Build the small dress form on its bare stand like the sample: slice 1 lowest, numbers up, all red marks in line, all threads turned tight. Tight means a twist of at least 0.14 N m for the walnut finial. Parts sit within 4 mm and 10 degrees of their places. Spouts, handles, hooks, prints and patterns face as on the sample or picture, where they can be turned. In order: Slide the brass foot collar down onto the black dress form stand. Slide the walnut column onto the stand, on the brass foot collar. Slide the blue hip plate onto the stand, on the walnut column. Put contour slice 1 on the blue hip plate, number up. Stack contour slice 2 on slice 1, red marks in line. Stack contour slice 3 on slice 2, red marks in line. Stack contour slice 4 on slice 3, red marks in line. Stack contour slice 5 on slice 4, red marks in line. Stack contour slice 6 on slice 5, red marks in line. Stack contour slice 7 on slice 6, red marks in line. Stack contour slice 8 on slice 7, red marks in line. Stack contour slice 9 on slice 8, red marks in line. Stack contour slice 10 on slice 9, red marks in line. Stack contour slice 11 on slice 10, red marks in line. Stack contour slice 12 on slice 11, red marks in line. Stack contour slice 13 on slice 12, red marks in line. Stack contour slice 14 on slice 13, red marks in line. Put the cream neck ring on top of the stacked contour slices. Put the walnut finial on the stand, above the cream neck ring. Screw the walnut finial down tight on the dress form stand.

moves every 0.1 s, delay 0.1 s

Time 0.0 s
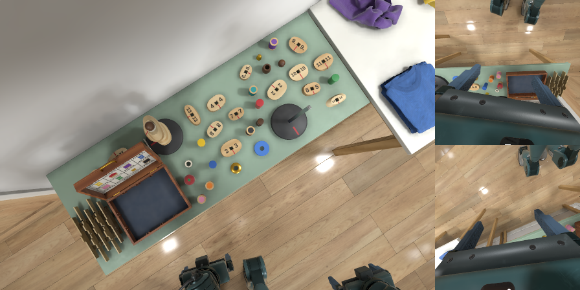C585 R597730179500600501404500471110e646693124 L494730186500600501404500471110e435689142

hold
R500497500 L500497500
R500491500e500491500 L500491500e500491500
R500483500e500482500 L500482500e500482500
R500476500e500477500 L500476500e500477500
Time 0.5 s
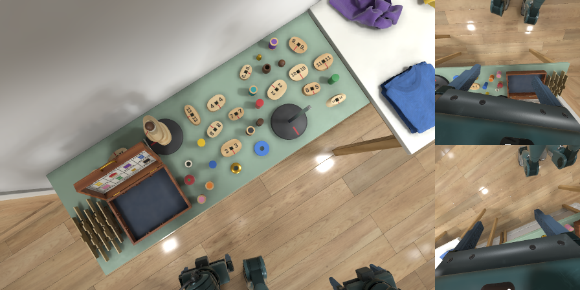C585 R597727179500600501404500471110e646692124 L494727186500600501404500471110e435688142

R500473500e499476500 L500474500e501477500
R500475500e499477500 L500476500e501477500
R500479500e500478500 L500478500e500478500
R500484500e501481500 L500483500e499480500
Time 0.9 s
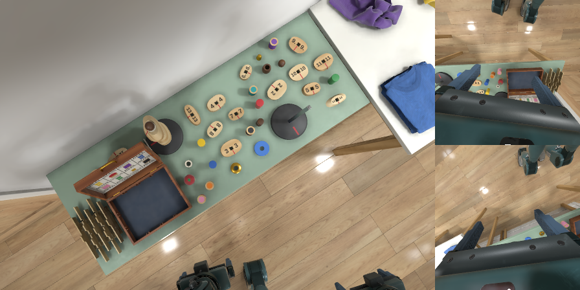C585 R597716179500600501404500471110e645682124 L494717186500600501404500471110e435678142

R500491500e502488500 L500491500e498486501
hold
hold
hold
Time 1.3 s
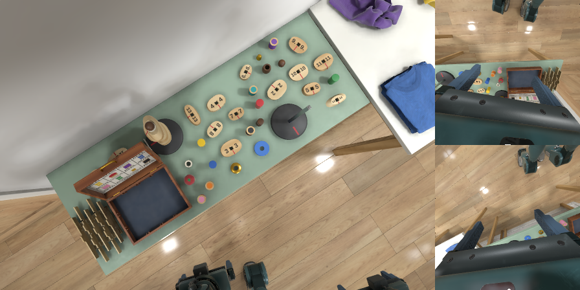C585 R597713179500600501404500471110e646676124 L494713186500600501404500471110e435672142

hold
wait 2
L500500503502500500500
L500500507504500500500
L499501511506500499500
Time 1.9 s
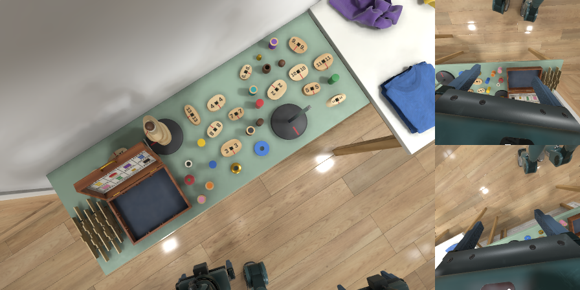C585 R597713179500600501404500471110e646676124 L494713186500600502404500471110e435672142

L499501515508499499500
L498501519511499499500
L498499523513500498500
L497498527515501498500
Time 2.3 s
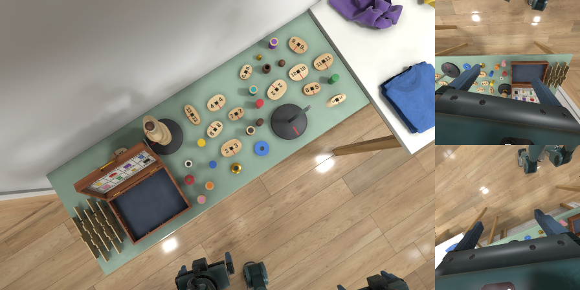C585 R597713179500600501404500471110e646676124 L494714193501599514405505470110e434672142

L497496530518501498500
L498493532520502498500
L499489535522504498500
L499485536524505499500
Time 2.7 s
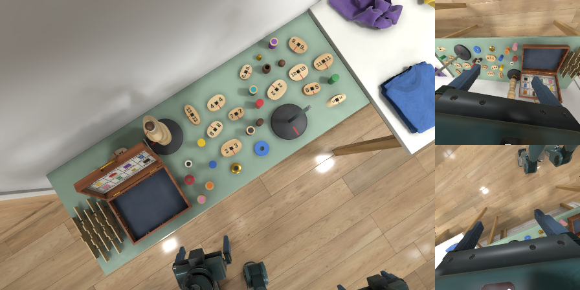C585 R597713179500600501404500471110e646676124 L493712205504592538404515475110e431673141

L500480535525506499500
L503474533527508500500
L505470531528510500500
L508466528529512501500
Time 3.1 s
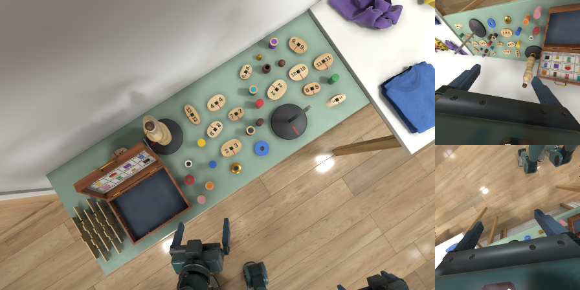C585 R597713179500600501404500471110e646676124 L493703220510573568403522491110e427675140

L511462523530514502500
L515459515531516504500
L518458507532517506500
L522459499532519508500e491509497
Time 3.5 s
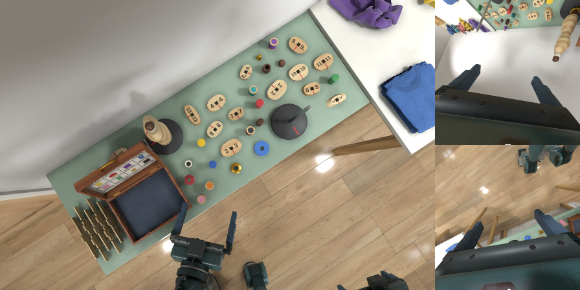C585 R597713179500600501404500471110e646676124 L498688230525538589403516520110e423677139

L524461491531520509500e491508496
L527465482531521511500e491507496
L529471473531522513500e491509497
L529480466531523516500e490511497
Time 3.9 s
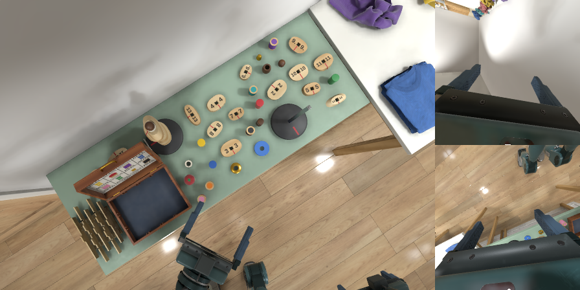C585 R597713179500600501404500471110e646677124 L508671226549502587414487548110e420681137

L529489460530523518500e490510496
L527499455528523520500e491509496
L525511452527522522500e491510496
L520521453527521524500
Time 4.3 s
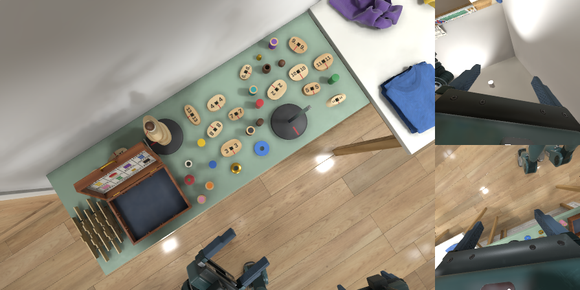C585 R597713179500600501404500471110e646677124 L520666210577486563442443558110e416684135

L515531455525520526500
L509539459523519528500e492508495
L503546463522518529500e493509496
L495551470521515530500e492510495
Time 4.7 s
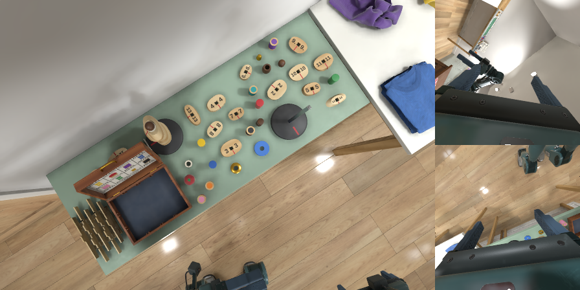C585 R597713179500600501404500471110e646677124 L527679190594501534486410541110e412688133

L489554476520513531500e493508495
L482554484519511531500e494506495
L476553490518509531500e494507495
L471550496516507530500e494507495
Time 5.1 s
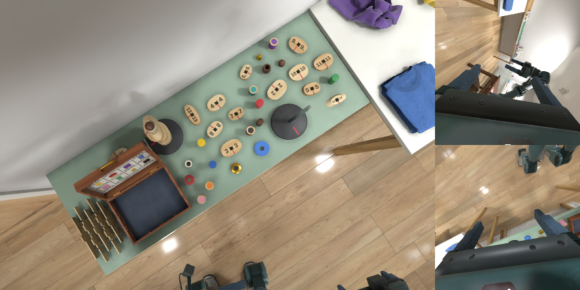C585 R597713179500600501404500471110e646677124 L523701180591536521534407511110e409691131

L467545502515505529500e494506495
L464539505514503528500e496505496
L462534508513501528500e494505495
L461528511512500526500e496504496
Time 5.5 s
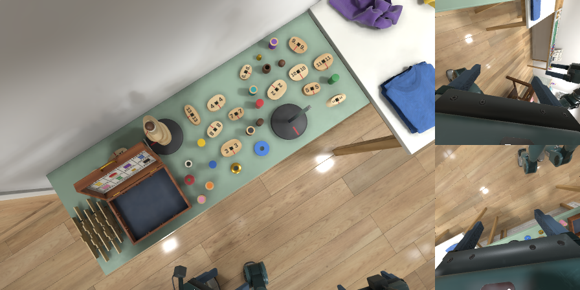C585 R597713179500600501404500471110e646677124 L509721180570566526571430488110e406694129

L461523512511499524500e496505496
L463517512510498522500e496504496
L465512512510497520500e497504497
L467508511509497518500e498502497
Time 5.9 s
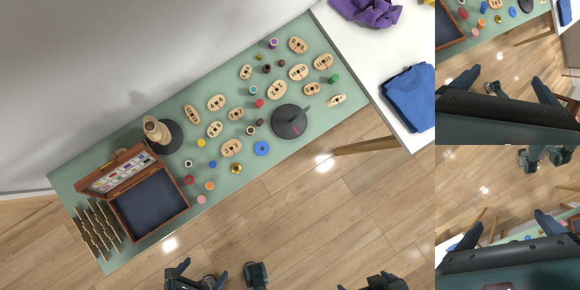C585 R597713179500600501404500471110e646677124 L492731185543581539590462480110e404697127

L470506510508496516500e497503497
L473504508507496514500e497503497
L477501507505497511500e499501498
L481500506504497509500e498502498
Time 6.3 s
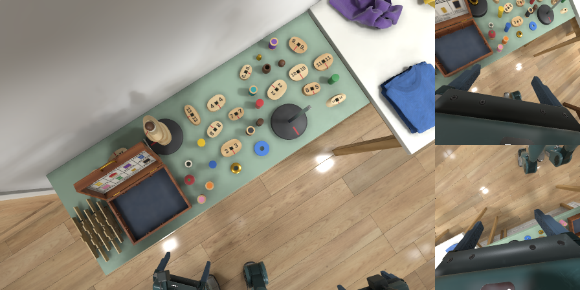C585 R597713179500600501404500471110e646677124 L479734189520583551598487482110e403698125

L486500504504497507500
L490499503503498505500
L494499502502499503500
hold
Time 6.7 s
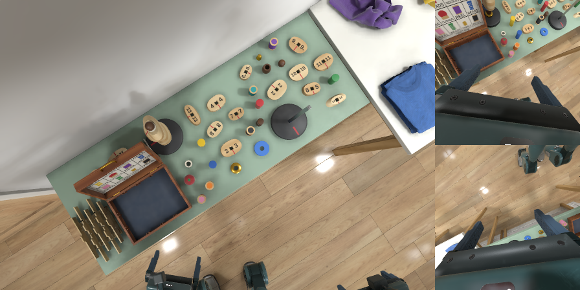C585 R597713179500600501404500471110e646677124 L473734191509582556599499486110e402698124

hold
hold
R500500500500501500500
R499501501500503502500
R499503502500506504500
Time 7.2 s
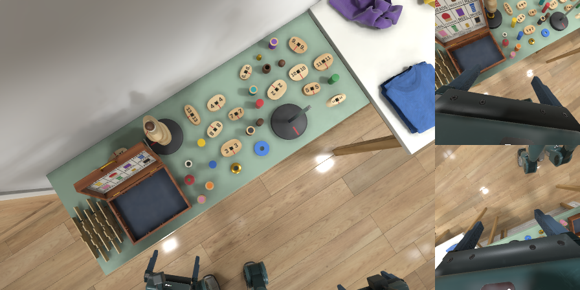C585 R597713179500600501404500472110e646677124 L472733191508582557599500486110e402698124

R498505503501510505500e505511500 L500500500
R497506503501514507500e506515500
R494507504500518509500e507519501
R492508506499521511500e506521503
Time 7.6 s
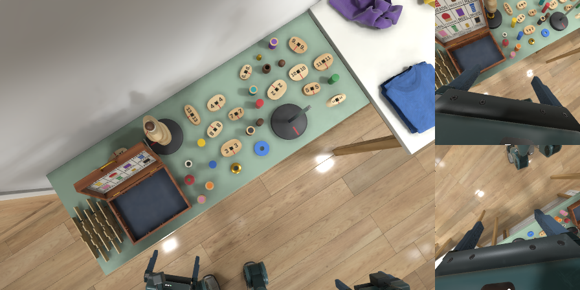C585 R596715180490600503401491489110e648681124 L472733191508582557599500486110e402698124

R489509508497522512500e506524507
R485509508496524514500e505525508
R480509509494525515500e504527511
R476508510493525514500e502526515
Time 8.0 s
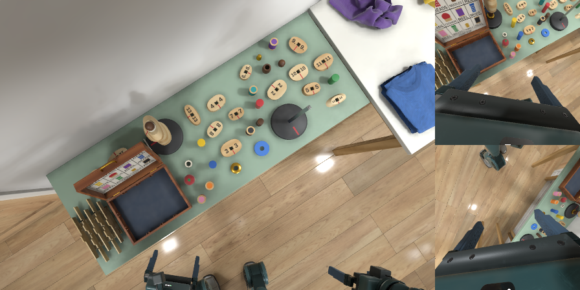C585 R591719184472596504407472523110e650691126 L472733191508582557599500486110e402698124

R472506511491525514500e500526519
R468504510489525514500e498523522
R465501510487524513500e495520525
R463499508486522511500e492515527
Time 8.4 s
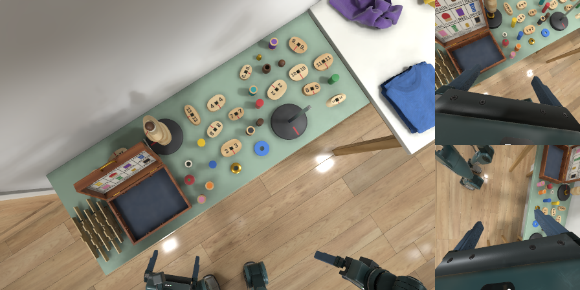C585 R578721188454589504429461559110e650702134 L472733191508582557599500486110e402698124

R462498507485521509500e490512528
R461496505485520508500e489506528 Le500498499
R462495503485519506500e488500526 Le500499499
R464494501485518504500e487496525 Le502504501
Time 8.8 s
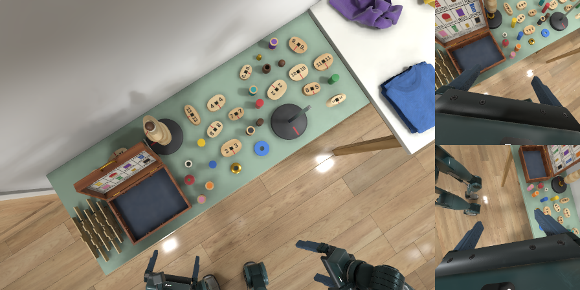C585 R562720191443582501456469584110e646707146 L472733191508582557599500486110e402697124

R467493499486517502500e486493523
R470493499488515501500e487490520
R473494498489514500500e488490518
R477496498490513499500e489489515
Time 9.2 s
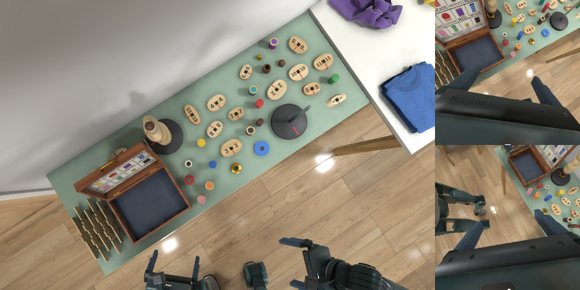C585 R548718191441581498478486597110e641704157 L472733191508582557599500486110e402698124

R482497498492511498500e490488512
R486497498494509498500e492489509
R489498498496507499500e494492506
R492499499497505500500e495494504
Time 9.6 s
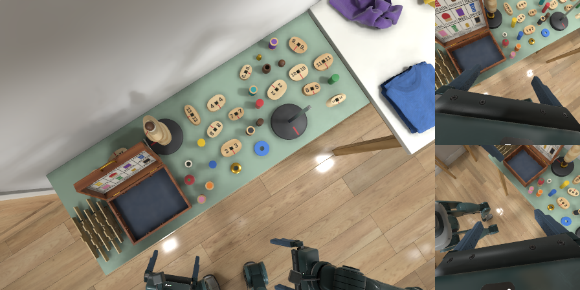C585 R540716190443582498493498600110e636699162 L472733191508582557599500486110e402698124

R496499500
R499499500
R500499500500500500500
hold
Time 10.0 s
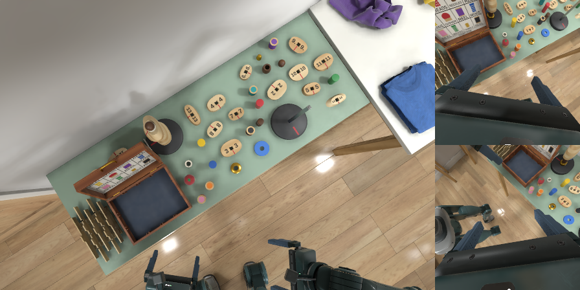C585 R539716190442582498497500600110e635698163 L472733191508582557599500486110e402699124

R500500500
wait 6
B504498500
B511494499
B520489498
B528484496
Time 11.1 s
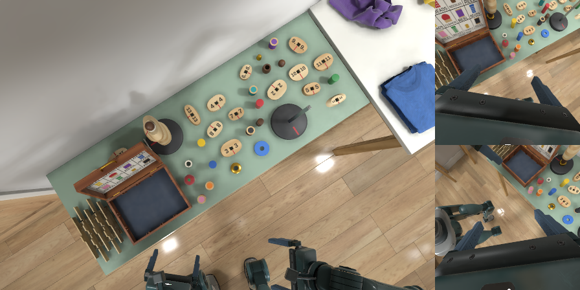C585 R539716190443582498497500600110e635698165 L472733192508582557599500486110e403698127

B535480496
B542477495
B548474495
B553471494
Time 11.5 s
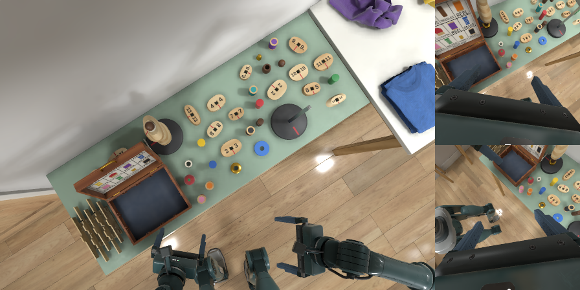C585 R544716207443582499498500600110e640698180 L477733210509582557599500485110e407698144

B556469494
B559468493
B561466493
B562465493
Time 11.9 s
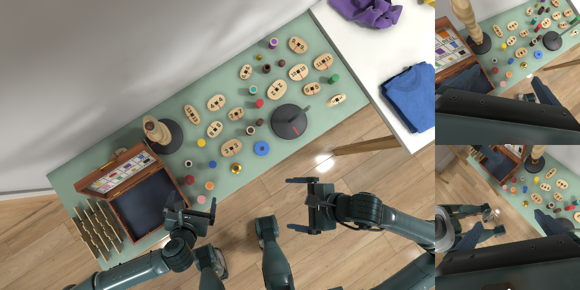C585 R552716234443582500500500600110e647698204 L485733237510582557598500483110e413698173

B562466493
B560467493
B557468493
B553470494
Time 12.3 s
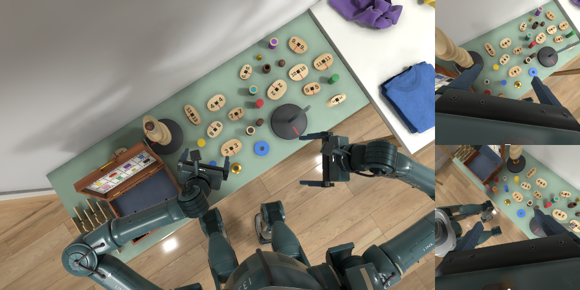C585 R561716263443582501502500600110e656698231 L495734268511582556598500481110e422698205

B549473495
B544476495
B537480496
B530484496
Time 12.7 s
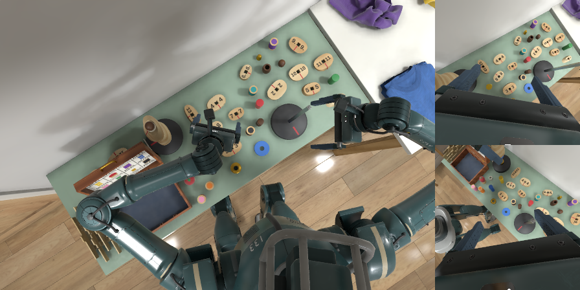C585 R570716286443582502504500600110e664698253 L503734292512582556598500479110e429698230

B522488497
B515492498
hold
hold
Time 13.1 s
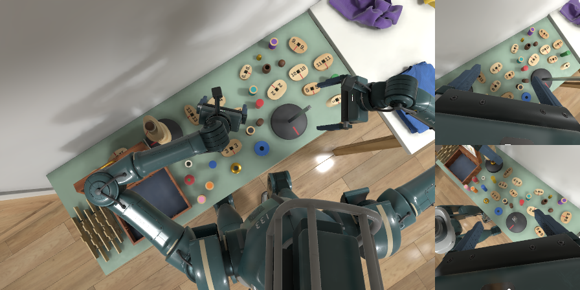C585 R574716297443582502504500600110e668698263 L507734303513582556598500478110e433698242

hold
hold
hold
hold
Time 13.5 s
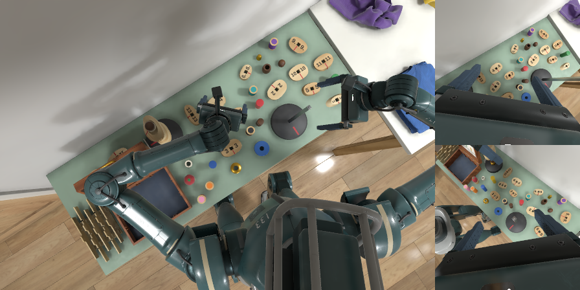C585 R574716297443582503504500600110e667698263 L507733303513582556598500478110e433698243

hold
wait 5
R497502498500499500460
R493505494500498500460
R486509489500496500460
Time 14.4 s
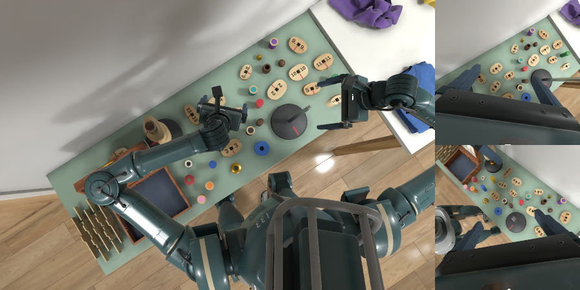C585 R573716297443582502504500600110e667698264 L508733304513582556598500478110e433698243

R480514485501495500460
R474520479500494500461
R469526475500494500500
R467531474500494501500
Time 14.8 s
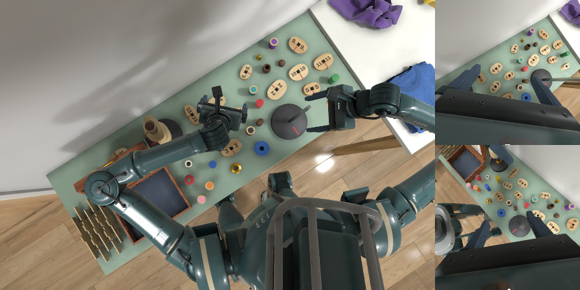C585 R565722291443582499497499600074e665698267 L508733304513582556598500478110e433698243

R468535474500494502500
R470537475499494503500e485507517
R471539476499495504500
R472542478500496504500
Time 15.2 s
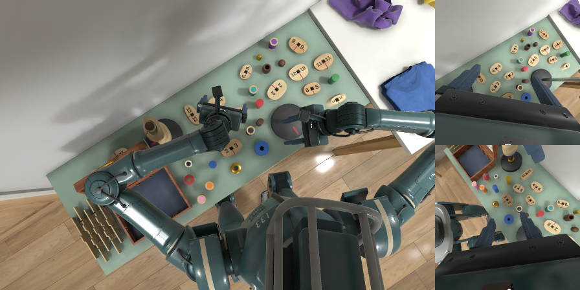C585 R551737280441581493488500599053e658701275 L508734304513582556598500478110e433698243

R473543479500496504500
R473543479499495504500
R473543479499495504500
R473543480499496504500e471528515
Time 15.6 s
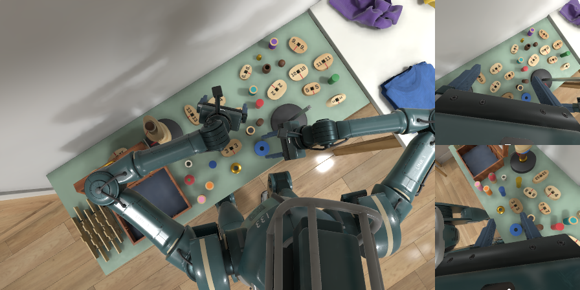C585 R539755271437577489482500598053e648709283 L508733304513582556598500478110e433698243

R474542480499496504500e471530512
R474542480499496503500e469534509
R474543481499496503500e471535506
R477539483500496503500
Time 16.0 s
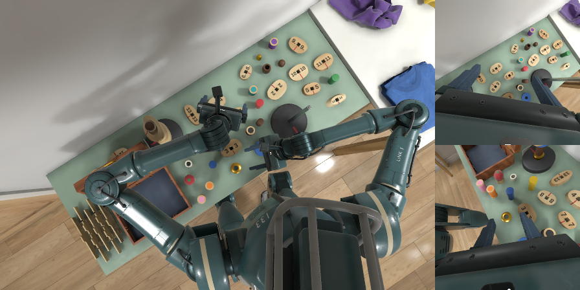C585 R527774262435574483475500597053e635722289 L508734304513582556598500478110e433699243

R482535486500497503500
R487528490500498502500
R491522493
R495513497500499501500
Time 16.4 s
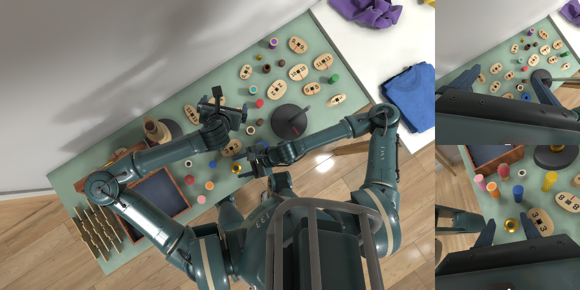C585 R519789256433571480470499596053e626735289 L508733304513582556598500478110e433698243

R499505499
hold
hold
hold
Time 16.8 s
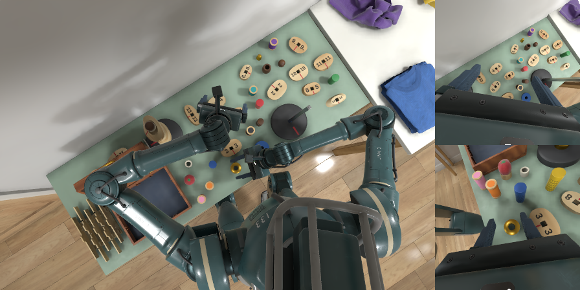C585 R518792255432570479470499595053e625738288 L508734304513582556598500478110e433698243

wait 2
R500503501499501499500
R500507501
R500514501
R500519502500501500497
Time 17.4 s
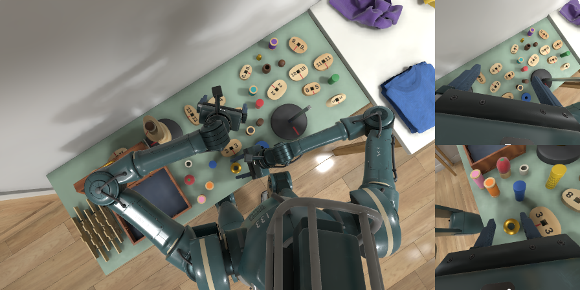C585 R518794255433571479470500596053e625738288 L508734304513582556598500478110e433698243

R500520501e497508497
R500517500
R500512500
R500507500
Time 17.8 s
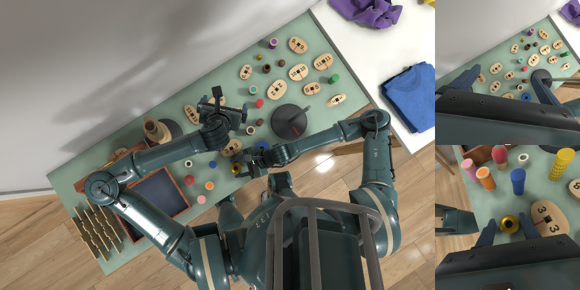C585 R518802256432571480471500596050e624741287 L507734304513582556598500478110e433699243

hold
hold
R500500500500500499460
R500500500500500499460
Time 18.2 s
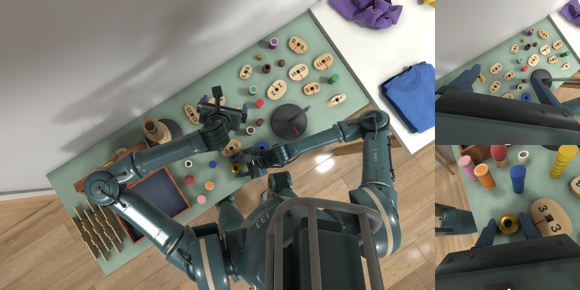C585 R518803256433571480471500596050e624742286 L508733304513582556598500478110e433698243

R500500500500500500460
R500500500500500500490
R500500500500500500490
R500500500500500500490
hold
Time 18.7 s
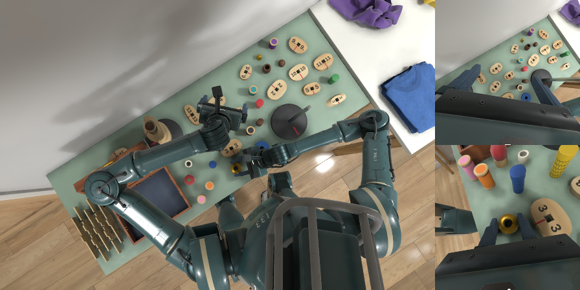C585 R518803256433571480471500596041e624742286 L508734304513582556598500478110e433698243

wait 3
R500497500501500500500
R500493500
R501486500
R502479502500500501500
R504470504500501501500
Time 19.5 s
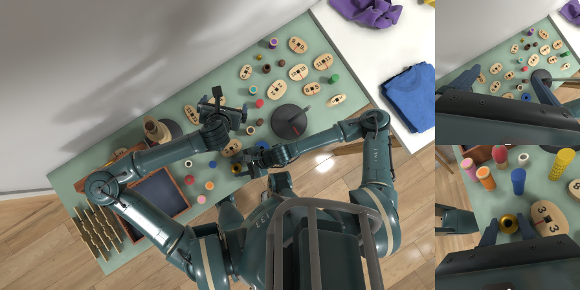C585 R518800256433572480471500596041e624741286 L508734304513582556598500478110e433699243

R507463507500502501500e511476506
R511456511500502501500
R515452514499503501500
R518450515499504501500
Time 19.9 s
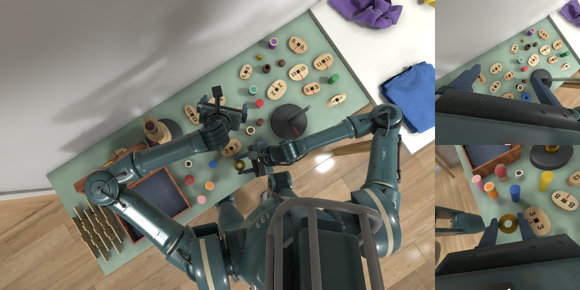C585 R521785259431570482473499596041e630732289 L507733304513582556598500478110e433698243

R519448517500504501500
R519448517500504502500
R519448517499504502500e528466488
R520450518499504502500e528468485
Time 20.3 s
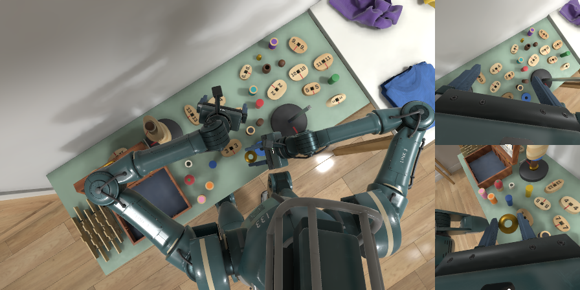C585 R529763266429569486479499598041e642717287 L508734304513582556598500478110e433698243

R522453520500504501500
R527458521500503501500
R532462523500502501500
R537467525500502500500
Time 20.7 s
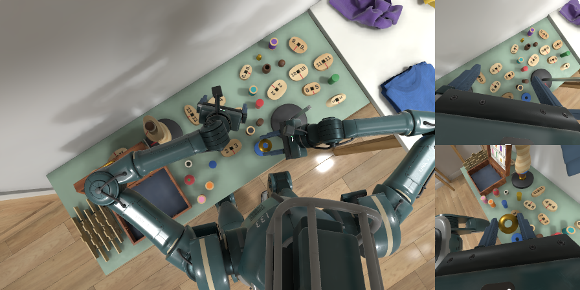C585 R539742273427567489485499599041e655706279 L507734304513582556598500478110e433699243

R540472527
R542475529499501500500
R544477530499502500500
R544483529500503498500
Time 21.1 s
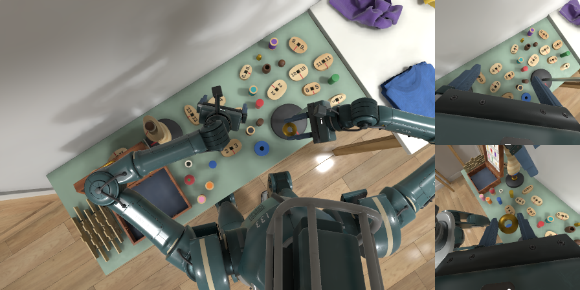C585 R556729284426567491487499599041e667705265 L508733304513582556598500478110e433699243

R542489528500503497500
R537497526500504498500
R531505522500504498500
R523510516500504497500
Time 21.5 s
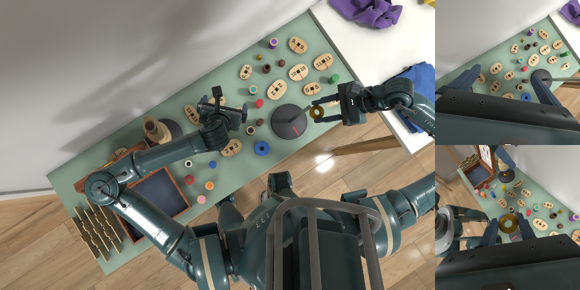C585 R574723296427569494491500600041e673706256 L508734304513582556598500478110e433699243

R514512510500503498500
R506509505500502499500
R502504502
hold
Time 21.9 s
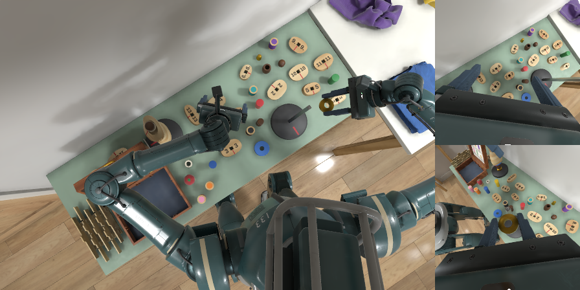C585 R581727300429570497496500600041e674707253 L508734304513582556598500478110e433699243

R500501500
hold
hold
hold
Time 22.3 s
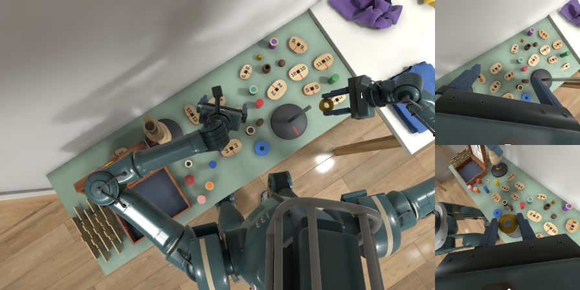C585 R581728300429571497496500600041e674707253 L508733304513582556598500478110e433699243

R496500500
R492500500
R485501499e494497510
R479502499e493496513
R479503499
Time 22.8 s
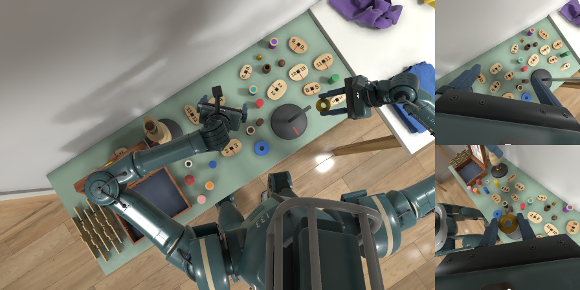C585 R578728300429571497496500600041e673706255 L508733304513582556598500478110e433698243

R482505500
R489507499
R495511499
R498518500
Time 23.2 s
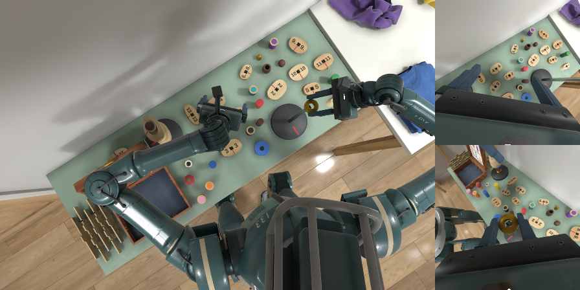C585 R570730300429571497496500600041e670706260 L508734304513582556598500478110e433698243

R500526500
R501536500
R500544500
R500550500
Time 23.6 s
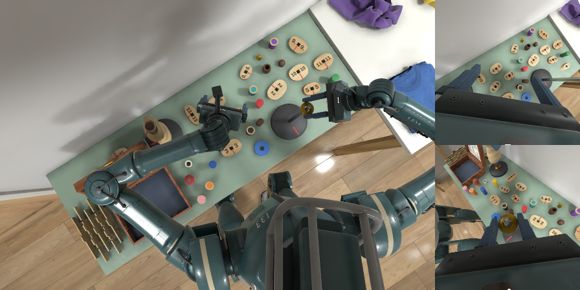C585 R570739300429570497496500600041e671708260 L508734304513582556598500478110e433698243

R501551500
R501552500e499509502
R501552500
R500551500
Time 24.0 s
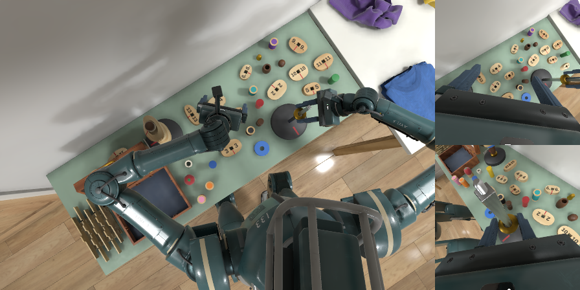C585 R570764300429571497496500600041e670713260 L508734304513582556598500478110e433698243

R500551500
R501549500
R501546500
R500536500
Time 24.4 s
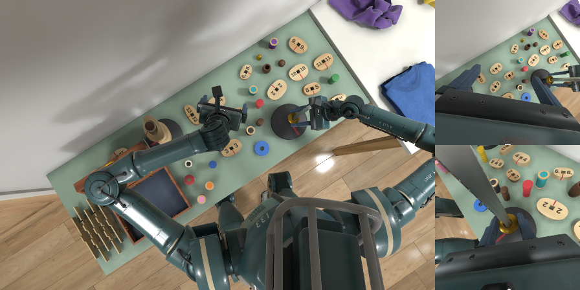C585 R570785301429571497496500600041e667720263 L508733304513582556598500478110e433698243

R501525500
R501514500
R501506500
R501501500
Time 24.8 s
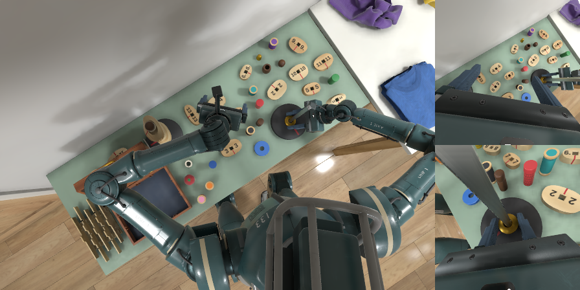C585 R570798301429571497496500600041e665725265 L507733304513582556598500478110e433698243

hold
hold
R500501500500500499515
hold
hold
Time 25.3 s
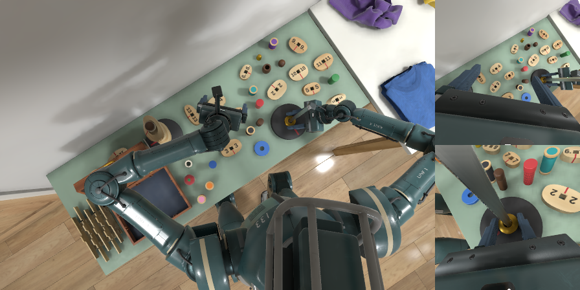C585 R570798301430571497496500600041e665725265 L508733304513582556598500478110e433698243

hold
hold
hold
R501500500
R503499500
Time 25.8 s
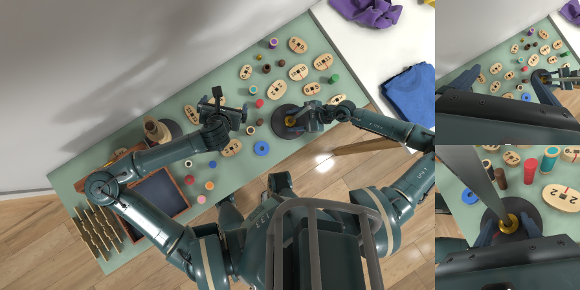C585 R570798301430571497496499600056e665725265 L508734304513582556598500478110e433698243

R507496501
R510493501
R515491505500501501500
R520489510
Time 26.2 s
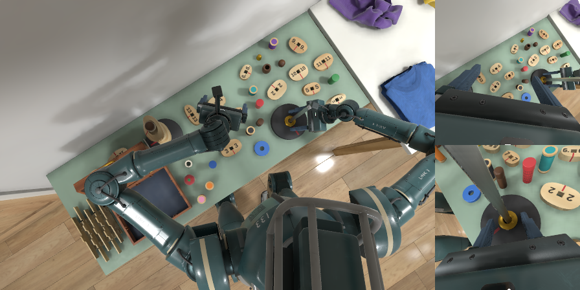C585 R573796301430571497496500600056e666724263 L508734304513582556598500478110e433698243

R521488518500501501500
R519488526500501501500
R512489533500503501496
R501490538500504501500e490500515
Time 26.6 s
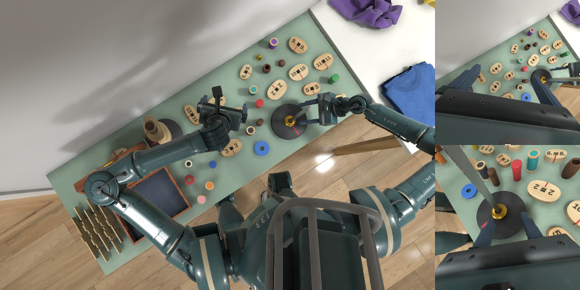C585 R582791308429570499498499600056e669722260 L508733304513582556598500478110e433698243

R488492541500505501500e483501523
R477493542500506501500
R468494541500507501500
R464495540501508501500
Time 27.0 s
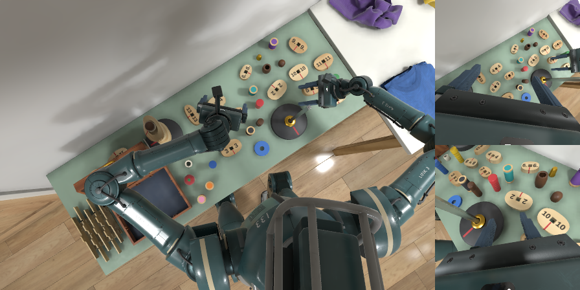C585 R578788325428569504505500600052e662723269 L508733304513582556598500478110e433698243

R462496539501508500500
R462498538500508499500
R464502535500507499500
R469506529500506498500
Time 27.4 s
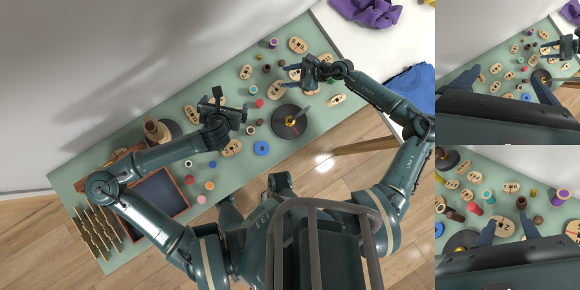C585 R562786342428568511516500599052e648725281 L508733304513582556598500478110e433698243

R475509522501504497500
R482511515501503497500
R490510508
R496506503
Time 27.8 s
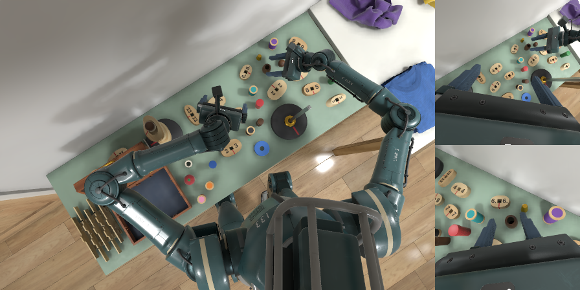C585 R551789352431571516522499598052e635727288 L507734304513582556598500478110e433698243

R499502501
hold
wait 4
R500503500499500500500
R500507500
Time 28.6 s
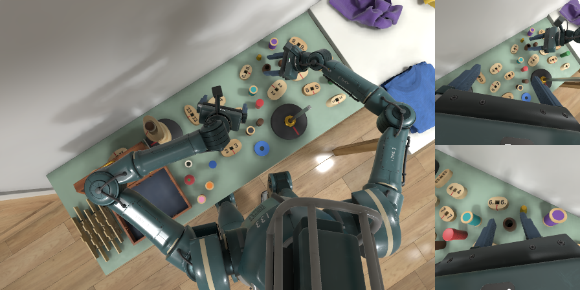C585 R550791353431571516523499597052e633728289 L508734304513582556598500478110e433699243

R499513500499500501500
R499517500500500501491
R499518499
R500516500
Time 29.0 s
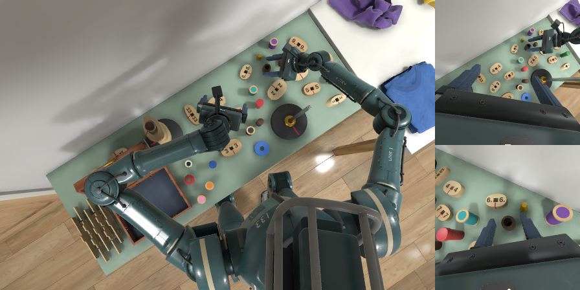C585 R550794353431571516523501597052e631732288 L508734304513582556598500478110e433699243

R500511500
R500506500
R500502500
hold
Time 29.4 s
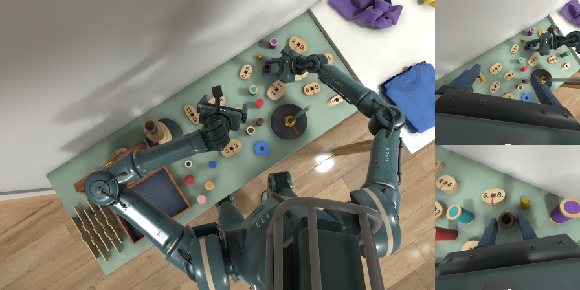C585 R550800352431570516523500597043e630735288 L508734304513582556598500478110e433699243

hold
R500500500500500500460
R500500500500500500460
R500500500500500500461
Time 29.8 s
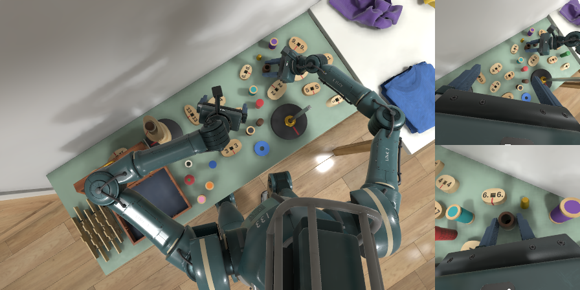C585 R550801352431570516523500597034e630735288 L508733304513582556598500478110e433699243

hold
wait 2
R500498500
R500494500
R501488500
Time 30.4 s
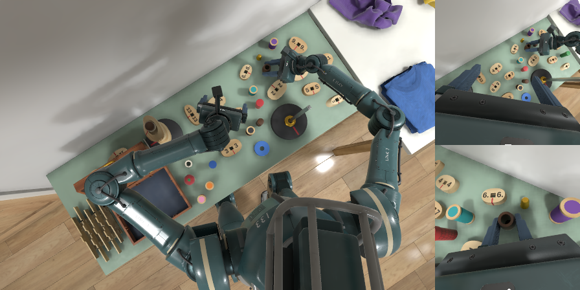C585 R550800352431570516523500597032e630735288 L508734304513582556598500478110e433699243

R502482499
R506474497500499500500e513481501
R510468494500498500500
R515464490500497500500
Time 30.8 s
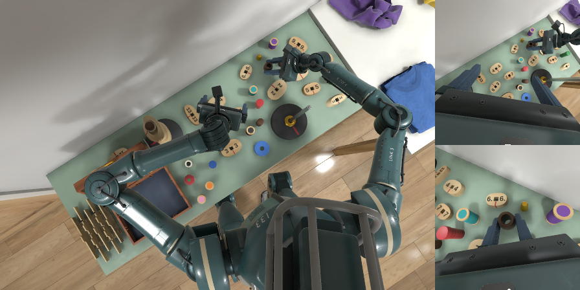C585 R551793352431571516522500598032e633730288 L508733304513582556598500478110e433698243

R519462484499496500500
R522460479499495500500
R524459475500495500500
R524459472500495500500
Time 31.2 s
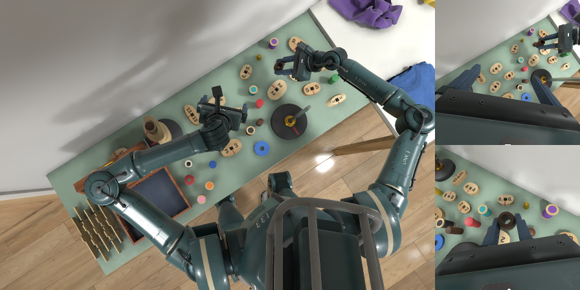C585 R558777346430571512517500599032e645720284 L508734304513582556598500478110e433698243

R523460470500495500500
R522460470499495501500
R522459470499495501500
R523459470500494500500
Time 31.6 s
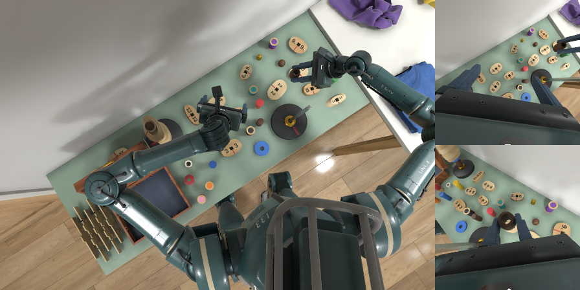C585 R568759333429570508511500599032e658713275 L508734304513582556598500478110e433698243

R522460469500494500500
R521460469499495501500
R521460469499495501500
R518462469500495500500
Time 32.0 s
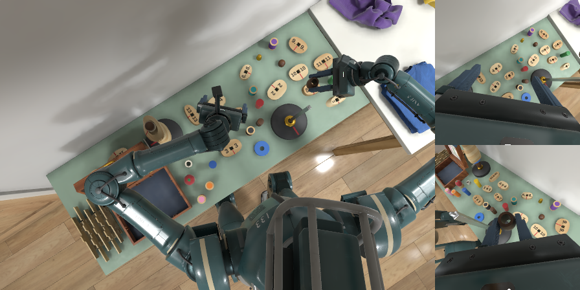C585 R578742320429570502503500600032e668708264 L508734304513582556598500478110e433698243

R514465468500496500500
R509473471499497500500
R505481476
R502491482500499500500
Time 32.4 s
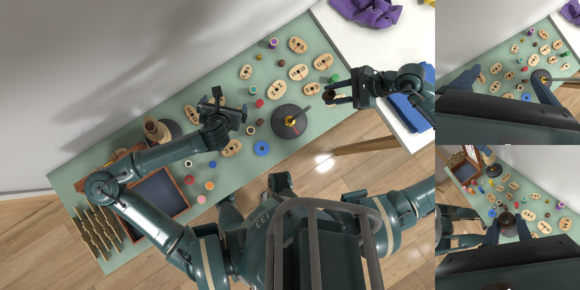C585 R584728307429570499498500600032e674706254 L508733304513582556598500478110e433698243

R501498488500499499500
hold
R499501499
hold
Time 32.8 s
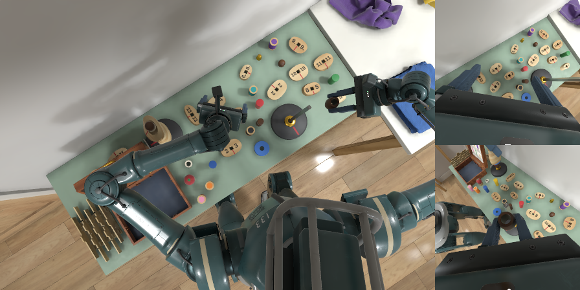C585 R585726301429571498497500600032e675706251 L508733304513582556598500478110e433698243

hold
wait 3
R497500500
R492501499
R484502498
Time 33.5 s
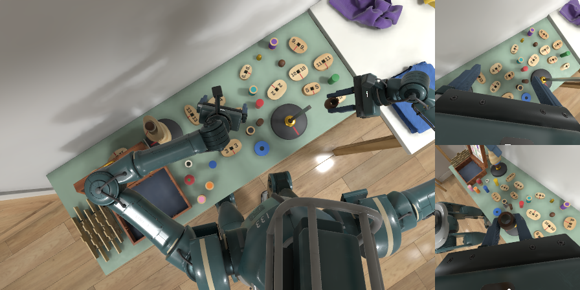C585 R584726301429571498497500600032e675705252 L508733304513582556598500478110e433698243

R477502498e493494512
R476502499501500501500e492494514
R478502499
R484506499
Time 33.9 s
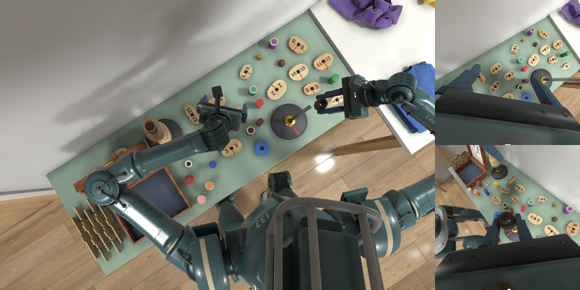C585 R577727300429571497496500600032e672704257 L508734304513582556598500478110e433699243

R491509499
R496514500
R499520500
R500531500
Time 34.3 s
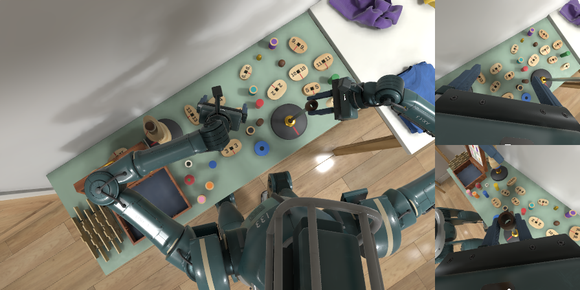C585 R571731300429570498497499600032e671704260 L508734304513582556598500478110e433698243

R500541500
R500547500
R500551500
R500552500
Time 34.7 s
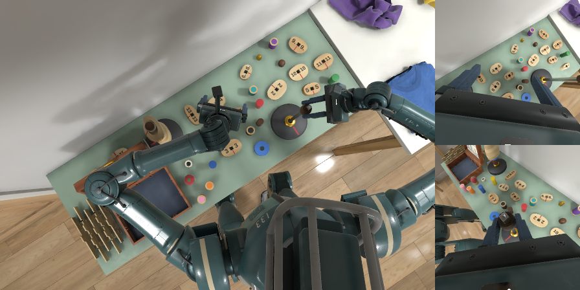C585 R571747300429570498496499600032e671708259 L508734304513582556598500478110e433698243

R500552500
R500552500e495510507
R500552500
R500550500
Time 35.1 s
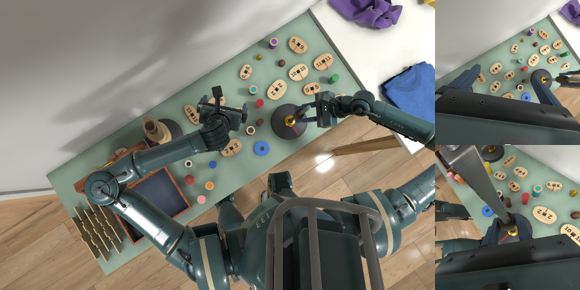C585 R571770301429570498496499600032e670714261 L508733304513582556598500478110e433698243

R500546500
R500537500
R500527500
R500515500
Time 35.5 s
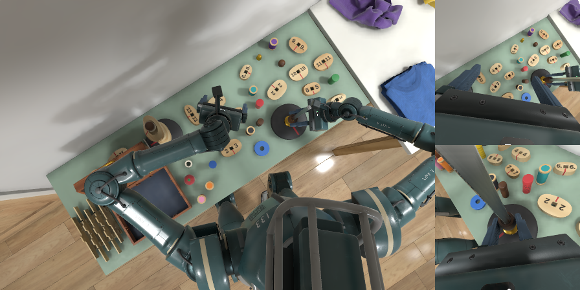C585 R571789301429570498496499600032e667720264 L508734304513582556598500478110e433698243

R500506500
R500501501
hold
hold
R500501500500500499515
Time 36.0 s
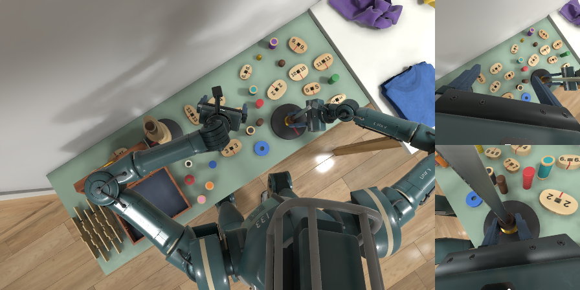C585 R571793301429571498496499600032e666722265 L508733304513582556598500478110e433698243

hold
hold
hold
R501499500
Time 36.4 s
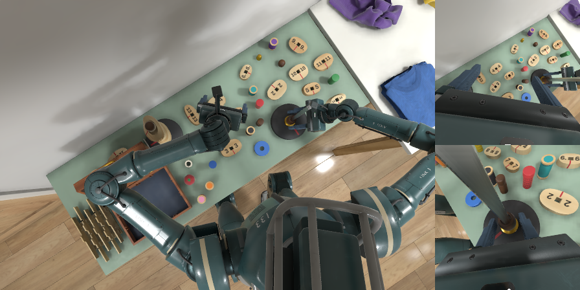C585 R570793301430571498496499600047e666722265 L508734304513582556598500478110e433698243

R504497500
R508495500
R512492500
R518487497
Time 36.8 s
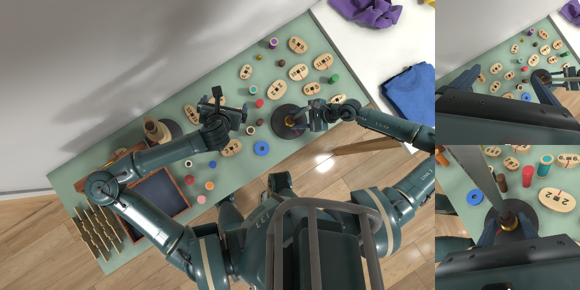C585 R572792301430571498496499600047e667721264 L508734304513582556598500478110e433698243

R524482493499499500500
R526479486499498500500
R523479479500497501500
R513483472500497501529
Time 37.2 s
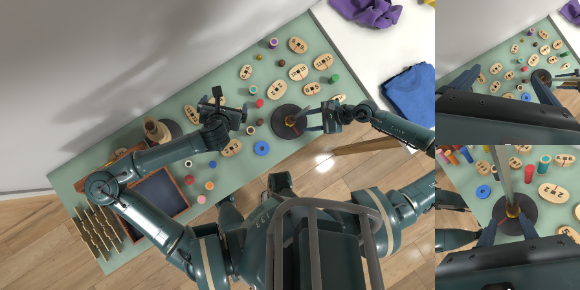C585 R583784296430571497495500600047e673716255 L508733304513582556598500478110e433698243

R501490466
R486499462500498500500
R473508460499499501500
R464512462
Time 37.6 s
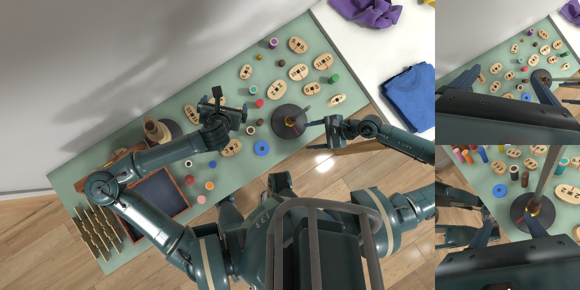C585 R581781282430571495492499600073e677713246 L508733304513582556598500478110e433698243

R460513467e487515526
R457512477e480518536
R454510489501502500500e472524540
R454509501e466526540
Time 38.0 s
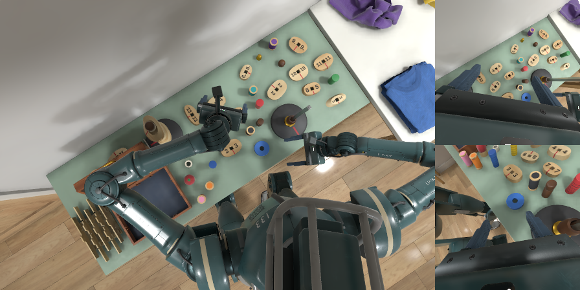C585 R563787270429570494492500600076e672719256 L508733304513582556598500478110e433699243

R457509510500503499500
R465509515500503499500
R475510513500503499500
R485508508
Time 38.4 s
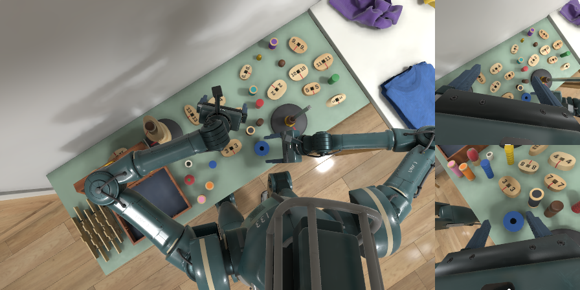C585 R546791274429571497496500600076e658730271 L507734304513582556598500478110e433698243

R493504504
R499502501
hold
hold
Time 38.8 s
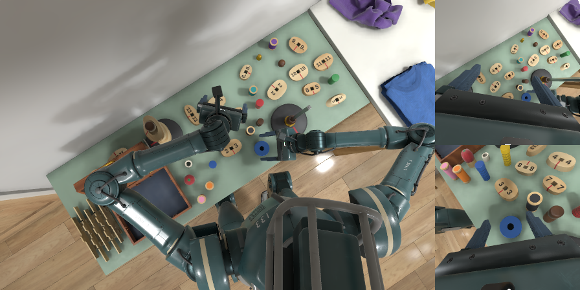C585 R543793275430571498497500600076e654733274 L508733304513582556598500478110e433698243

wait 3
R500503500
R500507500
R500513500
R500518500500500500491
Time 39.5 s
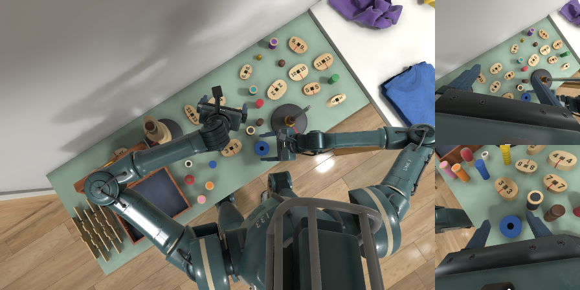C585 R544794275430571498497500600076e654733273 L508734304513582556598500478110e433698243

R500519500
R500516501
R501511500
R500505500e498500502
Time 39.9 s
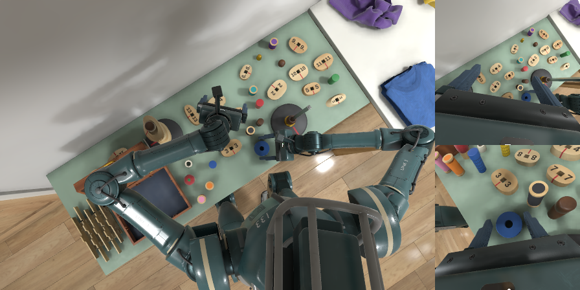C585 R544801275430571498497500600067e653737273 L508734304513582556598500478110e433698243

R500502500
hold
hold
R500500500500500500460
R500500500500500500460
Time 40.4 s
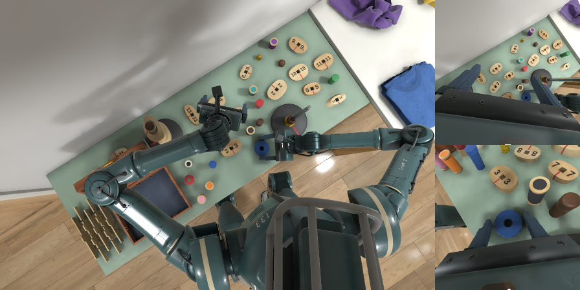C585 R544803275430571498497500600067e652737273 L508733304513582556598500478110e433699243

R500500500500500500460
R500500500500500500460
R500500500500500500490
R500500500500500500490
R500500500500500500490
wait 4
R500497500
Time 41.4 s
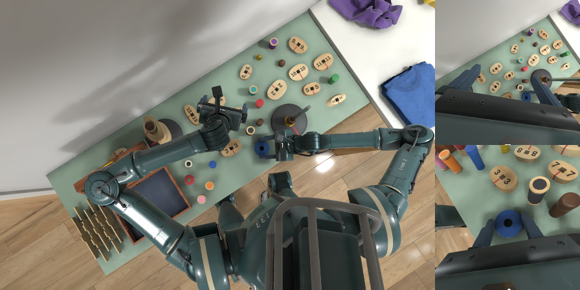C585 R544803275430571498497500600057e652737273 L508733304513582556598500478110e433699243

R500494500
R500487500
R500481499
R500472499500500499500
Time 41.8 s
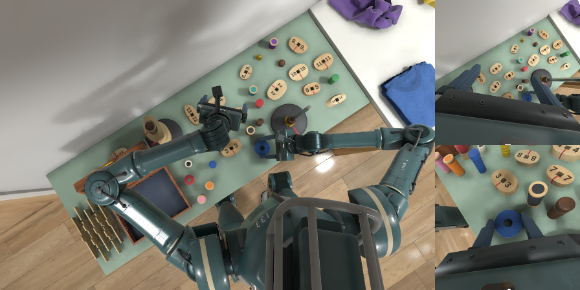C585 R544799275430571498497499600057e653736273 L508734304513582556598500478110e433699243

R500464499
R500456499500499498500e504477506
R501452499500499497500e502474507
R500448498501499497500e502474507
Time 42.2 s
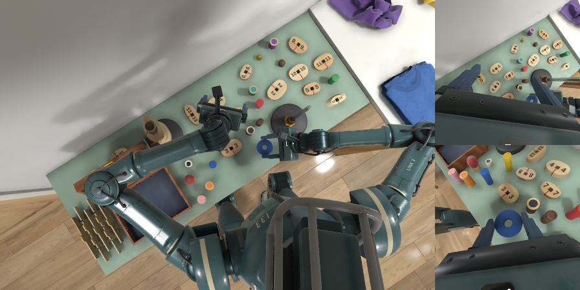C585 R544785275431572498496500600057e655729275 L508733304513582556598500478110e433699243

R500446497500500497500e499474507
R501445497500500496500e498471508
R502446499500499497500e497469506
R506449501500499497500
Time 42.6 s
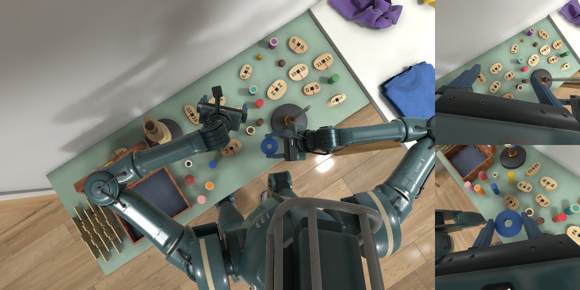C585 R544759273435576498496499600057e655717278 L508734304513582556598500478110e433698243

R512452504
R520457509500500499500
R527461514
R533465518
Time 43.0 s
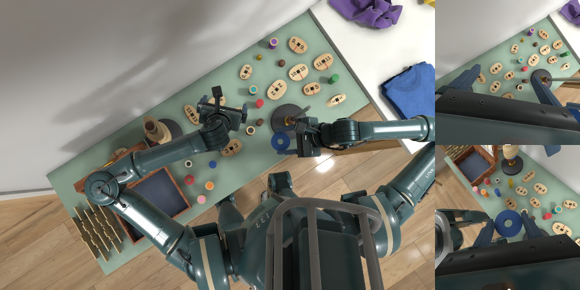C585 R551739276437577498495499600057e659707275 L508733304513582556598500478110e433699243

R537468521500500501500
R539473522
R539477524499501502500
R536485528499501503500
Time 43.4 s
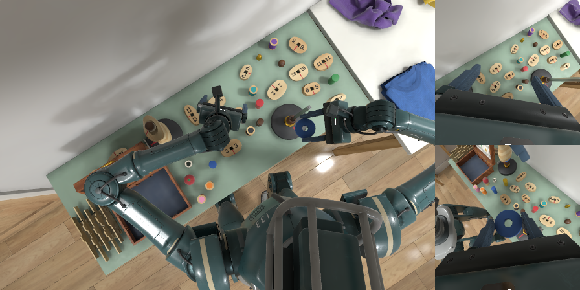C585 R567726284436577498495499600057e669705263 L508733304513582556598500478110e433699243

R534493530500500504500
R528502528500500504500
R522508525500501504500
R514512519500501503500
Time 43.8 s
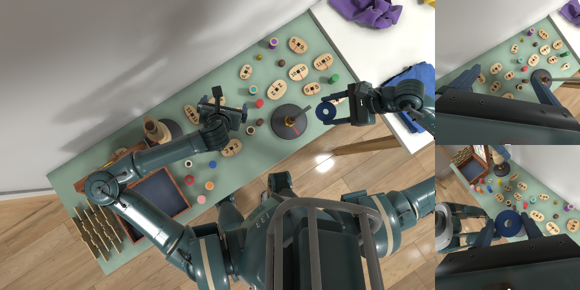C585 R580723296431572498496499600057e674706254 L508733304513582556598500478110e433699243

R509512512500500502500
R504508506
hold
hold
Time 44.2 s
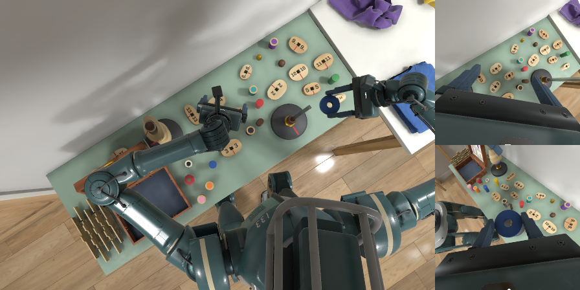C585 R584727301429571498496499600057e675707252 L508734304513582556598500478110e433699243

hold
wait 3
R497500500
R492501499
R485502499
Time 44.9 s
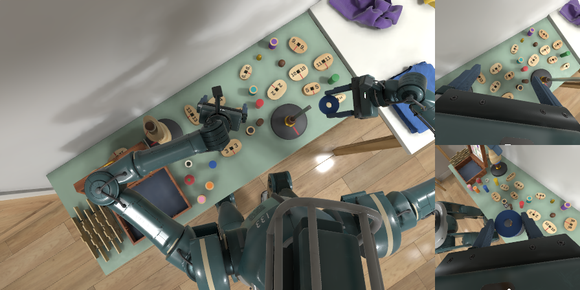C585 R583727301429571498496499600057e675707252 L508733304513582556598500478110e433699243

R480502499
R478502499499501500500e491498514
R479503499e492498513
R483504499e494498510
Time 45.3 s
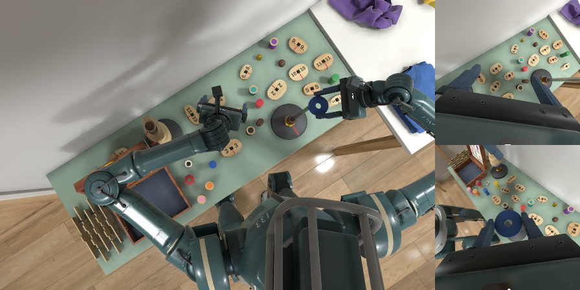C585 R575728300429571497497500600057e672707257 L508733304513582556598500478110e433698243

R488507499
R494510500
R498515500
R500521500
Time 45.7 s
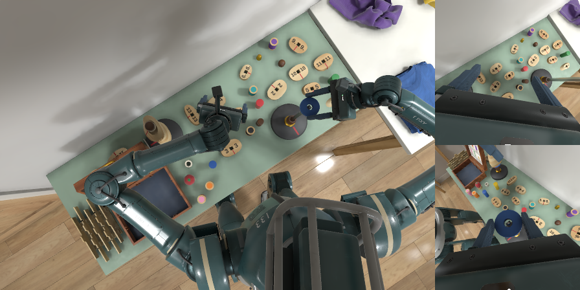C585 R570732300429571498497500600057e670707261 L508733304513582556598500478110e433698243

R500530500
R500539500
R500544500
R500547500
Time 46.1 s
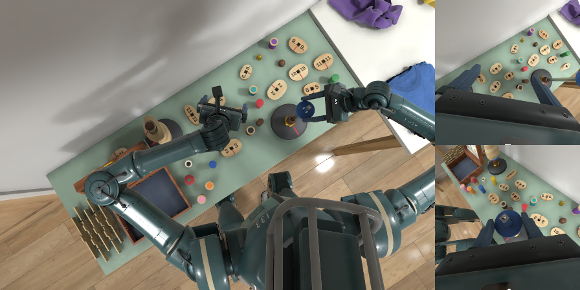C585 R570746300429571498497500600057e671710260 L508733304513582556598500478110e433698243

R500548500
R500549499
R500548499
R500545499
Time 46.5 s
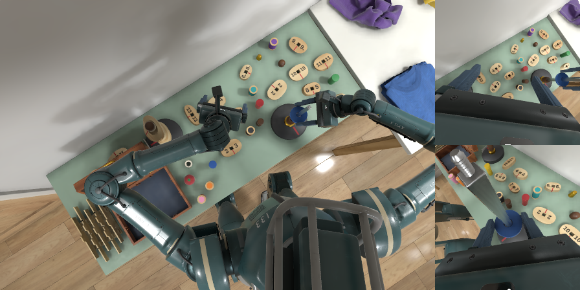C585 R570767301430571498497500600057e670716260 L508734304513582556598500478110e433698243

R500540499e495509506
R500532499
R499521499
R500512499
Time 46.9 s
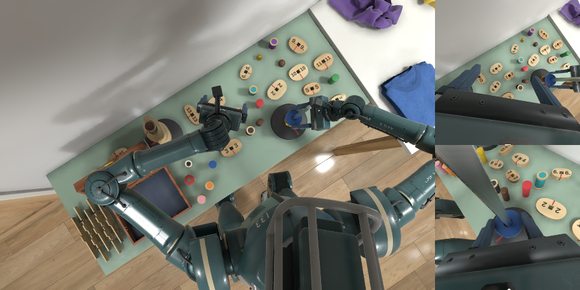C585 R570783301430571498497500600057e669720262 L508734304513582556598500478110e433699243

R499505499
hold
hold
R499502499500500500515
hold
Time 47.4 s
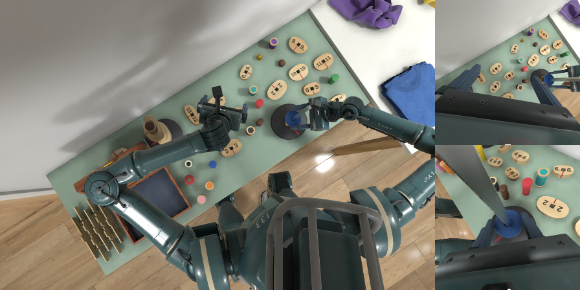C585 R570785301429571498497499600057e668721262 L508733304513582556598500478110e433699243

hold
R500499501
hold
hold
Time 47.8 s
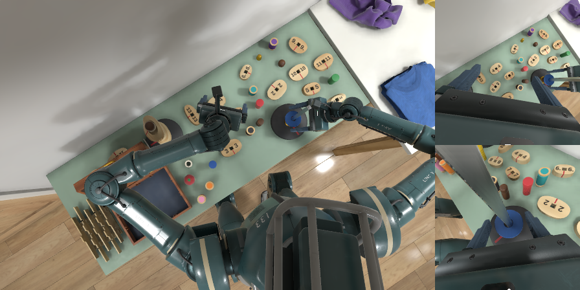C585 R570785300429571498497499600072e668721262 L508734304513582556598500478110e433699243

R501499500 L498499499500501500460
R503498500 L494498498501502501460
R506495501 L487495495502503500461
R510493501 L478492491503505500500
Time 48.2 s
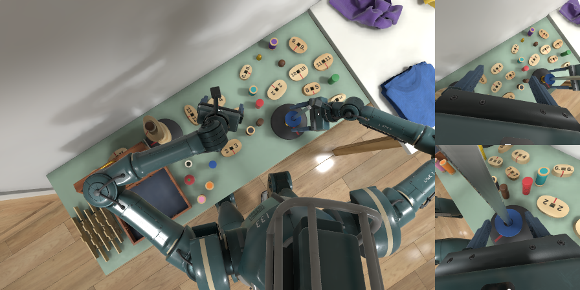C585 R571785300429571498497499600072e668721262 L506733303513581557597501476093e432699241

R515491505 L468489487503508499500
R519489511 L460485483504511499500
R521488520 L455483481505513498500
R521489529 L452482480505513498500
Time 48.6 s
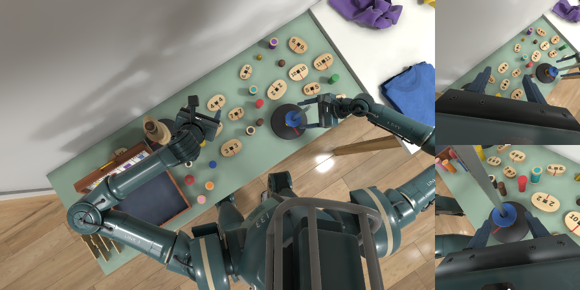C585 R578780304429571498497499600072e671719258 L491727297522578559593501464068e422701225

R519490538 L451484480505513498500
R516491546499501499500 L451486479504512498500
R513493549500503499500 L451490476503510498500
R511494550500504500500 L452494474502509499500
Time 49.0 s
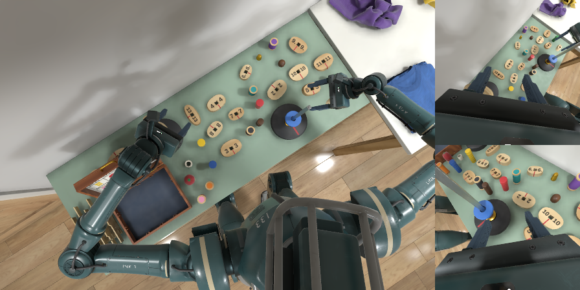C585 R586776321430571498498500600072e669719262 L470721288535573559585501448068e415705197

R509495548500504500500 L452499472501507500500
R506496543500505500500e481501522 L453503470500505500500
R504498532 L453505469500504500500e508503462
R503499517501502500500 L453506468500504501500e508505468
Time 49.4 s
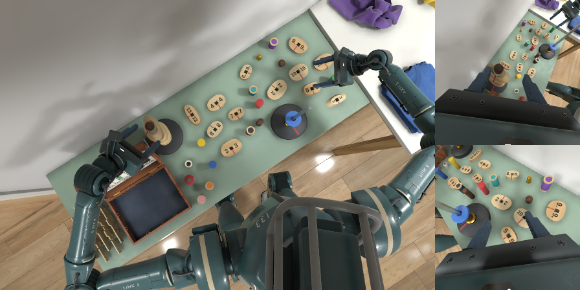C585 R589774340429571503504501600072e661721271 L450721275541571556580500440068e417707177

L452506468500504501500e509505473
L452506468499504500500e509503479
R500500500 L452506469499504500500e507503485
L453506469500504501500e505503489
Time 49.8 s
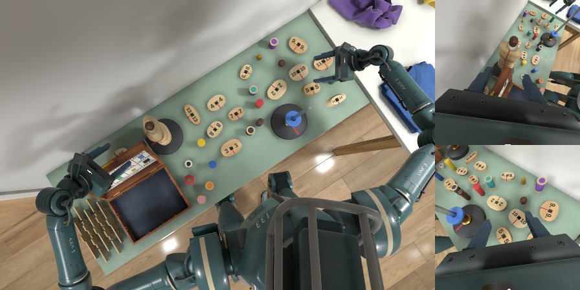C585 R590773342429570504505500600072e659721273 L429723262545572554577500436068e421708164

L454505469500504501500
L453505468499504500500
L452506469499504500500
L452506469499504501500
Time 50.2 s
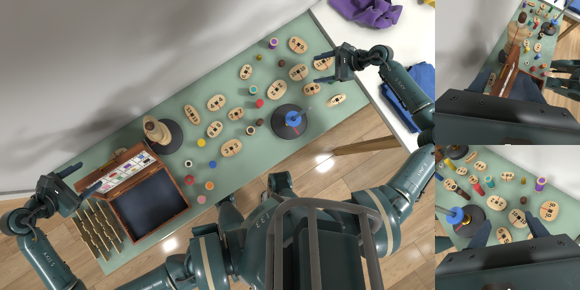C585 R590774342429571504505500600072e659721273 L409725248548572551573500431068e423709161

L453507469499504501500
L454507470499503500500
L458512474500502500500
L464519479500502501500
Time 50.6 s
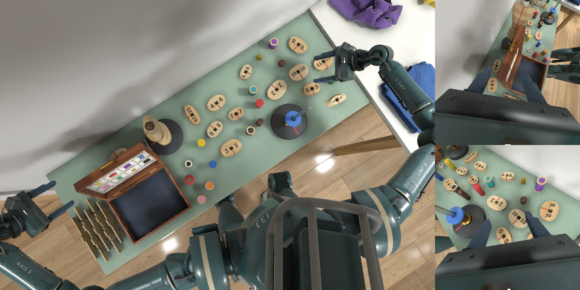C585 R590774342429571504505500600072e659721273 L389728235550572549569500428068e421708165

L473529486499500501500
L481539493499498500500
L489547499500497500500
Re500499500 L494553503500495501500e501505498
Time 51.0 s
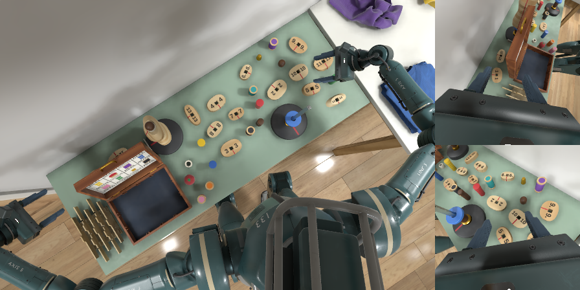C585 R590774342429571504505500600072e659721273 L379742229550571549570500428068e419708170

L497556505500494501500e500505500
L499557506500494500500e499504505
L499556505500495500500e498504512
L499555506500495500500
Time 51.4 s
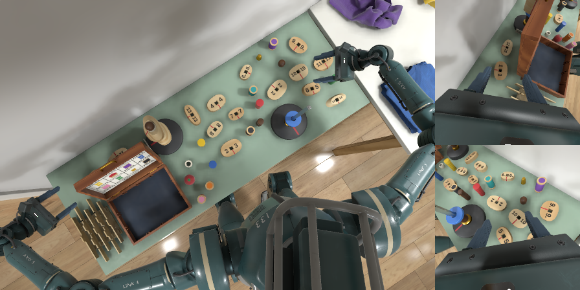C585 R590774342429571504505500600072e659721273 L378766232546571553575500434068e419709171

L500551506500495500500
L501545506500496500500
L502535507500497500500
L504526507500498500500
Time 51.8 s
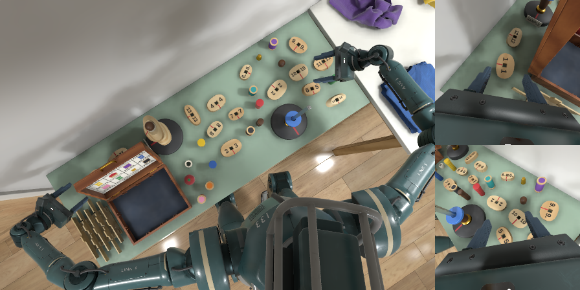C585 R590774342429571504505500600072e659721273 L378786234543571556579500438068e417711180

L504517506
L502508503
L501502502
hold
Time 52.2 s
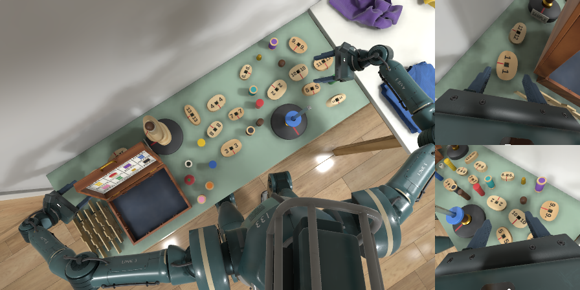C585 R590774342429571504505500600072e659721273 L379792236542571557580501440068e416713185

hold
hold
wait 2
L502503503500499500500
L504506507
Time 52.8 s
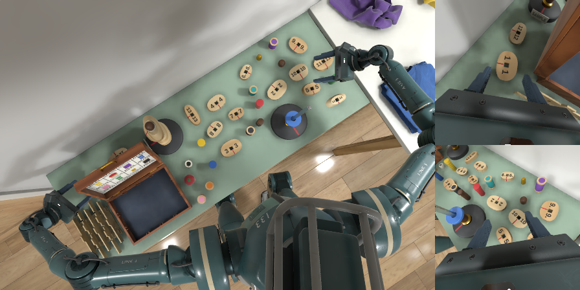C585 R590774342429571504505500600072e659721273 L379792237542571556580501440068e416713185

L508512512501499500500
L511517516
L511518516500499500500
L509516513
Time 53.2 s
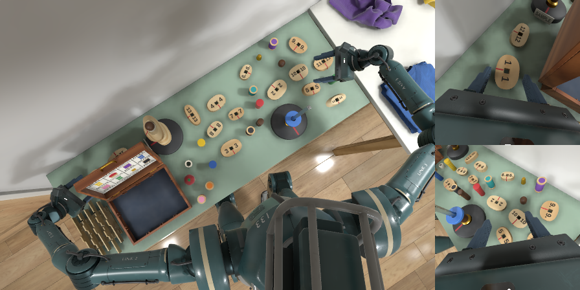C585 R590774342429571504505500600072e659721273 L383798242542570558581501441068e416714187

L507511509e500506504
L504506505e500504501
R500500500 Le500503500
L500500501
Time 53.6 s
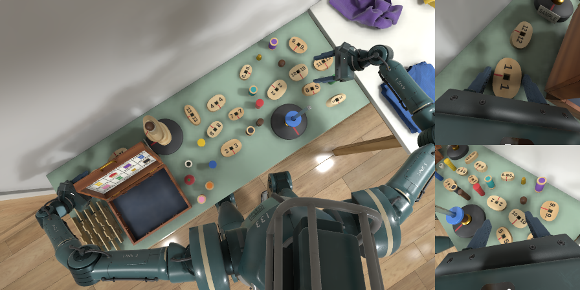C585 R590773342429571504505500600072e659721273 L385802246541571558581501441068e416716189

hold
L500500500500500500460
L500500500500500500460
L500500500500500500460
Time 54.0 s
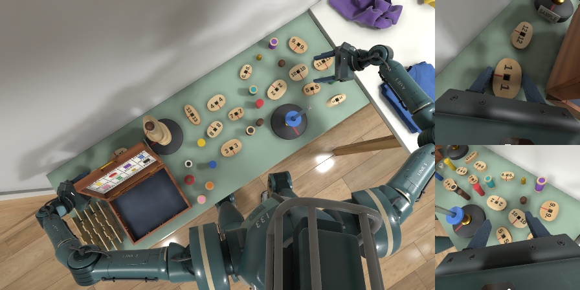C585 R590774342429571504505500600072e659721273 L385802246541571558581501441060e416716189

L500500500500500500460
L500500500500500500490
L500500500500500500490
L500500500500500500490
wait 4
L499498499
L497494498
L495489497
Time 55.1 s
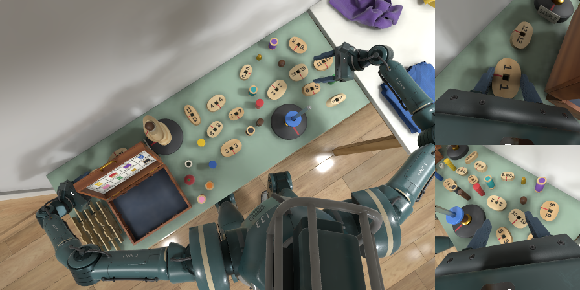C585 R590774342429571504505500600072e659721273 L385802246541571558581501441055e416716189

L493484495
L490477492
L487471489
L486466485
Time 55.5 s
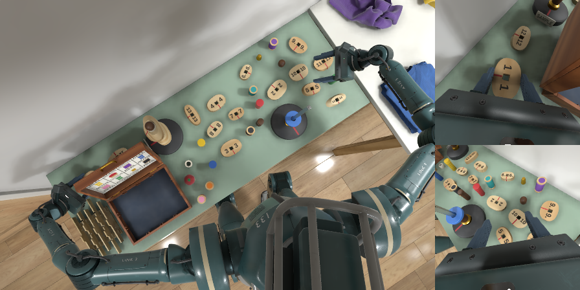C585 R590774342429571504505500600072e659721273 L382795243541571558581501441055e416714186

L485463480501501499500
L485460476
L485458473
L485456470500501499500
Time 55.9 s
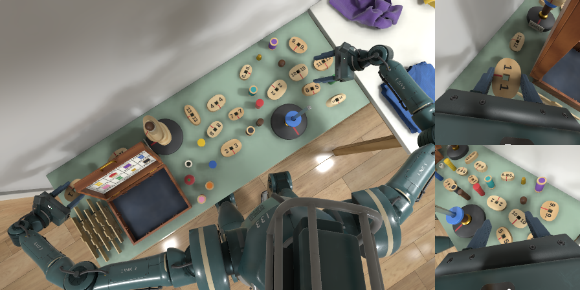C585 R590774342429571504505500600072e659721273 L377782236542570558580501441055e417710179

L484455469501502499500
L484455469
L485456470501502500500
L492461474500502499500
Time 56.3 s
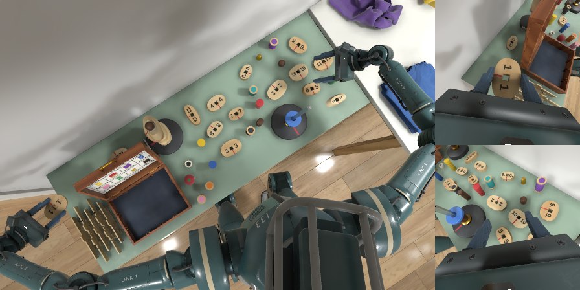C585 R590774342429571504505500600072e659721273 L369760222543569558580501439055e418708175

L502467482500503499500
L514475491500504500500
L526482498500506500500
L537490507501507500500e516498458
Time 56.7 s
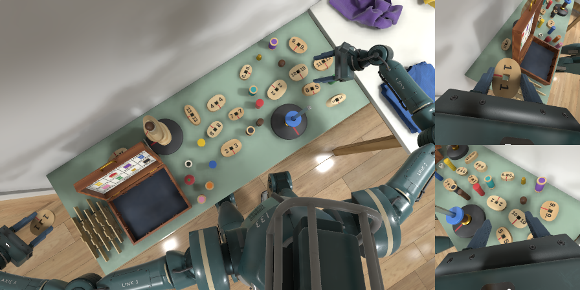C585 R590774342429571504505500600072e659721273 L370746213546569556577500436055e419707172

L546496514501507500500
L552500517500508500500
L555501518500508500500
L555501519500508499500
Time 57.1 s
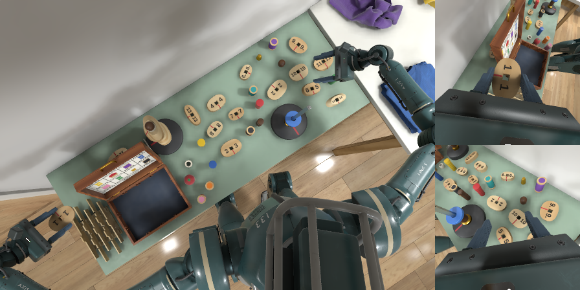C585 R590774342429571504505500600072e659721273 L388744218551570551570501428055e426705155

L554501519500508499500
L554501519500509500500
L554501519500509500500e506502492
L549501517500507499500
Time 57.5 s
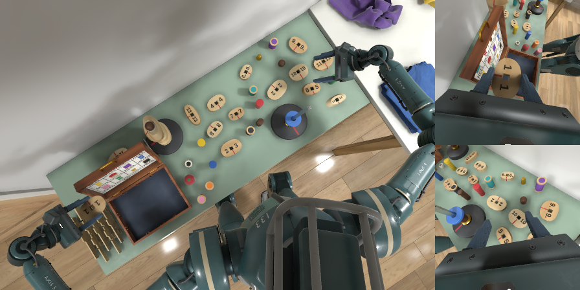C585 R590774342429571504505500600072e659721273 L408744225556570545562501422055e431704147

L541501514500506499500
L530501510500505500500
L521500508500503500500
L511500504
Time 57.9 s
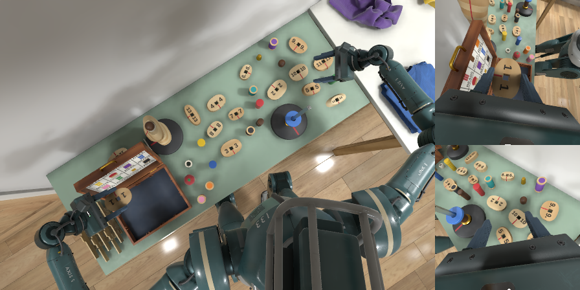C585 R590774342429571504505500600072e659721273 L429744232560570538553501415055e433704146

hold
hold
hold
hold
L507500503500502500500
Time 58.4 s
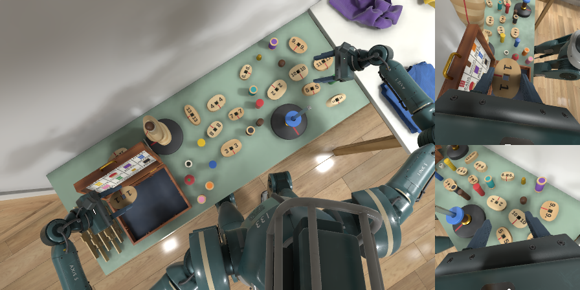C585 R590774342429571504505500600072e659721273 L432744232561570538552501415055e433704145

L515500506500503500500
L525500509500504500500
L534500511500505500500
L544501515500506500500e494504507
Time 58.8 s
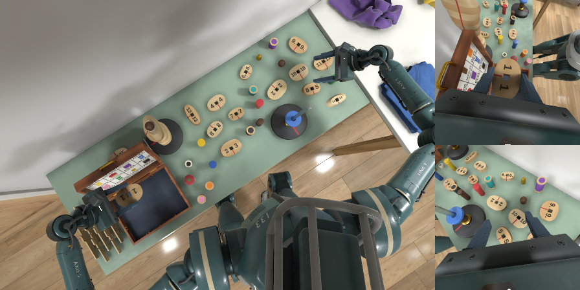C585 R590774342429571504505500600072e659721273 L438744235562570535549501413055e432704146

L551501517500508500500
L554500518500508500500
L554501518500508500500
L553503518500508500500
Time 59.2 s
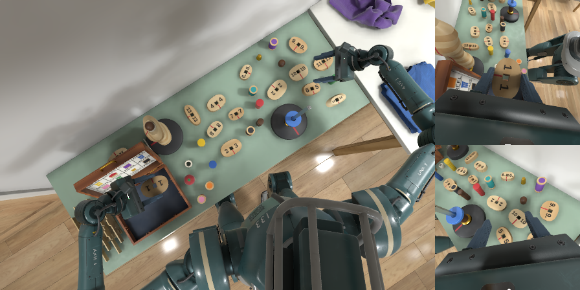C585 R590774342429571504505500600072e659721273 L458745242565571528539501408055e428705152

L552507517501508500500
L551513516501507500500
L549519515500506500500
L547526514500505500500
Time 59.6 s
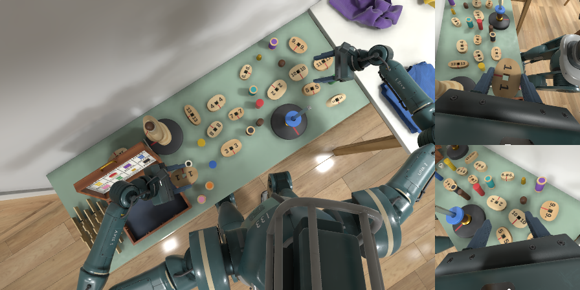C585 R590774342429571504505500600072e659721273 L481748249567571521528501404055e420705166

L545531513500505500500
L544533512500504500500
L544535512500504500500
L543535512501504500500
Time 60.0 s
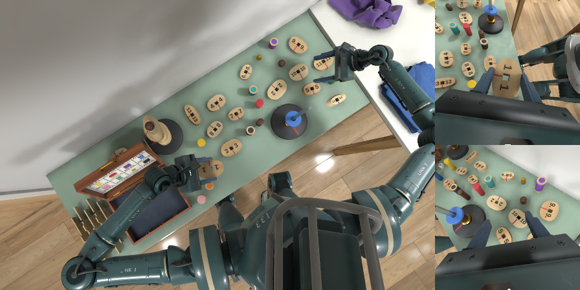C585 R590774342429571504505500600072e659721273 L500760255569571515521501402055e415711189

L543535512501504500500e509524559
L544536513500504500500e515524561
L543536513500505500500
L543536512500505500500
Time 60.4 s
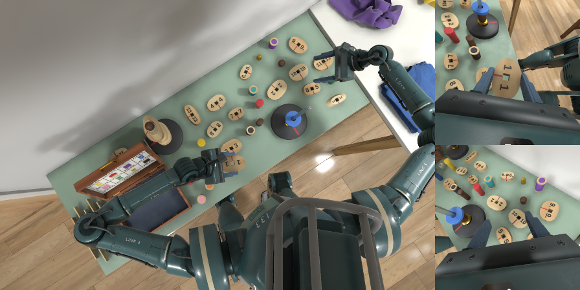C585 R590774342429571504505500600072e659721273 L519775260570571511514501401055e419721214

L542535512500504500500
L537534511500503501500
L531533509501503501500
L521529507501502500500
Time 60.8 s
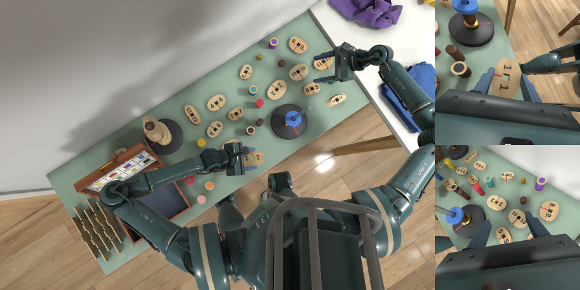C585 R590774342429571504505500600072e659721273 L537789264570571506507501400055e431734234

L514525504500501500500
L507519502e509508507
L502513501
L499507501
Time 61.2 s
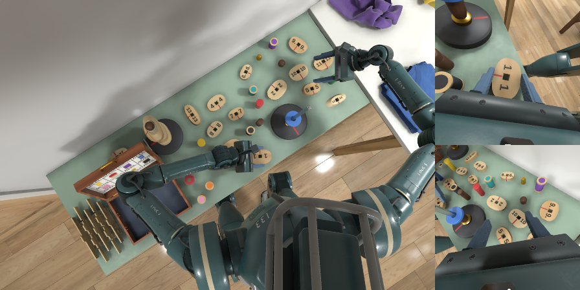C585 R590774342429571504505500600072e659721273 L544800266570571504505501400055e438741239

L500504500
L500502500
hold
hold
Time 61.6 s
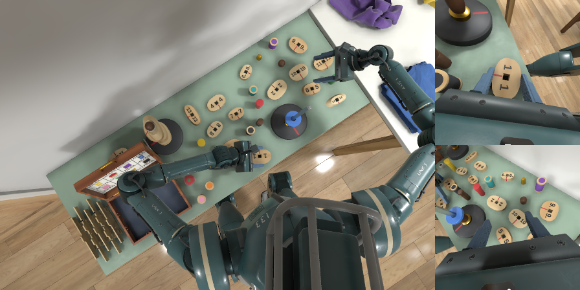C585 R590774342429571504505500600072e659721273 L544802267570571504505501400055e438741239

L500500500500500500515
hold
hold
hold
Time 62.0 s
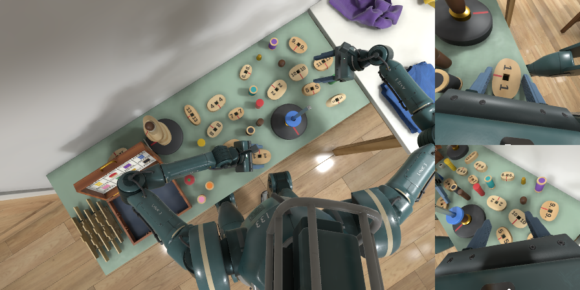C585 R590774342429571504505500600072e659721273 L544802267570571504505501400068e438741239

L500499500
L500497500
L499492500
L498487501
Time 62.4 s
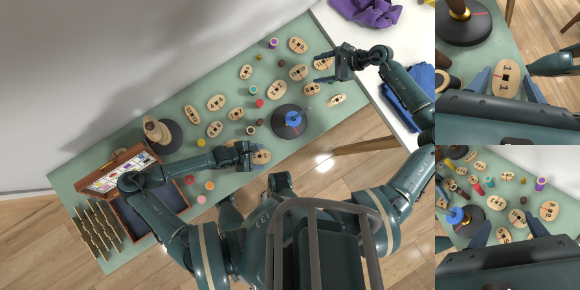C585 R590774342429571504505500600072e659721273 L544801267570571504505501400070e438741239

L495480503500497500500
L490474505500494500500
L484470509500491500500
L480467514500488500500
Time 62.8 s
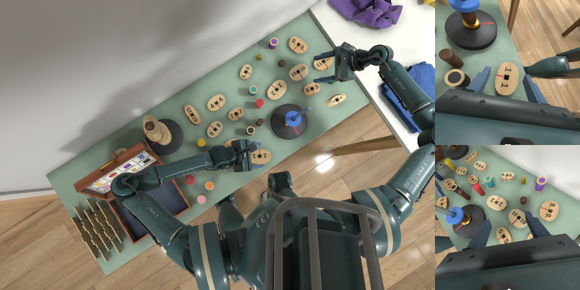C585 R590774342429571504505500600072e659721273 L541792268570571509511501401070e435738237

L477467520500485501500
L475468525500482501500
L473470529500481500500e488481489
L473471532500481500500
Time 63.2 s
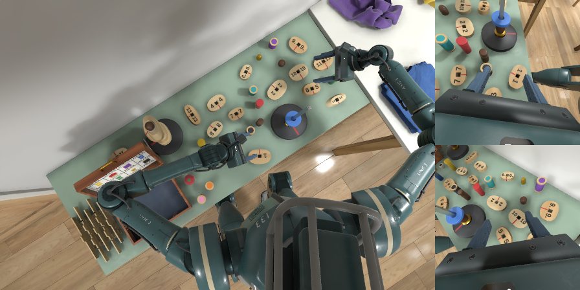C585 R590774342429571504505500600072e659721273 L532779276566572522531502405070e428731232

L473471534500480500500
L473472533500480500500
L473473533500481500500
L473476532500482500500
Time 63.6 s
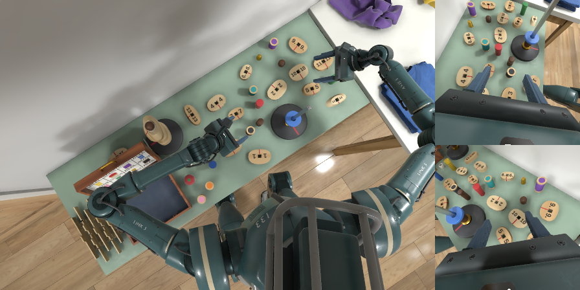C585 R590774342429571504505500600072e659721273 L521767289557571540557501418070e425724228

L476480529500483500500
L480484524501486500500
L486488518501490500500
L490493512500493500500
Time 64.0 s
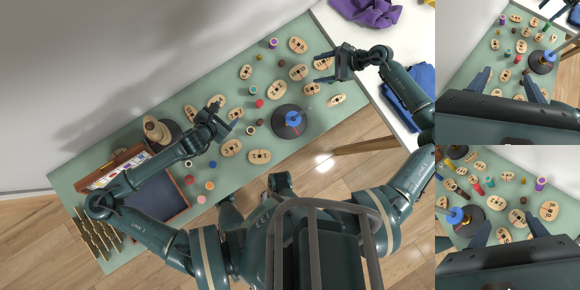C585 R590774342429571504505500600072e659721273 L510757302545571554576501435070e424721228

L495497506500496500500
hold
hold
hold
L500500500
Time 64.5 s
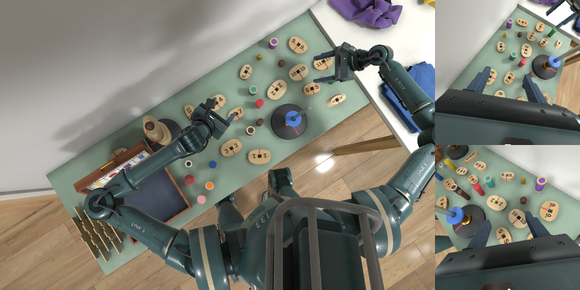C585 R590774342429571504505500600072e659721273 L508756305542571557579501439070e424721229

hold
B499498502
B499494505
B499488509
B499483513
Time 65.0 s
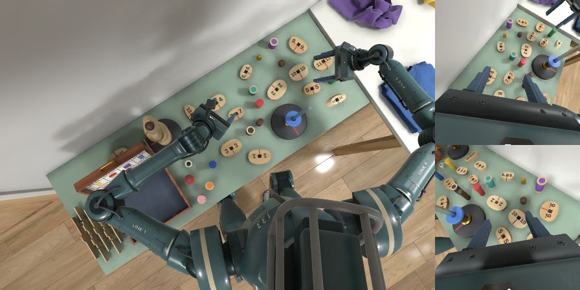C585 R590774343429571503504500600072e660721274 L508756304542571557580501440070e425721228

B498479517
B498475520
B498471522
B498468525
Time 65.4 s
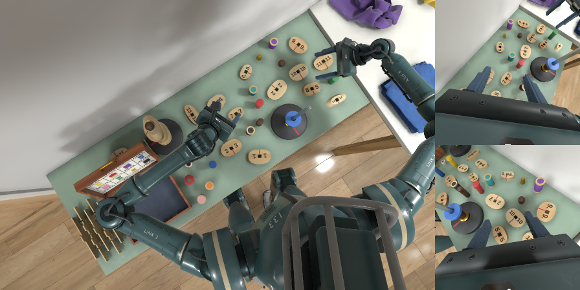C585 R591774345429571500500500600072e664721280 L511756303539571559582501443070e432721223

B498466527
B498464528
B498463529
B498462530
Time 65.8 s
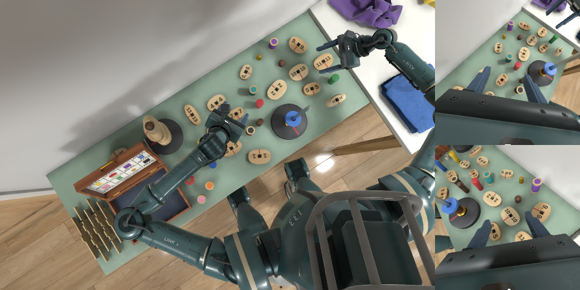C585 R594774351430571494491500600072e671721291 L518756302534571562587501451070e444721216

B497462530
B497463530
B498464529
B498466527
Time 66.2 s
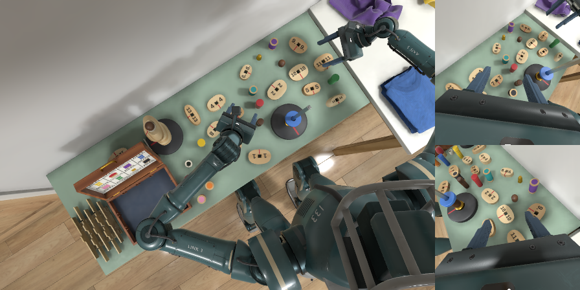C585 R596774357430571487482500598072e678721304 L524756301528571565591501459070e459721209

B498468525
B498471523
B498475520
B498479516
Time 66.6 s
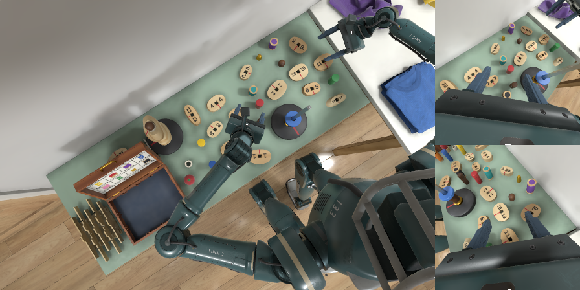C585 R597774362431571482475500597072e683721316 L530756302523571567594501466070e472721204

B499483513
B499488510
B500493506
hold
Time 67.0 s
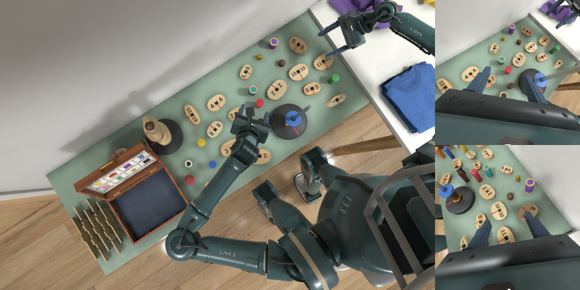C585 R598774365432571480471500596072e686721322 L532756302521571567595501469070e479721202

hold
hold
hold
hold
hold
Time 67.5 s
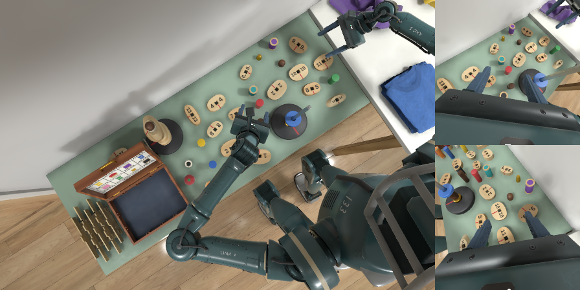C585 R597774365432571480471500596072e686721323 L532756302521571567595501469070e479721202

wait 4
L500501499499498500505
L501503497499495500500
L502506494498491500500
L502509491496486501500
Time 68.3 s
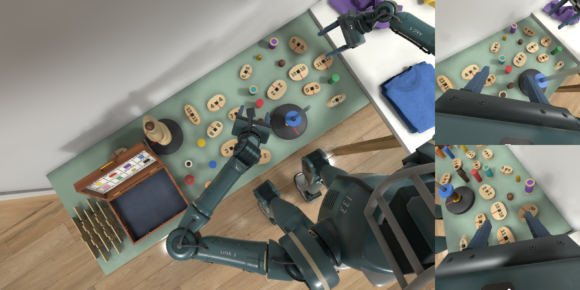C585 R597774365432571480471500596072e686721323 L533757301518571568597501474075e480721203

L502512488494481501500
L503514486494477501500
L504515484493474500500
L504515483493473499500
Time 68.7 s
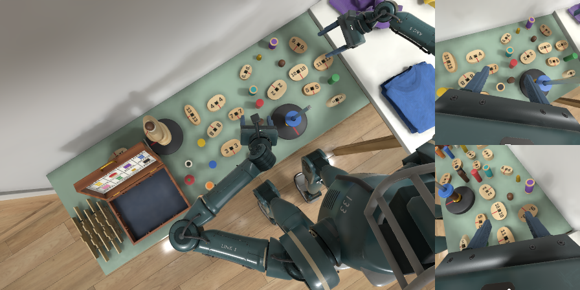C585 R597774365432571480471500596072e686721323 L534761296501576565600501498075e481725207

L504516483493473499500e510511527
L504517482493472498500
L504516483493473497500
L504517482493473496500
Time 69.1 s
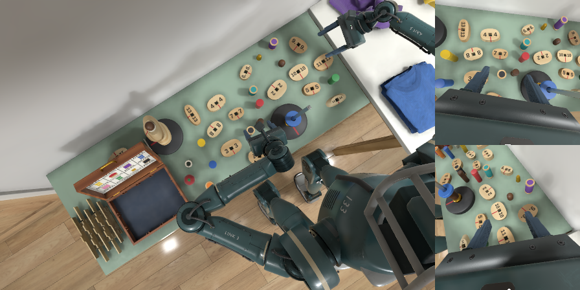C585 R597774365432571480471500596072e686721323 L536769288476583551591500542075e485730218

L504516482494473496500e512507521
L505516482494473496500e509497521
L505516483495473495500e507493518
L505517482495473494500e506494514
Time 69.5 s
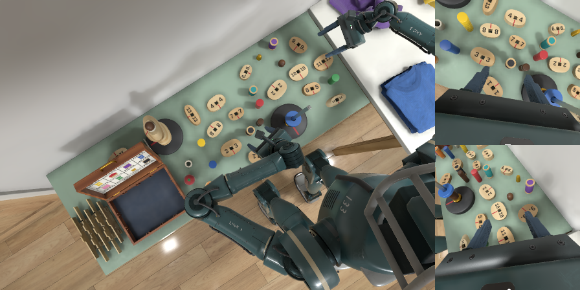C585 R597774365432571480471500596072e686721323 L537776281465588531567500574075e490733227

L504516482496473493500e505495510
L505516483497473493500e502494507
L505516483497473493500e501494505
L505516483497474493500e500495502
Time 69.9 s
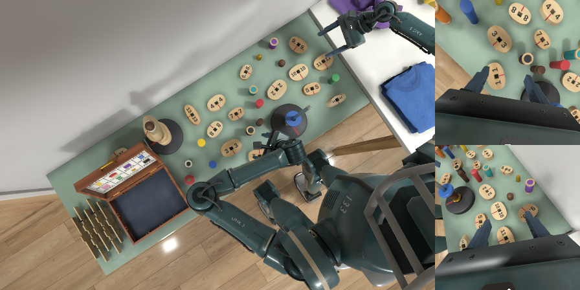C585 R597774365432571480471500596072e686721323 L539783273465593513534499594075e492731231

L505516485499477494500e499502497
L504516488500481495500e499509493
L503515491500486496500
L502512494500490497500
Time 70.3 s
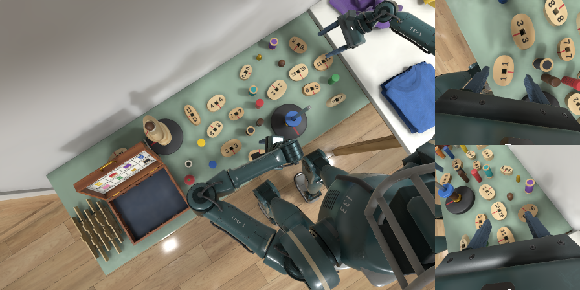C585 R597774365432571480471500596072e686721323 L541790267471596502502499600075e492732231

L501508497500495498500
hold
L500501500500500500500
L500500500
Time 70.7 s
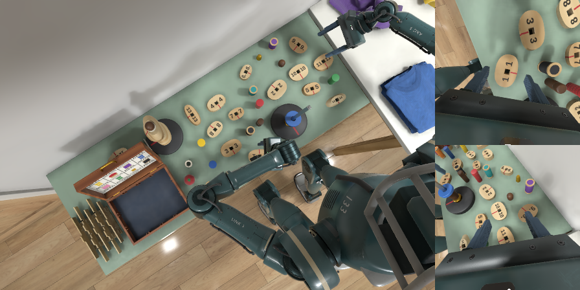C585 R597774365432571480471500596072e686721323 L542793266473596500495499600075e492734229

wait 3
L500503500
L500507500
L499513500
L499518500499500500491
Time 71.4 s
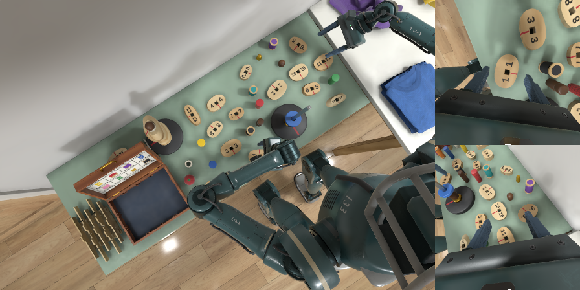C585 R597774365432571480471500596072e686721323 L542795266473596500496499600075e492735228

L500519500
L500516500
L500511500
L500506500
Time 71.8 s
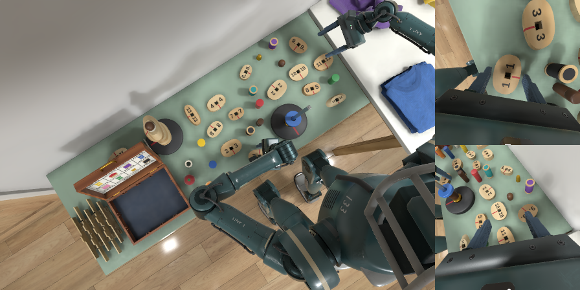C585 R597774365432571480471500596072e686721323 L541802266473596499496500600066e493738228

hold
hold
L500500500500500500460
L500500500500500500460
L500500500500500500460
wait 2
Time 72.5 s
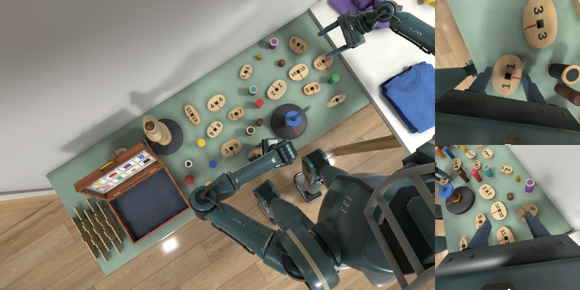C585 R597774365432571480471500596072e686721323 L541803266473596499496500600066e493739228

L500500500500500500460
L500500500500500500460
L500500500500500500490
L500500500500500500490
L500500500500500500490
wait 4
L500497500501500500500
L500493500
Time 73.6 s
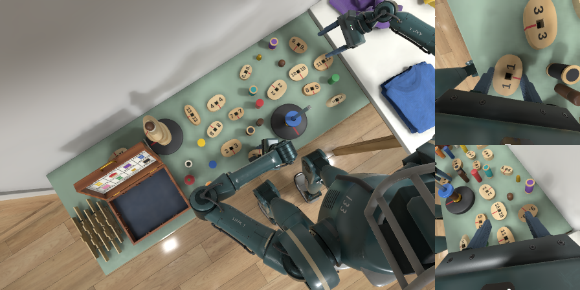C585 R597774365432571480471500596072e686721323 L541803266473596499496500600055e493739228

L500487500
L501481501500502500500
L502474502500507500500
L502470504500512500500
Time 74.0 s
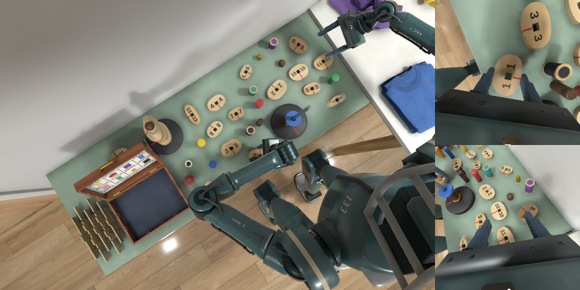C585 R597774365432571480471500596072e686721323 L541798266473596500497499600055e492737228

L504467506500517500500e496478509
L505467508500522501500
L507466509500526501500
L507467510500527500500
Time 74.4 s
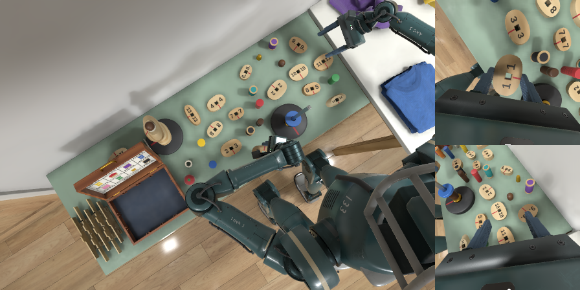C585 R597774365432571480471500596072e686721323 L543784269473596507521499598055e491729231

L507467510500528500500
L507467510500529501500
L507467510500529501500
L507467510500529500500
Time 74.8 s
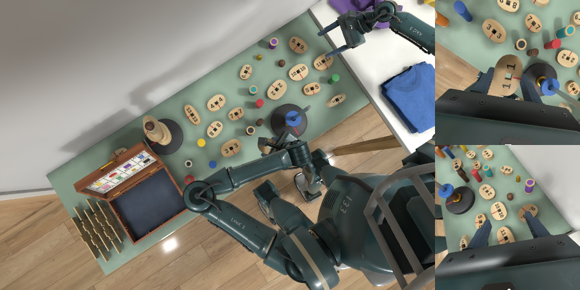C585 R597774365432571480471500596072e686721323 L546770273478596517559500581055e490719233

L506467510500529500500
L507467510501528500500
Re500499500 L507467511501528500500e498479497
L507467510500529500500
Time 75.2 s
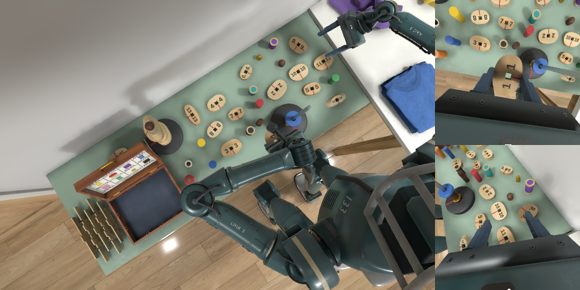C585 R597774365432571480471500596072e686721323 L549755277486596525587500549055e489711233

L507467510500529500500
L508467510501529500500
L508468510501528501500
L509469511501529501500
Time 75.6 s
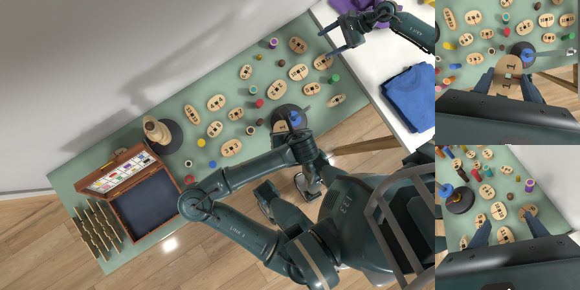C585 R597774365432571480471500596072e686721323 L553741281497596529600500509055e489703232

L511471512500529500500
L514473513500529500500
L517478515501529500500
L520483518501529500500
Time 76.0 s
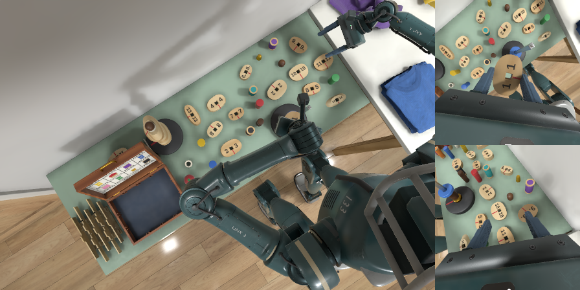C585 R597774365432571480471500596072e686721323 L557728286509596528594501467055e491699235

L521490520500528500500
L521496521499527500500
L518504519499524501500
L515510517499520501500
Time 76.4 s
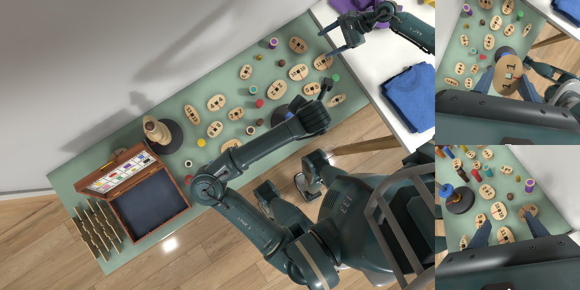C585 R597774365432571480471500596072e686721323 L566723294519596521573501432055e498699244

L510513513500514501500
L506513509500509501500
L503508504500504501500
L501503501
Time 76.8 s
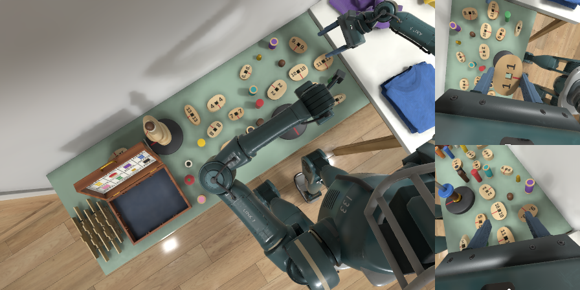C585 R597774365432571480471500596072e686721323 L571728300521596516556501417055e503702250

L500501500
hold
hold
hold
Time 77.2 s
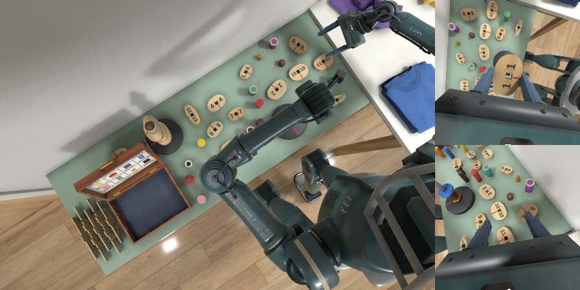C585 R597774365432571480471500596072e686721323 L571729300521597515555501416055e503702250

hold
L499502500503500495507
L499504500506500491500
L498506499506500490500
L499506499505500491500
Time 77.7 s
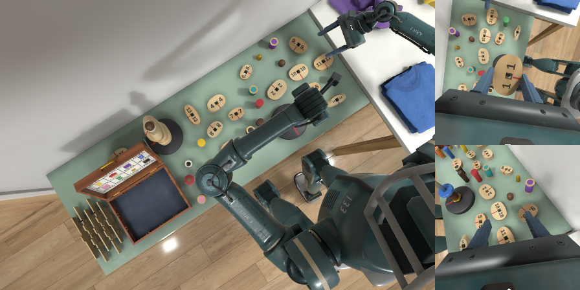C585 R597774365432571480471500596072e686721323 L571730300529594520555501416056e500705247

L500507500503500495500
L500506500
L501503501
L502502501
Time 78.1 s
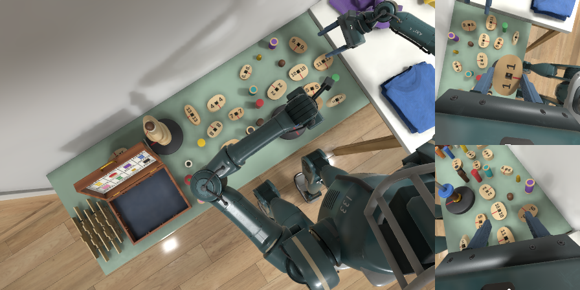C585 R597774365432571480471500596072e686721323 L571733300535591524555501416056e497710244

L501502501497500505500
L500503500494500509500
L501503500493500510500
L500504500495500508507
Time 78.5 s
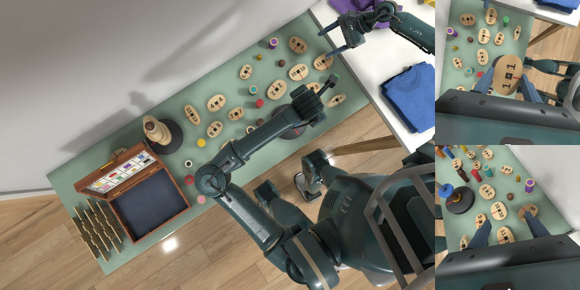C585 R597774365432571480471500596072e686721323 L571734300527595518555501416056e499708247

L500504500
L500505500501500499500
L500506500506500491500
L500505501510500484500
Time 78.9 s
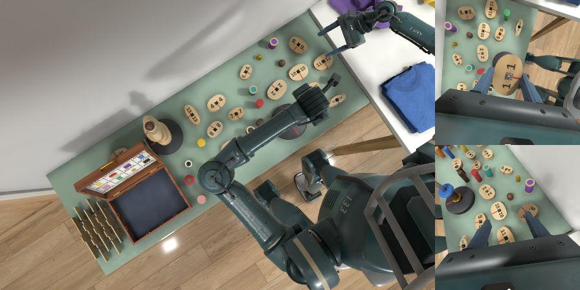C585 R597774365432571480471500596072e686721323 L571736300524596517555501416056e502706249

L501503500513500479500
L501503500515500477500
L500504500514500478500
L500506500512500482500
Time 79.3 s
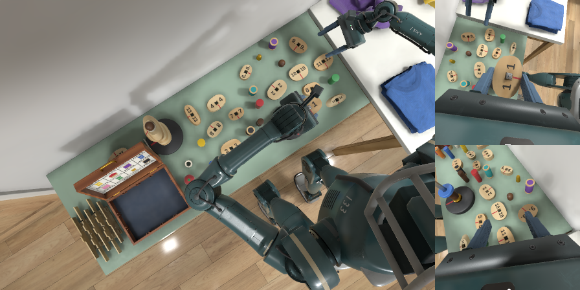C585 R597774365432571480471500596072e686721323 L572737301552578535555501416056e492720237

L500514500
L500524500
L500535500498500502500
L500544500
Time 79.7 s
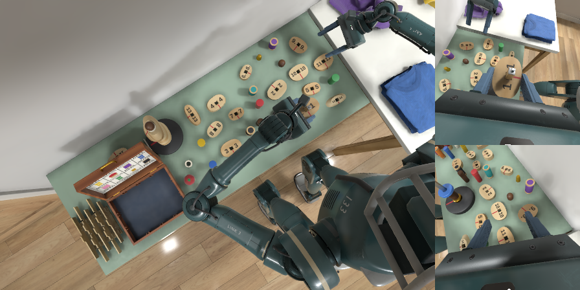C585 R597774365432571480471500596072e686721323 L572745301560569540555501416056e490731228

L500549500
L499551500500500501500
L499551500e504519489
L500549500e505517490
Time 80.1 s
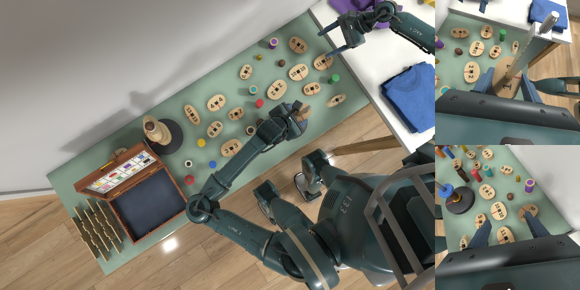C585 R597774365432571480471500596072e686721323 L571766301559571539554501416056e491740223

L500541500
L500529500
L500517500
L500507500
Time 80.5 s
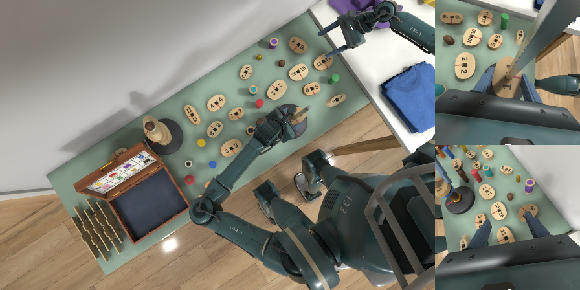C585 R597774365432571480471500596072e686721323 L571782301558571539555501416056e494746220

L500502500
hold
hold
L500501500499500500514
hold
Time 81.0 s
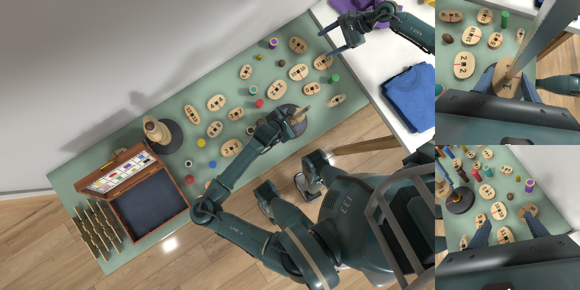C585 R597774365432571480471500596072e686721323 L571783301558571539555502416056e494747220

hold
hold
R500500500500501500504 L499499499
R499500499501503499500 L498498498
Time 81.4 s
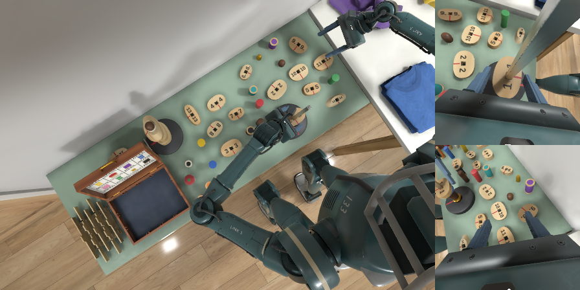C585 R597774365432571480471500596072e686721323 L571783301558571539555501416070e494747220

R498501497501507496500 L494496496
R496502495501511494500 L490493495
R493503493501516492500 L484490493
R491504492501521491500 L477488492500498499500
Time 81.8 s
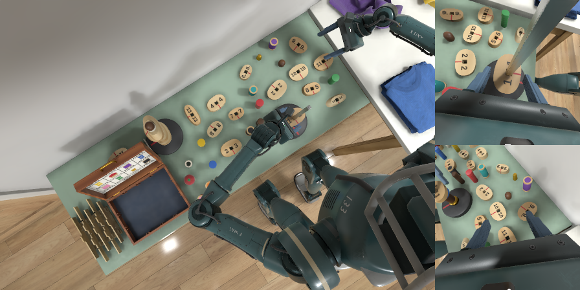C585 R596774364434574487481500598076e688719322 L569781300558571539555501416070e492746218

R489504490501524491500 L468487494500496499500
R488504489500526491500 L462488497500495500500
R486504489498527492500 L456490501500493501500
R485505489498528493500 L452493505499490500500
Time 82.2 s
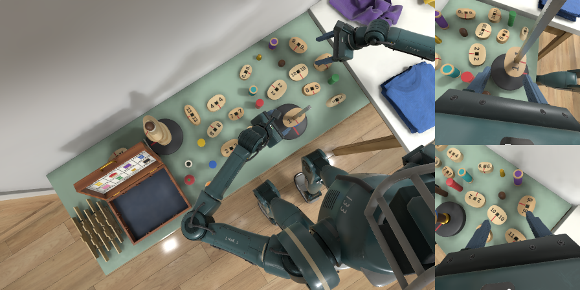C585 R592776360444582508514500599076e688715322 L556776297557571542559501419070e487741209

R485506490497529493500 L454496508500489500500
R485506489497529493500 L458499510500489500500
R485505489496528494500 L470501508500492500500
R485505489496528495500 L484501505500495500500
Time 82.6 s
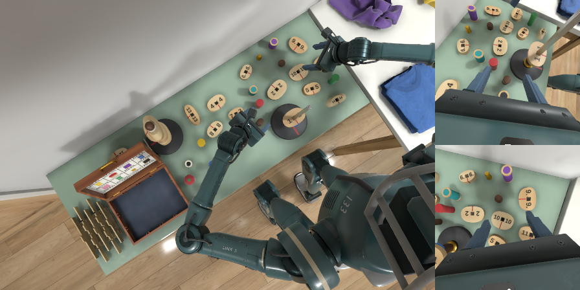C585 R585778355460588525552500585076e679714327 L537774300550571550570500429070e484737202

R485506489495529495500 L494500502
R485506489494528495500e463502507
R485505488494528496500e463502505 L500500500
R485505488494528497500e463503503
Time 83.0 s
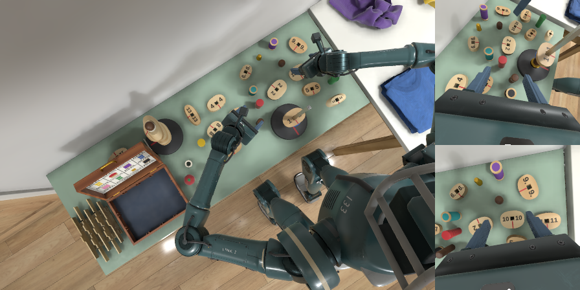C585 R579781350478593531582501557076e664715330 L533774301548571552573500432070e484737201

R485506487493528497500e465506501
R485506488493528498500e466506499
R485506487493528499500e470505498
R485505487495528500500
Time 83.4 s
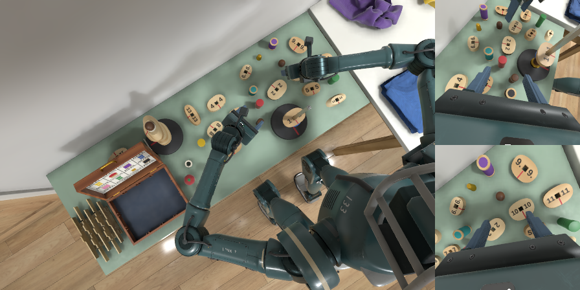C585 R572783345494596527598501519076e649717331 L533774301548571552573500432070e484737201

R486505488497527500500
R487506487498528500500
R489507487499528500500
R490507486501528500500
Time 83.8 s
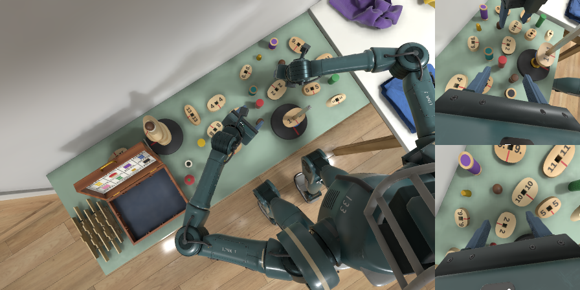C585 R566786339504598521598501478076e638720329 L533774301548571552573500432070e484737201

R491507487502526499500
R492509489502522499500
R494510492502517499500
R496510494502513499500
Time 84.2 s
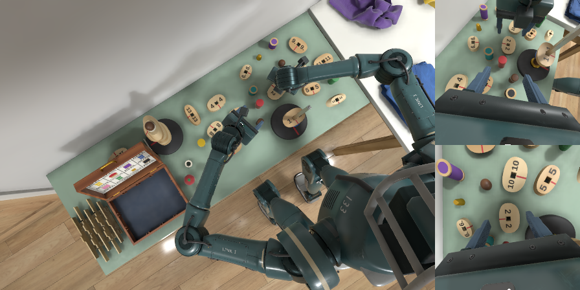C585 R562789334513597520582500443076e629724326 L533774301548571552573500432070e484737201

R497508496501508499500
R499505499500503500500
R500502500
hold
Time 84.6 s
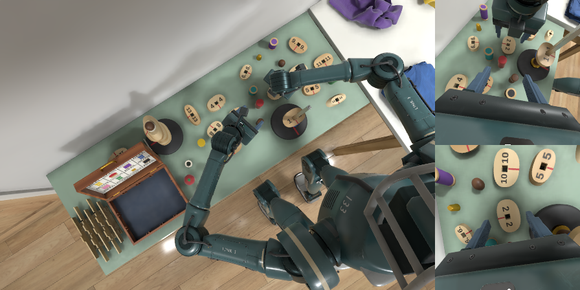C585 R561792332517597519574500433076e625726324 L533774301548571552573500432070e484737201

hold
hold
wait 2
R500503500
R500507500
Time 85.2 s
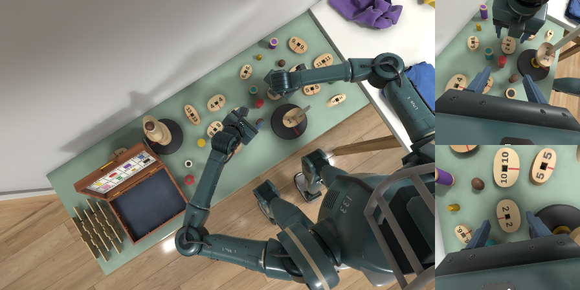C585 R561792332517597519574500433076e626726324 L533774301548571552573500432070e484737201

R500513500
R500518500500500500490
R500519499
R500517499
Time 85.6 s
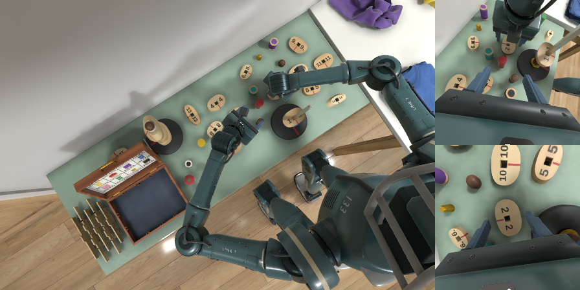C585 R561799332517597519574500433071e625728324 L533774301548571552573500432070e484737201

R500511500
R500507500
hold
R500501500
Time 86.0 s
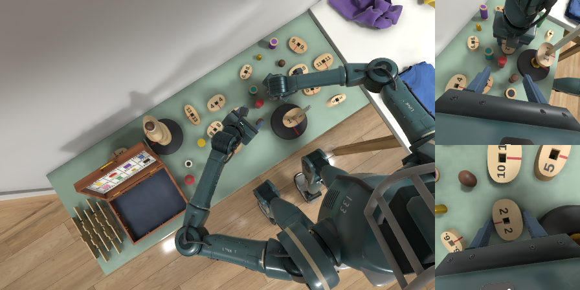C585 R561803332517597519574500433066e624731322 L533774301548571552573500432070e484737201

R500500500500500500460
R500500500500500500460
R500500500500500500460
R500500500500500500490
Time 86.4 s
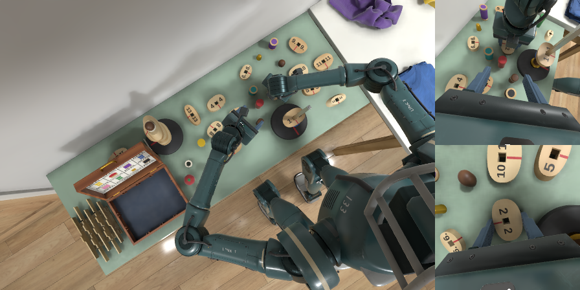C585 R561803332517597519574500433057e624731322 L533774301548571552573500432070e484737201

R500500500500500500490
R500500500500500500490
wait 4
R500497500
R500493500
R500486500501499500500
R500481500501498500500
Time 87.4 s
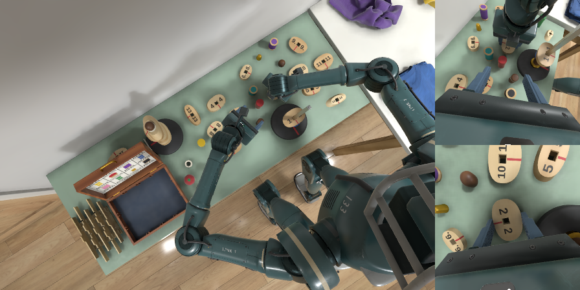C585 R561801332517597519574500433056e625730323 L533774301548571552573500432070e484737201

R500474501500494500500
R500469501499489500500
R500467500500483500500
R500467500500478499500
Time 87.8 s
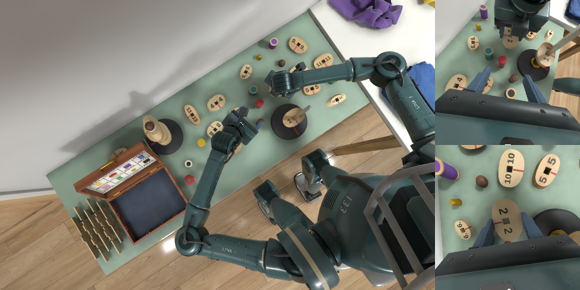C585 R561789332514597521582501443056e627725325 L533774301548571552573500432070e484737201

R500466500500474499500
R501466501499472500500
R500467500499472500500
R500466500500471500500
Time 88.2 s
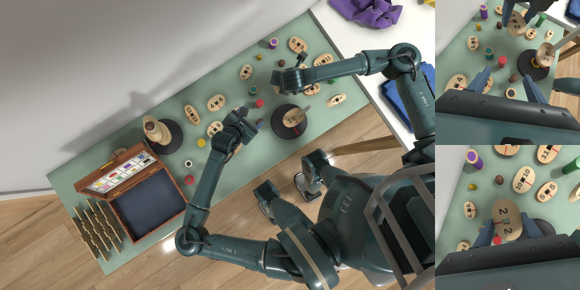C585 R561775332505597525598501478056e632717328 L533774301548571552573500432070e484737201

R500466500500471500500
R500467499499471500500
R500468497499471499500e513481503 Le500500499
R501469495500471499500
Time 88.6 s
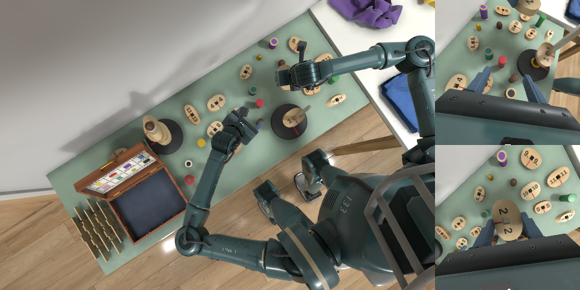C585 R561760332494597524598501521056e638709330 L533774301548571552573500432070e484737201

R502469492500471500500
R502470490499471500500
R502471489499471499500
R503471488499471499500
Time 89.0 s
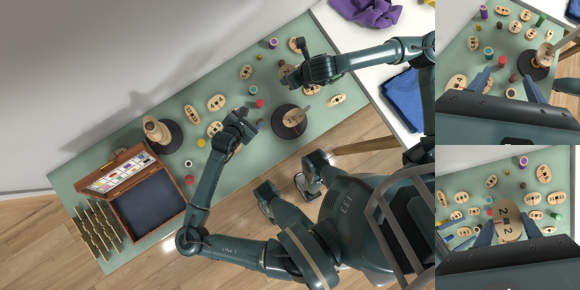C585 R562747328485597519580501560056e643703331 L533774301548571552573500432070e484737201

R503471487499471499500
R503472487499471499500
R503474486500471499500
R504477485500471499500
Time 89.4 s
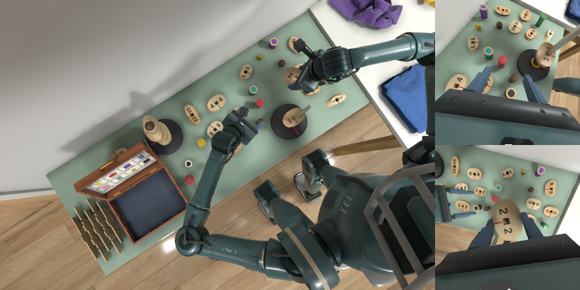C585 R563735322479597511547500588056e646698331 L533774301548571552573500432070e484737201

R505481483500471500500
R506487481500471500500
R507492478500471501500
R508495477500471501500
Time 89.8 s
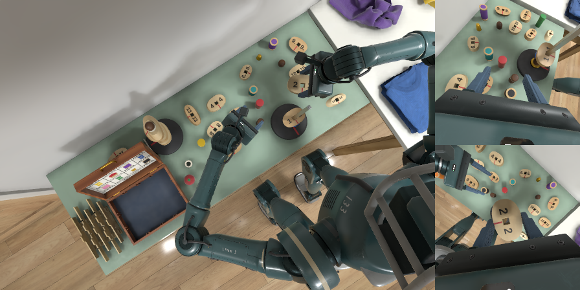C585 R565728315476597502506500600056e648696330 L533774301548571552573500432070e484737201

R508497476499471501500
R508498476499472501500
R507500479499476501500
R506503483500480500500
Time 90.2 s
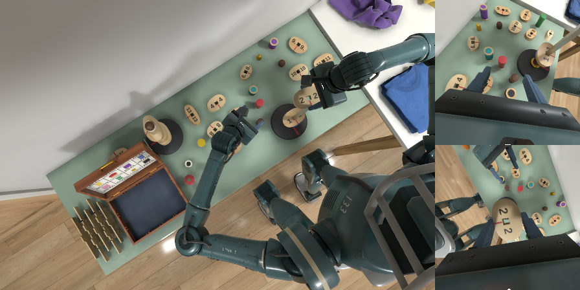C585 R568726306476597492469500595056e649698331 L533774301548571552573500432070e484737201

R504506488500485500500
R502507492500491500500
R501505496499496500500
hold
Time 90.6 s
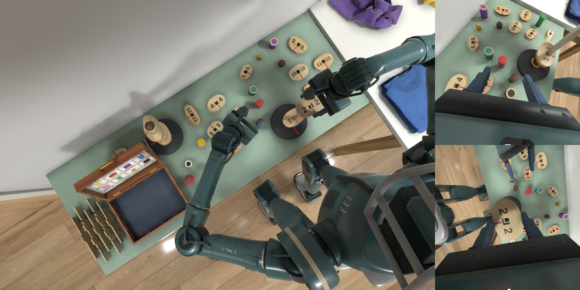C585 R570729300478597487448499585056e649701331 L533774301548571552573500432070e484737201

R500501501
hold
R500500500
hold
hold
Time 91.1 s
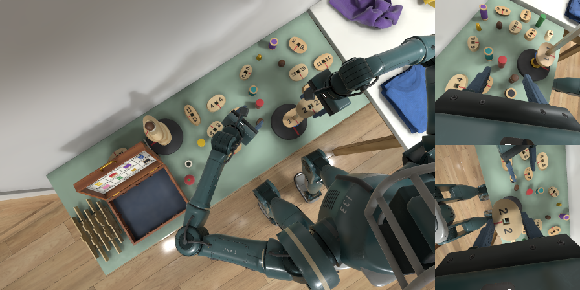C585 R570729300478597486447500585056e649701331 L533774301548571552573500432070e484737201

R501500501499499502507
R502501502498499504500
R503504503496499507500
R503506502494499510500e523513500
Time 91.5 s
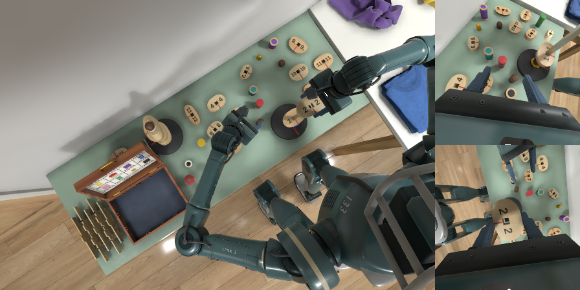C585 R571729300474595484447499585057e651702331 L533774301548571552573500432070e484737201

R502506501494500509500e523512500
R501505501496500506500
R500505500
R499506500
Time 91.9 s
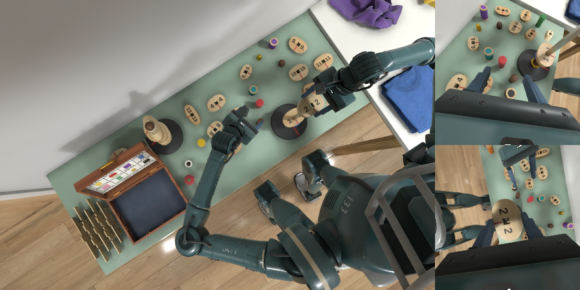C585 R571732301464591478446499584057e659707331 L533773301548571552573500432070e484737201

hold
R499502499
R499501499503500495500
R499502500506500491500
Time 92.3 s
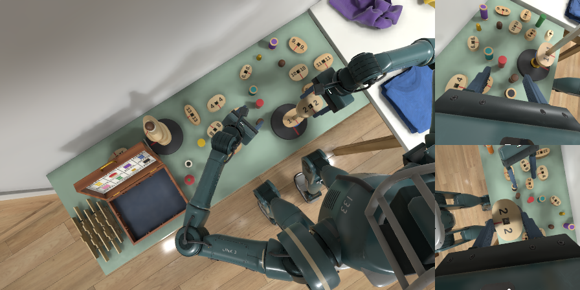C585 R571733301464591478446499584057e659708331 L533774301548571552573500432070e484737201

R499503500507500490500
R500504500506501492500
R500505500
R500505500499500502500
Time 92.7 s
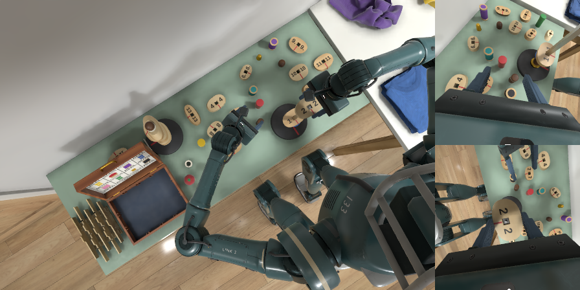C585 R571735301477596487447499585057e652704331 L533774301548571552573500432070e484737201

R500506500494499509500
R500505500490500515500
R499504500487500519500
R499502500485500522500
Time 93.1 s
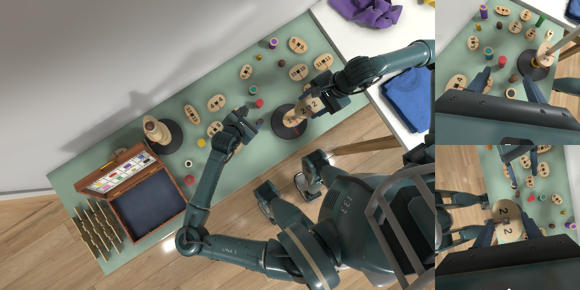C585 R571737301462590477446499584057e659709331 L533774301548571552573500432070e484737201

R500503500485500522507
R500504500488500519500
R500511500494500510500
R500519500
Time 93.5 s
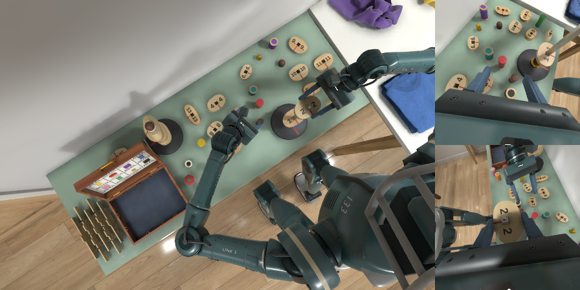C585 R571739301438569462447499584057e675721327 L533774301548571552573500432070e484737201

R500531501501500499500
R500540501501500497500
R500547501501500498500
R500550501e503515495
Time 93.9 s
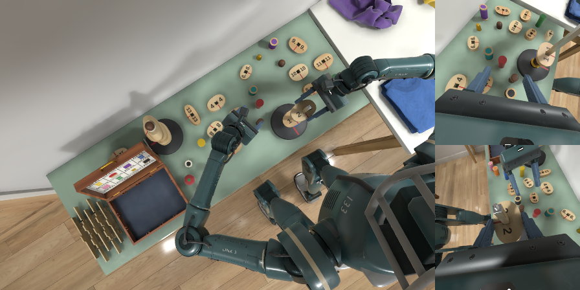C585 R571750301439570462447499584057e677727325 L533774301548571552573500432070e484737201

R500550501
R500546501
R500538501
R500528501
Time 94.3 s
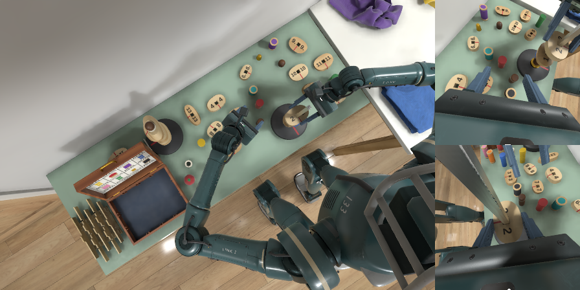C585 R571774301440570463447499584057e679734322 L533774301548571552573500432070e484737201

R499516501
R499507501
hold
hold
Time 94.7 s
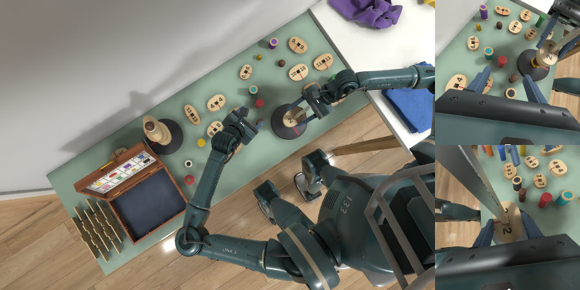C585 R570779301440570462446499584057e678737321 L533774301548571552573500432070e484737201

R500501501501500500514
hold
hold
hold
R501498500 L499501498500501501506
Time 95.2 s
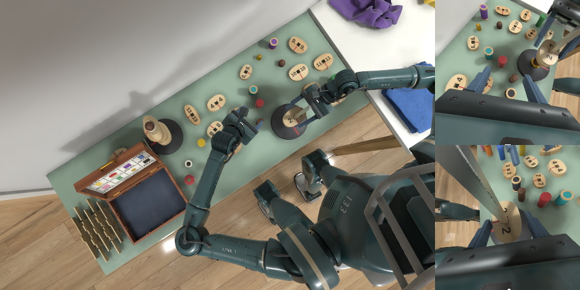C585 R570780302440571463446499584071e678737321 L533774301548571552573500432070e484737201

R502497501 L497503495499502502500
R505496504 L492507488497504504500
R509494506499500500500 L487512480495506505500
R513490511499501500500 L482517472493508508500
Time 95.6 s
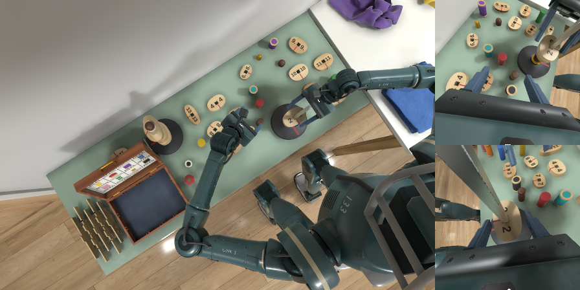C585 R572779302440571463446499584071e680736321 L531775299547573549571501430076e484736200

R517488517500503500500 L477522465491510510500
R520488525500505500500 L476523463490511511500
R520489532500507500500 L477524465491511511500
R518493539500509500500 L481522472493509509500
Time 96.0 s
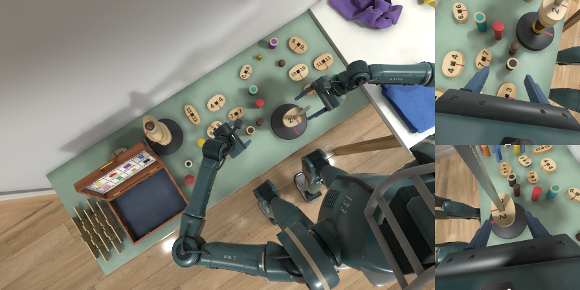C585 R579774309438570465450499587071e687732319 L522784285542584533561501421076e482733194

R515497544500512500500 L486520480495506507500
R511501544500512500500 L492515488497504504500
R508504541500511499500 L496508494499502502500
R505504531500509499500
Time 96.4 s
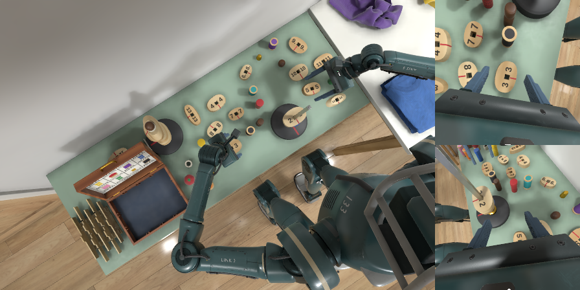C585 R585772327433570475464499593071e693729317 L516792276536591523552501415076e482733190

R502502516
R500501505
hold
hold
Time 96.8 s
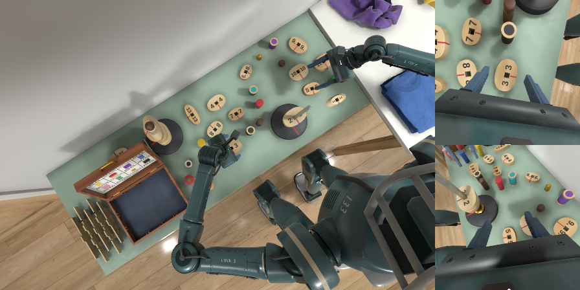C585 R587773335432571480472499596071e693729317 L516793275535591522552501414076e482733190

R500500500500501500500
hold
hold
hold
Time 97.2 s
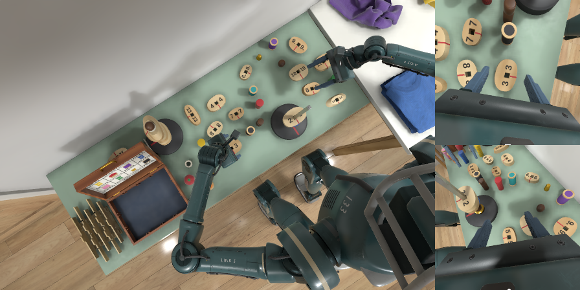C585 R587773335432571481472499596071e693729317 L516792275535591522552501414076e482733190

L500504500
L500508500
L500513500e500501501
L501518500500500499491
L501519500
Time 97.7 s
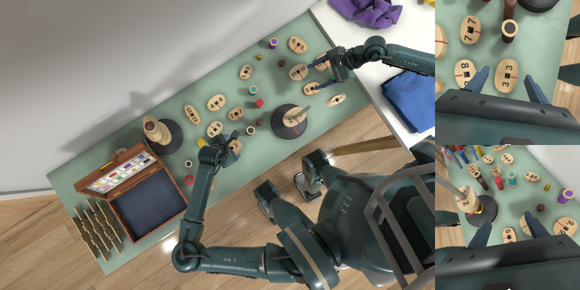C585 R587773335432571481472499596071e693729317 L516796275535591522552501414076e482733190

L500517499
L500511500
L500506500
hold
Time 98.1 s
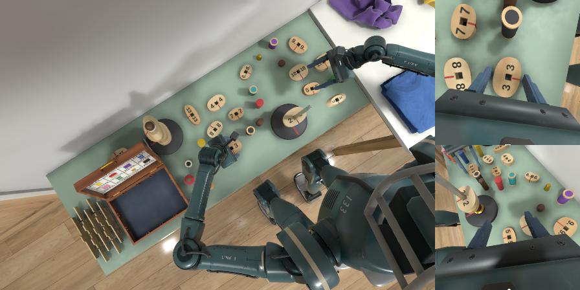C585 R587773335432571481472499596071e693729317 L516802275536591522552501414067e483736191

L500501500
L500500500500500500460
L500500500500500500460
L500500500500500500460
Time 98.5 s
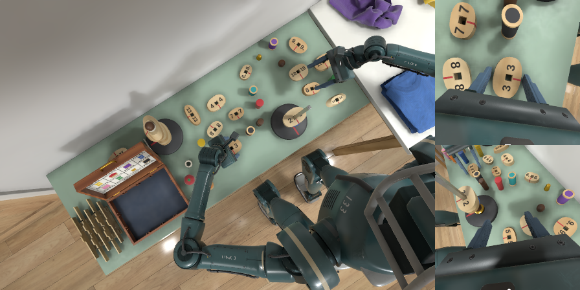C585 R587773335432571481472499596071e693729317 L516803275536591522552501414062e483736191

L500500500500500500490
L500500500500500500490
L500500500500500500490
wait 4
L500497500
L500493500
L501487500
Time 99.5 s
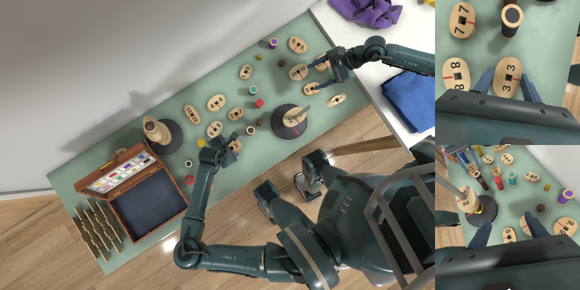C585 R587773335432571481472499596071e693729317 L516803275536591522552501414056e483736191

L502481501
L506472503
L510465505
L515459508
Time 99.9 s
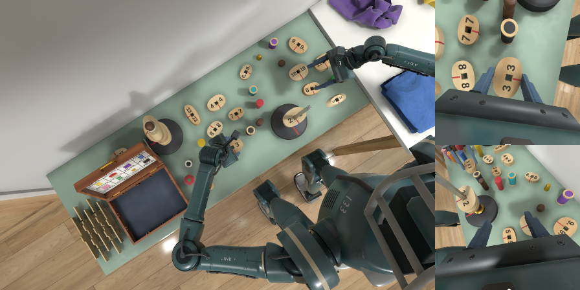C585 R587773335432571481472499596071e693729317 L517795276536591522552501414056e482733191

L520456510
L525453512501501499500
L527452513
L527451513500500499500
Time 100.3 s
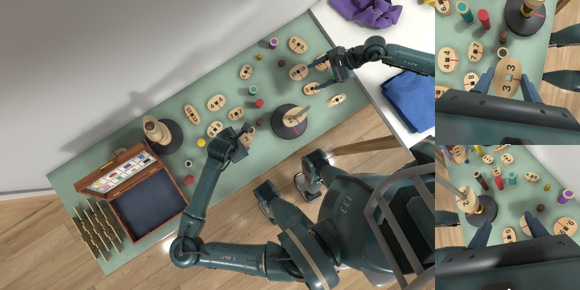C585 R587773335432571481472499596071e693729317 L525776280536590523551501414056e481729196

L527452513500500499500
L528452513501500499500e501483530
L527452513
L527451513500500499500
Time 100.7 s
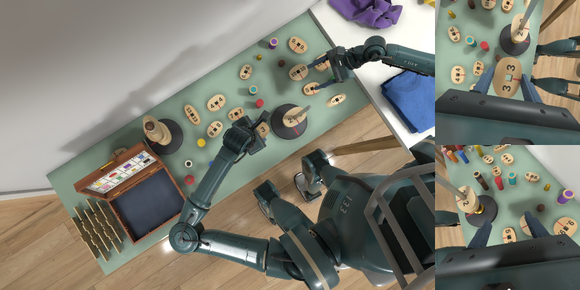C585 R587773335432571481472499596071e693729317 L537755285537590524551501414056e481724208

L528453513500500499500
L531457514
L533463515
L537472517500499500500
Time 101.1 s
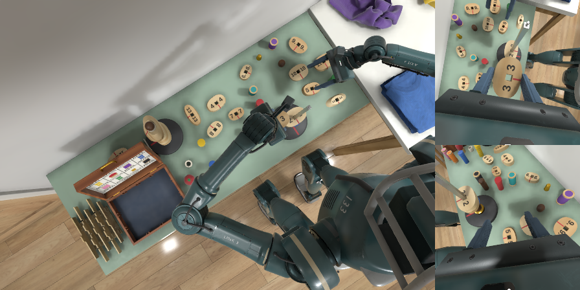C585 R587773335432571481472499596071e693729317 L549735291538589524552501414056e485715224

L539481518
L537493516500498501500
L533501514499498502500
L524506511
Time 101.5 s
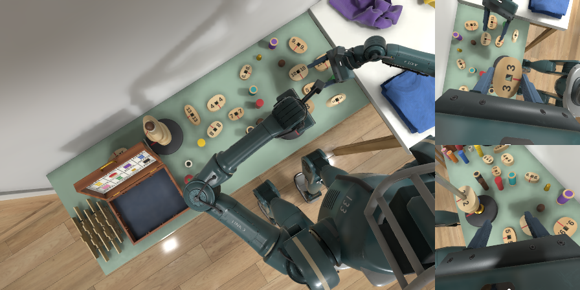C585 R587773335432571481472499596071e693729317 L565727298537590524553501415056e493708240

L515508507
L507507503500499500500
R500500500
hold
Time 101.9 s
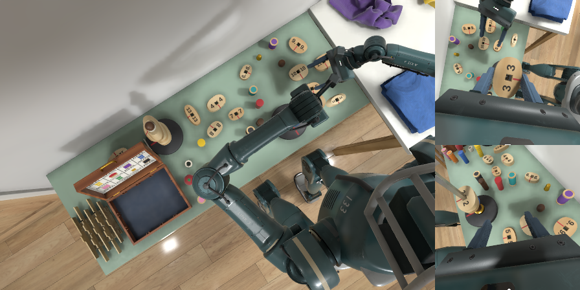C585 R587773335432571481472499596071e693729317 L573730301535591524554501416056e498708246

hold
hold
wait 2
L498500500501500498507
L497501499503500496500
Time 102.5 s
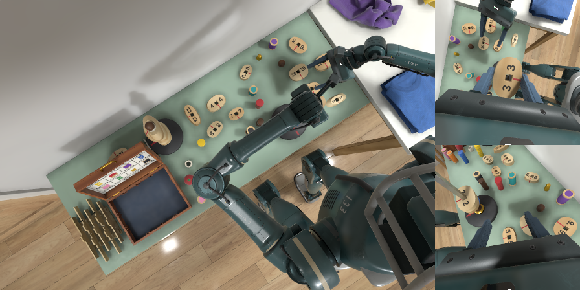C585 R587773335432571481472499596071e693729317 L573730301535591524554501416056e498708246

L497503499505500493500
L497505499506500491500
L498506500506500491500
L499505500504500494500
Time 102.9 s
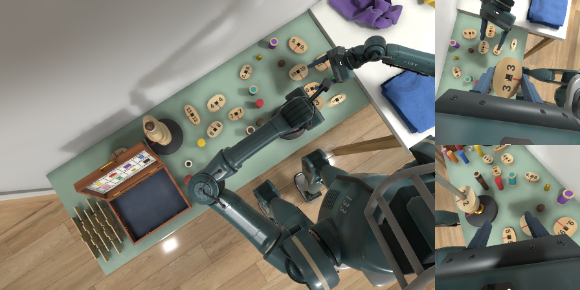C585 R587773335432571481472499596071e693729317 L572731301541587528555501416057e494713241

L500504500
L501504500
L501504500500500500500
L501502501
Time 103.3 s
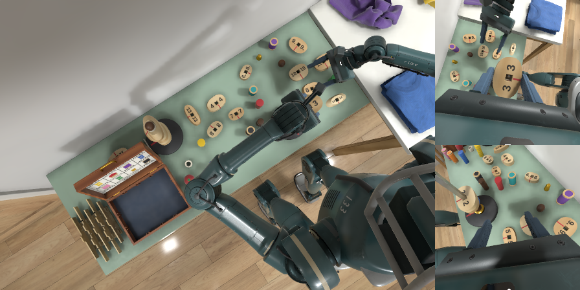C585 R587773335432571481472499596071e693729317 L571733301547582532555501416057e493717238

L500503501497500505500
L500504500494500509500
L500504500493500510500
L500505500495500508500
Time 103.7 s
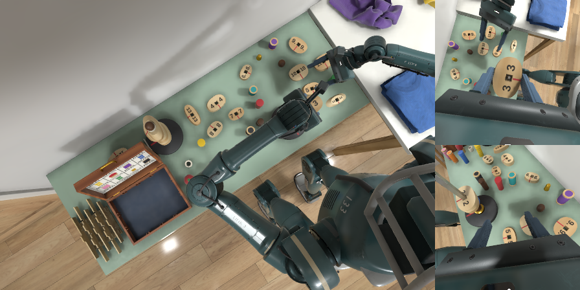C585 R587773335432571481472499596071e693729317 L572734301544585530554501416057e495714241

L499505500
L500505500501500499500
L499505499505500492500
L499504499509500486500
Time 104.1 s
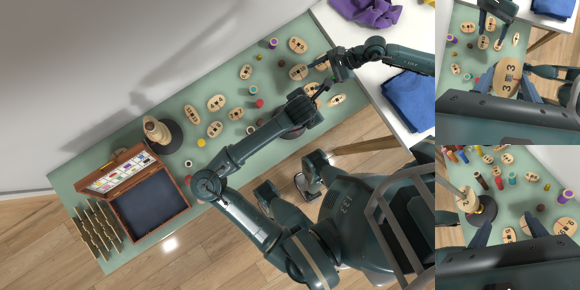C585 R587773335432571481472499596071e693729317 L572736301537589525554502416057e496713243

L499504499512500482500
L499503499512500481507
L499507499509500486500
L499514500504500494500
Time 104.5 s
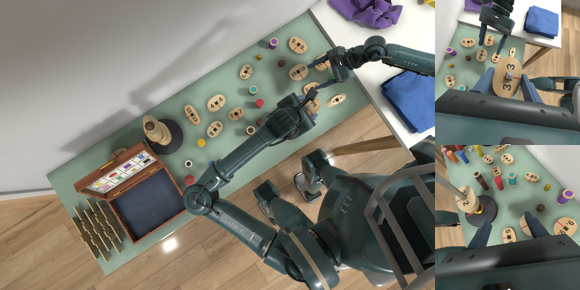C585 R587773335432571481472499596071e693729317 L572738301556573538555501416057e490725231

L500525500500500499500
L501535500498500502500
L500544500
L500547500
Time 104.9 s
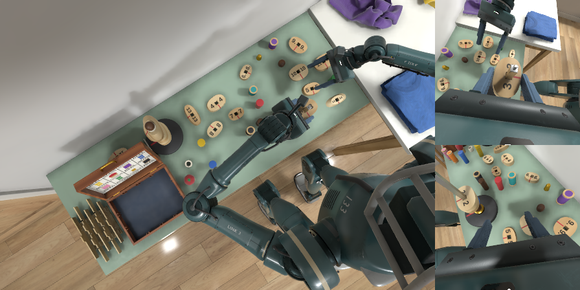C585 R587773335432571481472499596071e693729317 L571748301559570539555501416057e490732227

L500549500500500501500e503518490
L500546501
L500537500
L500526500
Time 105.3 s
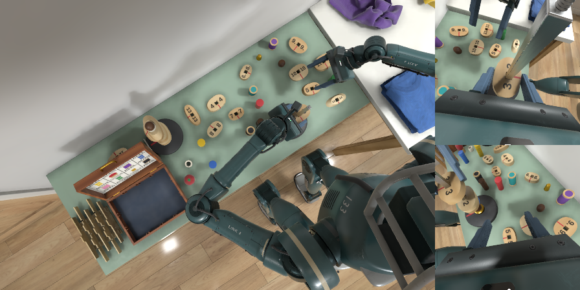C585 R587773335432571481472499596071e693729317 L571766301559571539554501416057e491741223

L500515500
L500507500
hold
hold
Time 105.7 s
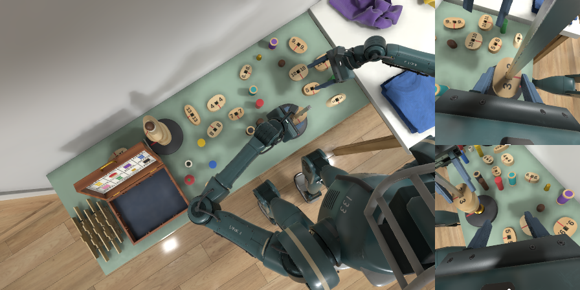C585 R587773335432571481472499596071e693729317 L571776301559571539554502416057e492744221

L500502501500500500514
hold
hold
L500499500
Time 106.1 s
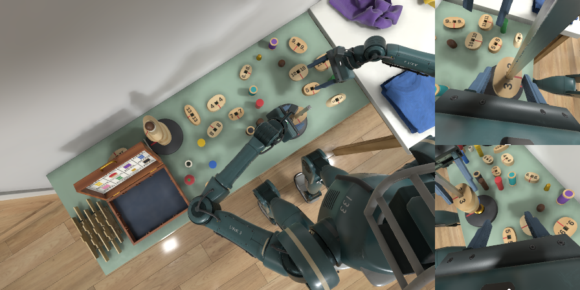C585 R587773335432571481472499596071e693729317 L571777301559571539554502416070e493744221

L499498499
L497498498499500500500
L494496497
L491494495
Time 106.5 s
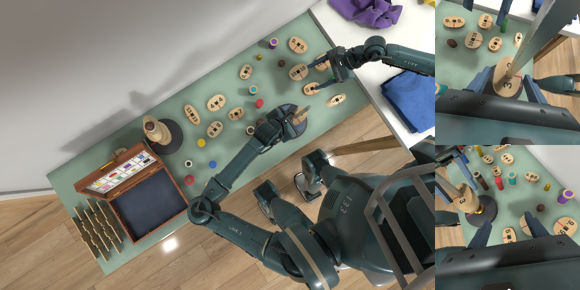C585 R587773335432571481472499596071e693729317 L571776301559571539554501416071e492744221

L485492492
L477493491
L469495494498500502500
L463500498497500503500
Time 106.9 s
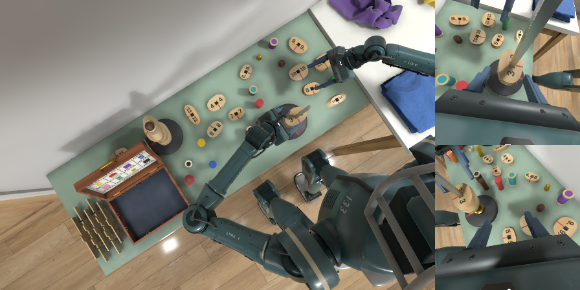C585 R587773335432571481472499596071e693729317 L563773297558571539554501416071e489741216

L458505504497499504503
L453510509497498505500
L451513514496498506500
L451515518496497507500
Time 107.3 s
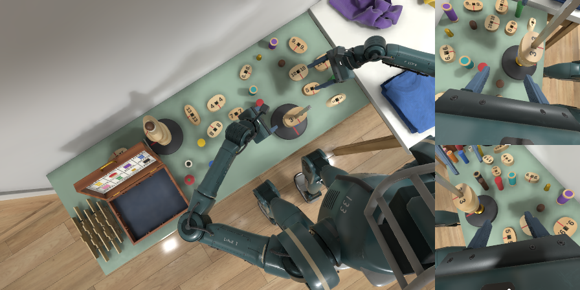C585 R587773335432571481472499596071e693729317 L544775300553577536556501417074e486737211

L452516521496497507500
L452516522495497507500
L452516522495497507500
L453517523495496507500
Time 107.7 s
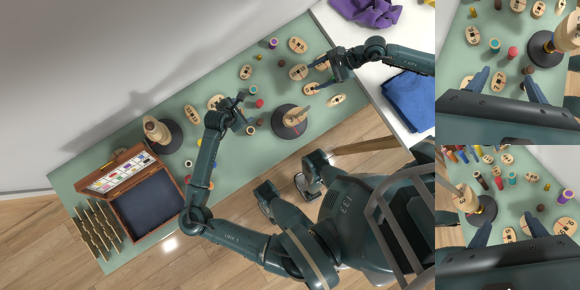C585 R587773335432571481472499596071e693729317 L523782309544584532559500419074e487736216

L458517522495497507500
L464516520496497506500
L472515516497498505500
L480515511498499504500
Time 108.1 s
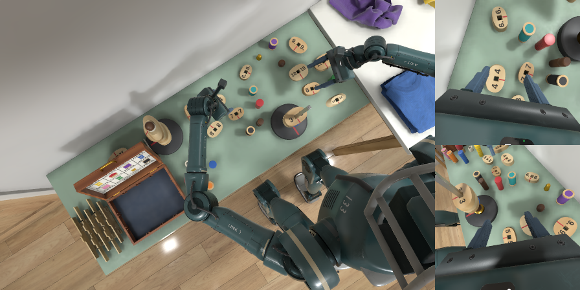C585 R587773335432571481472499596071e693729317 L508788317536589529562500422074e490735226

L488511507499499503500
L495506504
hold
L500500500
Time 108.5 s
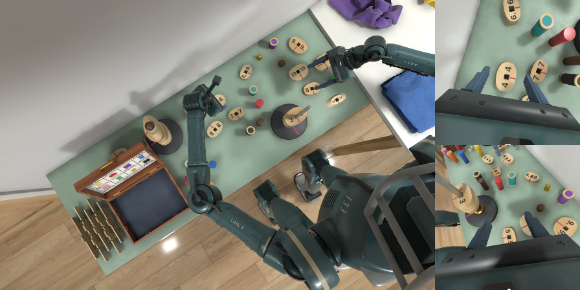C585 R587773335432571481472499596071e693729317 L502793320532591527563501422074e493735231

hold
hold
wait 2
L500503500
L500507500
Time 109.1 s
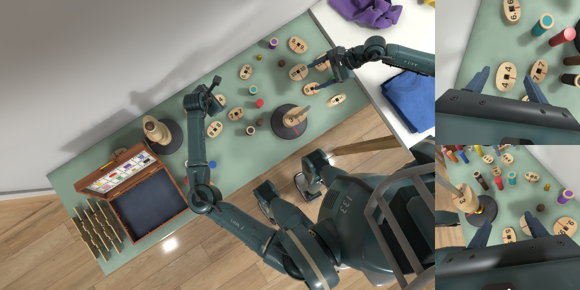C585 R587773335432571481472499596071e693729317 L502793320532591527563501423074e493735231

L500513499
L500517499499499500497
L500518500
L501516500500500500497
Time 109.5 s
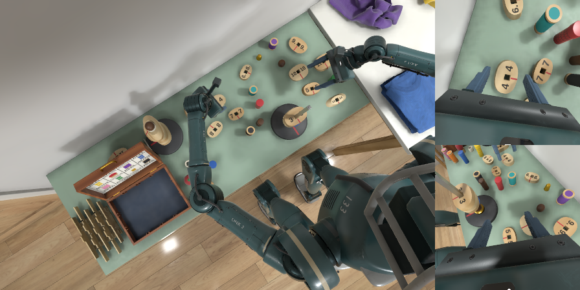C585 R587773335432571481472499596071e693729317 L501798320532591527564501423071e494737231

L500511500
L500506500500500500497
hold
hold
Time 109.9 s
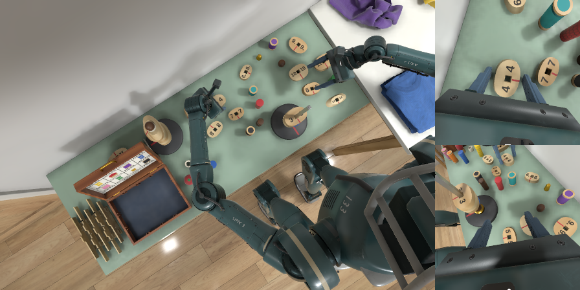C585 R587773335432571481472499596071e693729317 L502803320532591527564500423065e496739232

L500500500500500500497
hold
L499500500500500500497
hold
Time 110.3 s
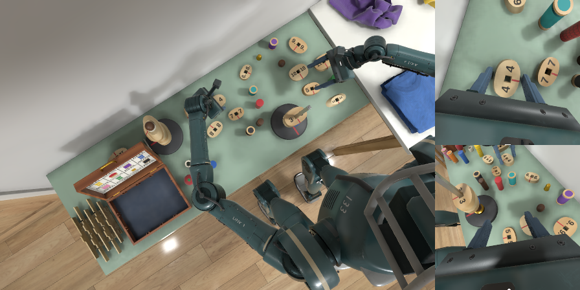C585 R587773335432571481472499596071e693729317 L502803320532591527564500423060e496739232

L500500500500500500497
hold
L500500500500500500497
hold
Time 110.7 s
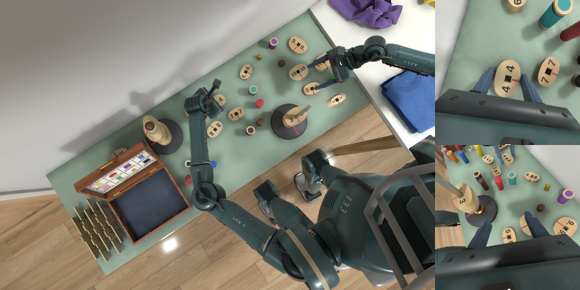C585 R587773335432571481472499596071e693729317 L501803320532591527564500423055e496739232

L500500500500500500497
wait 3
L500497500501500500500
L501493500
L501486499
L503479499
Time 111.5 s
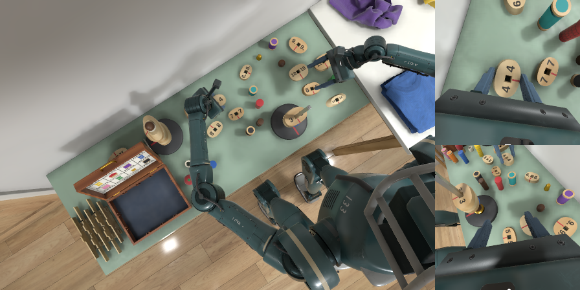C585 R587773335432571481472499596071e693729317 L502801320532591528564501423054e495738232

L508471498
L514464497
L521459495
L527456493500501500500
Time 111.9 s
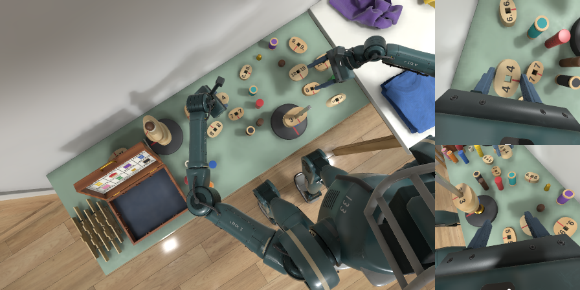C585 R587773335432571481472499596071e693729317 L505790319532591528564501423054e492734229

L532455492
L535454491
L535454491
L535454491500501500500
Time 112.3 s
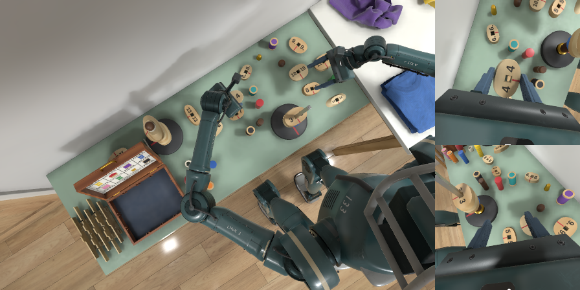C585 R587773335432571481472499596071e693729317 L518771316532591528563502423054e488727227

L536454492
L536454492499501499500
L536454491499501499500e503477512
L536455491500502500500
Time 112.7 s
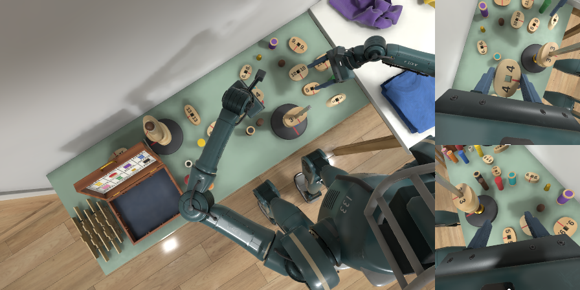C585 R587773335432571481472499596071e693729317 L534751312532591527563501422054e488720230

L538458490500503500500
L541462490500503499500
L544469489500503499500
L546478488500504500500
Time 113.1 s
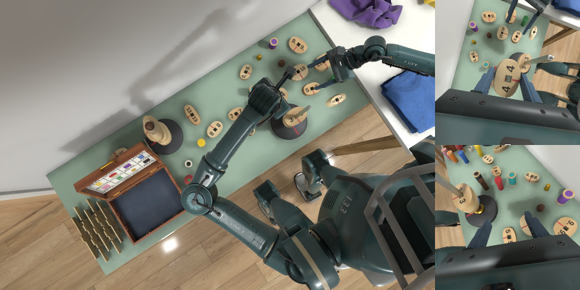C585 R587773335432571481472499596071e693729317 L550733308533591526560501420054e491710236

L543488488500504500500
L537497490500504500500
L527504492
L517508495
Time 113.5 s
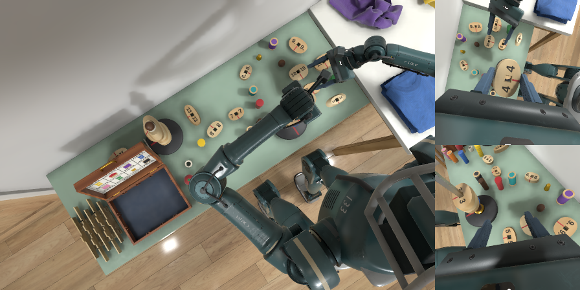C585 R587773335432571481472499596071e693729317 L568727303534591525556502417054e497706244

L508507497
hold
L500501500
hold
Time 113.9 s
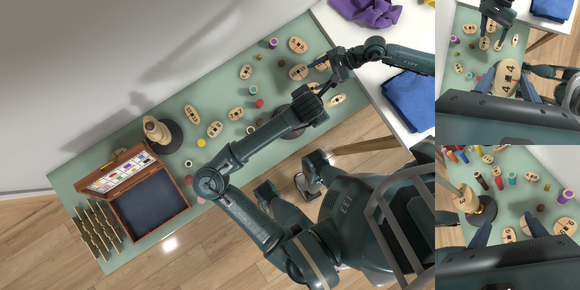C585 R587773335432571481472499596071e693728317 L573729301534591524555502417054e498706245

hold
hold
hold
L499502500502501496500
L498504500505501491500
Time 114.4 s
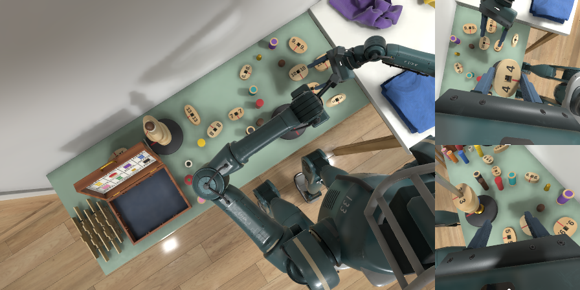C585 R587773335432571481472499596071e693728317 L573730301535591524555502416054e498707245

L498506500506501490500
L499506500506500491500
L500506500
L500506500501500498500
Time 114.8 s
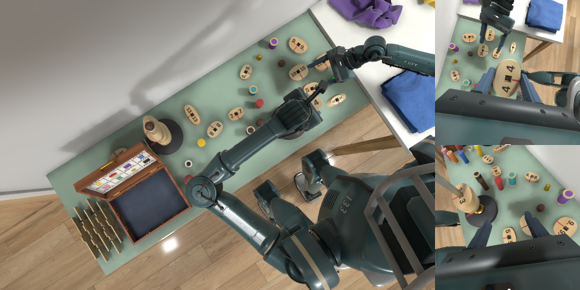C585 R587773335432571481472499596071e693728317 L572732301547583531554501416054e494714240

L501504500
L501502501499500501500
L501503501497500505500
L501503501495500509500
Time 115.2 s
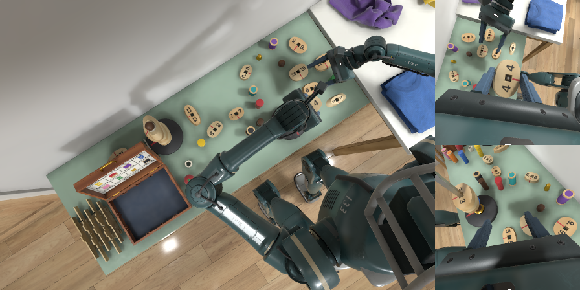C585 R587773335432571481472499596071e693728317 L572733301547583531554501416054e493716239

L500504500494500510500
L500505500494500508500
L500505500497500504500
L500505500501500499500
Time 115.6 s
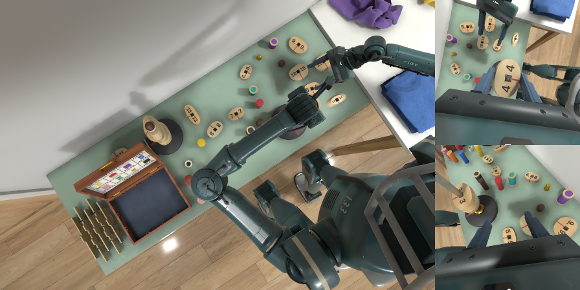C585 R587773335432571481472499596071e693729317 L572735301535591523554501416054e497711244

L500505500505500493500
L499505500508500487500
L499503500512500482500
L499503500513500480500
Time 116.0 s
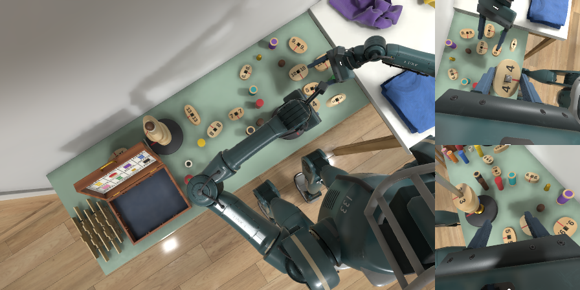C585 R587773335432571481472499596071e693728317 L572737301547583531554501416054e494716240

L499506500510500485500
L499511500505500492500
L500521500501500498500
L500531500498500502500
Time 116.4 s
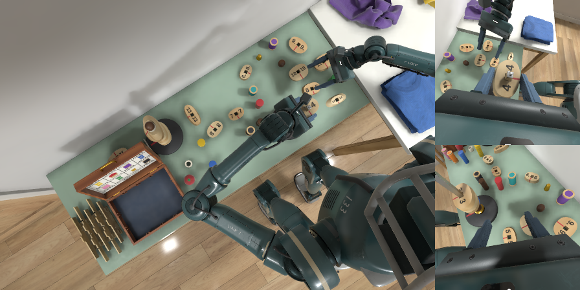C585 R587773335432571481472499596071e693728317 L572741301561569540554501416054e489728229

L500540500498500503500
L500546500
L500547500
L500544500e503517491
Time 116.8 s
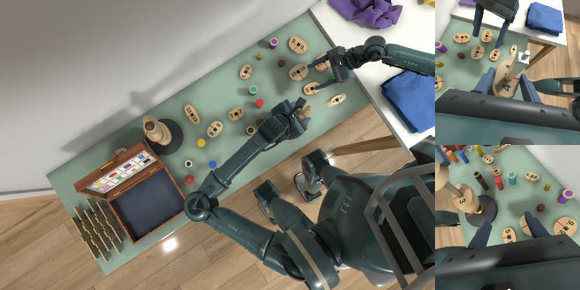C585 R587773335432571481472499596071e693728317 L572759301559571539554501416054e491735226

L500535500
L500524500
L500514500
L500506500
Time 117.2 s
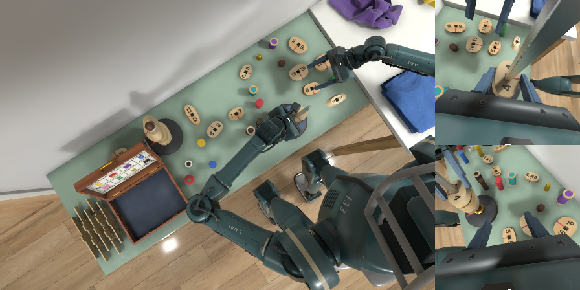C585 R587773335432571481472499596071e693729317 L572772301559571539554501416054e492741223

hold
hold
L500502500499500500514
hold
hold
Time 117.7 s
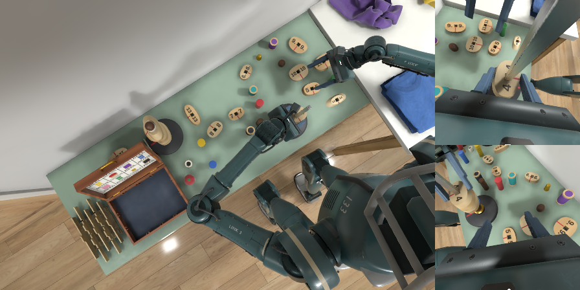C585 R587773335432571481472499596071e693729317 L572773301559571539554501416056e492742222

hold
R501502500501500499490 L499498499
R502505499501499497500 L498496498
R504511498502499493500 L494494496
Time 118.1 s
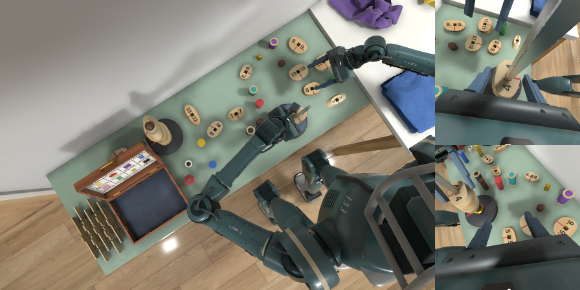C585 R587774335432571481472499596071e693729317 L572773301559571538554501416068e492742222

R507519497503498489500 L490492494
R509525496504498486500 L483491492
R510530496505497484500e488500507 L475491491500498500500
R510529496505497485500 L467494492500496500500
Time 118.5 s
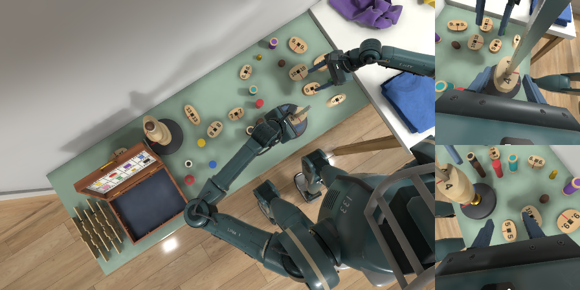C585 R590781334444581483470500595061e690729318 L568770299559571538554501416068e489740219

R508525498505498488500 L460498496500493500500
R505518499503499493500 L456503500500491500500
R502510499501500497500 L452507505500490500500
L454511509500490500500
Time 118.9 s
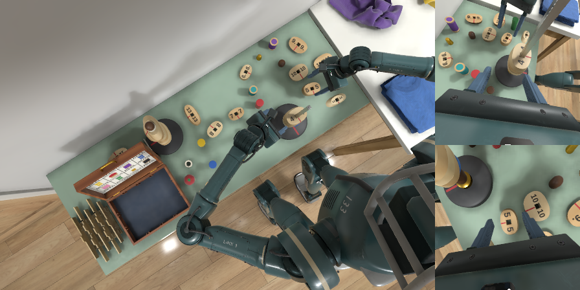C585 R593792333459590486467499594061e686730320 L551768297555571544562501421068e485736207

L459512511500490500500
L471510509500492500500
L484505505
L495502502500498500500
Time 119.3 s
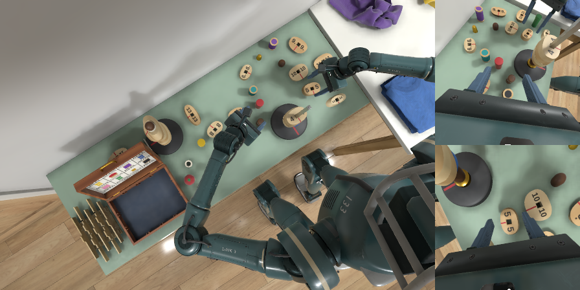C585 R593793333460591486467500594061e686730320 L534773301549571551572501431068e484736201

hold
hold
L500500500
hold
R500502500
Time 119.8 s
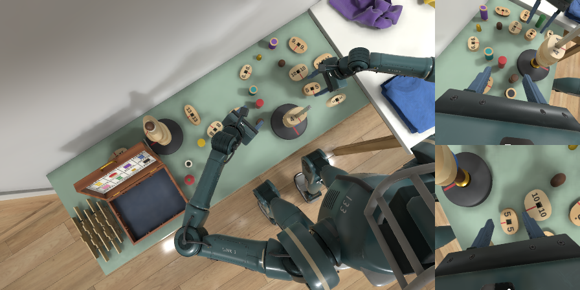C585 R593793333460591487467500594061e686730320 L533773301548571552573501432068e484736201

R500505500
R500510500
R500516500
R500519499500501500497
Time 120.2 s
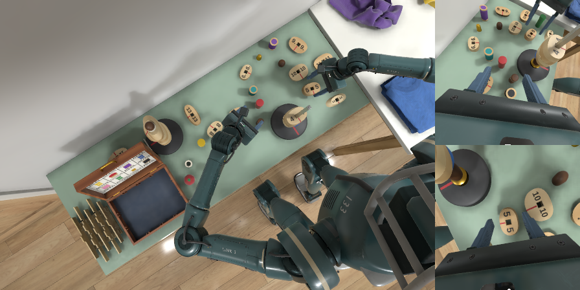C585 R593796333460591487467499594061e686731320 L533773301548571552573501432068e483736201

R500518499
R500514500
R500509500
R500504500
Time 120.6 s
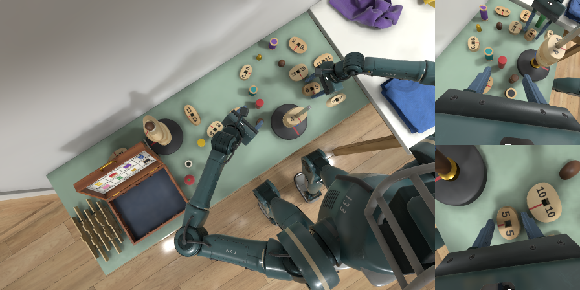C585 R593803333460591487468500595058e685734320 L533773301548571552573501432068e484736201

hold
hold
R500500500500500500497
hold
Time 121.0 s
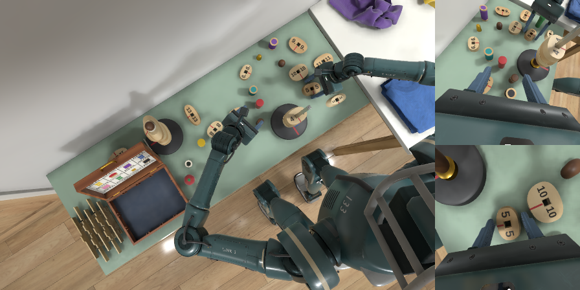C585 R593803333460591487468499595058e685734320 L533773301548571552573501432068e484736201

R500500500500500500497
hold
R500500500500500500497
hold
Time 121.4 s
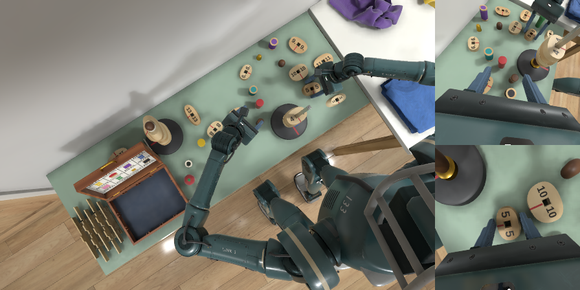C585 R593803333460591487468499595049e685734320 L533773301548571552573501432068e484736201

R500500500500500500497
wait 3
R500497500
R500493500
R500486500
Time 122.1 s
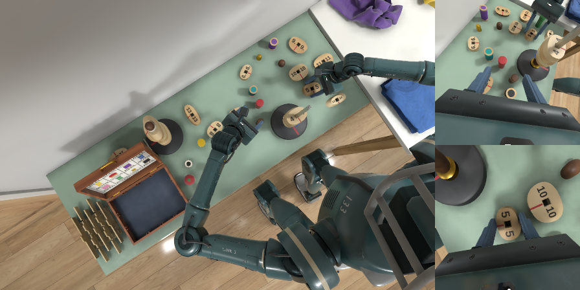C585 R593802333460591487468499595048e685734320 L533773301548571552573501432068e484736201

R499480499
R497470497500499500500
R494462495500498500500
R491454493500498500500
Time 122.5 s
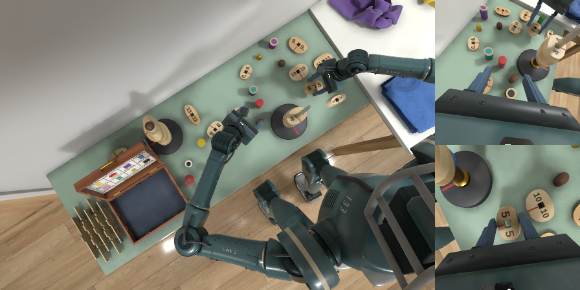C585 R592792332460591487467499594048e686731320 L533773301548571552573501432068e484736201

R489451491500498500500
R487448489500497500500
R485446487499496501500e486482510
R484445487499496501500
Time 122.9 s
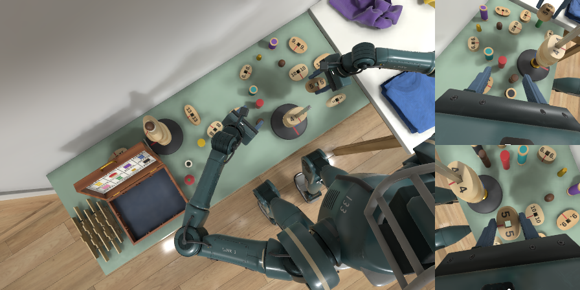C585 R587770328460591485464499593048e684726323 L533773301548571552573501432068e484736201

R485446488500497500500
R486446487500497500500
R486447485500496500500
R486449482500495500500
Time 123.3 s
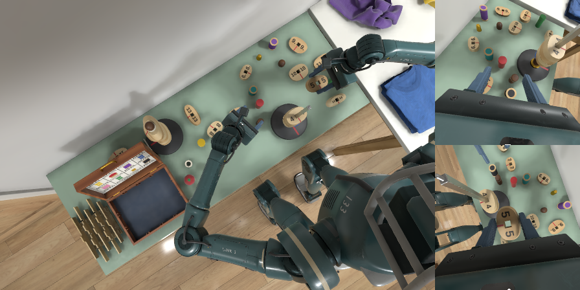C585 R581750323460590483460499591048e676718327 L533773301548571552573501432068e484736201

R486452479500494500500
R486462473500493499500
R486473468500494499500
R486486467500495500500
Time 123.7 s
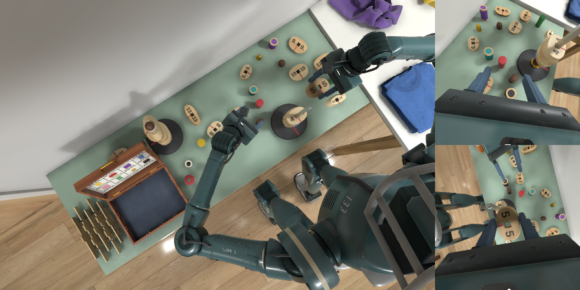C585 R575728311463591479451500587048e665710330 L533773301548571552573501432068e484736201

R488497471500496500500
R491506478
R494510485
R497508492
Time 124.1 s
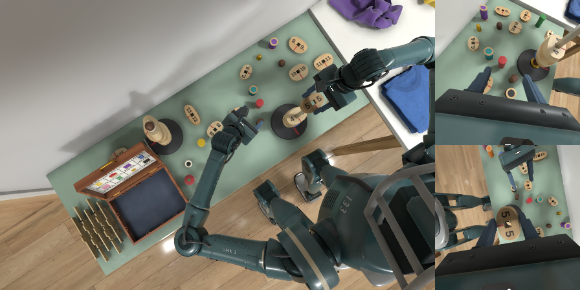C585 R570728300464591478447499585048e656708331 L533773301548571552573501432068e484736201

R499504498
hold
hold
hold
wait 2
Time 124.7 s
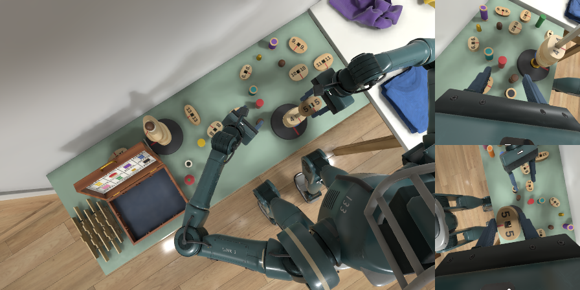C585 R569729299464591478447500585048e655709331 L533773301548571552573501432068e484736201

R501501501497500505500
R501503501494500509500e520510498
R502506501493500510500
R501506500494499509500
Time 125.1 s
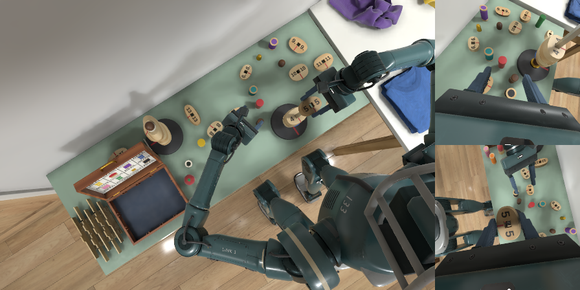C585 R570730300457586473447500585048e660711331 L533773301548571552573501432068e484736201

R500507500
R500506500
hold
R499502499
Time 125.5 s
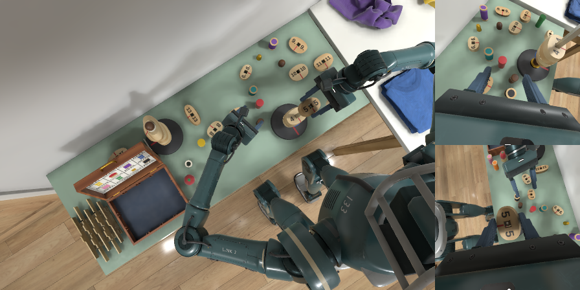C585 R570733300452582469446500584048e665715330 L533773301548571552573501432068e484736201

R499502499503500495500
R499503500506500491500
R499504500507500490500
R500505500506501492500
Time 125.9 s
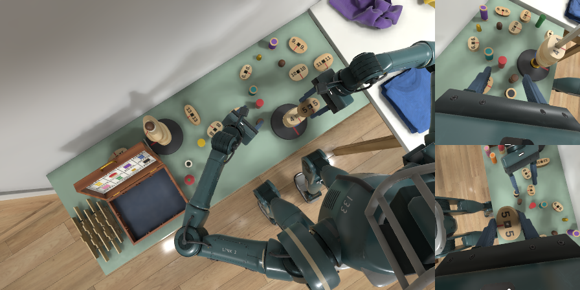C585 R570734299459587474446500584048e661713331 L533773301548571552573501432068e484736201

R500505500
R500505500499500501500
R501505500495500506500
R501505500492500512500
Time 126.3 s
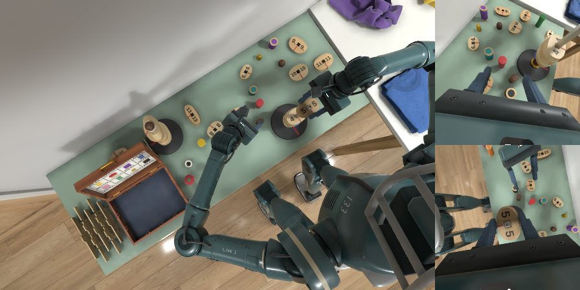C585 R570736299462589476447500585048e658712331 L533773301548571552573501432068e484736201

R501503501489500517500
R501502501487499520500
R501504501489500516500
R500509500493500510500
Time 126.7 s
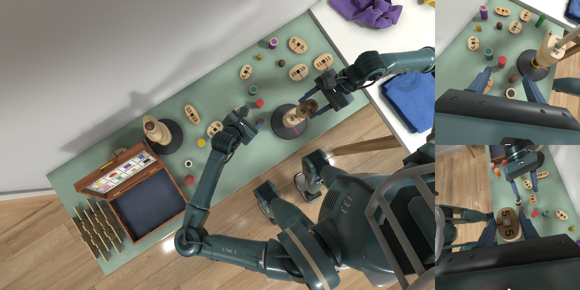C585 R570738300441572463446500584048e671721328 L533773301548571552573501432068e484736201

R499517500498500503500
R500527500501500498500
R500537500502500497500
R500542500
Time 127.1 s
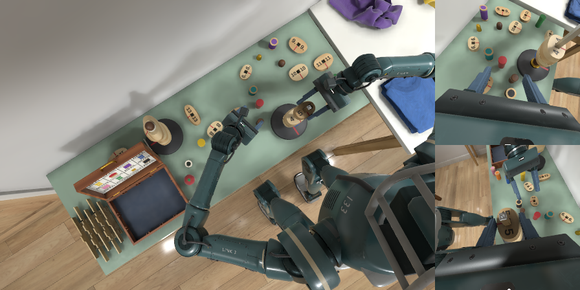C585 R570747300439569461446500584048e676727325 L533773301548571552573501432068e484736201

R500544500
R500542500
R500533500
R500523500
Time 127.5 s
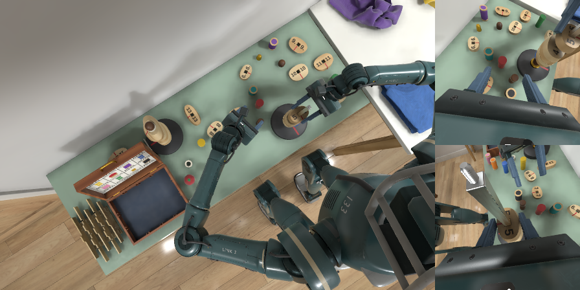C585 R570765300440570462447500584048e678734323 L533773301548571552573501432068e484736201

R500512500
R500506500
hold
hold
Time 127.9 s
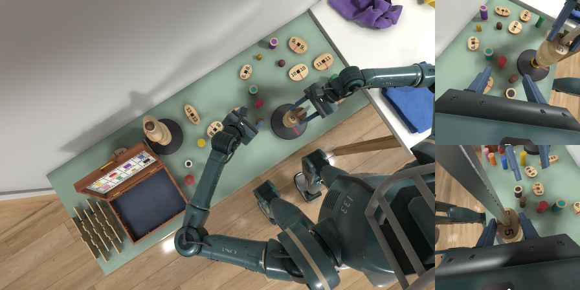C585 R570769300439570462447500585048e678736321 L533773301548571552573501432068e484735201

R500502500500500499514
hold
hold
hold
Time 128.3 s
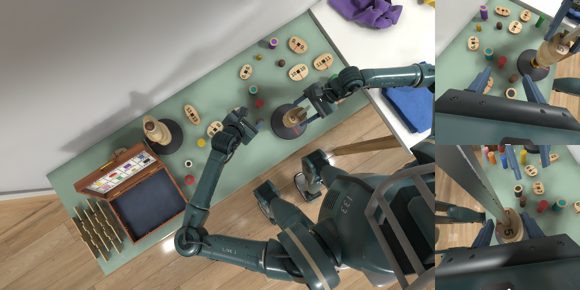C585 R570770300440570462447500584062e678736321 L533773301548571552573501432068e484736201

R501498500 L500500502500500501494
R502496501500500501500 L500501506500499501500
R505494504 L500501514499498501500
R509493507 L500502523497496502500
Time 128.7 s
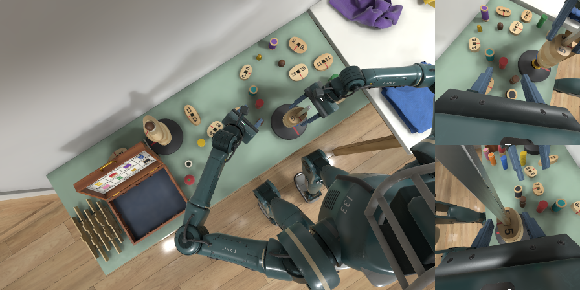C585 R570769300439570462447499585062e678736321 L533774303547571552574501432062e484736202

R514490512 L501503534496494503500
R518487518500502500500 L501505544496492504500
R519486526500505500500 L501506549496491504500
R520486534500507499500 L500509551496490503500
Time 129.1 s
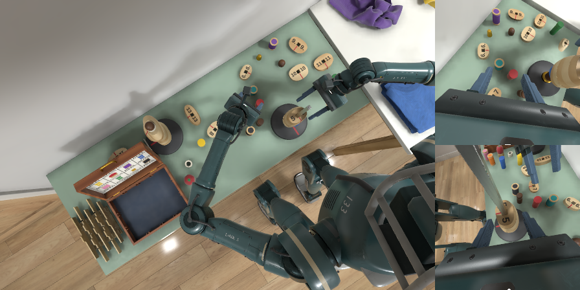C585 R577764306438570463448499586062e684732320 L533775319539576552580501440062e487737216

R518487540500509499500 L498513551496490503500
R515487545500512500500 L496518550497491503500
R512489545500512500500 L495522544498492502500
R509491542500511500500 L494524535498494501500
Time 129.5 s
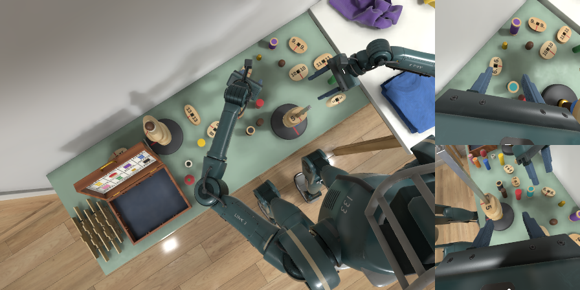C585 R584758324434570473462500592062e692727318 L532781340529580552587501451062e498737236

R505494531500509500500 L494523526499496501500
R502497516500505500500 L495522518499497501500
R500499506 L496517510
L498508504500499501500
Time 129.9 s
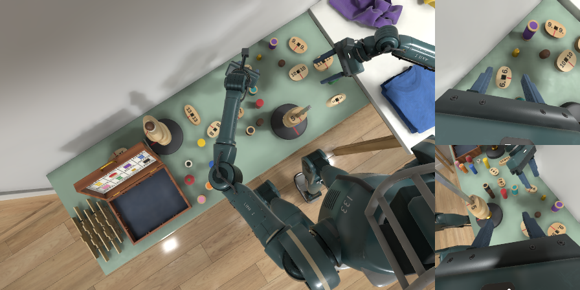C585 R587756335432570479471500596062e693725318 L530790350525582552589501455062e509738247

L499502501
hold
hold
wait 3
L500504500
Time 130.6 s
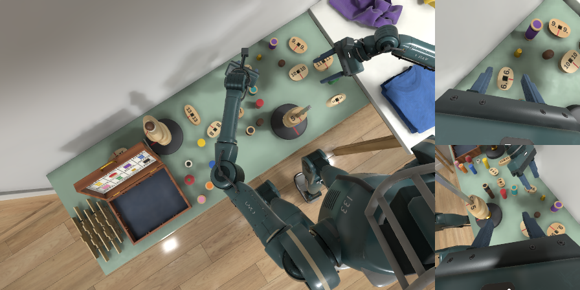C585 R587756335432570480471500596062e693725318 L530792351524582552590502456062e510738248

L500508500
L500514500
L500517500500500500491
L500518500
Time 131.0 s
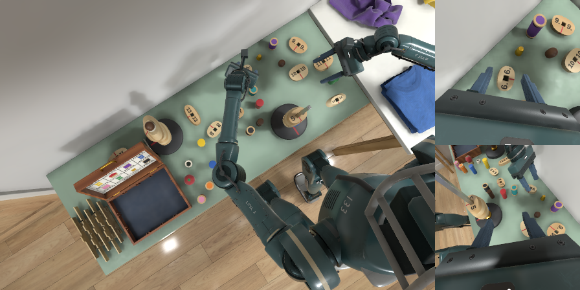C585 R587756335432570480471500596062e693725318 L530796351524582552590502456062e511740248

L500517500
L500512500
L500506500
hold
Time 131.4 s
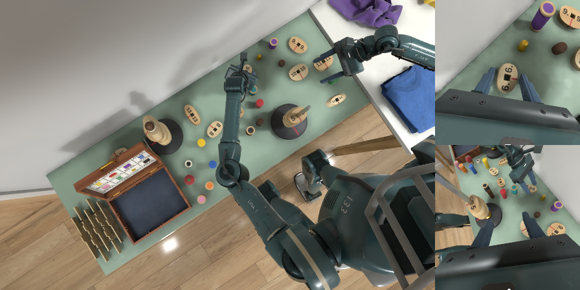C585 R587756335432570480471500596062e693725318 L530802351524582552590501456053e514742249

hold
L500500500500500500460
L500500500500500500460
L500500500500500500460
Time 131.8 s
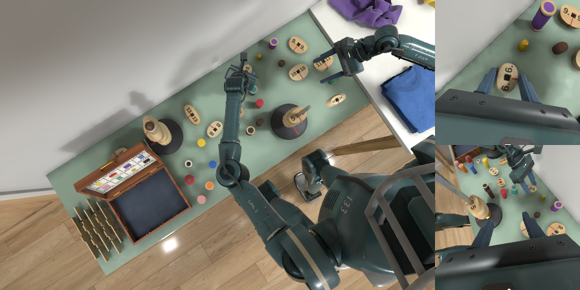C585 R587756335432570480471500596062e693725318 L530802351524582552590502456044e514742249

L500500500500500500490
L500500500500500500490
L500500500500500500490
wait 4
L500497500
L500493500
L500487499
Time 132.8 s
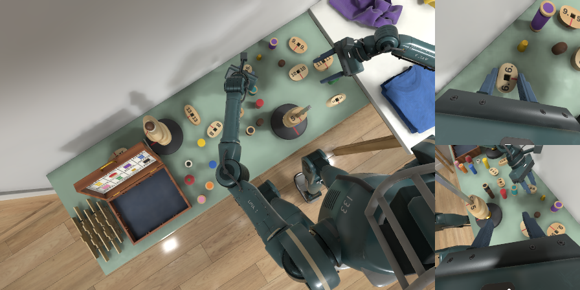C585 R587756335432570480471500596062e693725318 L530801351524582552590501456042e514742249

L501481498
L504472494500502499500
L508465490500504499500
L511459484500505500500
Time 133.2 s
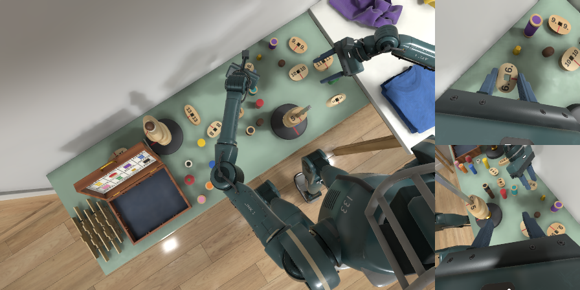C585 R587756335432570480471500596062e693725318 L531792349525582552589501454042e510740247

L515456480500506500500
L518454476500508500500
L520453474500509499500
L520453473500509499500
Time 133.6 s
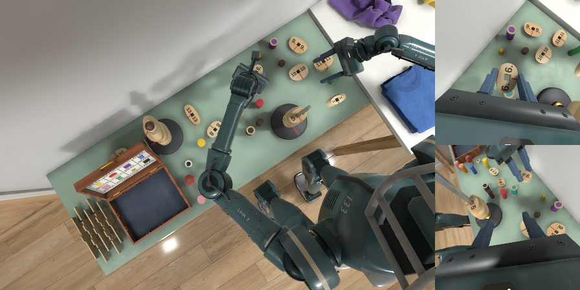C585 R587756335432570480471500596062e693725318 L538773340530582549584502446042e501733242

L521453473500509500500
L521453473499509500500
L520452474499509499500
L520452474500509499500
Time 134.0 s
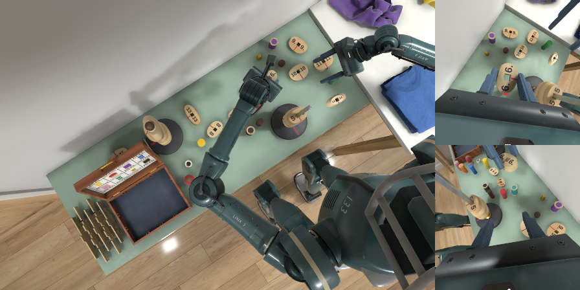C585 R587756335432570480471500596062e693725318 L547753328536582545577502436042e495726238

L521453473500509500500
L522455472500509500500
L523459472500509499500
L526469471500509499500
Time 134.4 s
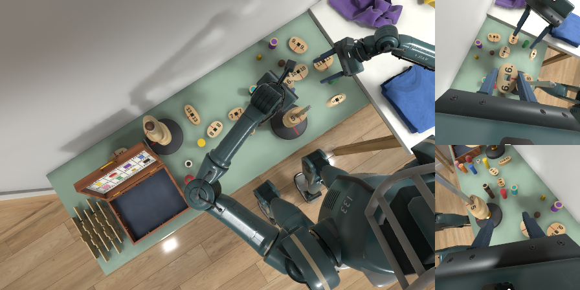C585 R587756335432570480471500596062e693725318 L556733316542581540568502427042e493718237

L528478470500509500500
L528490472499509500500
L526500476499508500500
L520508483499505500500
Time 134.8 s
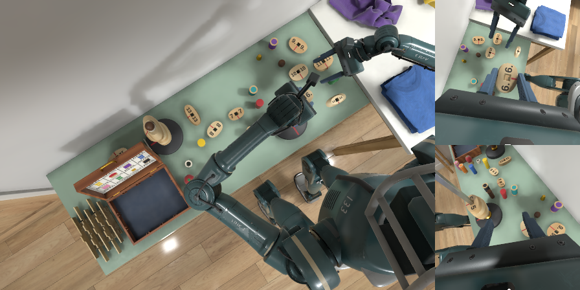C585 R587756335432570480471500596062e693725318 L566726305546582535559502419042e493713238

L513510489500503500500
L506507494500502500500
L502503498
hold
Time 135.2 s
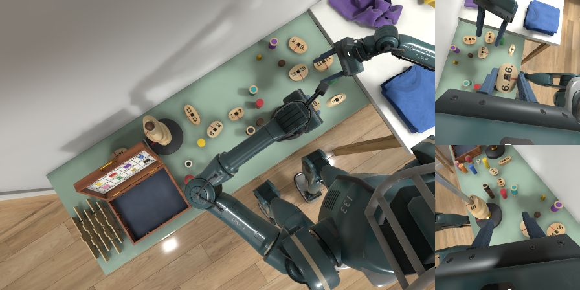C585 R587756335432570480471500596062e693725318 L572729300548582532554501416042e493715238

hold
hold
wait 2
L500502501503500496507
L500504501505500492500
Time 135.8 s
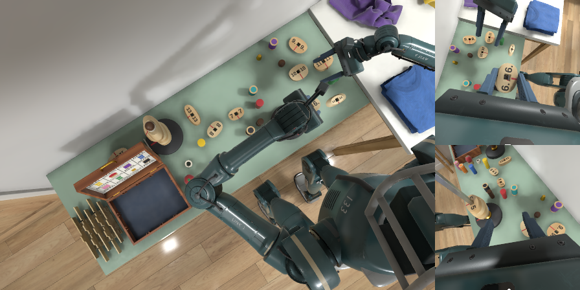C585 R587756335432570480471500596062e693725318 L572729300548581532554501416042e493715239

L499506500506500490500
L500506500506500491500
L500506500
L500506500
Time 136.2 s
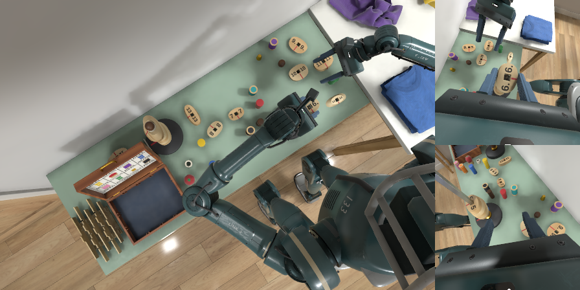C585 R587756335432570480471500596062e693725318 L572732300558572539554501416042e490723233

L501504501
L501502501
L501502501497500505500
L500503501494500509500
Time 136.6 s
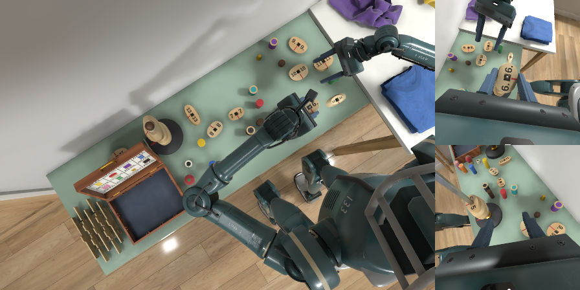C585 R587756335432570480471500596062e693725318 L572733300558572538554501416042e490724232

L500504501493500510500
L500505500495500508500
L500505500
L500506500501500499500
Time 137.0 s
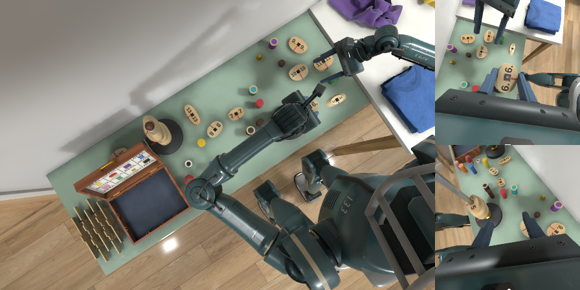C585 R587756335432570480471500596062e693725318 L572735301548582532554501416042e493719238

L500506500505500492500
L499507500509500487500
L499510500508500488500
L499514500504500493507e495516484
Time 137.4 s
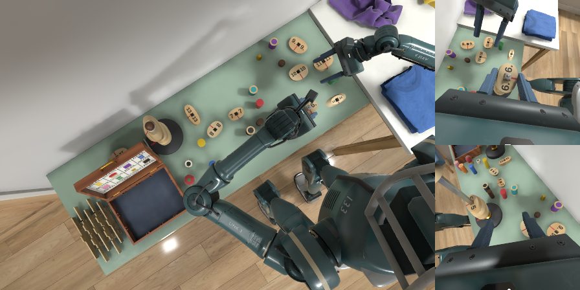C585 R587756335432570480471500596062e693725318 L572738301558572539554502416042e491725232

Re501496501 L500524500501500498500e498512491
L500535500499500502500
L500544500
L500547500499500501500
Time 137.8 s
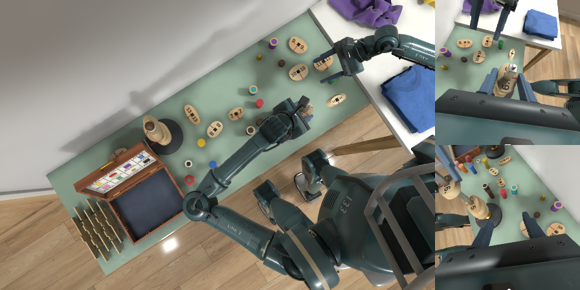C585 R586756335432570480471500596062e693724318 L572750301559570539554502416042e490732227

R500500500 L500540500
L500530500
L500518500
L499508500
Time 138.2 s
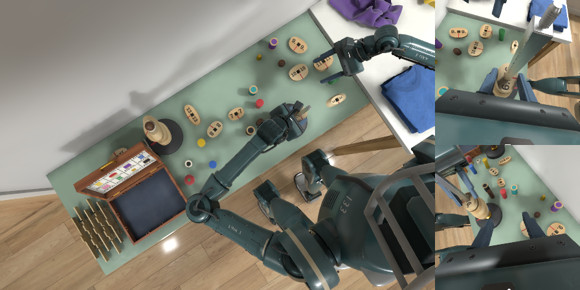C585 R587756335432570480471500596062e693724318 L572766301559571539554501416042e491740224

L499502500
hold
hold
L500502500499500501514
hold
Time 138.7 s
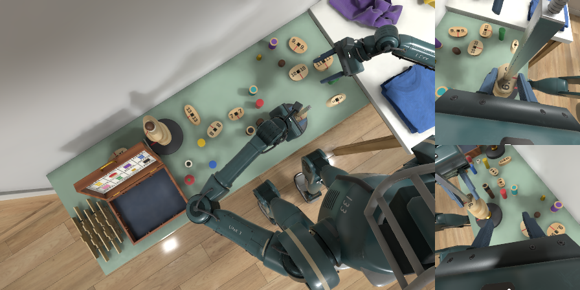C585 R587756335432570480471500596062e693724318 L572766301559571539554501416042e492740223

hold
hold
L499498499
L497497498
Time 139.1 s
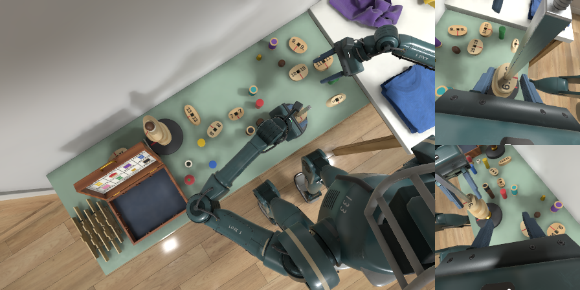C585 R587756335432570480471500596062e693724318 L572767301559571538554501416056e492740223

L493496496
L489494494
L482493494
L474494495500501499500
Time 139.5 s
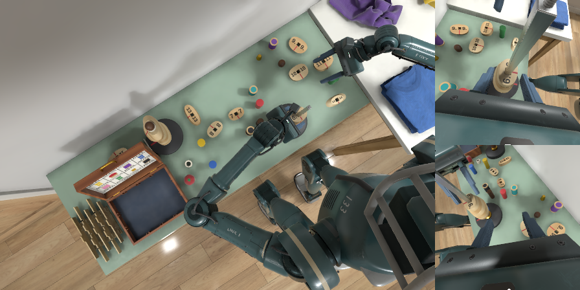C585 R587756335432570480471500596062e693724318 L568764299559571538554501416056e490739221

L466500497
L458508502501501500500
L455517507501501500504
L453524512500501500500
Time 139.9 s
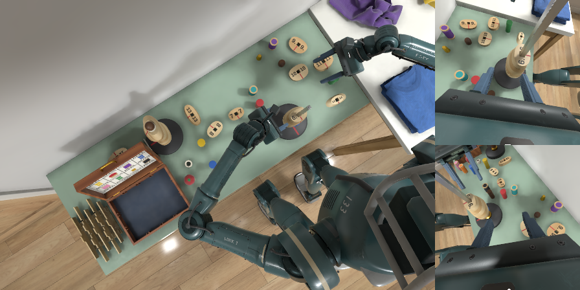C585 R587756335432570480471500596062e693724318 L553766298559571538553502415056e486737212

L453529515499501500500
L455533516
L459534515500501501500
L463534512
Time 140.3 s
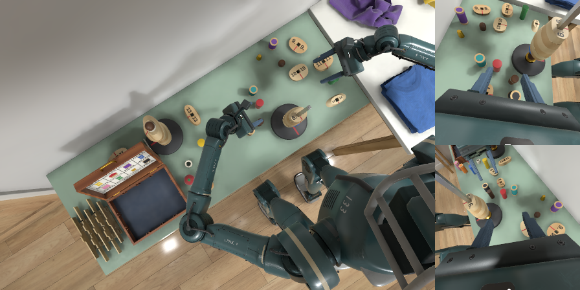C585 R587756335432570480471500596062e693724318 L533778305560571537552500414060e487740210

L471530509500501501500
L479526505
L487518503
L494509502500500501500
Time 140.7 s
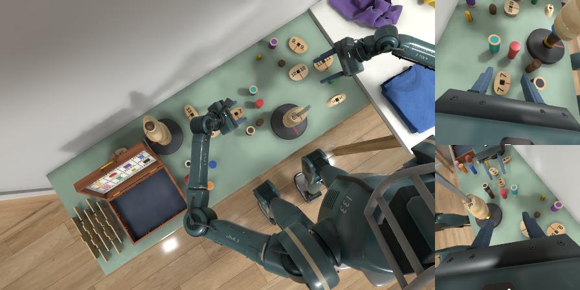C585 R587756335432570480471500596062e693724318 L522790308560571536550501414060e490744213

L499503501
hold
L500500500
hold
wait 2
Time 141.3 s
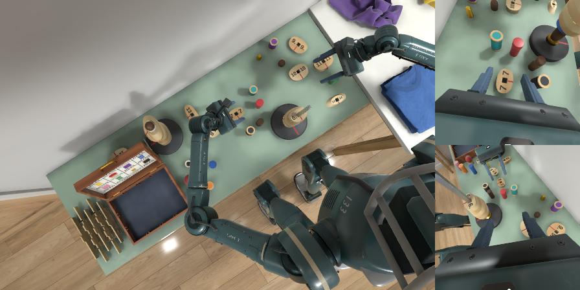C585 R587756335432570480471500596062e693724318 L521792308560572536550501414060e490744214

L500503500
L500507500
L501513500
L501518500501500499491
L501519500
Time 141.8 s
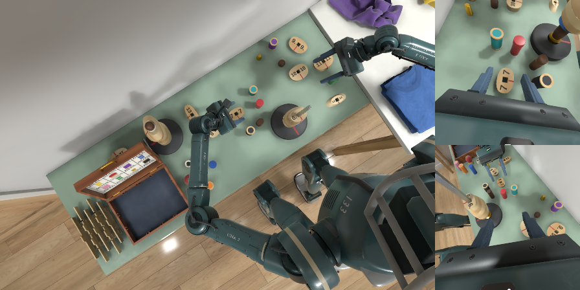C585 R587756335432570480471500596062e693724318 L521794308560572536550501414060e491745214

L500517500
L500511500
L500507500
hold
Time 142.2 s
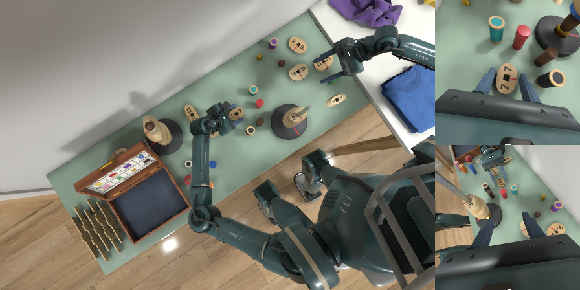C585 R587756335432570480471500596062e693724318 L521801308561571536550501414051e493749215

hold
L500500500500500500460
L500500500500500500460
L500500500500500500460
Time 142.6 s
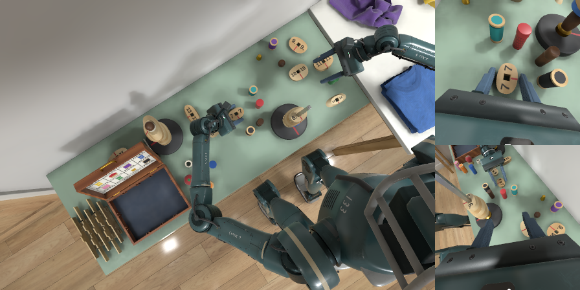C585 R587756335432570480471500596062e693724318 L521802308561571536550501414051e493749215

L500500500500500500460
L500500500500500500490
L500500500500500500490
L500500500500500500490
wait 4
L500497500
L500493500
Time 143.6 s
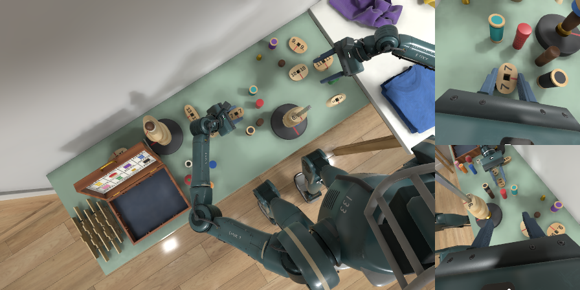C585 R587756335432570480471500596062e693724318 L521802308561571536550501414040e493749215

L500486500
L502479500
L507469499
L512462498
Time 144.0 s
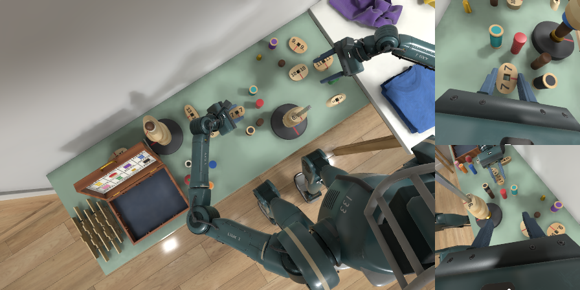C585 R586756335432570480471500596062e693724318 L522795308560571536550501414041e492747214

L518456498
L522452498
L526449498499499500500
L528449497
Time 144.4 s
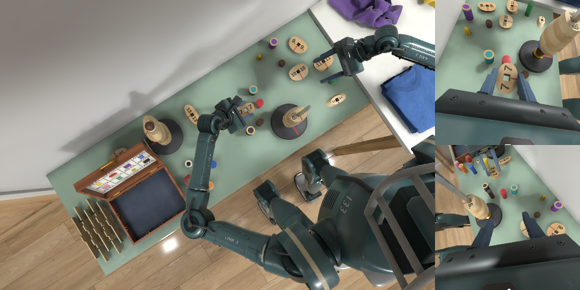C585 R587756335432570480471500596062e693724318 L530776307560571536551501414040e488741213

L529449497e494479508
L529448497
L529448497
L530449497
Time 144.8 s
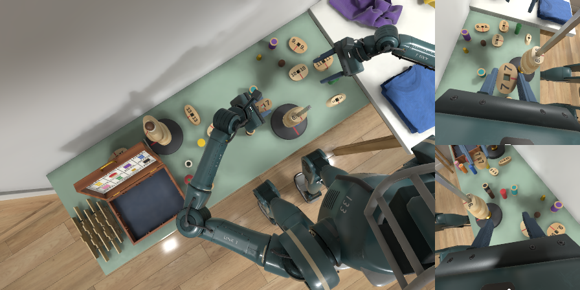C585 R586756335432570480471500596062e693724318 L543754306560571537552501414040e485732216

L529450498500499500500
L530451497
L533458495
L536468493500499499500
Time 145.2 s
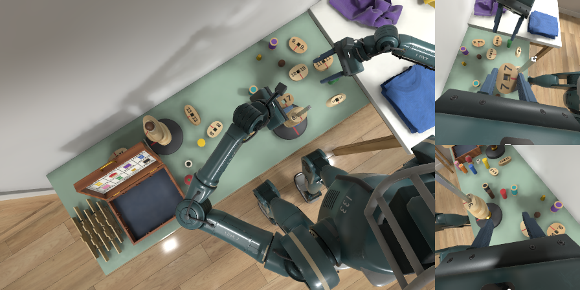C585 R587756335432570480471500596062e693724318 L555733305559572537552501415040e486723224

L535481493
L530493493501499499500
L523504493
L516509495500499500500
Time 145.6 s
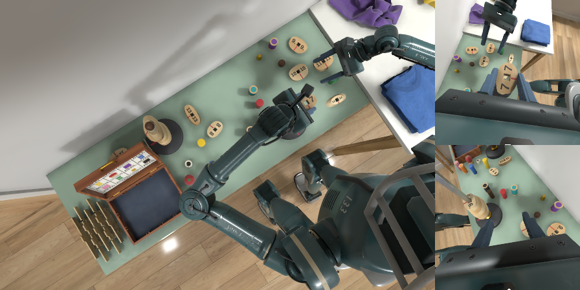C585 R587756335432570480471500596062e693724318 L569726301559571539554501416040e488718231

L509508497
L503504499
hold
hold
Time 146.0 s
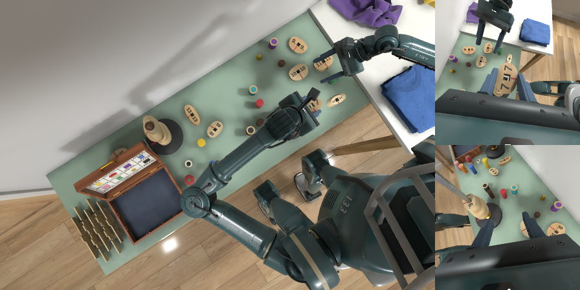C585 R587756335432570480471500596062e693724318 L573729300559571539554501416040e489719232

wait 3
L500501500
L500504500500500499500
L501507500
L501511501
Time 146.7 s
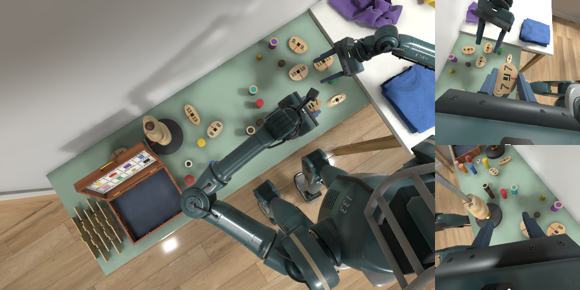C585 R587756335432570480471500596062e693724318 L573730300559571539554501416040e489719232

L500518501
L500526500
L500539500
L500543500
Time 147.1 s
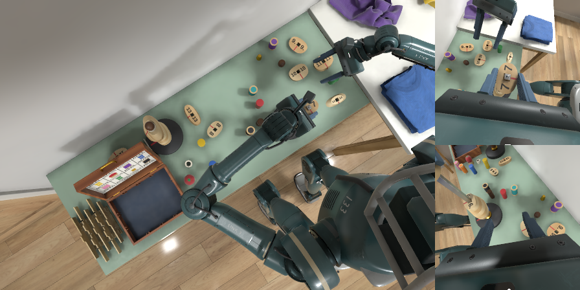C585 R587756335432570480471500596062e693724318 L573739301559571539554500416040e489723230

L500546500
L500544500e501519490
L500535500e501514492
L499525500e501510494
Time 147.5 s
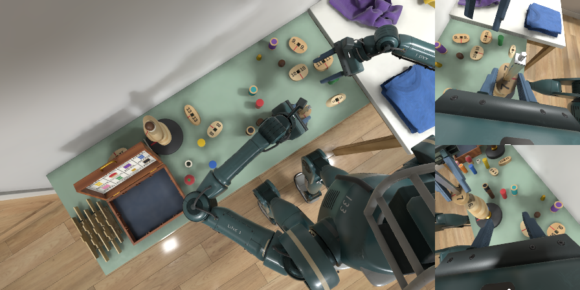C585 R586756335432570480471500596062e693724318 L573758301559571539554500416040e490733226

L499514500
L500507500
hold
L500501500
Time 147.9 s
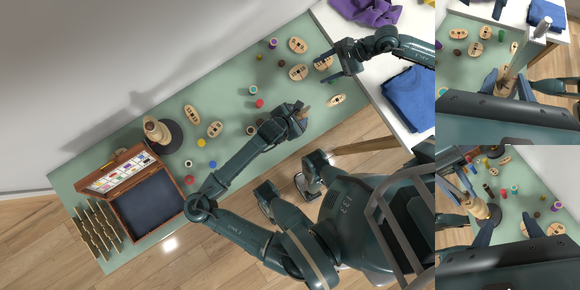C585 R587756335432570480471500596062e693724318 L573763301559570539554501416040e490736224

hold
hold
L500501500500500500515
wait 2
L500499501
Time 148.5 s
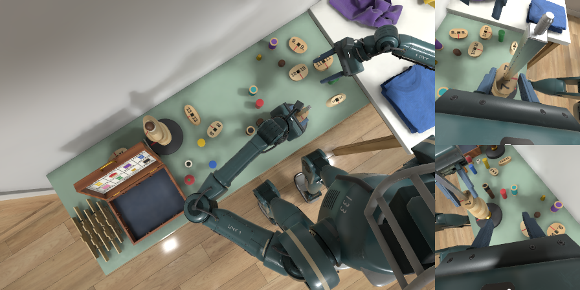C585 R587756335432570480471500596062e693724318 L573764301559570539554501416052e490736224

L499498500
L497497499
L494496496
L491494494500499500500
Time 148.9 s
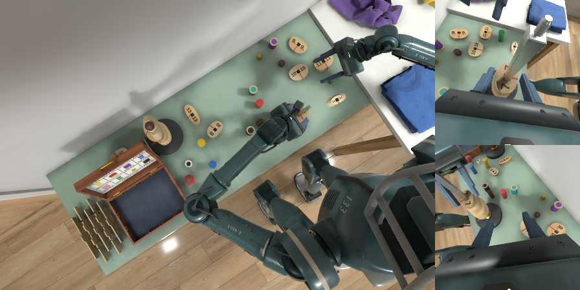C585 R587756335432570480471500596062e693724318 L572763301559570539554501416055e490736224

L487492492500497501500
L482491490500494501500
L479492491499488501500
L477495492499483501500
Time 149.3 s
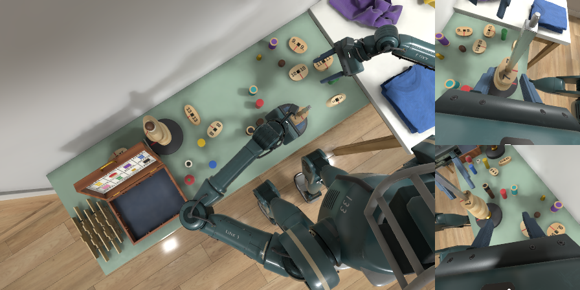C585 R587756335432570480471500596062e693724318 L567760297557571542558501419055e487733218

L477498494498478501510
L476500495498474502500
L476501496498472502500
L476501495497472501500
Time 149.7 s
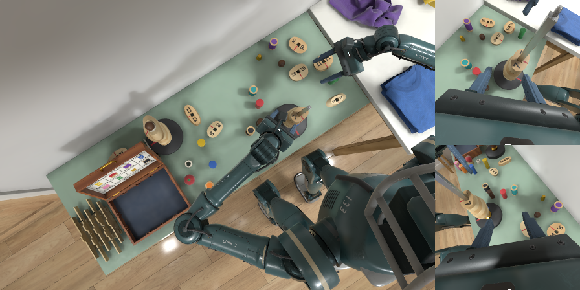C585 R587756335432570480471500596062e693724318 L556758294540573556580501441065e484732210

L475501495497471501500
L475502495497471501500
L476502496497471500500
L477502496497471500500e504502511
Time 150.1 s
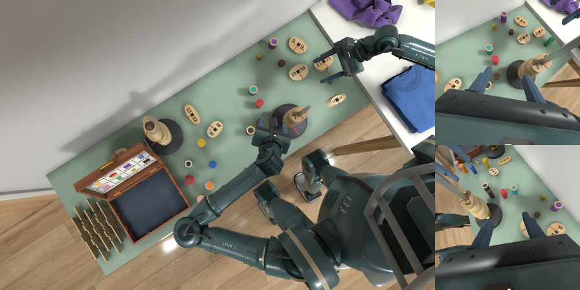C585 R587756335432570480471500596062e693724318 L546759292513575564598501479065e484733208

L478503497497471500500e505502515
L479504498497471500500e506504517
L479505499497471500500
L481506499497471499500
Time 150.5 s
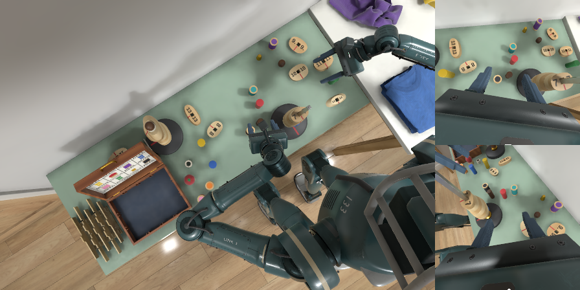C585 R587756335432570480471500596062e693724318 L538760291490577562599501516065e485734213

L482507499497471499500e506495522
L482507500497471499500e500480522
L482507500498471498500e501476521
L482508500498471498500e501476519
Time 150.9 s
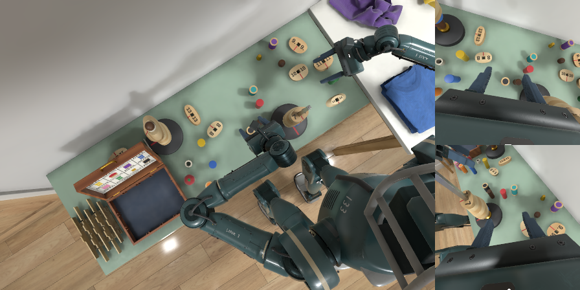C585 R587756335432570480471500596062e693724318 L528763291464580547580501560065e488732222

L483510500498471498500e503477519
L483511500498471498500e503478517
L483513500499471497500e504479515
L484515500499471497500e504481513
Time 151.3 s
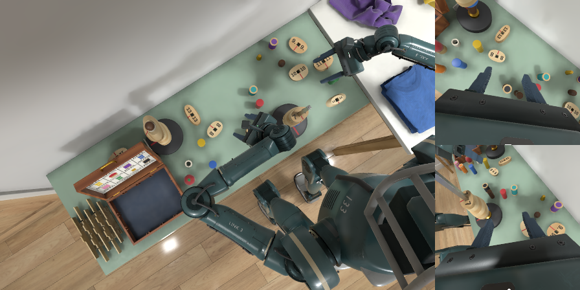C585 R587756335432570480471500596062e693724318 L521767291450583526548500588065e489723230

L484516500499472497500e505480513
L484516500500472497500e505484511
L484516501500471497500e506495510
L485516501500471496500
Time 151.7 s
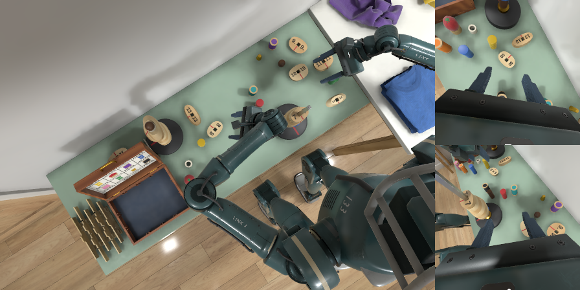C585 R587756335432570480471500596062e693724318 L513773291447585504507500600065e491715236

L485517500501472496500
L484517501501472497500
L484517501501472497500
L485516501502472498500
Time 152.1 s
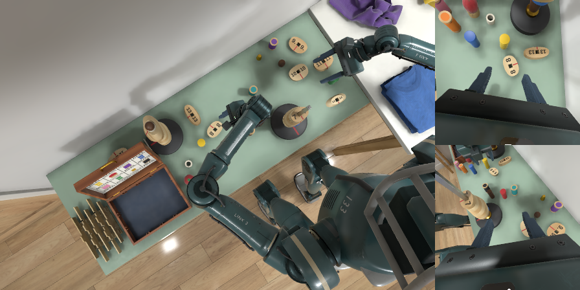C585 R586756335432570480471500596062e693724318 L507780291455588483465500594065e493719238

L486516501502474498500
L488517501502477498500
L490516501502482498500
L493515500501487499500
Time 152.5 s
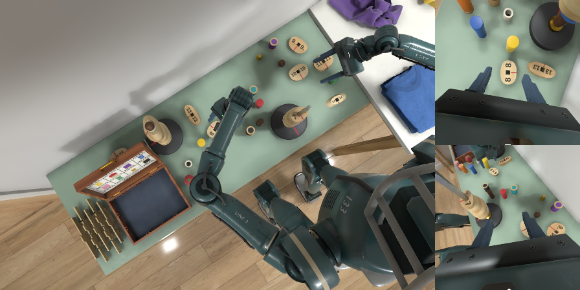C585 R587756335432570480471500596062e693724318 L500787292467590470432499573065e494724238

L495510500501492500500
L498506500
L499502501500499500500
hold
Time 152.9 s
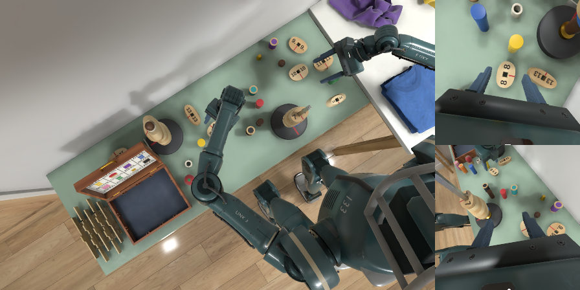C585 R587756335432570480471500596062e693724318 L498792292473591468422499563065e495727238

hold
hold
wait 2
L500503500
L500507500501501500500
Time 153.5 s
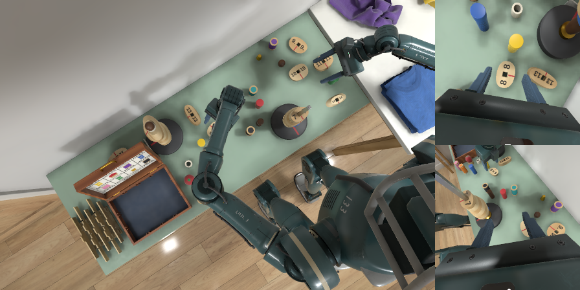C585 R587756335432570480471500596062e693724318 L498792292473590467422499563065e496727239

L501513500
L500517499500501500491
L500519500
L500517500
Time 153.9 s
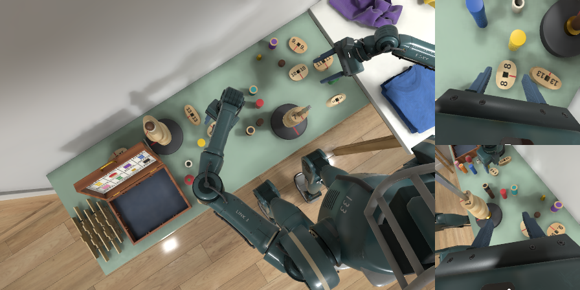C585 R587756335432570480471500596062e693724318 L498797292472591468423499564065e496729239

L500511500
L500506500
hold
hold
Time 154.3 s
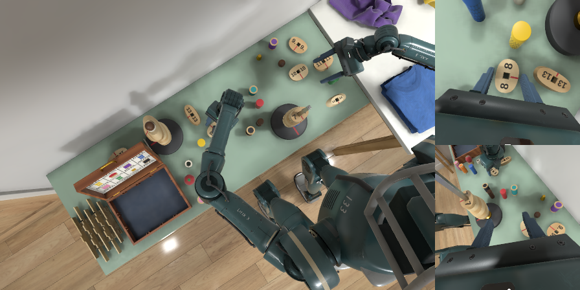C585 R587756335432570480471500596062e693724318 L498802292472591468423499564056e498731239

L500500500500500500460
L500500500500500500460
L500500500500500500460
L500500500500500500490
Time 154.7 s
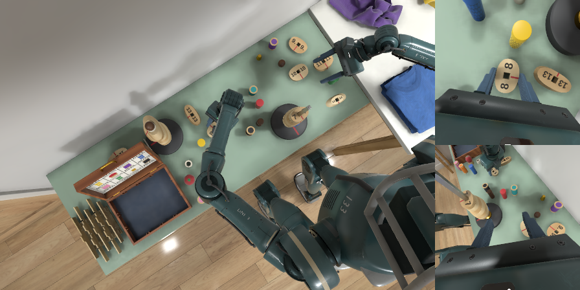C585 R587756335432570480471500596062e693724318 L498802292472591468423499564046e498731239

L500500500500500500490
L500500500500500500490
L500500500500500500490
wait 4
L500497500
L500493500
L501487500
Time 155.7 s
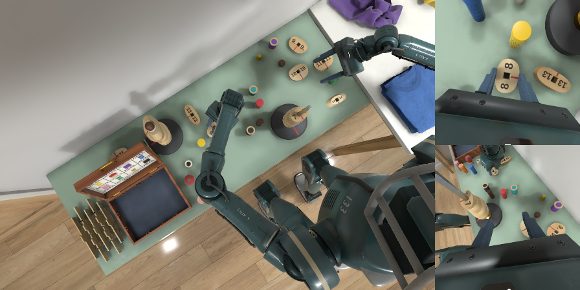C585 R587756335432570480471500596062e693724318 L498801292472591468423499564045e498731239

L502482500500502500500
L504477501500506500500
L506473501500511500500
L511472502500517500500
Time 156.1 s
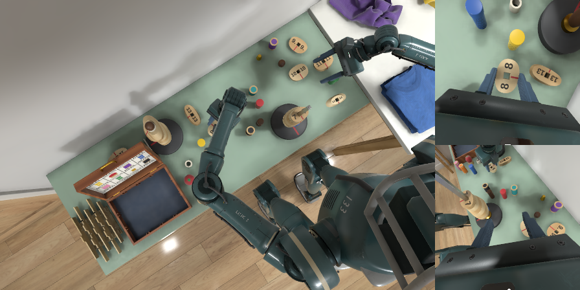C585 R586756335432570480471500596062e693724318 L500793292470591470427499569045e496728239

L514473503500522500500
L517474503500525500500
L518475503499527500500
L519475504499528500500e496481499
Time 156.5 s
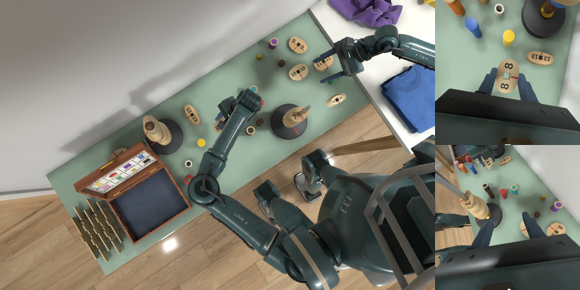C585 R587756335432570480471500596062e693724318 L506782293462591482454498589045e493722238

L519475504500528500500
L519475504500528500500
L519475504500529500500
L519475505500528500500
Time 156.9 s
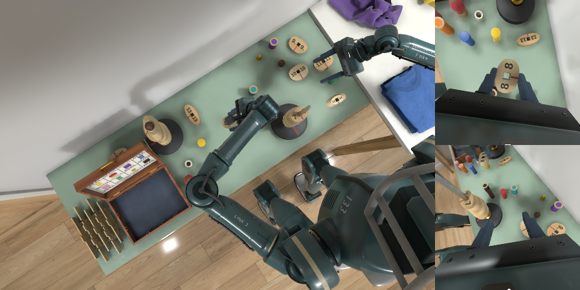C585 R587756335432570480471500596062e693724318 L514771295457590499495499600045e492714237

L520475505500528500500
L520474504500528500500
L520475504500528500500
L519475504500528500500
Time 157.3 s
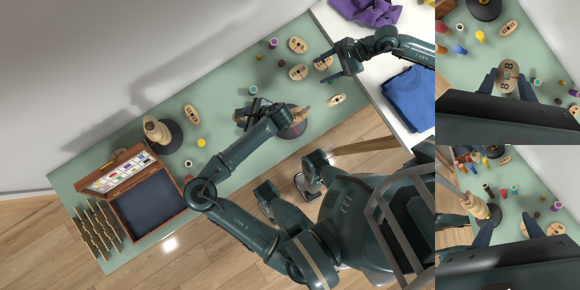C585 R587756335432570480471500596062e693724318 L523760297460590516536499593045e491708236

L520475504500529500500
L520475504499529500500
L520475504499529500500e498486495
L520475504500529500500e498485494
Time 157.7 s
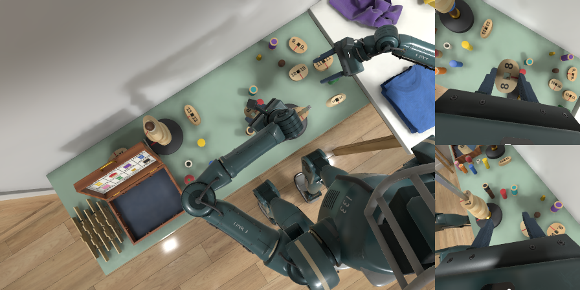C585 R587756335432570480471500596062e693724318 L531749298470590531571500570045e490702235

L520475504500528499500
L520475503500528500500
L520475503500529500500
L520475504500529500500
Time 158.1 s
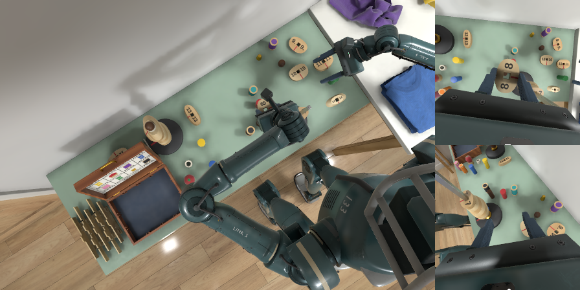C585 R587756335432570480471500596062e693724318 L540738300485590540594501534045e489697232

L520475504500528500500
L522477503500529500500
L523480502500529500500
L524483501500529500500
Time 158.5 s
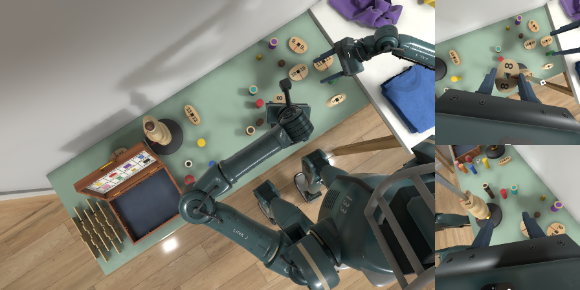C585 R587756335432570480471500596062e693724318 L549728301502590543600501492045e490694232

L525487500500529500500
L526492499500529500500
L526496499500529500500
L525499499501528500500
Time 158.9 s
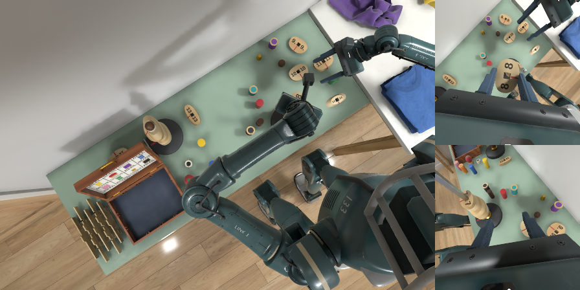C585 R587756335432570480471500596062e693724318 L560723301520591538587501451045e492695236

L524503498501527500500
L521507498500524500500
L516510499500520500500
L511511500500514500500
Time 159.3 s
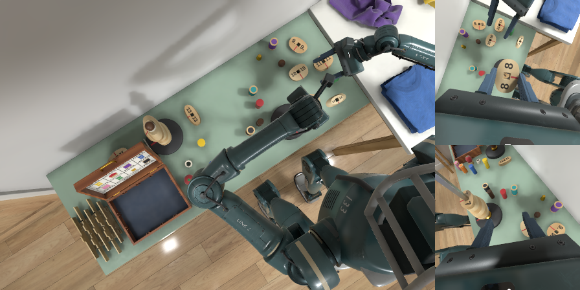C585 R587756335432570480471500596062e693724318 L570725300532591528564502423045e495698241

L507511499500509500500
L504508499500505500500
L501504500
hold
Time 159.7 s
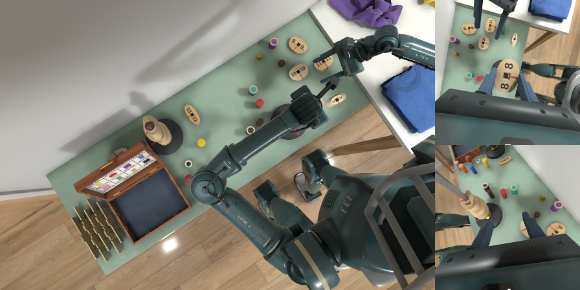C585 R587756335432570480471500596062e693724318 L572729300535591524553502415045e497702243

hold
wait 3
L499501499502500496507
L498503498505500491500
L497506498506500489500
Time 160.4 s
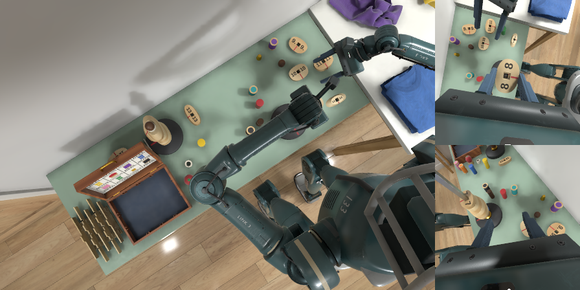C585 R587756335432570480471500596062e693724318 L572729300535590524554502416045e496703242

L498507499505500491500
L500507500503500495507
L501506500501500498500
hold
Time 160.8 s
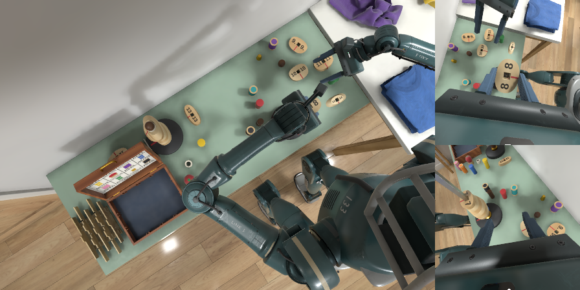C585 R586756335432570480471500596062e693724318 L571732300547582531554501416045e491710236

L501502501500500501500
L501502501497500505500
L501502500494500509500
L500503500494500510500
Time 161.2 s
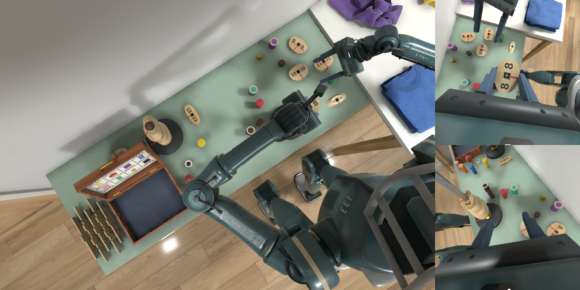C585 R586756335432570480471500596062e693724318 L572733300545584530554501416045e492710237

L500504500495500509500
L500505500
L500505500500500499500
L500506500504500493500e490510488
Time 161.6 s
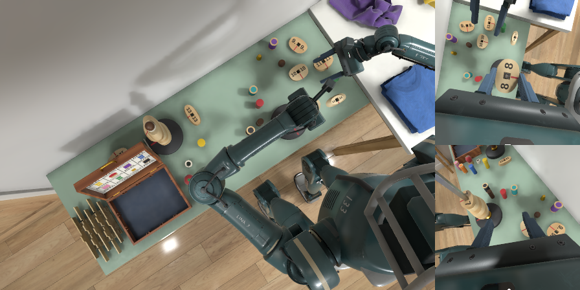C585 R587756335432570480471500596062e693724318 L572735300535591524554501416045e496705242

L500505500508500488500
L501504500511500483500
L500504501512500480500
L500507500510500484507
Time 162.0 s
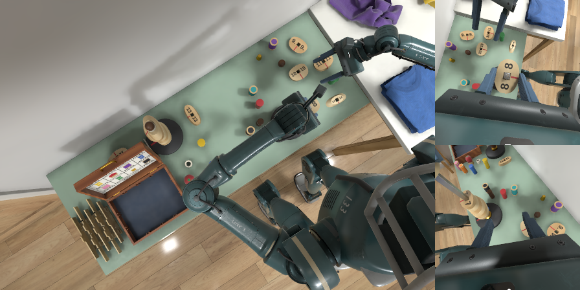C585 R587756335432570480471500596062e693724318 L572737300549581533554501416046e490713235

L500511500506500491500
L500519500
L500528500499500502500
L500535500498500503500
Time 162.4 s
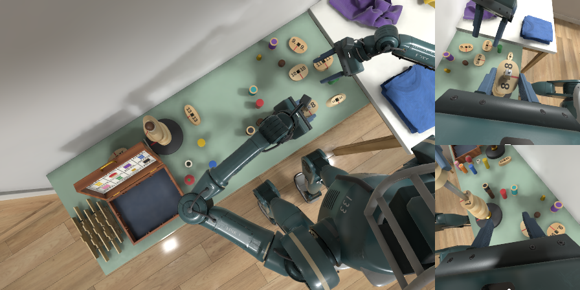C585 R587756335432570480471500596062e693724318 L572742300561568540554501416046e487723227

L500537500
L500532500
L500523500
L500513500
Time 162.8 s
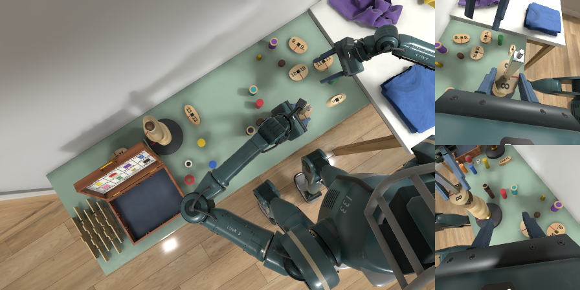C585 R586756335432570480471500596062e693724318 L572756300559571539554501416046e488730225

L500505500
hold
hold
L500500500500500500514
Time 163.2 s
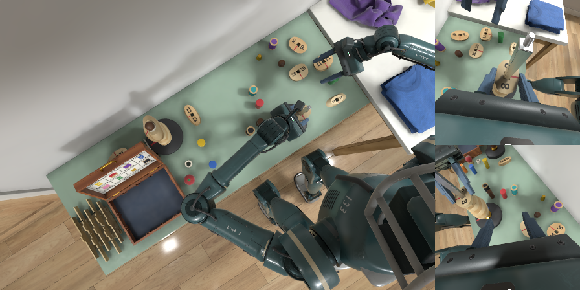C585 R587756335432570480471500596062e693724318 L572760300559571539554501416046e489731225

hold
hold
hold
R500501501500502499512 L499500499
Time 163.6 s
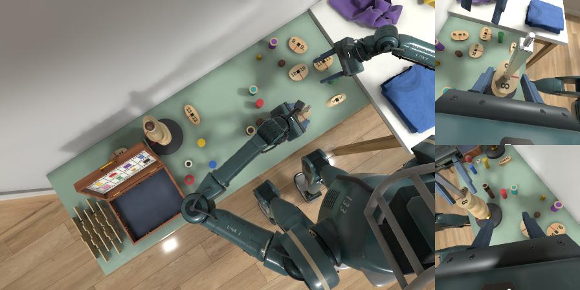C585 R587756335432570480471500596062e693724318 L572760300559571539554501416060e489731225

R500503504501503499500 L498499498
R499507509501506498500 L494496496
R498512516501510497500 L490493495
R497517522501514495500 L484491493499499500500
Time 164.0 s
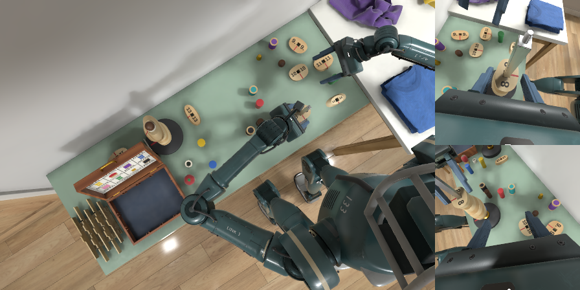C585 R586757337432571483476500597074e693724318 L571759299559571539554501416060e488731223

R496522528501518493500 L476490492499498501500
R496525532501522492500 L468491494500496501500
R496527534500523492500 L460493498500494500500
R496528535499523492500 L455497502500491500500
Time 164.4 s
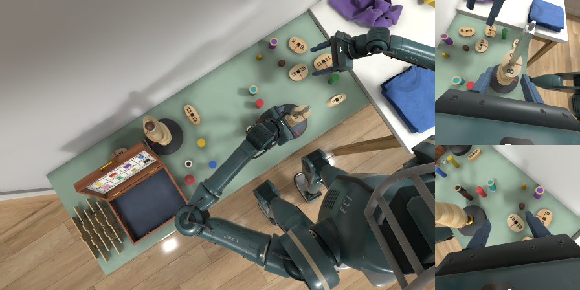C585 R585765346436577498497500600074e689726320 L563756297558571540556501417060e484728216

R496528536499524492500 L452500507500489500500e492490475
R497527535498524491500 L453503509500489500500e495493480
R497527534497523492500 L458504510500490500500
R496526532497521493500 L470505509500492500500
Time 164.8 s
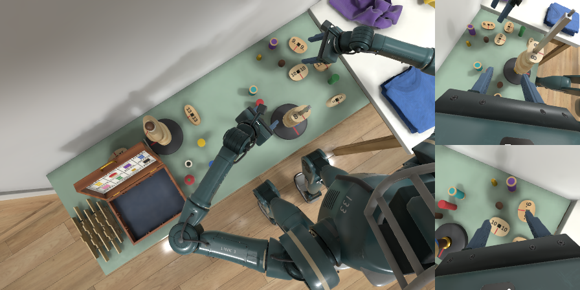C585 R584778363450585518535500594074e680730323 L541754299551571548568501426060e481725205

R497525527498519494500 L484503506500495500500
R498522521498515495500 L495501502
R499519515498510497500 L499500500
R500513509499506498500
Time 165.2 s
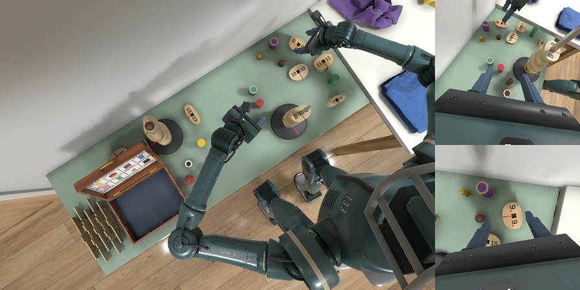C585 R582789375464590526560500580074e668733326 L533756301547571552573501432060e480725203

R500507504
hold
R500500500500500500500
hold
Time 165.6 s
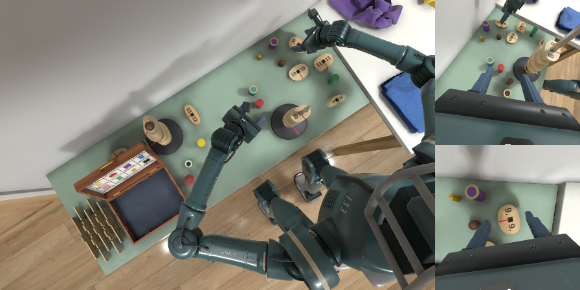C585 R582792377467591527564500577074e665734326 L533756301547571552573501432060e480725203

hold
R500500500
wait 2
R500503500
R500507499
R499514499
R499519500500500500491
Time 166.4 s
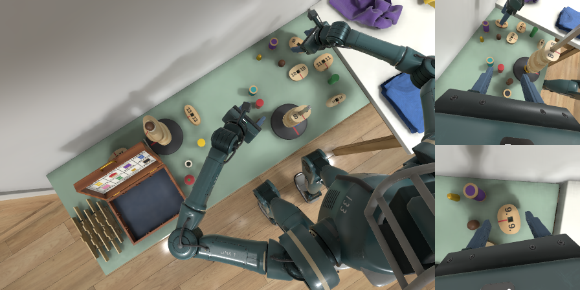C585 R582794377467591527564500577074e665735326 L533756301547571552573501432060e480725203

R500520500
R499517500
R500511500
R500506500
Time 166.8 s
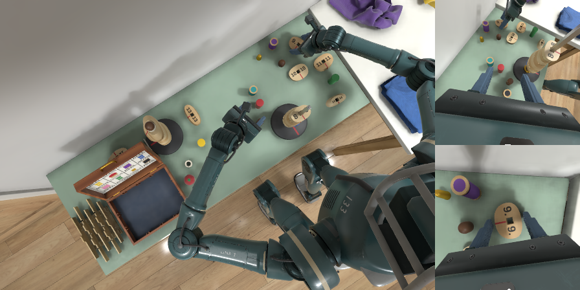C585 R582802377467591527564500577065e663738325 L533756301547571552573501432060e480725203

hold
hold
R500500500500500500460
R500500500500500501460
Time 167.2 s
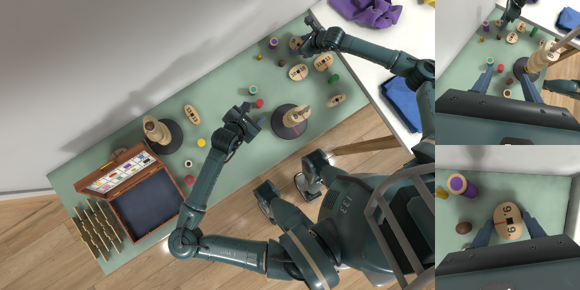C585 R582803377467591527564500577065e663739324 L533756301547571552573501432060e480725203

R500500500500500501460
R500500500500500500460
R500500500500500500490
R500500500500500500490
R500500500500500500490
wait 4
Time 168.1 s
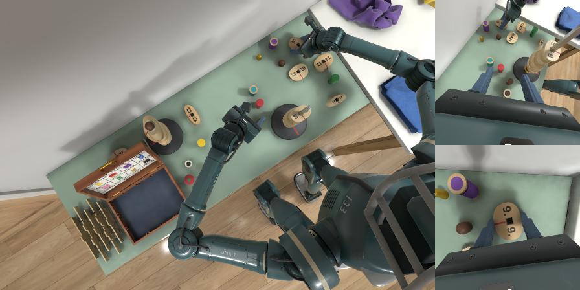C585 R582803377467590527564500577053e663739324 L533756301547571552573501432060e480725203

hold
R500497500
R500493500
R500487499
R500481497500499500500
R499473493500496500500
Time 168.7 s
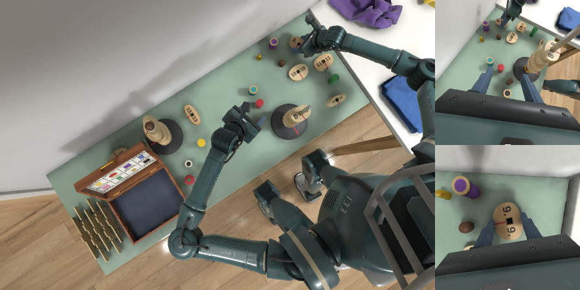C585 R582800377467590527564500577053e664738325 L533756301547571552573501432060e480725203

R498466487500492500500
R498462480500488499500
R497460474499485499500
R496459469499482500500
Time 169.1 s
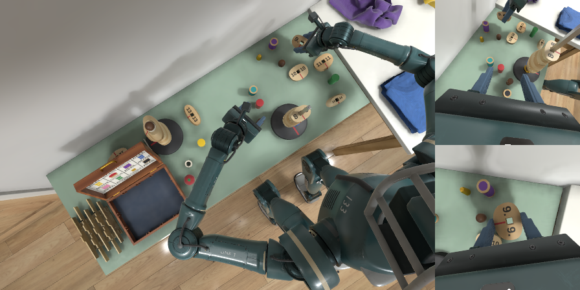C585 R581787372464590524555500583053e668733326 L533756301547571552573501432060e480725203

R496458467500481500500
R496458465500480499500
R496458465499480499500
R495458465499480500500e500482504
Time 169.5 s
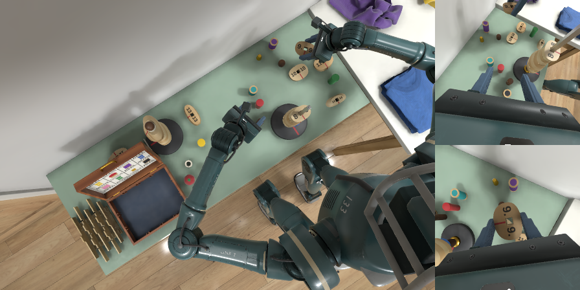C585 R580769358460591514531499595053e672726327 L533756301547571552573501432060e480725203

R496457466499480500500
R496457465500479500500
R496458465500480500500
R496460464499481499500
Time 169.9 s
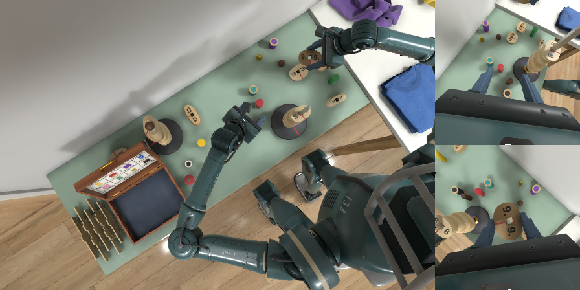C585 R578750343458591501501499600053e672719328 L533756301547571552573501432060e480725203

R496461463499481500500
R495465459499482501500
R494469457500484501500
R493476453500485501500
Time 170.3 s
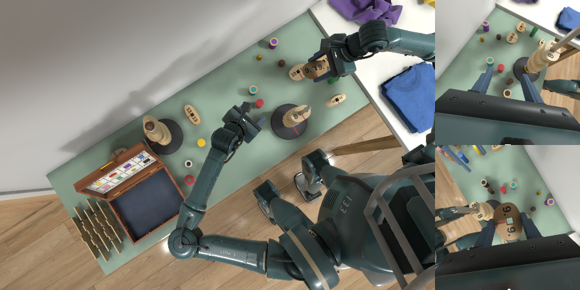C585 R576734327459590489474500596053e667713330 L533756301547571552573501432060e480725203

R492484452499486500500
R492494457499488500500
R493501464500490500500
R495506474500493500500
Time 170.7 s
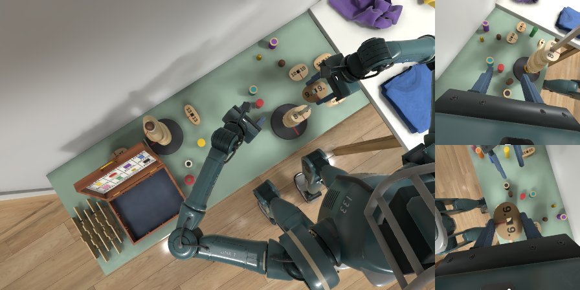C585 R572727307462590481454500589053e659710331 L533756301547571552573501432060e480725203

R496508483499495500500
R498506492
R499503498
hold
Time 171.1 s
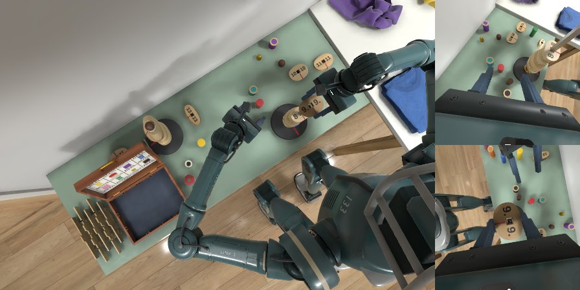C585 R571729299463590477447500585053e656712331 L533756301547571552573501432060e480725203

hold
R500500500
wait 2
R501501500
R501502500501500500500
R502505500
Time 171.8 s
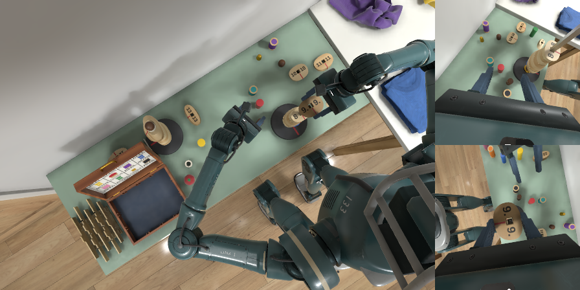C585 R571730299463590477447500585053e656712331 L533756301547571552573501432060e480725203

R502508500
R501513501
R500518501
R500527500
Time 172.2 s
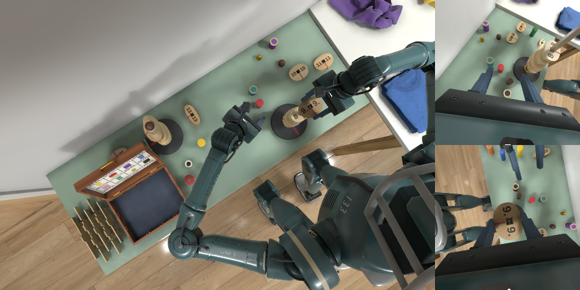C585 R571734299463590478447499585053e657714331 L533756301547571552573501432060e480725203

R501534500
R501539500
R500538500
R500531500
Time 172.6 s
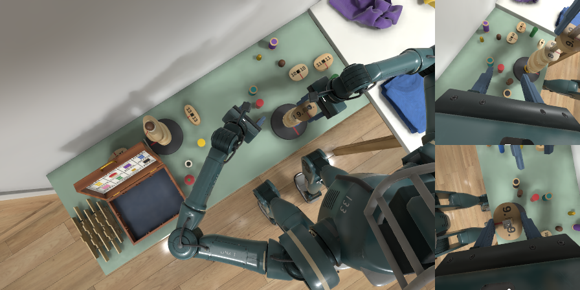C585 R571749299463590478447500585053e660721330 L533756301547571552573501432060e480725203

R500521500e504507498
R500512500e503502499
R500505501
hold
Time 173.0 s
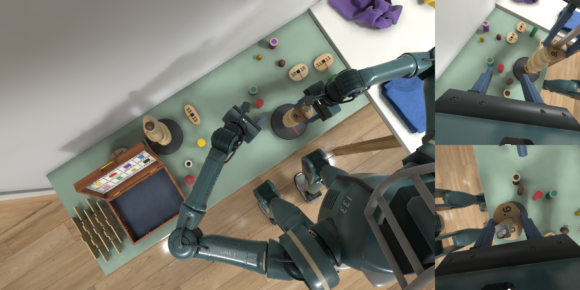C585 R571757299463590478448499585053e662725329 L533756301547571552573501432060e480725203

hold
R500501500500500500515
hold
hold
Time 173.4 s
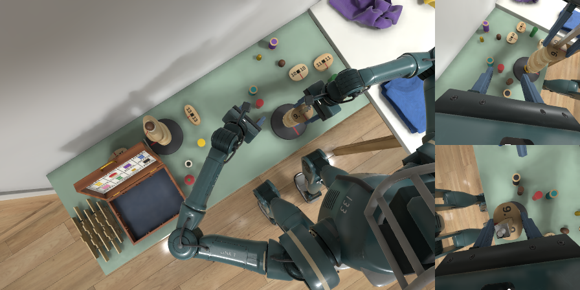C585 R571757299463590478448499585059e662725329 L533756301547571552573501432060e480725203

R500500500
R501499500
R502497501
R504494504
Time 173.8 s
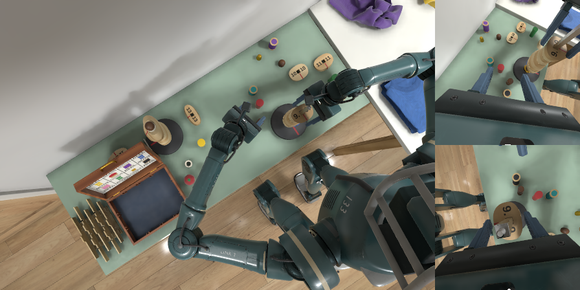C585 R572757299463590478447499585068e662725329 L533756301547571552573501432060e480725203

R507491507
R512490513
R517491520
R519496529500500499500
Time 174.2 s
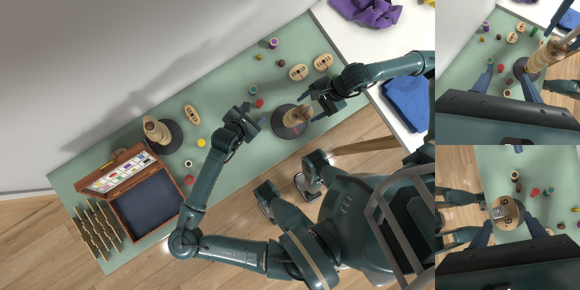C585 R576753303463590478447499585068e666723329 L533756301547571552573501432060e480725203

R519504536500499499500
R516514541500499499507
R512523542
R507532541
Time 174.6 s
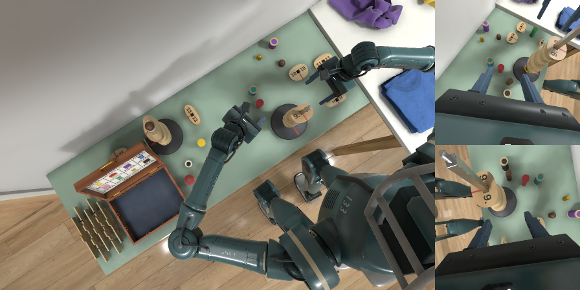C585 R583757319465591478447500585074e675723327 L533756301547571552573501432060e480725203

R503538540
R499541539
R496543537501501500500
R495543533
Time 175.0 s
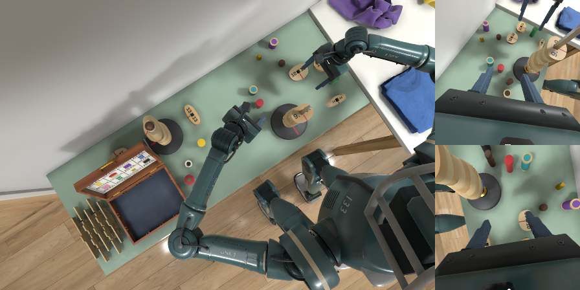C585 R584773336465591477447500585075e675728325 L533756301547571552573501432060e480725203

R495540528
R495534522500500501500
R496528515
R496520509
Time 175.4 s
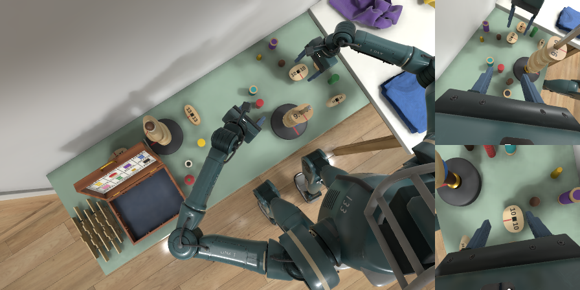C585 R582789347464590477447500585075e669734325 L533756301547571552573501432060e480725203

R498510503
hold
hold
hold
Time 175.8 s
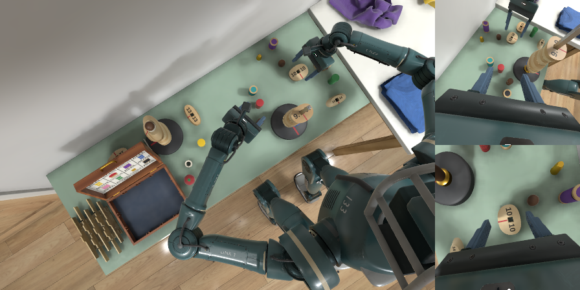C585 R582793349464591478447500585075e667736325 L533756301547571552573501432060e480725203

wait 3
R500503501
R500507501500501500500
R500513500
R500517499500501500491
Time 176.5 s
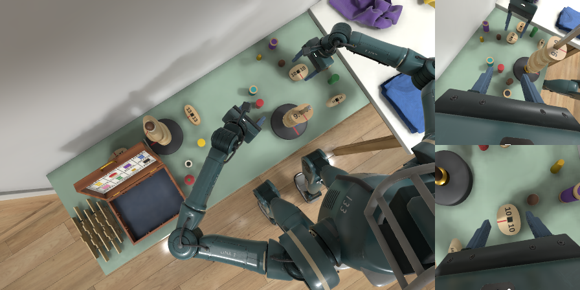C585 R582794349464591478448500585075e667736325 L533756301547571552573501432060e480725203

R500519499500501500500
R500516500
R500511500
R500506500
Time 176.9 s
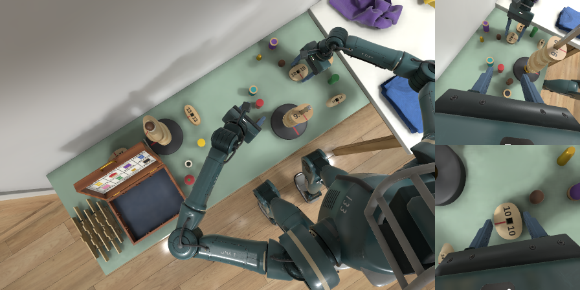C585 R582802349464591478449500586066e666739324 L533756301547571552573501432060e480725203

hold
hold
R500500500500500500460
R500500500500500500460
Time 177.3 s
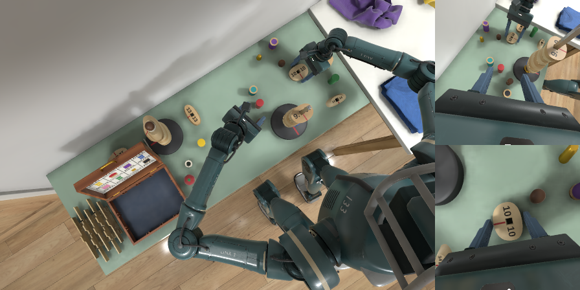C585 R582803349463591478449500586066e666740323 L533756301547571552573501432060e480725203

R500500500500500500460
R500500500500500500490
R500500500500500500490
R500500500500500500490
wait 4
R500497500
R500493500
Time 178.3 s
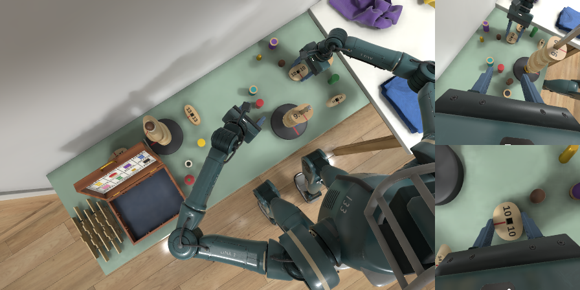C585 R582803349464591478449500586056e666740323 L533756301547571552573501432060e480725203

R500485500
R500478498
R499469494
R498461489
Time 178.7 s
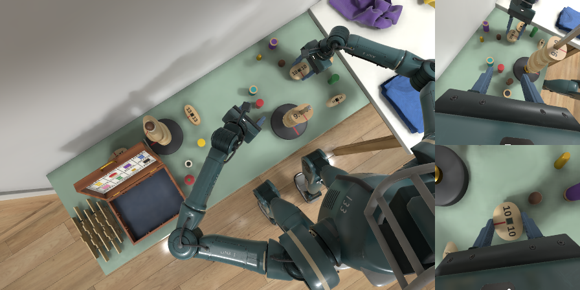C585 R582797348463591479449500586056e667738324 L533756301547571552573501432060e480725203

R497455484
R497451480
R496448476e506479505
R496447475
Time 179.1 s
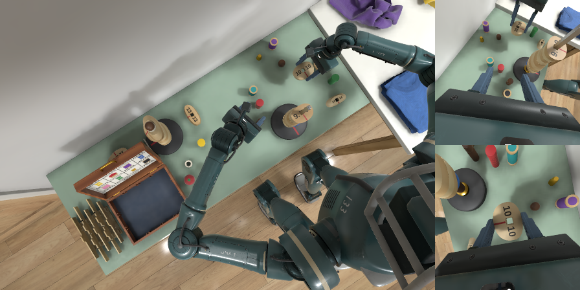C585 R581779342463591479449499586056e670731326 L533756301547571552573501432060e480725203

R496447474
R495447474
R495447474
R495448474
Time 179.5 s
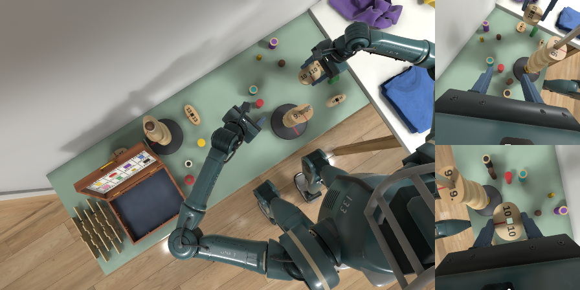C585 R579756331463591479449499586056e670722328 L533756301547571552573501432060e480725203

R495449472
R494452471
R492461466
R491471463500499500500
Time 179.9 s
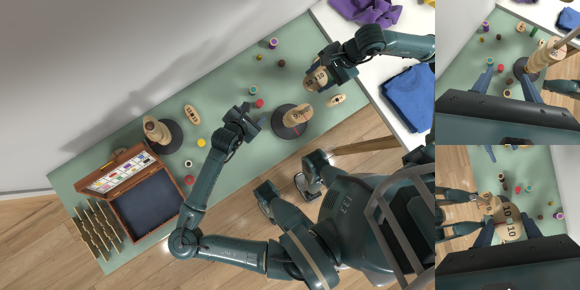C585 R576734319463590478449500586056e665714330 L533756301547571552573501432060e480725203

R490485463
R491497466499499500500
R493506474e492499501
R495509482
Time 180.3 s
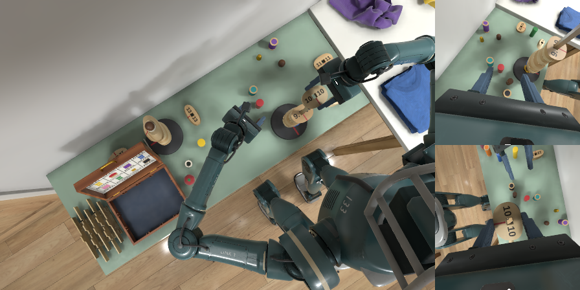C585 R572726304464591478448500585056e658710331 L533756301547571552573501432060e480725203

R497507491
R499504497
hold
hold
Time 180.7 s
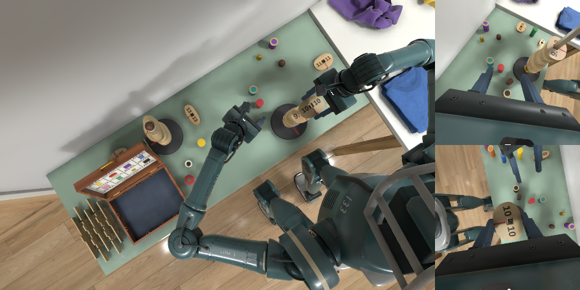C585 R571729299464590477447500585056e656710331 L533756301547571552573501432060e480725203

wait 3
R501501500
R501503501
R501507501
R501511500501499500500
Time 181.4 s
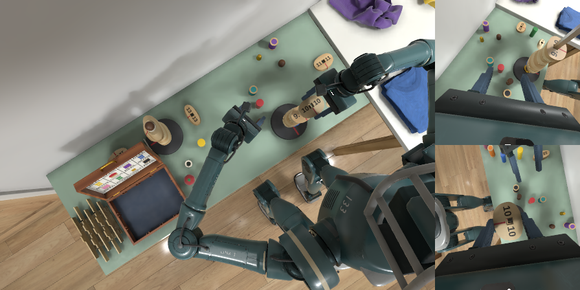C585 R571730299464590477447500585056e657711331 L533756301547571552573501432060e480725203

R501518500
R500526500
R500535500
R500540500
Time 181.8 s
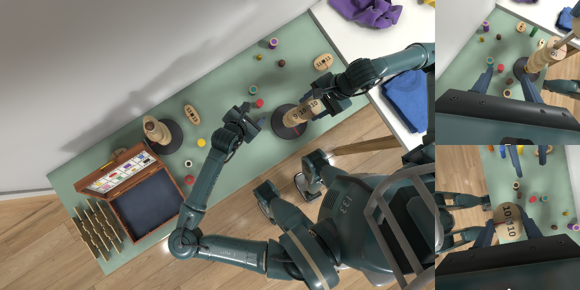C585 R571739299464591478447499585056e658714331 L533756301547571552573501432060e480725203

R500535500
R500526501
R500515501
R500507500
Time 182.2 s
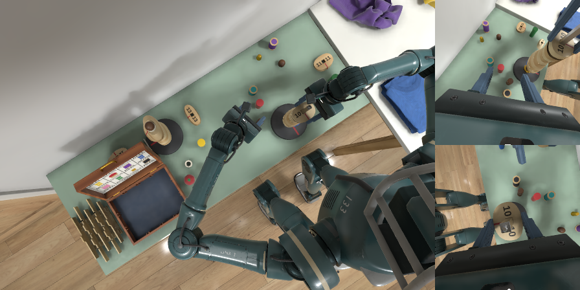C585 R571752299464591478447499585056e661722330 L533756301547571552573501432060e480725203

hold
hold
R500501500500500500515
hold
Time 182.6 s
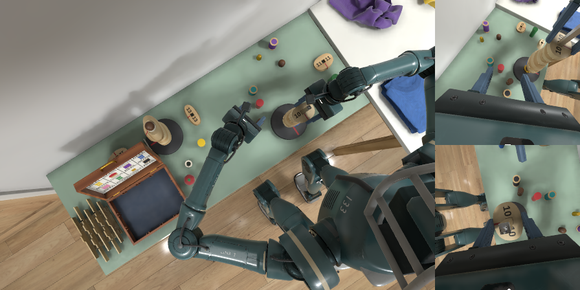C585 R571753299464591478447499585056e661723330 L533756301547571552573501432060e480725203

hold
hold
R500498501
R501497502
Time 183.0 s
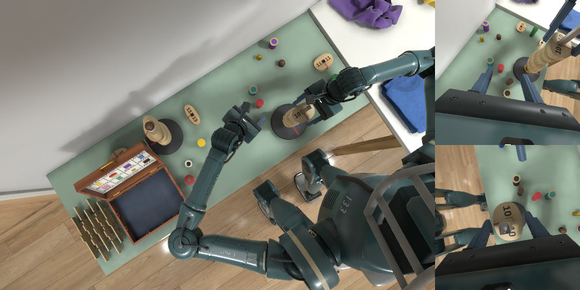C585 R571754299464591478447499585071e662723330 L533756301547571552573501432060e480725203

R504494503
R508491506
R513492511
R519495518
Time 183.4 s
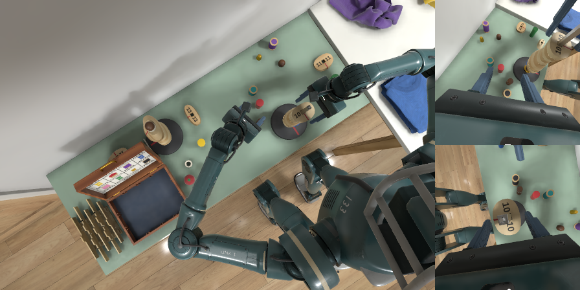C585 R574751301464591478447499585071e663722330 L533756301547571552573501432060e480725203

R523501526
R527508533
R529516538500499499504
R528522540
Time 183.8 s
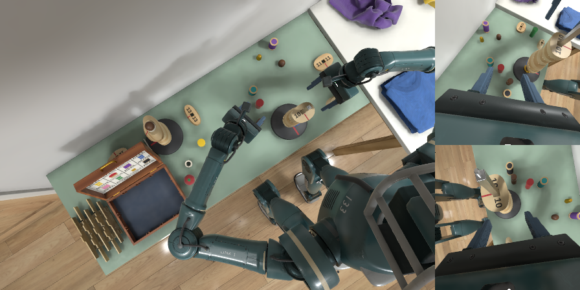C585 R584752313464591478447499585071e675721327 L533756301547571552573501432060e480725203

R526527542
R523530543
R520532542500499500500e511503494
R518534542
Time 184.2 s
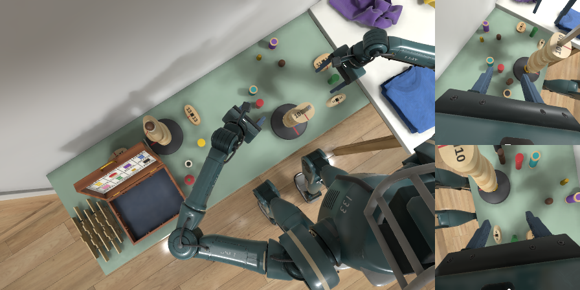C585 R594762329464591477446500584075e685723323 L533756301547571552573501432060e480725203

R516536542501499500500
R515536541
R514535537
R513534532500500500500
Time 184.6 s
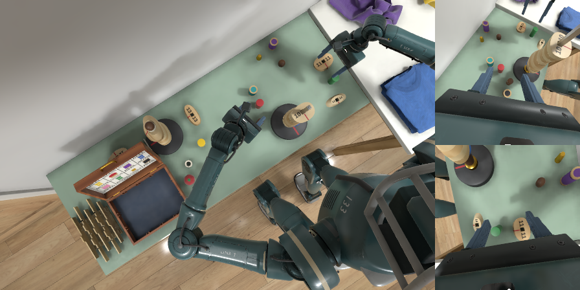C585 R602779349465591477445499583075e686726322 L533756301547571552573501432060e480725203

R510530524500501500500
R506525516
R503518510500501500500
R501509504
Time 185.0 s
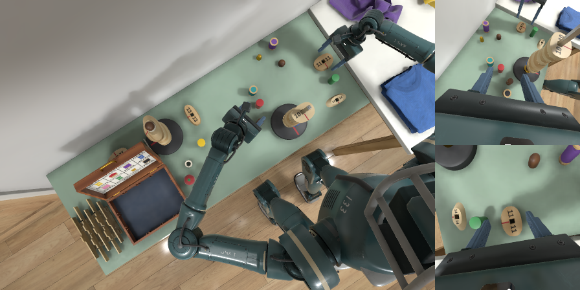C585 R606791358464591477445500584075e682731322 L533756301547571552573501432060e480725203

R500503501
hold
hold
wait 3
R500503500
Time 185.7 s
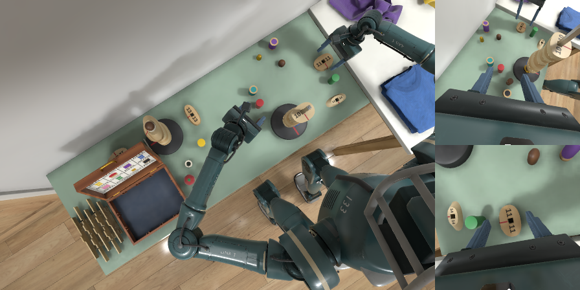C585 R606793359464590477446500584075e681732322 L533756301547571552573501432060e480725203

R500507500501501501500
R500513499
R501517499500500500497
R500518500
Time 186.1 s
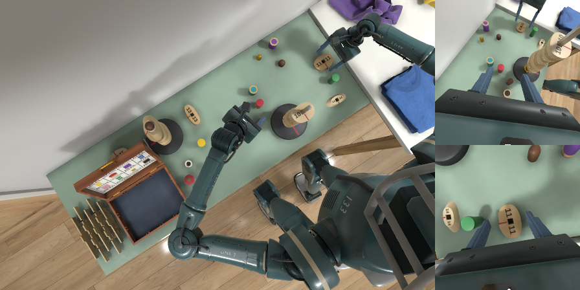C585 R606797358463590478446499584075e682733322 L533756301547571552573501432060e480725203

R500516500
R500510500500500500497
R500506500
hold
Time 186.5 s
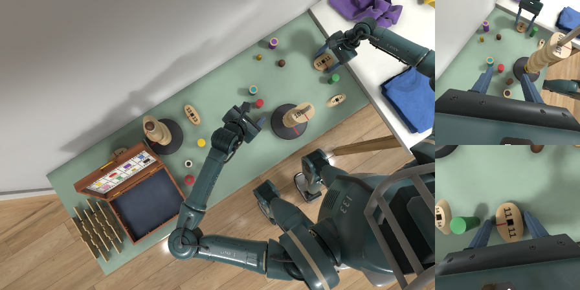C585 R606802358464590477446499584069e680735321 L533756301547571552573501432060e480725203

R500501500
R500500500500500500497
hold
R500500500500500500497
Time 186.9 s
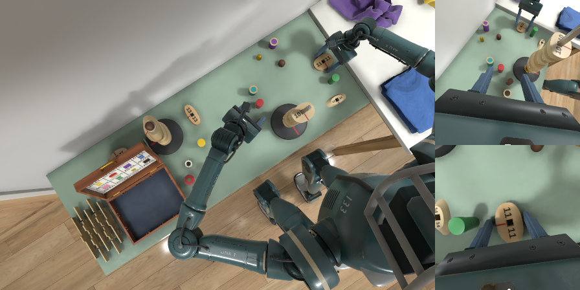C585 R606803358464590477446499584066e680735321 L533756301547571552573501432060e480725203

hold
R500500500500500500497
hold
R500500500500500500497
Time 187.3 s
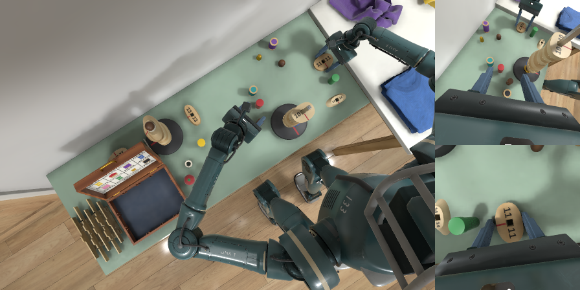C585 R606803358464590477446499584060e680735321 L533756301547571552573501432060e480725203

hold
R500500500500500500497
hold
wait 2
R500497500
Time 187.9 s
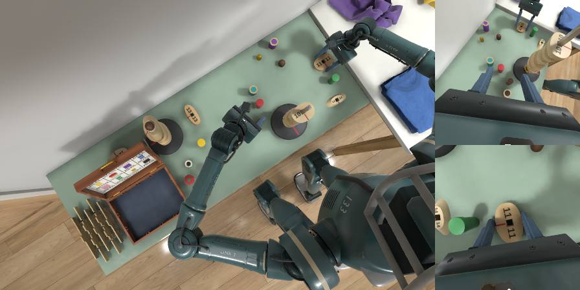C585 R606803358464590477446499584056e680735321 L533756301547571552573501432060e480725203

R500494500
R500488500
R499481500500500500497
R495472499
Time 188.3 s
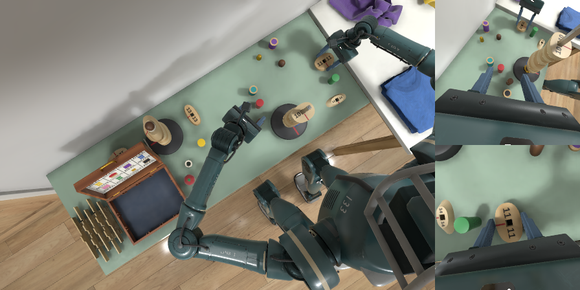C585 R606800358464590477446499584056e680734321 L533756301547571552573501432060e480725203

R490466496500500499500
R486460494501501499500
R482457492501501499500
R480455487501500499500
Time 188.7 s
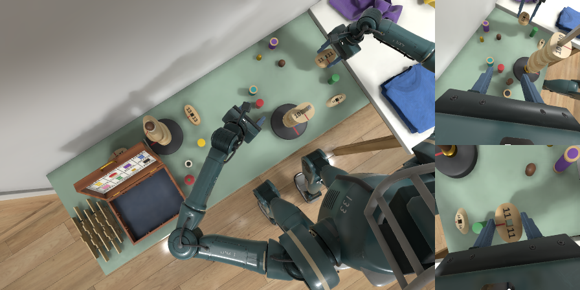C585 R602784357464591479447499585055e681730323 L533756301547571552573501432060e480725203

R479455482
R481455477500500499500
R483457473500500499500e495485505
R485459468e497485504
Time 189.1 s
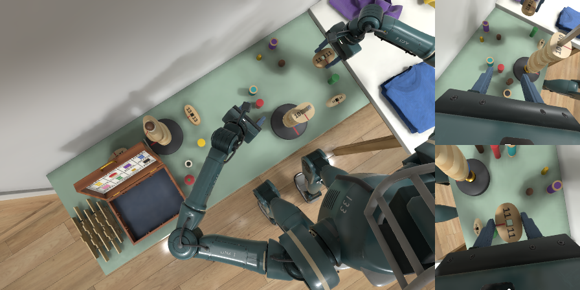C585 R594767350466592479447499585055e678724325 L533756301547571552573501432060e480725203

R488460464500499500500e495486504
R489460462e493488504
R489461463499499500500e490485505
R488461463e489486505
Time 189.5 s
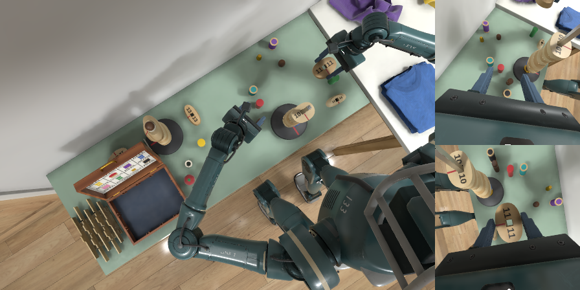C585 R588747333466592480446499584055e677718327 L533756301547571552573501432060e480725203

R488461462500499500500e483485506
R487463462e480485506
R486467463e478483506
R483474463499500501500
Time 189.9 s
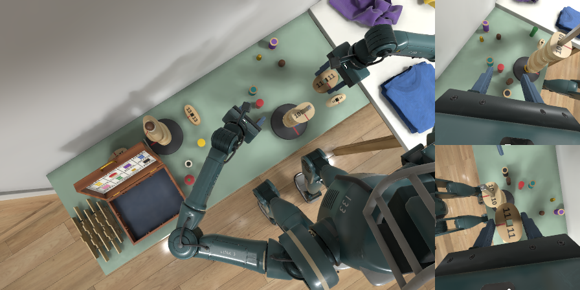C585 R582731317467592479445499584055e670712329 L533756301547571552573501432060e480726203

R480485464498501501500
R479495469498501502500
R481503475499501502500
R486509482499501502500
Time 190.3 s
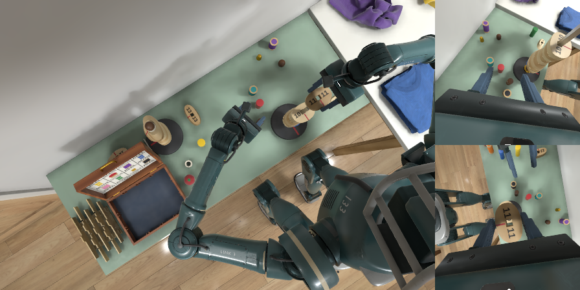C585 R575726304465591478446500584055e660707331 L533756301547571552573501432060e480726203

R490510489499501501500
R495507495
hold
R500501500
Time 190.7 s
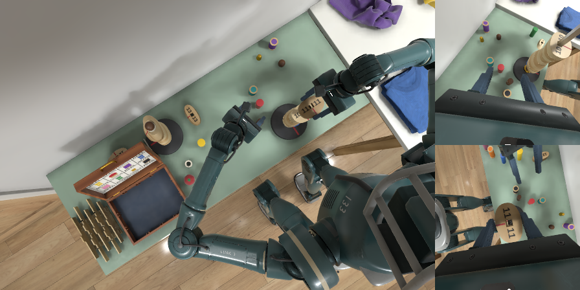C585 R570729298463590478447500585055e656709331 L533756301547571552573501432060e480726203

hold
hold
R500500500
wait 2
R501500500497500501500
R502500501495500503500
R502503502492500506500
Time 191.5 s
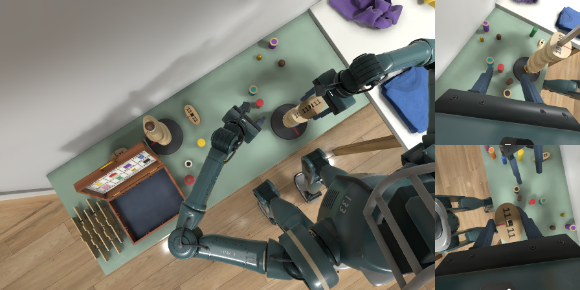C585 R570729298462589475447501585055e657709331 L533756301547571552573501432060e480726203

R502505502491500508500
R502505501493500507500
R501504500496500505500
R500504500
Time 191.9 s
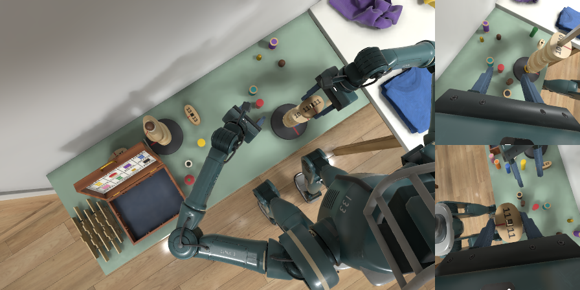C585 R571731299454582466447505585055e664715330 L533756301547571552573501432060e480726203

R499505500
R499504500500500500500
R499502499
R499502499503500495500
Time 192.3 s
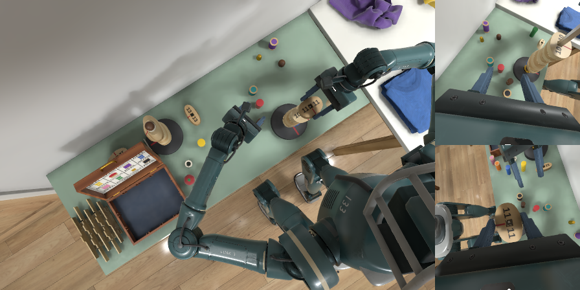C585 R571733299453581466447505585055e665717330 L533756301547571552573501432060e480726203

R499503500506500491500
R499504500507499490500
R500505500506499492500
R500509500503500495500
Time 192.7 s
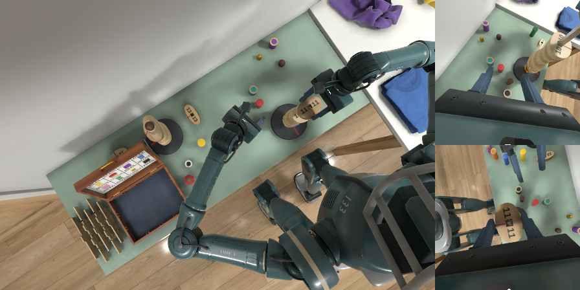C585 R570734299463589472447505585055e659714331 L533756301547571552573501432060e480726203

R500514500
R500523500
R500530500
R500529500
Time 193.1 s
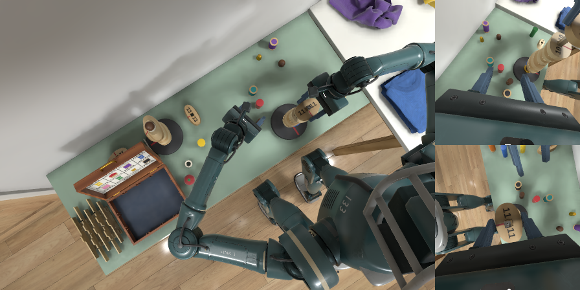C585 R570742299466590473447505585055e658715331 L533756301547571552573501432060e480726203

R500521500
R500512500
R500506500
hold
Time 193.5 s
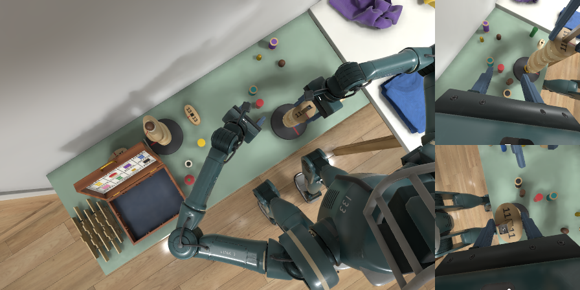C585 R570750299465590473447505585055e660720330 L533756301547571552573501432060e480726203

hold
R500501500500500500515
hold
hold
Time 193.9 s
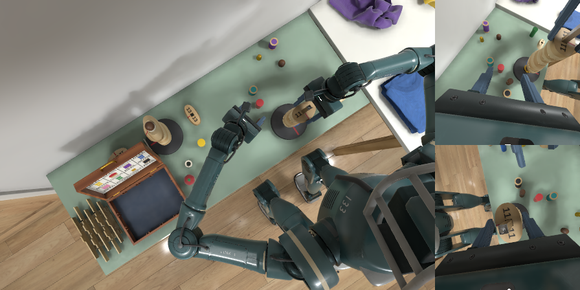C585 R570750299465590473447505585064e660720330 L533756301547571552573501432060e480726203

hold
R501499501501500500500 L501500498
R502497501503500502500 L504500494
R504494503504500503500 L509500486
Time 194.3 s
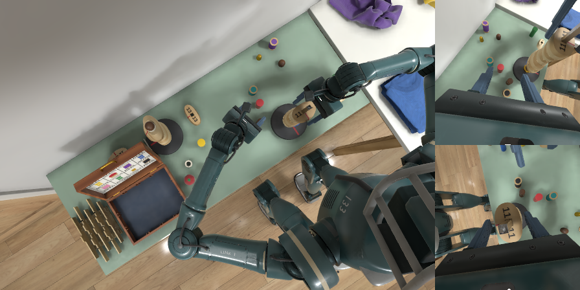C585 R570750299465590474447504585070e660720330 L533756300547571552573501432060e480726202

R506490505 L514500478
R509486511501501500500 L517500472e499494482
R512483518 L518501471e499493481
R512480527500503500500 L516500475
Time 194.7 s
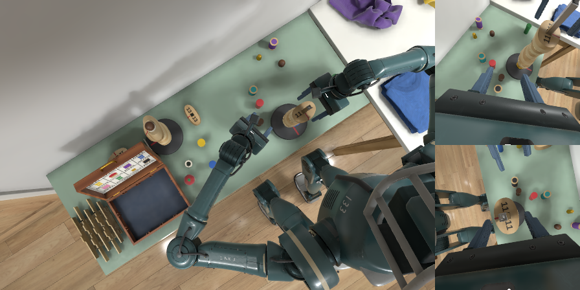C585 R574745303463590478448500585070e663718330 L539756291547571552573501432060e480725197

R511479534500504500500 L512501483500500500500
R509477540500505500500 L507500491
R505476545500506500500 L502500496
R502475547500508500500
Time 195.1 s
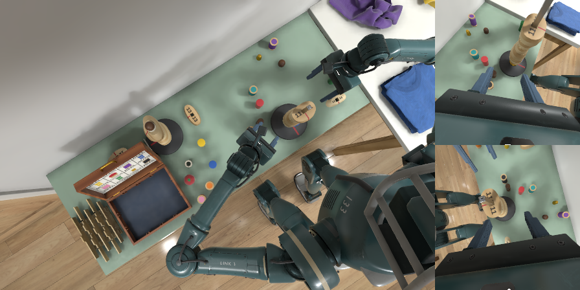C585 R578736317461590480453500588070e669714329 L544756284547571553574501432060e479723191

R499473548500508500500
R497473547500508500500
R495475545500507500500
R495477540501507500500
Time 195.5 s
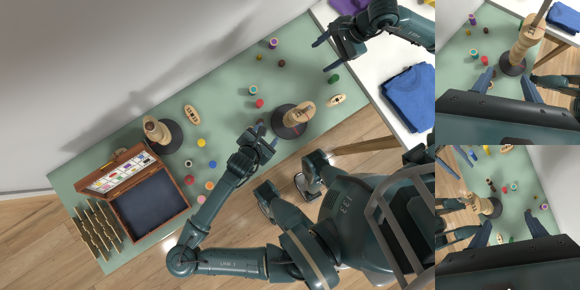C585 R578724338459590483463501593070e667709330 L544756284547571552573501432060e479723191

R496481532501506500500
R498486523501505500500
R498491515
R499495509
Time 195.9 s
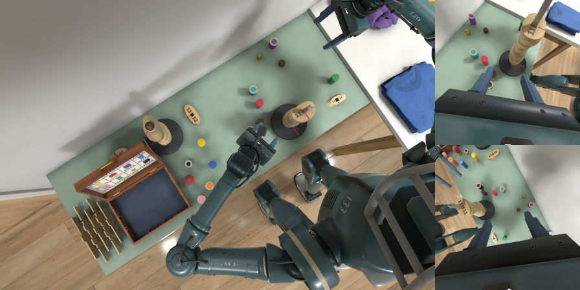C585 R577717350458590487471500596070e661704331 L544756284547571552573501432060e479723191

R499499504500501500500
hold
hold
hold
B500501500
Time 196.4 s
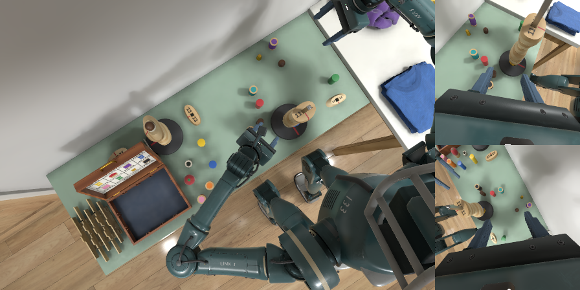C585 R577716352458590487472500596070e659703331 L544756284547571552573501432060e479723191

B500503500
B501505500
B502508500
R500500500 B502511500
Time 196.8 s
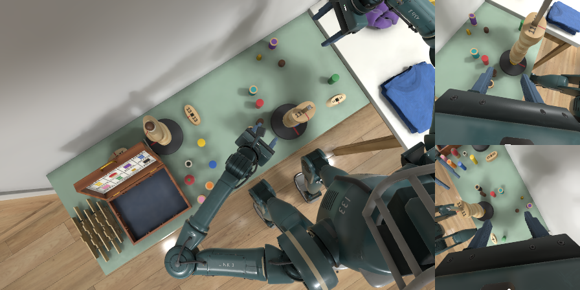C585 R575716351458590487472500596070e659703330 L542756284547571552573501432060e478723191

B502515500
B502517500
B503520500
R500500500 B503522501
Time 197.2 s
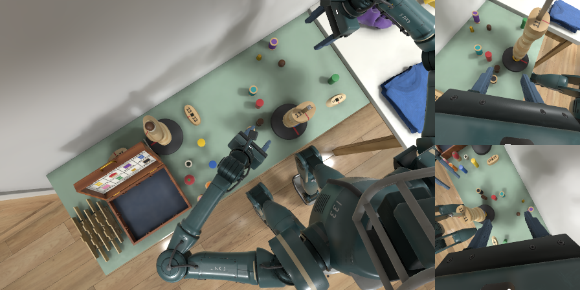C585 R569716348458590487472500596070e653703328 L536756281547571552573501432060e473723188

B503524501
B504526500
B504529500
B505531500
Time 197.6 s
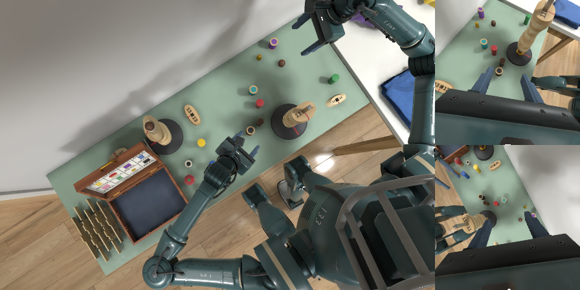C585 R559716344458590487472500596070e644703324 L526756276547571552573501432060e464723184

B505533501
B505534500
B505536500
B505537500
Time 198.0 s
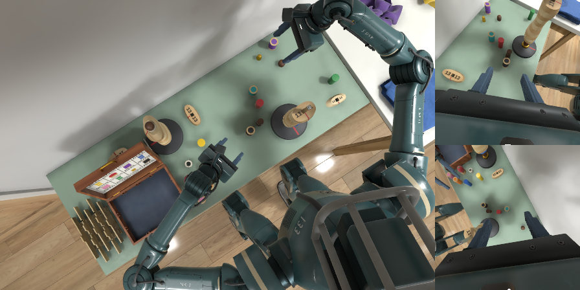C585 R546716338458590487472500596070e631703318 L513756271547571552574501432060e451723178

B505538501
B506539501
B506540501
B506540500
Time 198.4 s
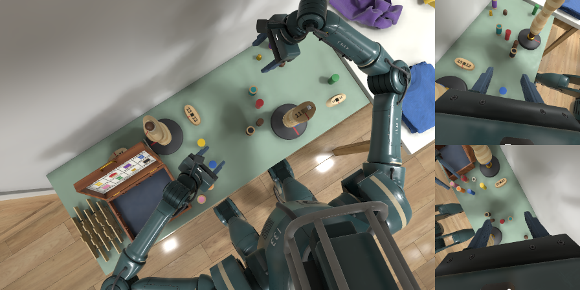C585 R531716331458590487471500596070e616703312 L498756264547571553574501432060e436723171

B506540500
B506540500
B505540501
B505540501
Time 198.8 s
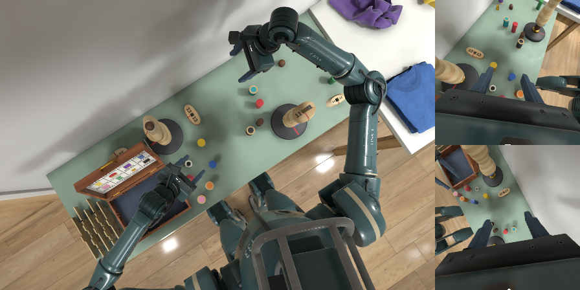C585 R514716324458590487471500596070e599703305 L482756257547571553574501432060e420723164

B506540500
B506539500
B505537500
B505536501
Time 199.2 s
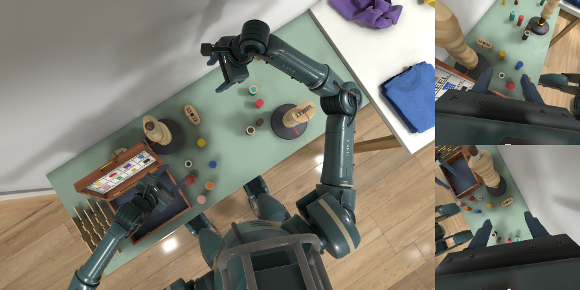C585 R499716317458590487471500596070e584703298 L466756249547571553574501433060e404723157

B505534501
B505533501
B505531500
B504530500
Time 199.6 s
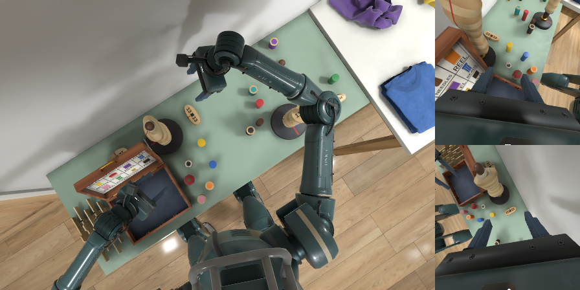C585 R485716311458590487471500596070e570703292 L452756243547571553574501433060e391723150

B504527500
B504525500
B503523500
B503521500
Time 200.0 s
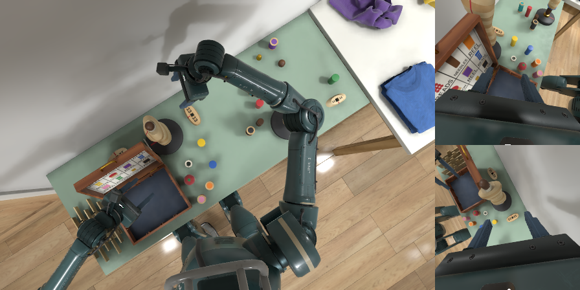C585 R474716306458590487471500596070e559703287 L442756239547571553574501433060e380723146

B502518500
B502515501
B502512501
B502509500
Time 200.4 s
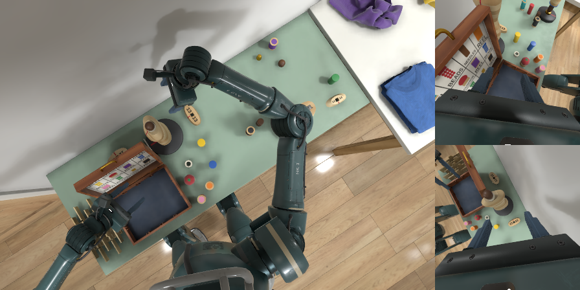C585 R467716303458590487471500596070e551703283 L435756235547571553574501433060e372723142

B501506500
B500503500
hold
hold
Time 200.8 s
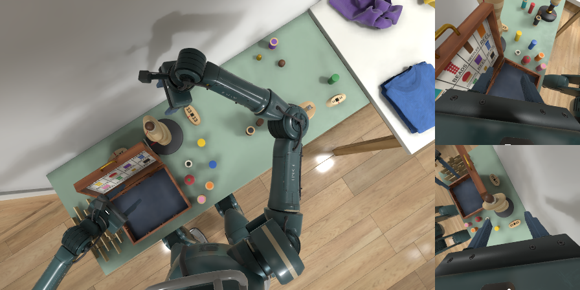C585 R465716302458590487471500596070e548703282 L433756234547571553574501433060e370723141

hold
hold
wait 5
L496500497500500500480
L491500494
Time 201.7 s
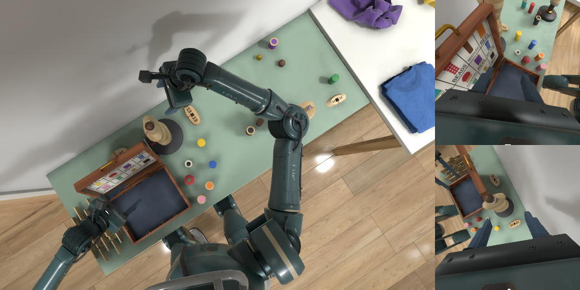C585 R465716302458590487471500596070e549703282 L433756234547571553574501433060e370723141

L483501489501501499500
L475501484501502499500
L467501480501502499500
L464501477501503499500
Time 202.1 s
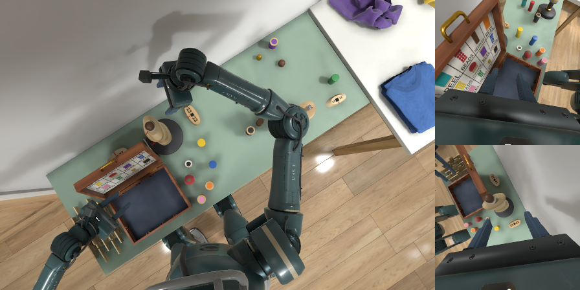C585 R465716302458590487471500596070e549703282 L424756229548570553573501431040e370721132

L461501476501503499500
L461502476501503499500
L462504479501503499500
L462507483502503498500
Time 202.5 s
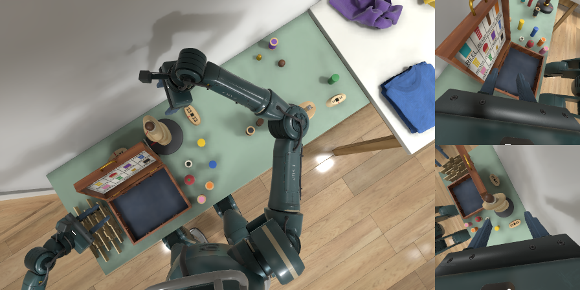C585 R465716302458590487471500596070e549703282 L408757219552568552570501429040e373716117

L462512490502503498500
L462518498502502498500
L463525510502502498500
L465531520503502497500
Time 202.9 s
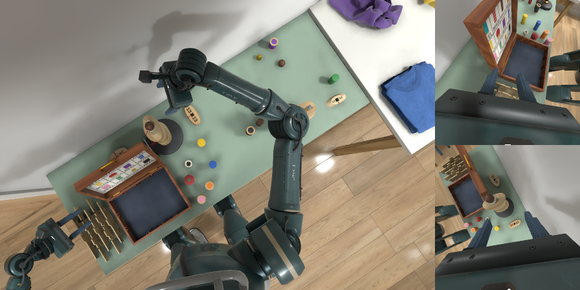C585 R465716302458590487471500596070e549703282 L391763216556565552568501426040e374715113

L470534527503502497500
L474534532502502498500e494525542
L478534537502501498500
L482533540502501498500
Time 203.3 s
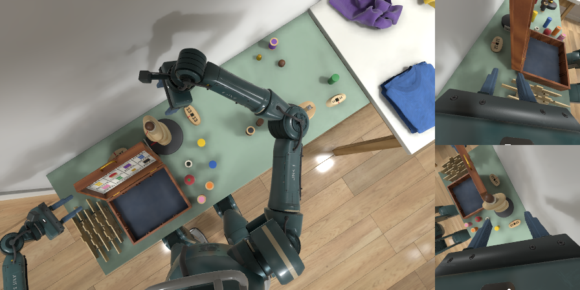C585 R465716302458590487471500596070e549703282 L379777228560560552565501424040e372725128

L488532539502500498500
L494528539502500499500
L503523537
L511517535501499500500
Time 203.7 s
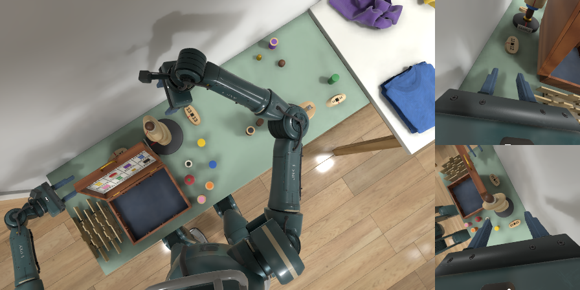C585 R465716302458590487471500596070e548703282 L375789244563557553564501423040e374736149

L518511530
L524507527500498500500
L526504524
L526503521
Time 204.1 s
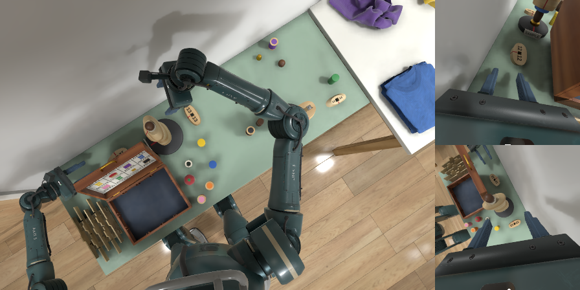C585 R465716302458590487471500596070e548703282 L383794257562556555565501424040e377741160

L524501519
L524500517
L523500516
L523500516
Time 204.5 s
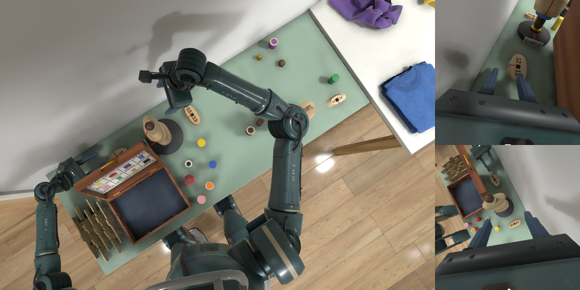C585 R465716302458590487471500596070e548703282 L392794264562556555565501424040e380743165

L521499516
L518500513
L511500508
L505500503
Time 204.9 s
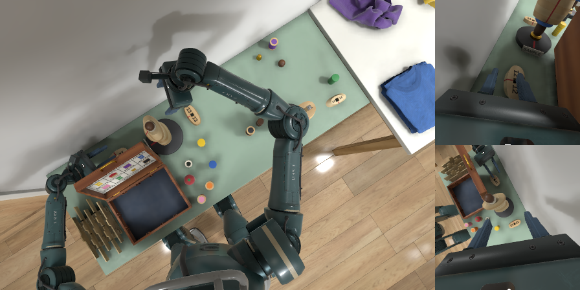C585 R465716302458590487471500596070e548703282 L402794271562556555566501424040e382743169

hold
hold
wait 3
L500504500
L500508500
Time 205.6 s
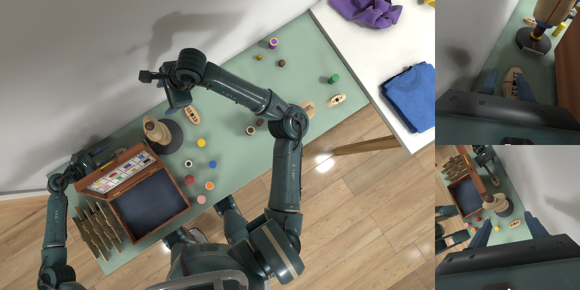C585 R465716302458590487471500596070e548703282 L403794271562556555566501424040e382744170

L500511500
L499512499
L497509497
L493505495
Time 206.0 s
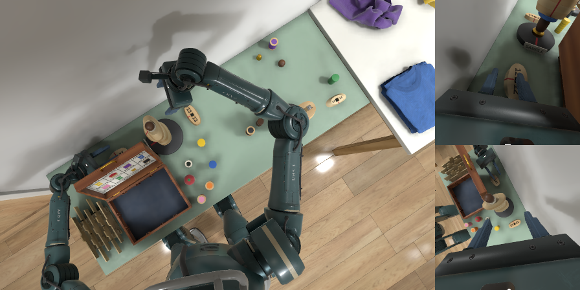C585 R465716302458590487471500596070e548703282 L402799271562556555566501424040e383746171

L488502492
L485501489
L483501487e494495492
L483501487
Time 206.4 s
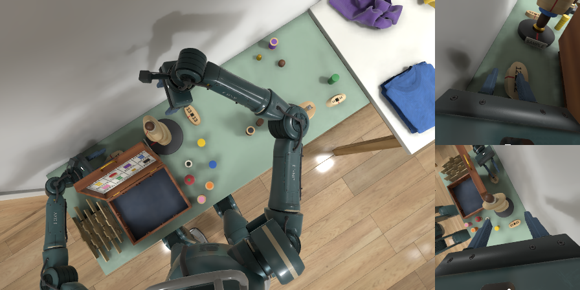C585 R465716302458590487471500596070e549703282 L398799268562556555566501424040e383746169

L483501488
L483501487
L483501487
L483501487
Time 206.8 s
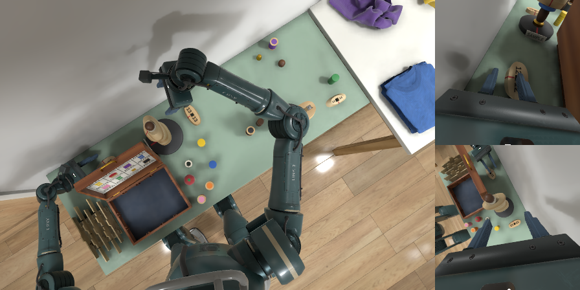C585 R465716302458590487471500596070e549703282 L390799262562556555566501424040e381744166

L483501487
L483501488
L483501488
L483501487
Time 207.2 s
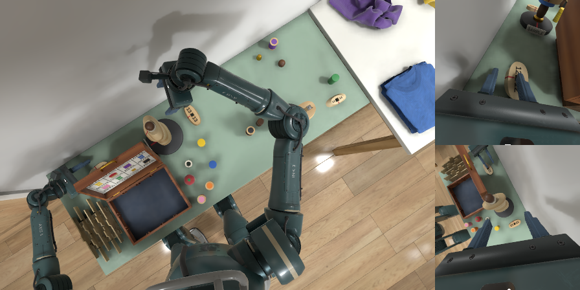C585 R465716302458590487471500596070e549703282 L383799257562556555566501425040e380744163

L483501487
L484501488
L483501488
L483501487
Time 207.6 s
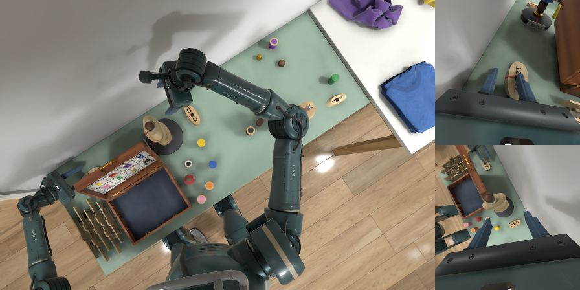C585 R465716302458590487471500596070e549703282 L376799251562556555566501424040e379743161

L483501487
L483501488
L483501488
L483501488
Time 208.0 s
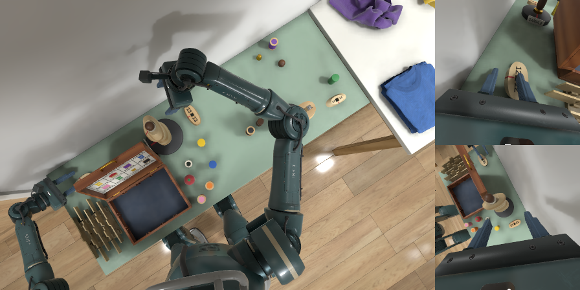C585 R465716302458590487471500596070e549703282 L369799246562556555566501425040e378742160

L484500488
L486498490
L490491493
L494484496
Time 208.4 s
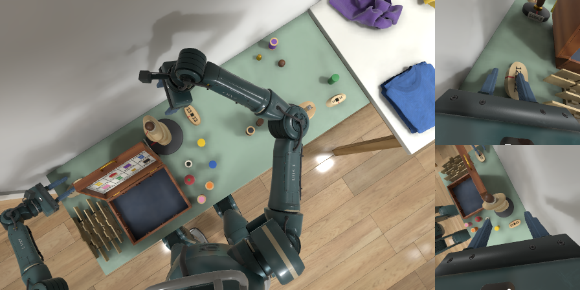C585 R465716302458590487471500596070e549703282 L363799241562556555566501425040e378741161

L498486499
L499493500
hold
hold
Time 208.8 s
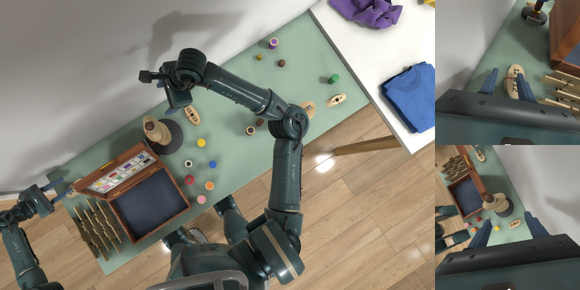C585 R465716302458590487471500596070e549703282 L362794240562556555566501424040e376739158

hold
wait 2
L498498498499498501540
L495495496499495502540
L491490493497491503540
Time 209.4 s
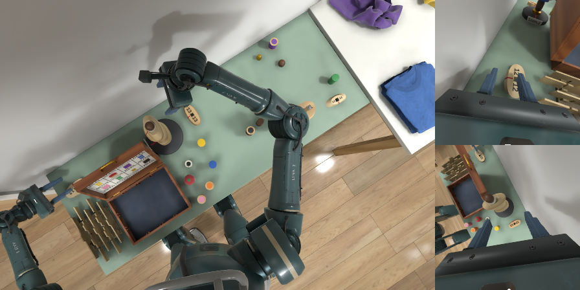C585 R465716302458590487471500596070e549703282 L361793240560557556567501426046e376739157

L488486491495486504540
L486485489493481506540
L487486488491478507540
L491489490489476506532
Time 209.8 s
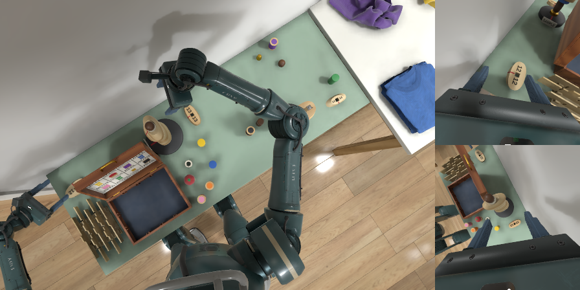C585 R465716302458590487471500596070e549703282 L356788236542566562582501443082e372733143

L495493492488474506500
L500498494486474505500
L502501496486474503500
L503503497486474502500
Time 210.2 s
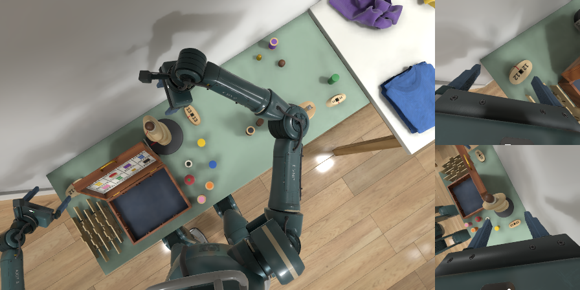C585 R465716302458590487471500596070e549703282 L354786233513580559597501477110e371724132

L502503497485474501500
L502502497484474499500e497494516
L503503496484473498500
L504503497485473497500
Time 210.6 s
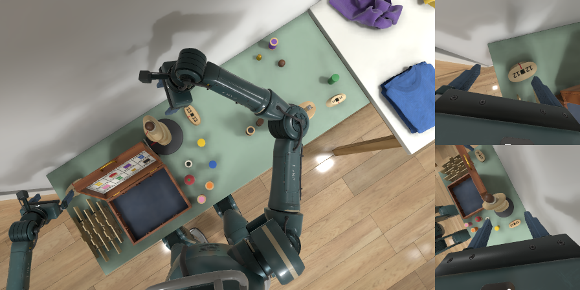C585 R465716302458590487471500596070e549703282 L356787231493591541599501515110e370720135

L507505499485475495500
L511506504486476494500
L517509508487478493500
L521510512489481493500
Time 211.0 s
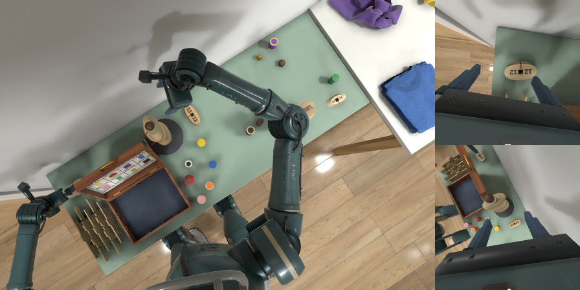C585 R465716302458590487471500596070e549703282 L359789232489598518587501549110e369721147

L522511514490485493500
L515507511494491495500
L507504505497496498500
hold
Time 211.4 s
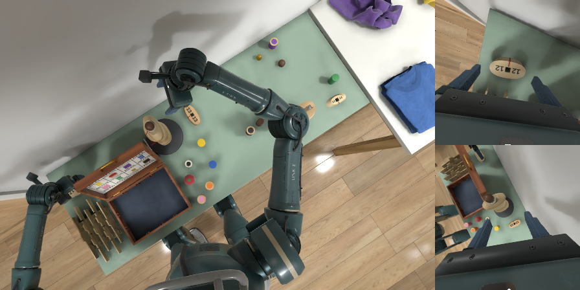C585 R465716302458590487471500596070e549703282 L366793237495600505576500565110e372724160

hold
hold
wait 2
L500503501501500500500
L500507501501499500500e500499501
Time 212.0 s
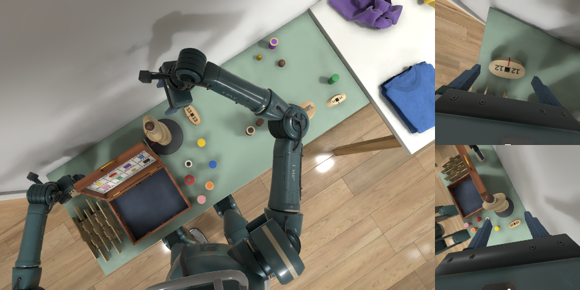C585 R465716302458590487471500596070e549703282 L367793237496600504576501565110e372724161

L499513501
L499517501500499500491
L500519500500499500500
L500517500500499500500
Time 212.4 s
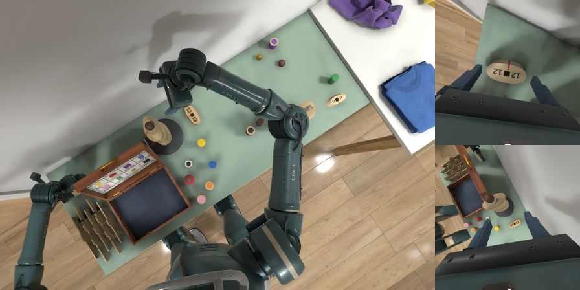C585 R465716302458590487471500596070e549703282 L367799237496600505575500566102e372725162

L500512500
L500506500
hold
hold
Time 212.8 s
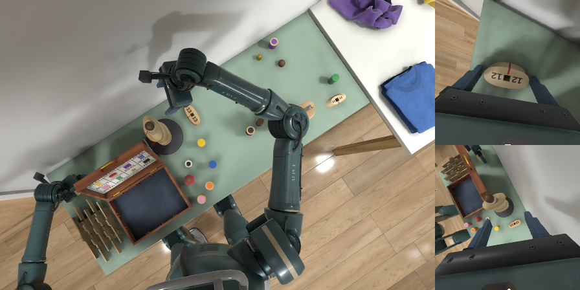C585 R465716302458590487471500596070e549703282 L366803237496600505575500566101e373727163

L500500500500500500460
L500500500500500500460
L500500500500500500460
L500500500500500500460
L500500500500500500490
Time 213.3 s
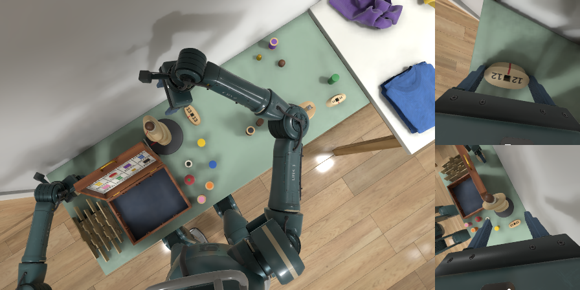C585 R465716302458590487471500596070e549703282 L366803237496600505575500566090e373727163

L500500500500500500490
L500500500500500500490
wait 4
L500497500
L500493500
L499486499
L499480497500501500500
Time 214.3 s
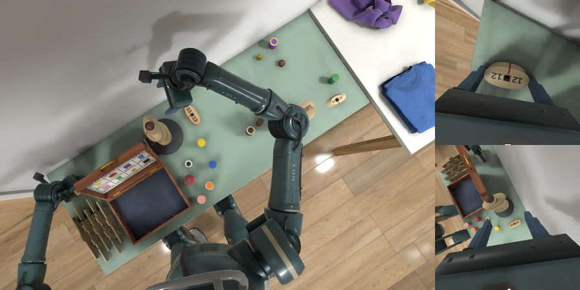C585 R465716302458590487471500596070e549703282 L366802237495600505575500566090e373727162

L497472491500504500500
L494467484500507500500
L490462477500510500500
L490462471499513500500
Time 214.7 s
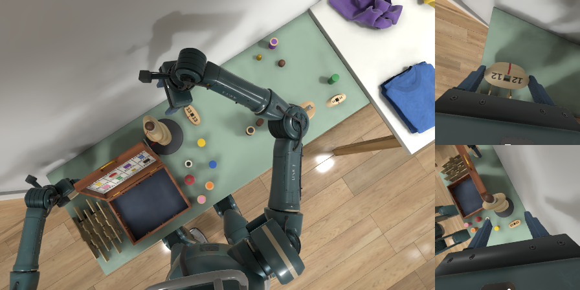C585 R465716302458590487471500596070e549703282 L366793234495600505577500563090e371722157

L497464469499515499500
L506466471500517499500
L518470476500519500500
L530472481499520500500
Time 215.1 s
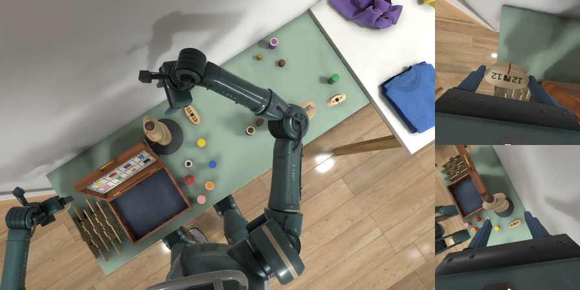C585 R465716302458590487471500596070e549703282 L364775221497600506590500544090e368715143

L540475485499520500500
L546477488499520500500
L548480493499521499500
L549482498499521499500e498492510
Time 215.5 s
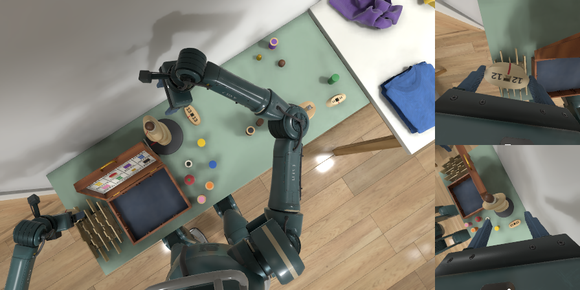C585 R465716302458590487471500596070e549703282 L380764214498600506599501515090e369712136

L549485504500520499500
L547488510500519500500
L540492514500516500500
L532496515500513499500
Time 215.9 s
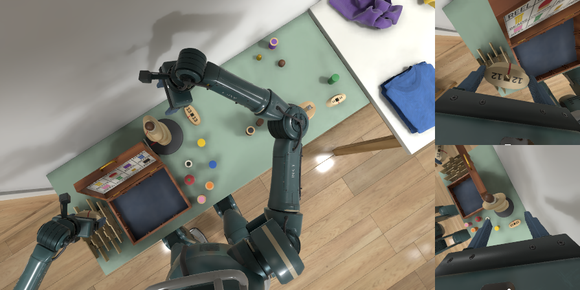C585 R465716302458590487471500596070e548703282 L400758215500600506599501485090e368709144

L522498512500509499500
L514499508501506500500
hold
hold
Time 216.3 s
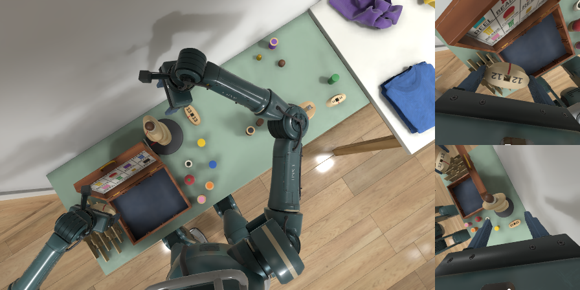C585 R465716302458590487471500596070e548703282 L411757220501600506596501471090e369709154

L500500500
hold
hold
B500498500
B499496500
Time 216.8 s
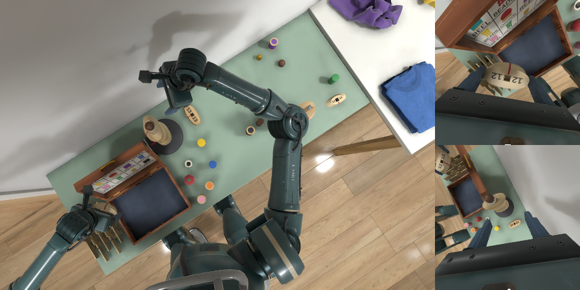C585 R465716302458590487471500596070e548703282 L411756220501600507596501470090e369709154

B499493500
B499490500
B498487500
B497485500
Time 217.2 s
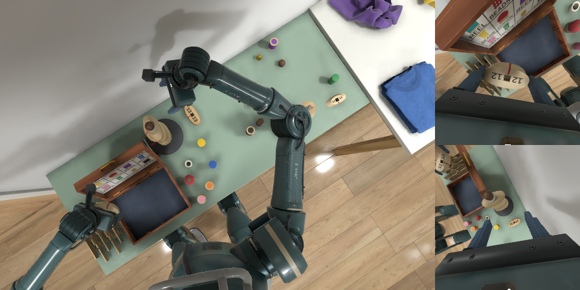C585 R467716303458590487471500596070e551703283 L413756221501600507596501470090e371709156

B497482500
B497479500
B497477500
B497474500
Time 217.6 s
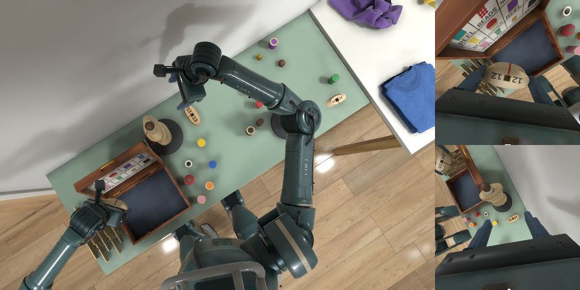C585 R475716306458590487471500596070e558703286 L420757224501600507596501470090e378709159

B496472500
B495470500
B495468500
B495467500
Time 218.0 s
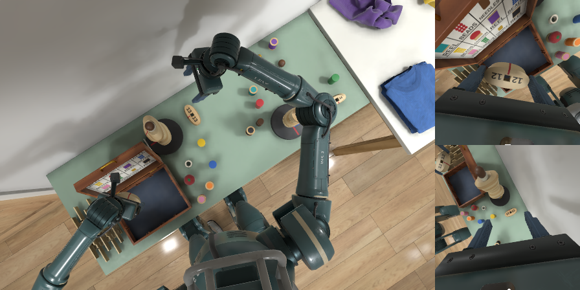C585 R486716311458590487471500596070e569703291 L431757229501600507596501470090e389709164

B495465500
B495463500
B495462500
B495461500
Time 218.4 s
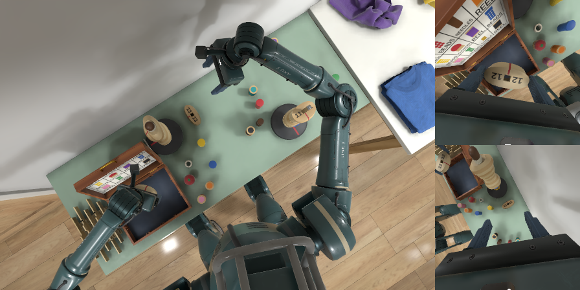C585 R499716317458590487471500596070e582703298 L445756235501600507596501470090e403709170

B494461500
B494460500
B494460499
B494459499
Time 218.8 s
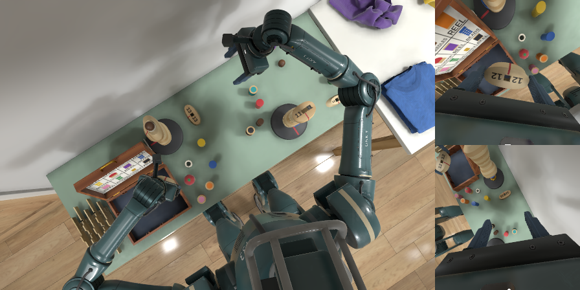C585 R515716324458590487471500596070e598703305 L460756242501600507596501470090e418709177

B494459500
B494460500
B494461500
B495461500
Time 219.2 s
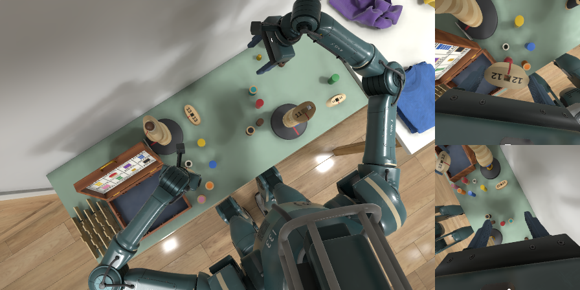C585 R531716332458590487471500596070e614703312 L477756250501600507595501470090e434709184

B495462500
B495463500
B495465500
B495466500
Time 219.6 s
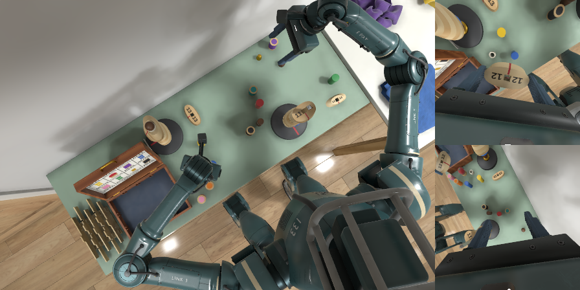C585 R546716339458590487471500596070e629703319 L492756257501600506595501470090e449709191

B495467500
B495469500
B496471500
B496474500
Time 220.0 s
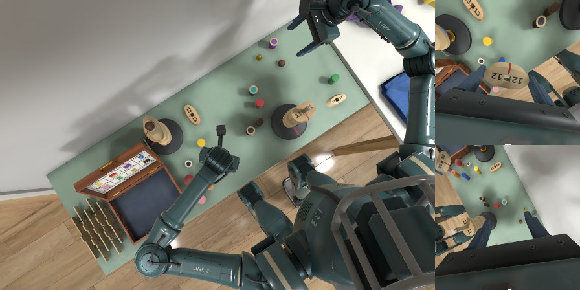C585 R559716344458590487471500596070e642703324 L505756262501600506595501470090e462709197

B496476500
B497478500
B498481500
B498483500
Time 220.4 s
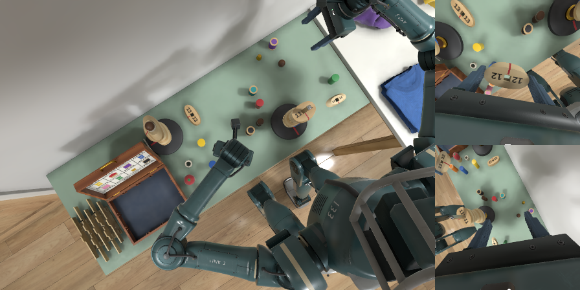C585 R568716348458590487471500596070e652703329 L513756266501600507595501470090e472709201

B498486500
B498489500
B498492500
B499495500
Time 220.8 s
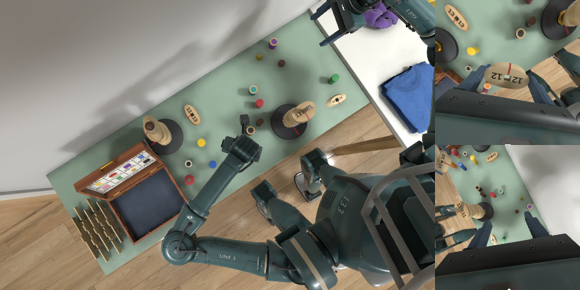C585 R575716351458590487471500596070e658703331 L520756269501600506595501470090e478709204

hold
hold
hold
hold
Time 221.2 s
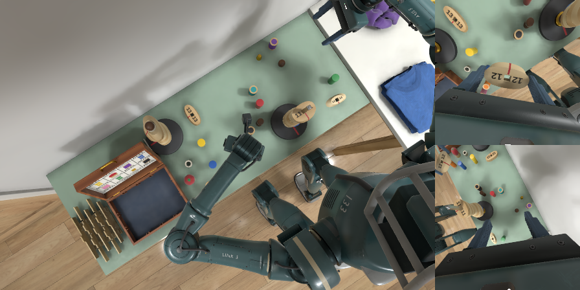C585 R576716352458590487471500596070e659703332 L521756270501600507595501470090e479709204

hold
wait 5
L501499501500502500500
L503497503500506500500
L506493507500511499500
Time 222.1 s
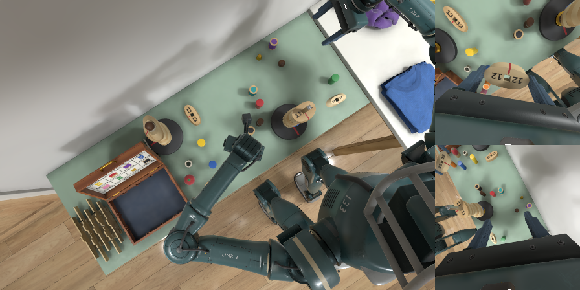C585 R576716352458590487471500596070e659703332 L521756270501600506595501469090e479709205

L510491510500515499500
L513488513500520500500
L515485516501525500500
L516484517501528500500
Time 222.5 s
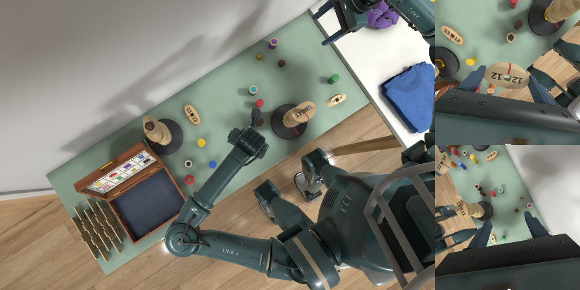C585 R576716352458590487471500596070e659703332 L525753274503600506586501449090e480708210

L517485517500529500500
L518484518500528500500
L519484519500528500500
L519485518500529500500
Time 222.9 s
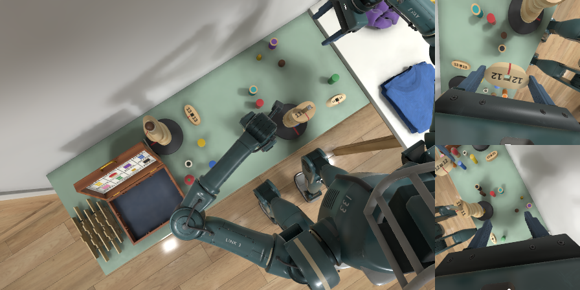C585 R576716352458590487471500596070e659703332 L533746281505600504558501419090e484706222

L520486518500529500500
L520485518501529500500
L520485518501528500500
L520485518500528499500e517487523
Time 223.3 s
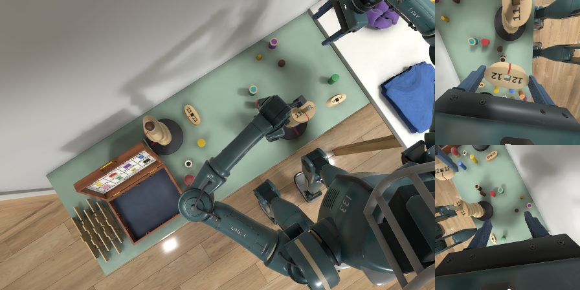C585 R576716352458590487471500596070e659703332 L541739289506600502519501402090e490703233

L519486518500529500500e518480521
L519486518500529500500e520481521
L520486518500528500500e521485521
L520486518500529500500e523483520
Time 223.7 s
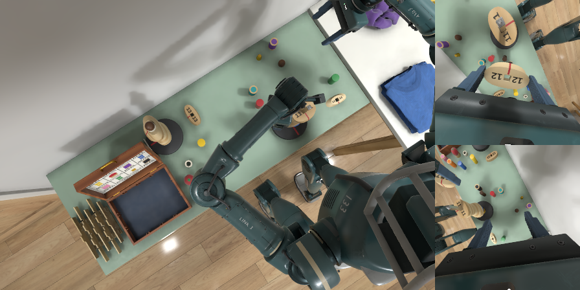C585 R576716352458590487471500596070e659703332 L549733297506600499477500403090e498696243

L520486518501529500500e523483518
L520488516501528500500e523489517
L520491513501527500500e522489515
L519496510501524500500e519488511
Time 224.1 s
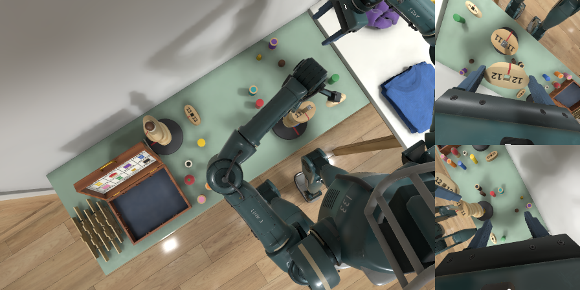C585 R576716352458590487471500596070e659703332 L557728303505600497443500418090e508690251

L517501507501520501500e516492509
L512506504500514500500
L508507502500509500500
L504505501
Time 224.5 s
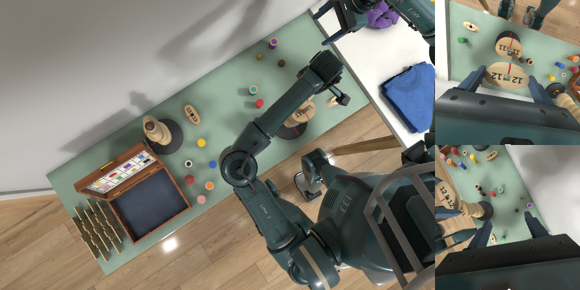C585 R576716352458590487471500596070e659703332 L565727307503600496418500442090e514687255

L501503500
hold
L500501500500500500500
L500500500
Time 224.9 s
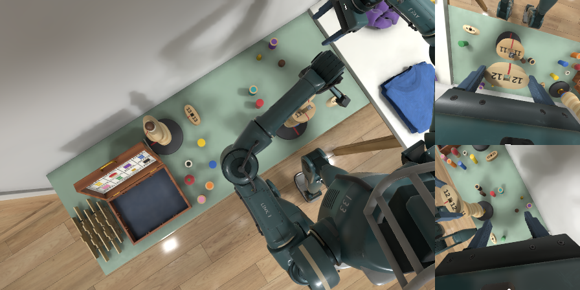C585 R576716352458590487471500596070e659703332 L566729308502600496416500445090e515688256

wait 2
L502500497
L504501493
L507502488
L510502484
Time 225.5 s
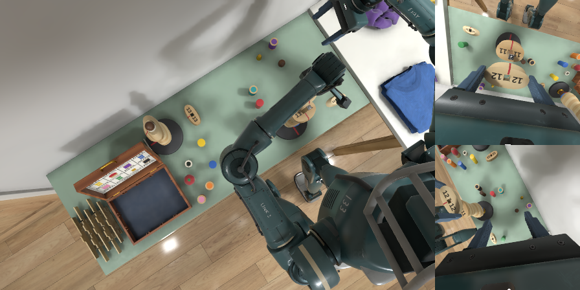C585 R576716352458590487471500596070e659703332 L567729306502600496416500445090e514688256

L510504484
L509506487500501500500
L505508492
L502511496500500500500
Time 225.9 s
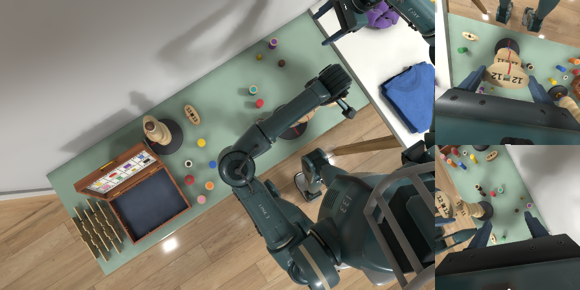C585 R576716352458590487471500596070e659703332 L571731300502600496416500446090e513689255

L501515499
L500519500
L500524500
L500526500
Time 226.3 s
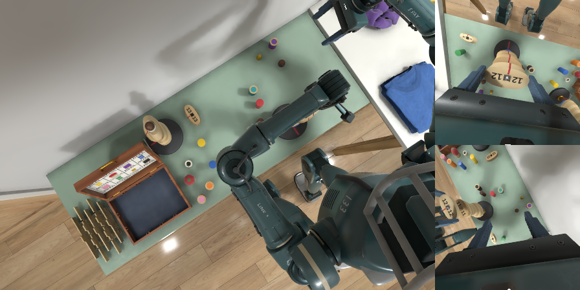C585 R576716352458590487471500596070e659703332 L572737299502600496416500446090e512692255

L500522500
L500517500
L500510500
L500505500
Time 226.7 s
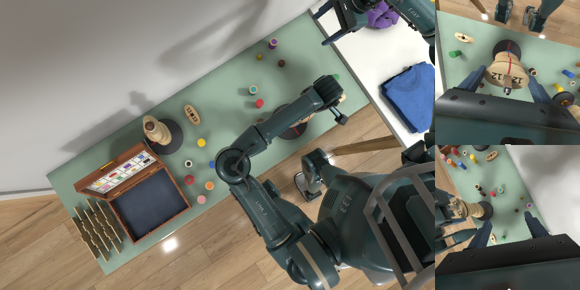C585 R576716352458590487471500596070e659703332 L571747299502600496416500446090e511697255

hold
hold
L500501500500500500515
hold
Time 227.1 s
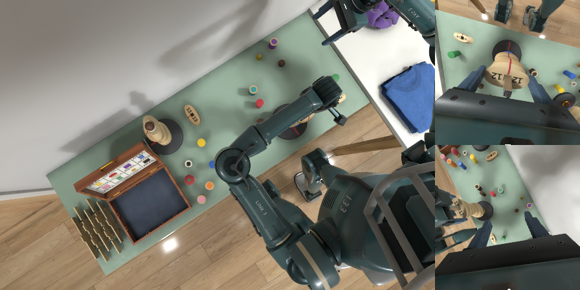C585 R576716352458590487471500596070e659703332 L572748299502600496416500446090e511697256

hold
hold
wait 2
L500498500
L500496500
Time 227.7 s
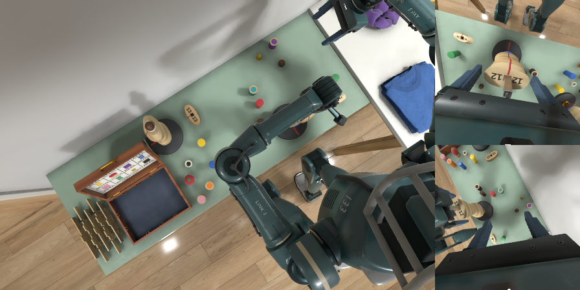C585 R576716352458590487471500596070e659703332 L572748299502600496416500446105e511698256

L499492501500499500500
L498488502500498500500
L495485503500494500500
L491485503500489500500
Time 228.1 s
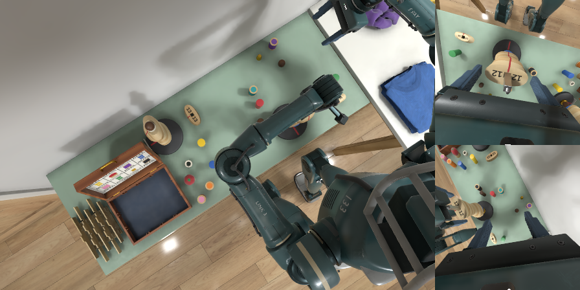C585 R576716352458590487471500596070e659703332 L571745300502600496417500445105e511696255

L486488503499484499500
L482493504499479499500
L479497504499474499505e488495489
L478501503499472499500
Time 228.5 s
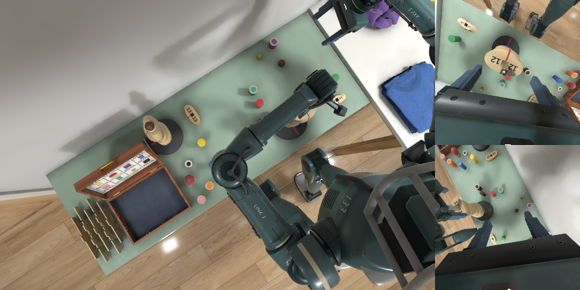C585 R576716352458590487471500596070e659703332 L566740301504600496431500427105e508694253

L478503503499471498500
L478505502499471498500
L478507502500471498500
L479510501500471499500
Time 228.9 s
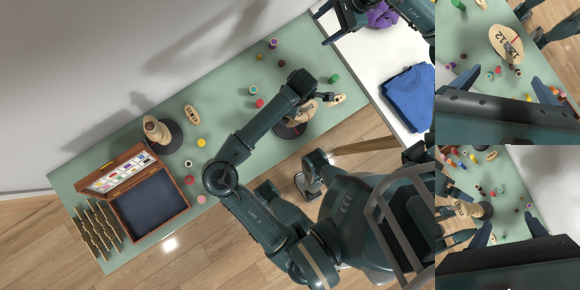C585 R576716352458590487471500596070e659703332 L556741302508600498468501405110e503693247

L479511502500470499500
L480512502500470499500
L481512501500471499500
L480512501500471499500
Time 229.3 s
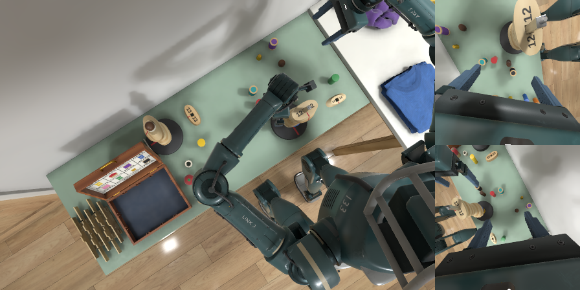C585 R576716352458590487471500596070e659703332 L547745303511599502511501401110e497696242

L480512501501471499500e490501487
L480513501501471499500
L480513501501470499500
L480513501500470499500
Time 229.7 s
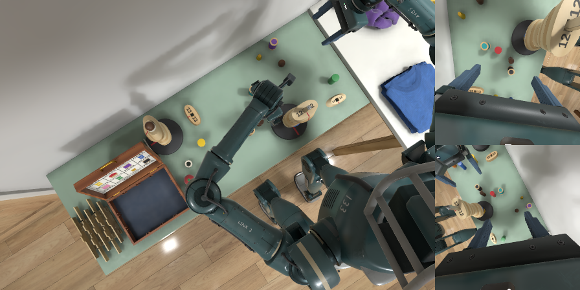C585 R576716352458590487471500596070e659703332 L539750303510599508552502414110e492697236

L480512501501471499500
L480513501501471499500
L480513501501471499500
L480512502501470499500
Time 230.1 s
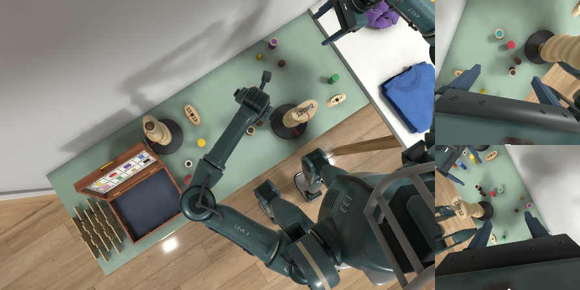C585 R576716352458590487471500596070e659703332 L530756304508599513583501445110e489699231

L481511501501472500500
L484510501501476500500
L488508501501482500500e498500496
L491506500501487500500e499497497
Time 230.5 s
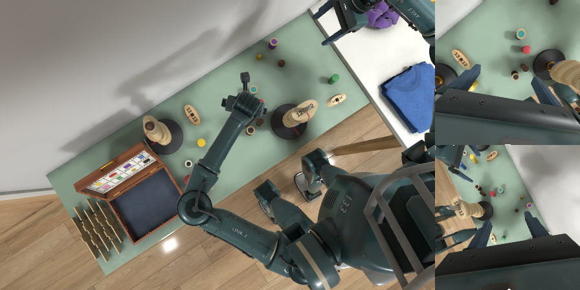C585 R576716352458590487471500596070e659703332 L523760304503599517598501478110e487701229

L495503500500492500500e500497499
L498501500
hold
hold
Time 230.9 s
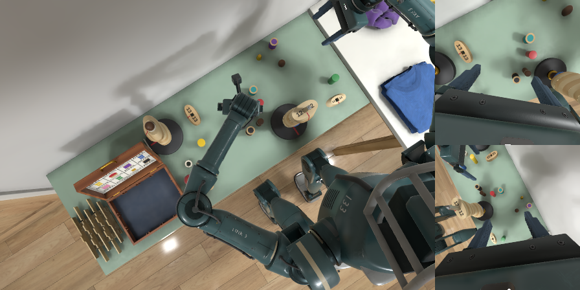C585 R576716352458590487471500596070e659703332 L520763304500598518600500495110e487700228

L497501500501496500500
L494503500501492500500
L490507500500487500500
L487509501501481500500
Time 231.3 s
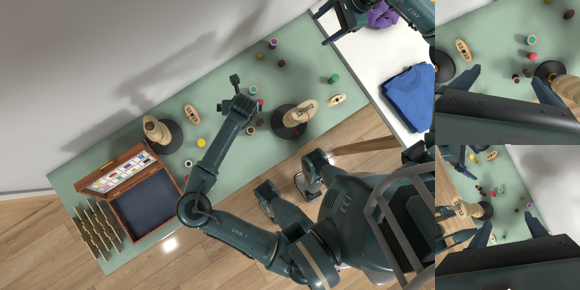C585 R576716352458590487471500596070e659703332 L518763304499598518600500501110e487700227

L484510501501476500500
L481512501501472501500
L480513501501471501500
L480513501501471501500
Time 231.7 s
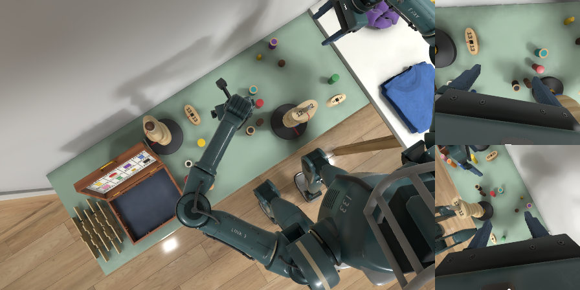C585 R576716352458590487471500596070e659703332 L512767305493598518594500534110e486702227

L479512501501471501500
L480512501501471501500
L480513501501470501500
L480513500501470501500
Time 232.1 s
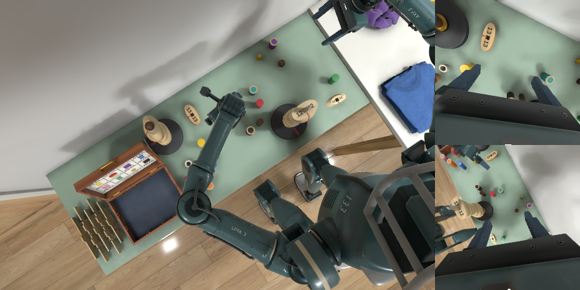C585 R576716352458590487471500596070e659703332 L503773305485598515571500570110e487704228

L480512500501471501500
L480512500501471501500
L480512501500471501500e505505509
L480513501500470501500e506505511
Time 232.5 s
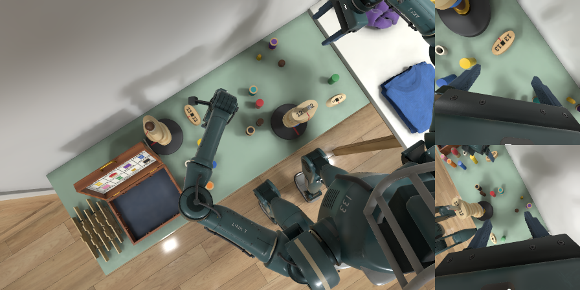C585 R576716352458590487471500596070e659703332 L494778305479597509535499594110e488707230

L481513501500471501500e507506512
L481512500500471502500
L480512500500471502500
L481513500500472501500
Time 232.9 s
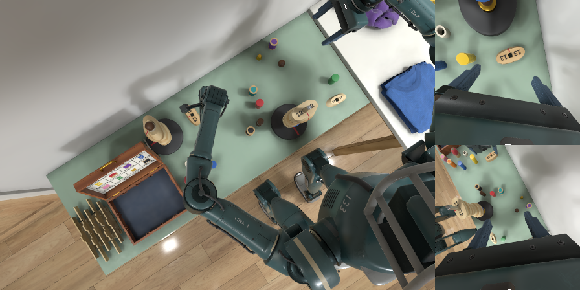C585 R576716352458590487471500596070e659703332 L486783306476597498491499600110e491710235

L483513501500475501500
L485513500500478501500
L489513501500483501500
L493512501500489501500
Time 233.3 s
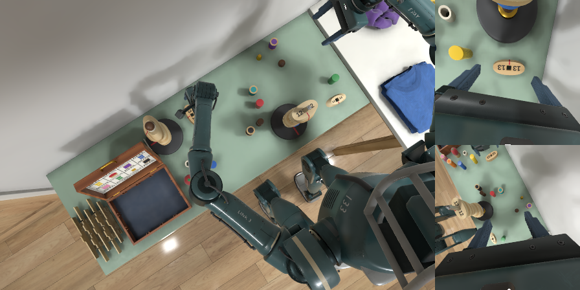C585 R576716352458590487471500596070e659703332 L478789306477597489454499589110e494715240

L496508500500494500500
L498503500500498500500
hold
hold
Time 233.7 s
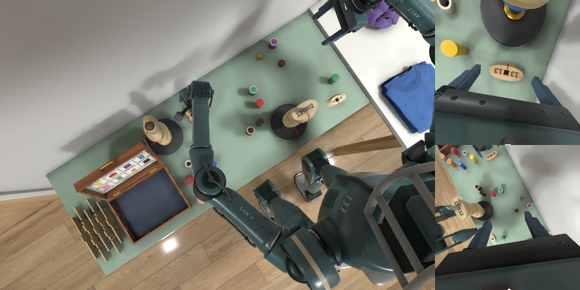C585 R576716352458590487471500596070e659703332 L476792306478597486445499583110e497718242

L500500500
hold
hold
L500503500
L500507500
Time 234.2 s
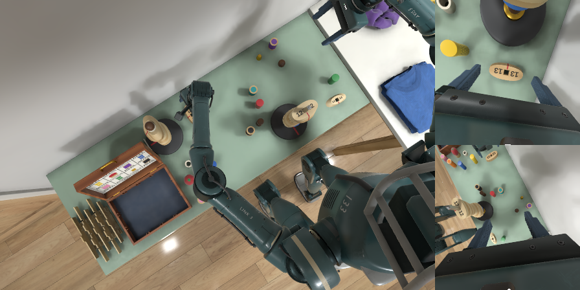C585 R576716352458590487471500596070e659703332 L476793306478597487445499583110e497718242

L500513500
L500518500500500500491
L500519500
L500516500
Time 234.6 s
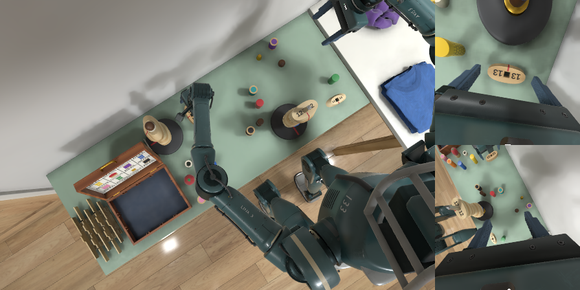C585 R576716352458590487471500596070e659703332 L476799306478597486445499583110e498721243

L500511500
L500506500
hold
hold
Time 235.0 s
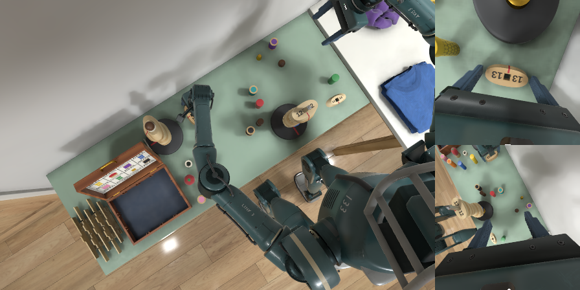C585 R576716352458590487471500596070e659703332 L476803306478597487445499584101e499723244

L500500500500500500460
L500500500500500500460
L500500500500500500460
L500500500500500500490
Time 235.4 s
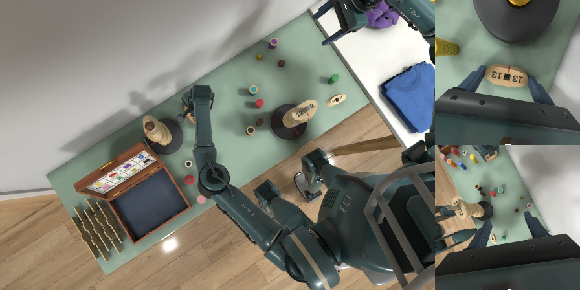C585 R576716352458590487471500596070e659703332 L476803306478597487445499584089e499724244

L500500500500500500490
L500500500500500500490
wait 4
L500497500
L500493500
L500488500
L501483500500502500500
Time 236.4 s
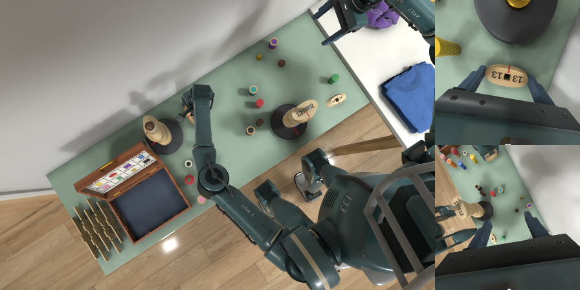C585 R576716352458590487471500596070e659703332 L476801306478597487445499584089e499723244

L504478500500506500500
L508476500500511500500
L511477500500516500500
L514479500500521499500
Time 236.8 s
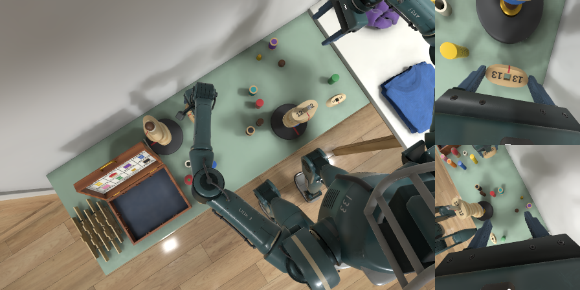C585 R576716352458590487471500596070e659703332 L479792306476596490455499589089e495717241

L516481500500525499500
L518482500500528500500
L519483500500529500500
L519483500499529499500
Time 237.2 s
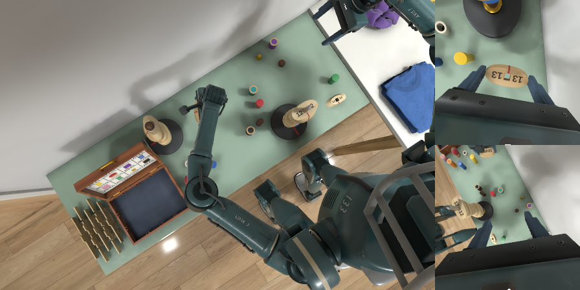C585 R576716352458590487471500596070e659703332 L486784306474596499492499600089e491711236

L519483500499528499500
L519484499500528499500e495486491
L519483500500529500500e495487490
L519483500500529500500e496491492
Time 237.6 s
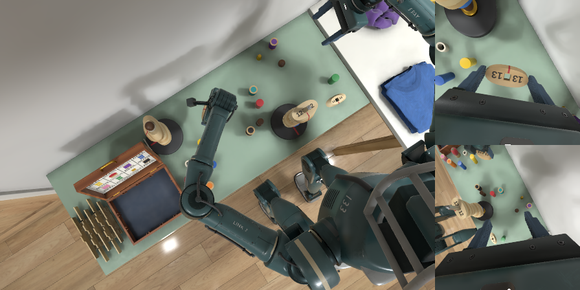C585 R576716352458590487471500596070e659703332 L494776306476597509534499594089e488706231

L519483500500528499500e496492491
L519483500499528499500
L519483499499528500500
L519483499500529500500
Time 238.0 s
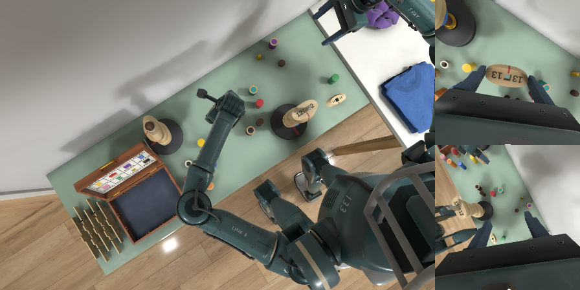C585 R576716352458590487471500596070e659703332 L502769306482597517570500572089e487702228

L519483500500529499500
L519483500499529499500
L519483500499528500500
L519483500500528500500
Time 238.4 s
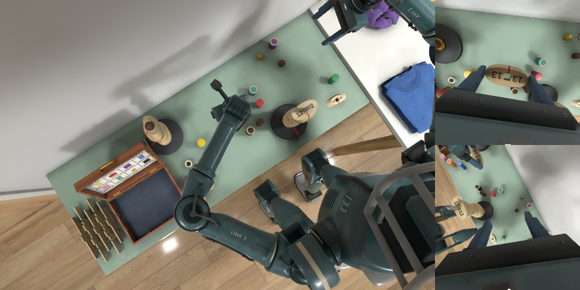C585 R576716352458590487471500596070e659703332 L510762306491597522593500536089e486700225

L520483499499529500500
L519483499499529500500
L519483499499529500500e502493502
L519483500500528500500e503491503
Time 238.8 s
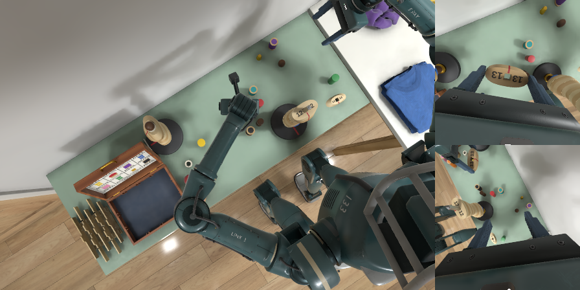C585 R576716352458590487471500596070e659703332 L519755305500597523600501494089e486698225

L517485500500525500500e503494504
L515488499500521500500
L510491499500515500500
L507494499499510500500
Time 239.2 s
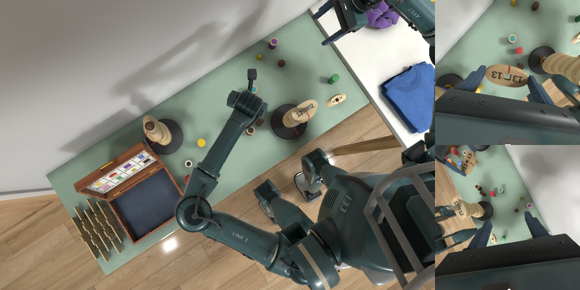C585 R576716352458590487471500596070e659703332 L526749305508597522592502461089e487695226

L503496500499506500500
L501499501500502500500
hold
hold
L502498500500503500500
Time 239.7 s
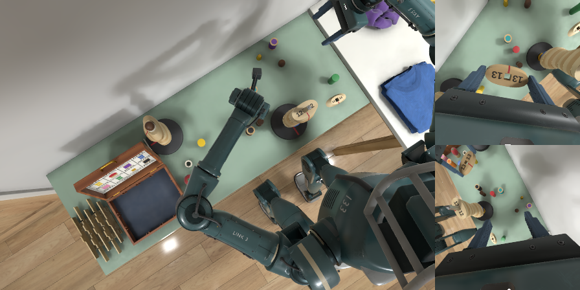C585 R576716352458590487471500596070e659703332 L527747305509597520589501454089e488695227

L505495500500508500500
L509492499500513500500
L512489499500518500500
L516485499500523500500
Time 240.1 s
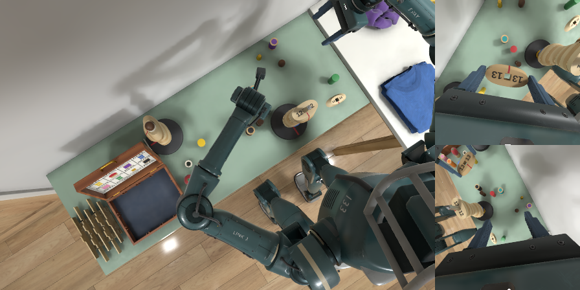C585 R576716352458590487471500596070e659703332 L529746305511597519583501445089e488695228

L518484499499527500500
L520483500499529500500
L519483499500529501500
L519483499500529501500
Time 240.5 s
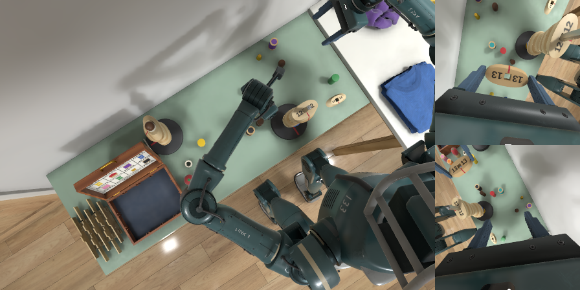C585 R576716352458590487471500596070e659703332 L535740304516598514561501421089e491694232

L519483499500529500500
L520484499500528500500
L520485499500528500500
L520486499499529499500
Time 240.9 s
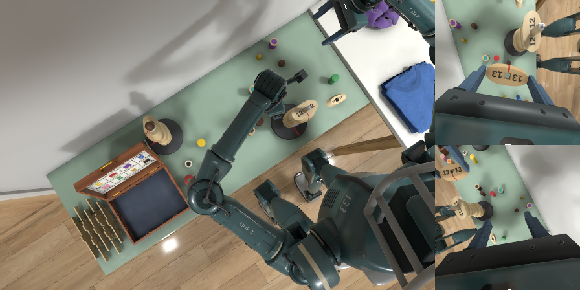C585 R576716352458590487471500596070e659703332 L545732304520598505518501402088e495692238

L520487499499529498500e515493515
L522489498500529498500e515495515
L522490498500528498500
L523493497499528498500
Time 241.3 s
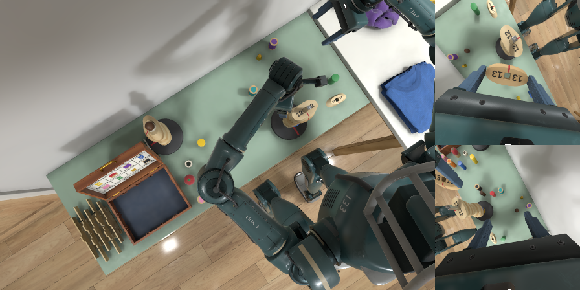C585 R576716352458590487471500596070e659703332 L554726303521598495475501403088e502690245

L523496496499528498500
L524500495499528499500
L523503494500527499500
L520507494500524500500e515496510
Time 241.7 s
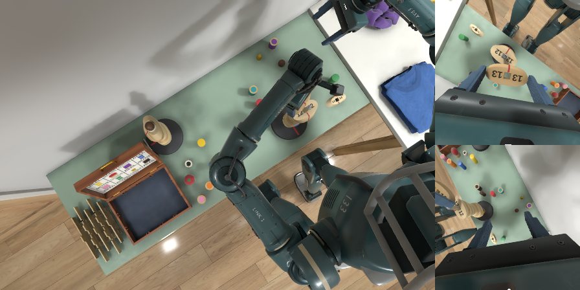C585 R576716352458590487471500596070e659703332 L564724302519597485438500422088e509690252

L516510494500519500500e511494506
L512511496500513500500e508498505
L508510497500509500500e504502503
L503507499
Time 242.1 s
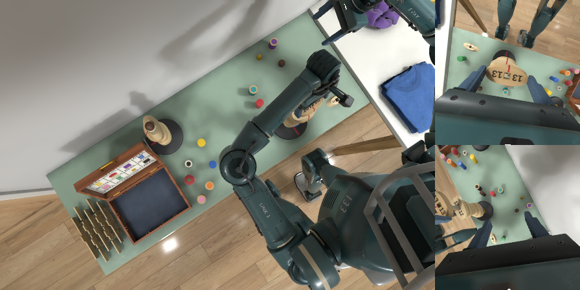C585 R576716352458590487471500596070e659703332 L571728299514597480418500443088e514689256

L501503500
hold
hold
hold
hold
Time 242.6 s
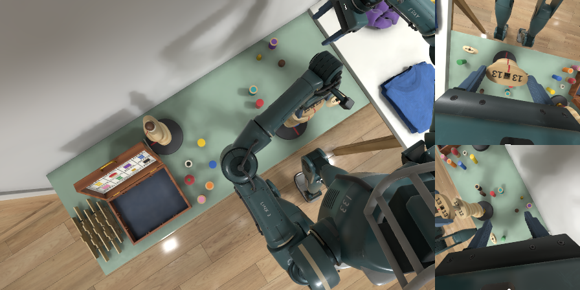C585 R576716352458590487471500596070e659703332 L572730299513597479416500446088e515690256

hold
L499500501496501497500
L498501501491501494500
L498504501489500493500e505505505
L499506501491500494500e504501503
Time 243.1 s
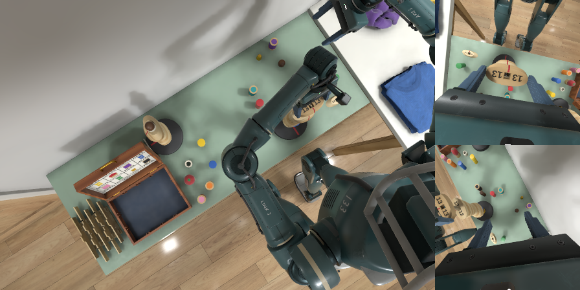C585 R576716352458590487471500596070e659703332 L571730299517595473415500447088e515692257

L500506501495500497500e503500502
L500505500
L500503499
L500502499501500501500
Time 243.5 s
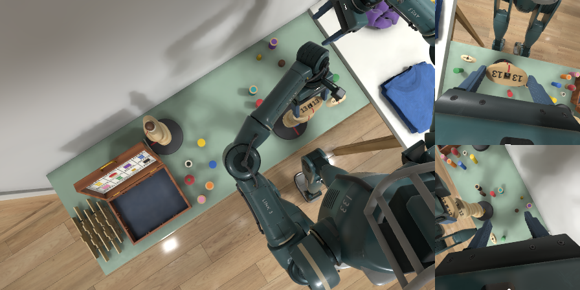C585 R576716352458590487471500596070e659703332 L571733300522591465415500447088e517692258

L501502499505500503500
L501502499509500505500
L500503499510500506500
L500505500508500505500
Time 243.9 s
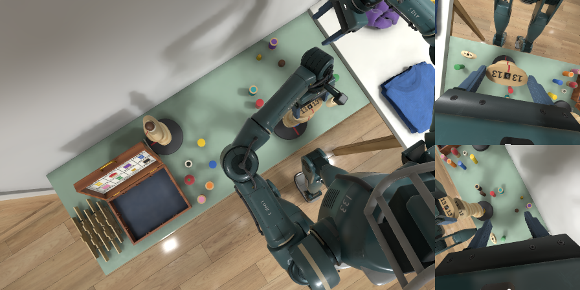C585 R576716352458590487471500596070e659703332 L571734299517595473415500447088e515691257

L500506500504500503500
L500508500
L500513500
L500517500
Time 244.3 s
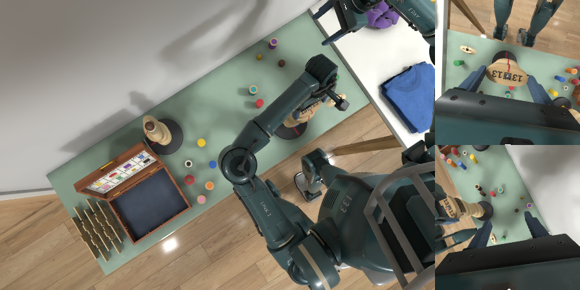C585 R576716352458590487471500596070e659703332 L571737299513597479415500447088e514690256

L500516500
L500513500501500500500
L500508500
L500504500
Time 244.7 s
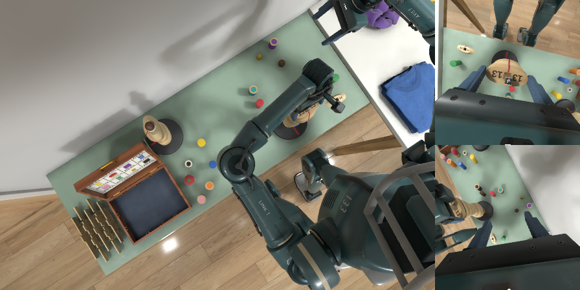C585 R576716352458590487471500596070e659703332 L571743299513597479415500447088e513694256

hold
hold
L500501500500500500516
hold
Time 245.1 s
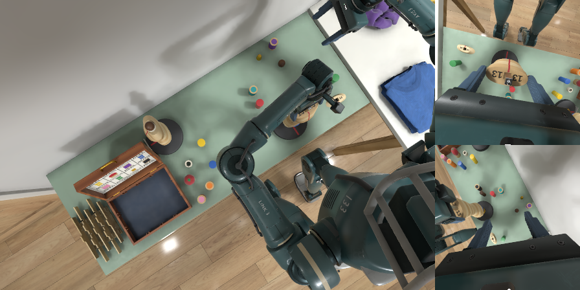C585 R576716352458590487471500596070e659703332 L571744299513597479415500447088e513694256

hold
hold
R500500500500500500485
R502504498 L500497501
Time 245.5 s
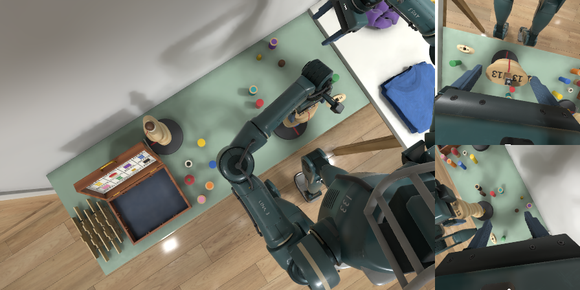C585 R576716352458590487471500596069e659703332 L571744299513597479415500447104e513694256

R504509496 L499494502499500501500
R508516494500499499500 L497491503499499501500
R512523490501498498500 L495489504500497500500
R517532486501498498500 L490488505500492499500
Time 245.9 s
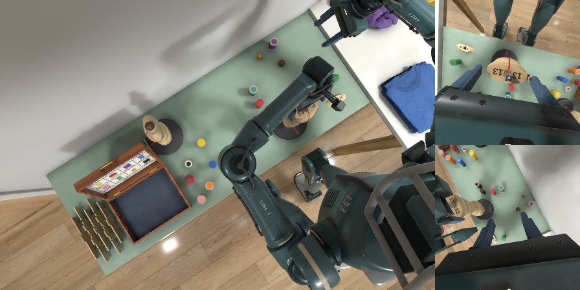C585 R578721350459590487470500595055e662705332 L571741300513597479416499446104e514693256

R522539483501498497500 L487490505499486499500
R525542481500497497500 L484495504499480499500e487495489
R526544480500497497500 L481501502499475499500
R526543479501497497500 L479505500498472498500
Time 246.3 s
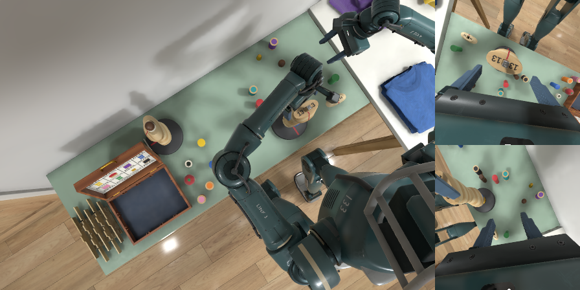C585 R588738342463592487467500594055e673713329 L565738302519596482431500428104e510691253

R527544479501497497500 L479508500498471497500
R527544480501497497500 L479510499499471497500
R527544480501497497500 L478512499499470498500
R526543479501497497500 L478512498499470498500
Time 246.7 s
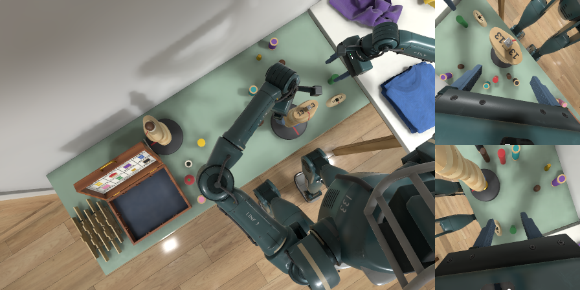C585 R599757334468594488463499593055e687718324 L556741302530595491468501405104e500693245

R527544479501497497500 L478513498500470497500e480503475
R526544481501497497500 L478513498500471497500e481502473
R525543483501497497500 L478513498500471497500
R521540487501497497500 L478513498500470497500
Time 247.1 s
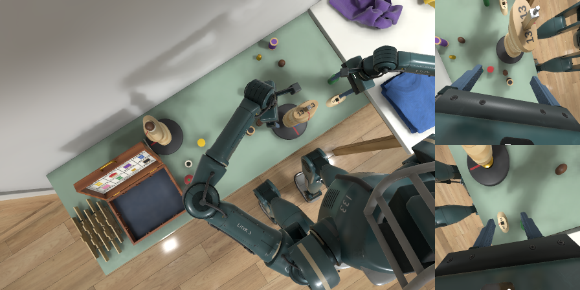C585 R610776325472595489459499591055e697721317 L546747301535594505511501401104e492695234

R517537490501497497500 L478513498501470497500
R512531493501497498500 L479514498501471498500
R508523497 L481513499502472498500
R505514499 L483512500502474498500
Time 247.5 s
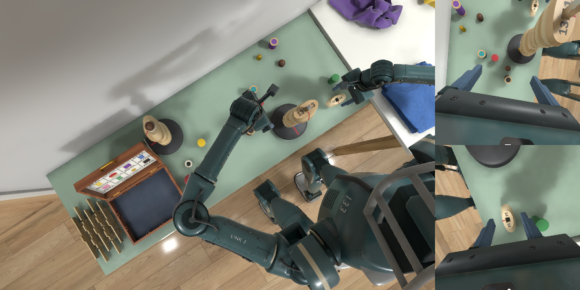C585 R616791322476596489455499589055e702723313 L537753300533592521553501415104e485697223

R502506500500500499500 L486510501501478498500
L492507501500486499500e498497493
L497503500500494500500
L499500500
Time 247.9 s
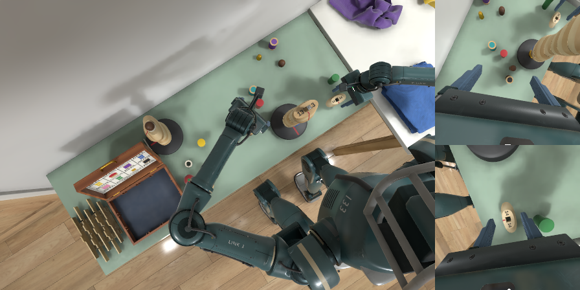C585 R617793322477597489455500589055e702724313 L532756301528591531573501432104e483697217

hold
hold
hold
R499503500
R499507500
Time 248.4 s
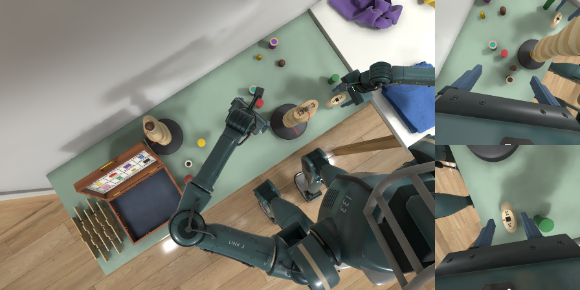C585 R617793322477597489455500589055e702724313 L532756301528591532574501432104e483697217

R500513500
R500517500501500501497e497502501
R500519500
R499516500500500500497
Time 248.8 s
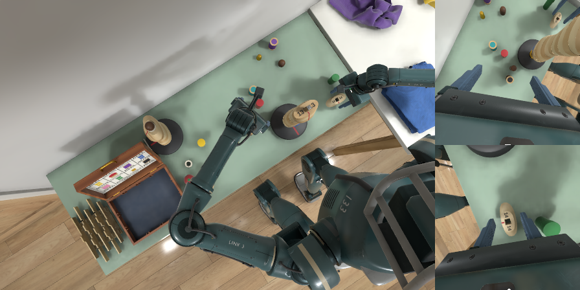C585 R617798322477597489455499589054e701725313 L532756301528591532574501432104e483697217

R500511500500500500497
R500506500500500500497
R501502500500500500497
R500501500
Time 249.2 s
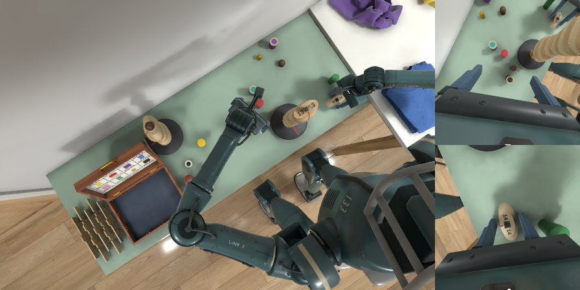C585 R617804322477597489455499589046e700727314 L532756301528591532574501432104e483697217

hold
R500500500500500500497
hold
R500499500500500500497
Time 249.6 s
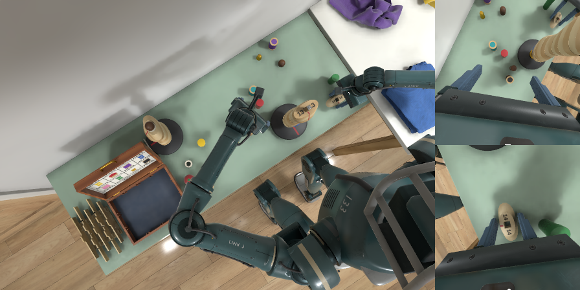C585 R617804322476597489455499589043e700727314 L532756301528591532574501432104e483697217

hold
R500500500500500500497
hold
R500500500500500500497
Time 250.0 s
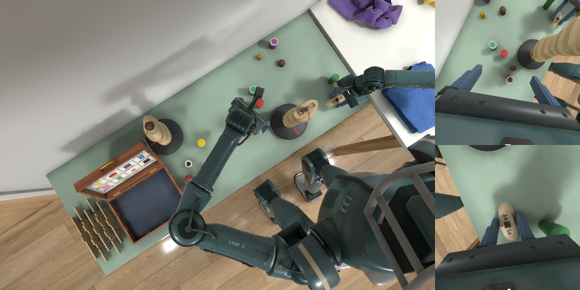C585 R617804322477597489455499589037e700727314 L532756301528591532574501432104e483697217

hold
R500500500500500500497
hold
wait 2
R500498500
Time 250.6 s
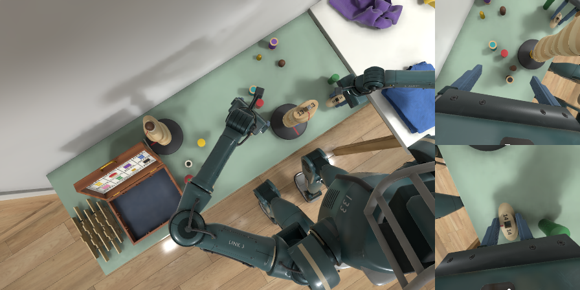C585 R617804322476597489455499589035e700727314 L532756301528591532574501432104e483697217

R500494500
R499487500
R499481499
R497473498
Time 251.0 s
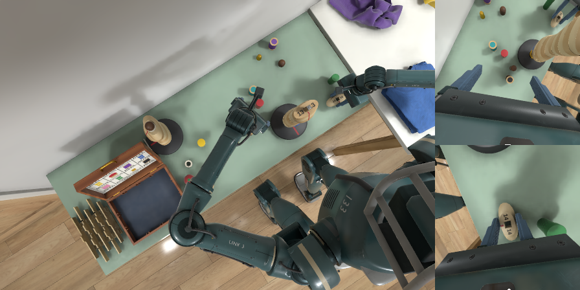C585 R617801322476597489455499589034e700726313 L532756301528591532574501432104e483697217

R494465496
R490458494
R487454492
R485451491
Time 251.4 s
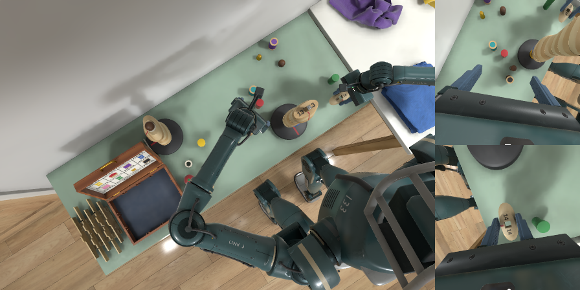C585 R615786320476597489455499589034e701722314 L532756301528591532574501432104e483697217

R484449489
R483448489
R482448489e479489516
R482449489e475487517
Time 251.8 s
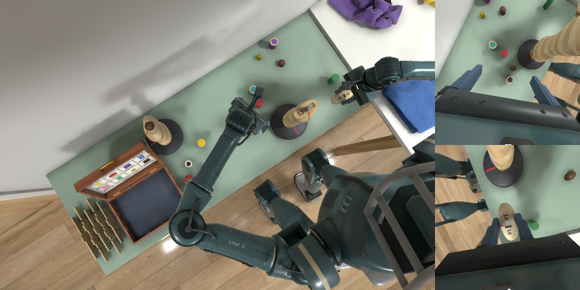C585 R608764315476597489455499589034e695719319 L532756301528591532574501432104e483697217

R482450489499499500500e471486517
R480450488e467486517
R477453487499498500500e462482516
R471460486
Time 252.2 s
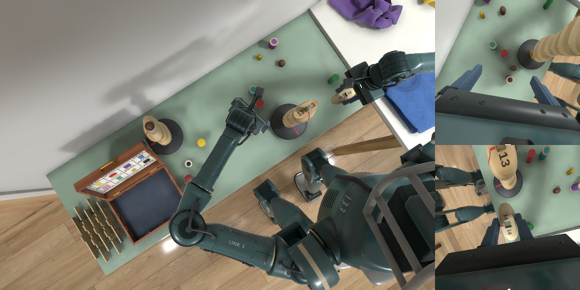C585 R601745311476596488454499589034e683714326 L532756301528591532574501432104e483697217

R466468485500497501500
R460478485500497501500
R458486485500497500500
R461496487500497500500
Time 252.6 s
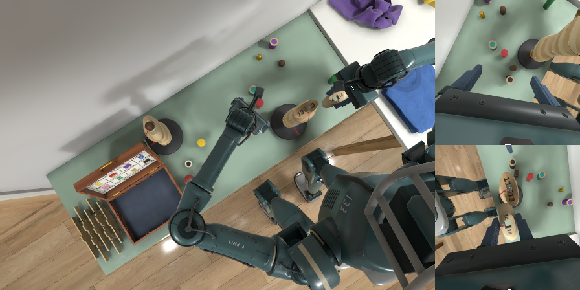C585 R588729305476596487451500587034e664707332 L532756301528591531574501432104e483696217

R466503490500498500500
R476507494500499500500
R485508496
R493506498
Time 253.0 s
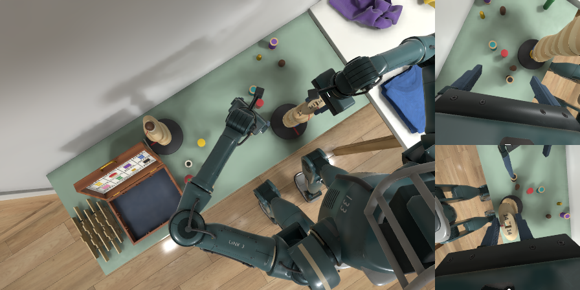C585 R571728299477596486448500585034e648705332 L532756301528591532574501432104e483696217

R497503500
hold
hold
hold
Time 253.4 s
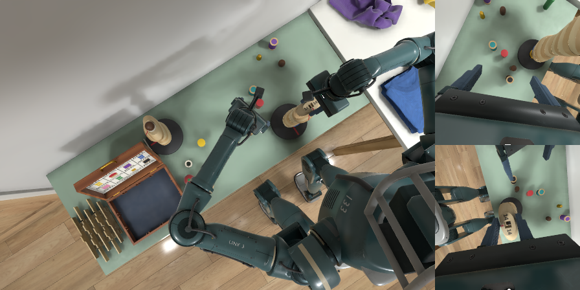C585 R569730299477596486448500585034e646706332 L532756301528591532574501432104e483696217

R501500500
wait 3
R501501501499499505500
R503503501497499509500
R503505501495499511500
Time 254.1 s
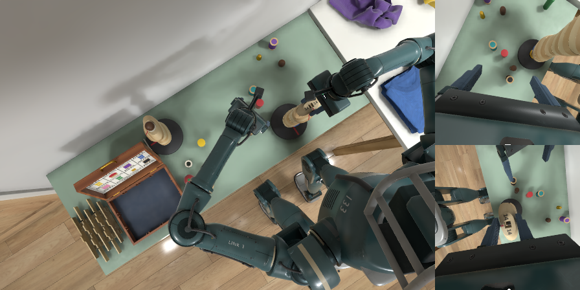C585 R569730299475596485447499585034e648707332 L532756301528591532574501432104e483696217

R502507501495499510500
R500507501497500506500
R500506500
R499503499
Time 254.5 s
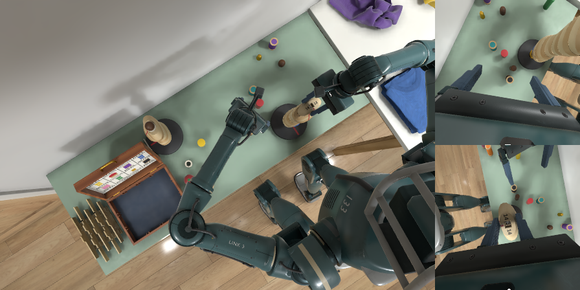C585 R570733300462590480447497585034e656713332 L532756301528591532574501432104e483696217

R499502499500500499500
R499502499503500495500
R499503500506500491500
R500504500506500490500
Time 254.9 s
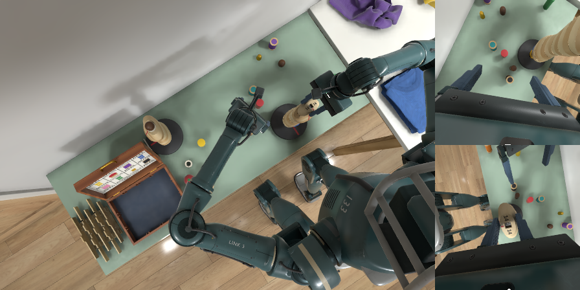C585 R570734299465592481447497585034e655713332 L532756301528591532574501432104e483696217

R500506500505500491500
R500508500503500495500
R500509500
R500511500
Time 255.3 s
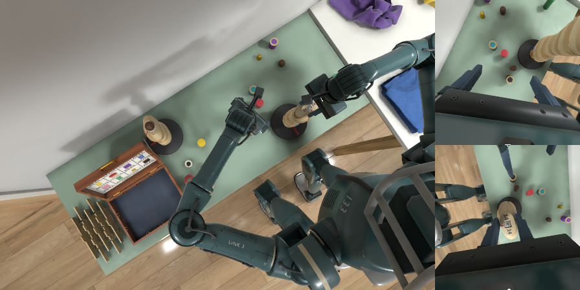C585 R570736299476596488447497584034e648709332 L532756301528591532574501432104e483696217

R500513500
R500510500
R500506500
hold
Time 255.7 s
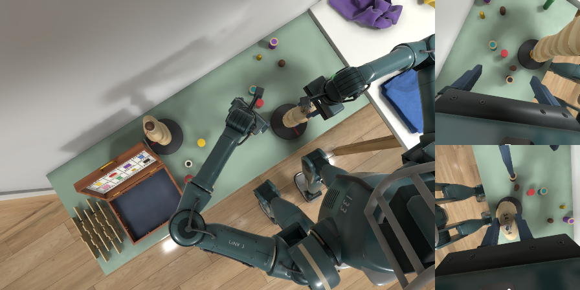C585 R570741299476596488447497584034e649712332 L532756301528591532574501432104e483696217

hold
R500502500500500499515
hold
hold
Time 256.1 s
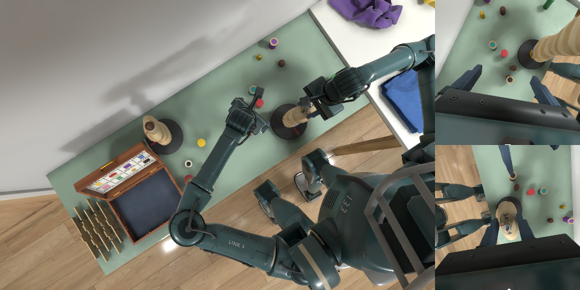C585 R570741299476596488447497584042e649712332 L532756301528591532574501432104e483696217

hold
R500499500 L499500500500500500460
R501497500499500500500 L497502498500499500460
R502495501497500499500 L493504495500498500460
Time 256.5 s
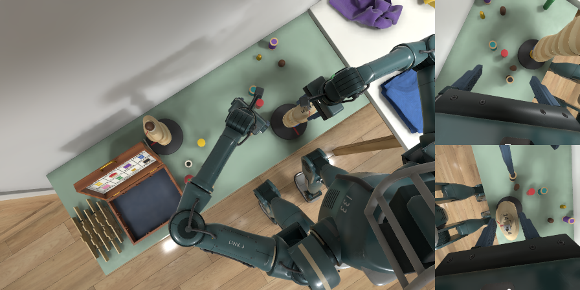C585 R570741299477596488447498584049e649712332 L532756301528591532574501432098e483696217

R505491503 L486508490499496501460
R510489506 L479512485498494502461
R518489511501501499500 L471516480498492502500
R525492516 L464519476498491502500
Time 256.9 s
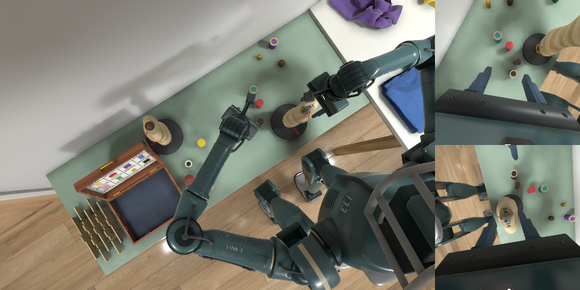C585 R573737301477596486447500585049e651711332 L525760296524592532578501438063e481698212

R529500522500502500500 L461521472497490501500
R530509527499504501500 L459523471497489502500
R525518532498506503500 L459523471497489502500
R518525535497508506500 L459522471497490502500
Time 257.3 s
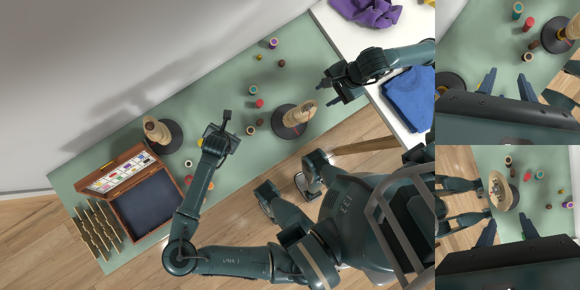C585 R585738311476596486451500587049e665712331 L508769284517593532587501450046e479702198

R508530538496510507500e535514489 L459523471497490501500
R500531540496511507500e524513491 L459523471497489502500
R494530538497511507500e513512494 L459524471496489502500
R494525532499510505500 L462524472496490501500e503505481
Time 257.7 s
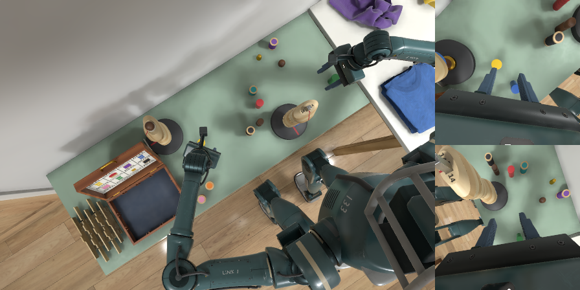C585 R588751328464592486464501593049e679718327 L490779271510595530594501465046e479706185

R496515521500506503500 L466523475497491501500e502504486
R498506509500503501500 L473522480498492501500e502505490
L480520484498494501500e501505495
L487516490498496501500e500503498
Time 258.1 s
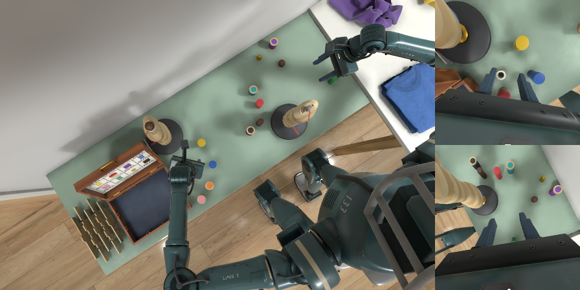C585 R587757335460591488472500596049e681721326 L477789261506596527597501477046e480708178

L493509495e500501500
L498504499500499500500
L500501500
hold
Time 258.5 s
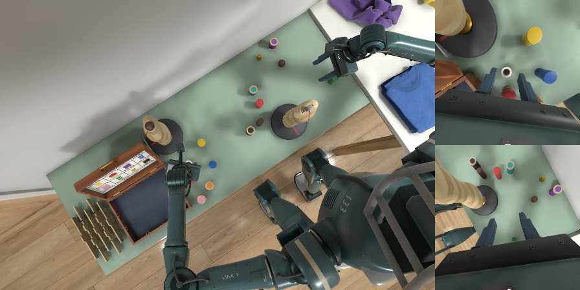C585 R587756335460591488472500596049e681721326 L474793260505596526598501480046e480709177

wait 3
L500503500
L500507500
L499514500
L499518501500501500491
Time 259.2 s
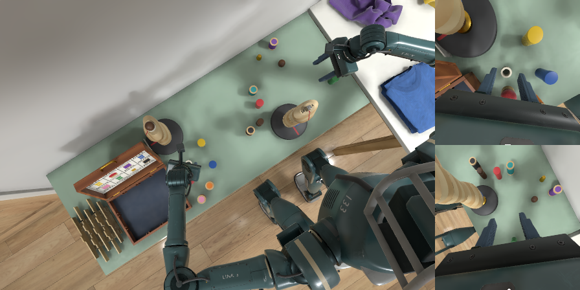C585 R587756335460591488471500596049e681721326 L474794259505596526598501480046e480709178

L500519501
L500516500
L500511500
L500506500
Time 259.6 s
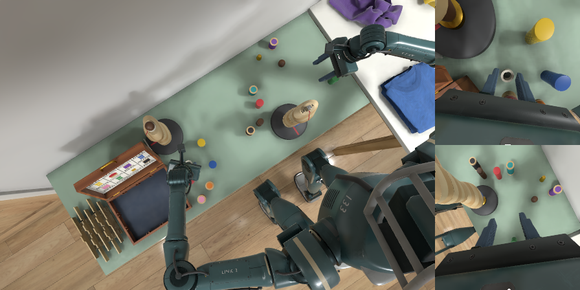C585 R587757335460591488471500596049e681721326 L474802260505596526598501479037e479712181

hold
hold
L500500500500500500463
hold
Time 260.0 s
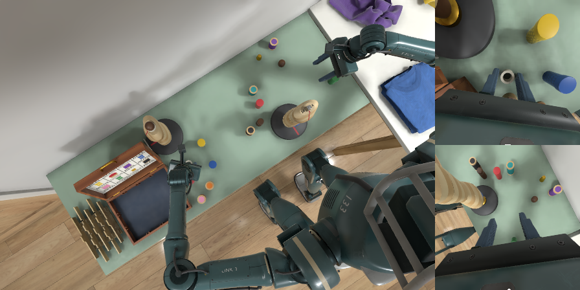C585 R587756335460591488471500596049e681721326 L474803260505596526598501479037e479712181

hold
hold
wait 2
L500497500
L500493500
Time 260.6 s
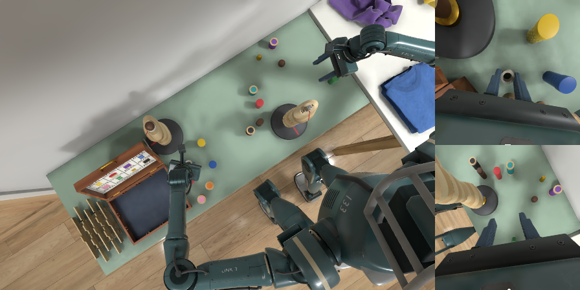C585 R587757335460591488471500596049e681721326 L474803260505596526598501479027e479712181

L501488501
L503482501
L508475503
L514470506500501500500
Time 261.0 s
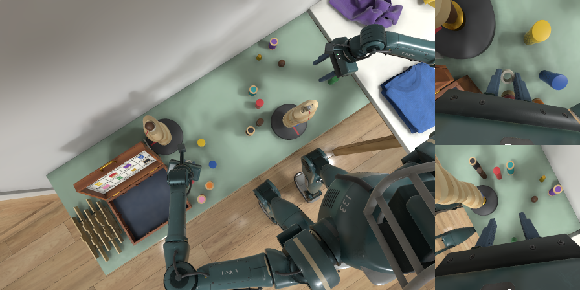C585 R587757335460591488472500596049e681721326 L475798260505596526598501479027e480711180

L522467510
L530465513500502500500e500489503
L535465515500503500500e499486509
L539464516e498488511
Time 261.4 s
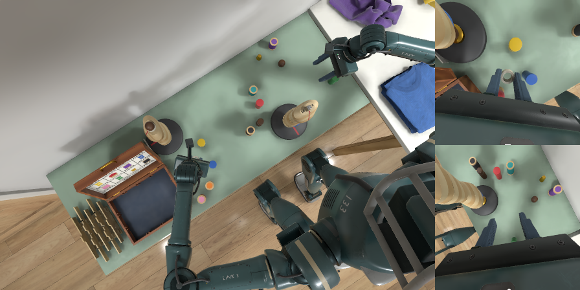C585 R587756335460591488472500596049e681721326 L484784264505596526597501477027e480707178

L541465516500502499500e498490514
L542465516500503499500e498486518
R500501500 L541466516500504500500
L542467516500504500500
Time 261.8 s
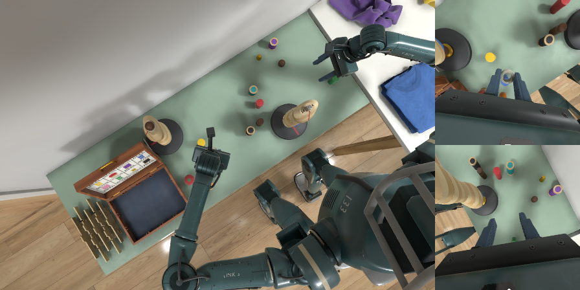C585 R587756335460591488471500596049e681721326 L501769270506596526596501474027e479702185

L543468516500504499500
L544469516500504499500
L545469516500504500500e507477536
L545469515500504500500e510476537
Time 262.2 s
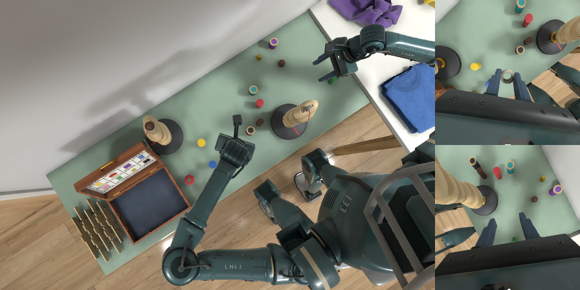C585 R587757335460591488472500596049e681721326 L519755277508596526595501468027e480695197

L544469515500504500500e513476537
L544470516499504499500e516477538
L545470517499504499500e519477538
L546472517500504500500e522478537
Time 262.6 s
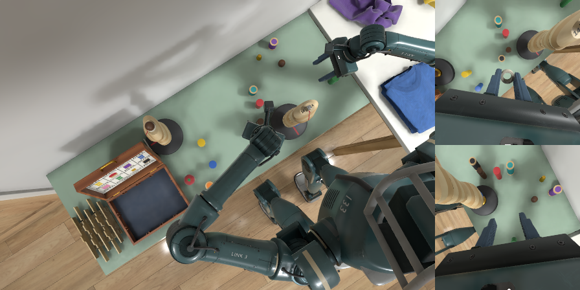C585 R586757335460591488472500596049e681721326 L538742284509597525593501463027e485684213

L545474516501504500500e525479535
L544477516500504500500
L538483515500503499500
L532489513500502499500
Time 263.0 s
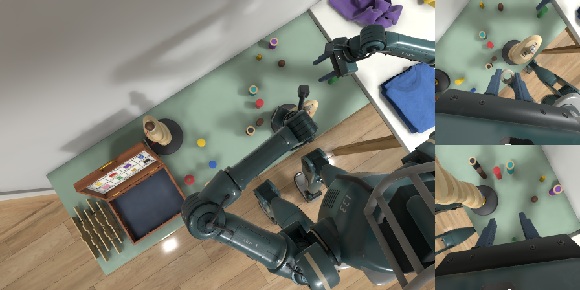C585 R587757335460591488472500596049e681721326 L558731291510597524590501457027e496675229

L522497509501502500500
L514501505
L506502503
L501502501
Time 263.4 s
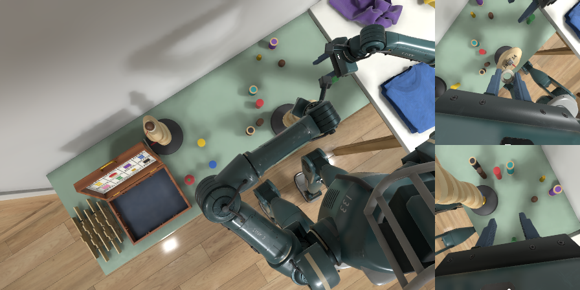C585 R587757335460591488471500596049e681721326 L568728295511597524589501455027e502673237

hold
hold
hold
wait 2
L502500503
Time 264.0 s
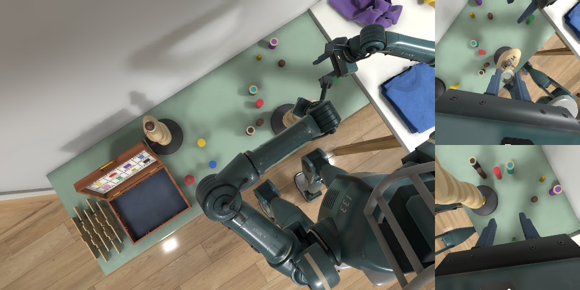C585 R587757335460591488471500596049e681721326 L568729295511596524589501455027e503673237

L504501506
L506503510
L506504512
L505506510
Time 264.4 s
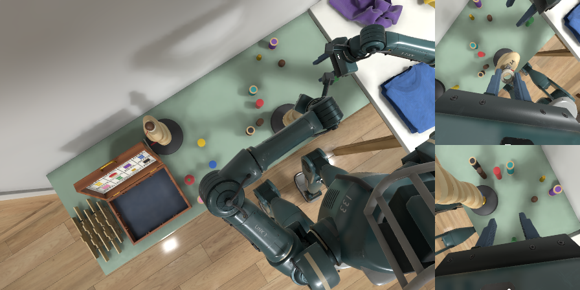C585 R587757335460591488472500596049e681721326 L570730298511596524589501455027e504673239

L504509506500500499500
L502511502
L500512501
L500512500
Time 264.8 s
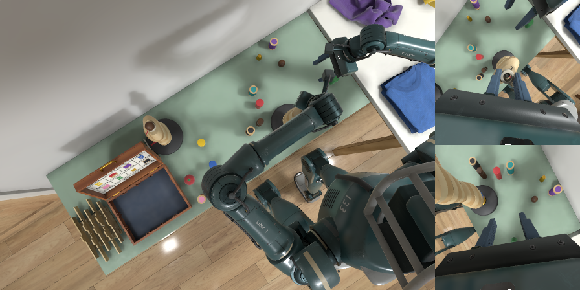C585 R587757335460591488472500596049e681721326 L571734300512596524589501455027e506675242

L500511500
L500508500
L500505500
hold
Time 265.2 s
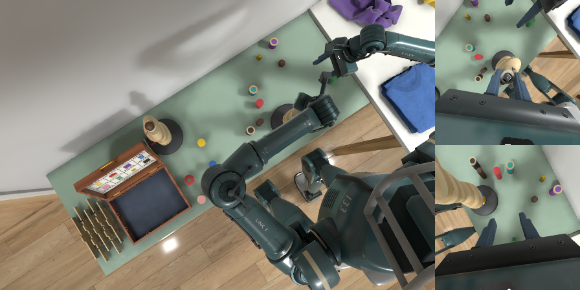C585 R587757335460591488472500596049e681721326 L571738300512596524589501455027e505677243

hold
L500500500499500500515
hold
hold
L500500500
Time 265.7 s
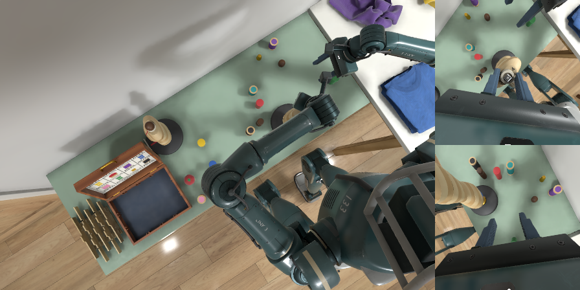C585 R587757335460591488472500596049e681721326 L571738300511597523589500455037e505677243

R499500500500500500496
R498503502500498500500 L499498499
R496506504501496498500 L499496498501500501500
R493512508502492496500 L497492496
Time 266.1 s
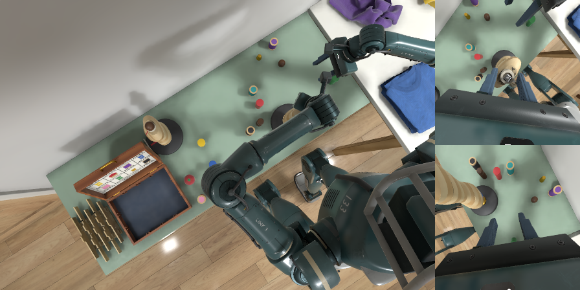C585 R586757336460591488471500596045e680721326 L571738300511597523589500455042e505677243

R489517512503488494500 L495489493500501500500
R485524516504484492500 L489488488500502499500
R482528520505480491500 L483488483501503499500e484496477
R480531522507478491500 L474491478502504499500
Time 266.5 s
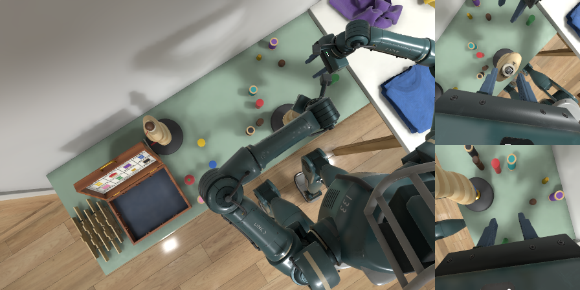C585 R582764340470594485455500589045e670723329 L569734297512596524589501454042e503676239

R479532523508478491500 L467495476502504499500
R479533523509478491500 L460499476503505498500
R480532523510478492500 L455502476503506498500
R482530520510481493500 L453503476504506497500
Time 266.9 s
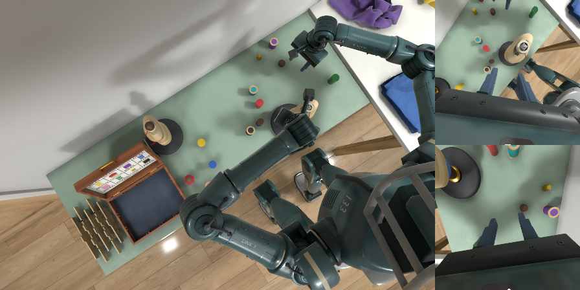C585 R573778350488599488429500570045e650725331 L556731287515595527586501448042e491679223

R485528517508484495500 L453504477504506497500e478523443
R488524513506488497500 L454504478503507497500
R492519510505491498500 L457503479503508498500
R496511505 L462503480503508498500
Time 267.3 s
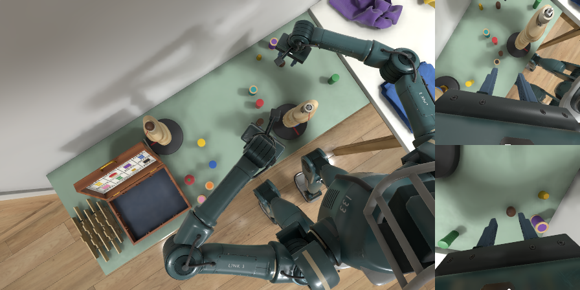C585 R567790357498600497414500551045e636727328 L536732277522593530580500440042e481689199

R499505502 L469503483503507498500
L481502489
L491501496500502500500
hold
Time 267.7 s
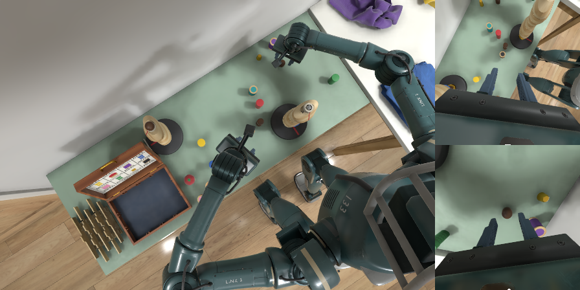C585 R566793358499600500412499547045e634728327 L522734270528591532574501433042e480697184

L500500500500500500500
hold
hold
hold
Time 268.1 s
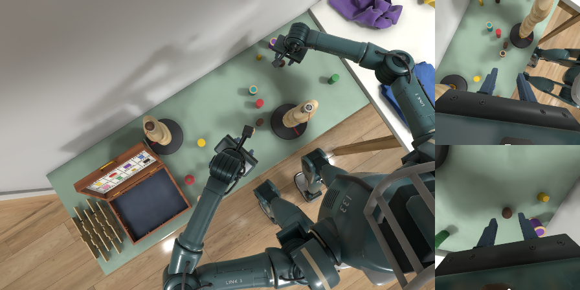C585 R566793358499600500412499547045e634728328 L522734270528591532574501433042e480697184

R500503500
R500507500
R500514499
R501518500500499500490
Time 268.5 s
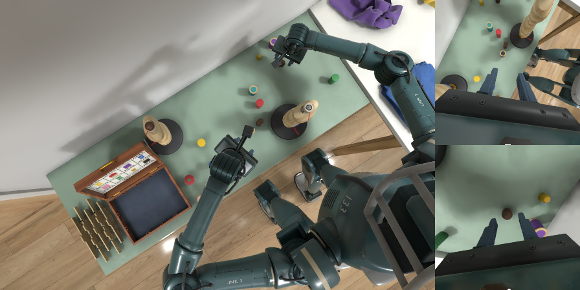C585 R566795358499600500412499547045e634729327 L522734270528591532574501433042e480697184

R501518500
R500516500
R499512500
R500506500
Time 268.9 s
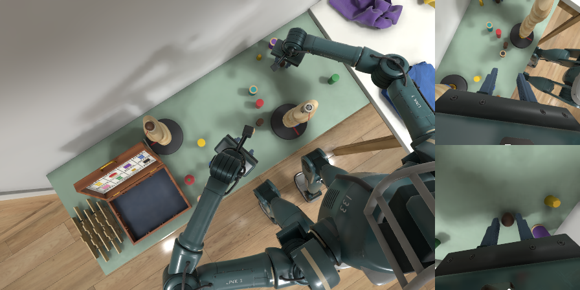C585 R566803358499600500411499547035e633732326 L522734270528591532574501433042e480697184

R500502500
R500501500
R500500500500500500465
R500500500
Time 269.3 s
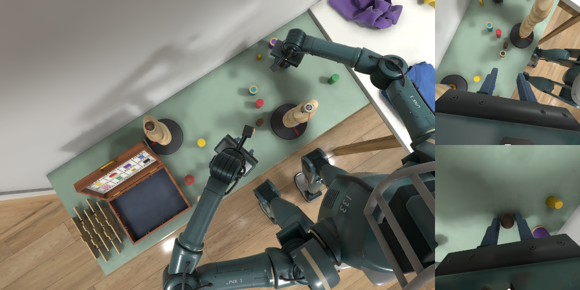C585 R566804358499600500411499546035e632733326 L522734270528591532574501433042e480697184

hold
hold
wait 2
R500497500
R500494500
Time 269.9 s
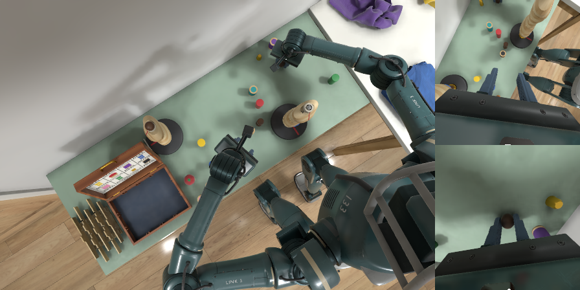C585 R566804358499600500411499547025e632733326 L522734270528591532574501433042e480697184

R500488499
R500482498500499499500
R500475495500496499500
R501469491500492500500
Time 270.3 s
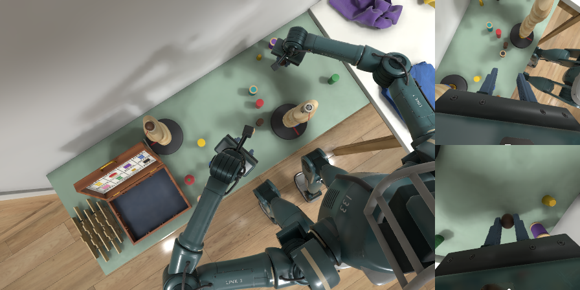C585 R566797358500600500411500545025e633731327 L522734270528591532574501433042e480697184

R501465486501488500500
R500463481500484500500
R499463477499480499500
R499462474499478499500
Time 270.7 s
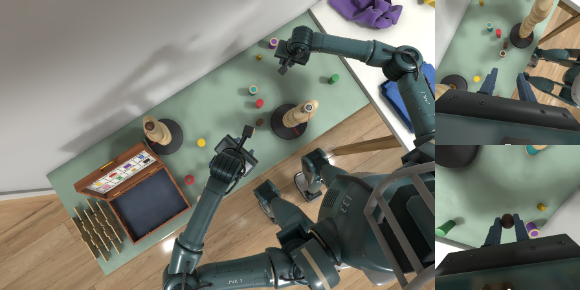C585 R566782351499600500404499527025e638725329 L522734270528591532574501433042e480697184

R498462472499477500500
R498462472499477500500
R498463473499477500500
R498463473499477499500
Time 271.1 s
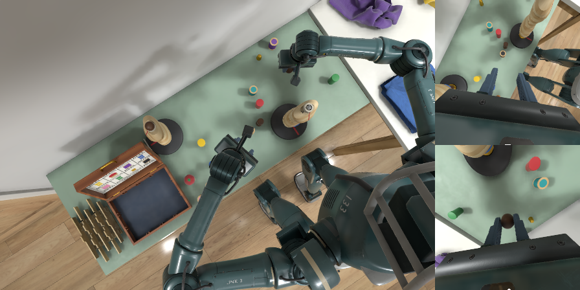C585 R565766339499600500400499493025e640718331 L522734270528591532574501433042e480697184

R498463473499476499500
R498463472499476499500
R498463472499477500500e493477498
R498463472499477500500e494469498
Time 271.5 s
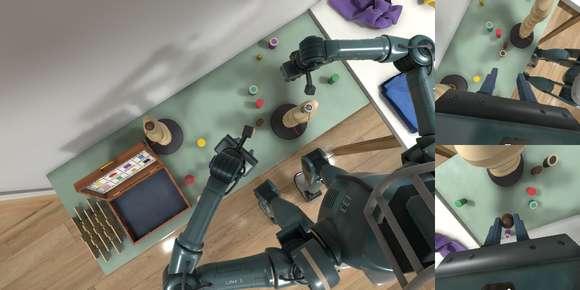C585 R564750327500600499409500459025e638710331 L522734270528591532574501433042e480697184

R498464472499477499500e494464496
R499465472499477499500e494468495
R501470471500477500500e496471494
R503473471500478500500e497474494
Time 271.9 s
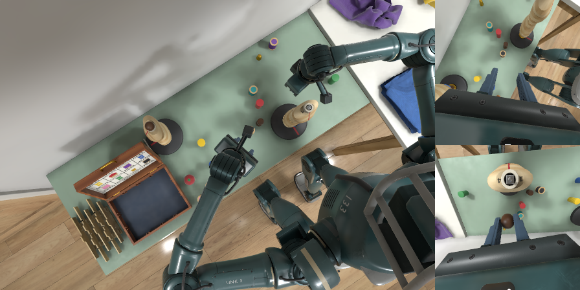C585 R563735315501600499429500430025e635697329 L522734270528591532574501433042e480697184

R504482474500481500500
R504490478500485501500
R504498484500489501500
R503502490500493501500
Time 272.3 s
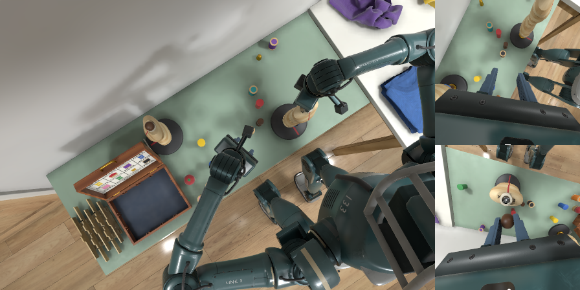C585 R565728304500600500449500414025e634690328 L522734270528591532574501433042e480697184

R502504495
hold
hold
hold
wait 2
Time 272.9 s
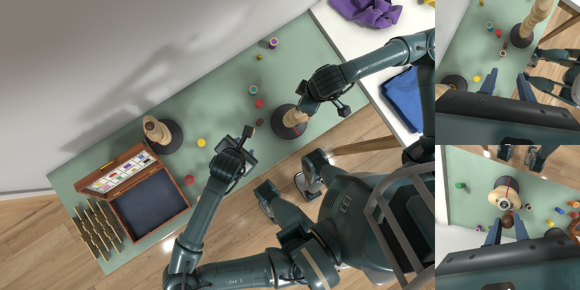C585 R566729303500600500453500412025e635690328 L522734270528591532574501433042e480697184

hold
R503501498
R507501496
R511502495
R513502494
R511502495
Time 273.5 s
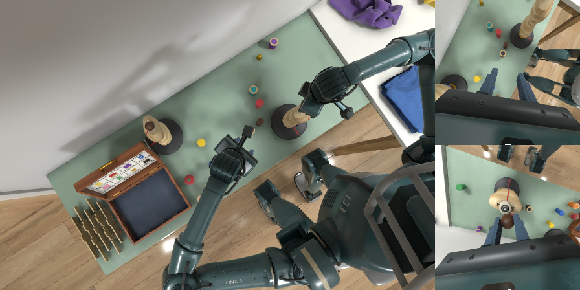C585 R568729301499600500453500412025e637690329 L522734270528591532574501433042e480697184

R506501497
R502501499
R500502500
R500504500
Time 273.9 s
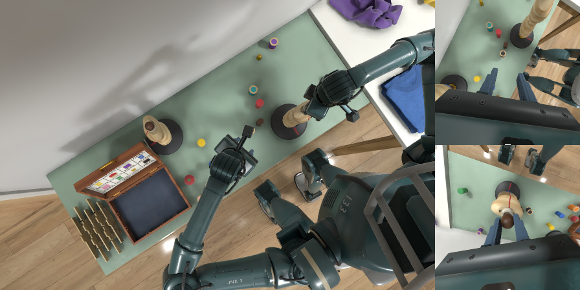C585 R571730300499600500453500412025e639691329 L522734270528591532574501433042e480697184

R500505500
R500505500
R500505500
R500502500
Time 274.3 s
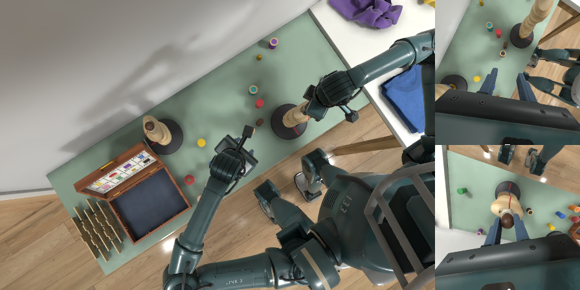C585 R571732300500600500453500412026e639692329 L522734270528591532574501433042e480697184

hold
hold
R500501500500510500500
R500501500500523500500
R500501500500540500500
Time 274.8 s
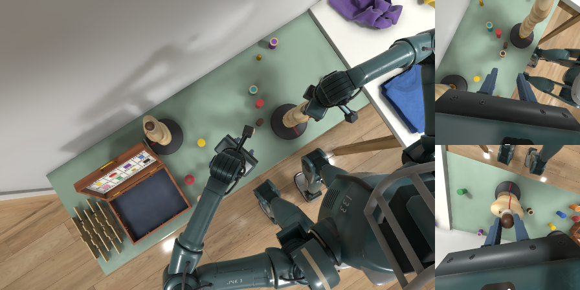C585 R571732300499600500448500414025e639692329 L522734270528591532574501433042e480697184

R500501499500553500500e503489498
R499502499500559500500
R499502499500560500500
R499502499500560500500e502489497
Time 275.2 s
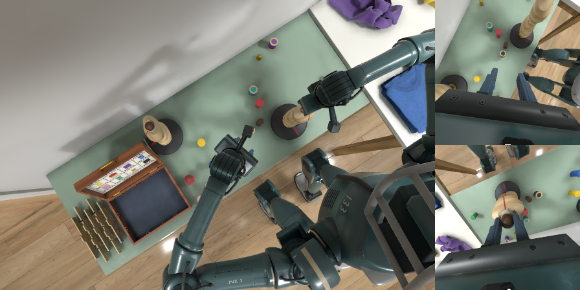C585 R571732300499600500405499468025e640688329 L522734270528591532574501433042e480697184

R499502499500560500500
R498502499500559500500
R498502499500560500500e502488496
R498502499500560500500
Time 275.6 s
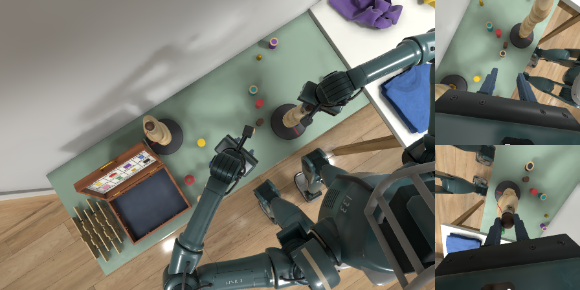C585 R571732300499600500415500553025e641684327 L522734270528591532574501433042e480697184

R498502500500560500500
R498502500500560500500
R498502500500559500500e501485494
R498502500500560500500
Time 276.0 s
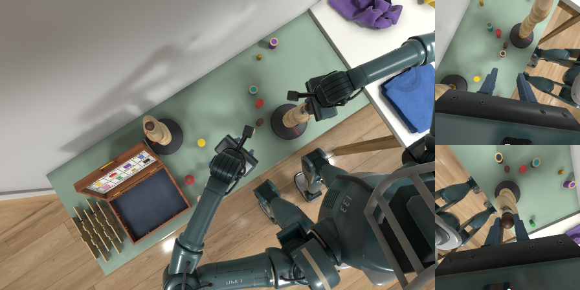C585 R571732300500600500486500599025e642679325 L522734270528591532574501433042e480697184

R498502500501560501500
R498502501501560501500
R498502501500559500500e501485491
R498502501500560500500
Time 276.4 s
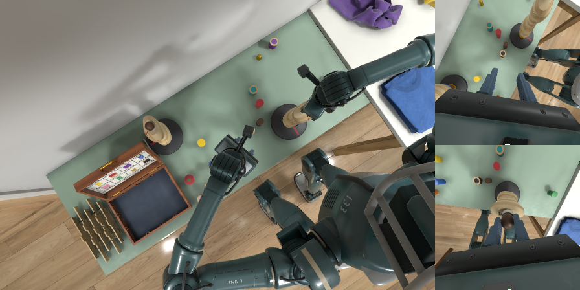C585 R571732300499600500568500574025e642672323 L522734270528591532574501433042e480697184

R499502501501560500500
R499502501501560501500
R499502501501560500500
R499502501500560500500e499482487
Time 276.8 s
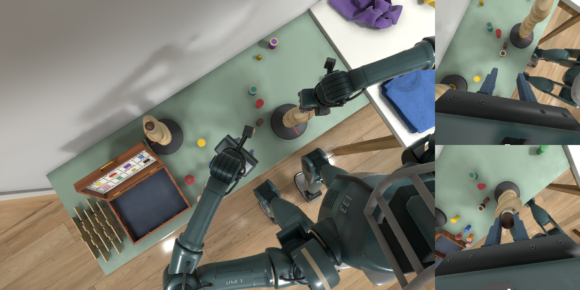C585 R571732300499600500600501495025e643666319 L522734270528591532574501433042e480697184

R499502500500558500500
R499502500501548500500
R499502501501536500500
R499502501500520500500
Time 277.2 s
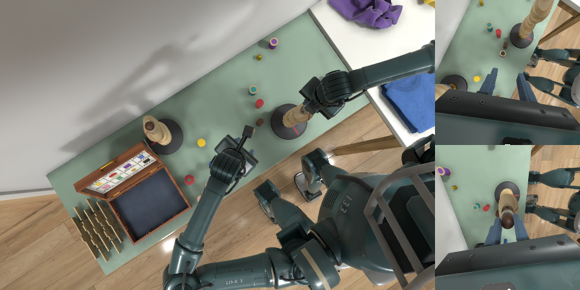C585 R571732300500600500565500424025e643659313 L522734270528591532574501433042e480697184

hold
hold
R499502501500500501512
hold
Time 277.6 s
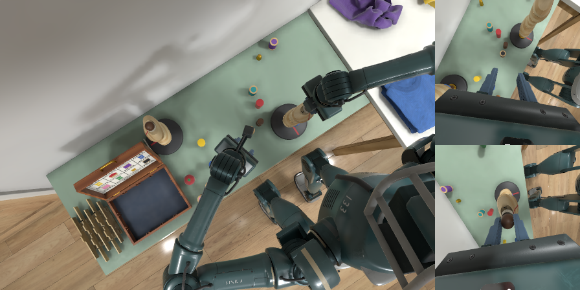C585 R571732300500600500551500414025e643657312 L522734270528591532574501433042e480697184

hold
hold
hold
hold
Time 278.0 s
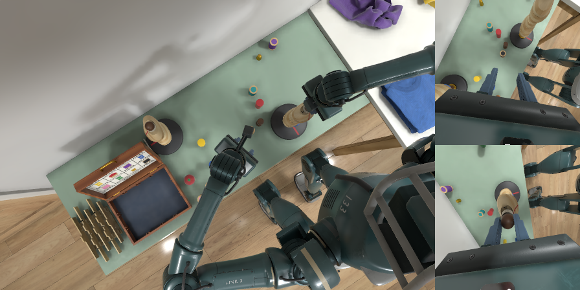C585 R571732300499600500550500414030e643657312 L522734270528591532574501433042e480697184

R500499499501497500500 L500500500
R500499499501489500500
R500498499500478499500
R500499500500463499500
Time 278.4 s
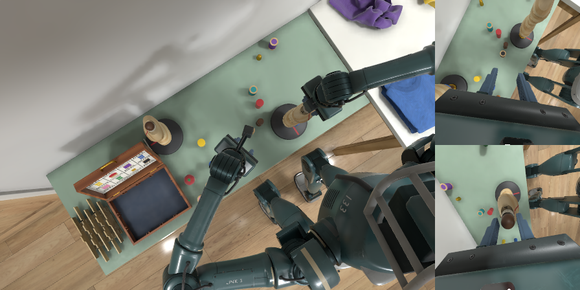C585 R571732300499600501556501417037e643658312 L522734270528591532574501433042e480697184

R499500500500450500500
R499500500499444500500
R500500500499443500500
R500500500500443500500e500514510
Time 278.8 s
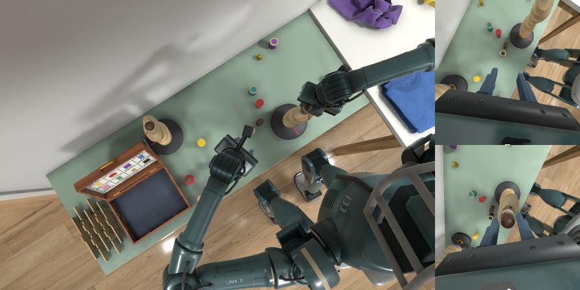C585 R571732300499600500592501460037e643664317 L522734270528591532574501433042e480697184

R500500500500443500500
R499500500500443500500
R500501500500443500500
R500500500500443500500e500513507
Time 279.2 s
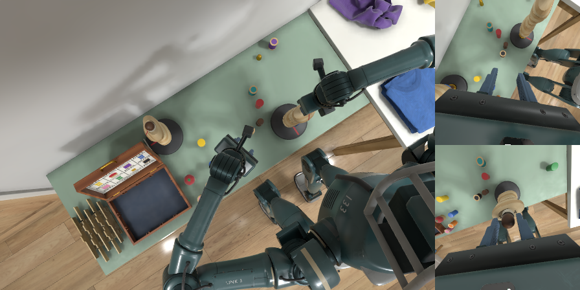C585 R571732300499600500586501551037e643670322 L522734270528591532574501433042e480697184

R500500500500442500500
R500500500500442500500
R500501500500443500500e498512505
R500500500500443500500
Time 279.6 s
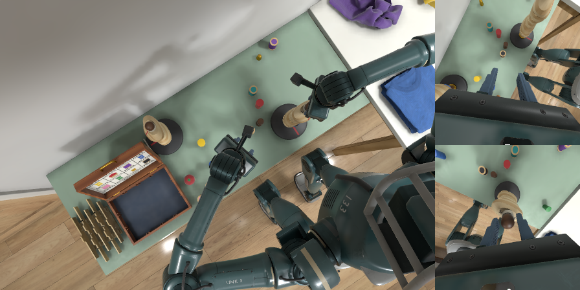C585 R571732300499600500519500598037e642677325 L522734270528591532574501433042e480697184

R500500500500443499500
R500500500499443499500
R500500500499443500500e498511504
R500500500500443500500
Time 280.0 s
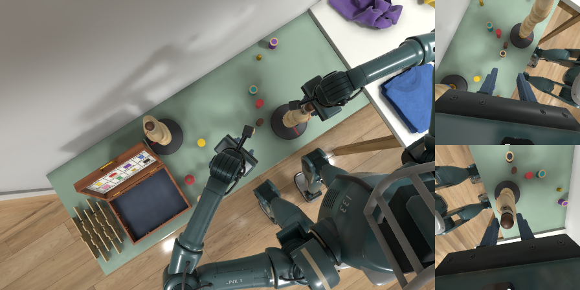C585 R571732300500600500440500580037e641682327 L522734270528591532574501433042e480697184

R500500500500442500500
R500501499500442500500
R500501500500443500500e498509502
R500500500500443500500
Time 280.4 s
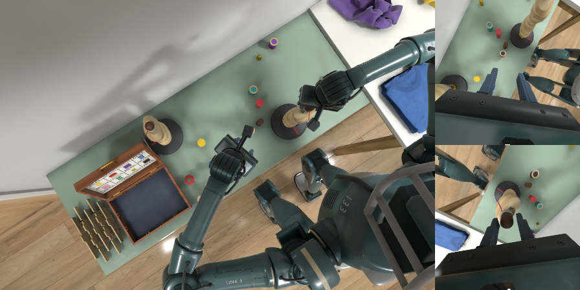C585 R571732300499600500400499508037e640687328 L522734270528591532574501433042e480697184

R500499500500443500500
R500500500500443500500
R500500500500444500500e497507501
R500500500500453499500
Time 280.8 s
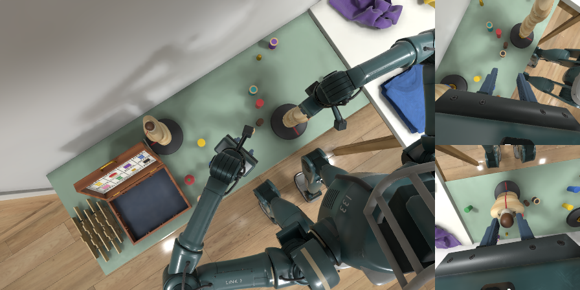C585 R571732300499600500427499431037e639691329 L522734270528591532574501433042e480697184

R500500500500465499500
R500501500500481500500
R500500500500494500463
hold
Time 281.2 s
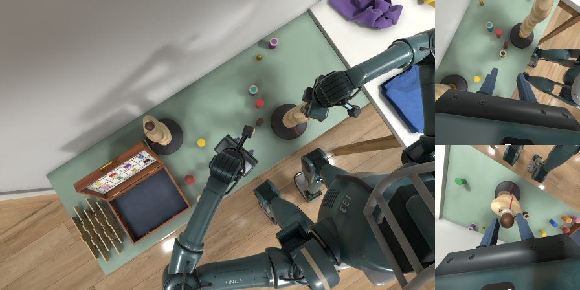C585 R571732300500600500472500404037e639693329 L522734270528591532574501433042e480697184

hold
hold
hold
hold
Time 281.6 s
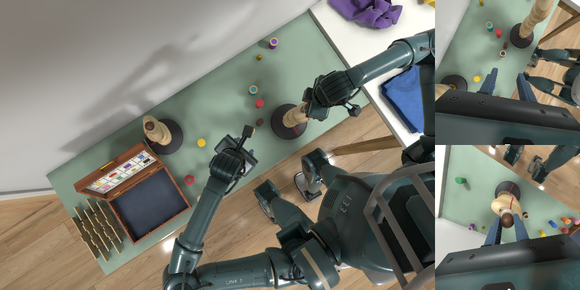C585 R571732300500600500472500404025e638693329 L522734270528591532574501433042e480697184

R500500500500510500500
R500500500500522500500
R500500500500538500500
R500500500500550500500e502490498
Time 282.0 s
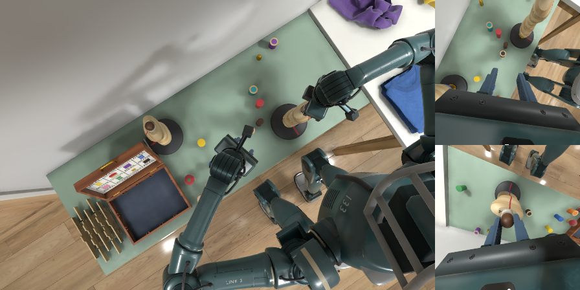C585 R571732300500600500452500412025e639693329 L522734270528591532574501433042e480697184

R499500499500556500500
R499500499501557500500
R499500499501558500500
R499500499500558500500e503488497
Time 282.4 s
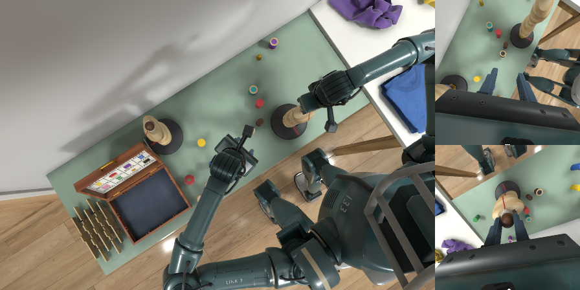C585 R571732300500600500403500475025e640689329 L522734270528591532574501433042e480697184

R499500499500557501500
R499500499500558501500
R499500499500558500500
R498500499500557500500e502487496
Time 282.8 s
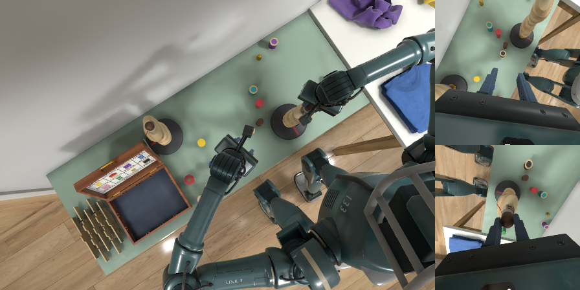C585 R571732300500600500417500556025e641684327 L522734270528591532574501433042e480697184

R498500499500557501500
R498500499500557501500
R498500500500558500500
R498500500501558500500e501485493
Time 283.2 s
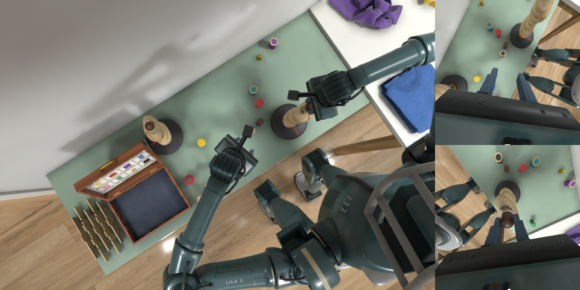C585 R571732300500600500487500599025e642679326 L522734270528591532574501433042e480697184

R498500500501557501500
R498500500501557501500
R498500500501558500500
R498500500500558500500e500483491
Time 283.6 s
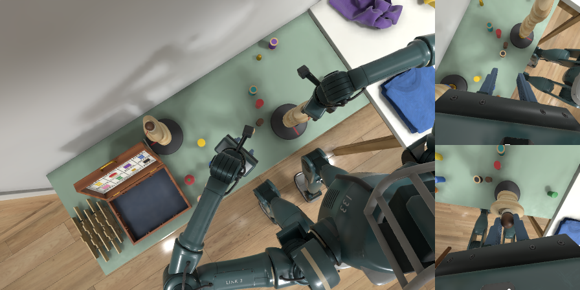C585 R571732300499600500566501575025e643674323 L522734270528591532574501433042e480697184

R498500500501557500500
R499500500501557500500
R499500500501557500500
R499500500500558500500
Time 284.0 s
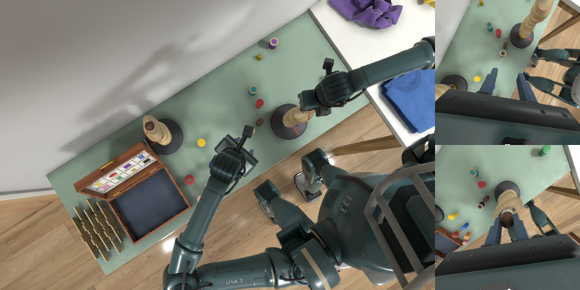C585 R571732299499600500600501501025e643667320 L522734270528591532574501433042e480697184

R499500500500558500500
R499500500500555500500e498482486
R499500500500546500500
R499500500501535500500
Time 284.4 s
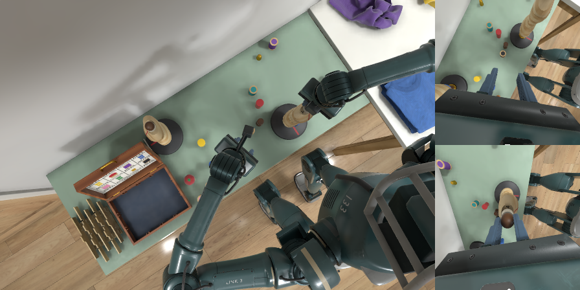C585 R571732299499600500570500428025e643660315 L522734270528591532574501433042e480697184

R499500500500519500500
R499500500500506500500
hold
hold
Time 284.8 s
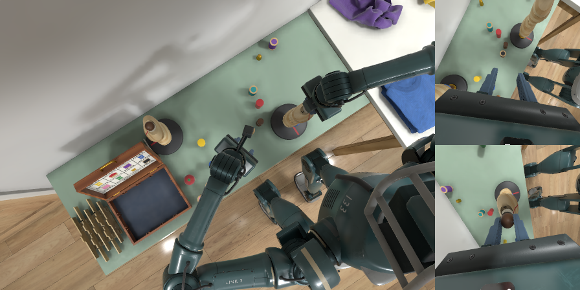C585 R571732299499600500550500413025e642657312 L522734270528591532574501433042e480697184

R499500500500499500512
hold
hold
hold
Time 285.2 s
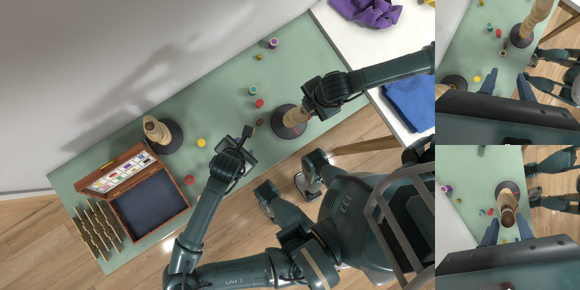C585 R570732299499600500551500414037e642657312 L522734270528591532574501433042e480697184

R501500500500495500500
R501500500500485500500
R500500500500471500500
R500500500500456500500
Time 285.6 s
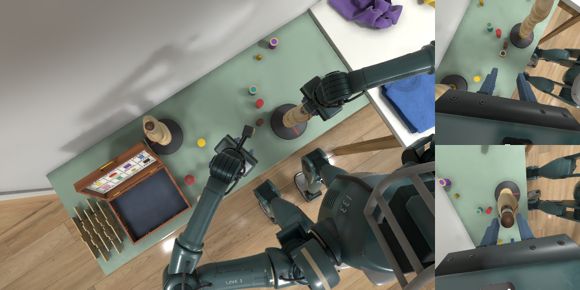C585 R571732299499600500563500422037e642658313 L522734270528591532574501433042e480697184

R500500500500447500500
R500501500500444500500
R500500501500443500500
R500500501500443500500e500514509
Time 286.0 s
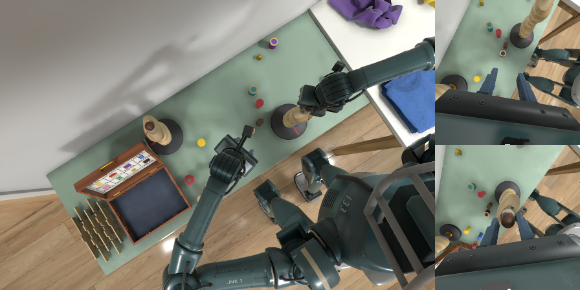C585 R571732300499600500599501488037e643665318 L522734270528591532574501433042e480697184

R500500500500443500500
R500500500500443500500
R500500500499443500500
R500500500500444499500
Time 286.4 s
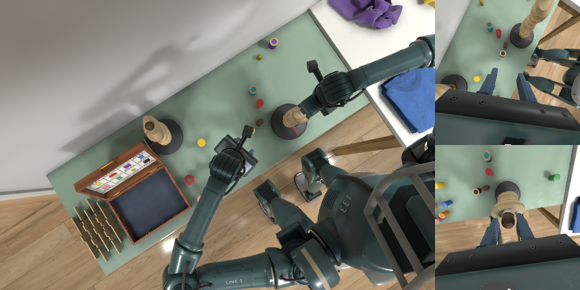C585 R571732300499600500575501566037e643671322 L522734270528591532574501433042e480697184

R500500500500443500500e498511505
R500500500500443500500
R500500500500443500500
R500501500500443500500
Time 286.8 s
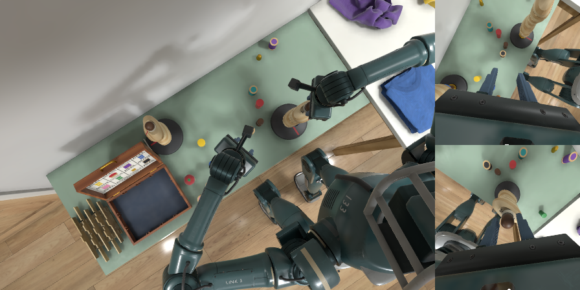C585 R571732300499600500502500600037e642677325 L522734270528591532574501433042e480697184

R500501500500443500500
R500500500500443500500e498509503
R500500500500443499500
R500500500500443499500
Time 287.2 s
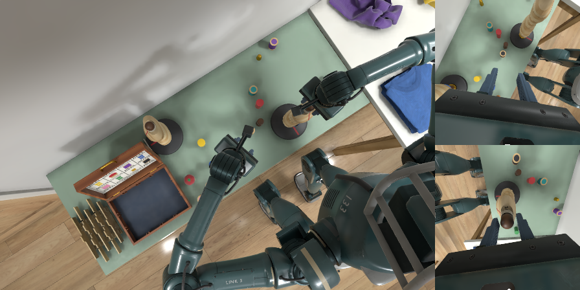C585 R571732300499600500427499568037e641682327 L522734270528591532574501433042e480697184

R500500500500443500500
R500500500499443500500
R500500500500443500500e498509502
R500500500500444500500
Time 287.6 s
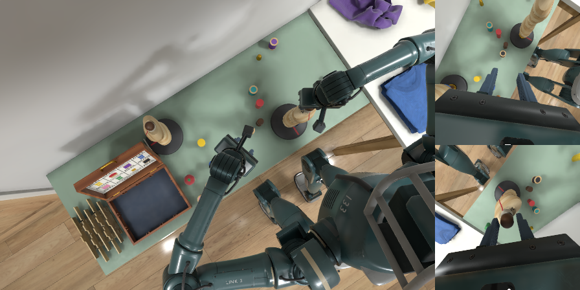C585 R571732300499600500400499491037e640688328 L522734270528591532574501433042e480697184

R500500499500443500500
R500500500500443500500
R500500500500448499500e497506501
R500500500500459499500
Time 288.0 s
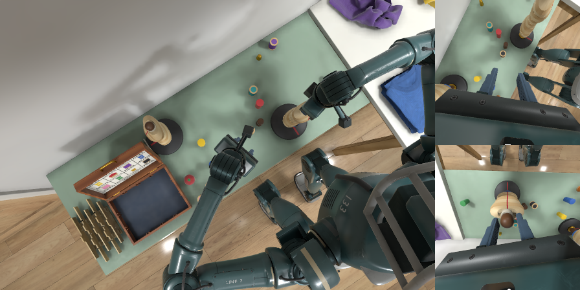C585 R571732300499600500439499421037e639692329 L522734270528591532574501433042e480697184

R500500500500474500500
R500500500500488500500
R500500500500497500463
hold
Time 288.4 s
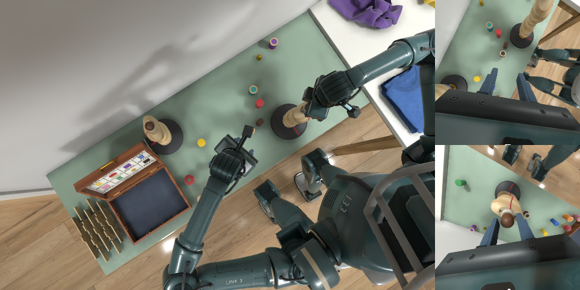C585 R571732300500600500468500405037e639693329 L522734270528591532574501433042e480697184

hold
hold
hold
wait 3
R500500500500510500500
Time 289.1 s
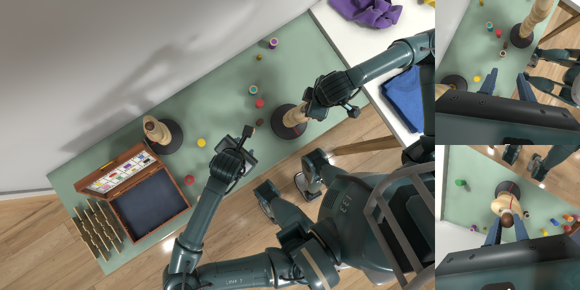C585 R571732300499600500468500405025e639693329 L522734270528591532574501433042e480697184

R500500500500522500500
R500500500500537500500
R500500500500550500500e502490498
R500500499500556500500
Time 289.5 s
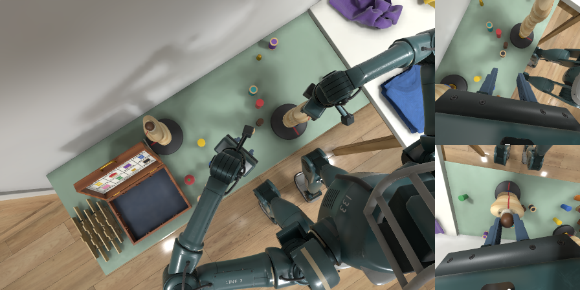C585 R571732300500600500433499426025e639692329 L522734270528591532574501433042e480697184

R500500499500557500500
R499500499500557500500
R499500499501557500500e502488497
R499500499500557500500
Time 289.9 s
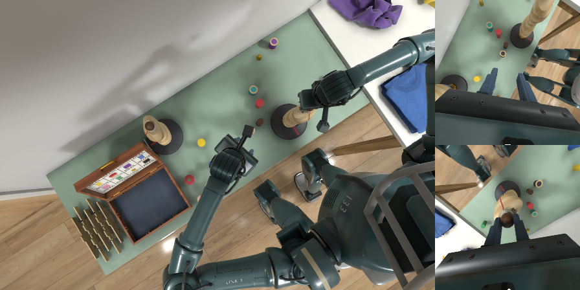C585 R571732300500600500400500500025e640688329 L522734270528591532574501433042e480697184

R499500499500558500500
R499500499500557500500
R498500499500557500500e502487496
R498500499500557501500
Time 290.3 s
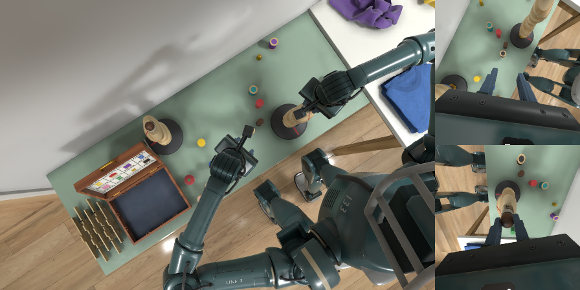C585 R571732300500600500426500567025e641684327 L522734270528591532574501433042e480697184

R498500499501556501500
R498500499500557500500e501486494
R498500500500557500500
R498500500501557501500
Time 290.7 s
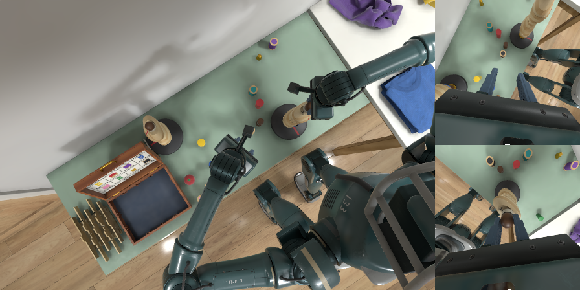C585 R572732300500600499511501599025e642678325 L522734270528591532574501433042e480697184

R498500500501557501500
R498500500501557500500
R498500500501557500500e500483491
R498500501501557500500
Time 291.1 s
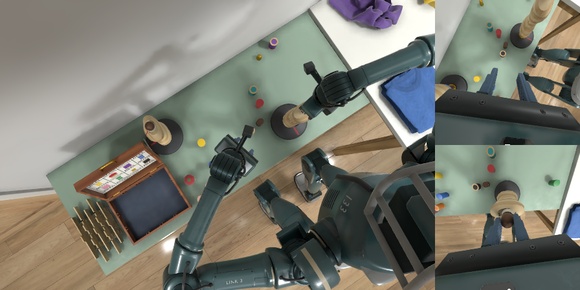C585 R571732299499600500581501559025e643673323 L522734270528591532574501433042e480697184

R498500501501556500500
R499500501501557500500
R499500501501558500500
R499500501500557500500e499482487
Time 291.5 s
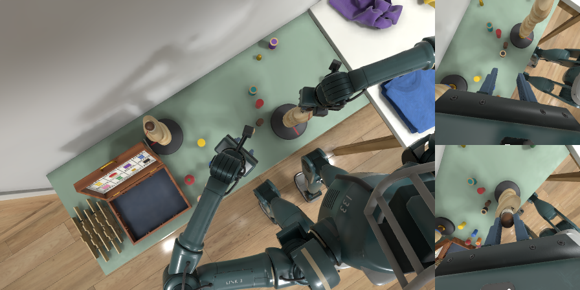C585 R571732299499600500598501480025e643666319 L522734270528591532574501433042e480697184

R499500501500555500500
R499500501500546500500
R500500501500534500500
R500500501501519500500
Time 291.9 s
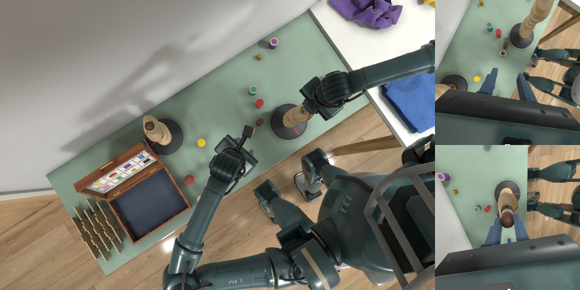C585 R571732299499600500559501420025e643660314 L522734270528591532574501433042e480697184

hold
hold
R500500500500500500500
R500500500500500500512
hold
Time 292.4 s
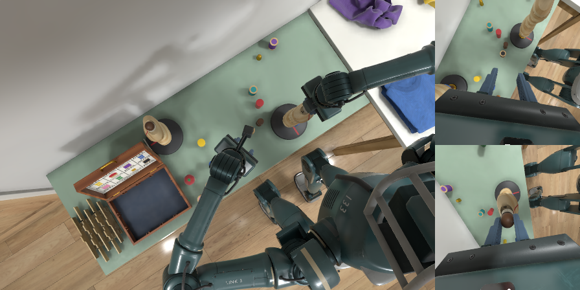C585 R571732299499600500550501414025e643658313 L522734270528591532574501433042e480697184

hold
hold
R500500500500498500500
R500500500500490500500
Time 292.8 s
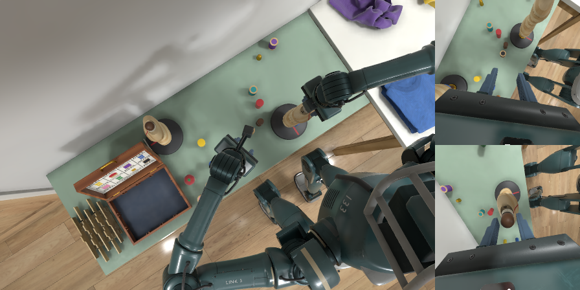C585 R571732299499600500550501414037e643658313 L522734270528591532574501433042e480697184

R500500500500479500500
R500500500500463500500
R500501500500451500500
R500501500500445500500
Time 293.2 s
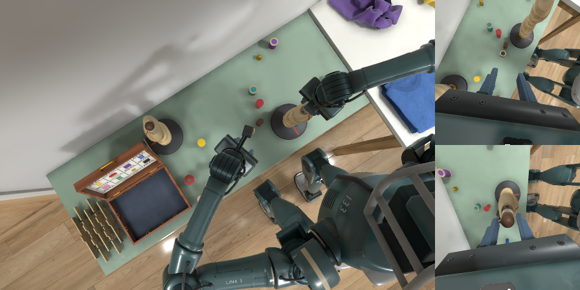C585 R571732299499600500574501433037e643661315 L522734270528591532574501433042e480697184

R500500500500443499500
R500500500500443499500e499513509
R500500500500443500500
R500500500500444500500
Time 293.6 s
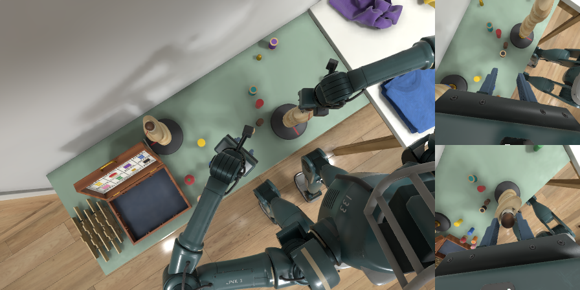C585 R571733300500600500600500509037e643668320 L522734270528591532574501433042e480697184

R500500500500444500500
R500500500500443500500
R500500500499444500500e499512506
R500500500500444500500
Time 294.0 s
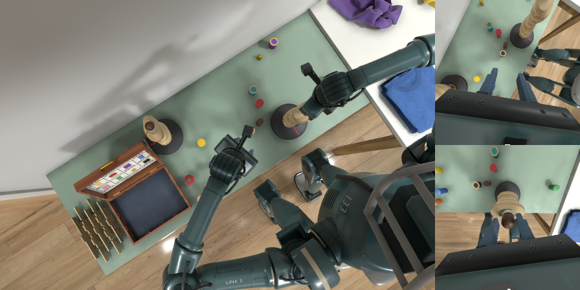C585 R571732300499600500561500579037e642674324 L522734270528591532574501433042e480697184

R500500500500444500500
R500500500500443500500
R500500500500443500500
R500500500500444500500e498510503
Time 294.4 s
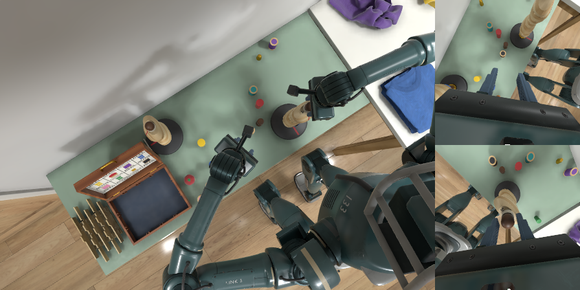C585 R571732300499600500483500598037e642680326 L522734270528591532574501433042e480697184

R500500500500444499500
R500500500500444499500
R499500500500444500500
R500500500499443500500e499509503
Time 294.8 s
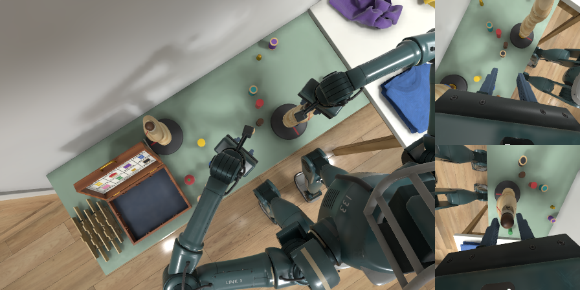C585 R571732300500600500416499554037e641685328 L522734270528591532574501433042e480697184

R500500500500443500500
R500500500500443500500
R500501500500444500500
R500500500500444500500
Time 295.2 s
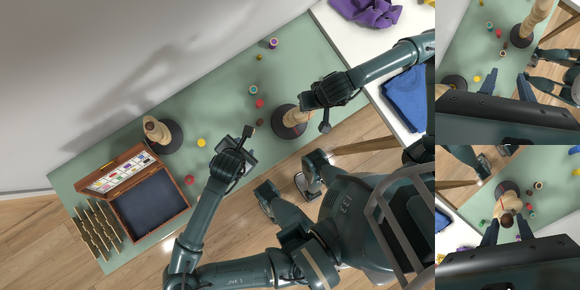C585 R571732300499600500404499474037e640689329 L522734270528591532574501433042e480697184

R500500500500445500500e498507501
R500500500500454499500
R500500500500466499500
R500500500500481500500
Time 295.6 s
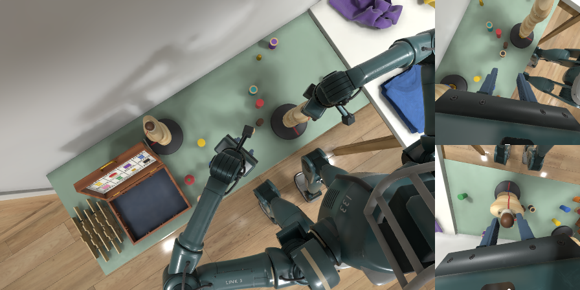C585 R571733300499600500443499418037e639692329 L522734270528591532574501433042e480697184

R500500500500494500463
hold
hold
hold
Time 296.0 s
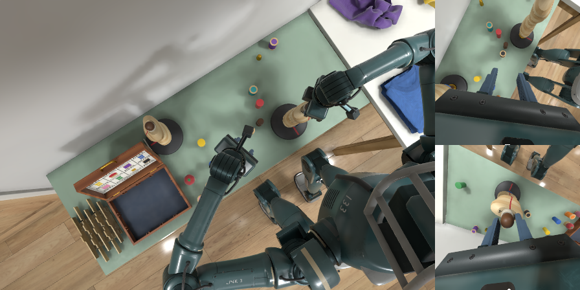C585 R571733300500600500463500407028e638693330 L522734270528591532574501433042e480697184

hold
hold
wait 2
R500500500500510500500
R500500500500522500500
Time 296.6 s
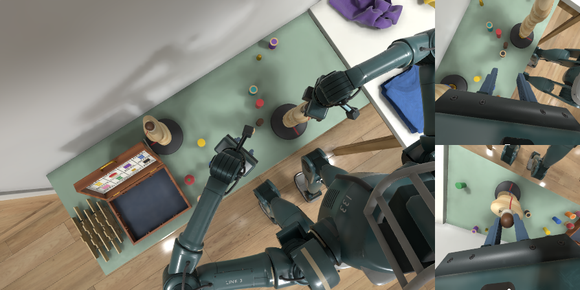C585 R571733300500600500462500408025e638693330 L522734270528591532574501433042e480697184

R500500500500537500500
R500500499500549500500e502490498
R500500499500555500500
R500500499501557500500
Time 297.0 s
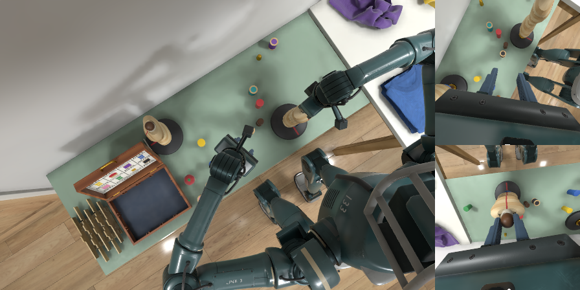C585 R571733300500600500417499445025e639691329 L522734270528591532574501433042e480697184

R500500499501557500500
R499500499500556500500e503488497
R499500499500556501500
R499500499500557501500
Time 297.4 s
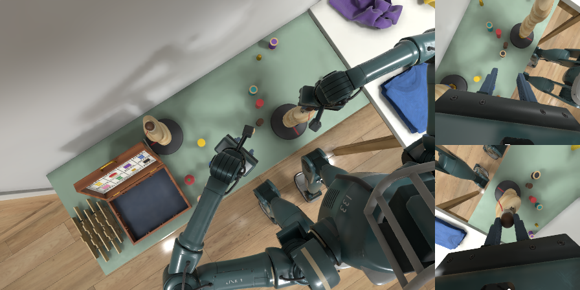C585 R571733300500600500403500524025e640687328 L522734270528591532574501433042e480697184

R499500499500556500500
R499500499500557500500
R499500499500557501500e502488496
R498500499500556501500
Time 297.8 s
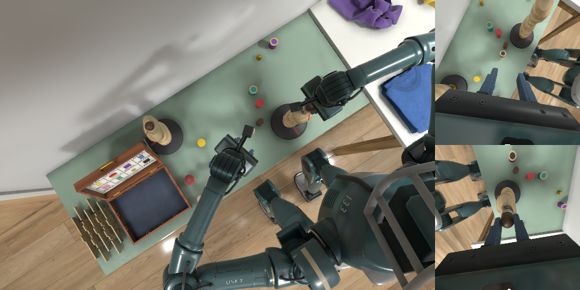C585 R571733300500600500453500588025e641683327 L522734270528591532574501433042e480697184

R498500500500556501500
R498500500501557501500e502485494
R498500500501556500500
R498500500501556500500
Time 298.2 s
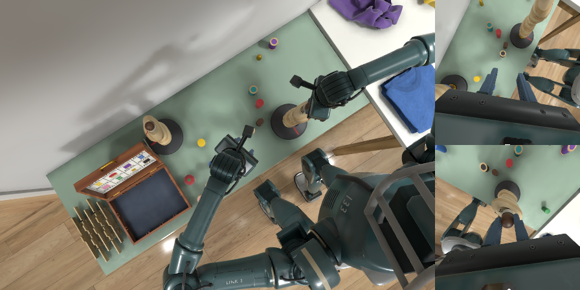C585 R571733300499600500533500594025e642677325 L522734270528591532574501433042e480697184

R498500500500556500500
R498500500501557501500e501484491
R499500500501557500500
R499500500500556500500
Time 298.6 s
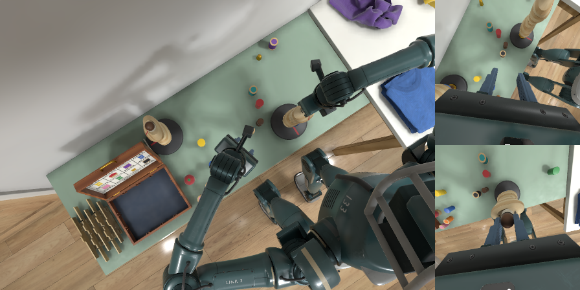C585 R571733299499600500592501540025e643671322 L522734270528591532574501433042e480697184

R499500500500556500500
R499500501501557500500
R499500501501557500500e499482487
R499500501500555500500
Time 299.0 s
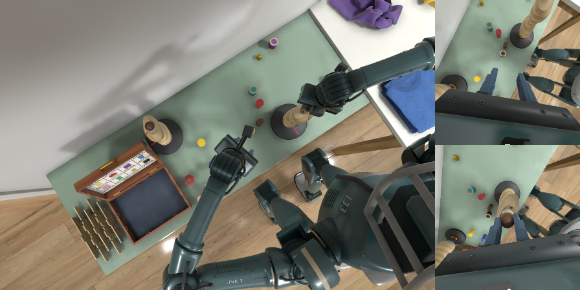C585 R571733299499600500591501459025e643665318 L522734270528591532574501433042e480697184

R500500500500545500500
R500500500501533500500
R500500500500518500500
R500500500500507500500
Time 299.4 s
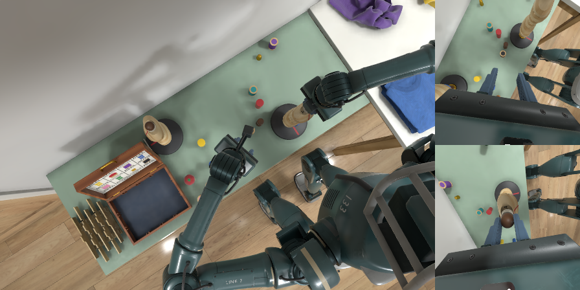C585 R571733299499600500553501415025e643659314 L522734270528591532574501433042e480697184

hold
hold
R500500500500500500511
hold
hold
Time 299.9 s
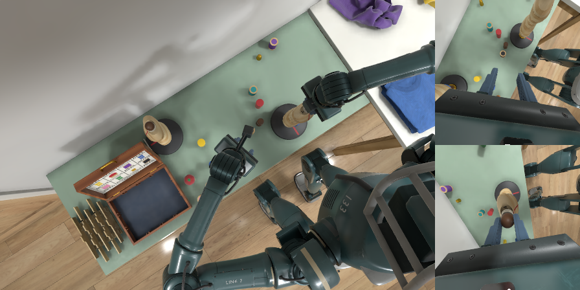C585 R571733299499600500550500414026e643659313 L522734270528591532574501433042e480697184

hold
R500500500500498500500
R500500500500489500500
R500500500500477500500
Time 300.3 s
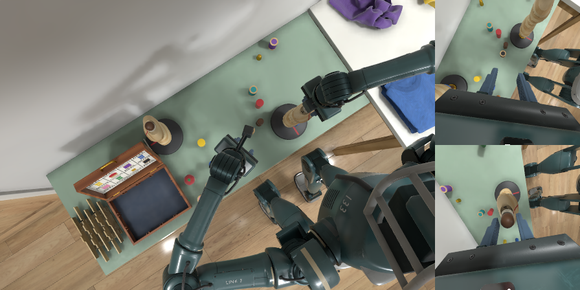C585 R571733299499600500551501414036e643659313 L522734270528591532574501433042e480697184

R500500500500461500500
R500500500500448500500
R500500500500441500500e500515511
R500500501500440500500
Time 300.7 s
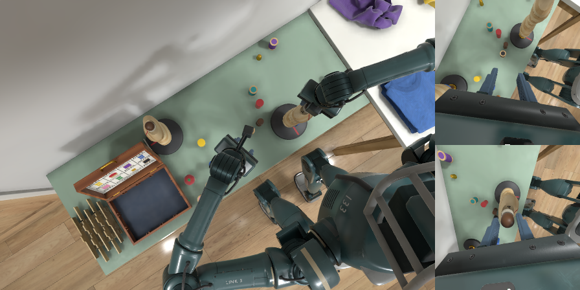C585 R571733299499600500588501452036e643664317 L522734270528591532574501433042e480697184

R500501500500440500500
R500501500500440500500
R500500500500440500500
R500500500500440500500e499513507
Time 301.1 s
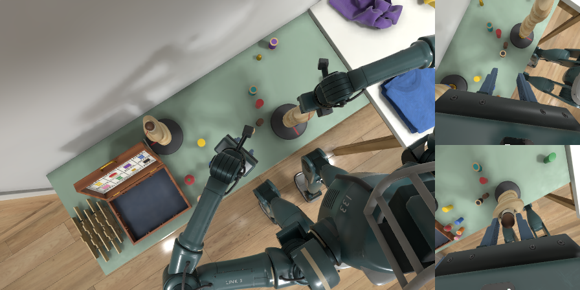C585 R571733300499600500593501537036e643671322 L522734270528591532574501433042e480697184

R500500500500440500500
R500500500500440500500
R500500500500441499500
R500500500500440500500e498511504
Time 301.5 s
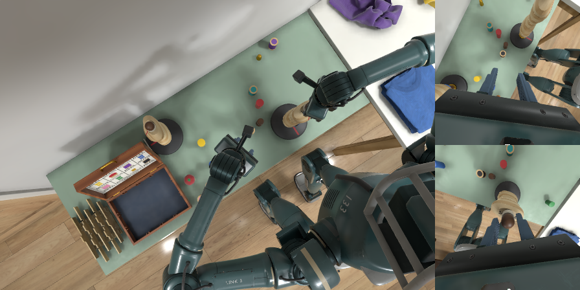C585 R571733300499600500530500595036e642677325 L522734270528591532574501433042e480697184

R500500500500440500500
R500500500500440500500
R500500500500440500500
R500500500500440500500e498510503
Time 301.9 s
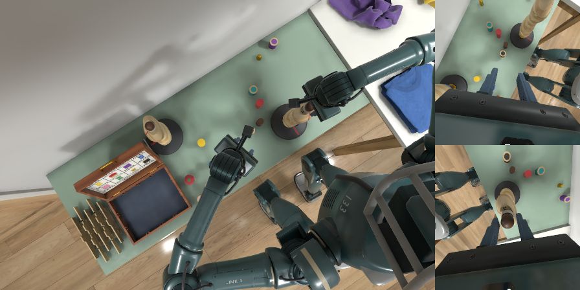C585 R571733300499600500446499584036e641682327 L522734270528591532574501433042e480697184

R500500500500440500500
R500501500500440499500
R500501500500440499500
R500500500500440500500e497509502
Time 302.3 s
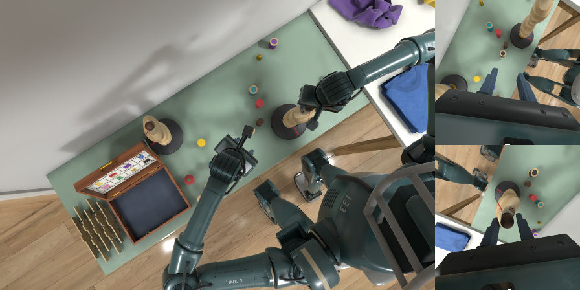C585 R571733300499600500401499512036e640687328 L522734270528591532574501433042e480697184

R500500500500440500500
R500500500500441500500
R500500500500451500500
R500500500500465500500
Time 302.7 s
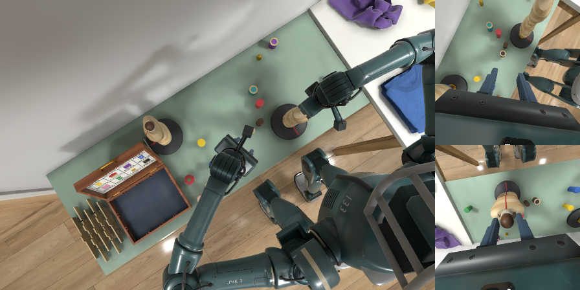C585 R571733300499600500427499431036e639692329 L522734270528591532574501433042e480697184

R500500500500480500500
R500500500500493500463
hold
hold
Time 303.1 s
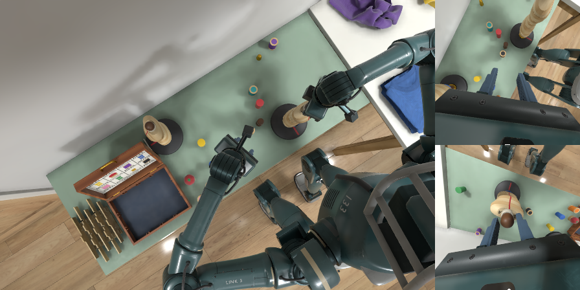C585 R571733300499600500454499411032e639694330 L522734270528591532574501433042e480697184

hold
hold
hold
R500500500500510500500
R500500500500522500500e502493499
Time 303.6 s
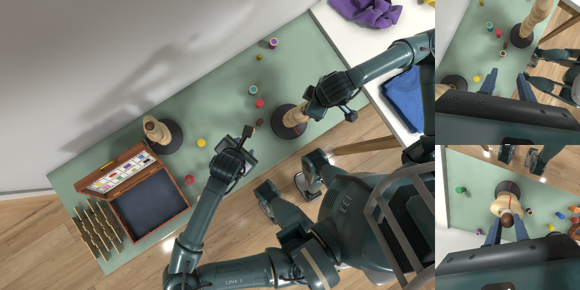C585 R571733300499600500454499411026e639694330 L522734270528591532574501433042e480697184

R500500500500538500500
R500500500500550500500
R500500499500555500500
R500500499500557500500e503490498
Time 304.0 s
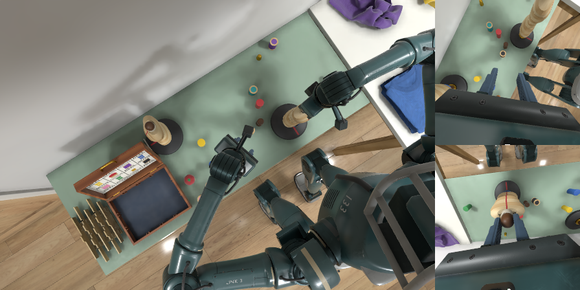C585 R571733300499600500417499445026e640691329 L522734270528591532574501433042e480697184

R500500499500557500500
R500500499500557500500
R499500499500557500500e502488497
R499500499500557500500
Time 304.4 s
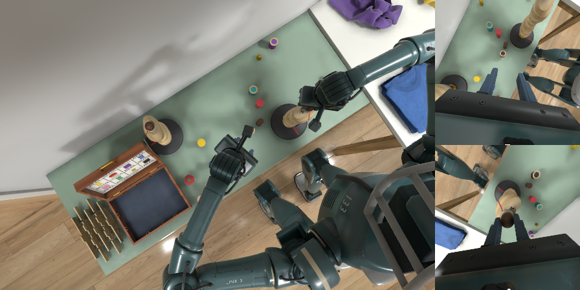C585 R571733300499600500403499525026e640687328 L522734270528591532574501433042e480697184

R499500499500557501500
R499500499500557501500
R499500499500556501500e502487495
R499500500500557501500
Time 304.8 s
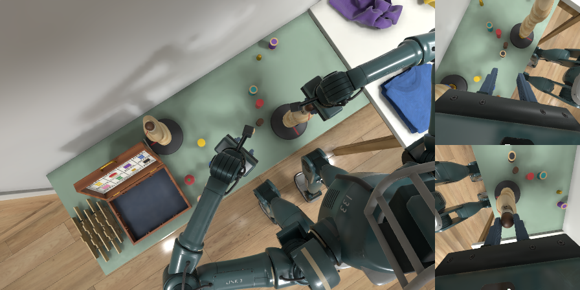C585 R571733300499600500444500583026e641682327 L522734270528591532574501433042e480697184

R499500500500557500500
R499500500500557500500
R499500500501557500500e501485493
R499500500501556500500
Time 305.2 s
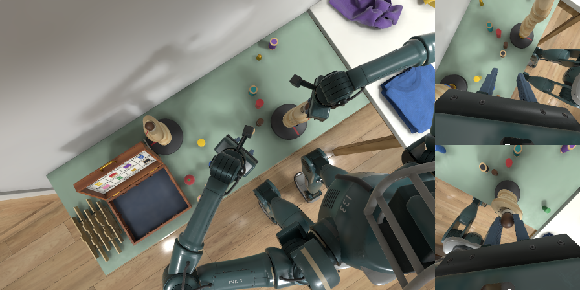C585 R571733300500600499524501597026e642677325 L522734270528591532574501433042e480697184

R499500500501555500500
R499500500501551500500
R499500500500546500500
R499500500500538501500e501488494
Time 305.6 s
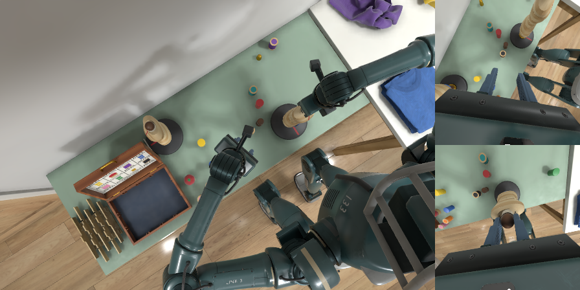C585 R571733300499600500591500542026e643672322 L522734270528591532574501433042e480697184

R499500500500529500500
R500500500500520500500
R499500500500511500500
hold
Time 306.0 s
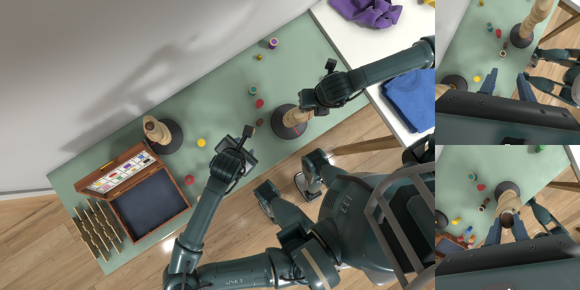C585 R571733300499600500600501500025e643668320 L522734270528591532574501433042e480697184

R499500500500502500500
hold
hold
R500500500500504500500
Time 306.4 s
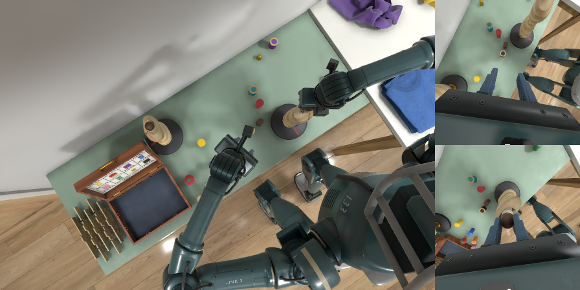C585 R571733300499600500600501497025e643668320 L522734270528591532574501433042e480697184

R500500500500507500500
R500500500500510500500
R500500500500511500500
R499500500500510500500
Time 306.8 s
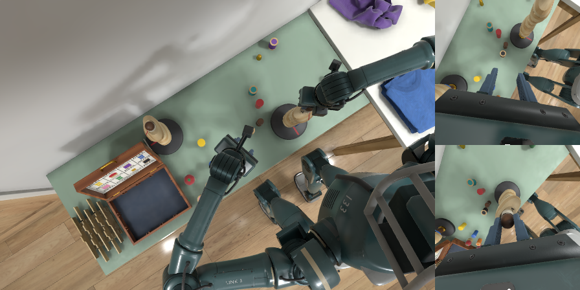C585 R571733300499600500599501487026e643667320 L522734270528591532574501433042e480697184

R499500500500508500500
hold
hold
R499500500500501500524
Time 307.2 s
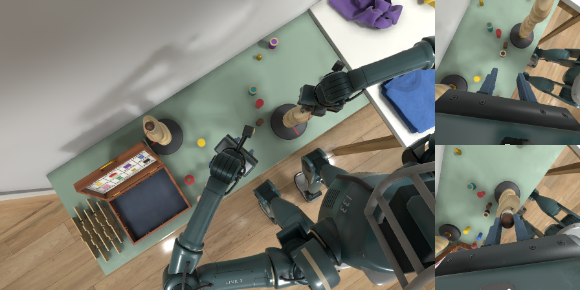C585 R571733300499600500598501478026e643666319 L522734270528591532574501433042e480697184

hold
R500500500
hold
hold
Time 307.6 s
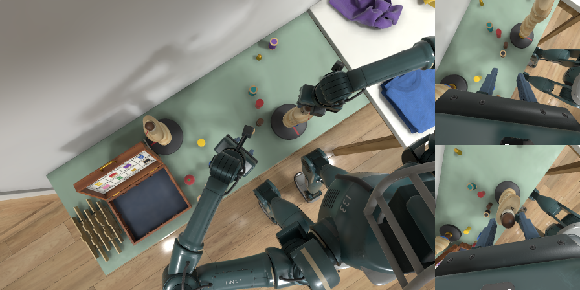C585 R571733300499600500597501477049e643666319 L522734270528591532574501433042e480697184

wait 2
R501496500500499500500
R501492500
R500485500
R501479500
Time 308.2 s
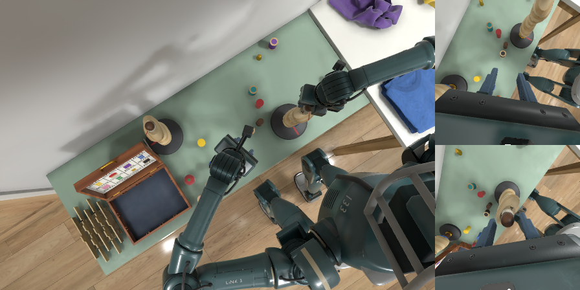C585 R571731300499600500598501478050e643666319 L522734270528591532574501433042e480697184

R506476499500498500500
R513478498500496500500
R524482497500494500500
R533485496500493500500
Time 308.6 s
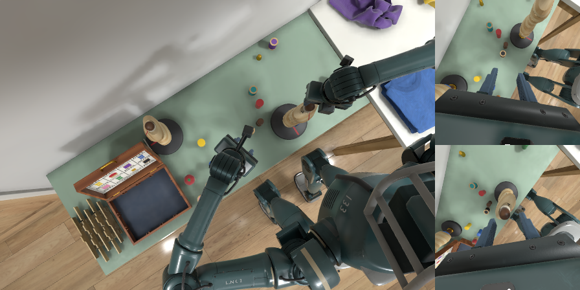C585 R573723299499600500598501480050e647663317 L522734270528591532574501433042e480697184

R538487495500491500500
R539488495500490500500
R541488495500490500500
R540489495500491499500e539505495
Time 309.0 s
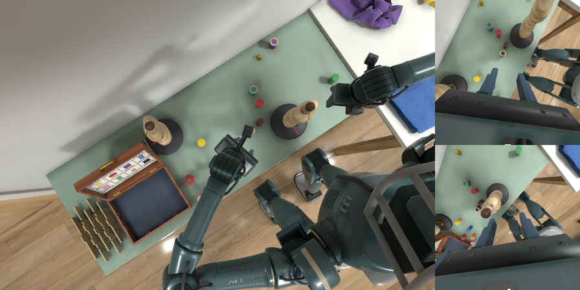C585 R589716297499600500600501494050e662664317 L522734270528591532574501433042e480697184

R527492497500494499500
R512496498500497499500
hold
R500500500
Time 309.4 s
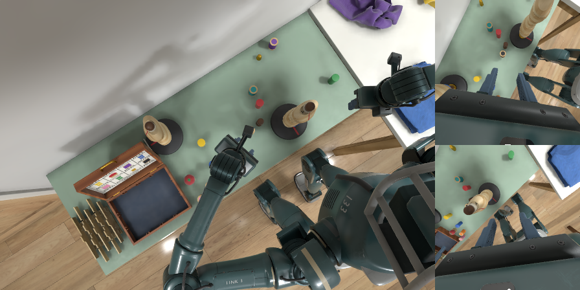C585 R601713296499600501600501503050e673665316 L522734270528591532574501433042e480697184

hold
hold
hold
hold
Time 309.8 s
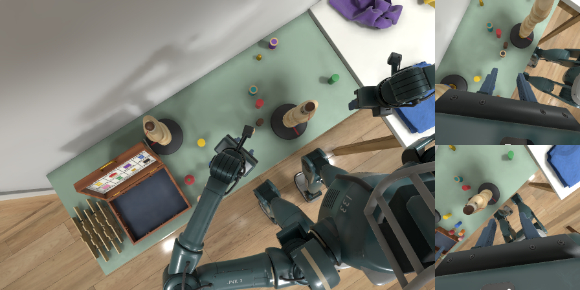C585 R601713296499600501600501503050e673665316 L522734270528591532574501433042e480697184

hold
hold
hold
hold
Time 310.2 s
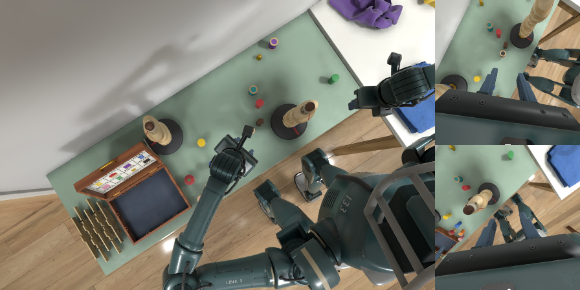C585 R601713296499600501600501503050e673665316 L522734270528591532574501433042e480697184

done
